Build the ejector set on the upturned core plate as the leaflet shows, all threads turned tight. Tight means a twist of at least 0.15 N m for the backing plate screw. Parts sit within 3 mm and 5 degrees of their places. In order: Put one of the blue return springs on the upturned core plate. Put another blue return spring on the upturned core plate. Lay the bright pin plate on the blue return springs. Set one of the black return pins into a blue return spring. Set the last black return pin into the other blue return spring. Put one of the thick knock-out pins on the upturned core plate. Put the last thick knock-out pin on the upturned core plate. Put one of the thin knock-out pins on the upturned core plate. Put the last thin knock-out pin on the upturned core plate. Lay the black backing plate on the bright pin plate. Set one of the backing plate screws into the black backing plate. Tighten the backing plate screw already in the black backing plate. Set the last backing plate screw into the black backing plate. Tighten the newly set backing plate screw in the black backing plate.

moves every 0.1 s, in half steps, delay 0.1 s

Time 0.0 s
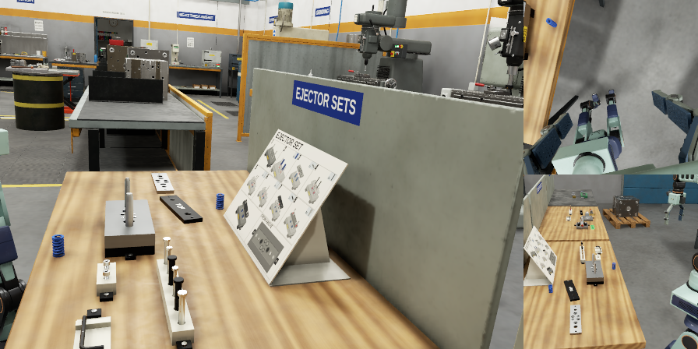C515 R301522490500600500439500421138e268451572

hold
B501499503
B502497510
B505494519
B508490529
B510487538
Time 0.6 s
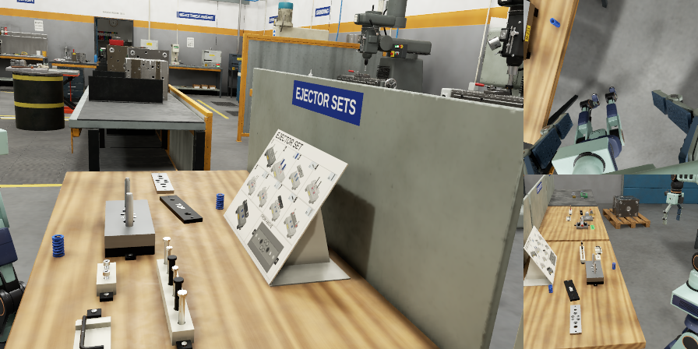C515 R306522490500600500443500418138e269451569

B512484547
B515482554
B517480561
B519478568
B520477572
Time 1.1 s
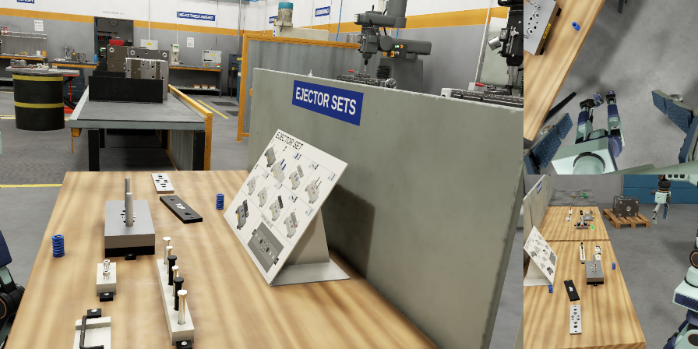C515 R327522489500600500462500408138e274451559

B521475576
B521475578
B522474580
B522474579
B522474579
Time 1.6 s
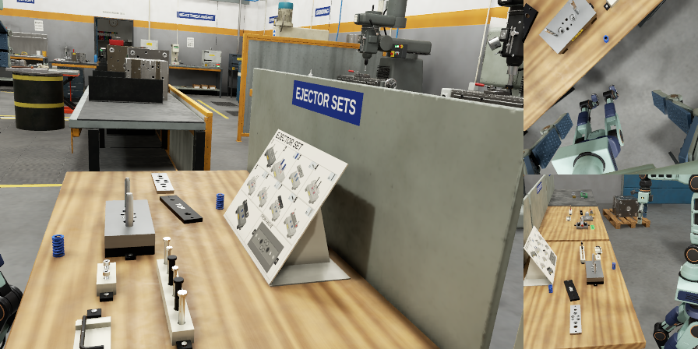C515 R356522497500600500491500400138e284451548

B522475578
B520477574
B519478569
B517479563
B516481557
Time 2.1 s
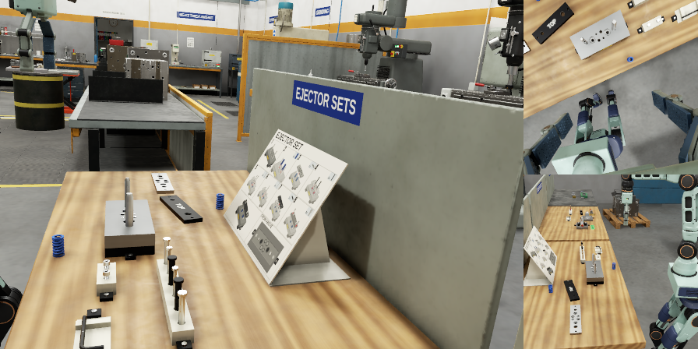C515 R379522511500600500518500402138e296451540

B514484550
B511486542
B508489534
B506492524
B504495514
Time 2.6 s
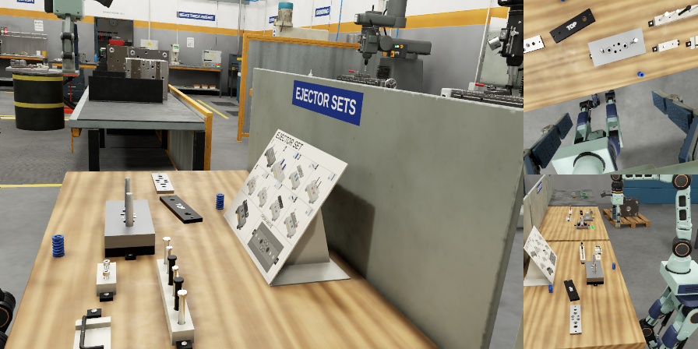C515 R390522521500600500533500406138e303451537

hold
B501497501
B503493500
B505487500
B507482500
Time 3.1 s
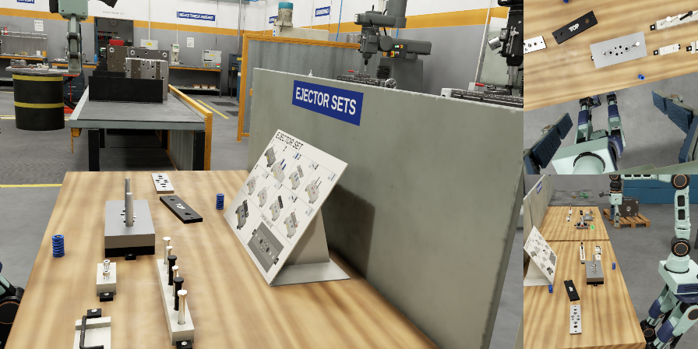C515 R392522519500600500534500406138e305451535

B509478500
B511474500
B512471500
B513468500
B514466499
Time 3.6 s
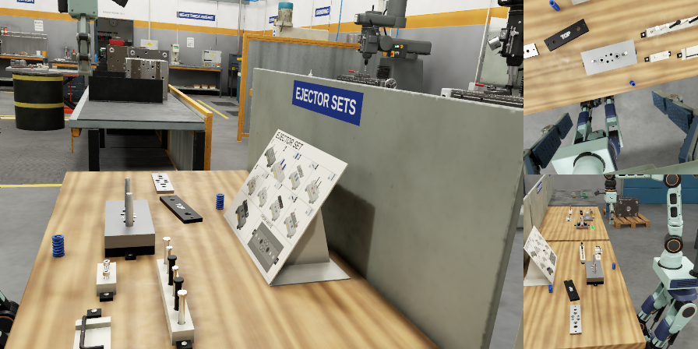C515 R403522507500600500534500406138e316451523

B515464499
B515463500
B515464500
B515464500
B514466500
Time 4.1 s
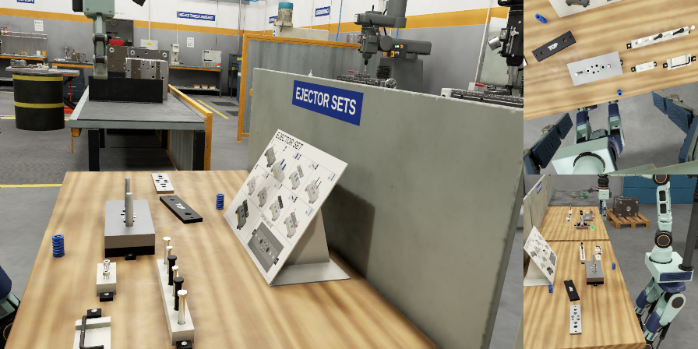C515 R417522491500600500534500406138e330451507

B513468500
B512470500
B511473500
B509477500
B508482499
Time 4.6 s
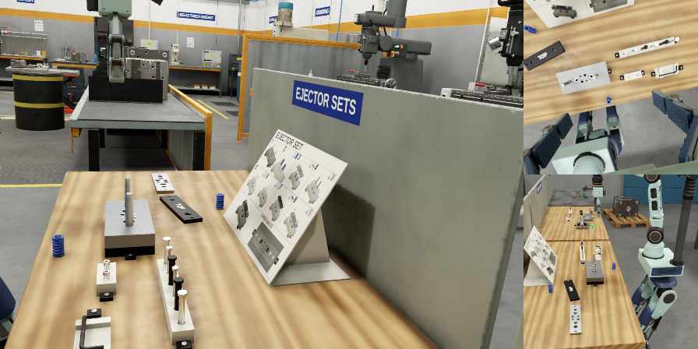C515 R428522478500600500534500406138e342451494

B506486499
B504491500
hold
hold
hold
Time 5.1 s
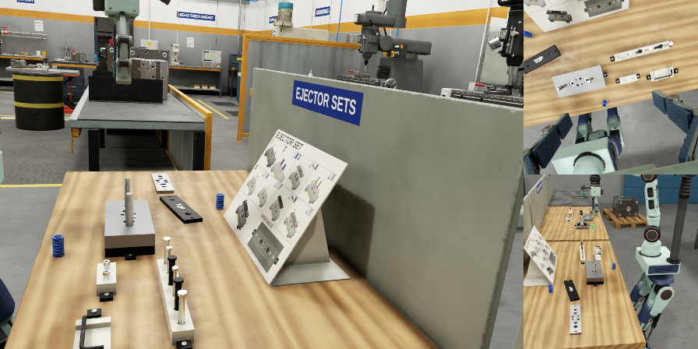C515 R431522475500600500534500406138e345451491

hold
hold
hold
R492514502499498502460
R480530503498496504460
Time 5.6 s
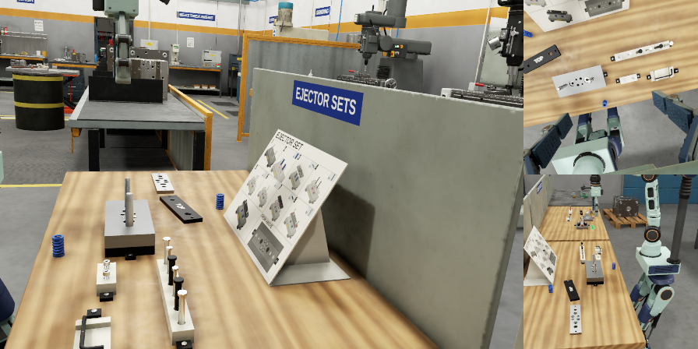C515 R431523475500600500534500406136e344451491

R466552504497494505460
R455570507495492509460
R448582508494490511460
R448582508495490509460
R446584507495490509463
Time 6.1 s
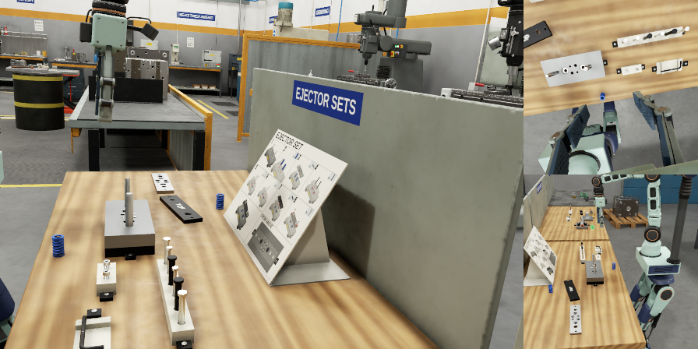C515 R419542477493600495541499409070e339450492

R445584509494490511500
R445584509494490511500
R448582508494490511500
R451582507497490510500
R457580508498492508500
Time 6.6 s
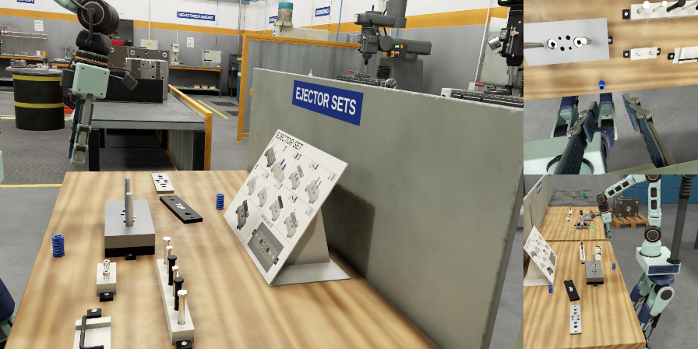C515 R404565479484598489550499413048e341450492

R463578505496494507500
R470578504497494505500
R477576504500496504500
R483572502498498504500
R488566500499498502500
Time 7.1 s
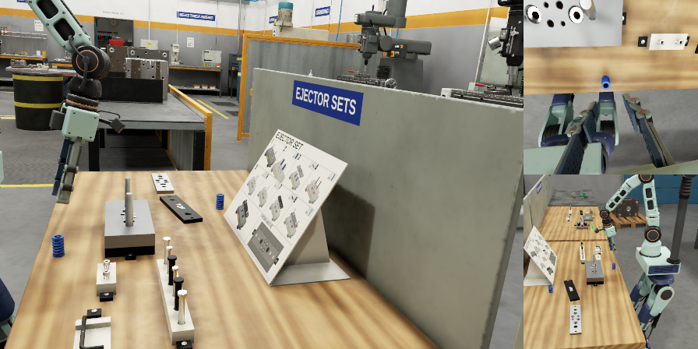C515 R396586480479597486554500416048e353453493

R492562502
R497552501500500500500
R500538500
R500520500
hold
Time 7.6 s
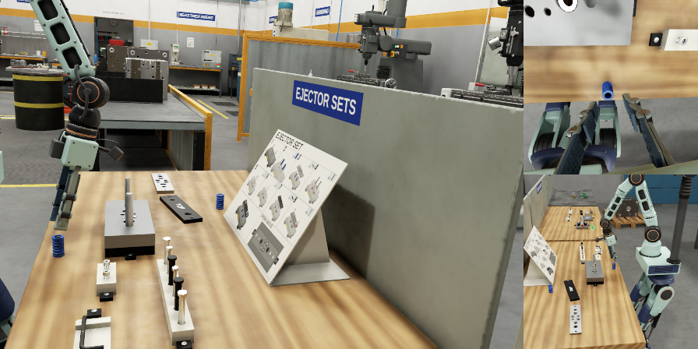C515 R395599481478597486554500416048e364456494

hold
hold
R500512500
R497526501
R497536501
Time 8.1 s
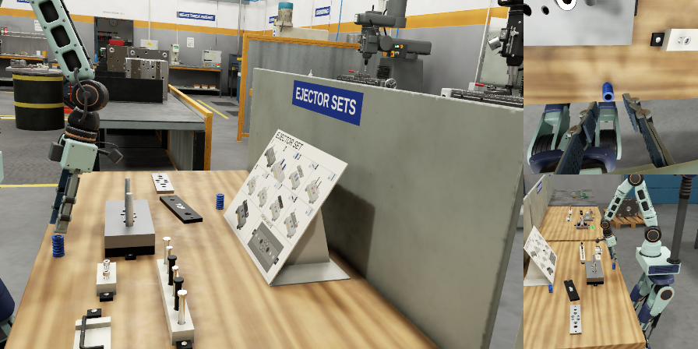C515 R395602481479597486554500416048e367457494

R496540503
R496538503
R497530501500498500500
R500516500
hold
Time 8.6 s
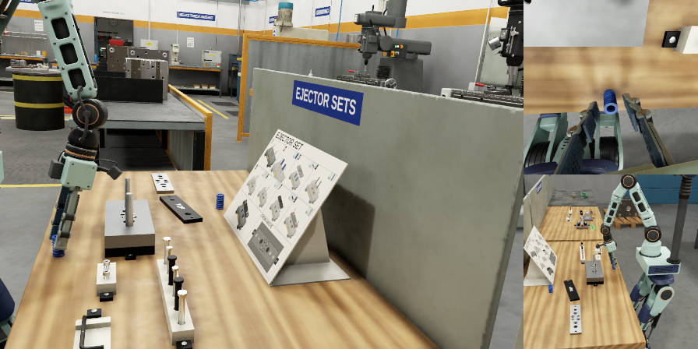C515 R394610481478597486555500417048e375461495

hold
hold
R500500500500500500460
R500500500500500500460
R500500500500500500460
R500500500500500500466
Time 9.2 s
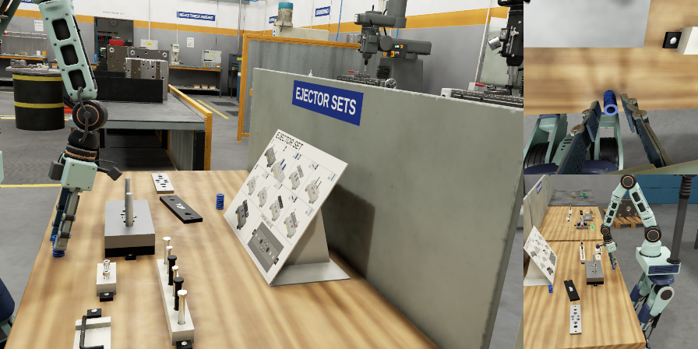C515 R394610481479597486555500417028e375461495

hold
hold
hold
hold
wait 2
R499480502
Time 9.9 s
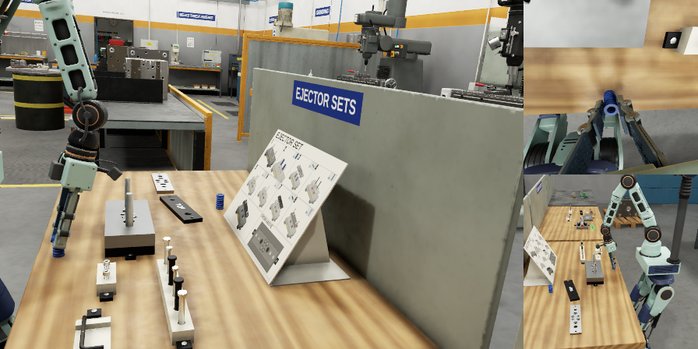C515 R394610481479597486555500417024e375461495

R501458503500498500500
R510432507501488498500
R524416518504472497500
R546420536505446498500
R566430550505424498500
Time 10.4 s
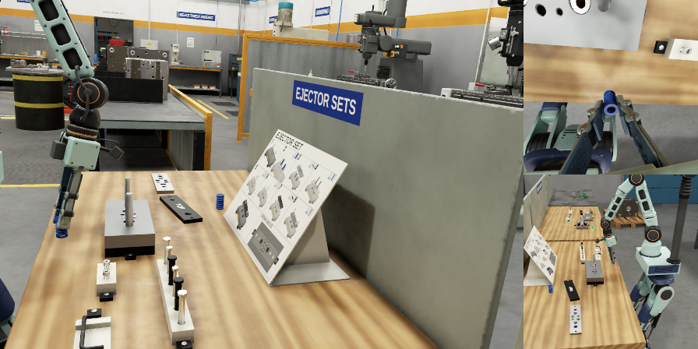C515 R398594484483597485567500426024e358454495

R576438557504414497500
R576440557502412496500
R574440556497414496500
R572444555495416497500
R558468545494432499500
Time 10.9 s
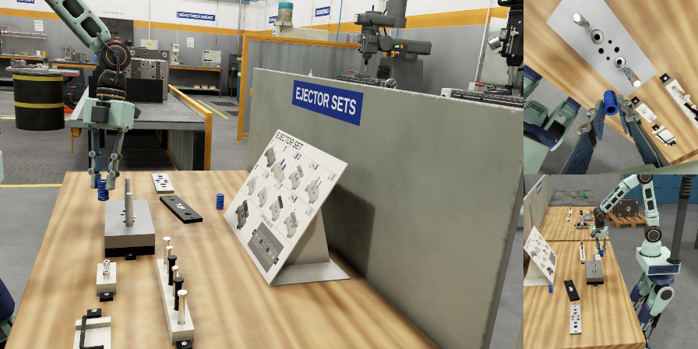C515 R418577499501597478600499498024e352453497

R544494533493448501500
R524528518496470500500
R512552507500488500500
R504564500
R501562498
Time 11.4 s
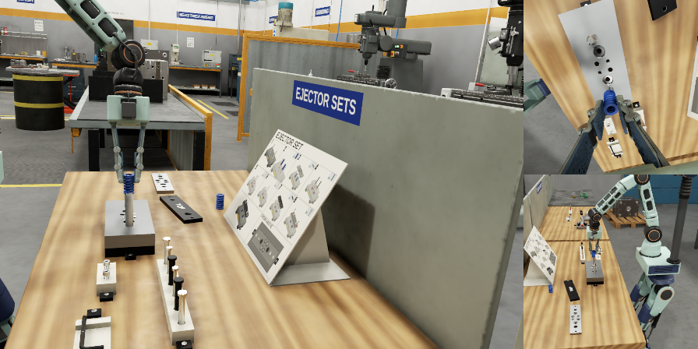C515 R426582506508597476595500531023e362455500

R498554499
R497542501
R499524502
hold
hold
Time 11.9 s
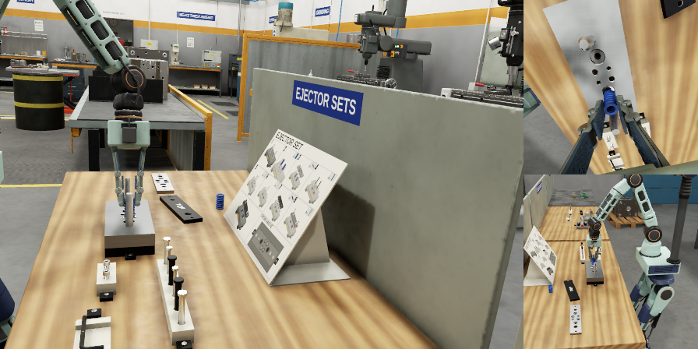C515 R426593506508597476595500531023e368458502

hold
hold
R498510499
R496520498
R498524499
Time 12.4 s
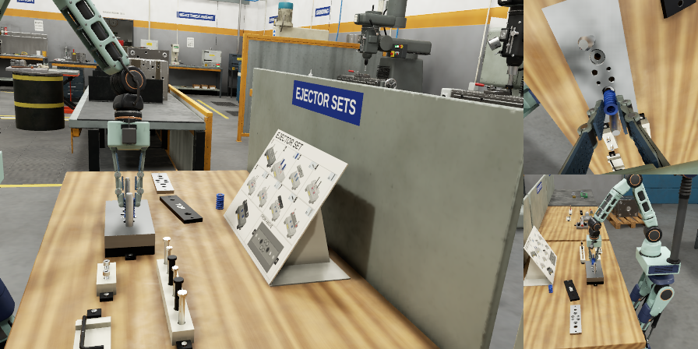C515 R426595506508597476595500531023e369459502

R500520500500498500500
R500512500
hold
hold
hold
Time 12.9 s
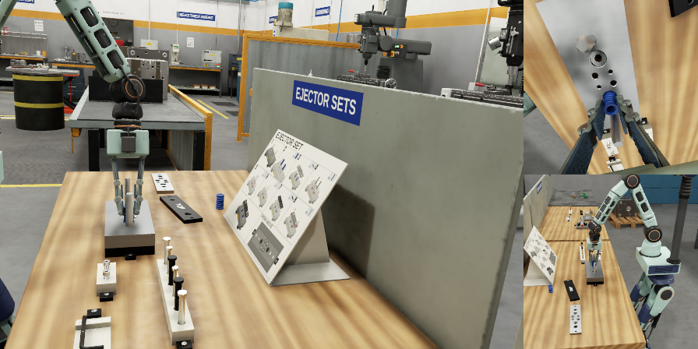C515 R426598505508597476595500532023e371460503

R500500500500500500512
hold
hold
hold
hold
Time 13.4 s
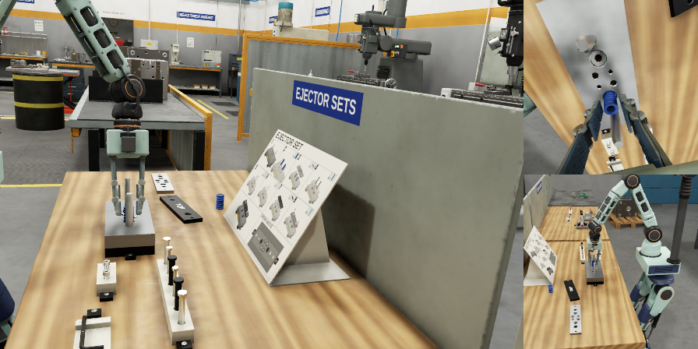C515 R426598505508597476595500532035e371460503

hold
R500482500
R500462500
R500440500
R501428503500502500513
R504428509
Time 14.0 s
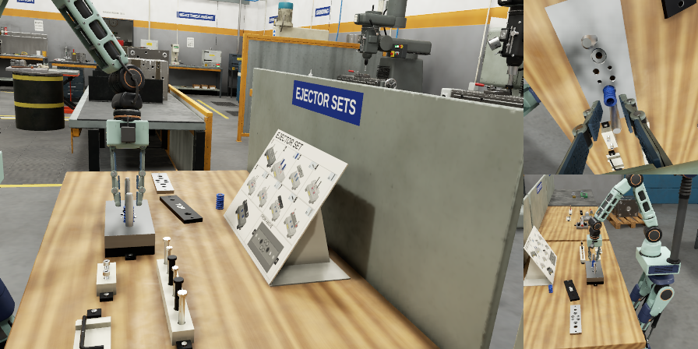C515 R426588505509597476595499532036e362456500

R512440520501500503500
R529470543504500505500
R543502567507500504500
R554522581508500502500
R559528589508500502500
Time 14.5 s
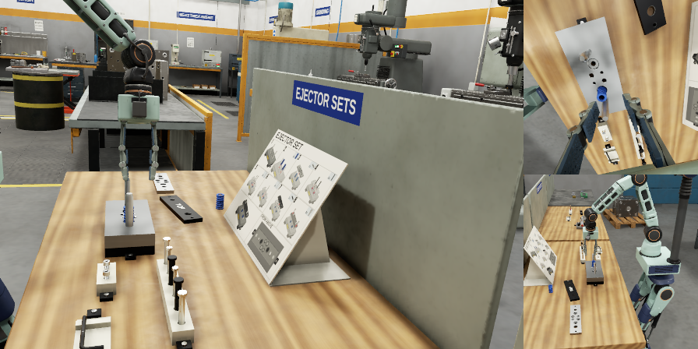C515 R433580517506598480595500531048e368458503

R558528591508500502500
R559530593509500500500
R558530591511498501500
R558530591511498501500
R560530590511500501500
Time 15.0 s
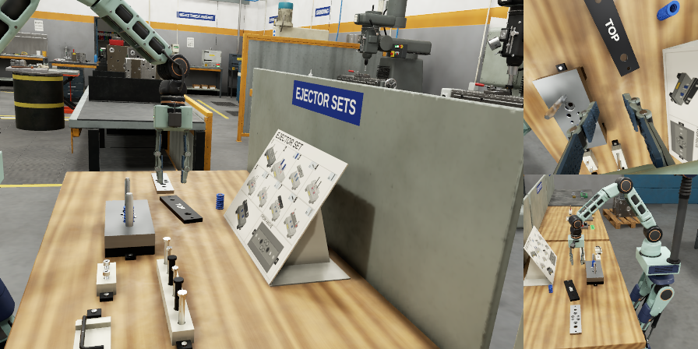C515 R449587542503599487595501532048e386471512

R558528591511500501500
R558528591509500500500
R558528591509500500500
R558530591511500501500
R556528585511500501500
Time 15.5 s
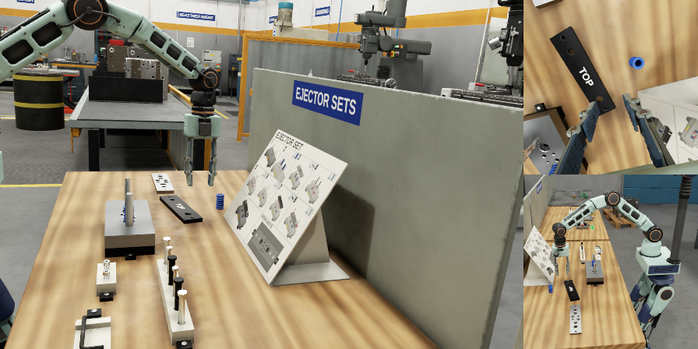C515 R465595567501600495595501531048e401492524

R543522567507500499500
R528514545505500498500
R515506522
hold
hold
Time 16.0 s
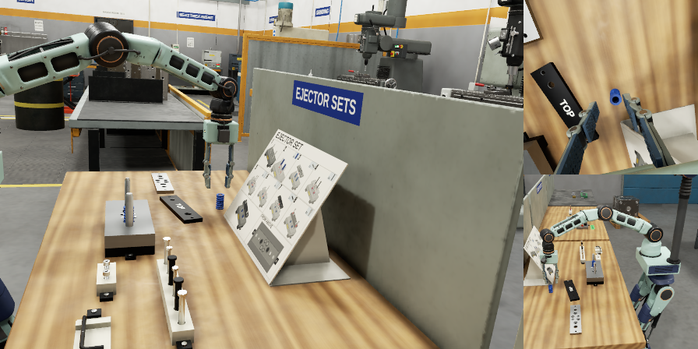C515 R474599580500600500595500531048e406505530

hold
R506510497
R511522497
R511534497
R507540499
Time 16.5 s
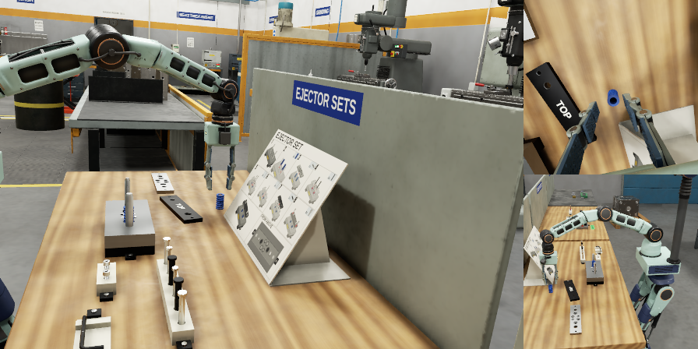C515 R475603579500600500595500531048e407508530

R503536499
R500528500
R500514500
R500506500
R500500500
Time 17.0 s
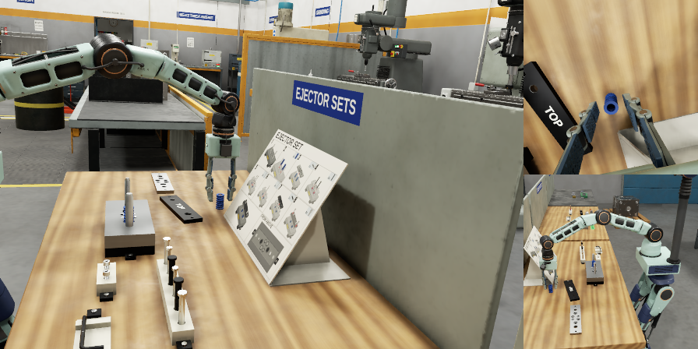C515 R476610579500600500595500531048e408511530

hold
R500498500500498500460
R500500500500498500460
R500500500500500500460
R500500500500500500460
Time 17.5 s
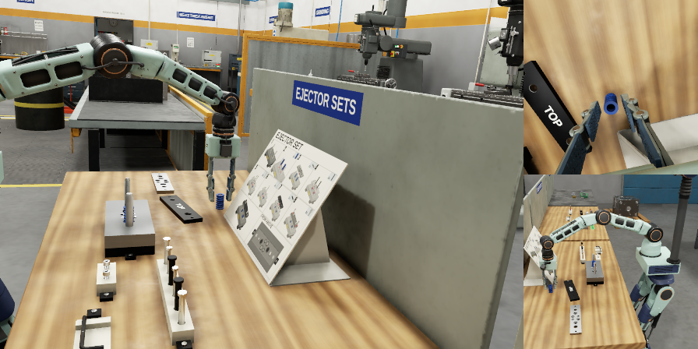C515 R476610579500600500595500532030e408511530

R500500500500500500470
hold
hold
hold
R500482500
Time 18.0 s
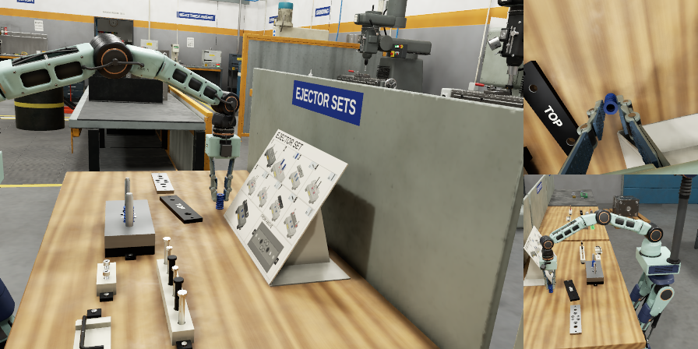C515 R476610579500600500595500532024e408511530

R500460500
R497430494
R492410485
R484412462
R475432441
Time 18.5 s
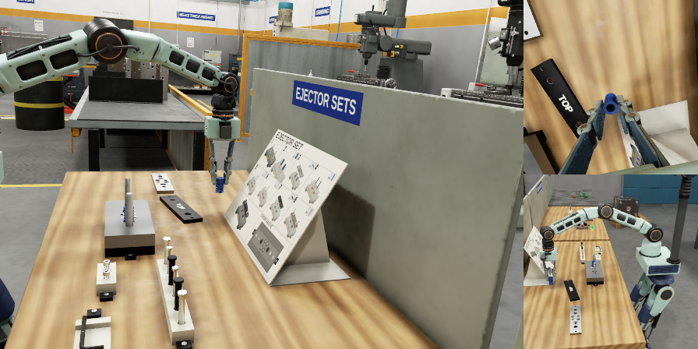C515 R474592575501600500595499532024e404498526

R465460422501500503500
R458484409
R454502404
R451508405
R445510409
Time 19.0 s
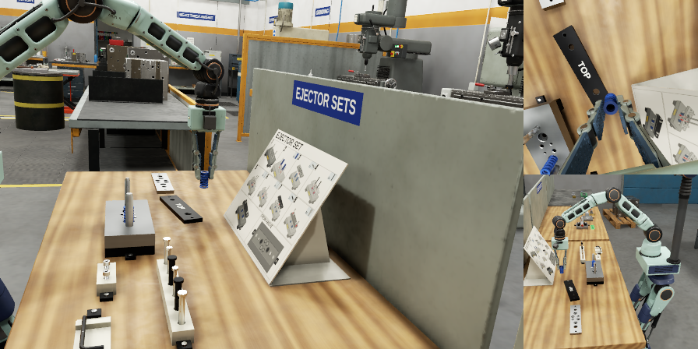C515 R462587551500600501595499532024e395478509

R438512414
R430512423
R421512432
R413510442
R407510449
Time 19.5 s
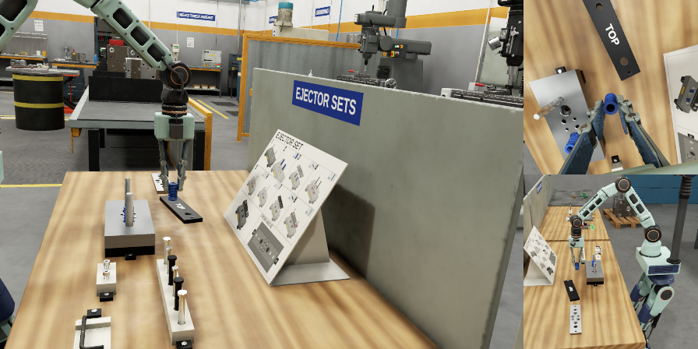C515 R442591531501600501595499532024e381465499

R404510459
R406510467
R427508479
R450504487
R478502495
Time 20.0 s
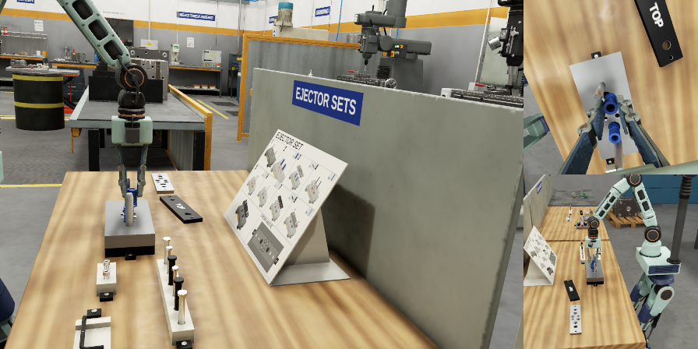C515 R421593523500600501595499532024e368458496

hold
R500500500
hold
R500502500
R503510499
R503520499
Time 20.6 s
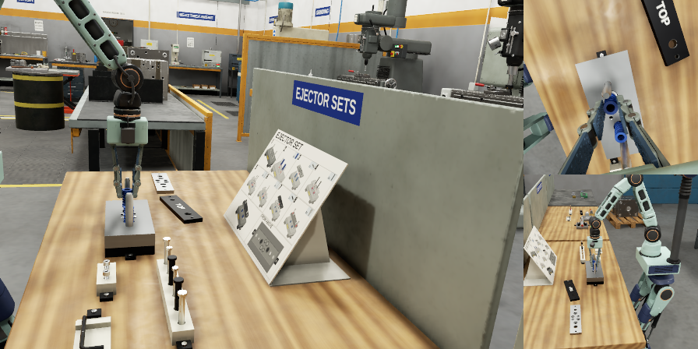C515 R420593523500600501595500532024e368458496

R502522501
R500520500
R500512500
hold
hold
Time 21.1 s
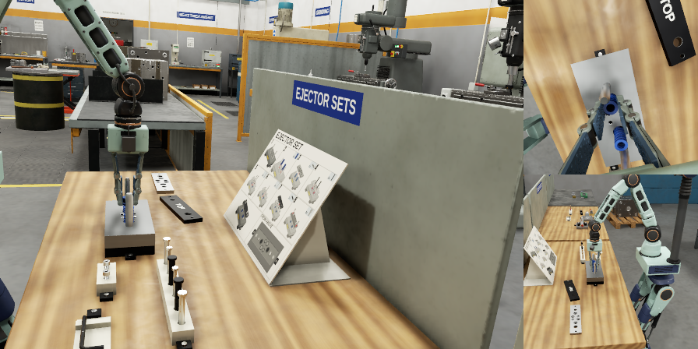C515 R420598523500600501595500532024e372460497

R500500500500502500511
hold
R500500500500500500500
hold
hold
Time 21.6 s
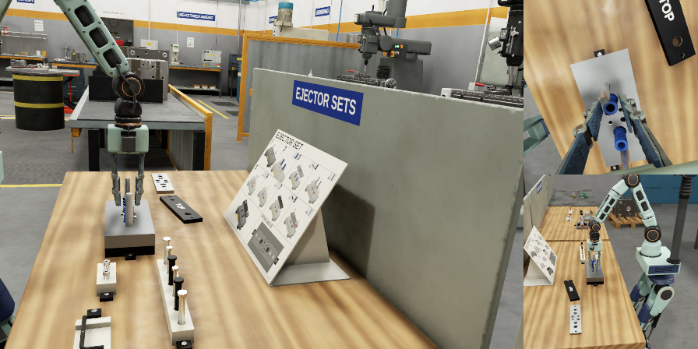C515 R420598523500600501595500531035e372460497

hold
R500482500
R500462500
R500442500
R499430502500500500540
R500428512500500500540
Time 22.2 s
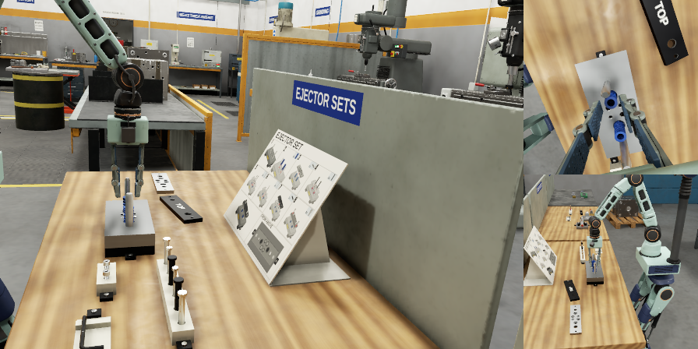C515 R420589523500600501595500531035e363456496

R499438522500500500540
R498470549499500502535
R500500575
R500522596
R497530606
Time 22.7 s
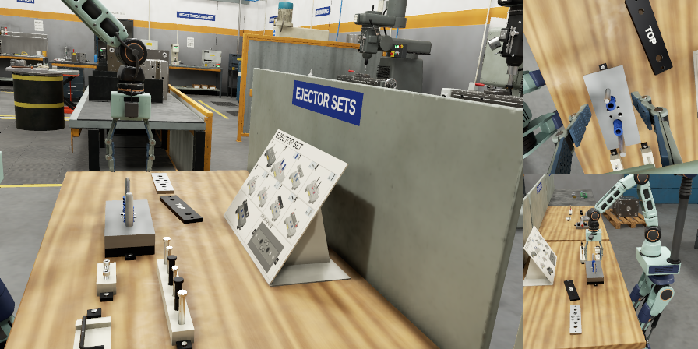C515 R420579536499600500595501531080e363456500

R496532607501498498500
R499530606
R498530604
R497532606
R499532606
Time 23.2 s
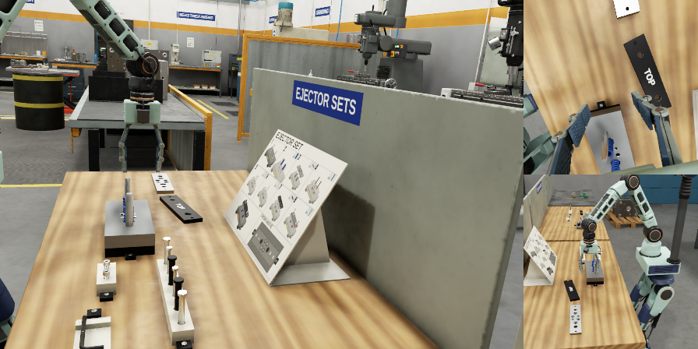C515 R419588565500600500595501532080e376465514

R499530606
R497530606
R497530606
R499530606
R499530606
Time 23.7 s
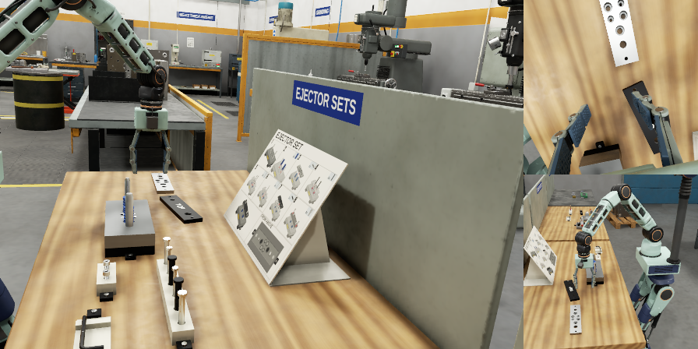C515 R419596594499600500595501532080e384479533

R497532606
R498532604503498499500
R498530604
R498528599
R497522576
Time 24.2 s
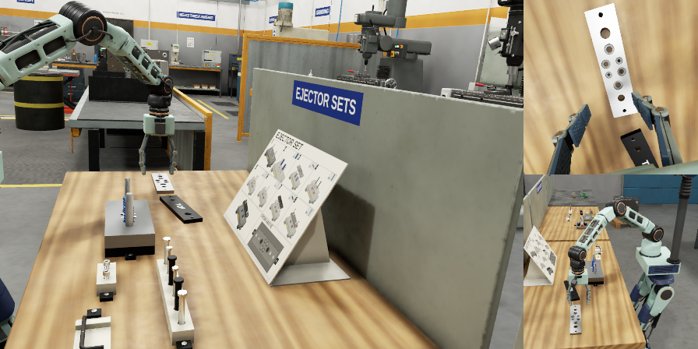C515 R418605623499600500594501533080e385500553

R499514552501500498500
R500506525
R501502507
hold
hold
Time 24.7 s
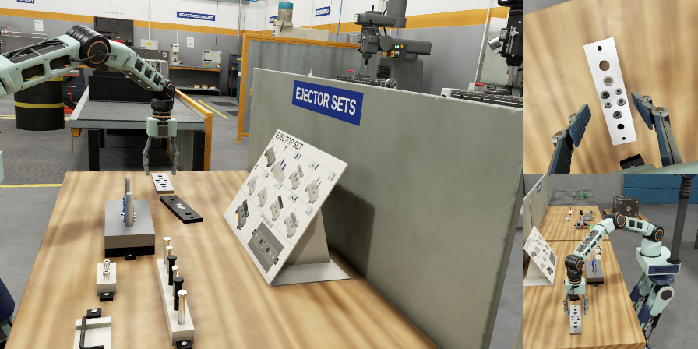C515 R418608633500600500595500533080e384506558

R502514501
R504530502
R505538503503502499500
R505534503
R503520499
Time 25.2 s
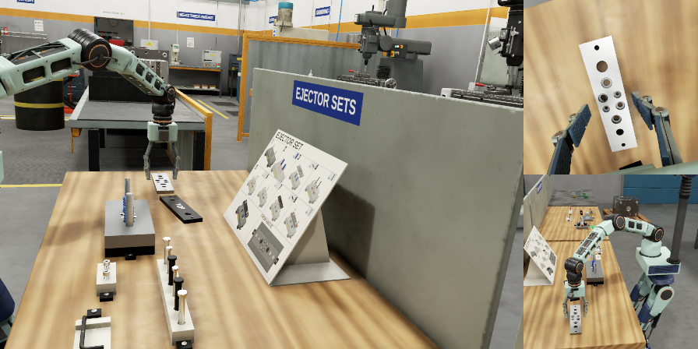C515 R419614633500600501595500532080e385510559

hold
hold
hold
R500500500500500500460
R500500500500500500460
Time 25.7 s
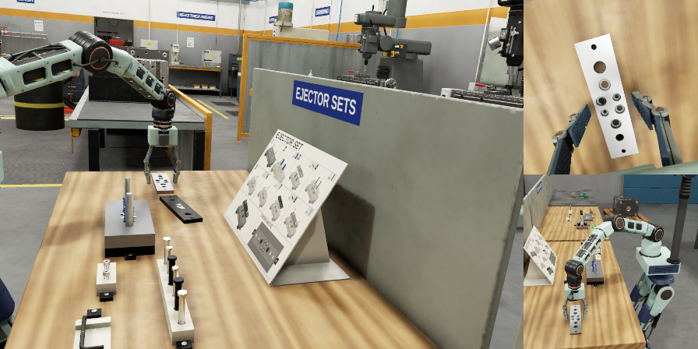C515 R419615633500600502595499532079e385510559

R500500500500500500460
R500500500500500500460
R500500500500500500460
R500500500500500500490
R500500500500500500490
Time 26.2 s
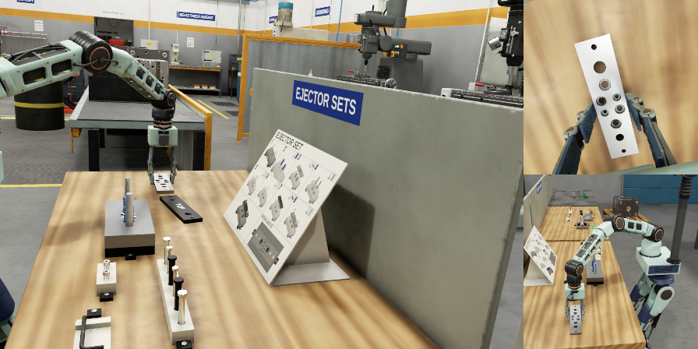C515 R419615633500600502595499532056e385510559

R500500500500500500490
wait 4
R500484500
R501462498
R502426492500506500500
R502400480500516500500
R501396460500532500500
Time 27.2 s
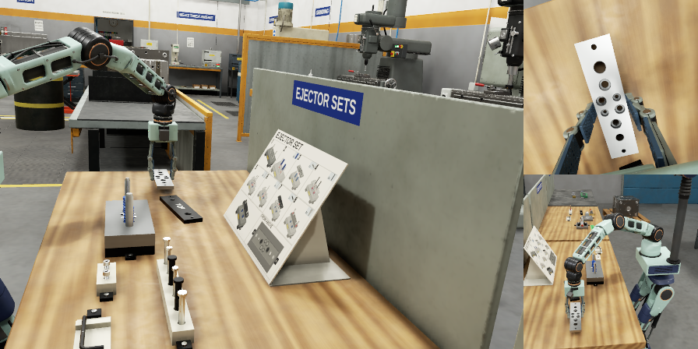C515 R419606632500600501596500529056e384502556

R502410437500548500500
R502434417500560500500
R504454404500570500500
R503470399499574502500
R503476397499576502500
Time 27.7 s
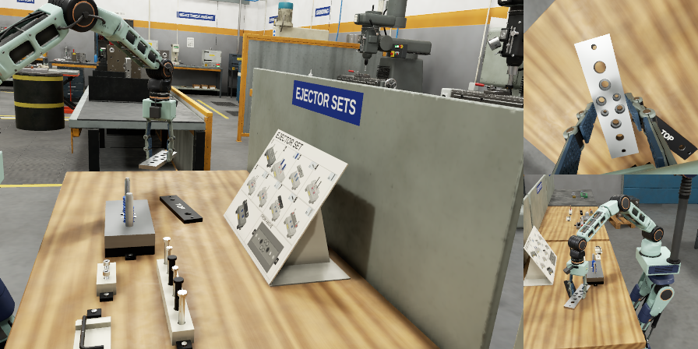C515 R420589611501600502597500475056e378479540

R504478397499576502500
R504476397496576503500
R502476396496578503500
R504478397499576502500
R504478397500574500500
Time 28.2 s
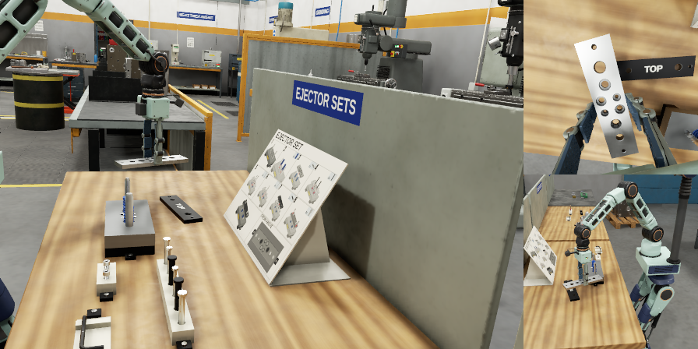C515 R421585583500600501554501416056e370466527

R504478397497576501500
R501478398497576501500
R503478399499576502500
R504478397499576502500
R504478397499576502500
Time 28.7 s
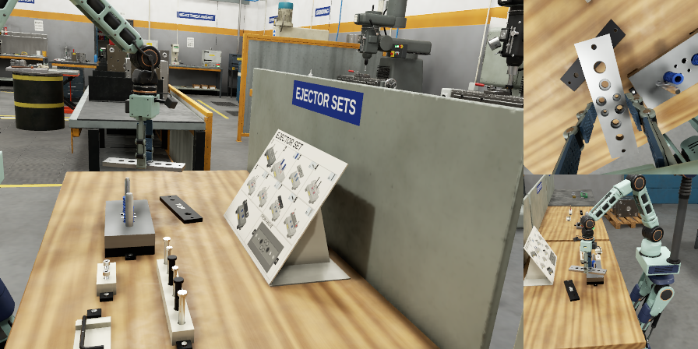C515 R422581555500600501483501401056e361458515

R503478399499576502500
R503478397497576501500
R504480397497576501500
R503480399499574502500
R501486414500564500500
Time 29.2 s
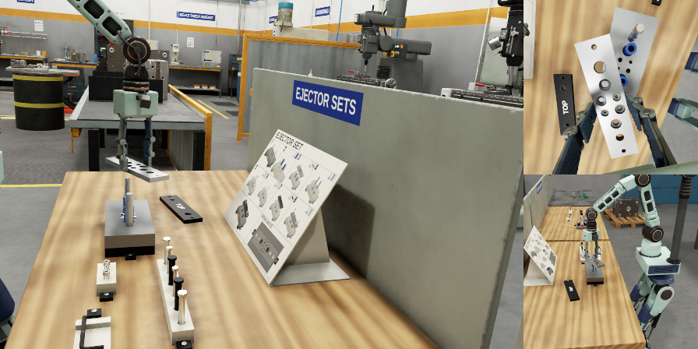C515 R423576527500600501421500439056e355454506

R503496431498550499500
R501510460497530501500
R501518482497514501500
R500512496
hold
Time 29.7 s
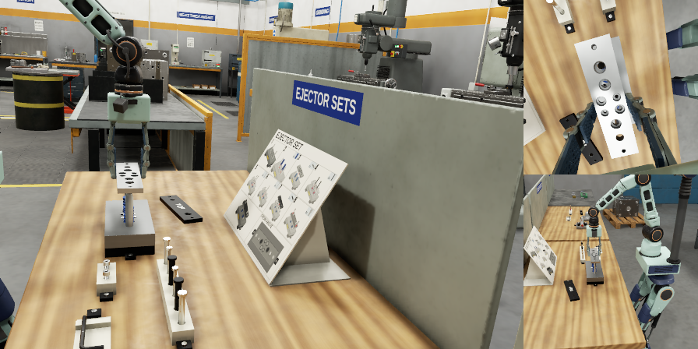C515 R423579514499600500405499469056e356454505

hold
R498494499
hold
R500498500
R500504500
R500510500
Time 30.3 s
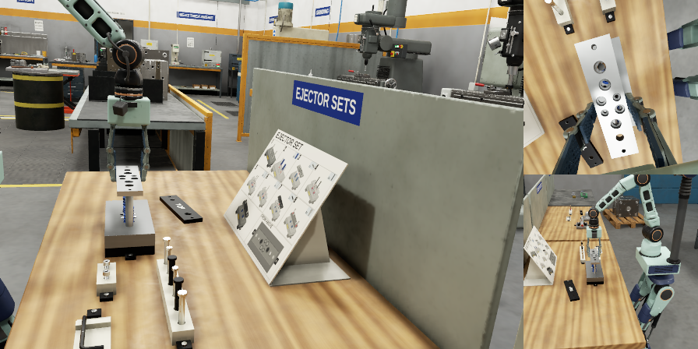C515 R423580514500600500405500469056e357454505

R498514499
R500518500
R499522502
R500526500
R500526500
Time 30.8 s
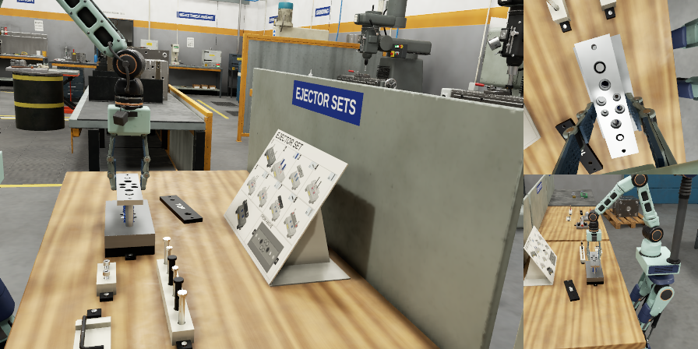C515 R423587514499600500405499469056e361456507

R500522500
R500514500
R500506500
hold
hold
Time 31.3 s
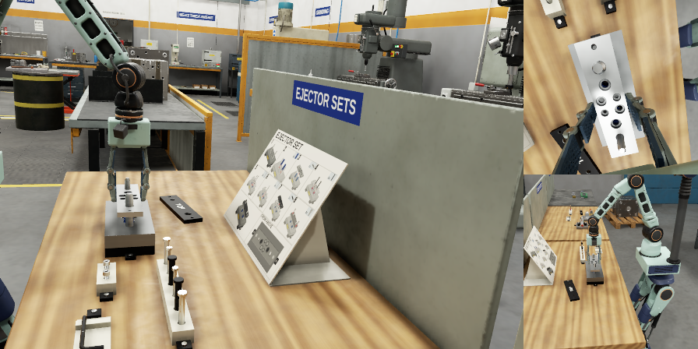C515 R423592514499600500405499469056e364458509

R500500500500500500512
hold
hold
hold
hold
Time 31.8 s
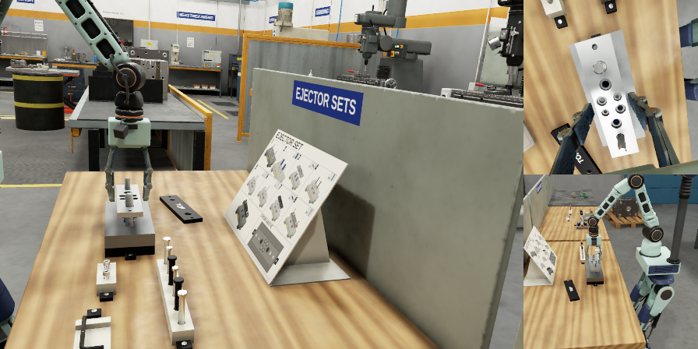C515 R424592514500600500405500469068e364458509

hold
hold
R500486500
R501466498
R505444491
R510432482500500500464
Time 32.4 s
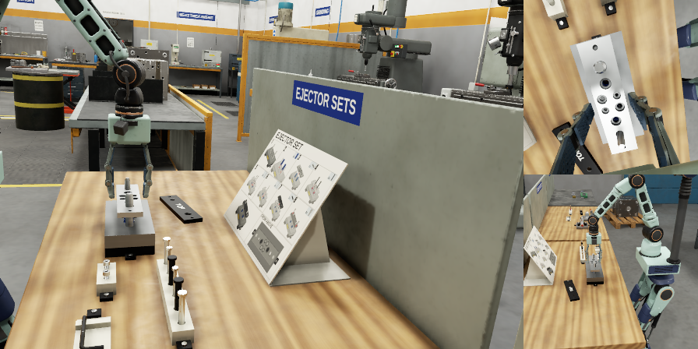C515 R424587513500600500405500469068e360456506

R520442463
R532464445
R545490426
R549510418
R551520414
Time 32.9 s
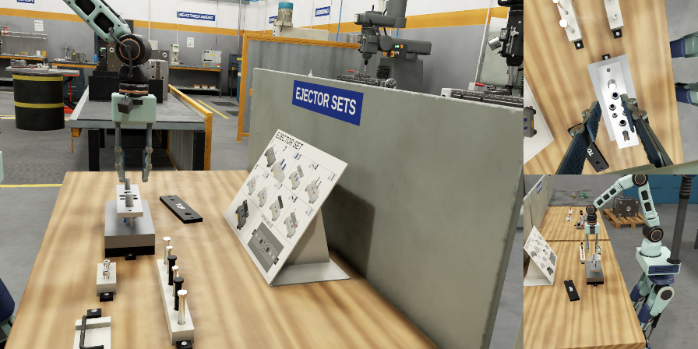C515 R432577500499600500405500469032e363456503

R552522412
R551520414499498497500
R551520414
R550520416
R550520416
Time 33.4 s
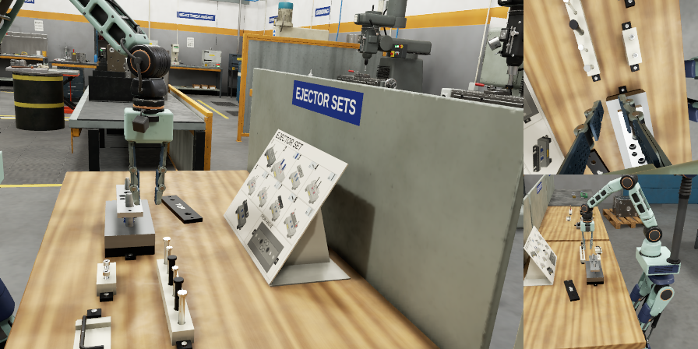C515 R446583476500600500405500468032e379464497

R550520416
R550520416
R550520416
R547520421
R537514440
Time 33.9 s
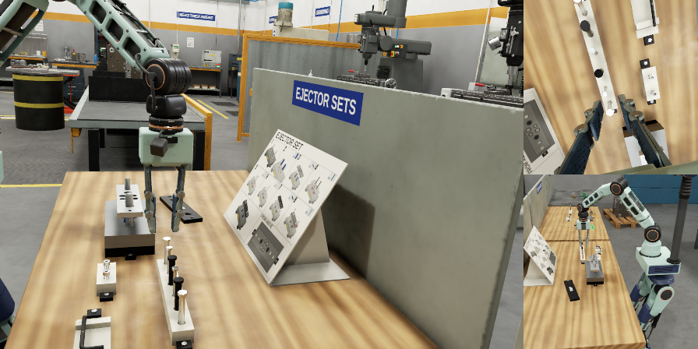C515 R460589452500600500405500468032e394476487

R523508462
R511504483
hold
hold
hold
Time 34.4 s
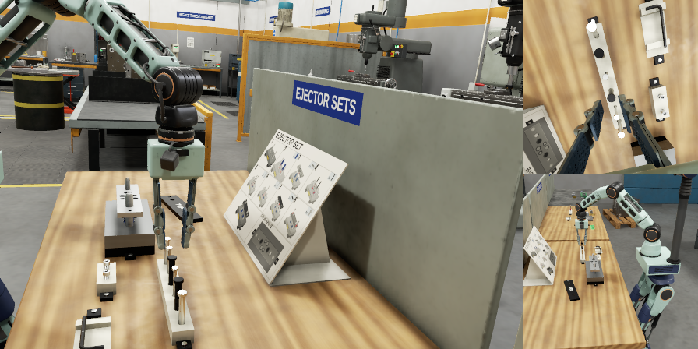C515 R464591445500600500405500468032e397479484

R498512499
R499526497
R499530497
R499526497499502497500
R499516497
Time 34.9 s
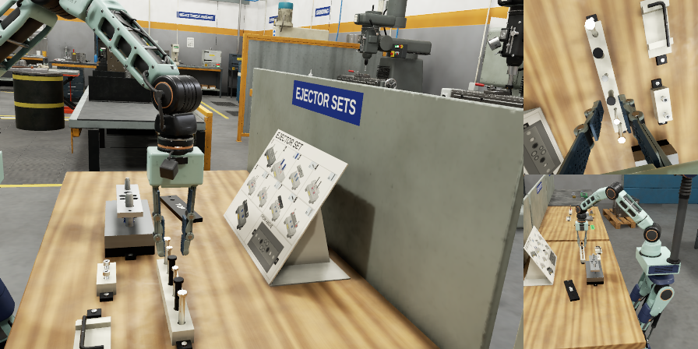C515 R464596445500600500405500468032e399481484

hold
R500502500
R500500500500500500468
R500500500
hold
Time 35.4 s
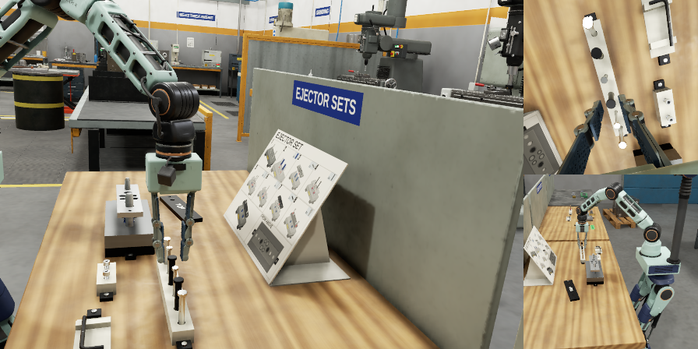C515 R464597445501600500405501469020e399481484

hold
hold
hold
hold
hold
R500484500
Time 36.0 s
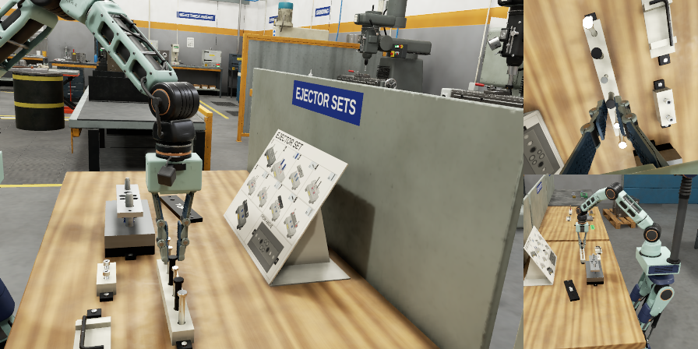C515 R464597445501600500405501469017e399481484

R500464500
R498440504
R495422509
R487412525
R475412541
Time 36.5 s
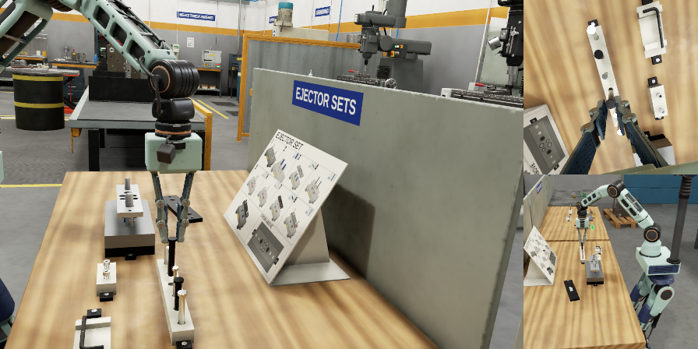C515 R463583446502600500405502469017e391473486

R464428562
R455448578501500503500
R450468587
R449480590
R449486593
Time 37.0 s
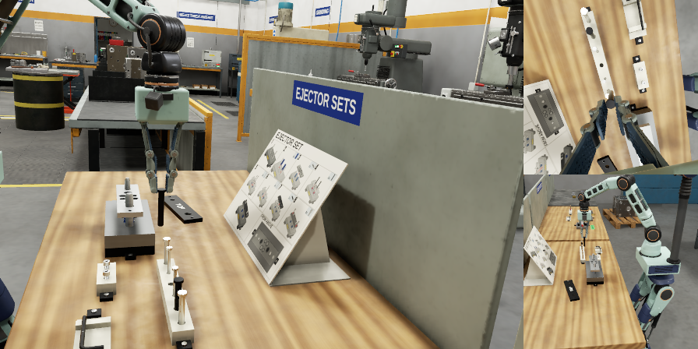C515 R452568466501600499405501469017e374461496

R450486591
R449484590
R448484592
R448484592
R449484593
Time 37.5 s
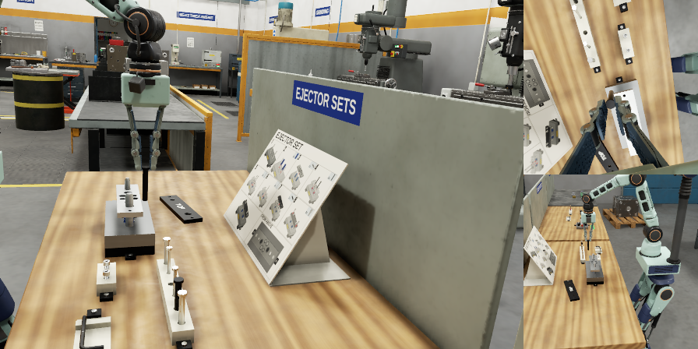C515 R438564491501600500405501469017e357454499

R449484593
R449486590
R450494587
R458506577
R468526558
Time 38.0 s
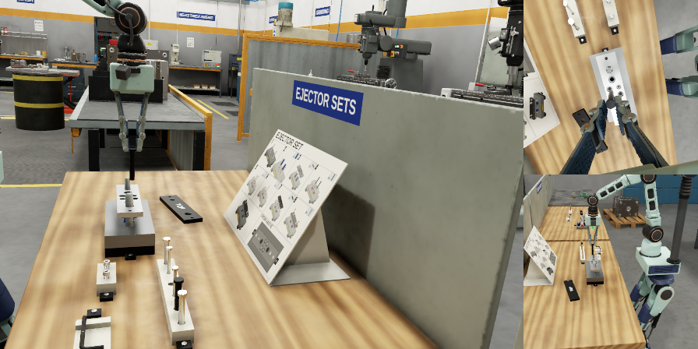C515 R424561516501600499405501469017e346451499

R481542535
R490544518
R496536507
R499520502
hold
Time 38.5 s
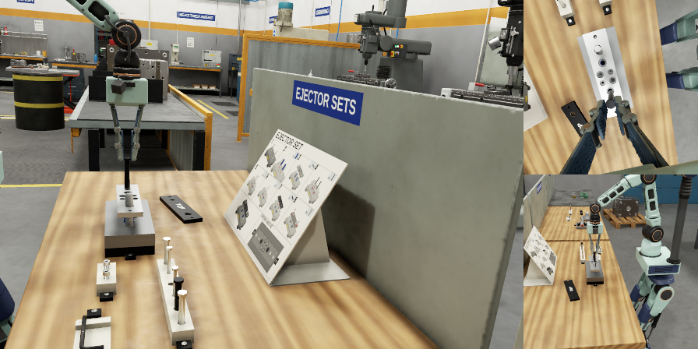C515 R420570523501600500405501469017e349452502

hold
R501504498
R502512501499500497500
R502514501
R500514500501500498500
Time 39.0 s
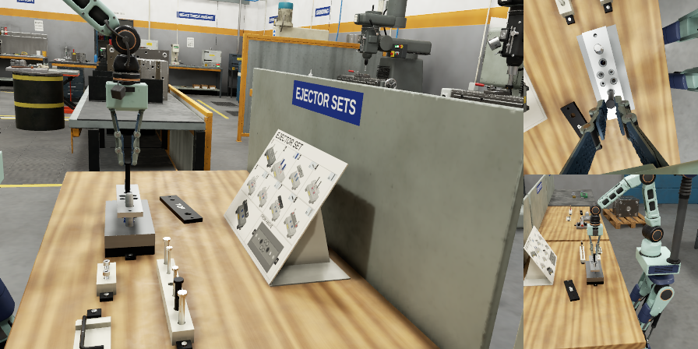C515 R420573523502600500405502469017e350452503

R500514500
R500518500
R500528500
R500536500
R500540500
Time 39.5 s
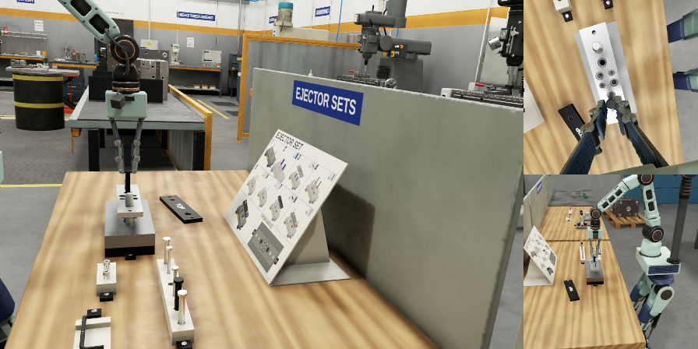C515 R420579523502600500405502469017e353454505

R500538500
R500534500
R502530501
R502526501
R500520500
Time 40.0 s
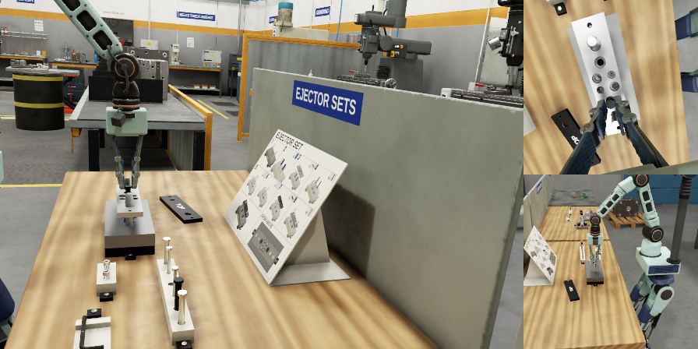C515 R420589523502600500405502469017e359456508

R500510500
R500502500
hold
hold
R500500500500500500510
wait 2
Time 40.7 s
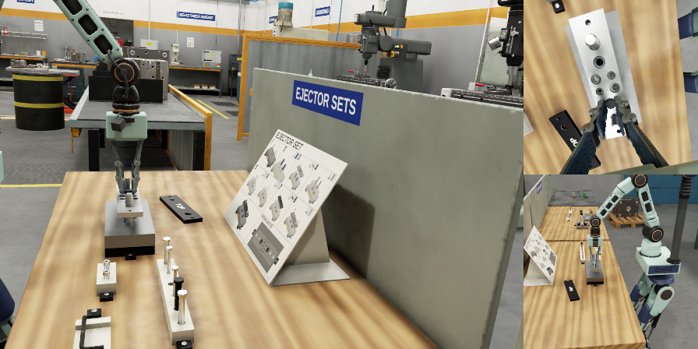C515 R420590523502600500405502469020e360456509

hold
hold
hold
R500482500
R502462496500500500505
R509442484
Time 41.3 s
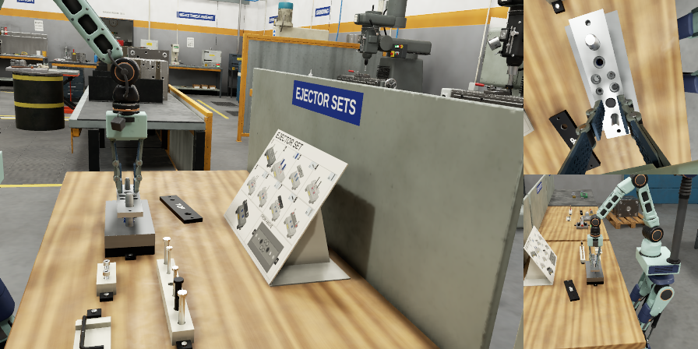C515 R421587523502600500405502469027e358455507

R516432470
R527450446
R537478424
R545502413
R549514406
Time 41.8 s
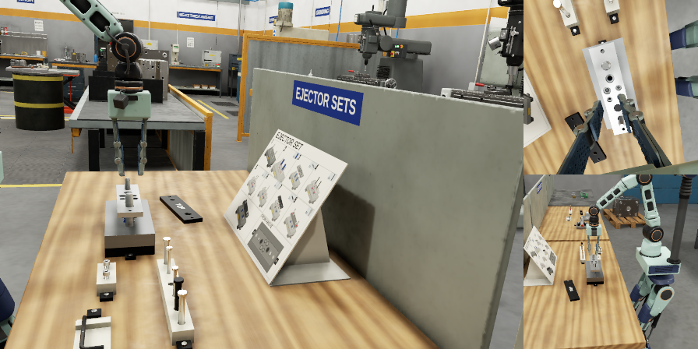C515 R427576509502600501405502469032e357454502

R547518405
R547518405
R549518406
R549518406
R546518407
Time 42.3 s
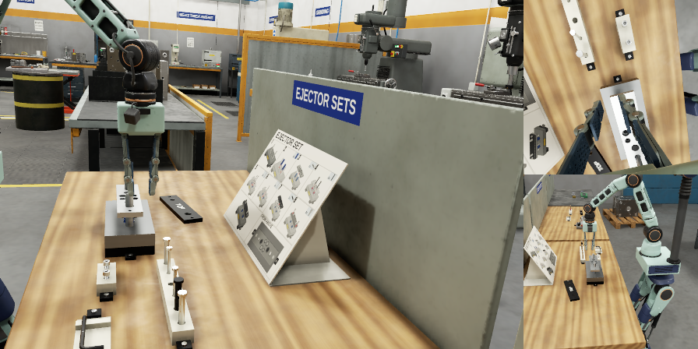C515 R441581483502600501405502469032e372460498

R546518407
R549518406498500499500
R549518406
R547518405
R546518407
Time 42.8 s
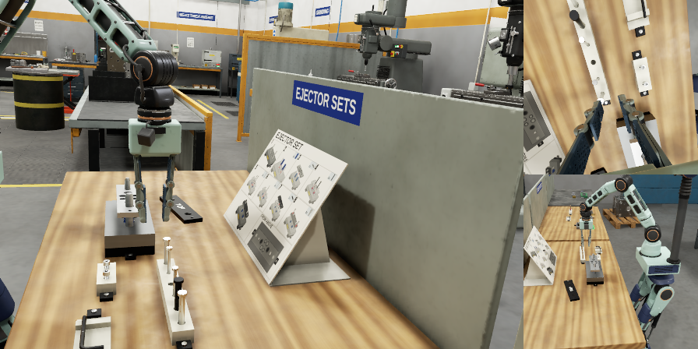C515 R454586457501600500405501469032e387470488

R549518406498500499500
R548518408
R547518409
R543516412498500499500
R535512432
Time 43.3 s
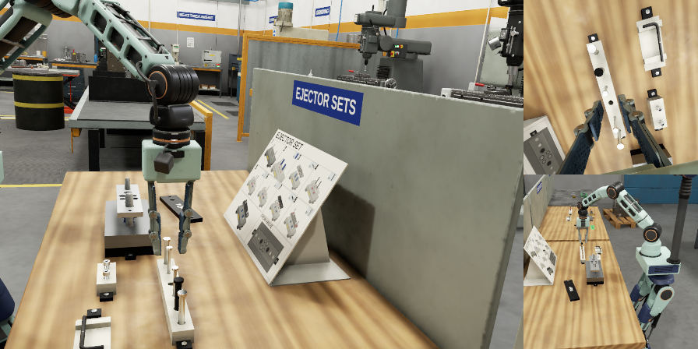C515 R467590432501600500405501469032e400485474

R523508458
R511504481
hold
hold
hold
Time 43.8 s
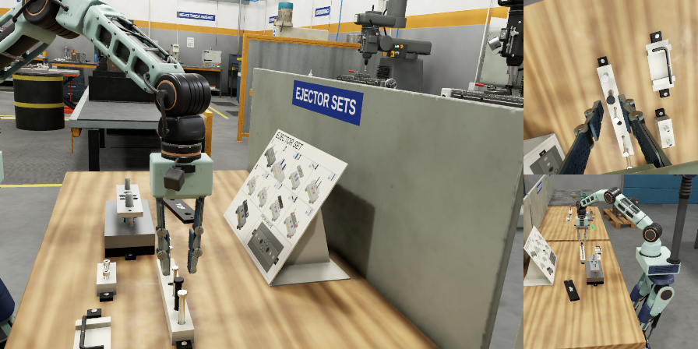C515 R471592423501600500405501469032e403490470

R500500500
R500502500
R500510500
R500518500501500503500
R501522498
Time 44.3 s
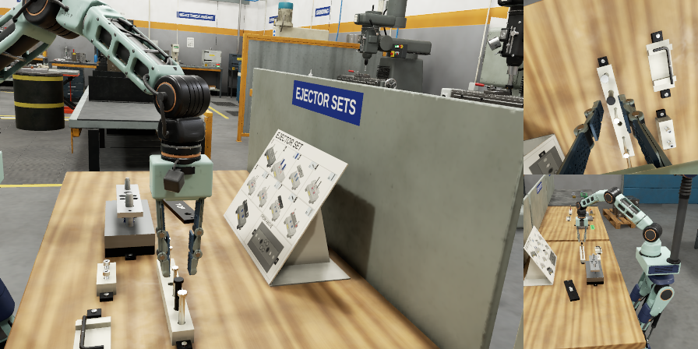C515 R471594423501600500405500469032e403491470

R501522498
R500512500
R500504500
hold
R500502500500502500468
hold
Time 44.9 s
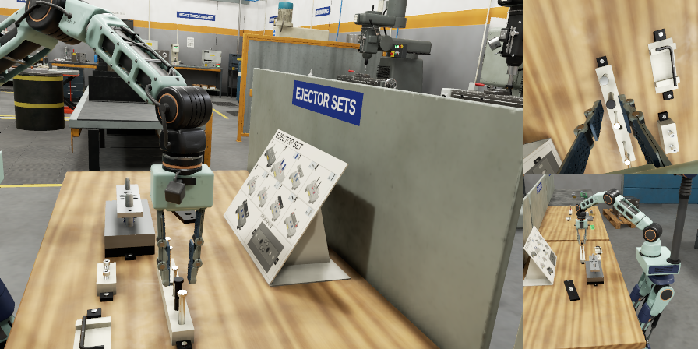C515 R471597423500600500405500469032e404493470

R500500500
hold
hold
hold
hold
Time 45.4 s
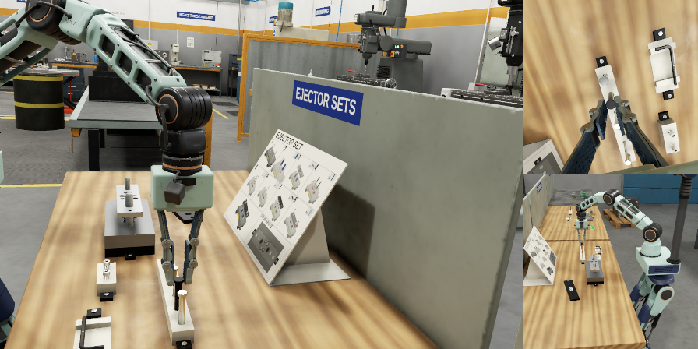C515 R471597423500600500405500470017e404493470

hold
R500482500
R499462502
R497438505
R494422511
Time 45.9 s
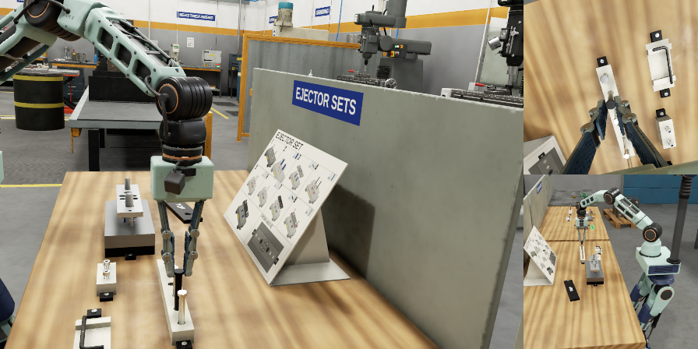C515 R471590423500600500405500470017e402489471

R485414528
R473418549
R459438571
R451458585
R450474591
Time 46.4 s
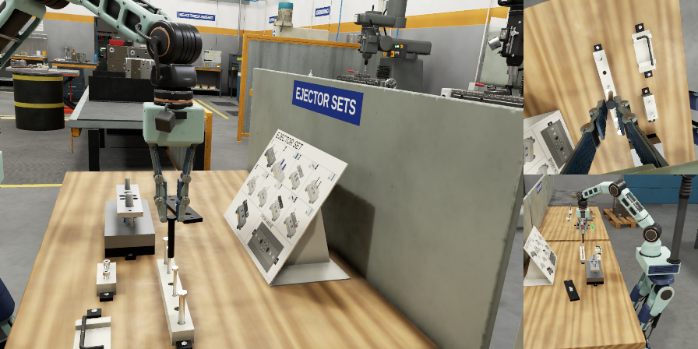C515 R462571438501600499405501470017e390473482

R449480593
R448482595
R448482595
R449482593
R449482593
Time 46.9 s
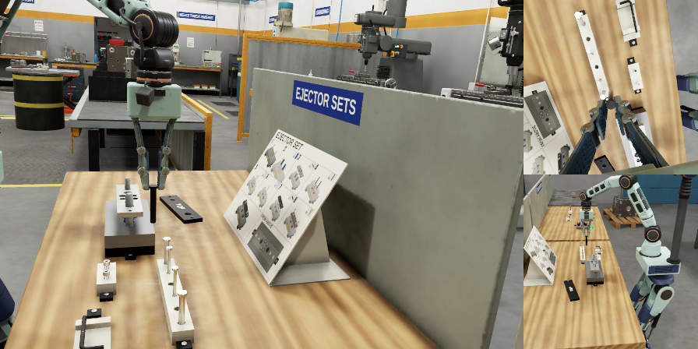C515 R448566464501600499405501469017e373460493

R449482593
R449482593
R449482593
R449482593
R451490590
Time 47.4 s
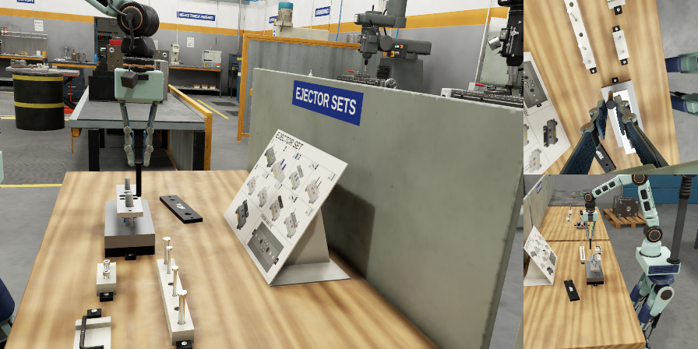C515 R435561490501600499405501469017e355453497

R456502581
R469524561
R481542540
R489546519
R496538507
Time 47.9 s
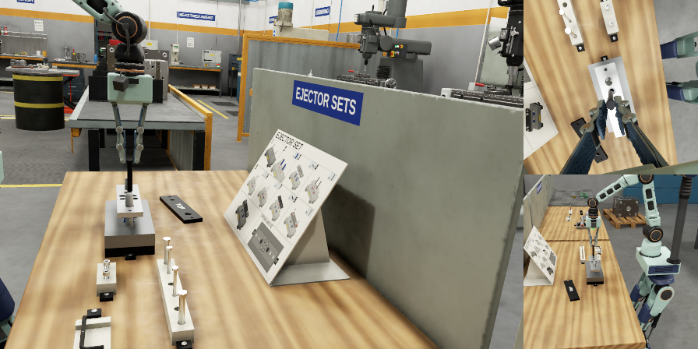C515 R427568505500600500405500469017e352453499

R500520500
hold
hold
hold
R499506502500498500500
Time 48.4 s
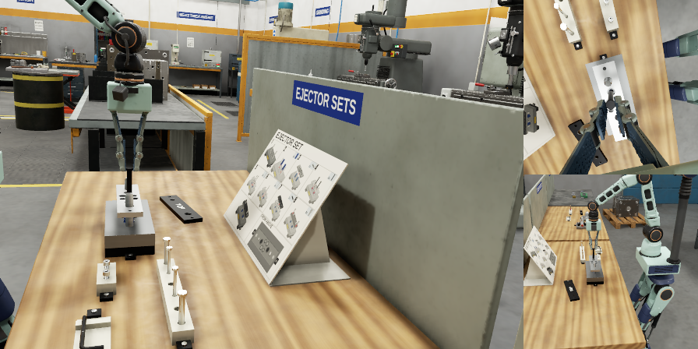C515 R427571505500600500405500469017e353453499

R497512501
R497514501
R500512500
R500514500
R500518500
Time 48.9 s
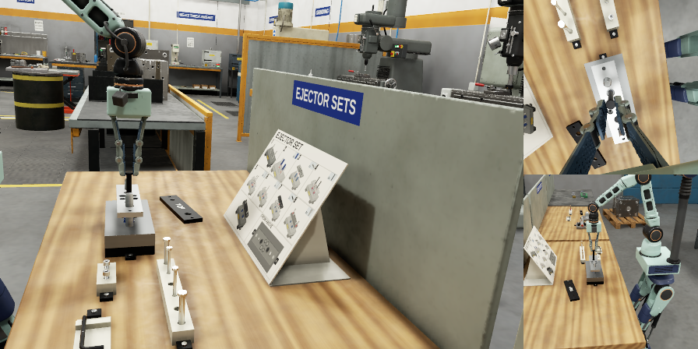C515 R426574505500600500405500469017e355453500

R500528500
R500538500
R500542500
R502538501
R500534500
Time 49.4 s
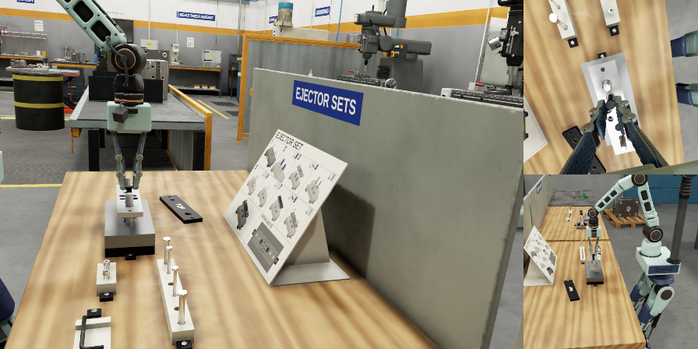C515 R426584505500600500405500469017e361455502

R500528500
R500524500
R500520500
R500512500
hold
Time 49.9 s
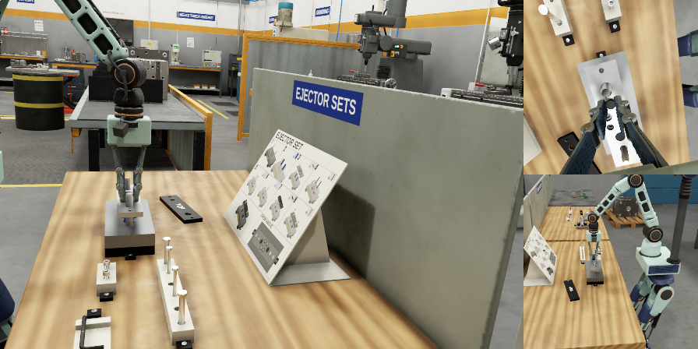C515 R426590505500600500405500469017e365457504

hold
R500498500500500500510
hold
hold
R500500500
hold
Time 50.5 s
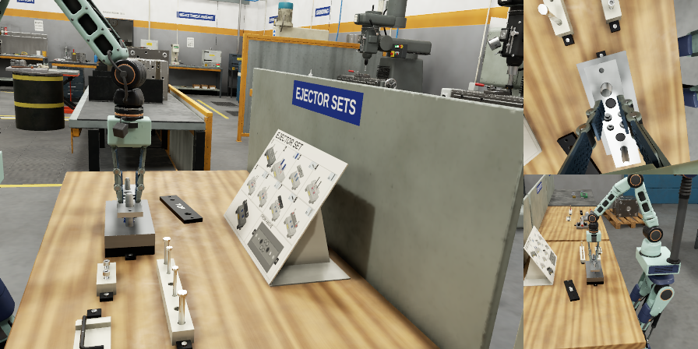C515 R426590505500600500405500469027e365457504

hold
R500486500
R500466500
R501442498
R503432495500500500503
R514448483
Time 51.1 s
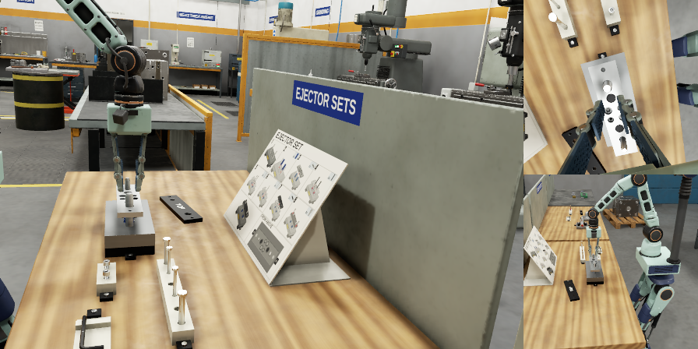C515 R427579504500600500405500469027e357454501

R526476469
R541506449
R551526435
R557536429
R558536427
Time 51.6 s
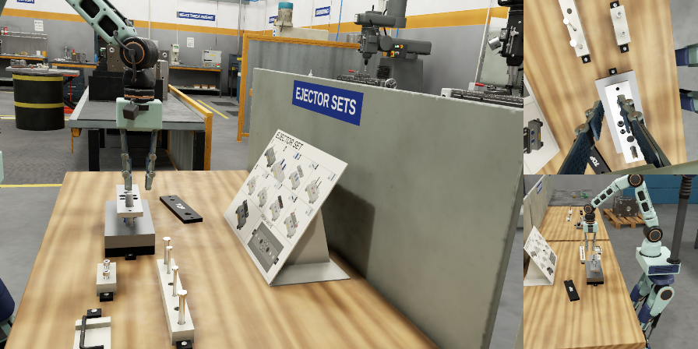C515 R438580490500600500405500469030e368458500

R556536426
R555536428
R557534429
R554532434
R541524449
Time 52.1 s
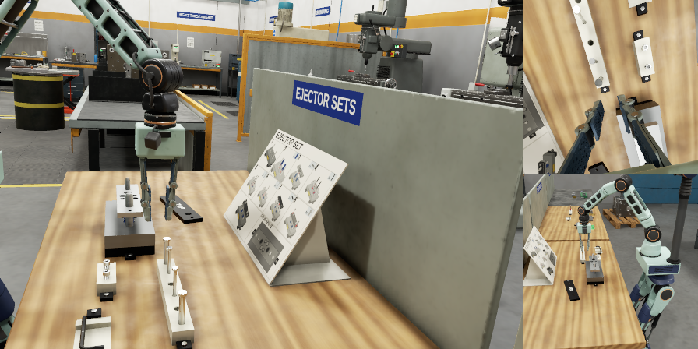C515 R453590470499600500405500469030e386469494

R525516466
R510506485499500497500
R502502496
hold
hold
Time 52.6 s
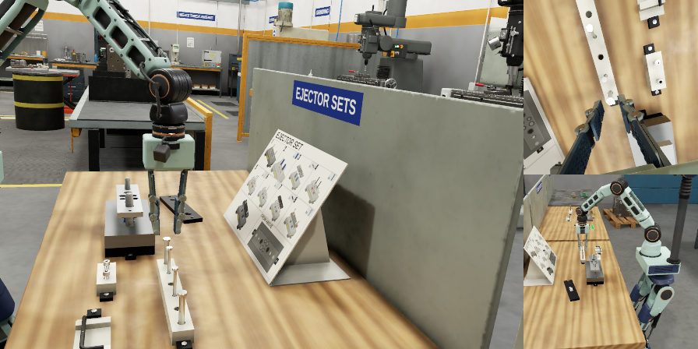C515 R457592466500600500405500469030e390471492

hold
R500510500
R500520500
R502522501
R502520501
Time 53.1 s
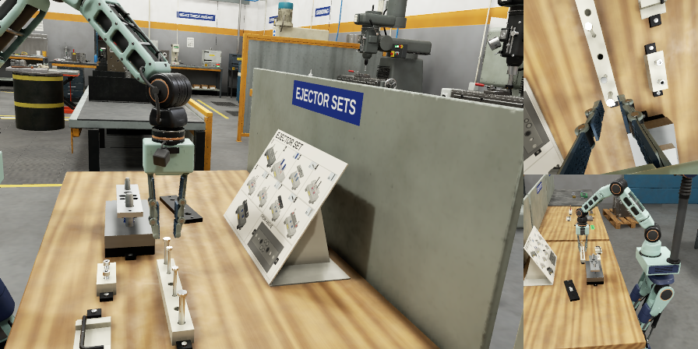C515 R457596466500600500405500469030e391473492

R501512503
R499506502
hold
hold
R501500498500500500470
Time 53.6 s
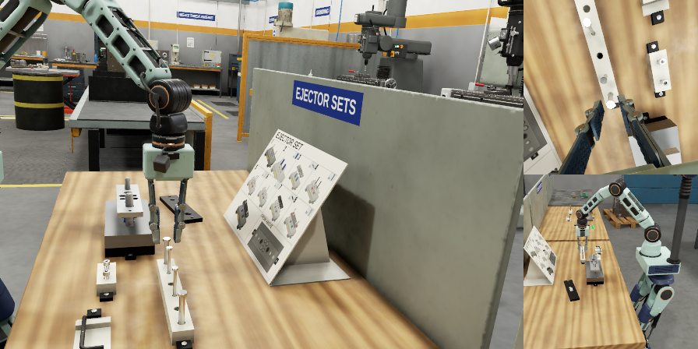C515 R457597466500600500405500469030e392473492

hold
R500500500
hold
hold
hold
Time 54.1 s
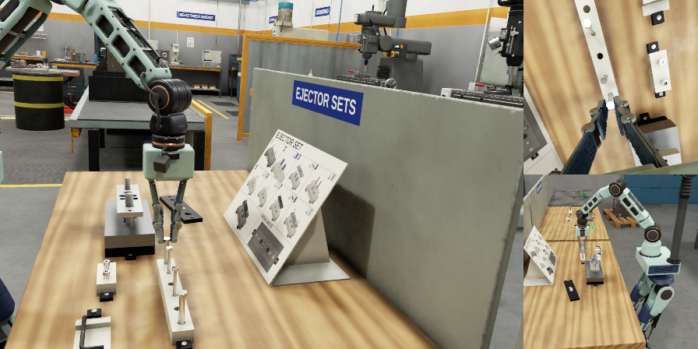C515 R457597466500600500405500469015e392473492

hold
hold
R500482500
R500464500
R498440504
R493424508
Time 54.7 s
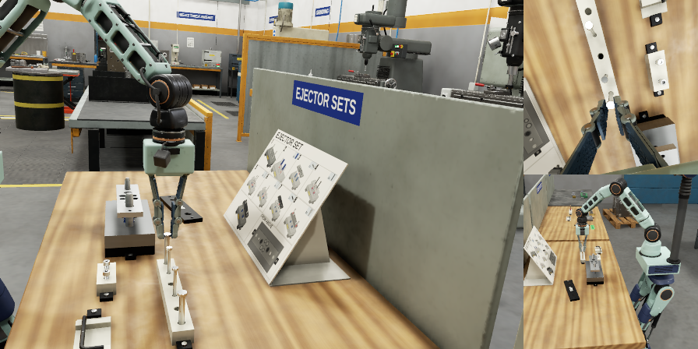C515 R457592466501600500405501469015e388470492

R481414522
R470416538500500500500
R456430556
R446446571
R440460577
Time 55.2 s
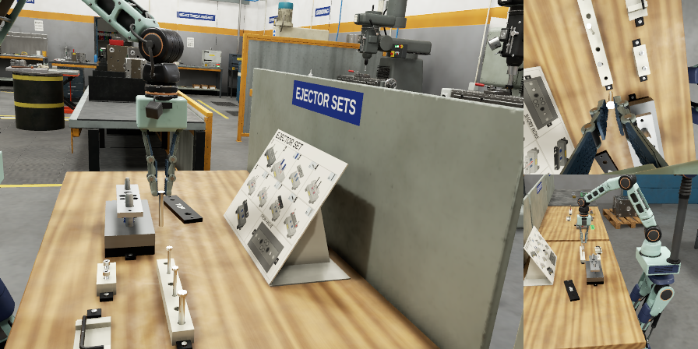C515 R449571476502600500405501469015e370459497

R438468580
R438470580
R438470580
R438472580
R438476580
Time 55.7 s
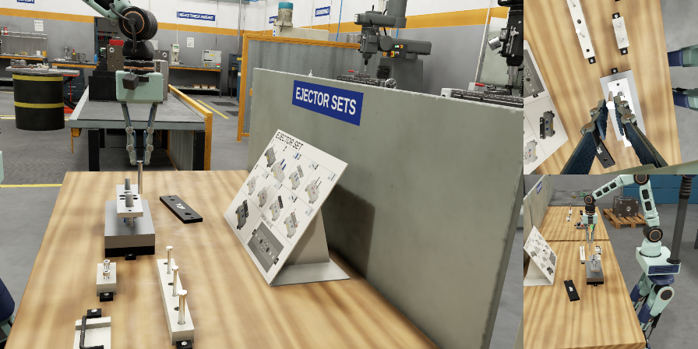C515 R432562498502600500405501469015e351452498

R444492574
R453512561
R470532543
R481544526
R492544511
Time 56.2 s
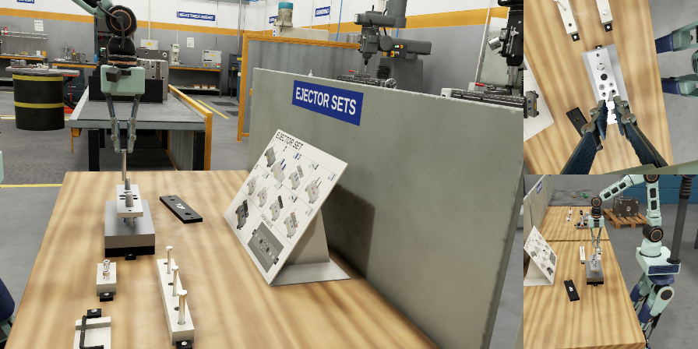C515 R420564515501600500405501469015e345451498

R498536504
R500520500
hold
hold
hold
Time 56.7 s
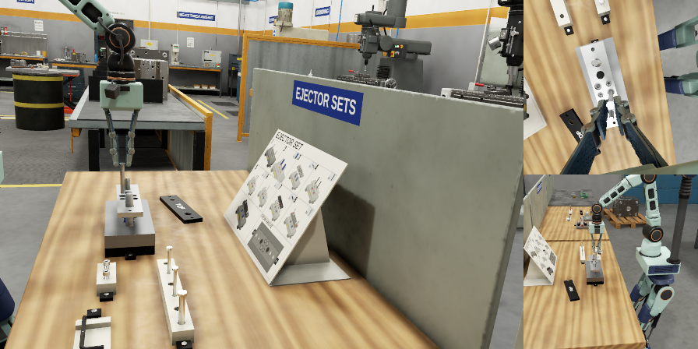C515 R419571515501600500405501469015e348452499

R500504500
R500510500502500501500
R500514500
R500514500
R500516500
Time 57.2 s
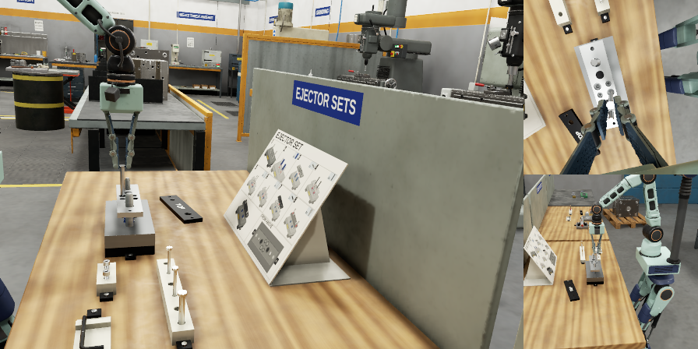C515 R419574515500600501405501469015e349452500

R500518500
R500528500
R500538500
R502540501
R500538500
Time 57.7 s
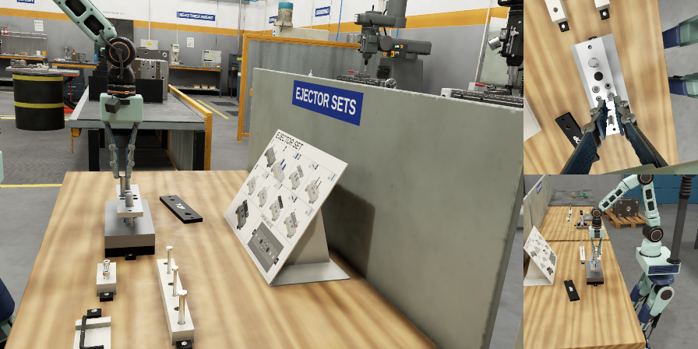C515 R419581515500600501405501469015e355454502

R500534500
R500528500
R502524501
R500520500
hold
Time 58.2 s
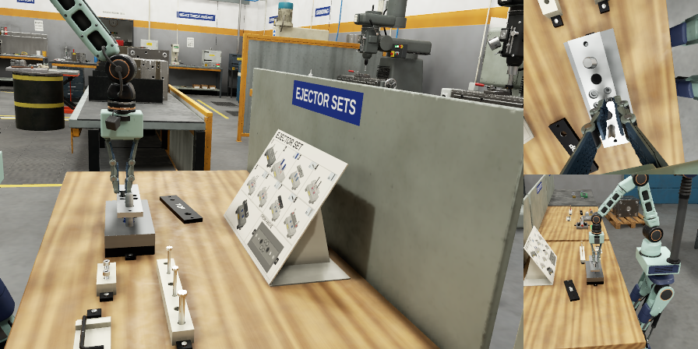C515 R419589515500600501405501469015e360455505

R500502500
hold
hold
R500500500500500500510
hold
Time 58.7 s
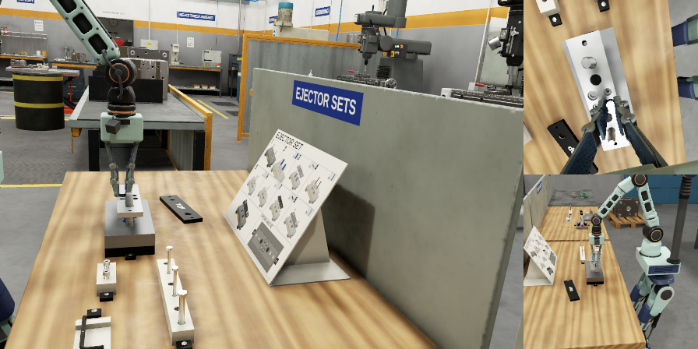C515 R419590515500600501405501469018e360455505

hold
R500500500
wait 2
R500482500
R502460496500500500505
R510444482
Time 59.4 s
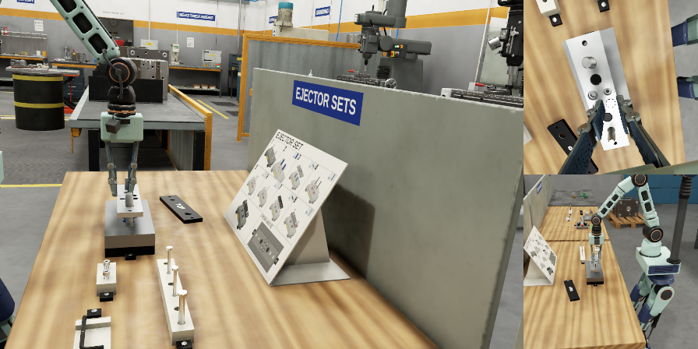C515 R419587515500600501405501469025e357454503

R519442465
R533462438
R544488419
R550508409
R552514405
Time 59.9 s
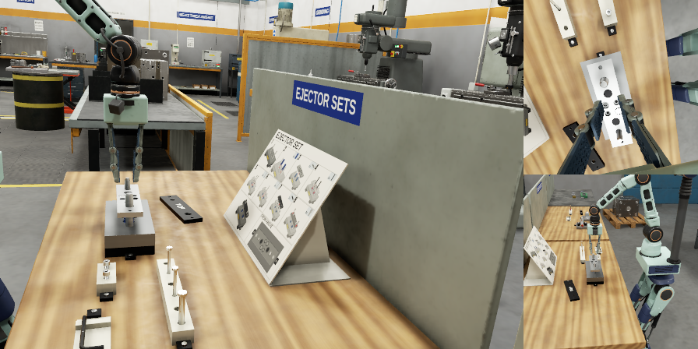C515 R427578500500600501405501469030e359455499

R553516402
R553516403
R553516403
R552516405
R550516404
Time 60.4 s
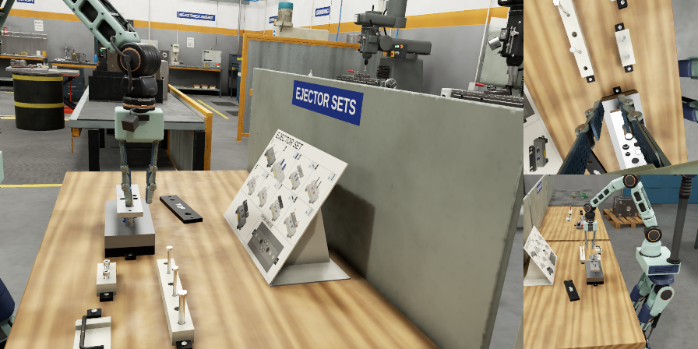C515 R442582474500600501405500469030e375462494

R553514403
R553514403
R552516405
R552516405
R552516405
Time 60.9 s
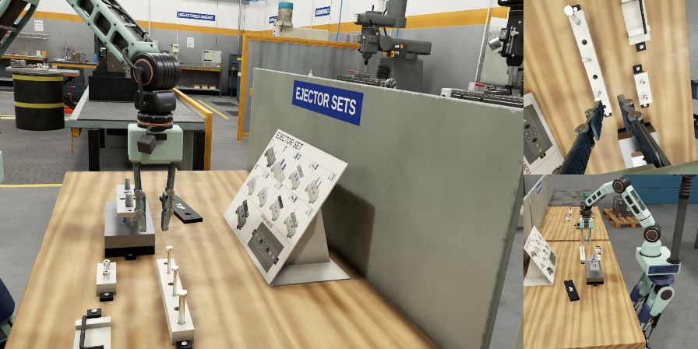C515 R456586447500600501405500469030e391473482

R552516405
R552514405
R551514407496500498500
R549514410
R538512430
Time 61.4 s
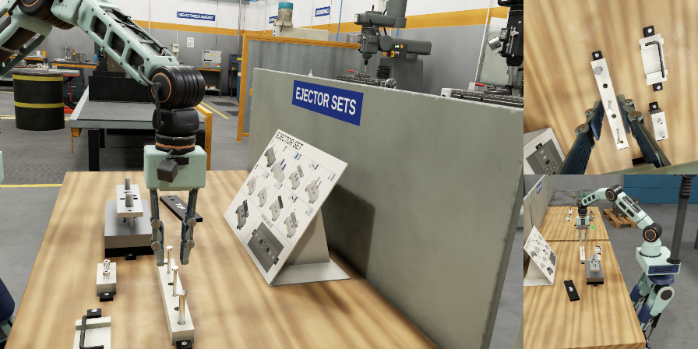C515 R470591421500600500405500469030e403492467

R525508454
R513502480
R506500494
hold
hold
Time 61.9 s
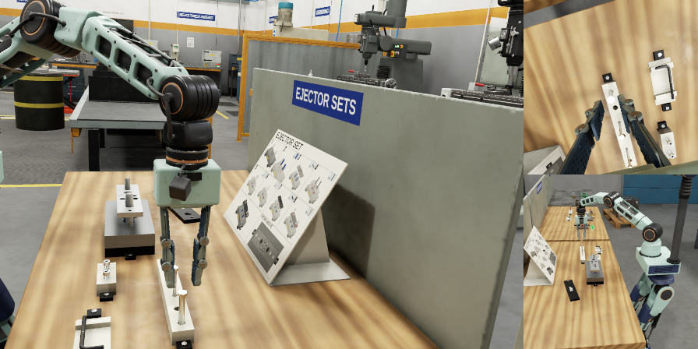C515 R474592413500600500405500469030e405499462

R500508500
R498518499
R498524499
R499520497
R501514498
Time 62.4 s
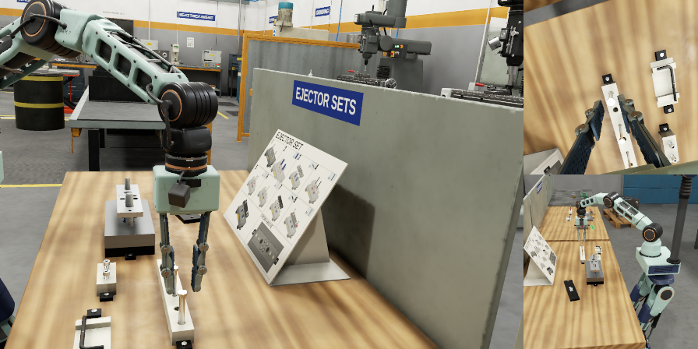C515 R474596413501600500405500469030e406500462

hold
hold
R500500500501500498470
hold
hold
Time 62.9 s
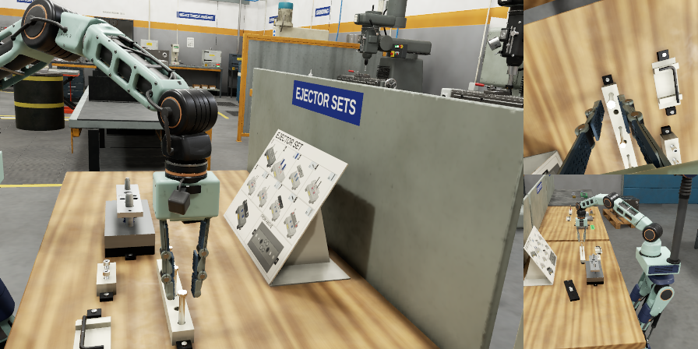C515 R474597412501600500405501469025e406500461

hold
hold
hold
hold
hold
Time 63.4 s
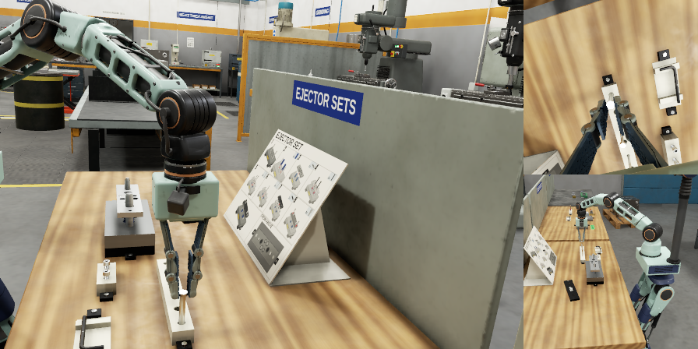C515 R474597412501600500405501469015e406500461

R500482500
R499462502
R497438505
R492422514
R483420536
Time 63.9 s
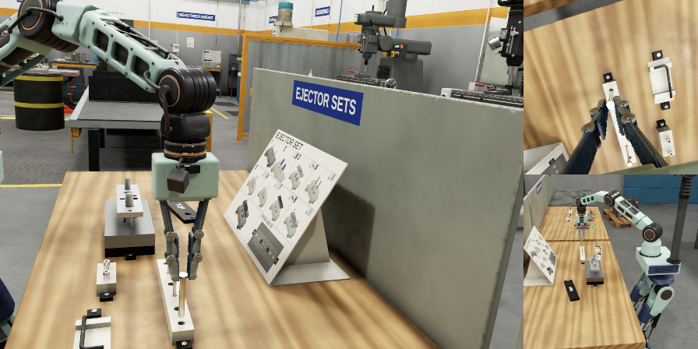C515 R474585414502600500405502469015e403494463

R472430560
R462450579
R458470591
R455482596
R454484598
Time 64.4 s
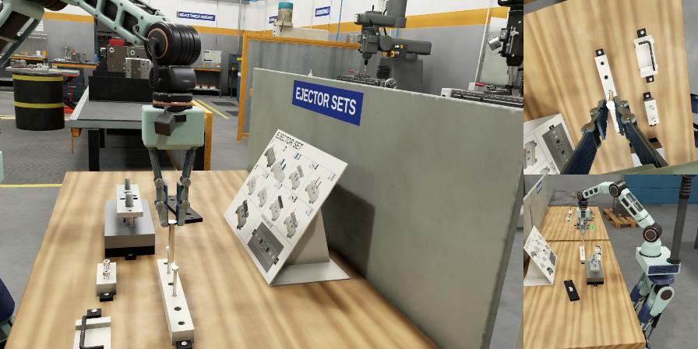C515 R464573435502600500405502469015e391474479

R454484598
R455484596
R455484599
R454484598501500503500
R454484598
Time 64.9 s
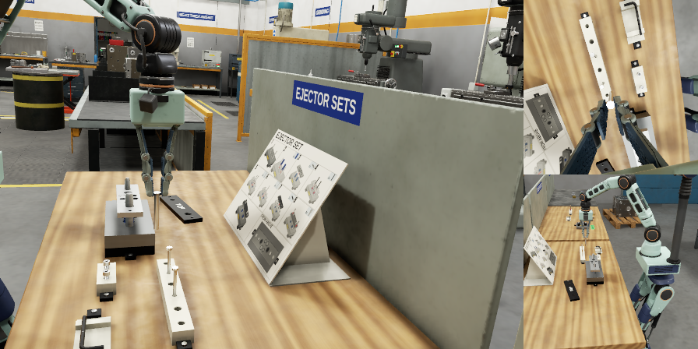C515 R451568462502600499405501469015e375461491

R455484596
R455484599
R455484599
R454486598
R454486598
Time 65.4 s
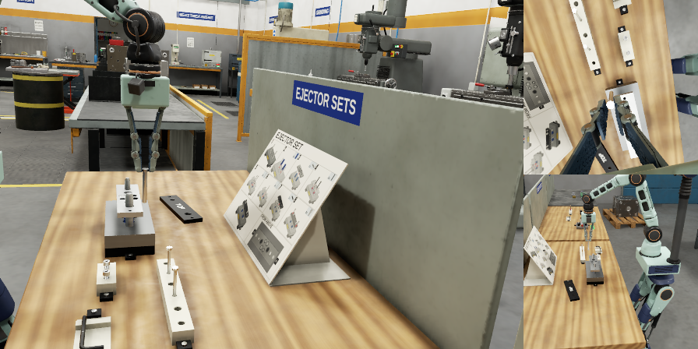C515 R438564489501600499405501469015e359455497

R454486598
R458492591
R467512573
R477532551
R489540528
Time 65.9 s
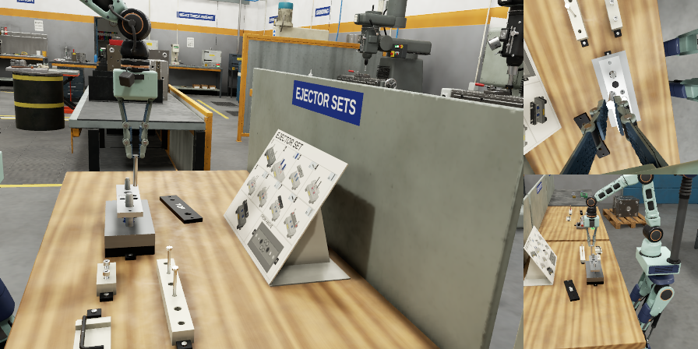C515 R428566511501600500405501469015e352453500

R494536511
R499520502
hold
hold
hold
R500504500501500498500
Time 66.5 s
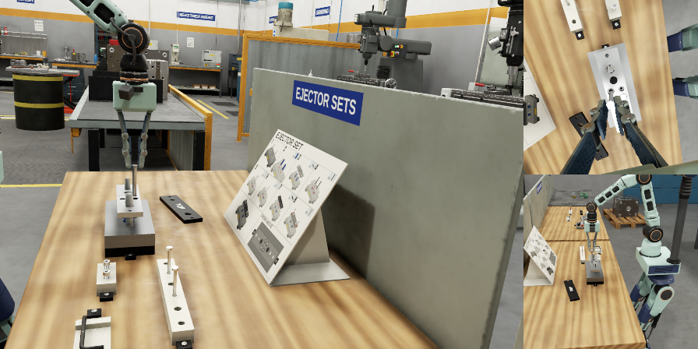C515 R428571512501600500405501469015e354453501

R498510499
R499514497499500497500
R501514498
R500516500
R502518501
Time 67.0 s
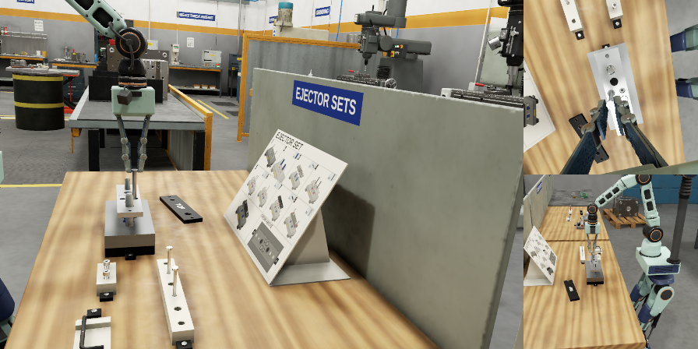C515 R428574512502600500405502469015e355454501

R500528500
R500538500
R500540500
R500538500501500498500
R500534500
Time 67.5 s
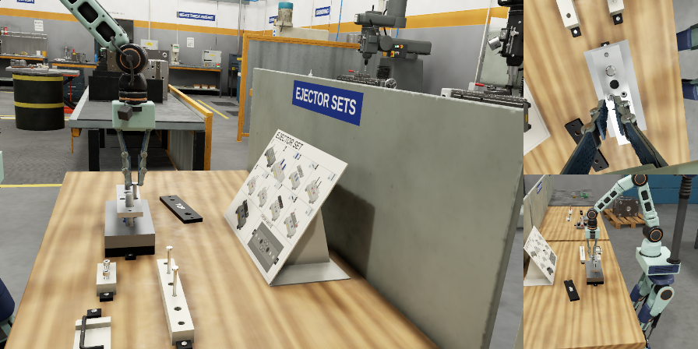C515 R428584512503600500405502469015e361456504

R500528500
R502524501
R502520501
R502512501
hold
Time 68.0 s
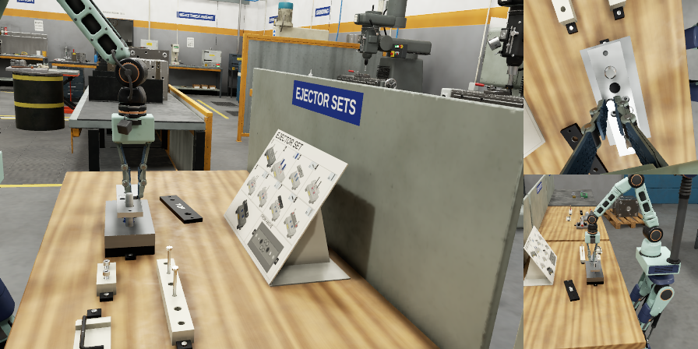C515 R428590512503600500405503469015e365457505

hold
hold
R500498500500500500510
hold
R500500500
hold
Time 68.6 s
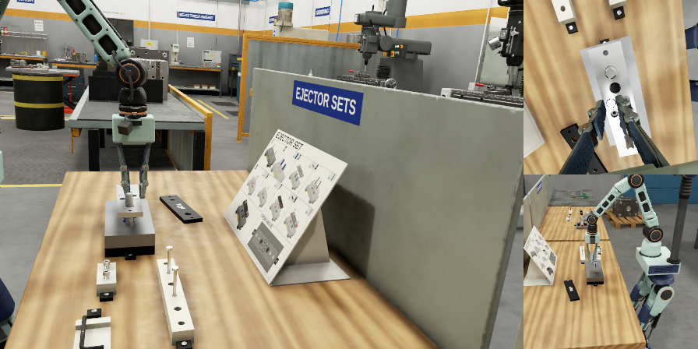C515 R428590512503600500405502469025e365457505

hold
hold
R500484500
R501466498
R507448488
R514444474
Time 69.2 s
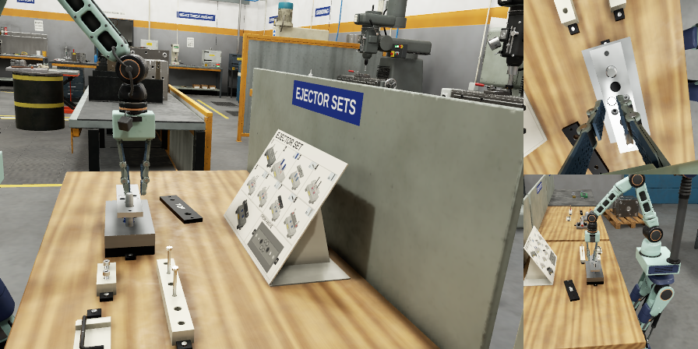C515 R428585512503600500405503469025e360455503

R527460451
R539484432
R548504419
R549516415501500503500
R550520413
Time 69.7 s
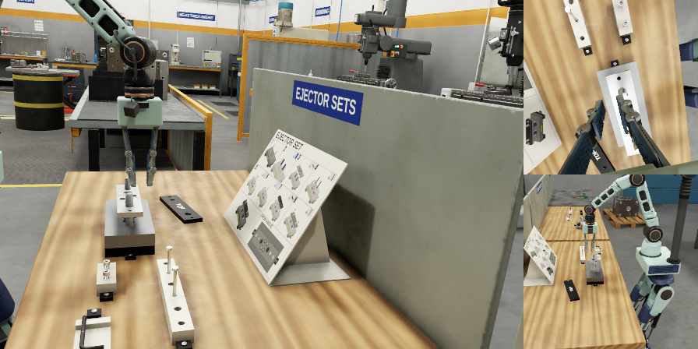C515 R437579495502600500405502469025e367458499

R550518413e554524472
R550518413
R550518411
R551518414
R548518417498502499500
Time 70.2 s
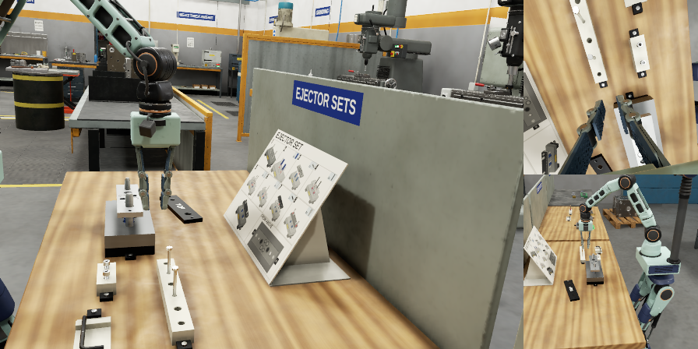C515 R451584471501600501405501469025e382466491

R543520425
R535524439498500499500
R522528464
R509530484
R502520496
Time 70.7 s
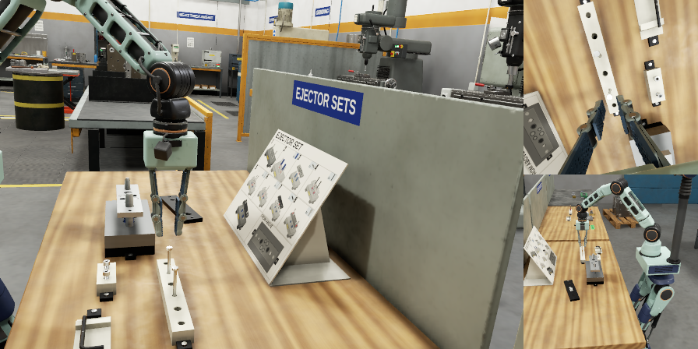C515 R460591455501600500405501469025e392474485

hold
R500498500500500500500
R500498500
hold
R499502502
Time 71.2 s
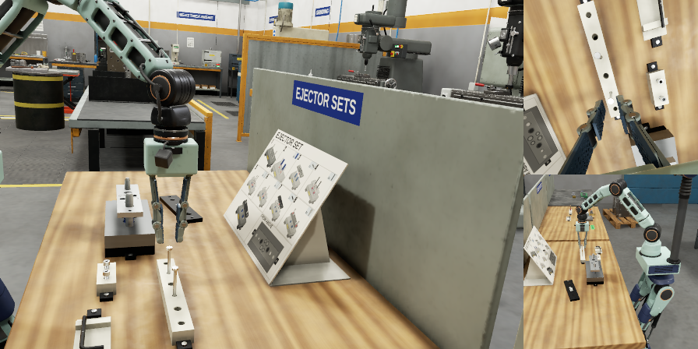C515 R460592455501600500405501469025e392474485

R499510502
R501518503
R502522501
R502522501
R500514500
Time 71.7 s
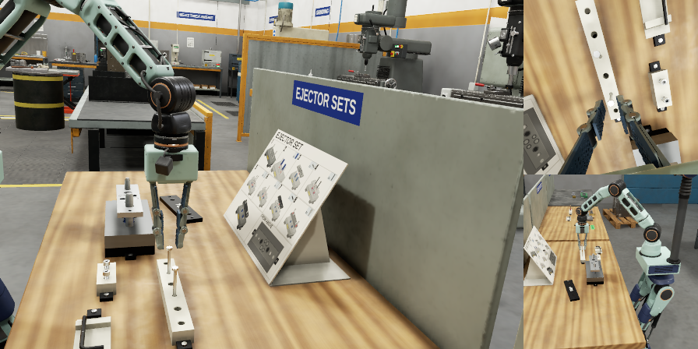C515 R460597455501600500405501469025e394476485

R500506500
hold
hold
R500500500500500500475
hold
hold
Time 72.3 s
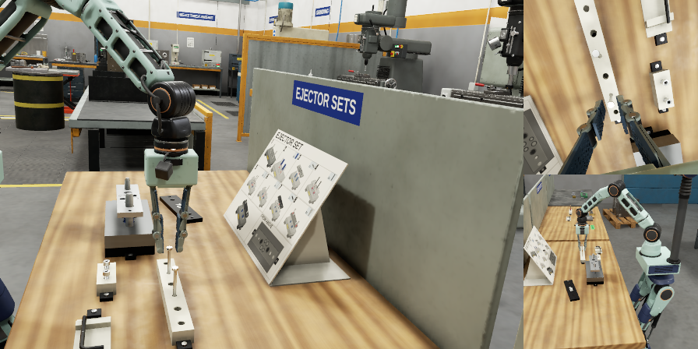C515 R460597455501600500405501469020e395476485

hold
hold
hold
hold
hold
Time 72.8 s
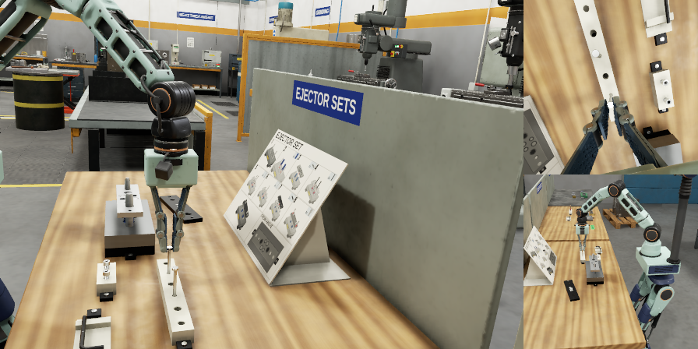C515 R460597455501600500405501469010e395476485

R500484500
R500464500
R498444504
R494430511
R485424528
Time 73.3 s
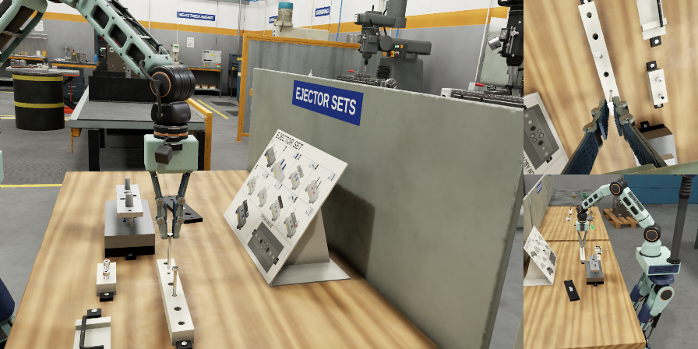C515 R460586456501600500405501469010e389472486

R472428546
R462446566
R454466580
R453480586
R451484590
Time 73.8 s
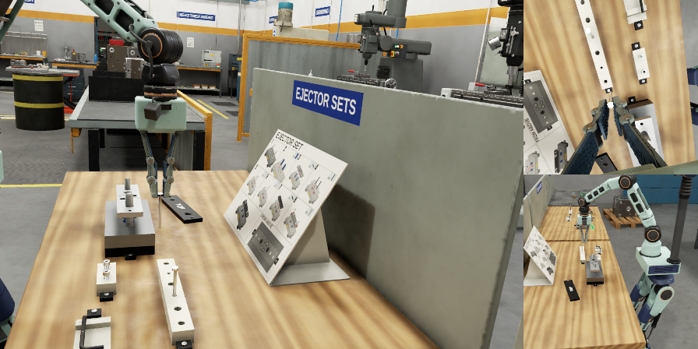C515 R450573475502600500405501469010e374461494

R450484589
R451484590
R451486590
R450486587
R450484587
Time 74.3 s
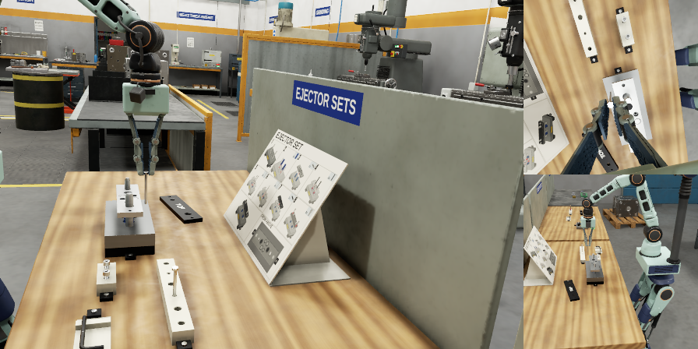C515 R436569499501600500405501469010e359455499

R451486585
R459494576
R468502558
R481514535
R490524518
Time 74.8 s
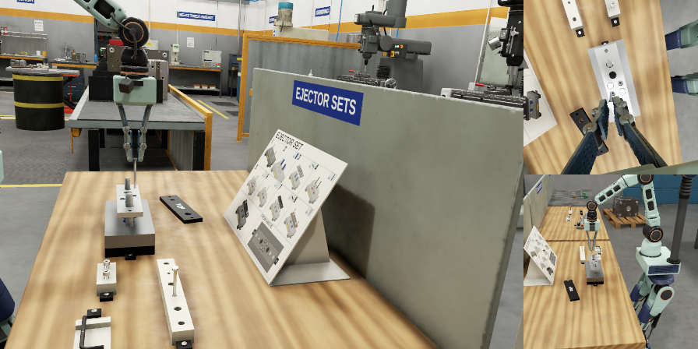C515 R426568517501600500405501469010e352453501

R497518505
hold
R501500498
hold
hold
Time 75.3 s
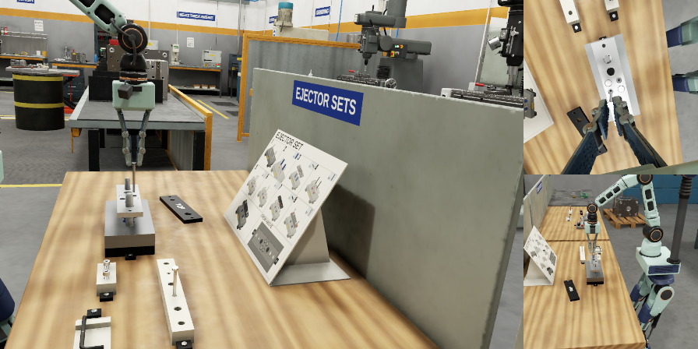C515 R426571518501600500405501469010e353453501

R500506500
R499510502498498499500
R499514502
R500514500
R500516500
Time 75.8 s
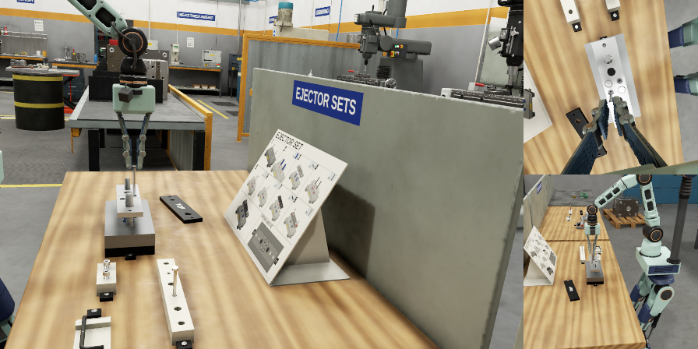C515 R426574518501600500405501468010e355453502

R500518500
R500528500
R500538500
R502542501
R500538500
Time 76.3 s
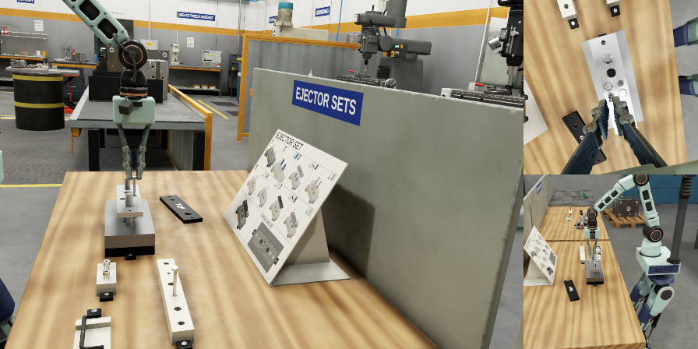C515 R426582518501600500405501468010e360455504

R500532500
R500528500
R502526501
R500520500
R500512500
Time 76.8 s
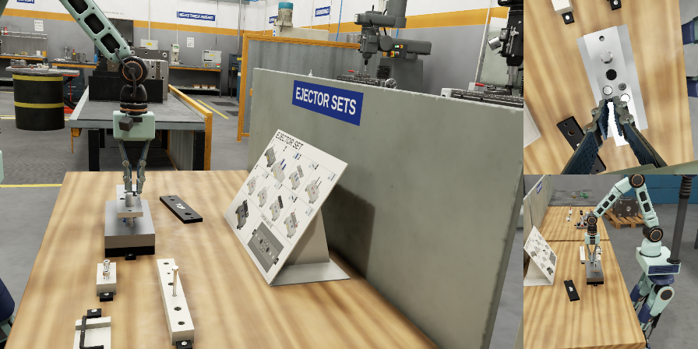C515 R426590518501600500405501469010e364457506

hold
hold
hold
R500500500501500498510
hold
hold
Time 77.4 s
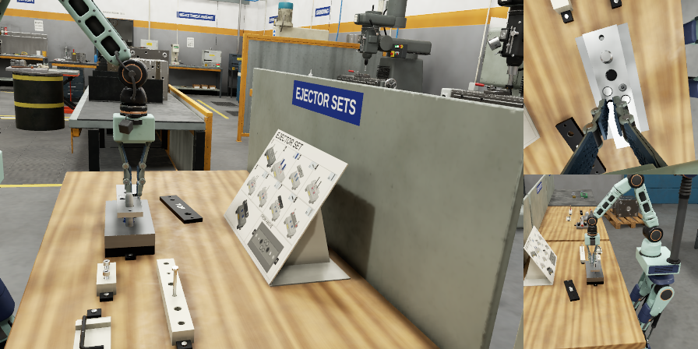C515 R426590518502600500405502468017e364457506

hold
hold
hold
R500482500
R502464496500500500506
R510450482
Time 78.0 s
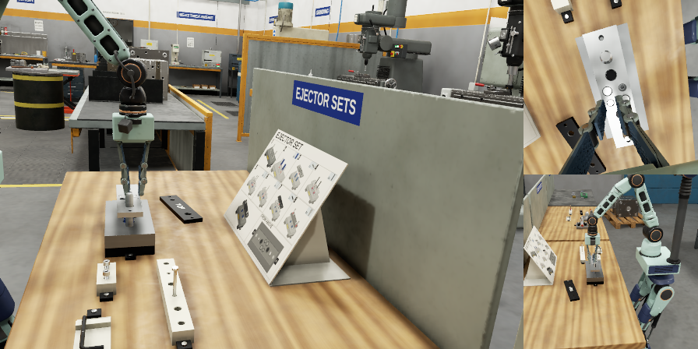C515 R426588518502600500405502468021e362456505

R517450464
R530468441
R540490422499500502500
R548504408
R547508405
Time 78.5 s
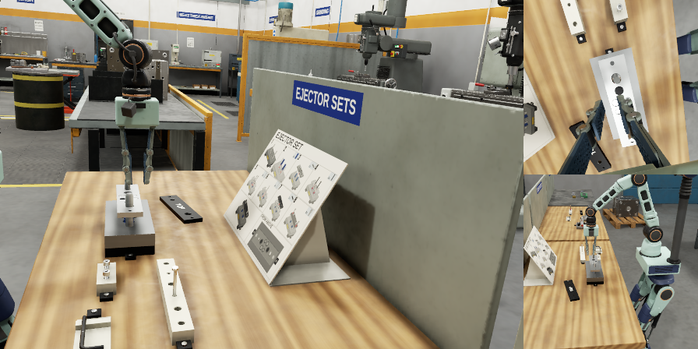C515 R433579503501600500405501468027e364456500

R547508405
R547506405
R547508405
R546508407
R546508407
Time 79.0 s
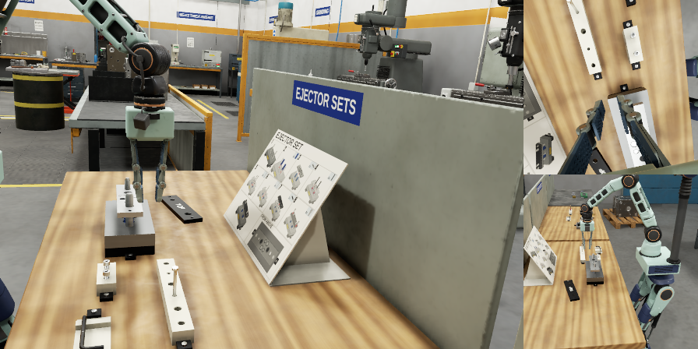C515 R446582477501600500405501468027e377462494

R547508405e546530457
R547508405
R547506405
R547506405
R545510408
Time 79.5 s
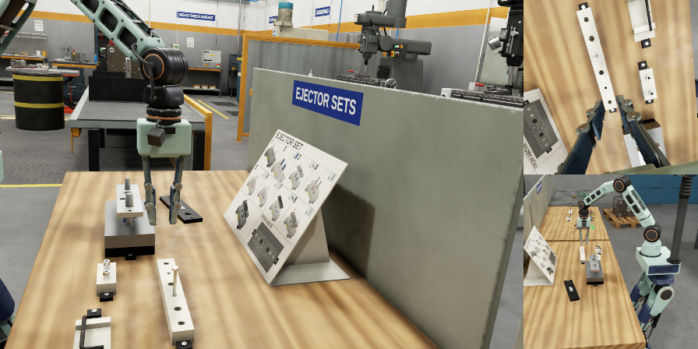C515 R459583451501600500405501468027e390472482

R539520421
R531530439
R519536465
R509536484
R502520496
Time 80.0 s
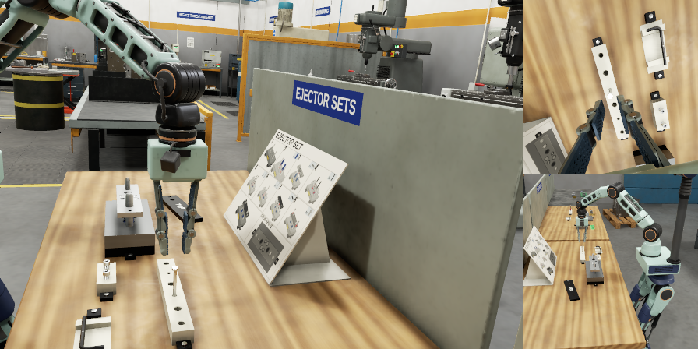C515 R467591434501600500405501469027e398483473

R500506500
R500500500500500500500
hold
R500500500
R499502502
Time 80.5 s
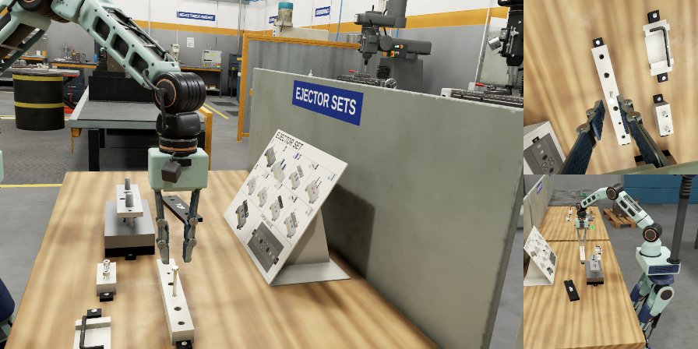C515 R467592434501600500405501469027e399483473

R499510502
R500518500
R500522500
R498520499
R498512499500502500500
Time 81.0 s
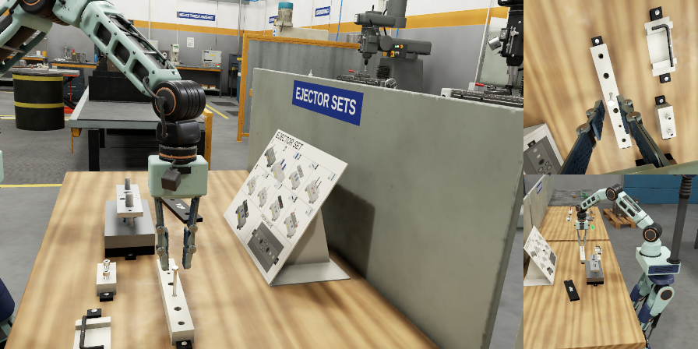C515 R467597434501600500405501469027e400485473

R500504500
hold
R502500501500500500474
R500500500
hold
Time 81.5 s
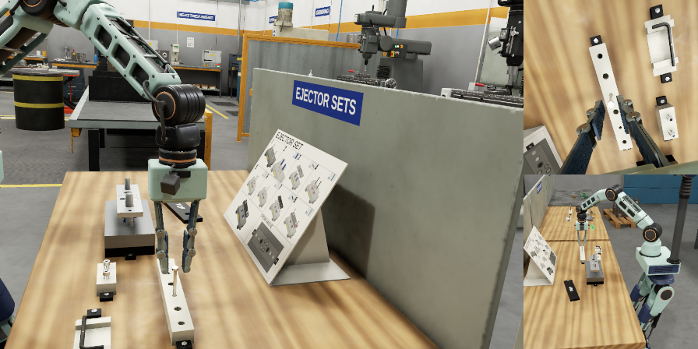C515 R467597434501600500405501469018e400485473

hold
hold
hold
hold
hold
R500484500
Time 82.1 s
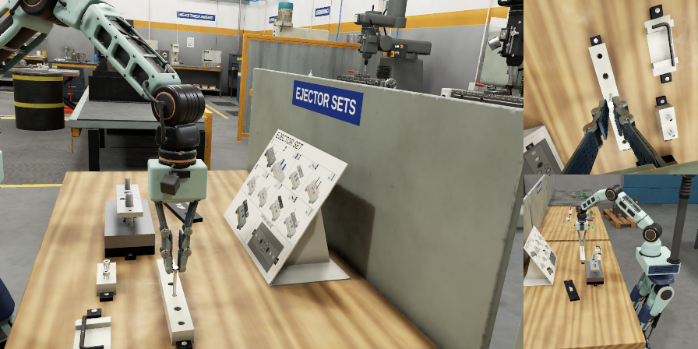C515 R467597434501600500405501469010e400485473

R499466502
R497444505
R492434511
R480434532
R466444554
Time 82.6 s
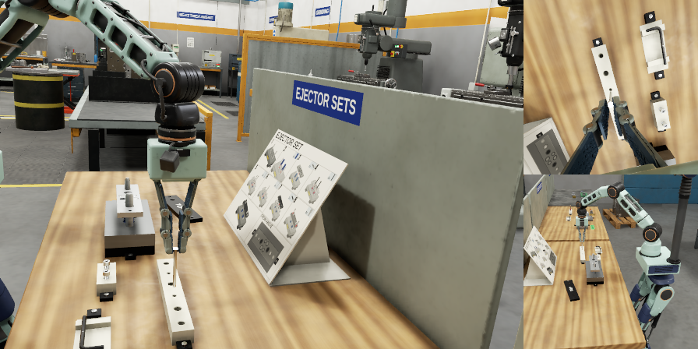C515 R466585436501600500405501470010e394477476

R456458572
R451468582
R449474586
R449474586
R446474587
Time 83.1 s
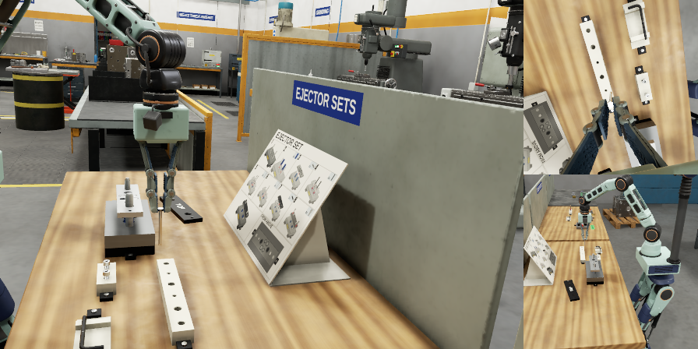C515 R453574457501600499405501469010e378463488

R447474585
R447474585
R449474586
R449474586
R449474586
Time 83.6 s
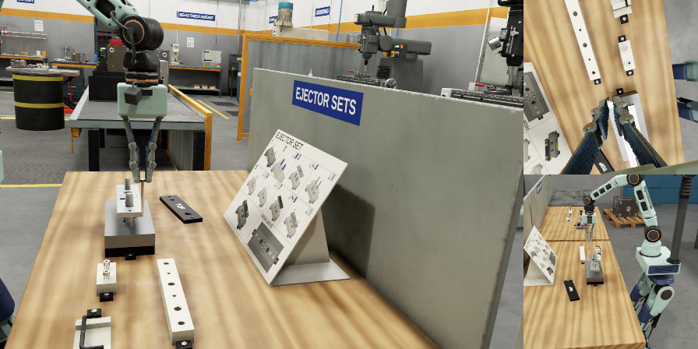C515 R439567481501600499405501469010e360455495

R447474585
R447476585
R452486581
R456498572
R469522554
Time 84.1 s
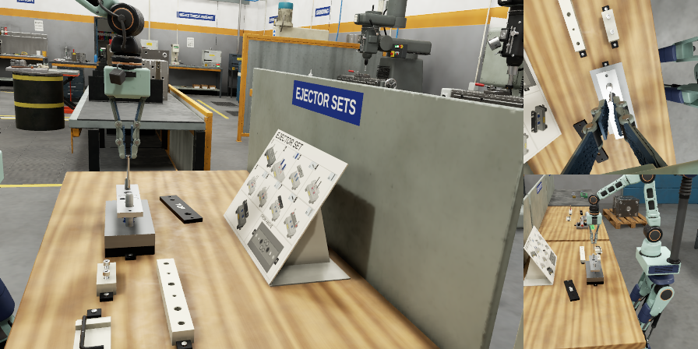C515 R425562503501600499405501469010e346451496

R482540533
R490544518
R497534505
R500518500
hold
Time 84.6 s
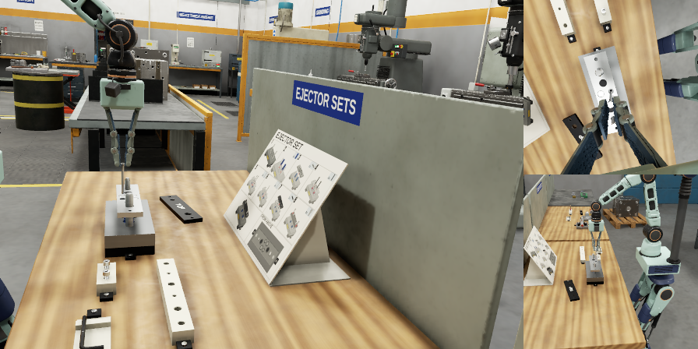C515 R421571510501600500405500469010e349452498

hold
hold
R500506500
R499510502
R499514502
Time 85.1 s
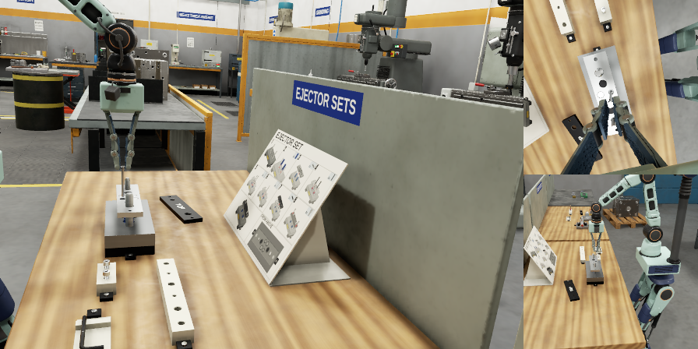C515 R421572510501600500405501469010e349452498

R500514500
R500516500
R500518500
R500528500
R500538500
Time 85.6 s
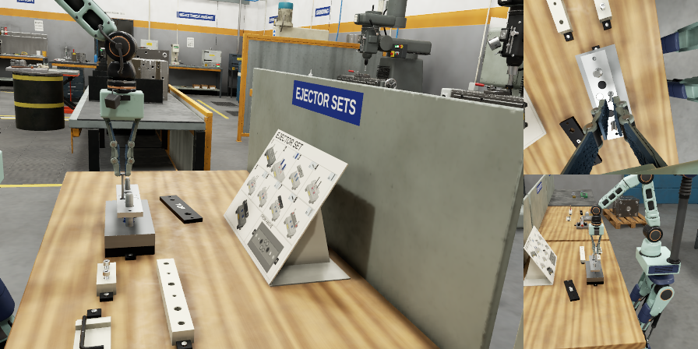C515 R421577510501600500405501469010e353453499

R500542500
R500538500
R500532500
R500528500
R500524500
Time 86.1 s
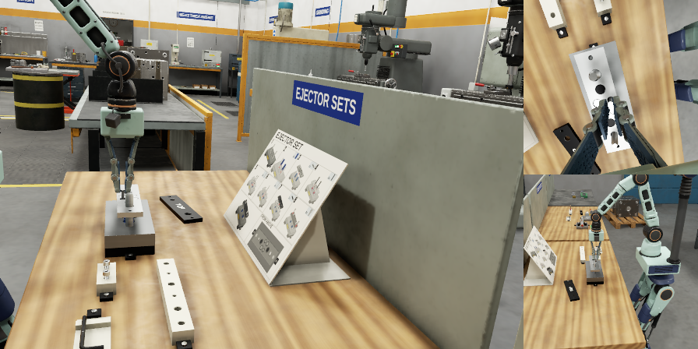C515 R421587510501600500405501469010e359455501

R500520500
R500512500
hold
R500500500
hold
R500500500500498500510
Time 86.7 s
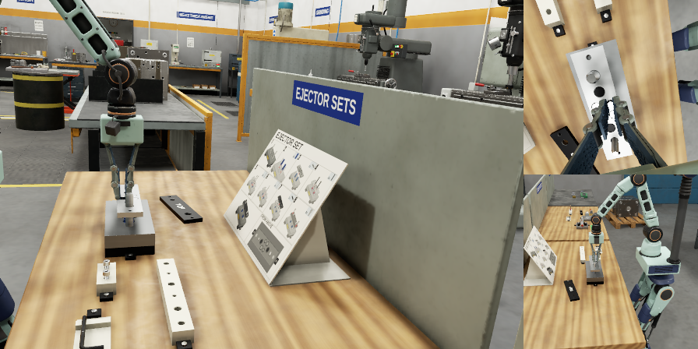C515 R421590510501600500405501469010e361456502

hold
hold
hold
hold
hold
R502482501
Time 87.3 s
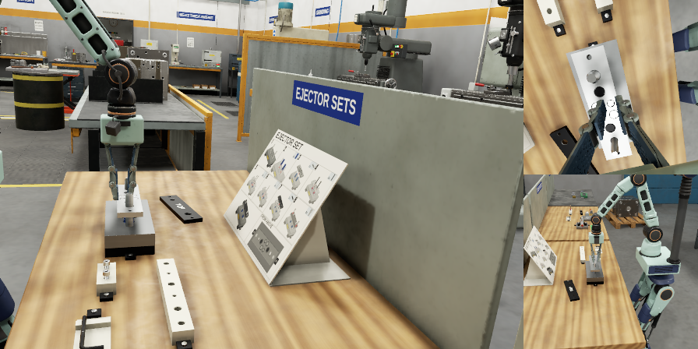C515 R421590510501600500405501468021e361456502

R503464504500500500540
R507452520500498500540
R516452538500496500540
R526462564500494500540
R534476584499492502540
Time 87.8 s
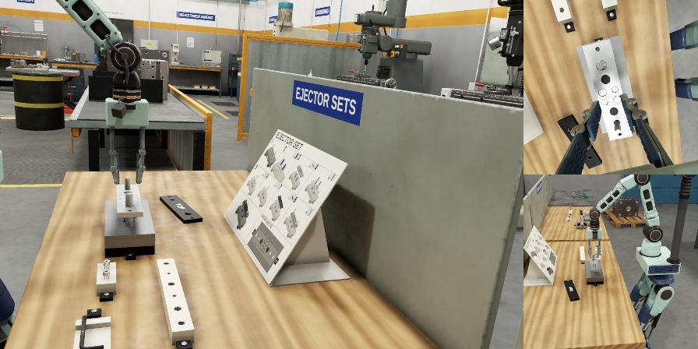C515 R424579518501600500406501466053e357454502

R538494593499490502527
R540510594500490500500
R536526593501490498500
R536540588503490499500
R536550585503490499500
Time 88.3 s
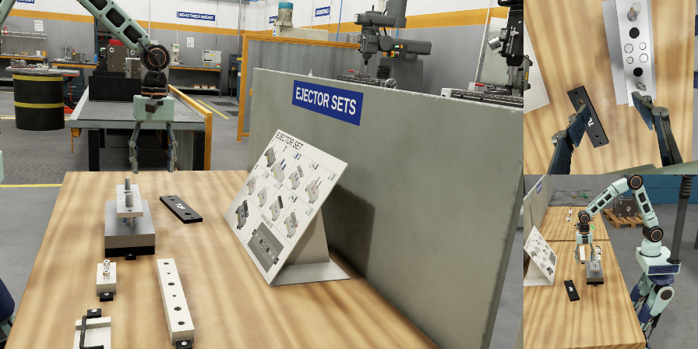C515 R435583543500600500410500457080e370461514

R536554581501492498500
R533556582501492498500
R532556579501492498500
R528560565501494498500e545554538
R521564553501494498500
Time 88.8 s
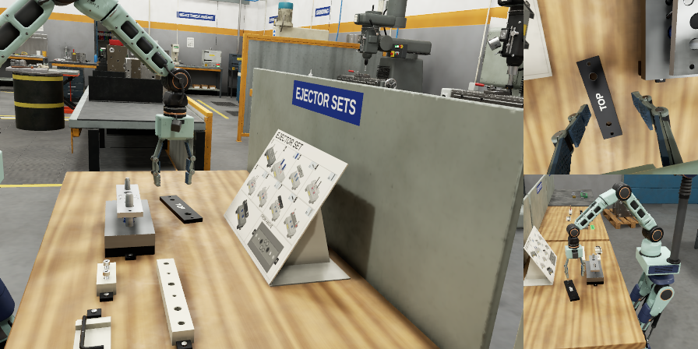C515 R443598565500600499413499451080e384476528

R514554528
R505540512
R502522501
hold
hold
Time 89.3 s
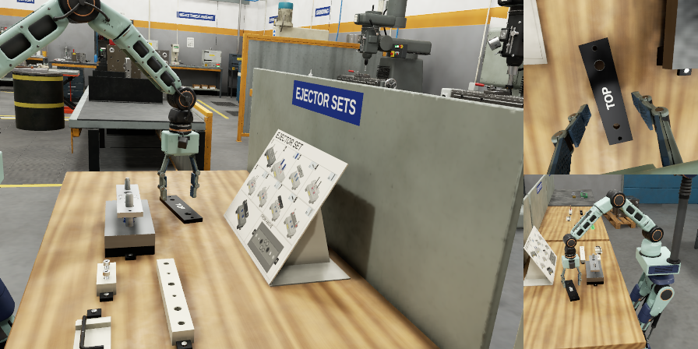C515 R445608569500600500414500449080e388482532

hold
R503516499
R505532498502500501500
R505538498
R505534498
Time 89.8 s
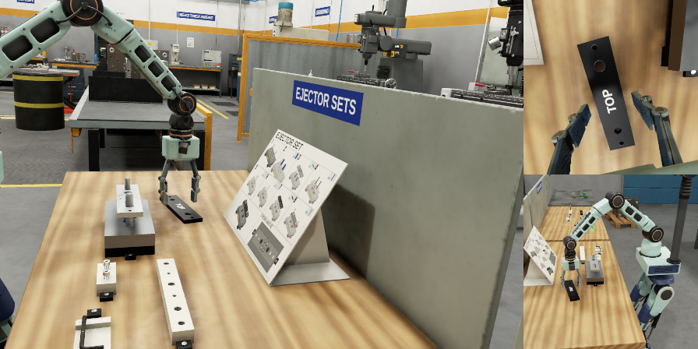C515 R446613568500600500414500449080e391485532

R503520499
hold
R500500500
hold
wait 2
R500498500500502500460
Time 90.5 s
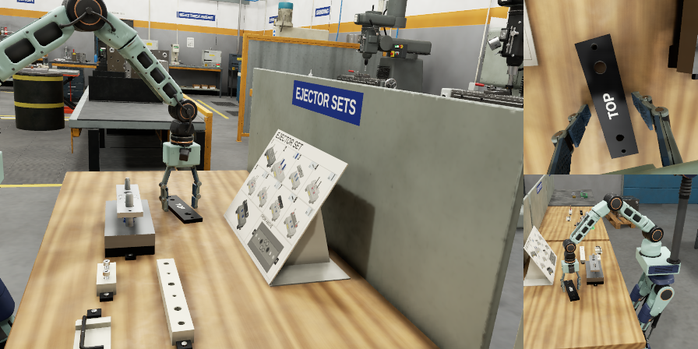C515 R446616568500600500414500449080e392487533

R500500500500502500460
R500500500500500500460
R500500500500500500460
R500500500500500500460
R500500500500500500490
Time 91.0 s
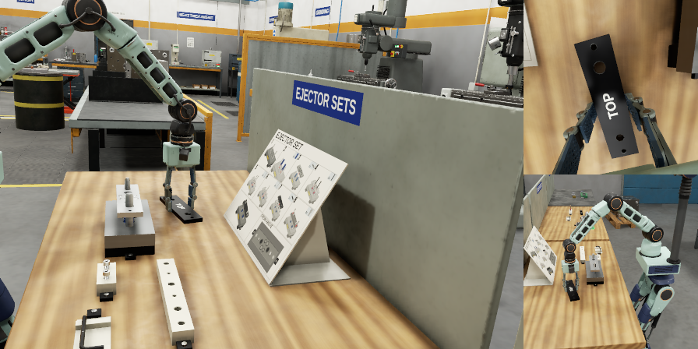C515 R446616568500600500413500450056e392487533

R500500500500500500490
R500500500500500500490
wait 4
R500482500
R500460500
R501422498
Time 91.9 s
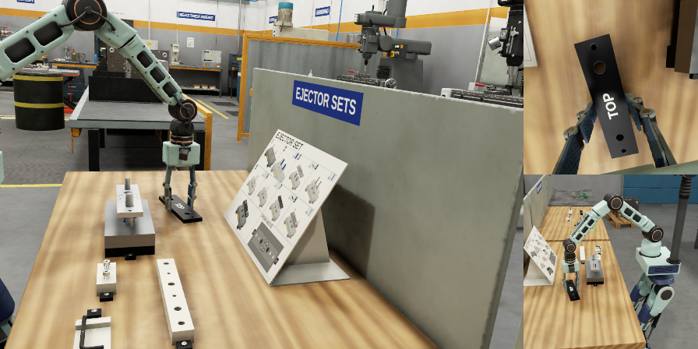C515 R446613568500600500413500450055e391485532

R498390492
R490384476501502498500
R482398458500506500500
R473420437500508500500
R468434421500508500500
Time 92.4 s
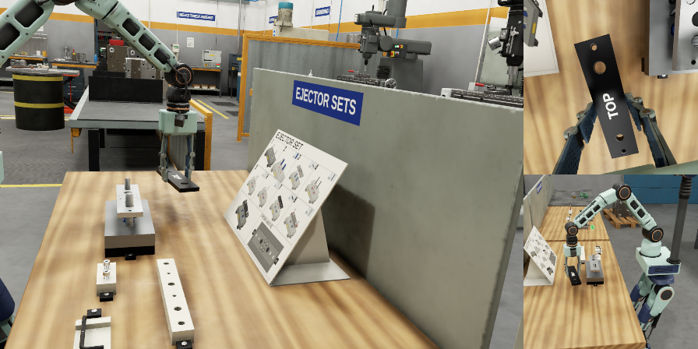C515 R443588560501600501412501453055e378469522

R463452409500510500500
R460464406499510502500
R459472405499510502500
R459470403499510502500
R459470403500512500500
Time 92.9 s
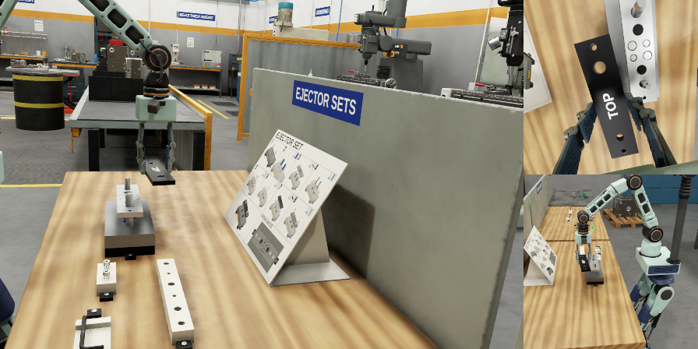C515 R432579534500600501408501461055e365458508

R460472406498512499500
R465480417497508501500
R472488435499506502500
R483504459499504502500
R493516480
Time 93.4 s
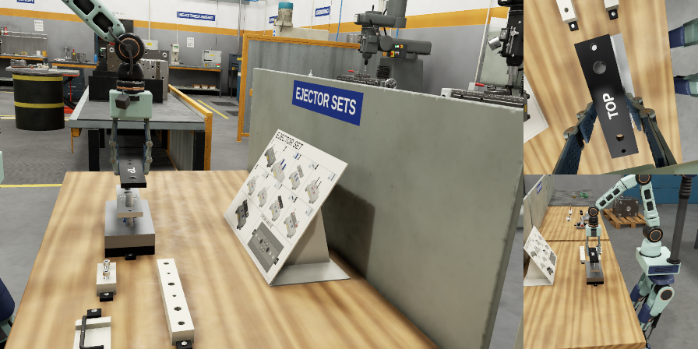C515 R424577514501600501405501469055e355453500

R498514495
hold
hold
hold
R500502500500502500500
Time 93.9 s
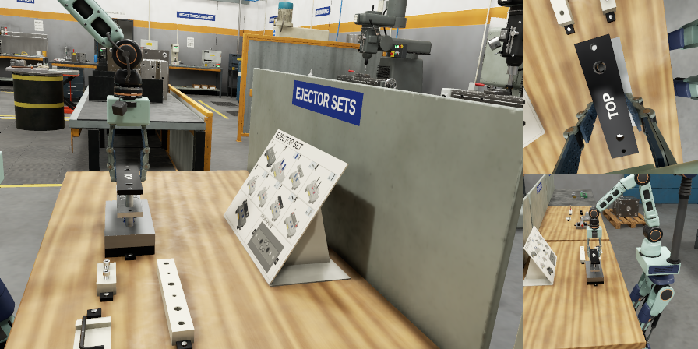C515 R423580514500600500405500468055e356454501

R500510500499502502500
R500514500
R499514502
R497522501
R500526500500500500500
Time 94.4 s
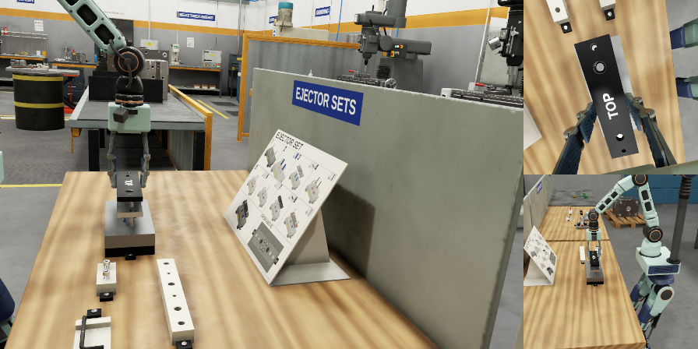C515 R423585514499600500405499469055e360455502

R500520500
R500510500
R500502500
hold
hold
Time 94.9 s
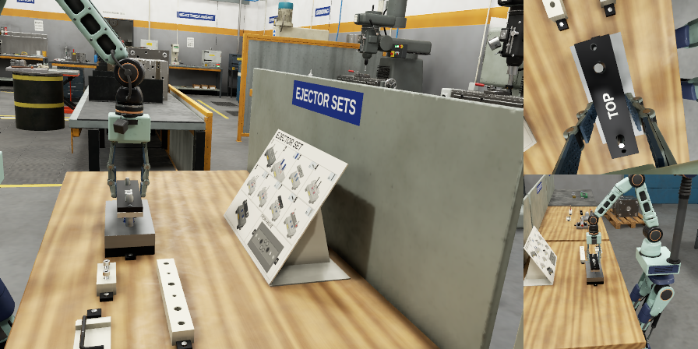C515 R423590514499600499405499469055e363457504

R500500500502500501513
hold
hold
hold
hold
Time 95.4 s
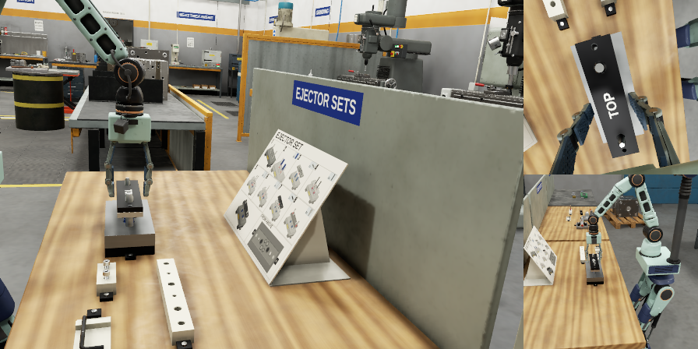C515 R424590514499600500405499469069e364457503

hold
R498484499
R499466497500498500460
R501452485500488500460
R504452468500474500461
R506468439500452500500
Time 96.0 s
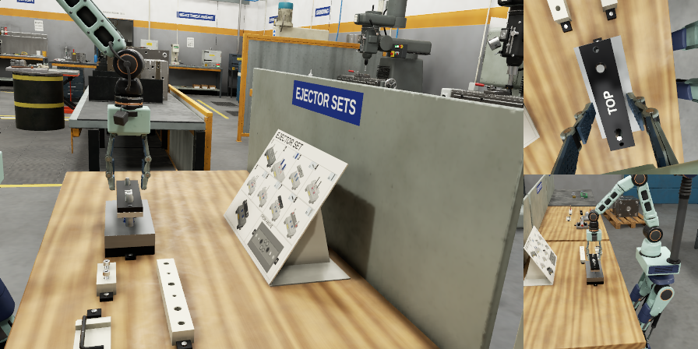C515 R424582512499600500407499463050e358454500

R508488413500432500500
R510500398500422500500
R512504395500416500500
R511504392500414500500
R510504394500414500500
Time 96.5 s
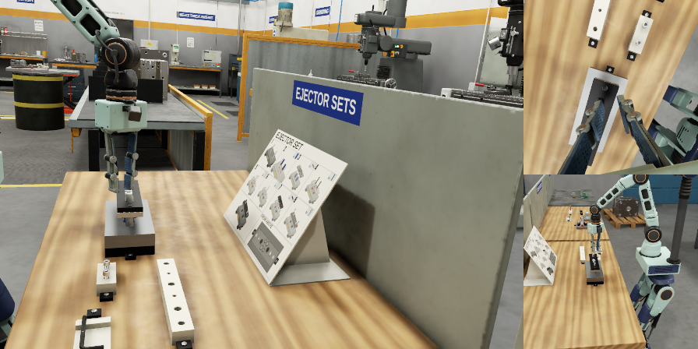C515 R426580487500600500451500413027e359454493

R511510399499418497500
R510522405499424497500
R507538420498434499500
R507552438498448499500
R506562460498464499500e542522464
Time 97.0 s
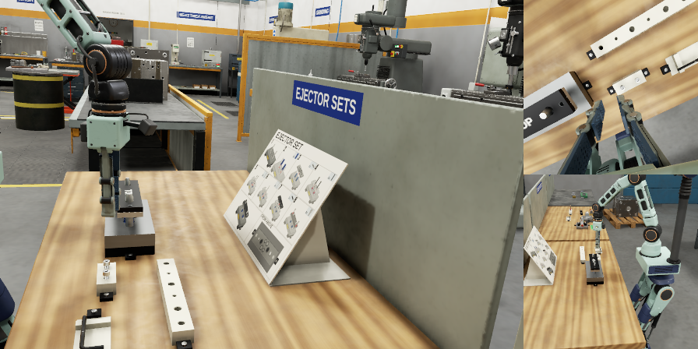C515 R428586462500600501518501402027e368458483

R504564475498480499500
R502554488498490499500
R499540497
R498522499
R500506500500500500500
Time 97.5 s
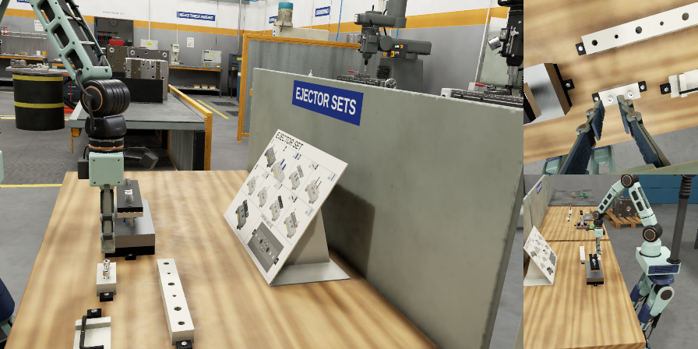C515 R429600457500600500532500405027e376463478

hold
hold
R497514501
R496528503
R496534503
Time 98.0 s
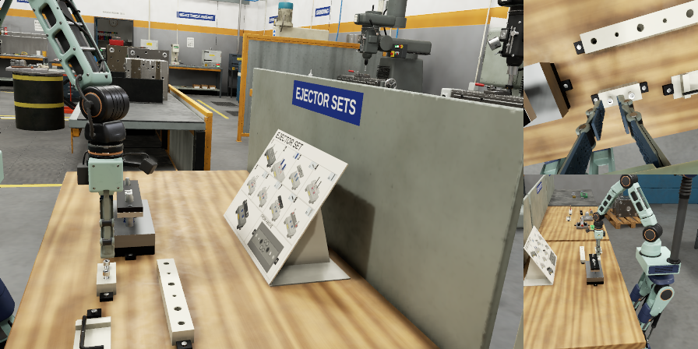C515 R429603457500600501532500405027e378465477

R496530503
R497518501
R500506500
R500502500
R499500502499500502473
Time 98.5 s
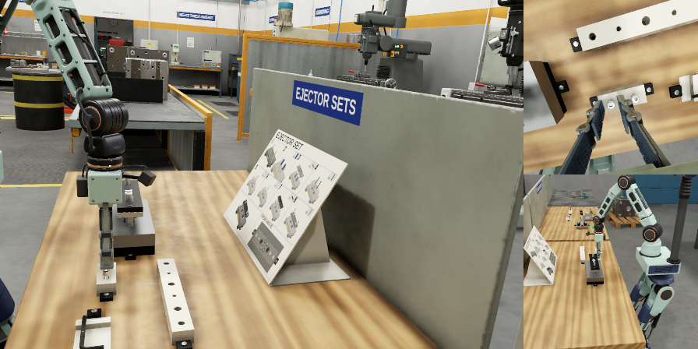C515 R428608457500600500532500405027e381466476

hold
R500500500500500500500
hold
hold
hold
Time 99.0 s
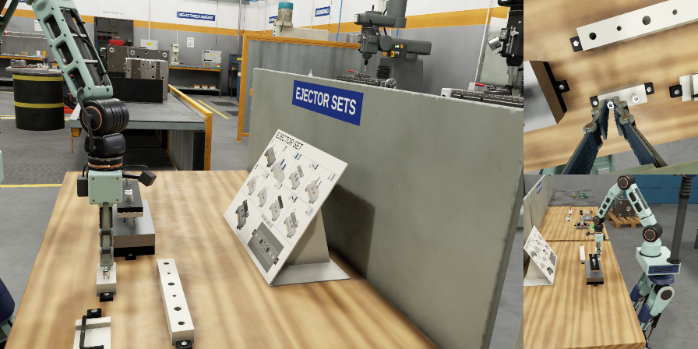C515 R428608457500600500532500405011e381466476

hold
hold
R500484500
R500464500500496500500
R501446507500484500500
R502438517500466500500
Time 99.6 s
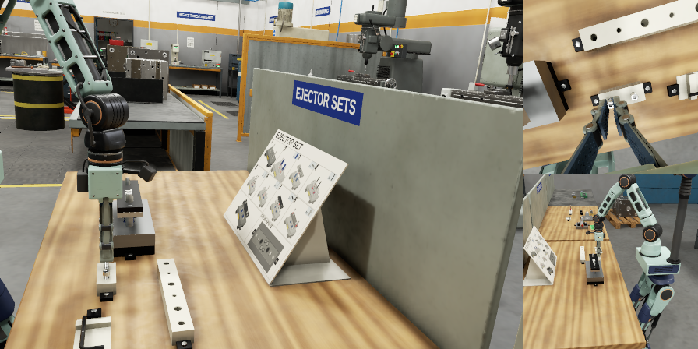C515 R428602457500600500534500406011e376463478

R502448530500440500500
R502462542500418500500
R504468548500408500500
R506468549502404501500
R506468549502402501500
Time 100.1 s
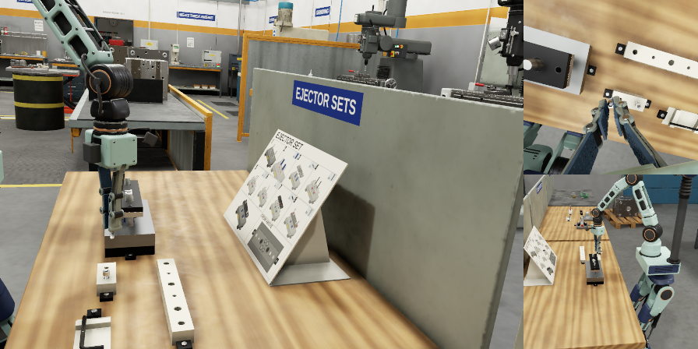C515 R429590468500600500586500449011e367458480

R506468549500402500500
R505468550500402500500
R503468549500402500500
R504470548502402501500
R504470548502404501500
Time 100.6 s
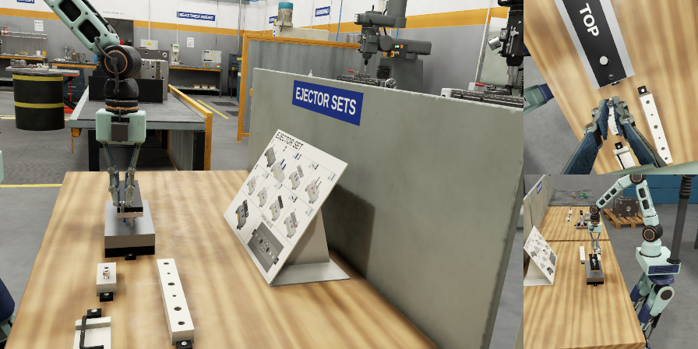C515 R430581481500600500592500538011e361456482

R504478543502414501500
R504488534500432500500
R503508520500456500500
R501522510503480499500
R501518503503494499500
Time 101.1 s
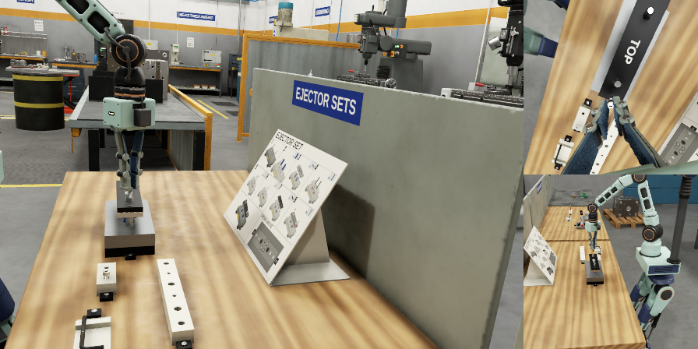C515 R431579490500600500552500585011e362456482

R500506500
hold
hold
R499506502497500501500
R499512502
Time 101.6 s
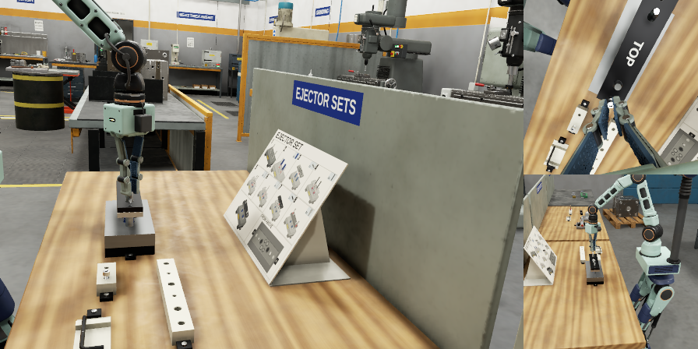C515 R431581490500600500551499586011e363456482

R499520502
R500522500
R500520500
R500514500
R500508500
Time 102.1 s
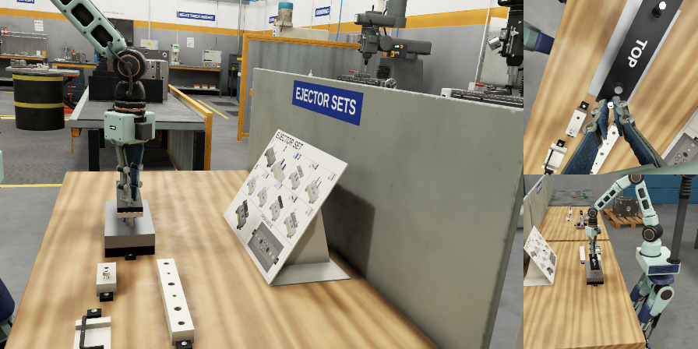C515 R431586490500600500551500586011e366457481

hold
hold
R500504500500528500500
R500504500500562500500
R500504500498590499500
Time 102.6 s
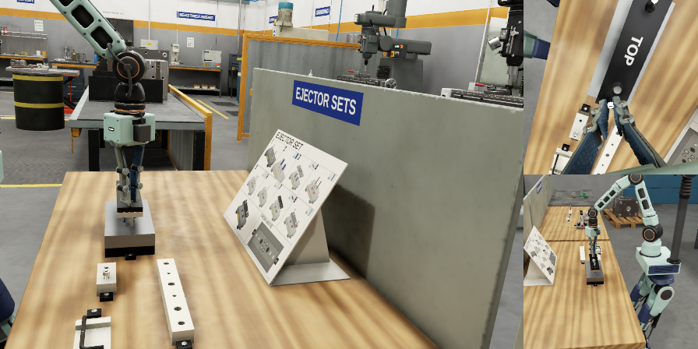C515 R431586490500600500569500572011e366457483

R500504500498608499500
R500504500500616500500
R500504500500618500500
R499504502500618500500
R499504502501618498500
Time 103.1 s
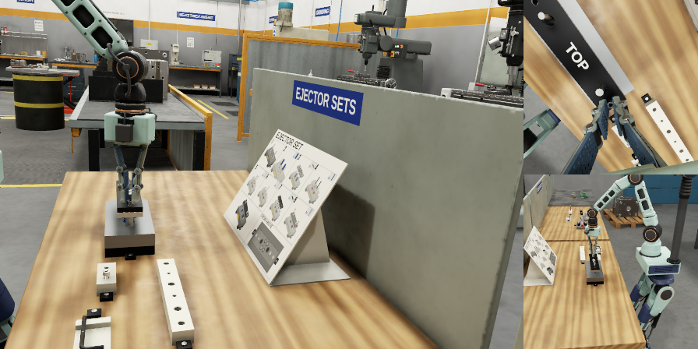C515 R431586490500600500597500475011e366457488

R499504502501620498500
R499504502500620500500
R499504502500618500500
R499504502500618500500
R499504502500620500500
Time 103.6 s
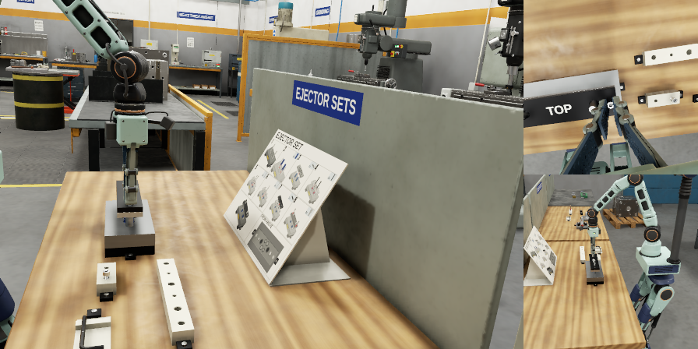C515 R431586490500600500521500402011e366457492

R499504502500618500500
R499504502501618498500
R498504504501618498500
R498504504500618500500
R500504504500618500500
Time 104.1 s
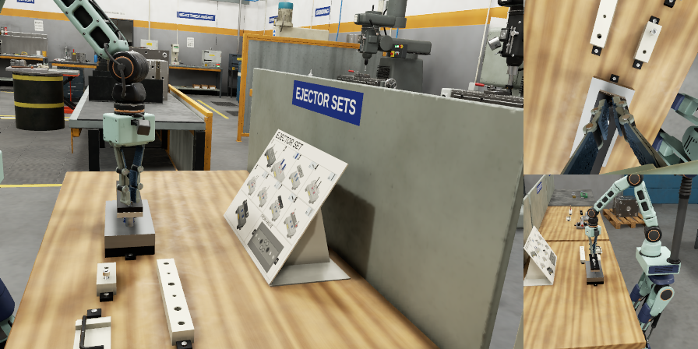C515 R431586490501600499422500438011e366457497

R500504504500618500500
R500504504501618498500
R500504504501618498500
R500504504501620498500
R500504504500620500500
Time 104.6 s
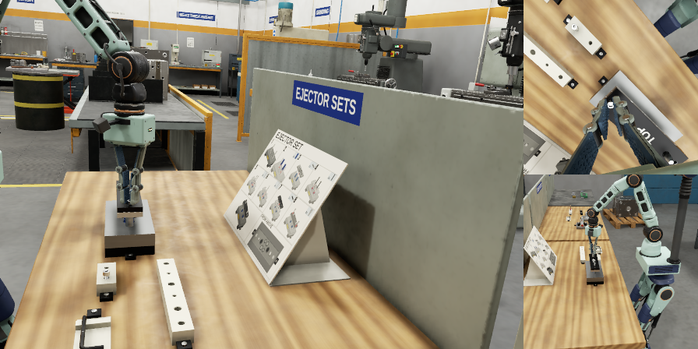C515 R431586490501600499409501542011e366457503

R500504504501616498500
R500504504501598498500
R500504504500576500500
R500504504500544500500
hold
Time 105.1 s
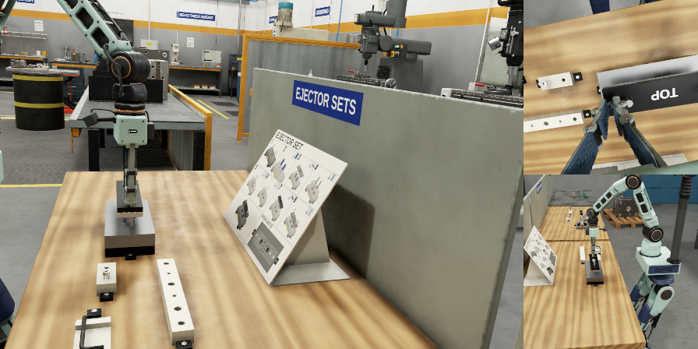C515 R431586490500600499466501594011e366458507

hold
R500504504502500501510
R500504504502500501508
R501504503
hold
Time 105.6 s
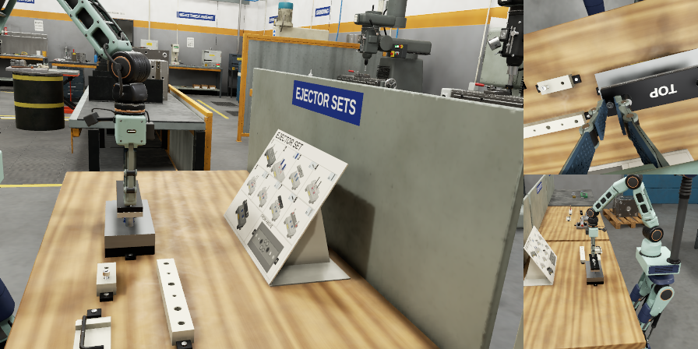C515 R431586490500600499467501594018e367458507

R501498503
R499478502500490500500
R500460500500472500500
R500468500500436500500
R500490500500406500500
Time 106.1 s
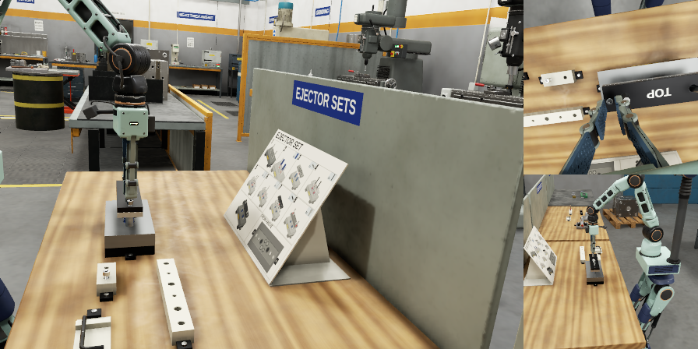C515 R431580490500600499444501583019e363456505

R501500498500392500500
R501500498500388500500
R500500500500388500500
R500500500500388500500
R500500500501388503500
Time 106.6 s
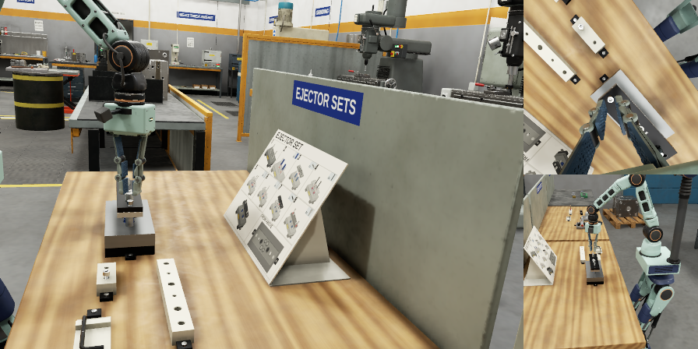C515 R431580490501600500400501494019e362456500

R501500498499388502500
R500500500500388500500
R498500499502388501500
R498500499502388501500
R500500500500388500500
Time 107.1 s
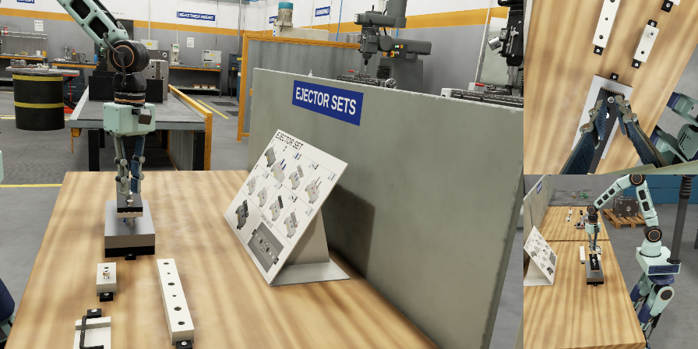C515 R431580490500600500457500410019e362456496

R500500500500388500500
R500500500500388500500
R500500500500388500500
R500500500500388500500
R500500500500388500500
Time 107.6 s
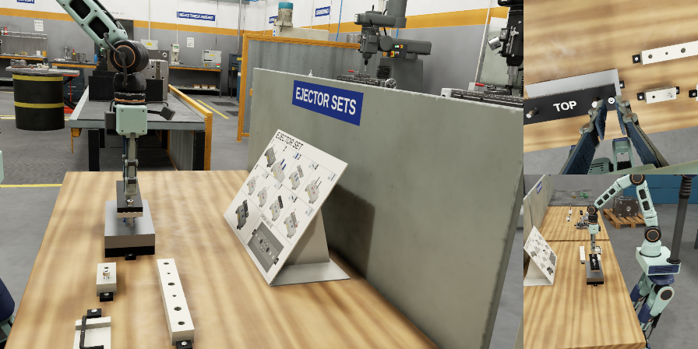C515 R431580490500600500558500418019e362455493

R501500498500388500500
R501500498500386500500
R500500500499388502500
R500500500499388502500
R500500500502388501500
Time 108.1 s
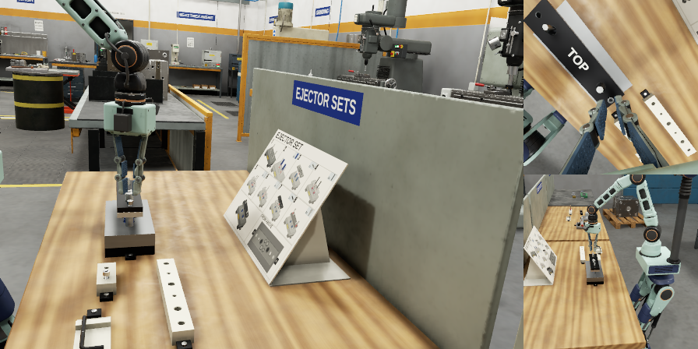C515 R431580490500600500599500511019e363456490

R500500500502388501500
R500502500500392500500
R500512500500412500500
R498524499500436500500
R500528500500466500500
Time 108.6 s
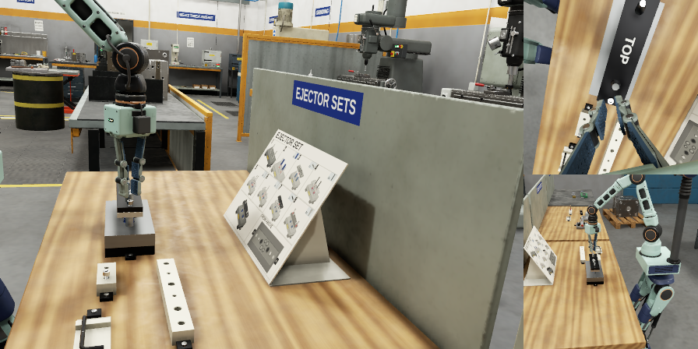C515 R431583490499600500555501583019e364456487

R500524500501490498500
R500514500
R500504500
hold
hold
R500500500500500500481
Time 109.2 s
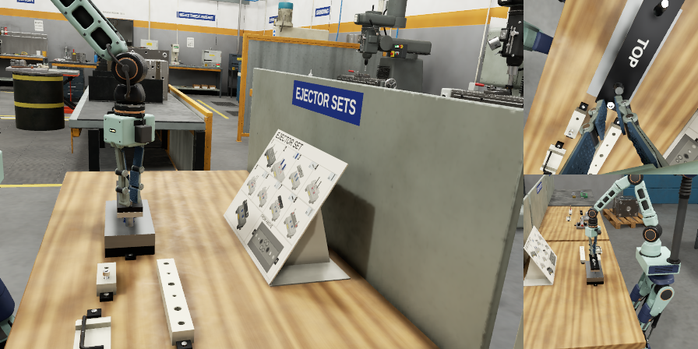C515 R431586490500600500551500586019e366457486

hold
hold
hold
hold
hold
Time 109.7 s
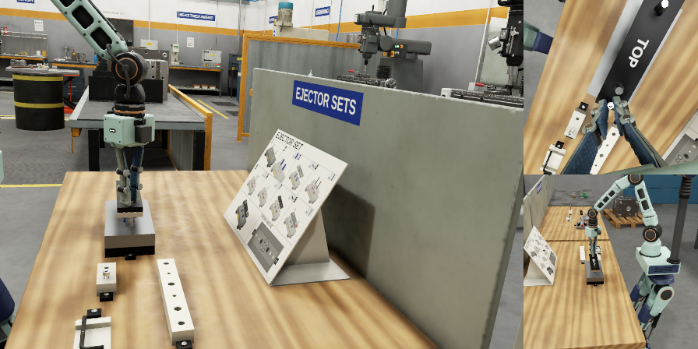C515 R431586490500600500551500586011e366457486

R500500500500516500500
R500500500500544500500
R500500500500574500500
R500500500500598500500
R500500500500614500500
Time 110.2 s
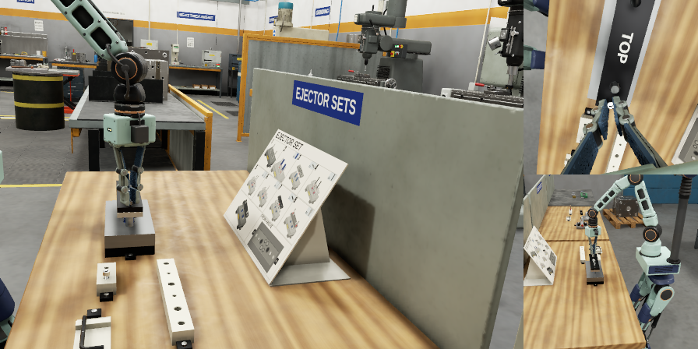C515 R431586490500600500581500558011e366457488

R500500500499616502500
R500500500499618502500
R500500500500618500500
R500500500500618500500
R500500500500616500500
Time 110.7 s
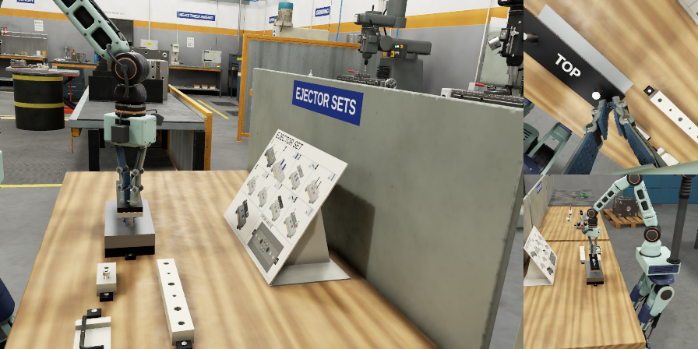C515 R431586490500600500588500453011e366457493

R499500502500616500500
R499500502500618500500
R499500502500616500500
R499500502500616500500
R499502502500618500500
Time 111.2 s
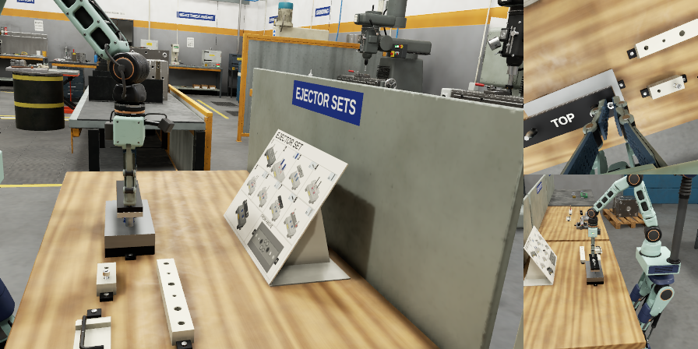C515 R431586490501600500498500400011e366457497

R499502502500616500500
R501502503500618500500
R501502503502618501500
R501502503502618501500
R500502504500618500500
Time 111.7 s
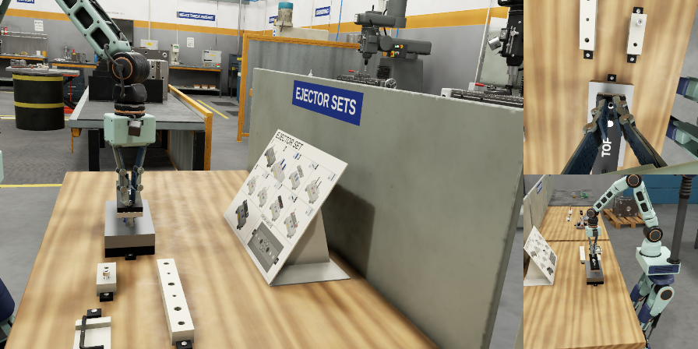C515 R431586490500600500410500457011e367458502

R500502504500618500500
R500502504500618500500
R500502504500616500500
R500502504500616500500
R500502504500606500500
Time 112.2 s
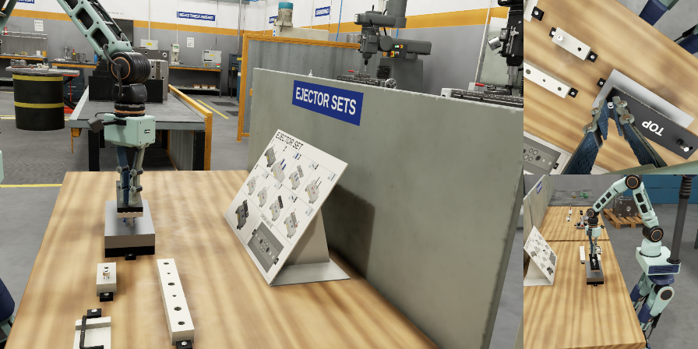C515 R431586490500600500421500562011e367459509

R502502505500588500500
R502502505500560500500
R503502504500526500500
hold
hold
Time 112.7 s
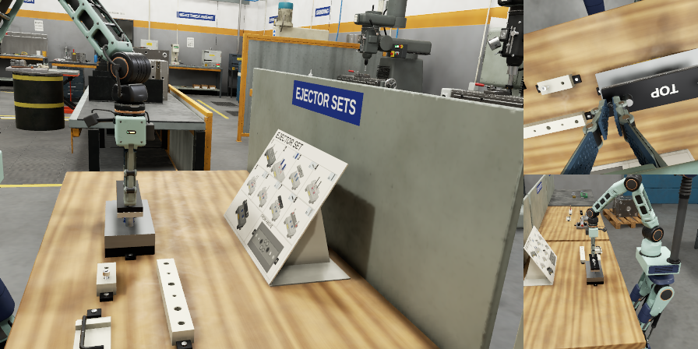C515 R431586490500600499468501595011e367460513

R503502504502498501510
R503502504502498501508
hold
hold
R500498500501498498500
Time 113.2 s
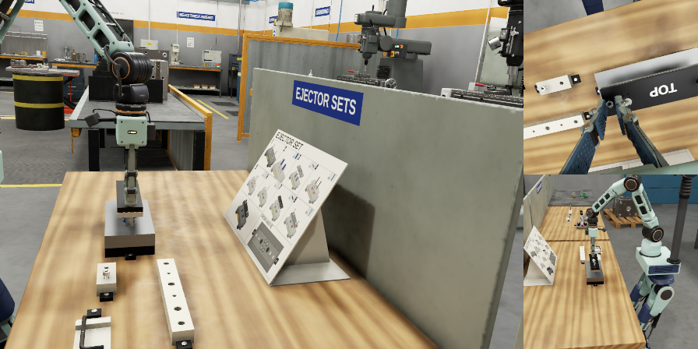C515 R431586490500600500467500594018e368460513

R497478501501488498500
R497460501500472500500
R500468500498438499500
R501490498500406500500
R501500498499390502500
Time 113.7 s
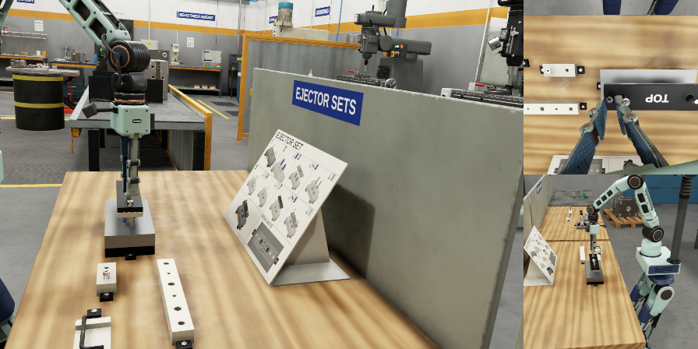C515 R431581490500600500429500571019e363457508

R501500498500388500500
R500500500500386500500
R498500499500388500500
R500500500500390500500
R500500500500388500500
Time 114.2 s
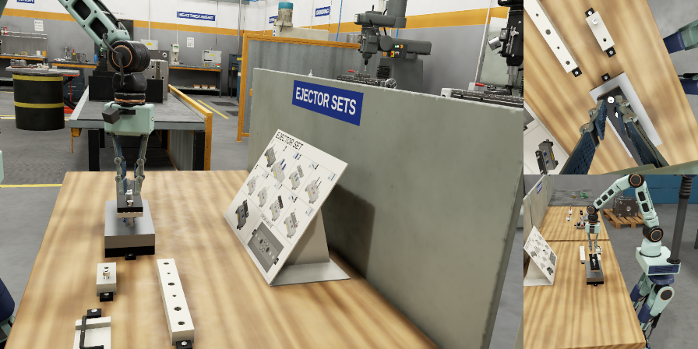C515 R431581490500600500404500473019e363456503

R500500500502386501500
R500500500502388501500
R500500500500388500500
R500500500500388500500
R498500499500388500500
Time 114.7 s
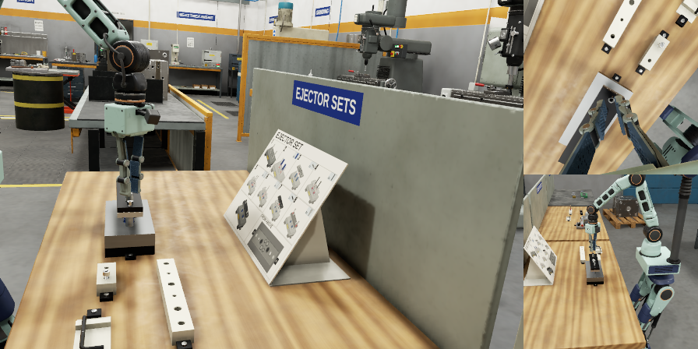C515 R431580490500600500477500403019e363456498

R500500500500388500500
R500500500500388500500
R500500500500388500500
R500500500500386500500
R500500500500386500500
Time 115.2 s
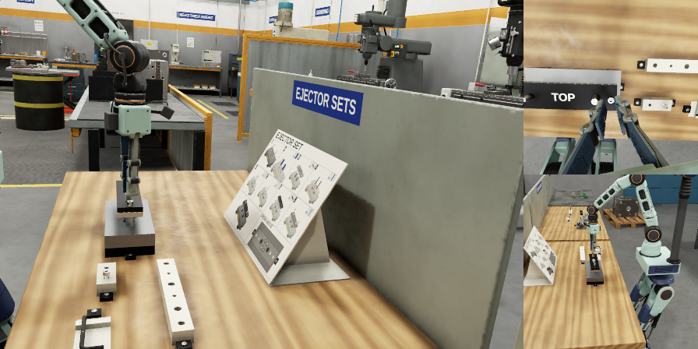C515 R431580490500600500574500432019e362455495

R500500500500388500500
R500500500502388501500
R500500500499388502500
R501500498500388500500
R500500500500388500500
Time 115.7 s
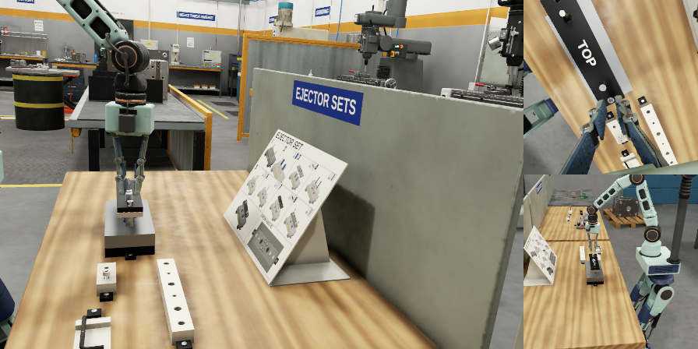C515 R431580490500600500595500531019e363456491

R498502499500392500500
R500514500502412501500
R500524500502438501500
R500528500500466500500
R500524500
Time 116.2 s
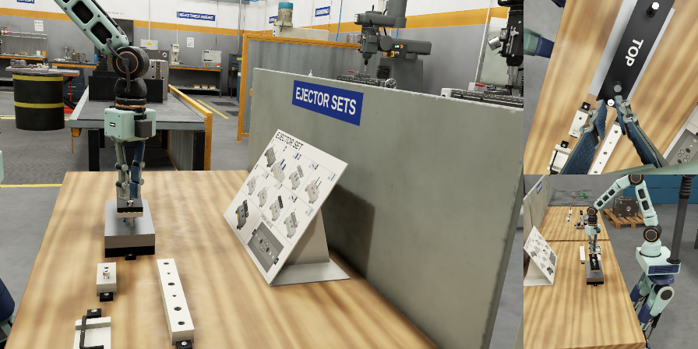C515 R431585490499600500552500586019e365457489

R500514500
hold
hold
R500500500500500500481
R500500500
hold
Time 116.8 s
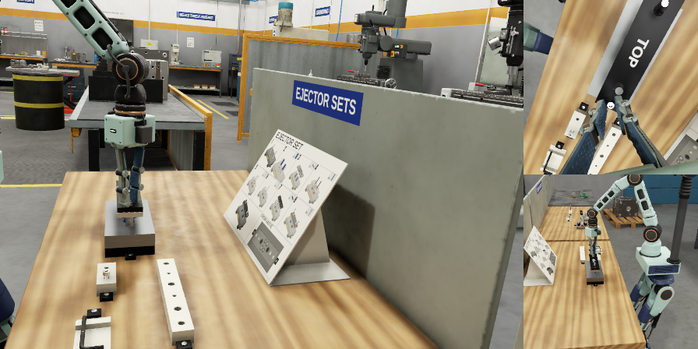C515 R431587490499600500551500586013e367457488

hold
hold
hold
R500498500500504500500
R500500500500530500500
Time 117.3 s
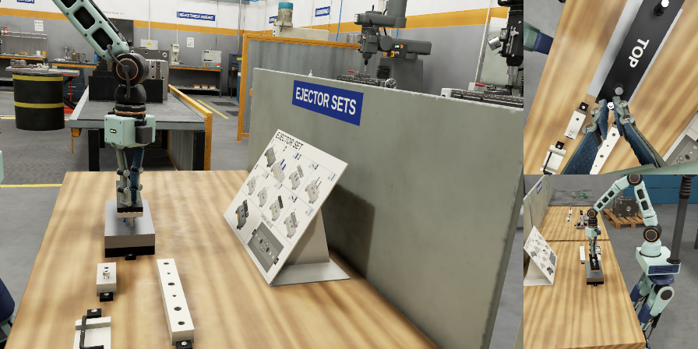C515 R431587490500600500552500585011e366457488

R500500500500560500500
R500500500498588499500
R500500500498608499500
R500500500500614500500
R500500500500616500500
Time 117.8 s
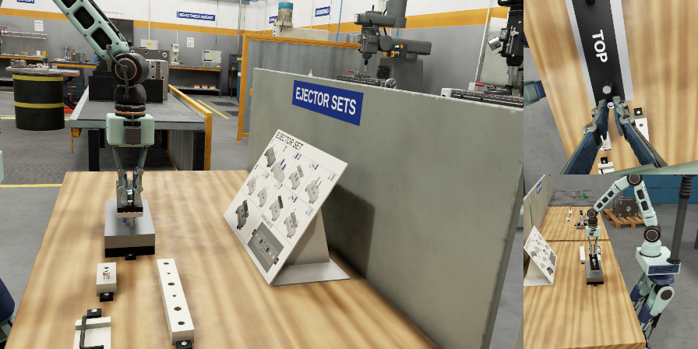C515 R431587490500600500598500518011e366457492

R500500500499618502500
R500500500499618502500
R500500500498618499500
R499500502498616499500
R499500502500618500500e502502526
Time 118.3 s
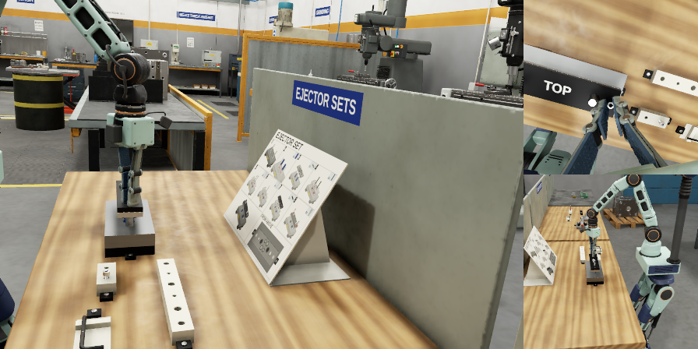C515 R431587490500600500560500420011e367457496

R499500502500618500500
R499500502499618502500
R499500502500616500500
R499500502500616500500
R499500502500618500500
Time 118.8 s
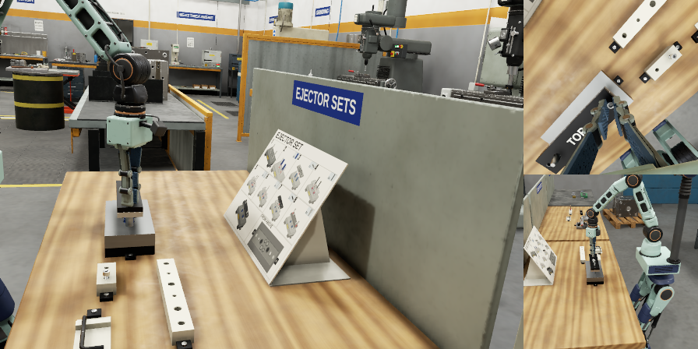C515 R431587490500600500455500411011e367458503

R501500503500618500500
R501500503500618500500
R500500504499616502500
R500500504499618502500
R500500504500616500500
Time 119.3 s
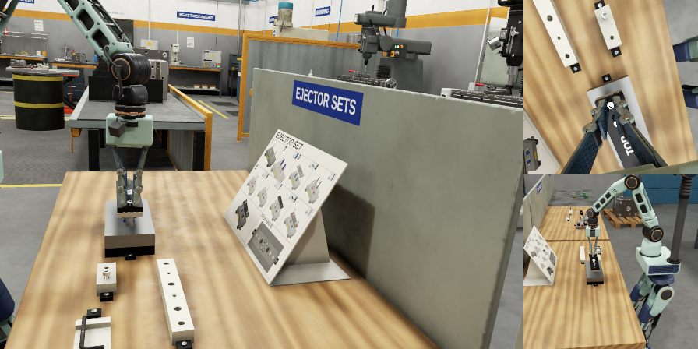C515 R431587490499600500400499500011e368459509

R500500504498616499500
R500500504498616499500e502512542
R500500504500614500500
R500500504500596500500
R500500504500574500500
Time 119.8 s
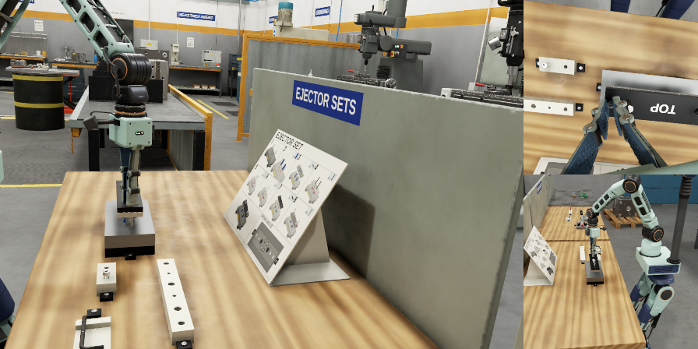C515 R431587490500600500450500587011e368462519

R500500504500542500500
hold
hold
R500500504500498500510
R500500504500498500508
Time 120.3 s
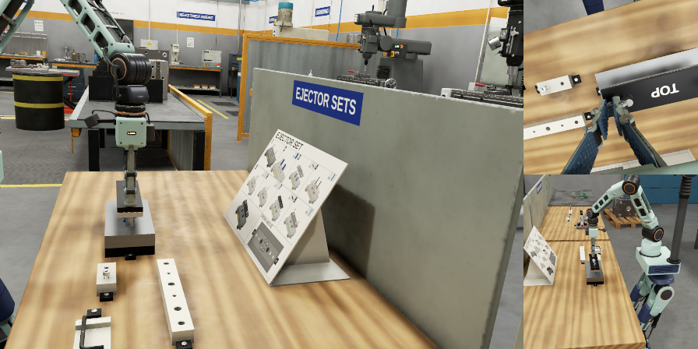C515 R431587490500600499468501595012e369463521

hold
R502502501
R500498500
R500478500500488500500
R498460499500472500500
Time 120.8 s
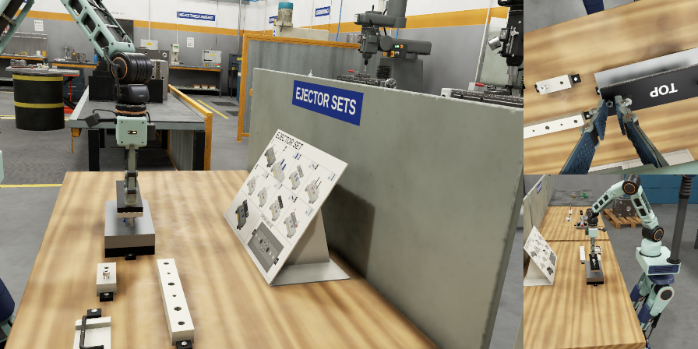C515 R431585490500600499464501593019e367462521

R498468499502438501500
R500490500502404501500
R501500498500390500500
R500500500500388500500
R500500500500388500500
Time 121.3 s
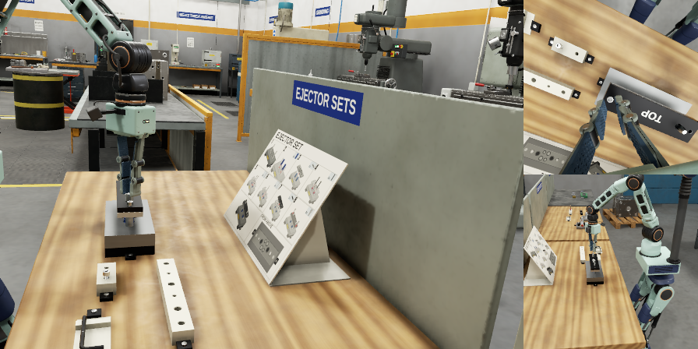C515 R431581490500600500406500535019e364458512

R501500498500388500500
R498500499502388501500
R498500499502388501500
R500500500500390500500
R502500501500388500500
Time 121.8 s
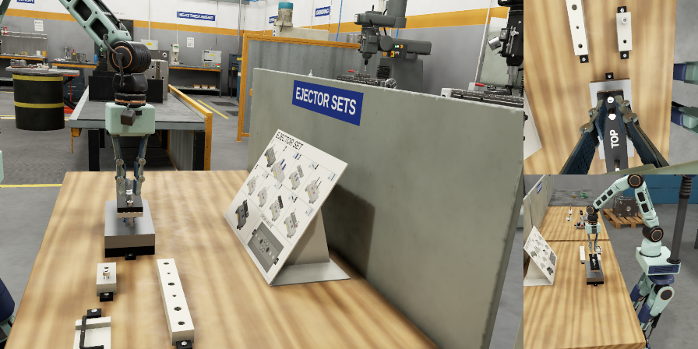C515 R431581490500600500423500436019e363457505

R500500500502388501500
R501500498502388501500
R501500498500386500500
R500500500500388500500
R497500501502388501500
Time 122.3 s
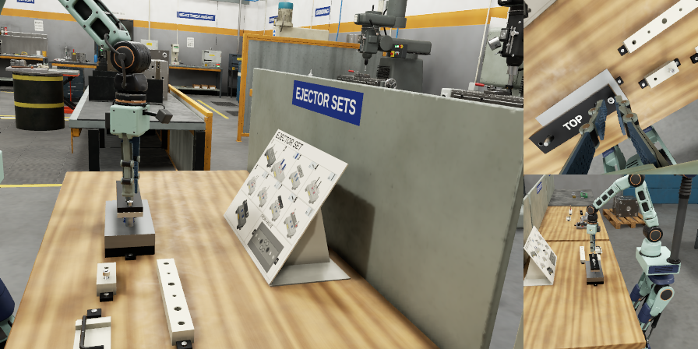C515 R431581490500600500519500402019e363456500

R498500499502388501500
R500500500500388500500
R500500500500388500500
R500500500502388501500
R501500498502388501500
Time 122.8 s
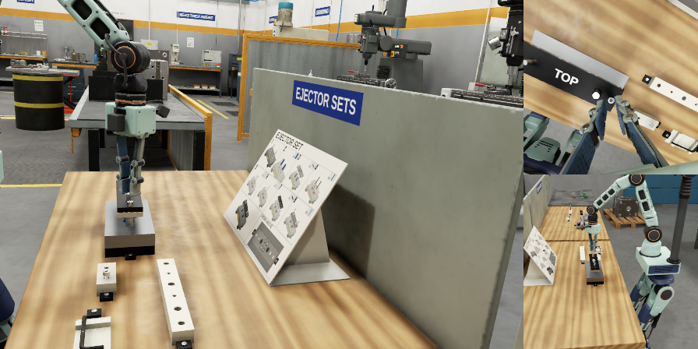C515 R431581490499600500595501469019e363456496

R500500500500388500500
R500500500500386500500
R500500500500388500500e498500495
R500502500502392501500
R500512500502412501500
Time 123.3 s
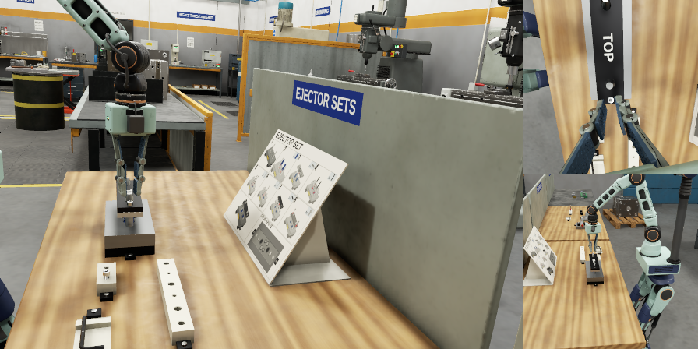C515 R431581490499600500574501567019e363456493

R501524498500436500500
R500528500500466500500
R499524502
R500514500
hold
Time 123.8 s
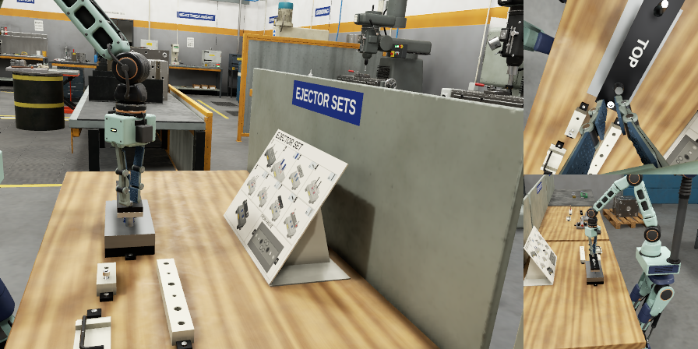C515 R431587490499600500551501586019e367457492

hold
R500498500500500500481
R500500500
hold
hold
hold
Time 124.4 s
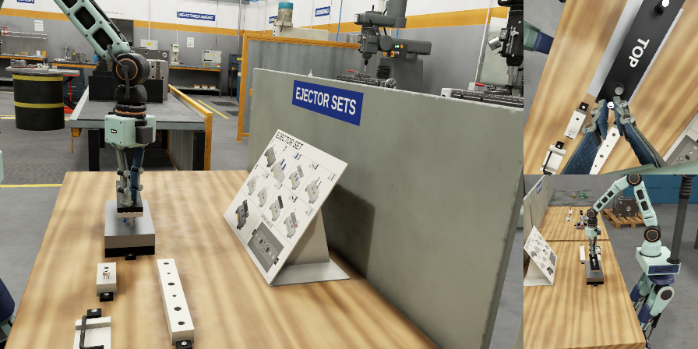C515 R431587490499600500551501586011e367457492

hold
R500500500500506500500
R500502500500530500500
R500502500498558499500
R500502500498588499500
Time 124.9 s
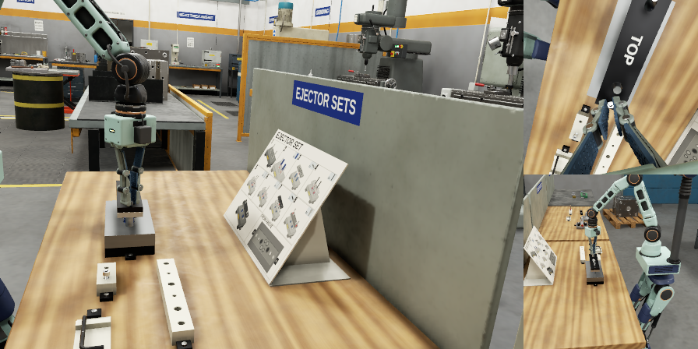C515 R431587490500600500569501573011e367457493

R500502500498608499500
R500502500500616500500
R500502500500618500500
R500502500498616499500
R502502501497616501500
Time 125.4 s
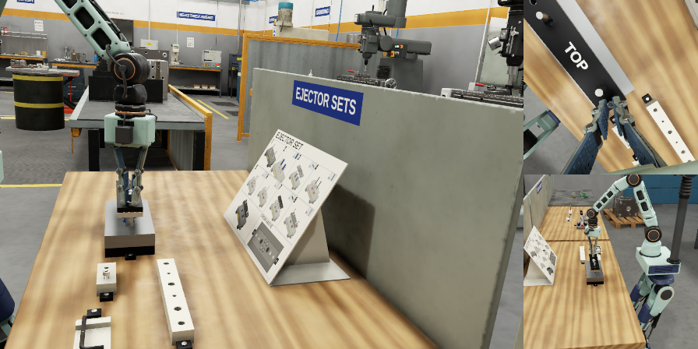C515 R431587490500600500597500474011e367457497

R502502501500616500500e504504527
R501502503500618500500
R501502503498618499500
R501502503498618499500
R501502503500616500500
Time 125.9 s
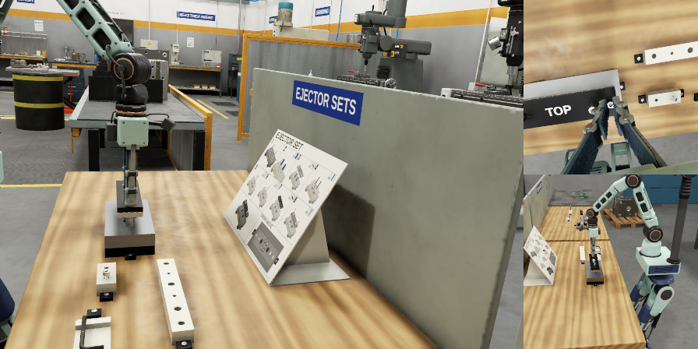C515 R431587490499600499520499402011e367458503

R501502503500616500500
R501502503500616500500
R501502503500618500500
R501502503498618499500e503508536
R501502503498616499500
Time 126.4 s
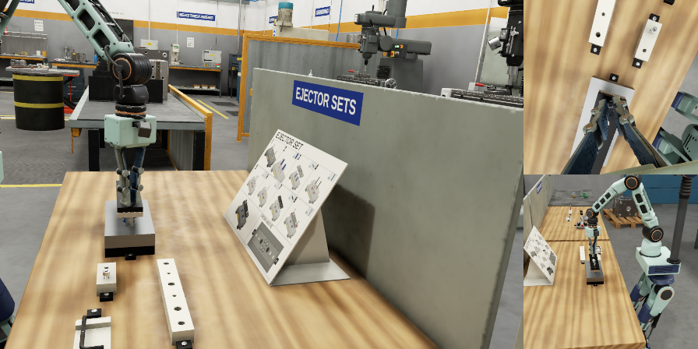C515 R431587490499600500421499439011e368460510

R501502503498616499500
R501502503500616500500
R501502503500616500500
R501502503500618500500
R500502504500616500500e506522551
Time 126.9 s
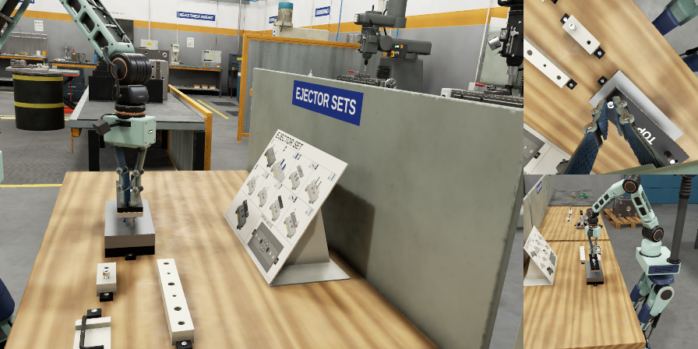C515 R431587490500600500410500544011e369463520

R502502505499612502500
R502502505499598502500
R502502505498576499500
R502502505498542499500
R502502505500514500500
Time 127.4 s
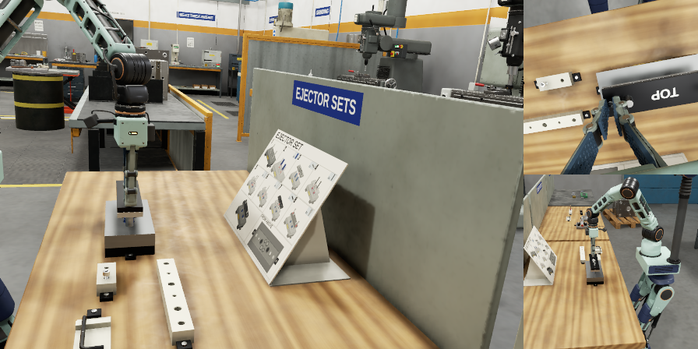C515 R431587490500600499467501594011e370468530

hold
hold
R502502505502498501510
R502502505502498501508
hold
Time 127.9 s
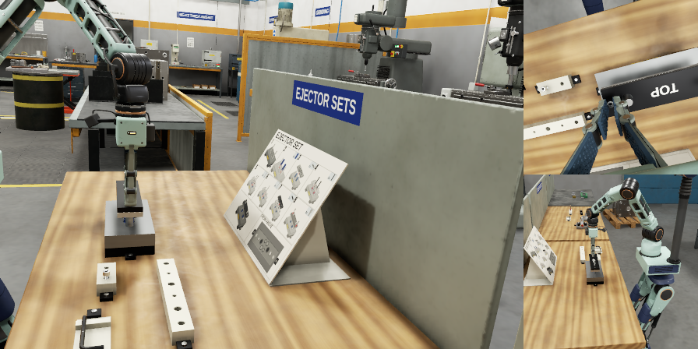C515 R431587490499600500468500595019e370468531

hold
R498490499500492500500
R498466499500482500500
R500462500501456498500
R498480499500420500500
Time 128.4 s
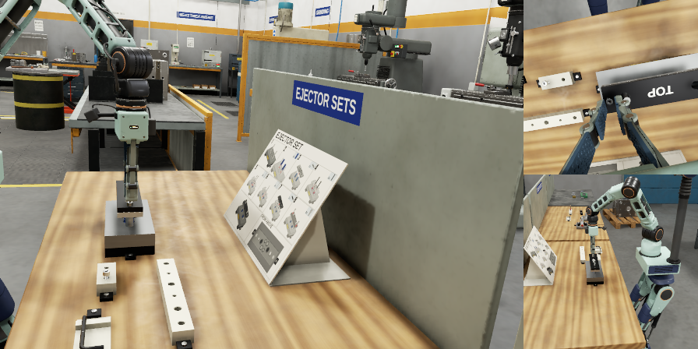C515 R431582490500600500452500588019e367465527

R499496497500396500500
R501500498502388501500
R500500500502386501500
R500500500500388500500
R500500500500388500500
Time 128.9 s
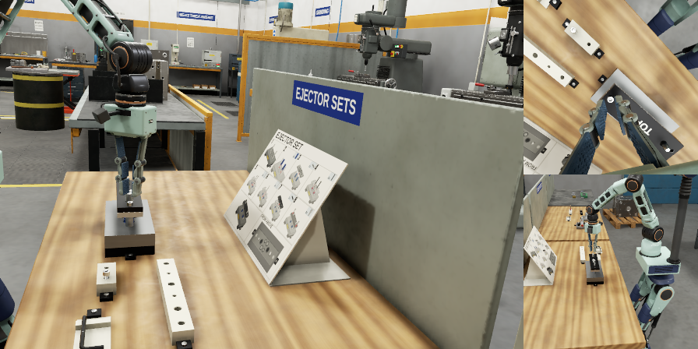C515 R431581490499600500400499504019e365459515

R500500500502390501500
R501500498502390501500
R501500498500388500500
R500500500500388500500
R498500499502388501500
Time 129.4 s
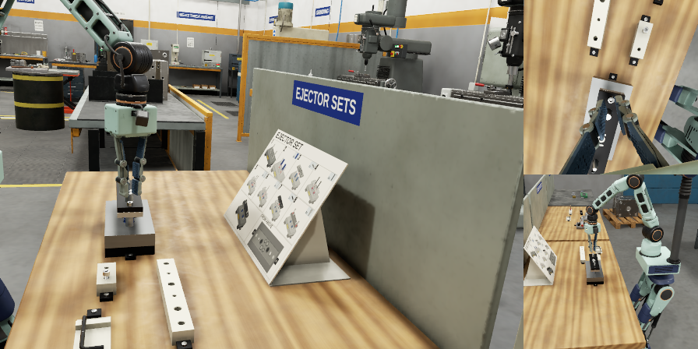C515 R431581490499600499447499415019e364457507

R498500499502388501500
R500500500502388501500
R500500500502388501500e498498487
R500500500500388500500
R500500500500390500500
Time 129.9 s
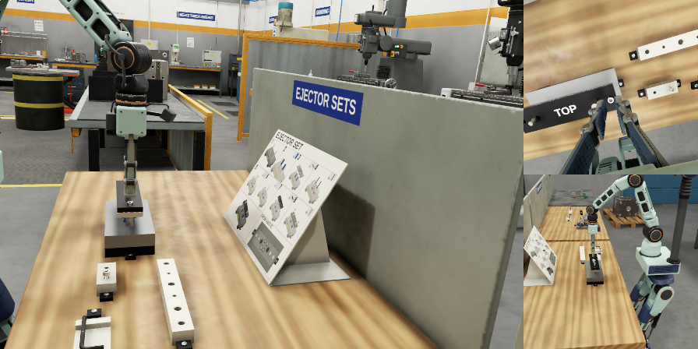C515 R431581490499600499549500413019e364457502

R501500498502388501500
R501500498502386501500
R500500500502388501500
R499500502502390501500
R500500500501388498500
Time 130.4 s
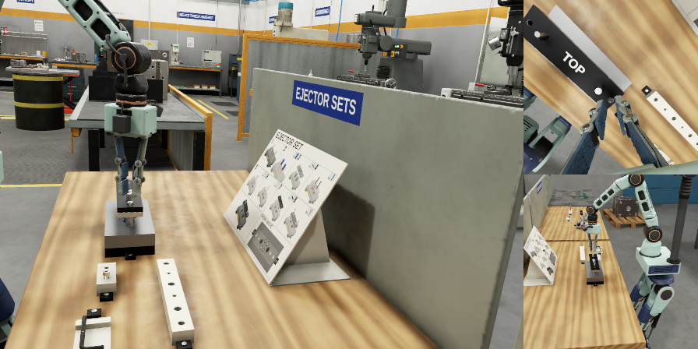C515 R431581490499600499600501500019e364456497

R500500500501388498500
R498500499500390500500
R500506500502400501500
R500518500502424501500
R500528500500452500500
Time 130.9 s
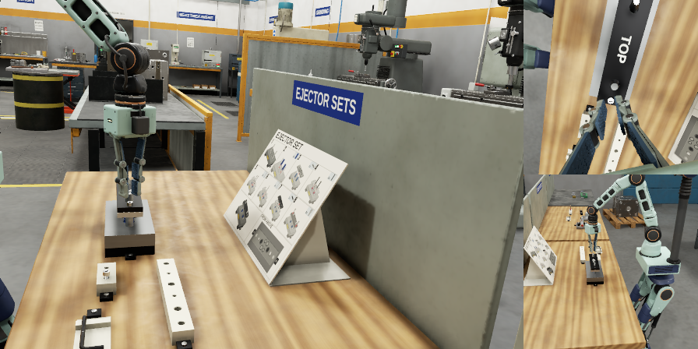C515 R431583490500600500559500581019e364456494

R500528500
R500518500500496500500
R500508500
hold
hold
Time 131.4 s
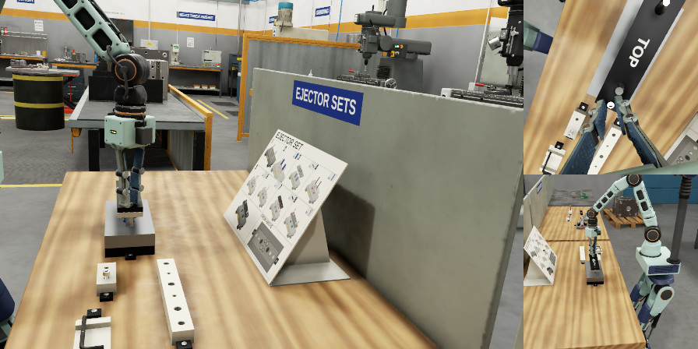C515 R431587490500600500551500586019e367457494

R500500500500500500481
hold
hold
hold
hold
hold
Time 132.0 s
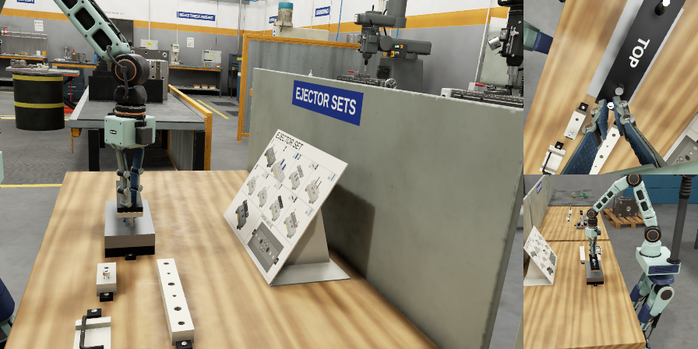C515 R431587490500600500551500586012e367457494

R501500498500506500500
R501500498500530500500
R500500500498558499500e499500518
R500500500498586499500
R500500500498604499500
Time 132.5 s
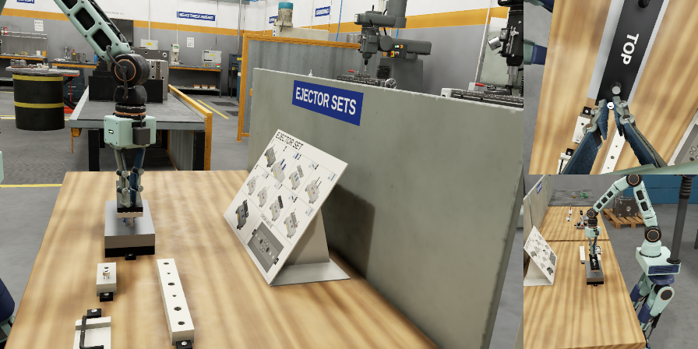C515 R431587490500600500575500566011e367457496

R500500500500612500500
R500500500500616500500
R500500500497616501500
R500500500497616501500
R500500500500616500500e504504527
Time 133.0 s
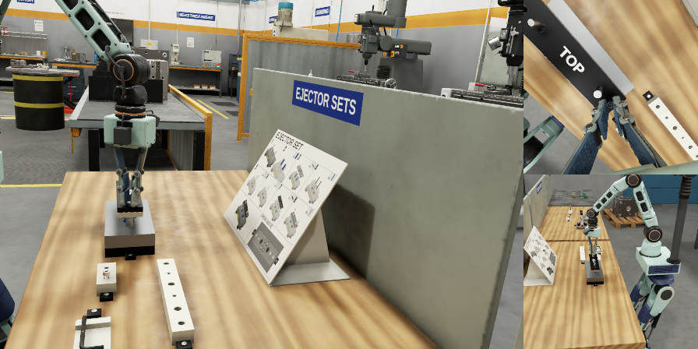C515 R431587490500600499594500466011e367458501

R500500500500616500500
R500500500498614499500
R500500500498616499500
R500500500500614500500
R502500501500614500500
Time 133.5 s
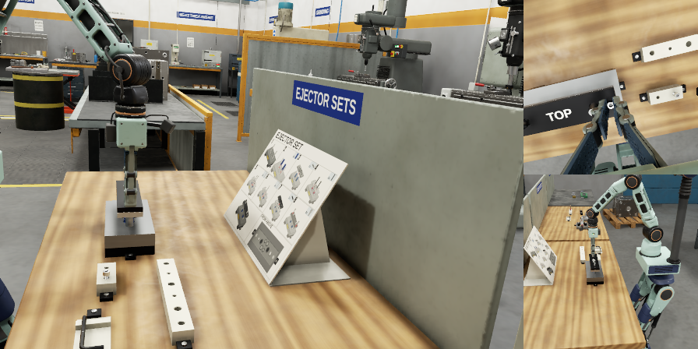C515 R431587490500600500513500401011e368459508

R501500503499616502500
R501500503500614500500e504512539
R501500503498614499500
R501500503498616499500
R501500503500616500500
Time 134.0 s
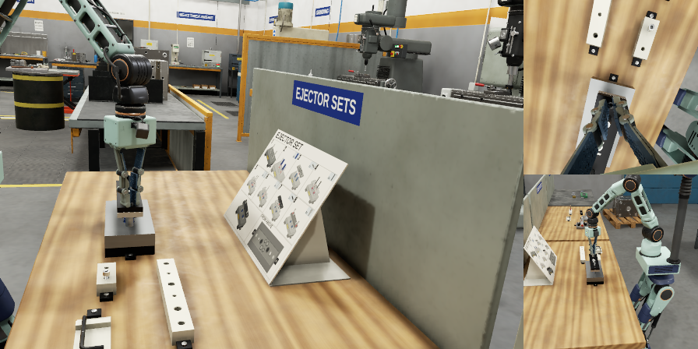C515 R431587490499600500418499443011e369462517

R501500503500614500500
R501500503500616500500
R503500504500614500500e507524549
R503500504500596500500
R503502504498576499500
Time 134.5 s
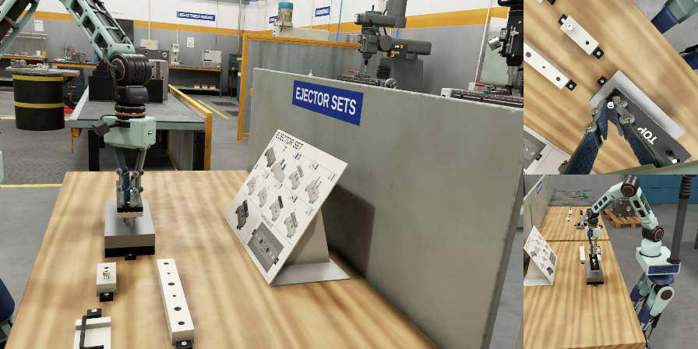C515 R431587490500600501410499543012e370467529

R501502503500544500500
hold
hold
R499502502500518500500
R499502502500536500500
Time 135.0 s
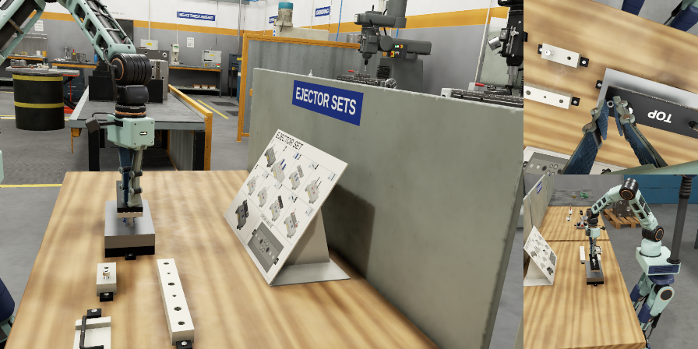C515 R431587490500600500425500567012e371469532

R499502502500546500500
R499502502499550502500
R497502501499548502500
R497502501500540500500
R496502503500524500500
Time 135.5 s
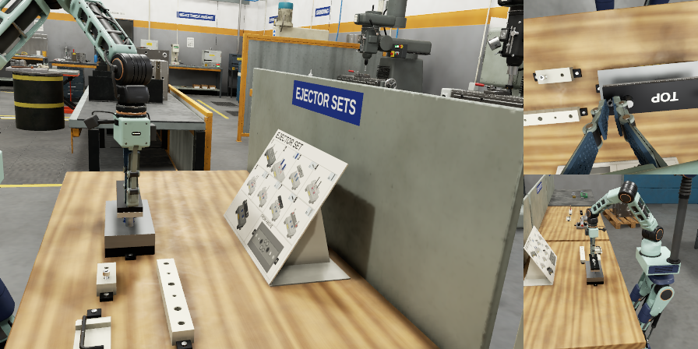C515 R431587490500600500461500592011e371472537

hold
hold
R496502503502500501510
R496502503502500501508
hold
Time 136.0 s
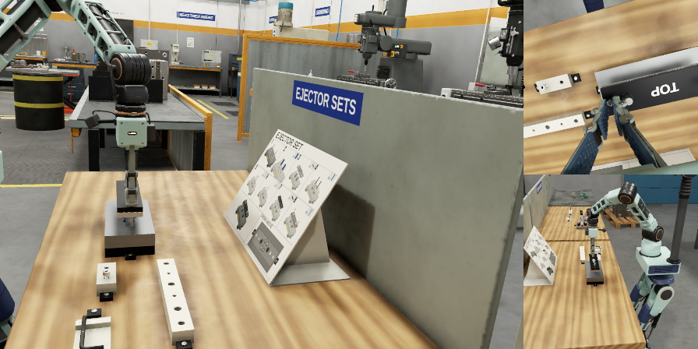C515 R431587490501600500468500595017e371473537

hold
hold
hold
R500484500
R498466499499498502508
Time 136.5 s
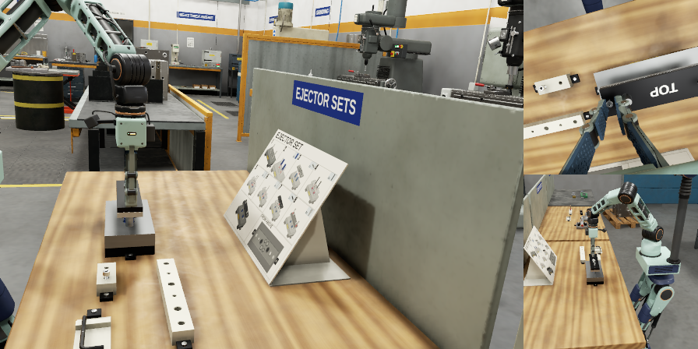C515 R431586490500600500468500595019e371472537

R499452497500492500500e479486497
R500450491500482500500
R500470479500460500500
R502498467500436500500
R502518458502418501500
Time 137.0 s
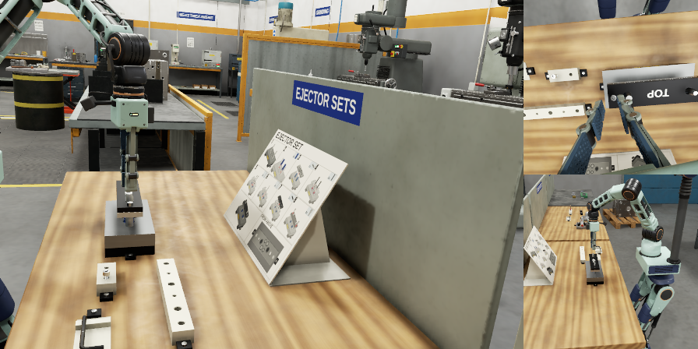C515 R431577486500600500441500581027e367467531

R502526454502408501500
R501530453500402500500
R501530453499400497500
R501530453501400498500
R502532451500400500500
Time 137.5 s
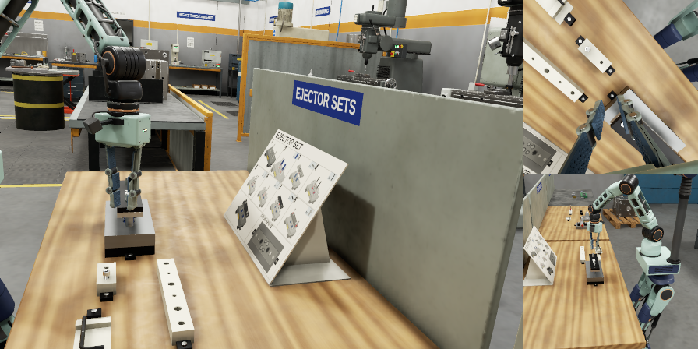C515 R431585473499600501400499502027e374464514

R503532452500402500500
R501530453501400498500e525506454
R499530452501400498500e521506452
R499532452500400500500e521506448
R502530451500402500500e520508447
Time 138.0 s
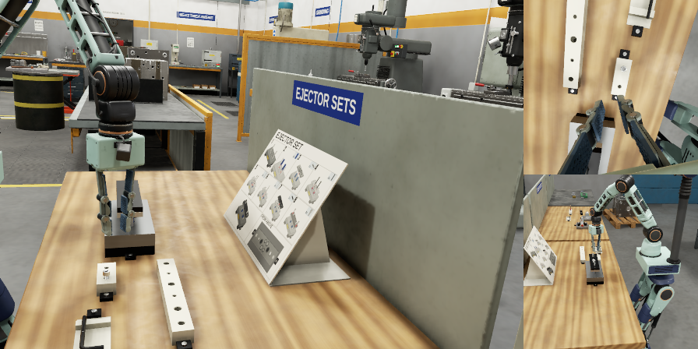C515 R432594460499600500440500420027e381465500

R501530453501402498500e517510448
R501530453501400498500
R502528455499406497500
R501522464499426497500
R499516477500452500500
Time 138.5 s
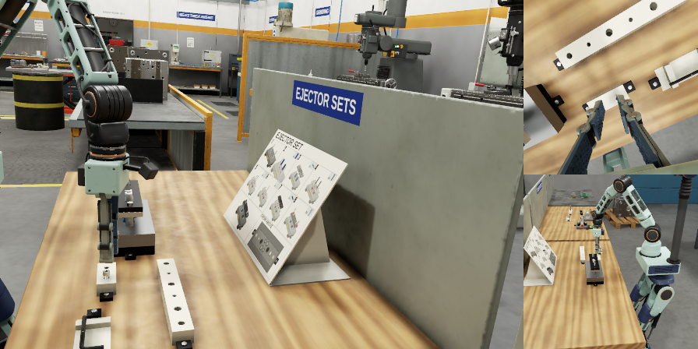C515 R432602448500600500521500402027e385468486

R499508490500476500500
hold
R500498500
hold
R500502500
R500510500
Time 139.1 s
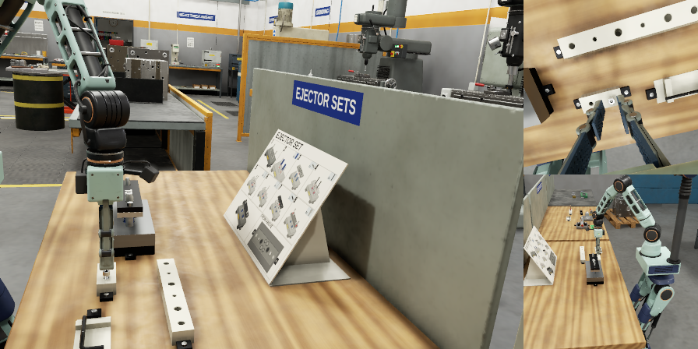C515 R432603446500600500531500405027e385469485

R498518499
R499522497499500502500
R499520497
R500512500
R500506500
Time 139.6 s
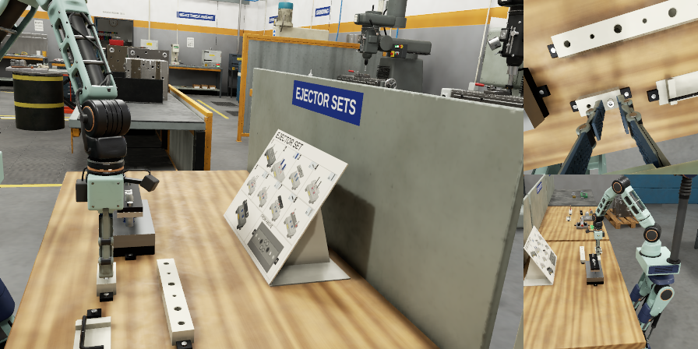C515 R432607446499600500531500405027e388471484

hold
hold
R502500501500500500473
hold
R500500500
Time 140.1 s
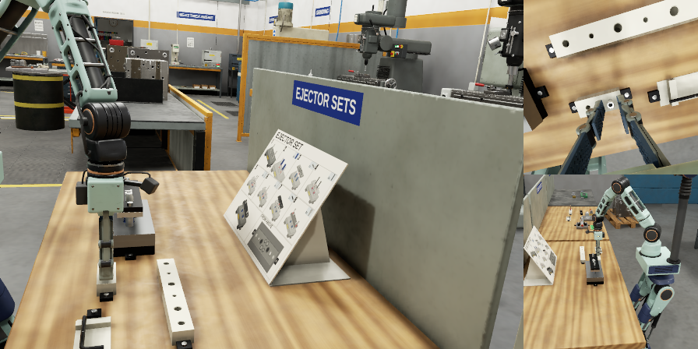C515 R432608446499600500531500405023e389471484

hold
hold
hold
hold
hold
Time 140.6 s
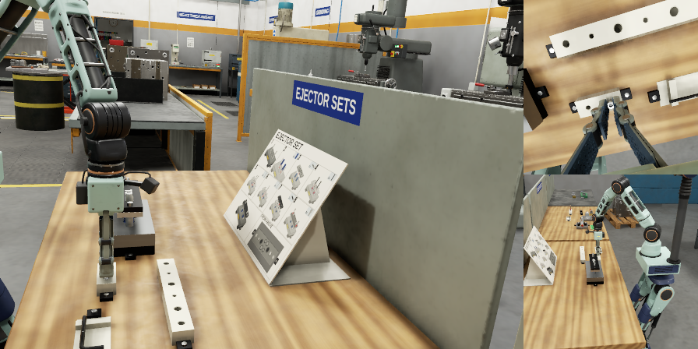C515 R432608446499600500531500405011e389471483

R500484500
R499464502
R499438506500494500500
R497420514500484500500
R493414535500464500500
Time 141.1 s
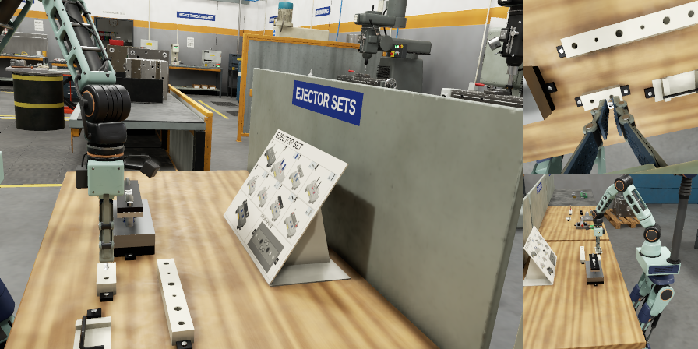C515 R432595448500600500536500407011e381465486

R488422555500442500500
R485444574499422502500
R485464583501412503500
R486480588502408501500
R484488587502406501500
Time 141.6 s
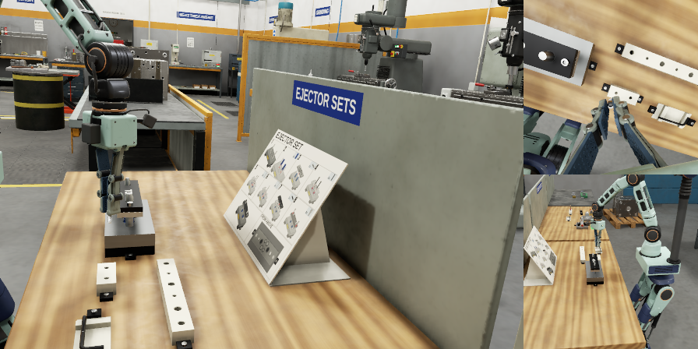C515 R428582467500600499589500454011e364456491

R484490587502406501500
R484490587502408501500
R484490587502408501500
R484490589502406501500
R485490587502408501500
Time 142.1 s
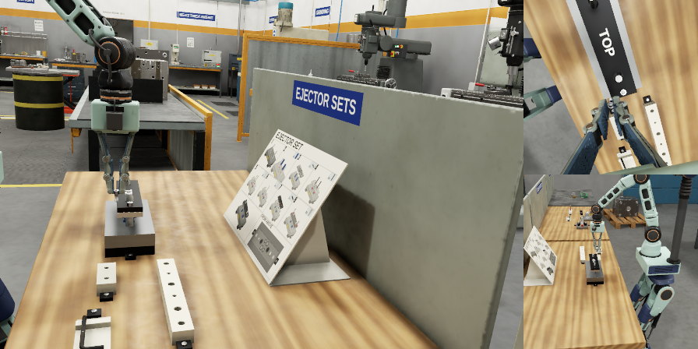C515 R424579492500600499591500541011e355453494

R484488587502408501500
R484488587502408501500
R484488587502406501500
R484490587502408501500
R485490590502406501500
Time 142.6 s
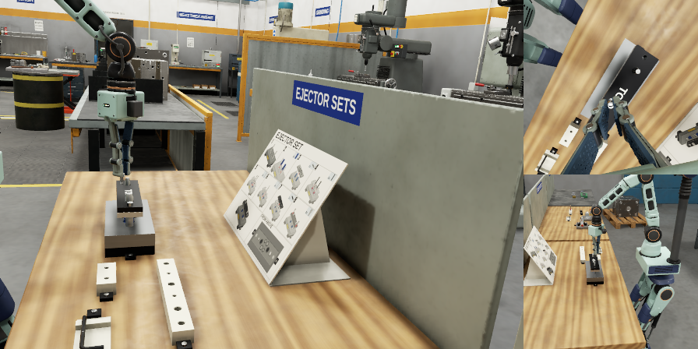C515 R419575516500600499526501597011e352453497

R484490587502408501500
R485492583502412501500
R490502561502434501500e519504499
R493512537502460501500e529506484
R498514524502472501500e534508475
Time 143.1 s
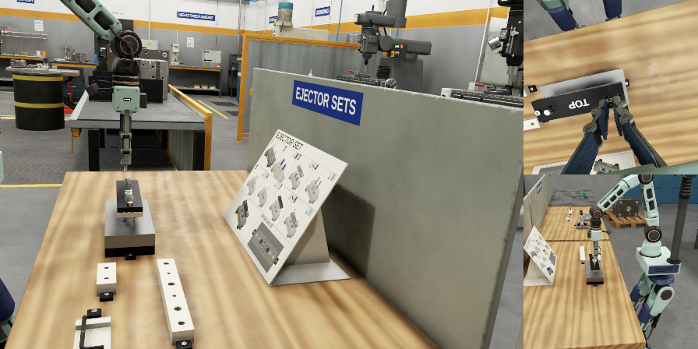C515 R416575534500600499459501591011e356453498

R498518520502478501500e533510477
R498528512502486501500e531510485
R499526506e522508494
Re510502499
R499502502501500498500
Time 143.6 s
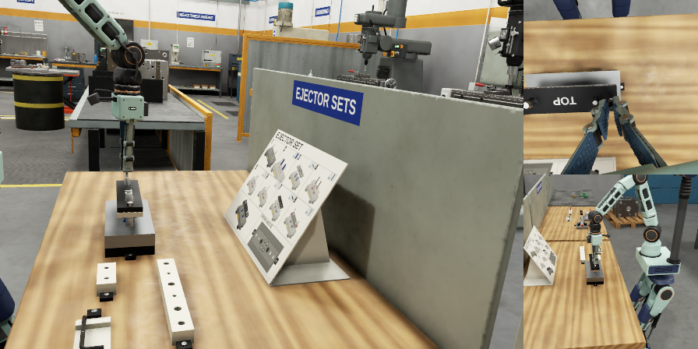C515 R416580537499600500449499586011e362456494

hold
hold
R500506500499500497500
R500514500
R500518500
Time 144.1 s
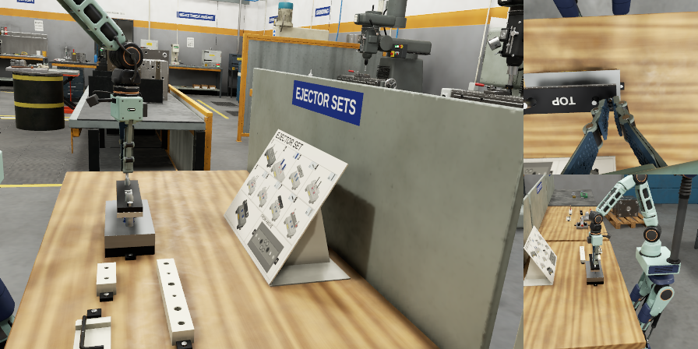C515 R415582538501600500448500586011e362456495

R500522500501500498500
R500520500
R500514500
R500508500
hold
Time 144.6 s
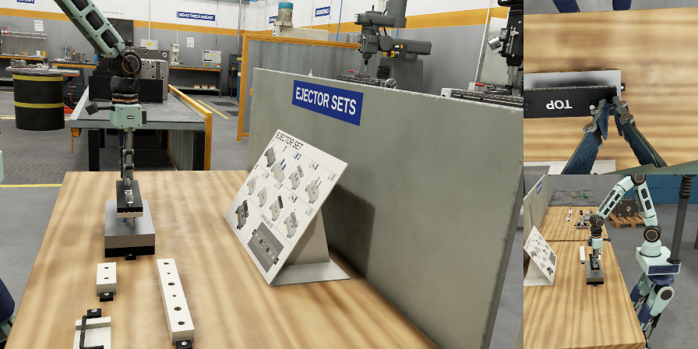C515 R415586538502600501448500586011e365456495

hold
R500504500500530500500
R500504500500562500500
R500504500502588501500
R500504500502606501500
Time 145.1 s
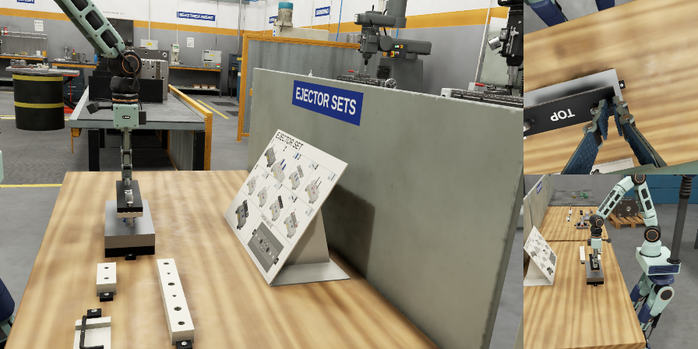C515 R415586538502600501486500599011e364456497

R500504500502616501500
R500504500502618501500
R500504500502618501500
R500504500502616501500
R500504500502616501500
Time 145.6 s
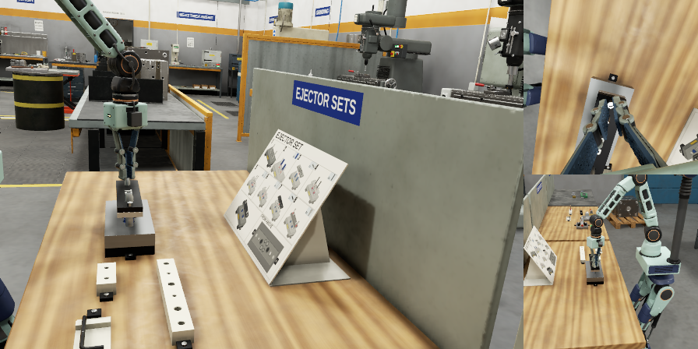C515 R415586538501600501581499559011e362456501

R498504499502618501500
R498504499502616501500
R498504499502616501500
R498504499502616501500
R498504499502616501500
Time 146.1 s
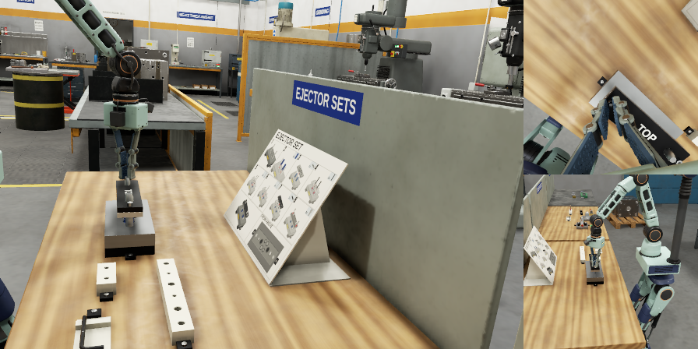C515 R416586538502600501590499455011e360455504

R498504499502616501500
R498504499502616501500
R498504499502618501500
R497504501502618501500
R497504501502618501500
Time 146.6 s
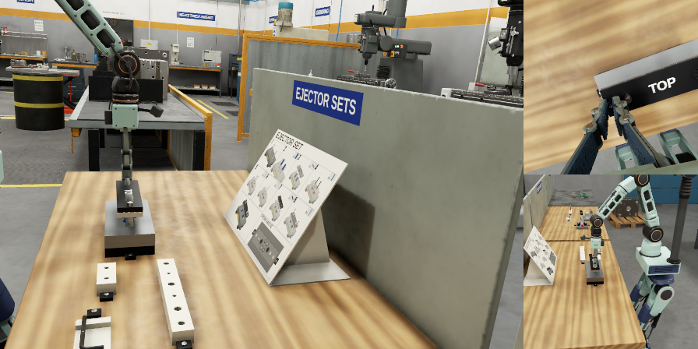C515 R416586538502600500502500400011e358455508

R497504501502618501500
R497504501502616501500
R497504501504616502500
R497504501504618500500
R497504501502616501500
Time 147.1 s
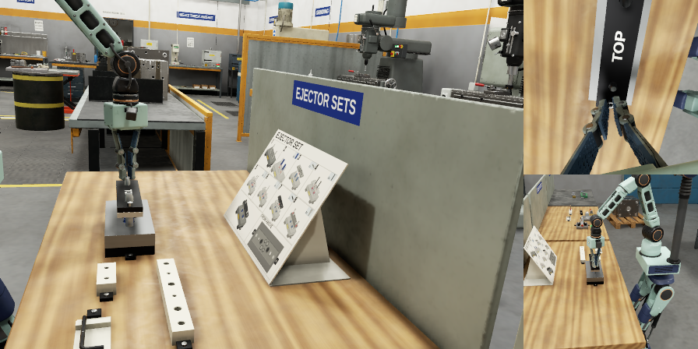C515 R416586537502600501412502452011e356455511

R497504501502616501500
R499504502502616501500
R499504502502618501500
R498504504502618501500
R499504502502618501500
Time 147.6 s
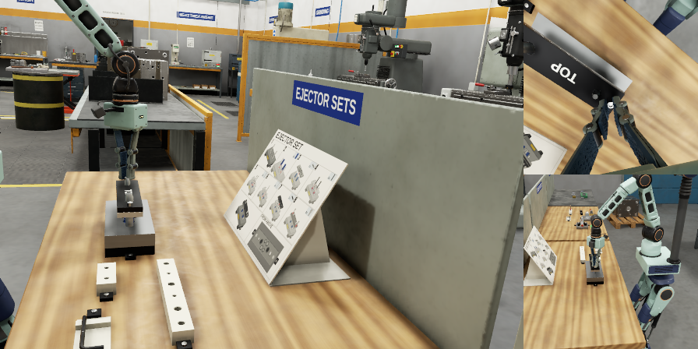C515 R416586537502600500417501556011e354456515

R499504502502612501500
R499504502502586501500e485506535
R496506503502560501500e474514561
R498504504500546500500e467520573
R498504504500528500500e474518556
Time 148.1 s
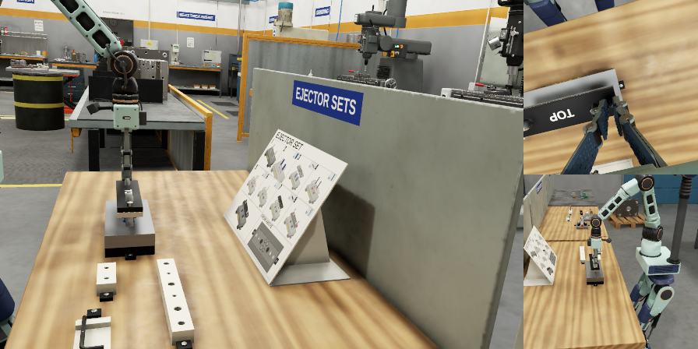C515 R416586537501600501476500597011e349458526

R498504504500510500500
hold
R498504504500502500500
hold
hold
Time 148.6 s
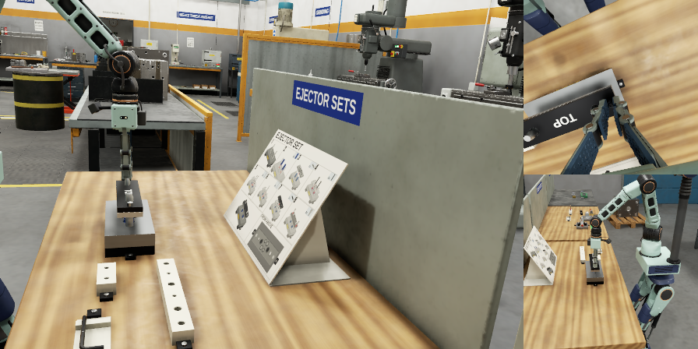C515 R416586537502600500481500598011e348459529

R498504504500500500510
R498504504500500500508
hold
hold
R500502500500498500500
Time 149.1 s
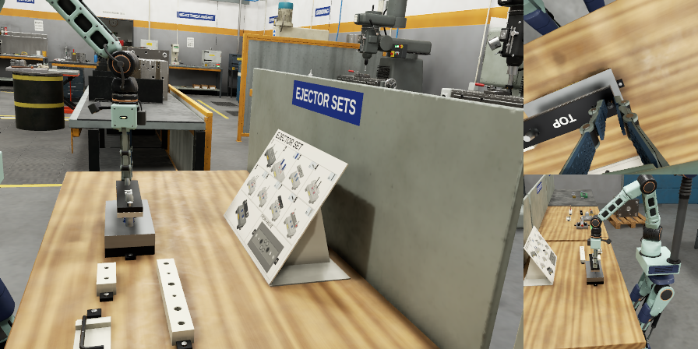C515 R415586538502600500481500598018e347459529

R500484500500490500500
R500464500500478500500e485486478
R498466499499446502500e492486473
R500486500499410502500e505490471
R502498501500394500500e511492472
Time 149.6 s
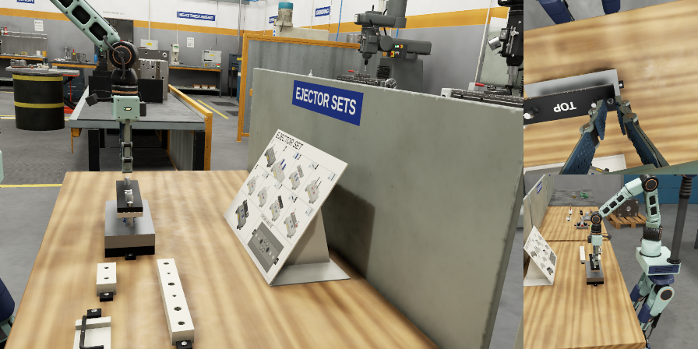C515 R415580538501600500443501582019e346457523

R500500500498390499500
R498500499498388499500
R500500500500388500500
R502500501500388500500
R502500501498388499500
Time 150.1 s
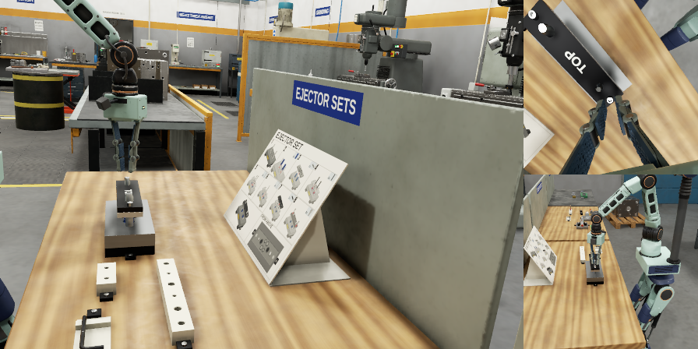C515 R415580538501600501400502492019e349455517

R500500500498390499500
R500500500499390502500
R501500498499390502500
R500500500500388500500
R500500500500388500500
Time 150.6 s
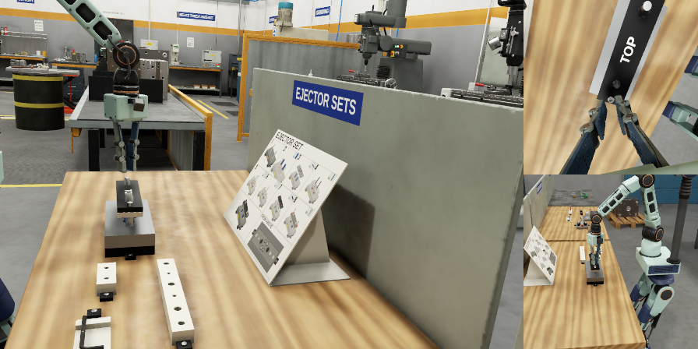C515 R416580538501600501458501409019e351455513

R500500500498390499500
R500500500498390499500
R498500499500388500500
R501500498500388500500
R501500498500390500500
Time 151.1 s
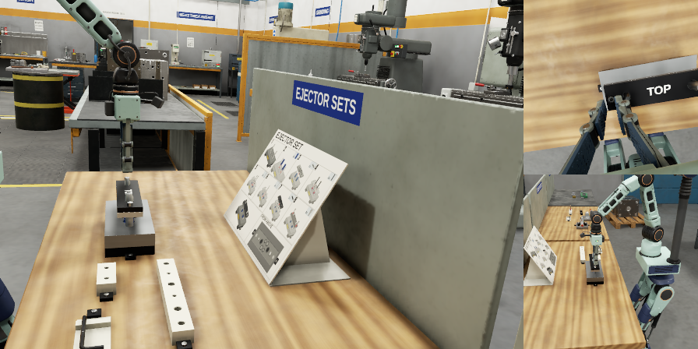C515 R416580538501600501558500419019e353454510

R500500500500390500500
R500500500498390499500
R500500500498388499500
R500500500500388500500
R500500500500388500500
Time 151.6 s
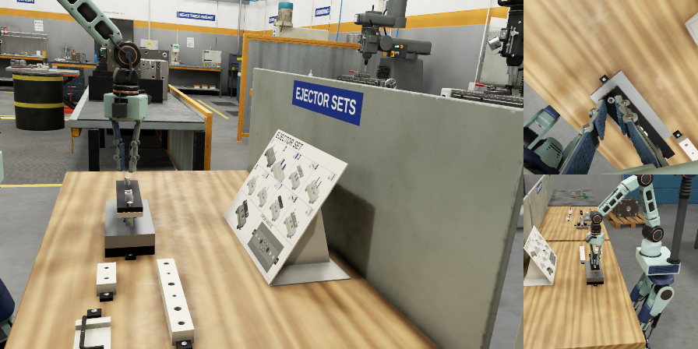C515 R415580538501600501600499509019e354454508

R500500500500388500500
R500500500498388499500e503500499
R500500500498388499500
R500500500500388500500
R501500498500390500500
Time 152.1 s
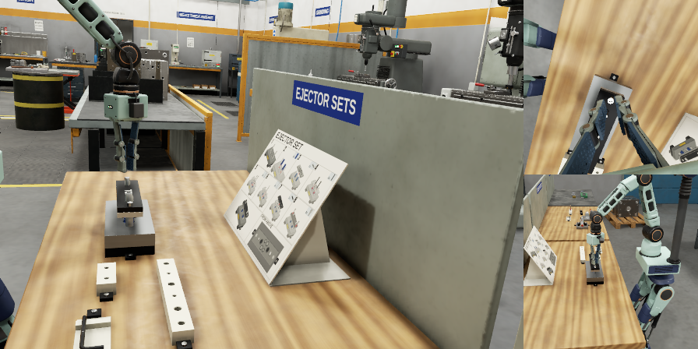C515 R415580538501600500541499591019e355454506

R501500498500390500500
R500500500500390500500
R500506500500416500500
R500512500500450500500e520504484
R500516500500468500500e532508467
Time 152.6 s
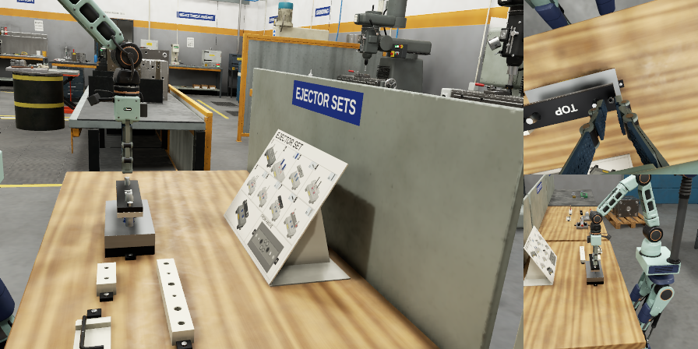C515 R415582538500600500460500592019e358454503

R502516496500474500500e534510459
R501518498500482500500e530510471
R501520503
R500516504
R499506502
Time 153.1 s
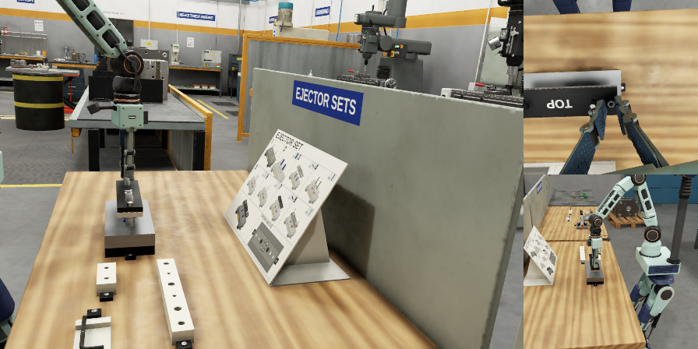C515 R416586538500600500448500586019e365457498

hold
hold
R500500500500500500481
hold
hold
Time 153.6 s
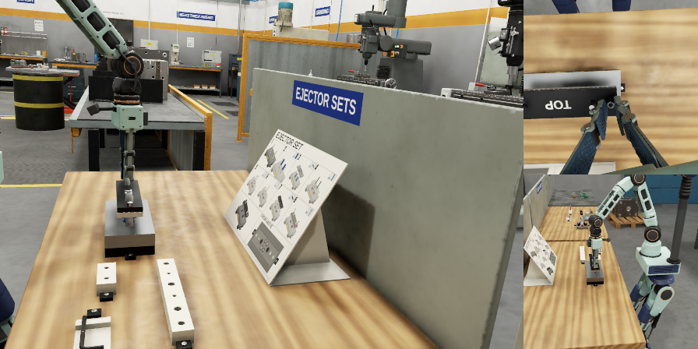C515 R416586538500600500448500586013e365457498

hold
R500500500500502500500
R501500498500524500500
R501500498500552500500
R500500500500580500500
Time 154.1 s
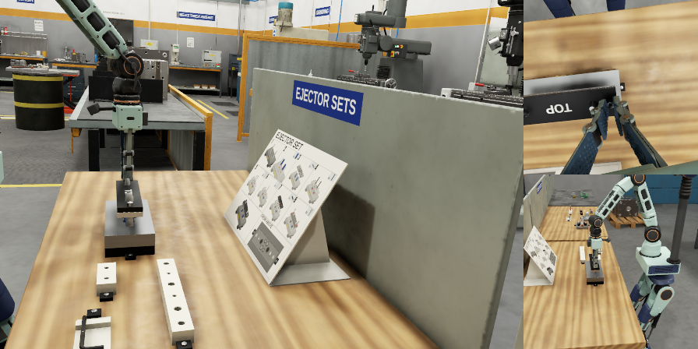C515 R416586538500600500466500594012e364456498

R500500500500602500500
R500500500500612500500
R500500500500616500500
R500500500500616500500
R500500500500616500500
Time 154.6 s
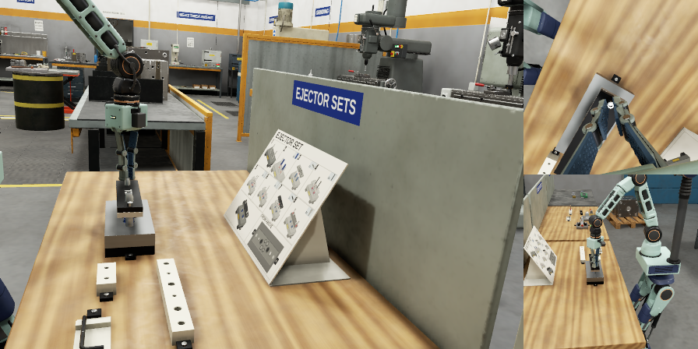C515 R416586538500600500563500577012e362456502

R500500500500616500500
R500500500500616500500
R500500500500614500500
R500500500500614500500
R500500500500616500500
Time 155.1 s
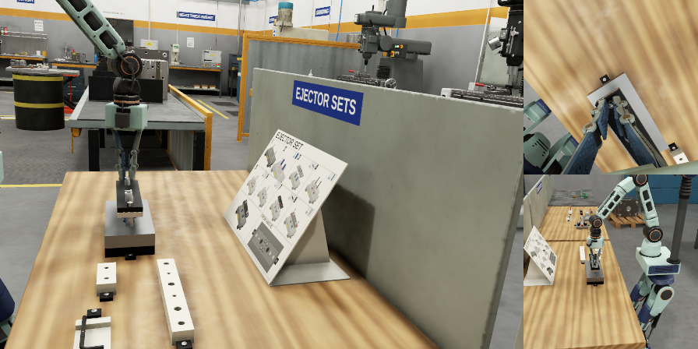C515 R416586538500600500598500480012e360456506

R500500500500616500500
R500500500500616500500
R500500500500614500500
R500500500500614500500
R502500501500614500500
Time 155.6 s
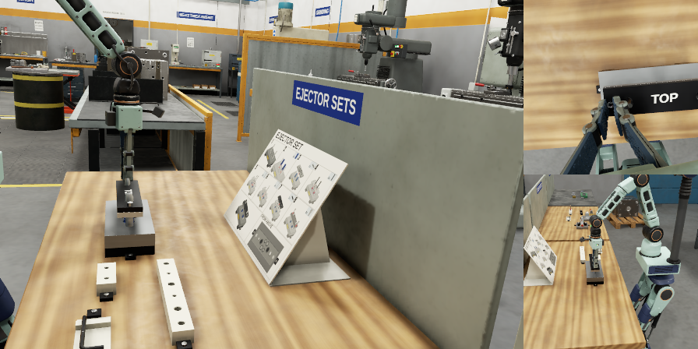C515 R416587538500600500527500404012e359456509

R502500501502616501500
R500500500502616501500
R500500500500616500500
R499500502500616500500
R499500502500616500500
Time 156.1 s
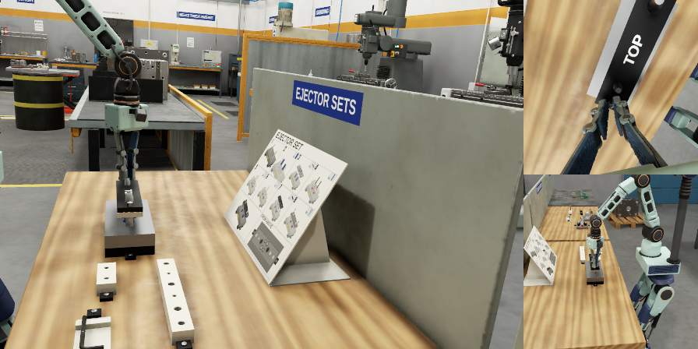C515 R416587537500600501427501432012e357456512

R499500502500614500500
R499500502500616500500
R499498502500614500500
R499498502500614500500
R499498502500614500500e489504524
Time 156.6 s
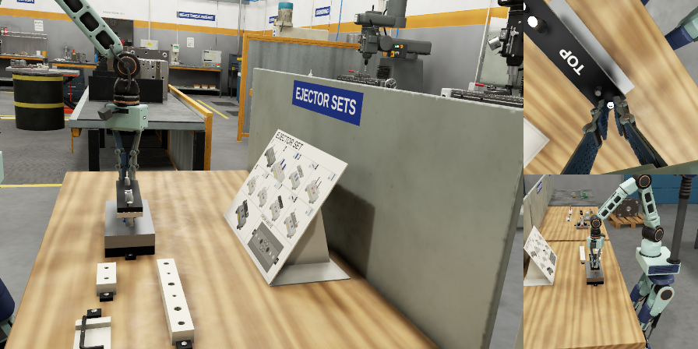C515 R416587537501600500405501533012e355456516

R499498502502616501500
R499498502500614500500
R499498502500596500500e487506527
R499500502501574503500e481512547
R498500504500548500500e477516556
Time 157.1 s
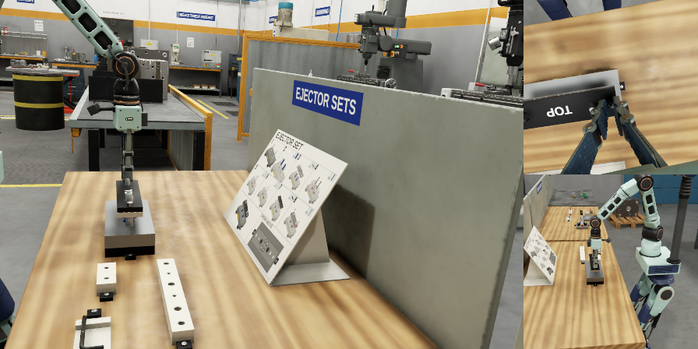C515 R416587537500600501471499596012e351458525

R498498504500522500500
hold
hold
R501498503500498500510
R501498503500498500507
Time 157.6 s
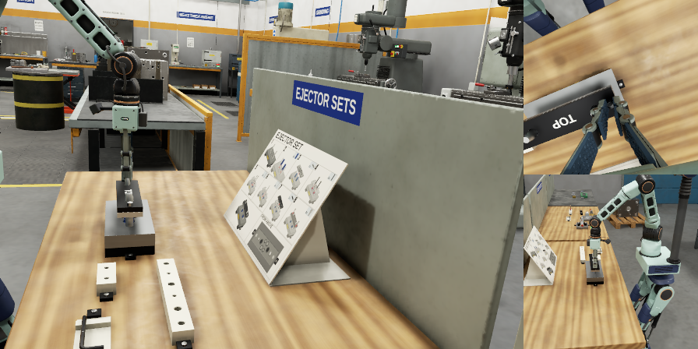C515 R416587537500600500481500598013e349459529

R499500502
hold
R498490499500494500500e491500500
R500468500500484500500e482492488
R500460500500460500500e485486474
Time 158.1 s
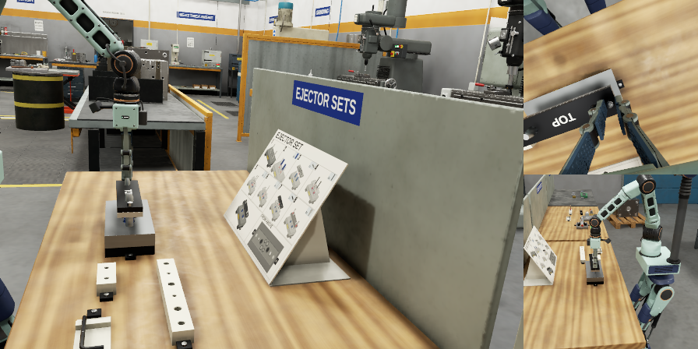C515 R416583538500600500476500597019e347459528

R501478498500424500500
R501496498500398500500
R501500498500390500500
R500500500500390500500
R500500500500388500500
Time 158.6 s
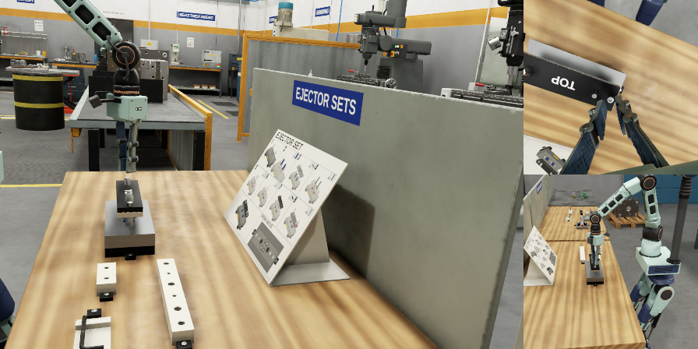C515 R416581538500600501409500542019e349456520

R500500500500388500500
R500500500501388498500
R500500500501390498500
R498500499500388500500
R500500500500388500500
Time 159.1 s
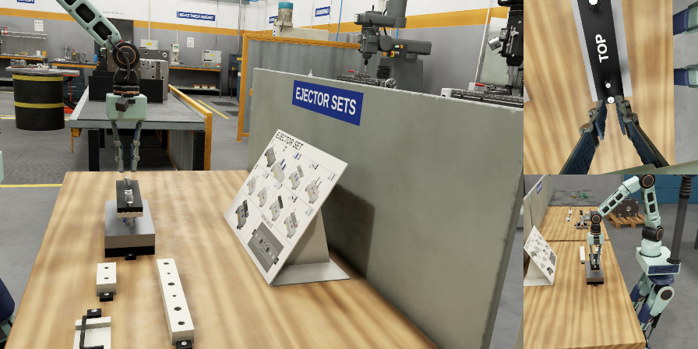C515 R416581538500600501419501441019e351455515

R501500498500388500500
R501500498500390500500
R500500500500390500500
R499500502500388500500
R500500500500388500500
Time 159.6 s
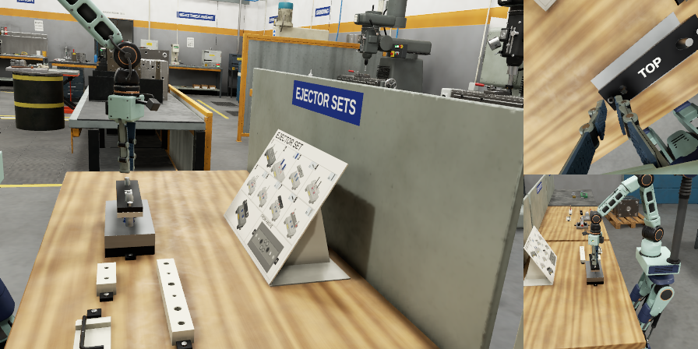C515 R416581538500600501511501401019e353455512

R500500500500388500500
R500500500500388500500
R500500500500390500500
R500500500500390500500
R500500500500388500500
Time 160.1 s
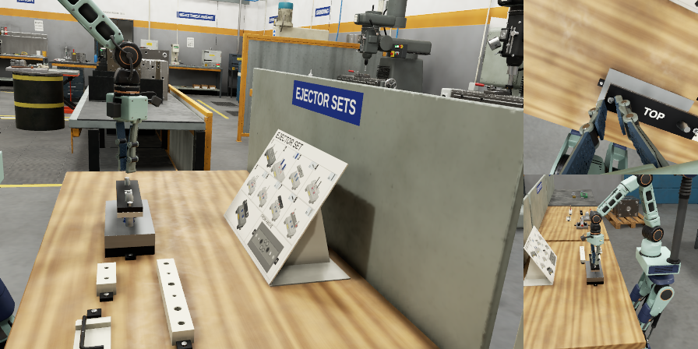C515 R416581538500600500592500460019e354454509

R500498500501388498500
R500498500501390498500e499500497
R500500500500388500500
R500502500500388500500
R501500498500390500500
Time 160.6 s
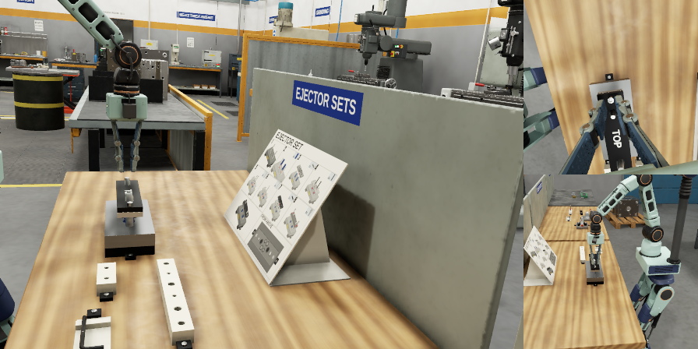C515 R416581538500600501580500560019e355454507

R498500499500388500500
R500500500500388500500
R500500500500390500500
R500500500501388498500
R500502500501404498500
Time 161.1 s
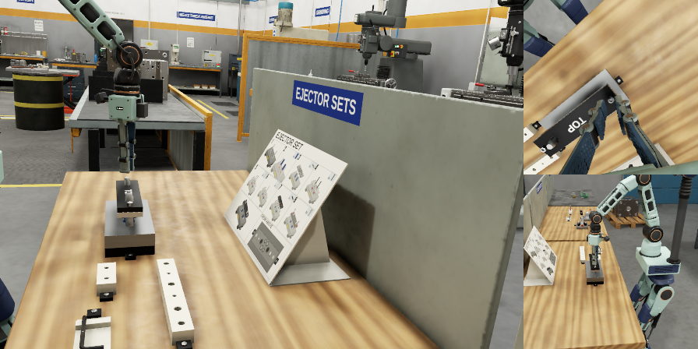C515 R416581538500600501488499599019e356454505

R501510498500436500500e514502487
R500516500499464502500e528506474
R501518498500472500500e535508460
R501516498501480498500e530508466
R500520500500490500500e523508483
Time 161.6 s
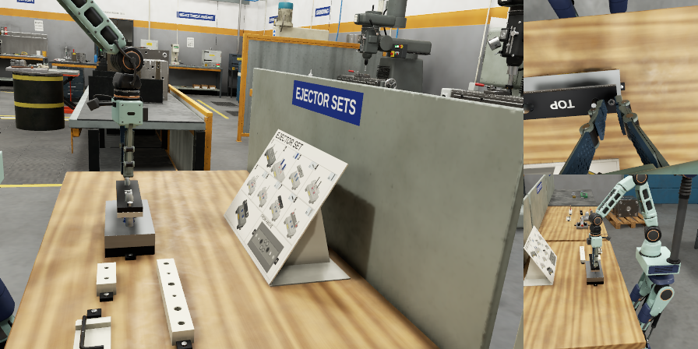C515 R416584537501600500449500586019e363456498

R499518502
hold
hold
hold
R500500500501500498481
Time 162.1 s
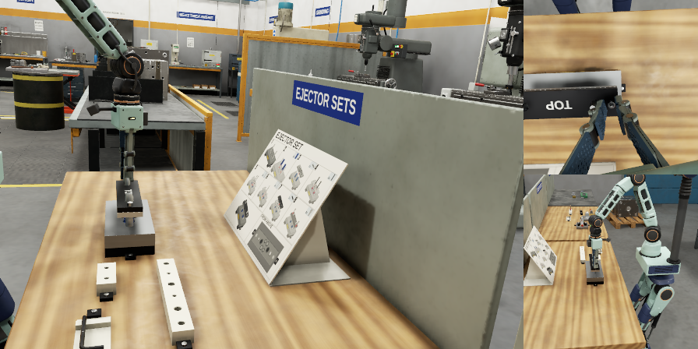C515 R416586537500600500448500586019e365457497

hold
hold
R501500498
hold
hold
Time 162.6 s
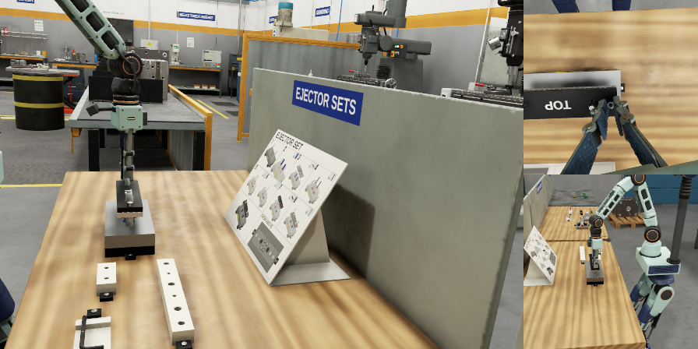C515 R415586538501600501448500586012e364457497

R501500498500516500500
R501500498500544500500
R501500498499574502500
R501500498499598502500
R501500498500612500500
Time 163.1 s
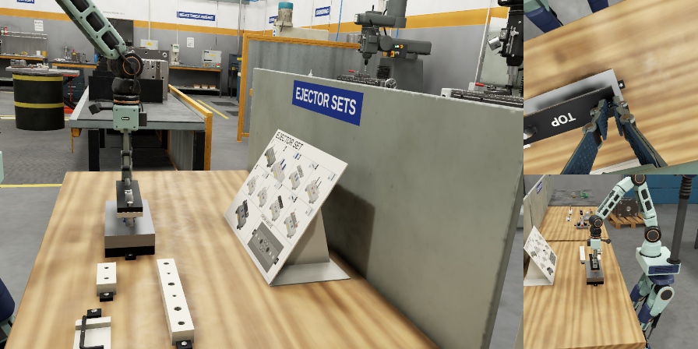C515 R415586538500600501497499600012e364456499

R501500498498616499500
R501500498498616499500
R501500498500616500500
R501500498500616500500
R501500498500614500500
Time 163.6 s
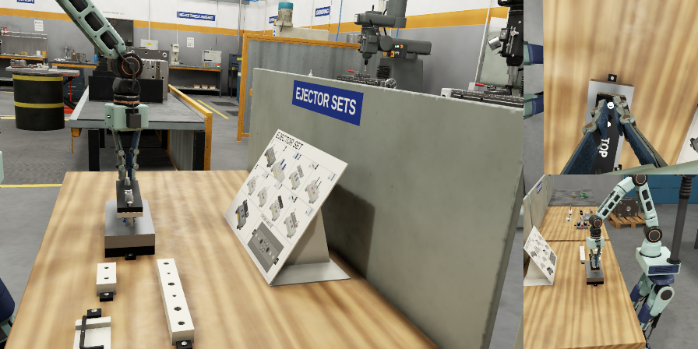C515 R416587538500600501587500549012e362456503

R501500498500614500500
R501500498499614502500
R501500498499614502500
R501500498499616502500
R500500500500616500500
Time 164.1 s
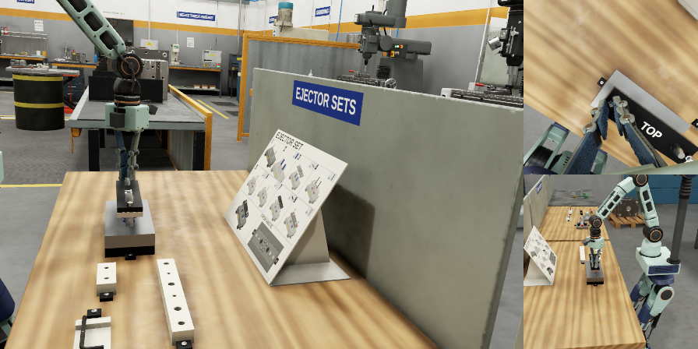C515 R416587538500600501584501446012e360456507

R500500500498616499500
R500500500500614500500
R500500500500616500500
R500500500499616502500
R500500500499614502500
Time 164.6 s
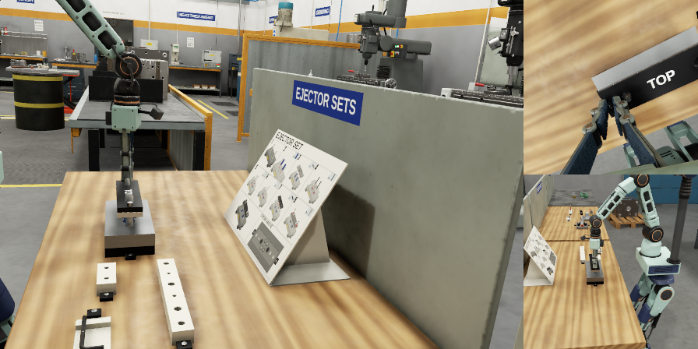C515 R416587538500600501490501401012e358456510

R500500500500614500500
R500500500500614500500
R500500500500616500500
R499500502500616500500
R499500502500616500500
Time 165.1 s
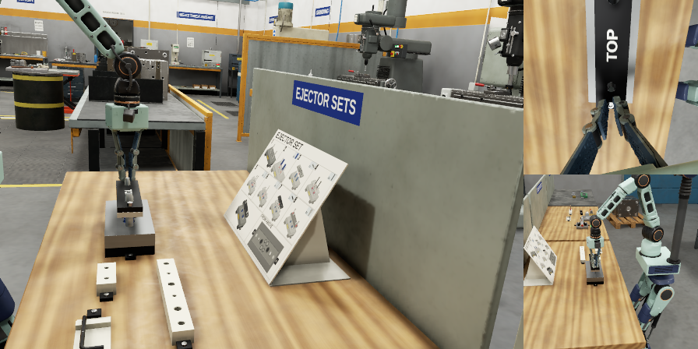C515 R416587537500600501407500463012e356456513

R499500502500616500500e489502524
R499500502500616500500
R499500502499614502500
R499500502499614502500
R499500502500614500500
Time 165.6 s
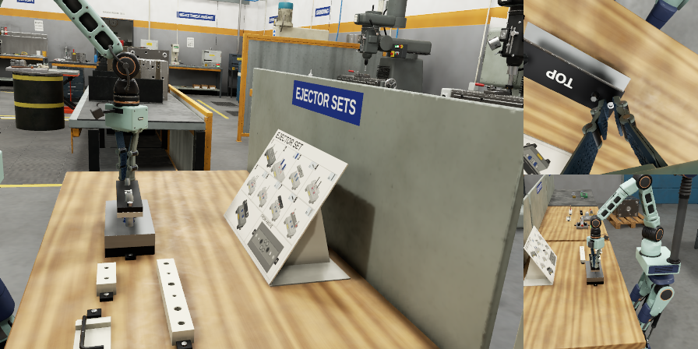C515 R416587537500600501424500565012e354457519

R499500502500604500500
R501500503500580500500e484510537
R499500502500558500500e476516557
R501500503500530500500
hold
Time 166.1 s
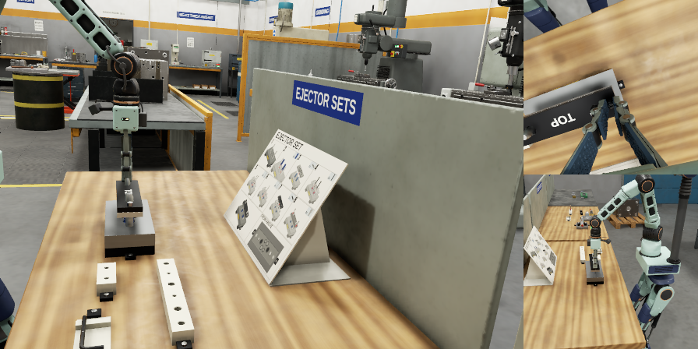C515 R416587537500600501481500598012e350459528

R501500503500500500500
hold
R501500503500498500510
R501500503500498500507
hold
hold
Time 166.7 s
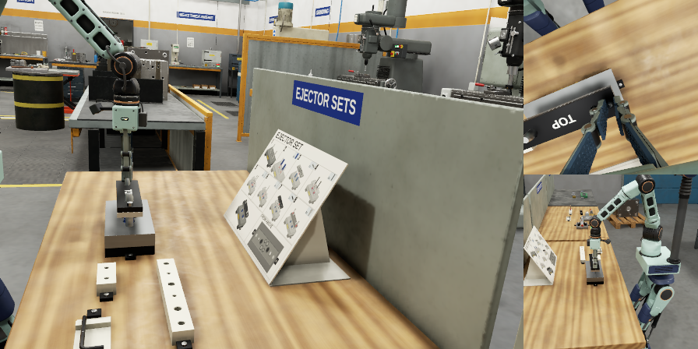C515 R416587538500600501481499598019e349459529

R499496497500496500500e494502503
R499474497500486500500e482496495
R498460499500470500500e477488483
R500472500500436500500e491488475
R500492500500404500500e506490472
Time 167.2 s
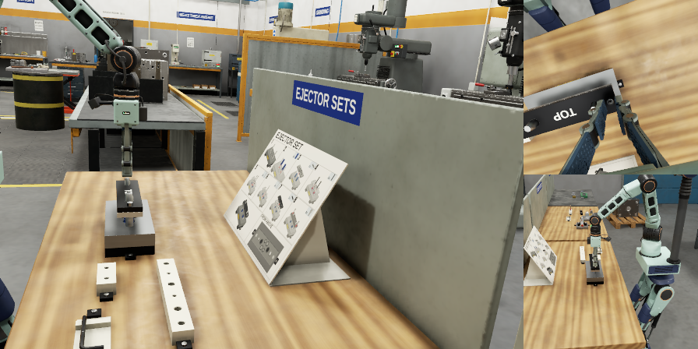C515 R416581537501600501464499593019e346458525

R500500500500390500500e514490469
R500500500500390500500
R500500500500388500500
R500500500500388500500
R500500500501388498500
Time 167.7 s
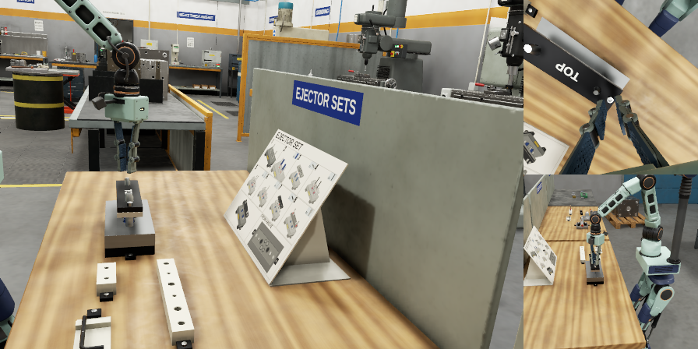C515 R416581538500600500401500517019e350456519

R501500498501388498500
R500500500500388500500
R500500500500390500500
R500500500500390500500
R500500500500388500500
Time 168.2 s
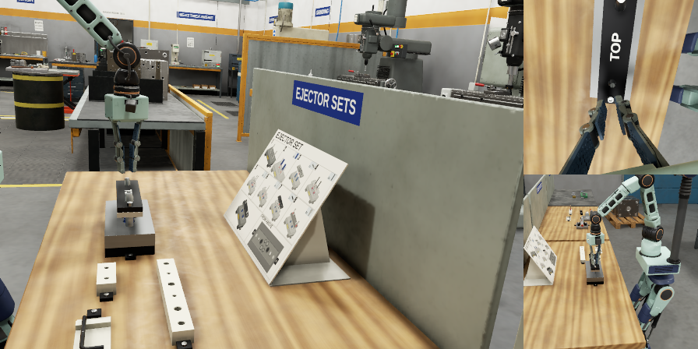C515 R416581538500600501436501423019e352455514

R500500500500388500500
R500500500500388500500
R500500500500390500500
R500500500500390500500
R500500500500388500500
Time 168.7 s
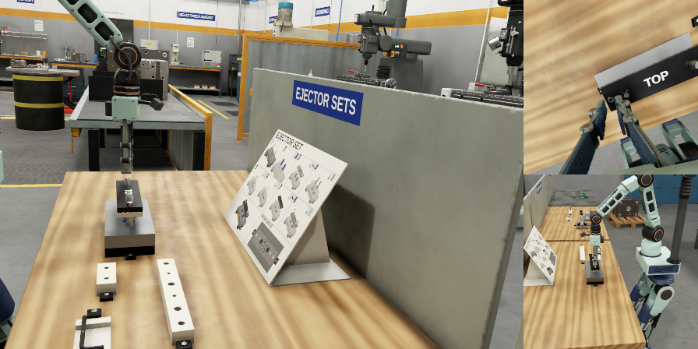C515 R416581538500600500536500407019e354455511

R500500500500390500500
R500500500500390500500
R501500498500388500500
R500500500500388500500
R500500500500388500500
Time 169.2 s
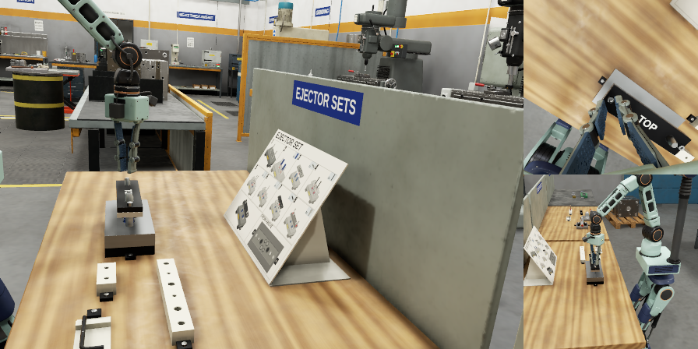C515 R416581538500600500599500485019e355454508

R500500500500390500500
R500500500500390500500
R500500500501388498500
R500500500501388498500e497500496
R500498500500390500500
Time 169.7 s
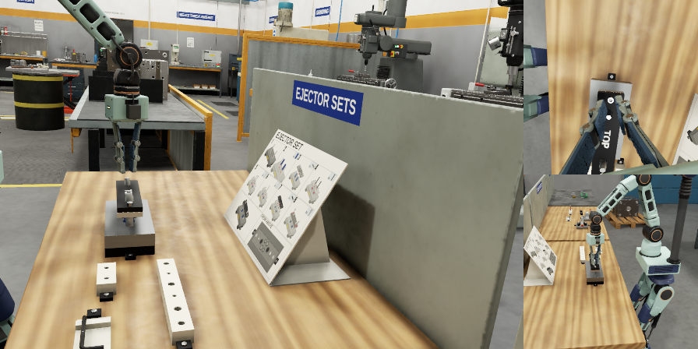C515 R416581538501600500563499578019e356454506

R499498502500388500500
R501500498500388500500
R499502497500396500500
R500508500500428500500
R500514500500456500500e523504478
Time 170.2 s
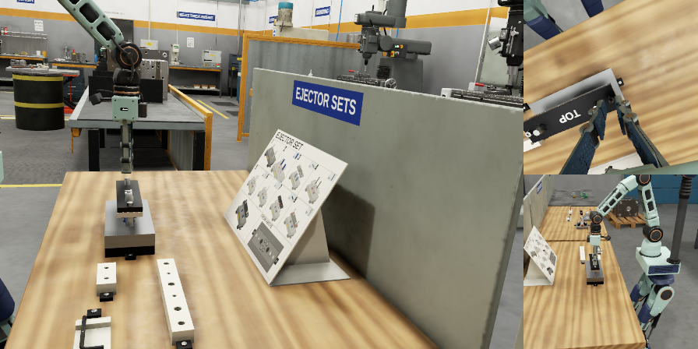C515 R416581537500600501469500595019e357454504

R501518498500470500500e534508462
R502516496500476500500e533508461
R499518502e526508478
R498520504
hold
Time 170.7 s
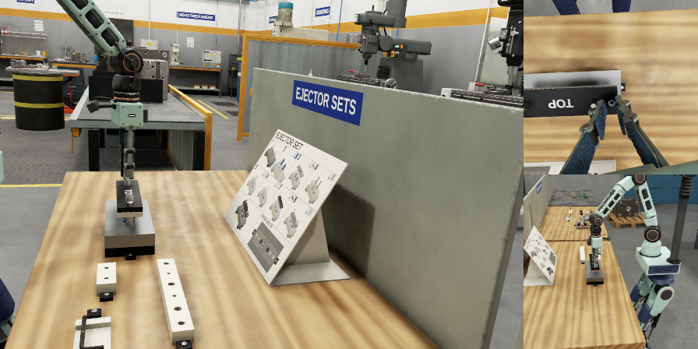C515 R415586538500600500448500586019e365457497

hold
R501500498
hold
hold
R500500500500500500481
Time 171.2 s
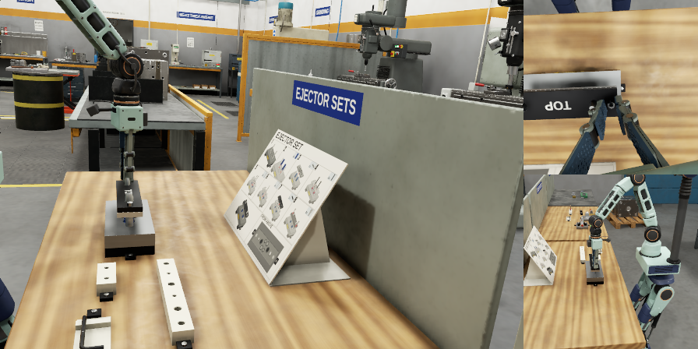C515 R416587538500600501449500586019e365457497

hold
hold
hold
hold
hold
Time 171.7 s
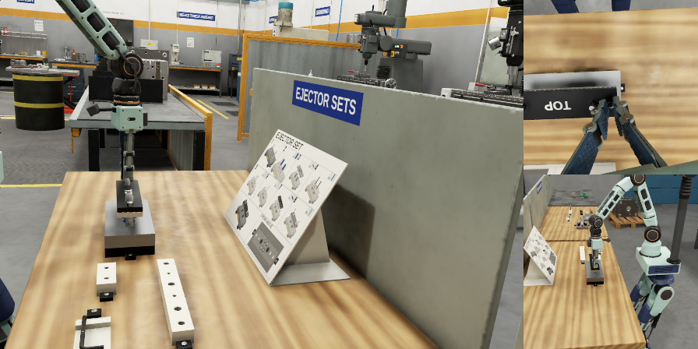C515 R415587538500600501449500586011e365457497

hold
R500500500500520500500
R500500500500548500500
R500500500500578500500
R500500500500600500500
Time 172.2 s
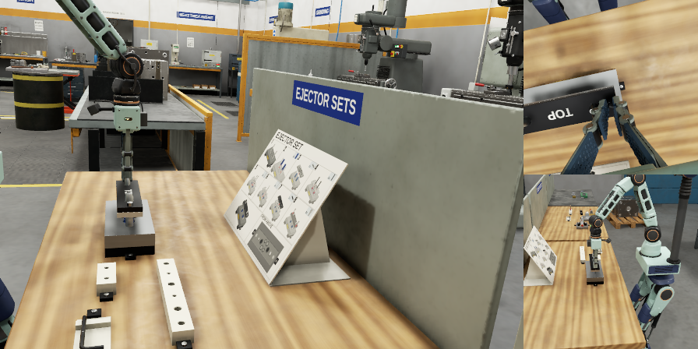C515 R415587538500600501480499598011e364456499

R500502500500610500500
R500500500500612500500
R500500500500612500500
R500502500500612500500
R501502498499614502500
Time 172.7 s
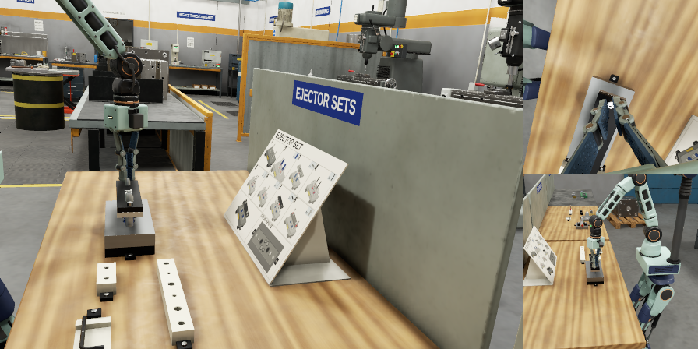C515 R416587538501600501576499566011e362456503

R500502500499614502500
R500502500500614500500
R500502500500614500500
R500502500499616502500
R500502500499614502500
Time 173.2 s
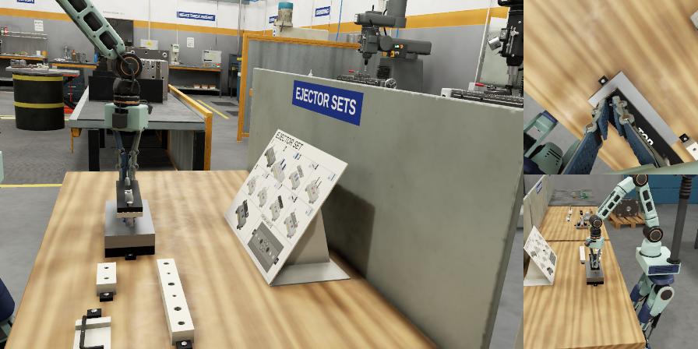C515 R416587538500600500593500464011e360456506

R500502500500612500500
R498502499500614500500
R498502499500614500500
R498502499500614500500
R500502500502612501500
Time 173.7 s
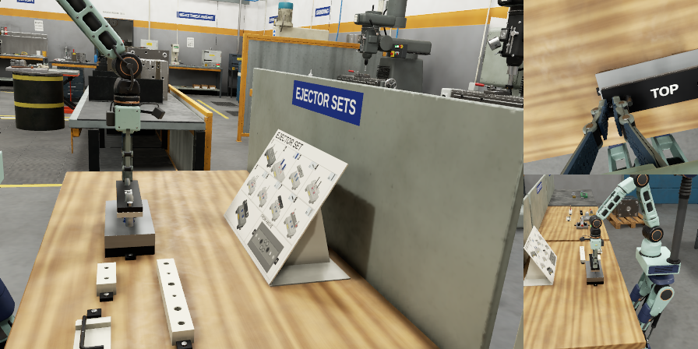C515 R416587538500600500513500401011e359456510

R499502502502614501500
R499502502499614502500
R499502502499614502500
R499502502502614501500
R499502502502614501500
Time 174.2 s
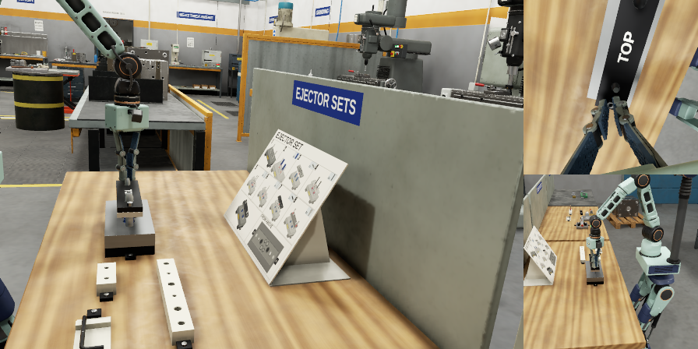C515 R416587537500600501419501441011e357456513

R499502502500614500500
R499502502500612500500
R499502502500612500500e489504524
R499502502500612500500
R499502502499602502500
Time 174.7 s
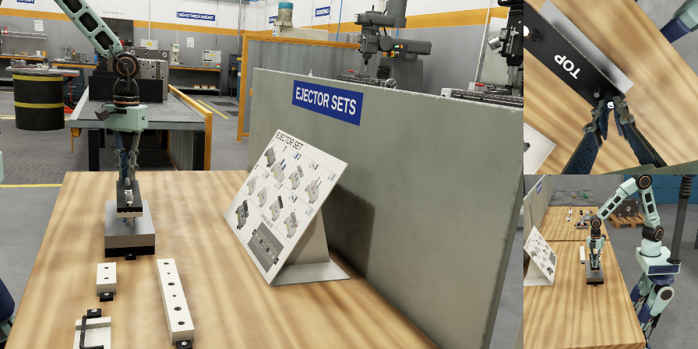C515 R416587538501600501409500542012e354457518

R499502502501584503500
R499502502500552500500
R499502502500520500500
R497502501500504500500
hold
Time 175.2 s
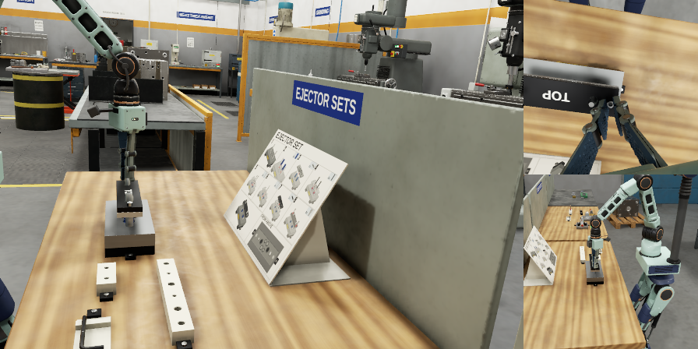C515 R416587537501600501435500576012e353457520

hold
R497502501500516500500
R497502501500534500500
R499502502501546503500
R499502502501550503500e494506519
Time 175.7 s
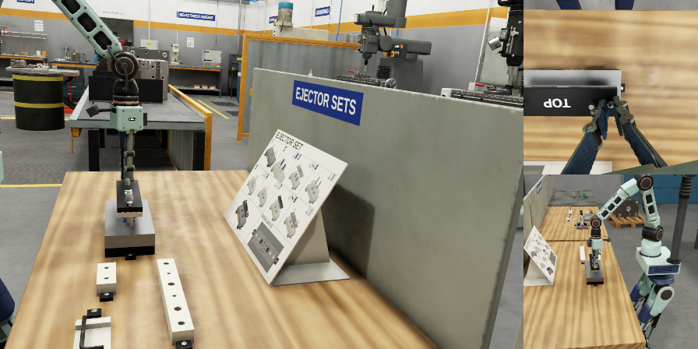C515 R416587537501600501453500588011e353457521

R499502502500548500500e486508531
R496502503500542500500e480512546
R498502504500526500500
hold
hold
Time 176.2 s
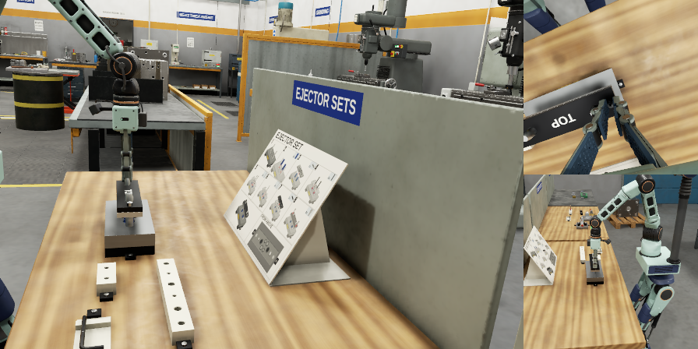C515 R416587537501600501480500598011e349459528

R498502504502500501510
R498502504502500501508
hold
hold
R501496498500498500500
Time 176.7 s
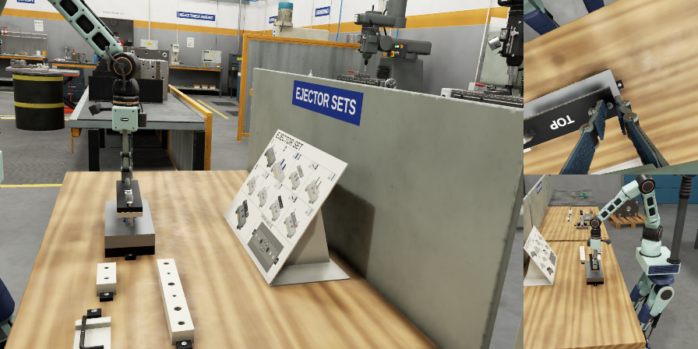C515 R415587538501600501480499598019e349459528

R501478498500488500500e486496497
R500460500500474500500e476492489
R499468502500446500500
R500488500498420499500
R501500498498408499500
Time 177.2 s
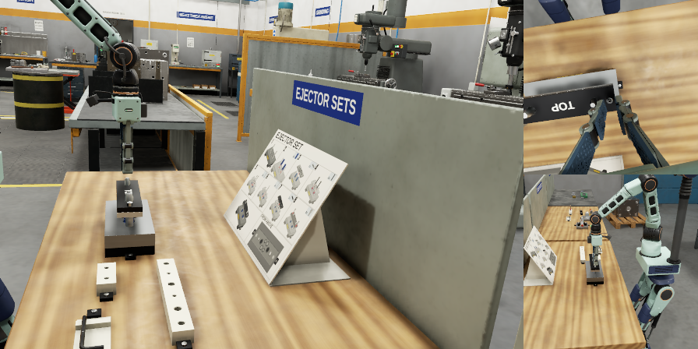C515 R416581538501600501444500583019e347457524

R500502500500406500500
R500500500500406500500
R500500500500406500500
R500500500500406500500
R502502501500408500500
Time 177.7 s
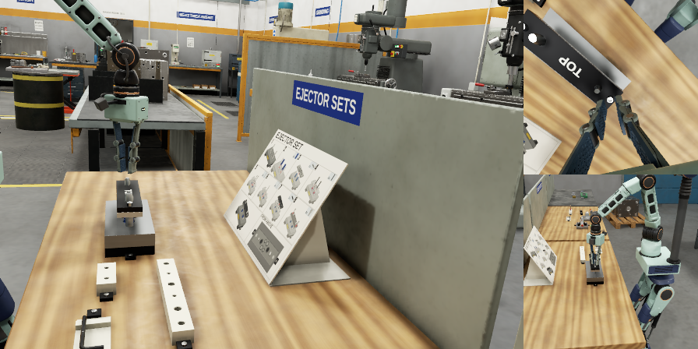C515 R416581538500600501400500508019e350456518

R502512501500422500500
R500524500500440500500
R500528500500468500500
R500524500
R500514500
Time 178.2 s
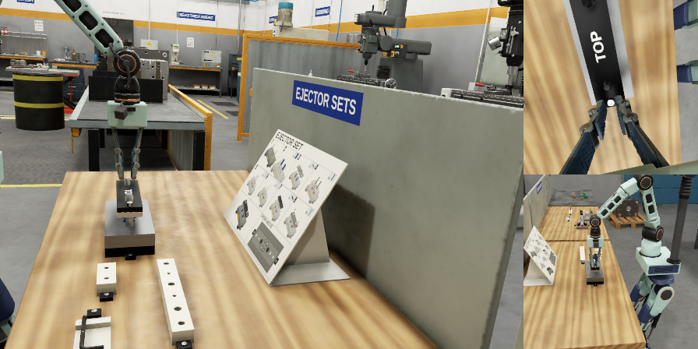C515 R416587538500600501407500464019e353457520

hold
hold
R500500500500500500481
hold
hold
hold
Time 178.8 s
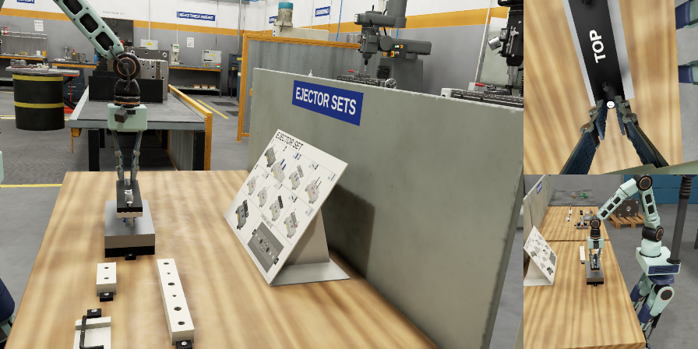C515 R416587538500600500407500464013e354457520

hold
hold
R500498500501504498500
R500500500501526498500
R500500500500552500500
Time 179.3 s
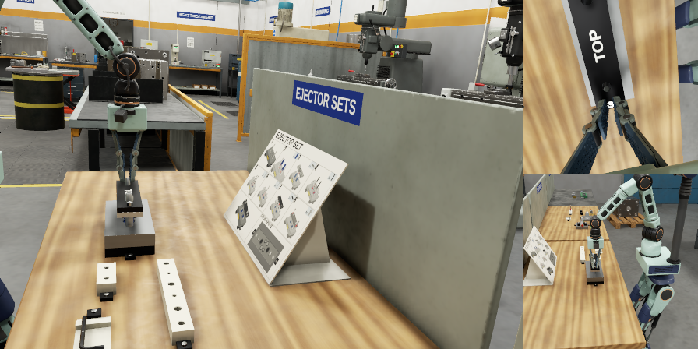C515 R416587538500600501406501467012e353457520

R500500500499576502500
R500500500500592500500
R500500500500598500500
R499502502500598500500
R499502502499586502500
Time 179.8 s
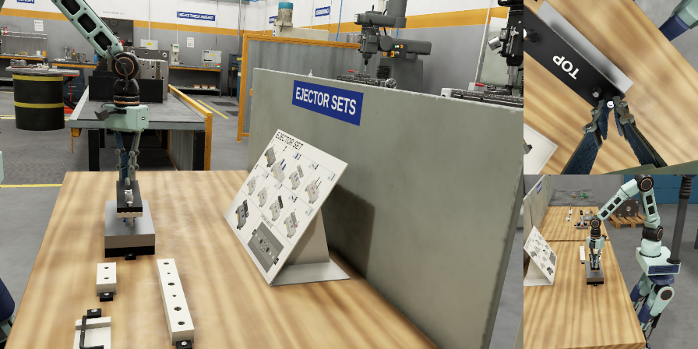C515 R416587538501600501410500543012e351458525

R497504501499566502500
R497504501500538500500
hold
hold
R497502501501516503500
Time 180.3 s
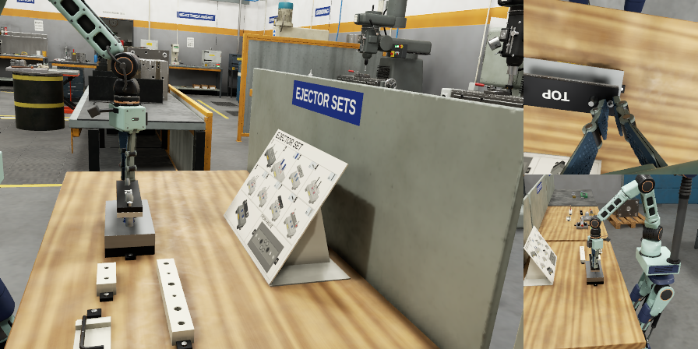C515 R416587538501600500435500576012e350459527

R497502501501534503500
R497502501499546502500
R495504502500550500500
R496504503500548500500e486512534
R496504503501540503500e484518546
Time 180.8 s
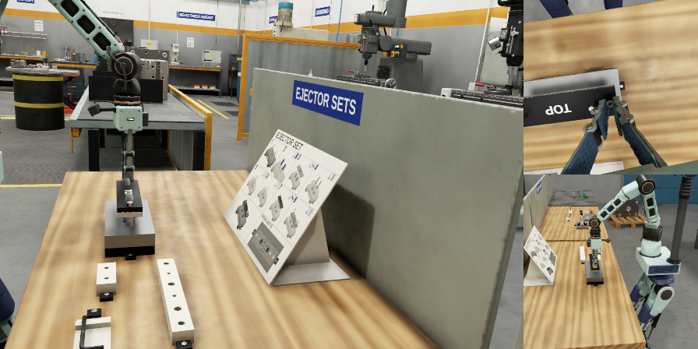C515 R416587537501600501466500594011e348461532

R496504503499526502500
hold
hold
R495504504502500501510
R495504504502500501508
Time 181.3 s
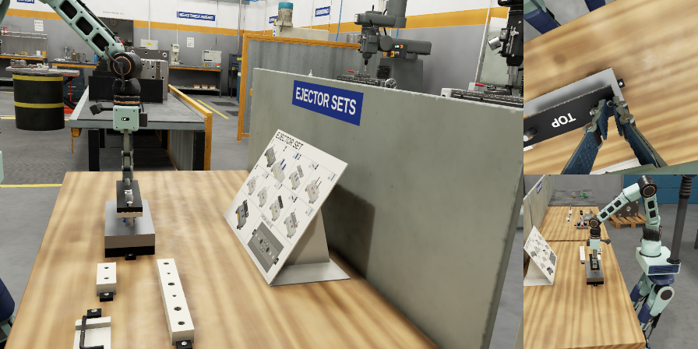C515 R416587537501600500480500598011e346462536

hold
hold
hold
hold
R501486498e489502508
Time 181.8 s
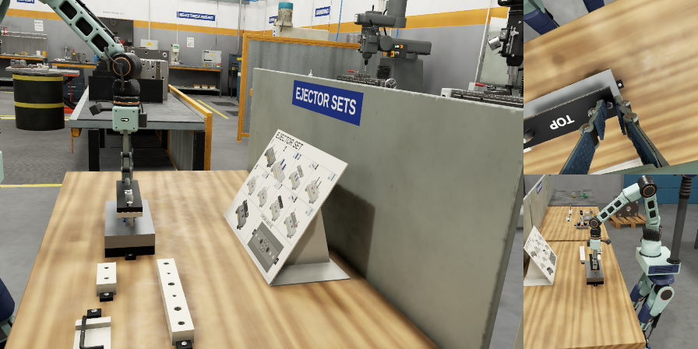C515 R416587538501600501481500598019e347462536

R499468497e475502512
R497448501500496500500e465498506
R496438500500494500500e460498506
R498460499e470510522
R500486500e483524541
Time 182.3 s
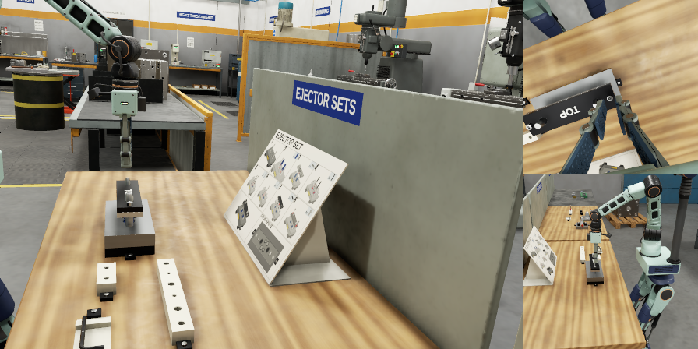C515 R415575537501600501478499598019e338463539

Re488530548
Re489532549
R496492500500494500540e485526535
R482462495500472500540e470494493
R469436490500448500540e454462446
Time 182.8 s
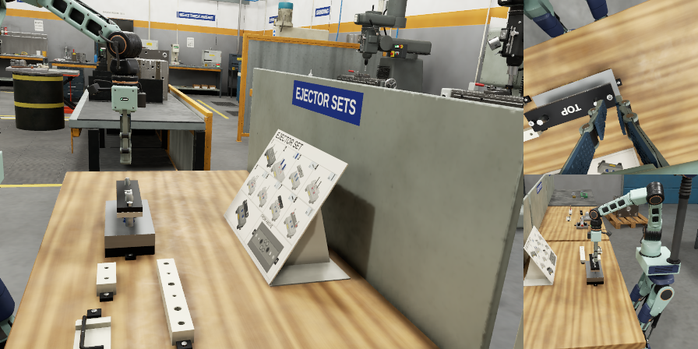C515 R414572537501600501469499595027e333468546

R457436483500430500500e450450420
R455452482498424499500e454456418
R464472487497440501500e466472441
R477484492499462502500e479490475
R491494495499482502500e490500497
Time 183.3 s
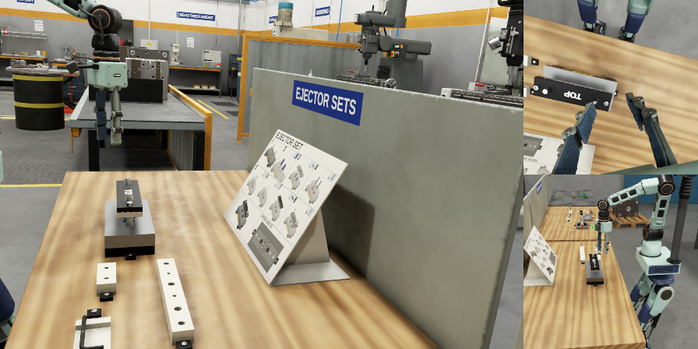C515 R404560534501600501424500565060e321459530

hold
R498500499
hold
hold
hold
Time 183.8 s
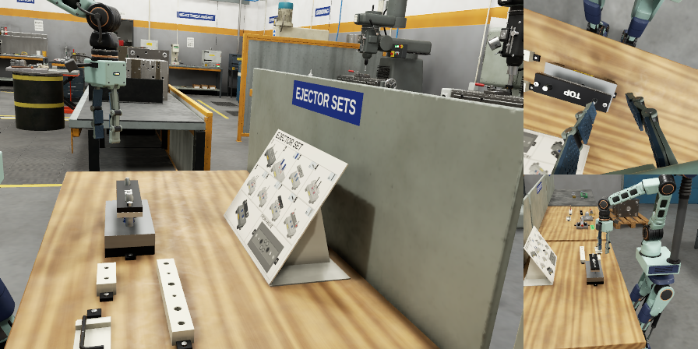C515 R404560534500600501422500563060e321459530

hold
hold
hold
hold
hold
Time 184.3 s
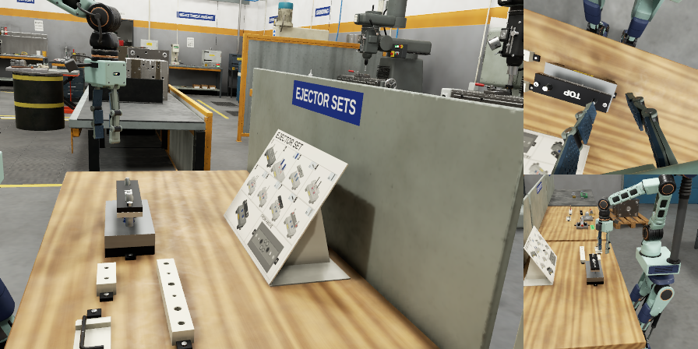C515 R404560534500600500422500563060e321459530

done
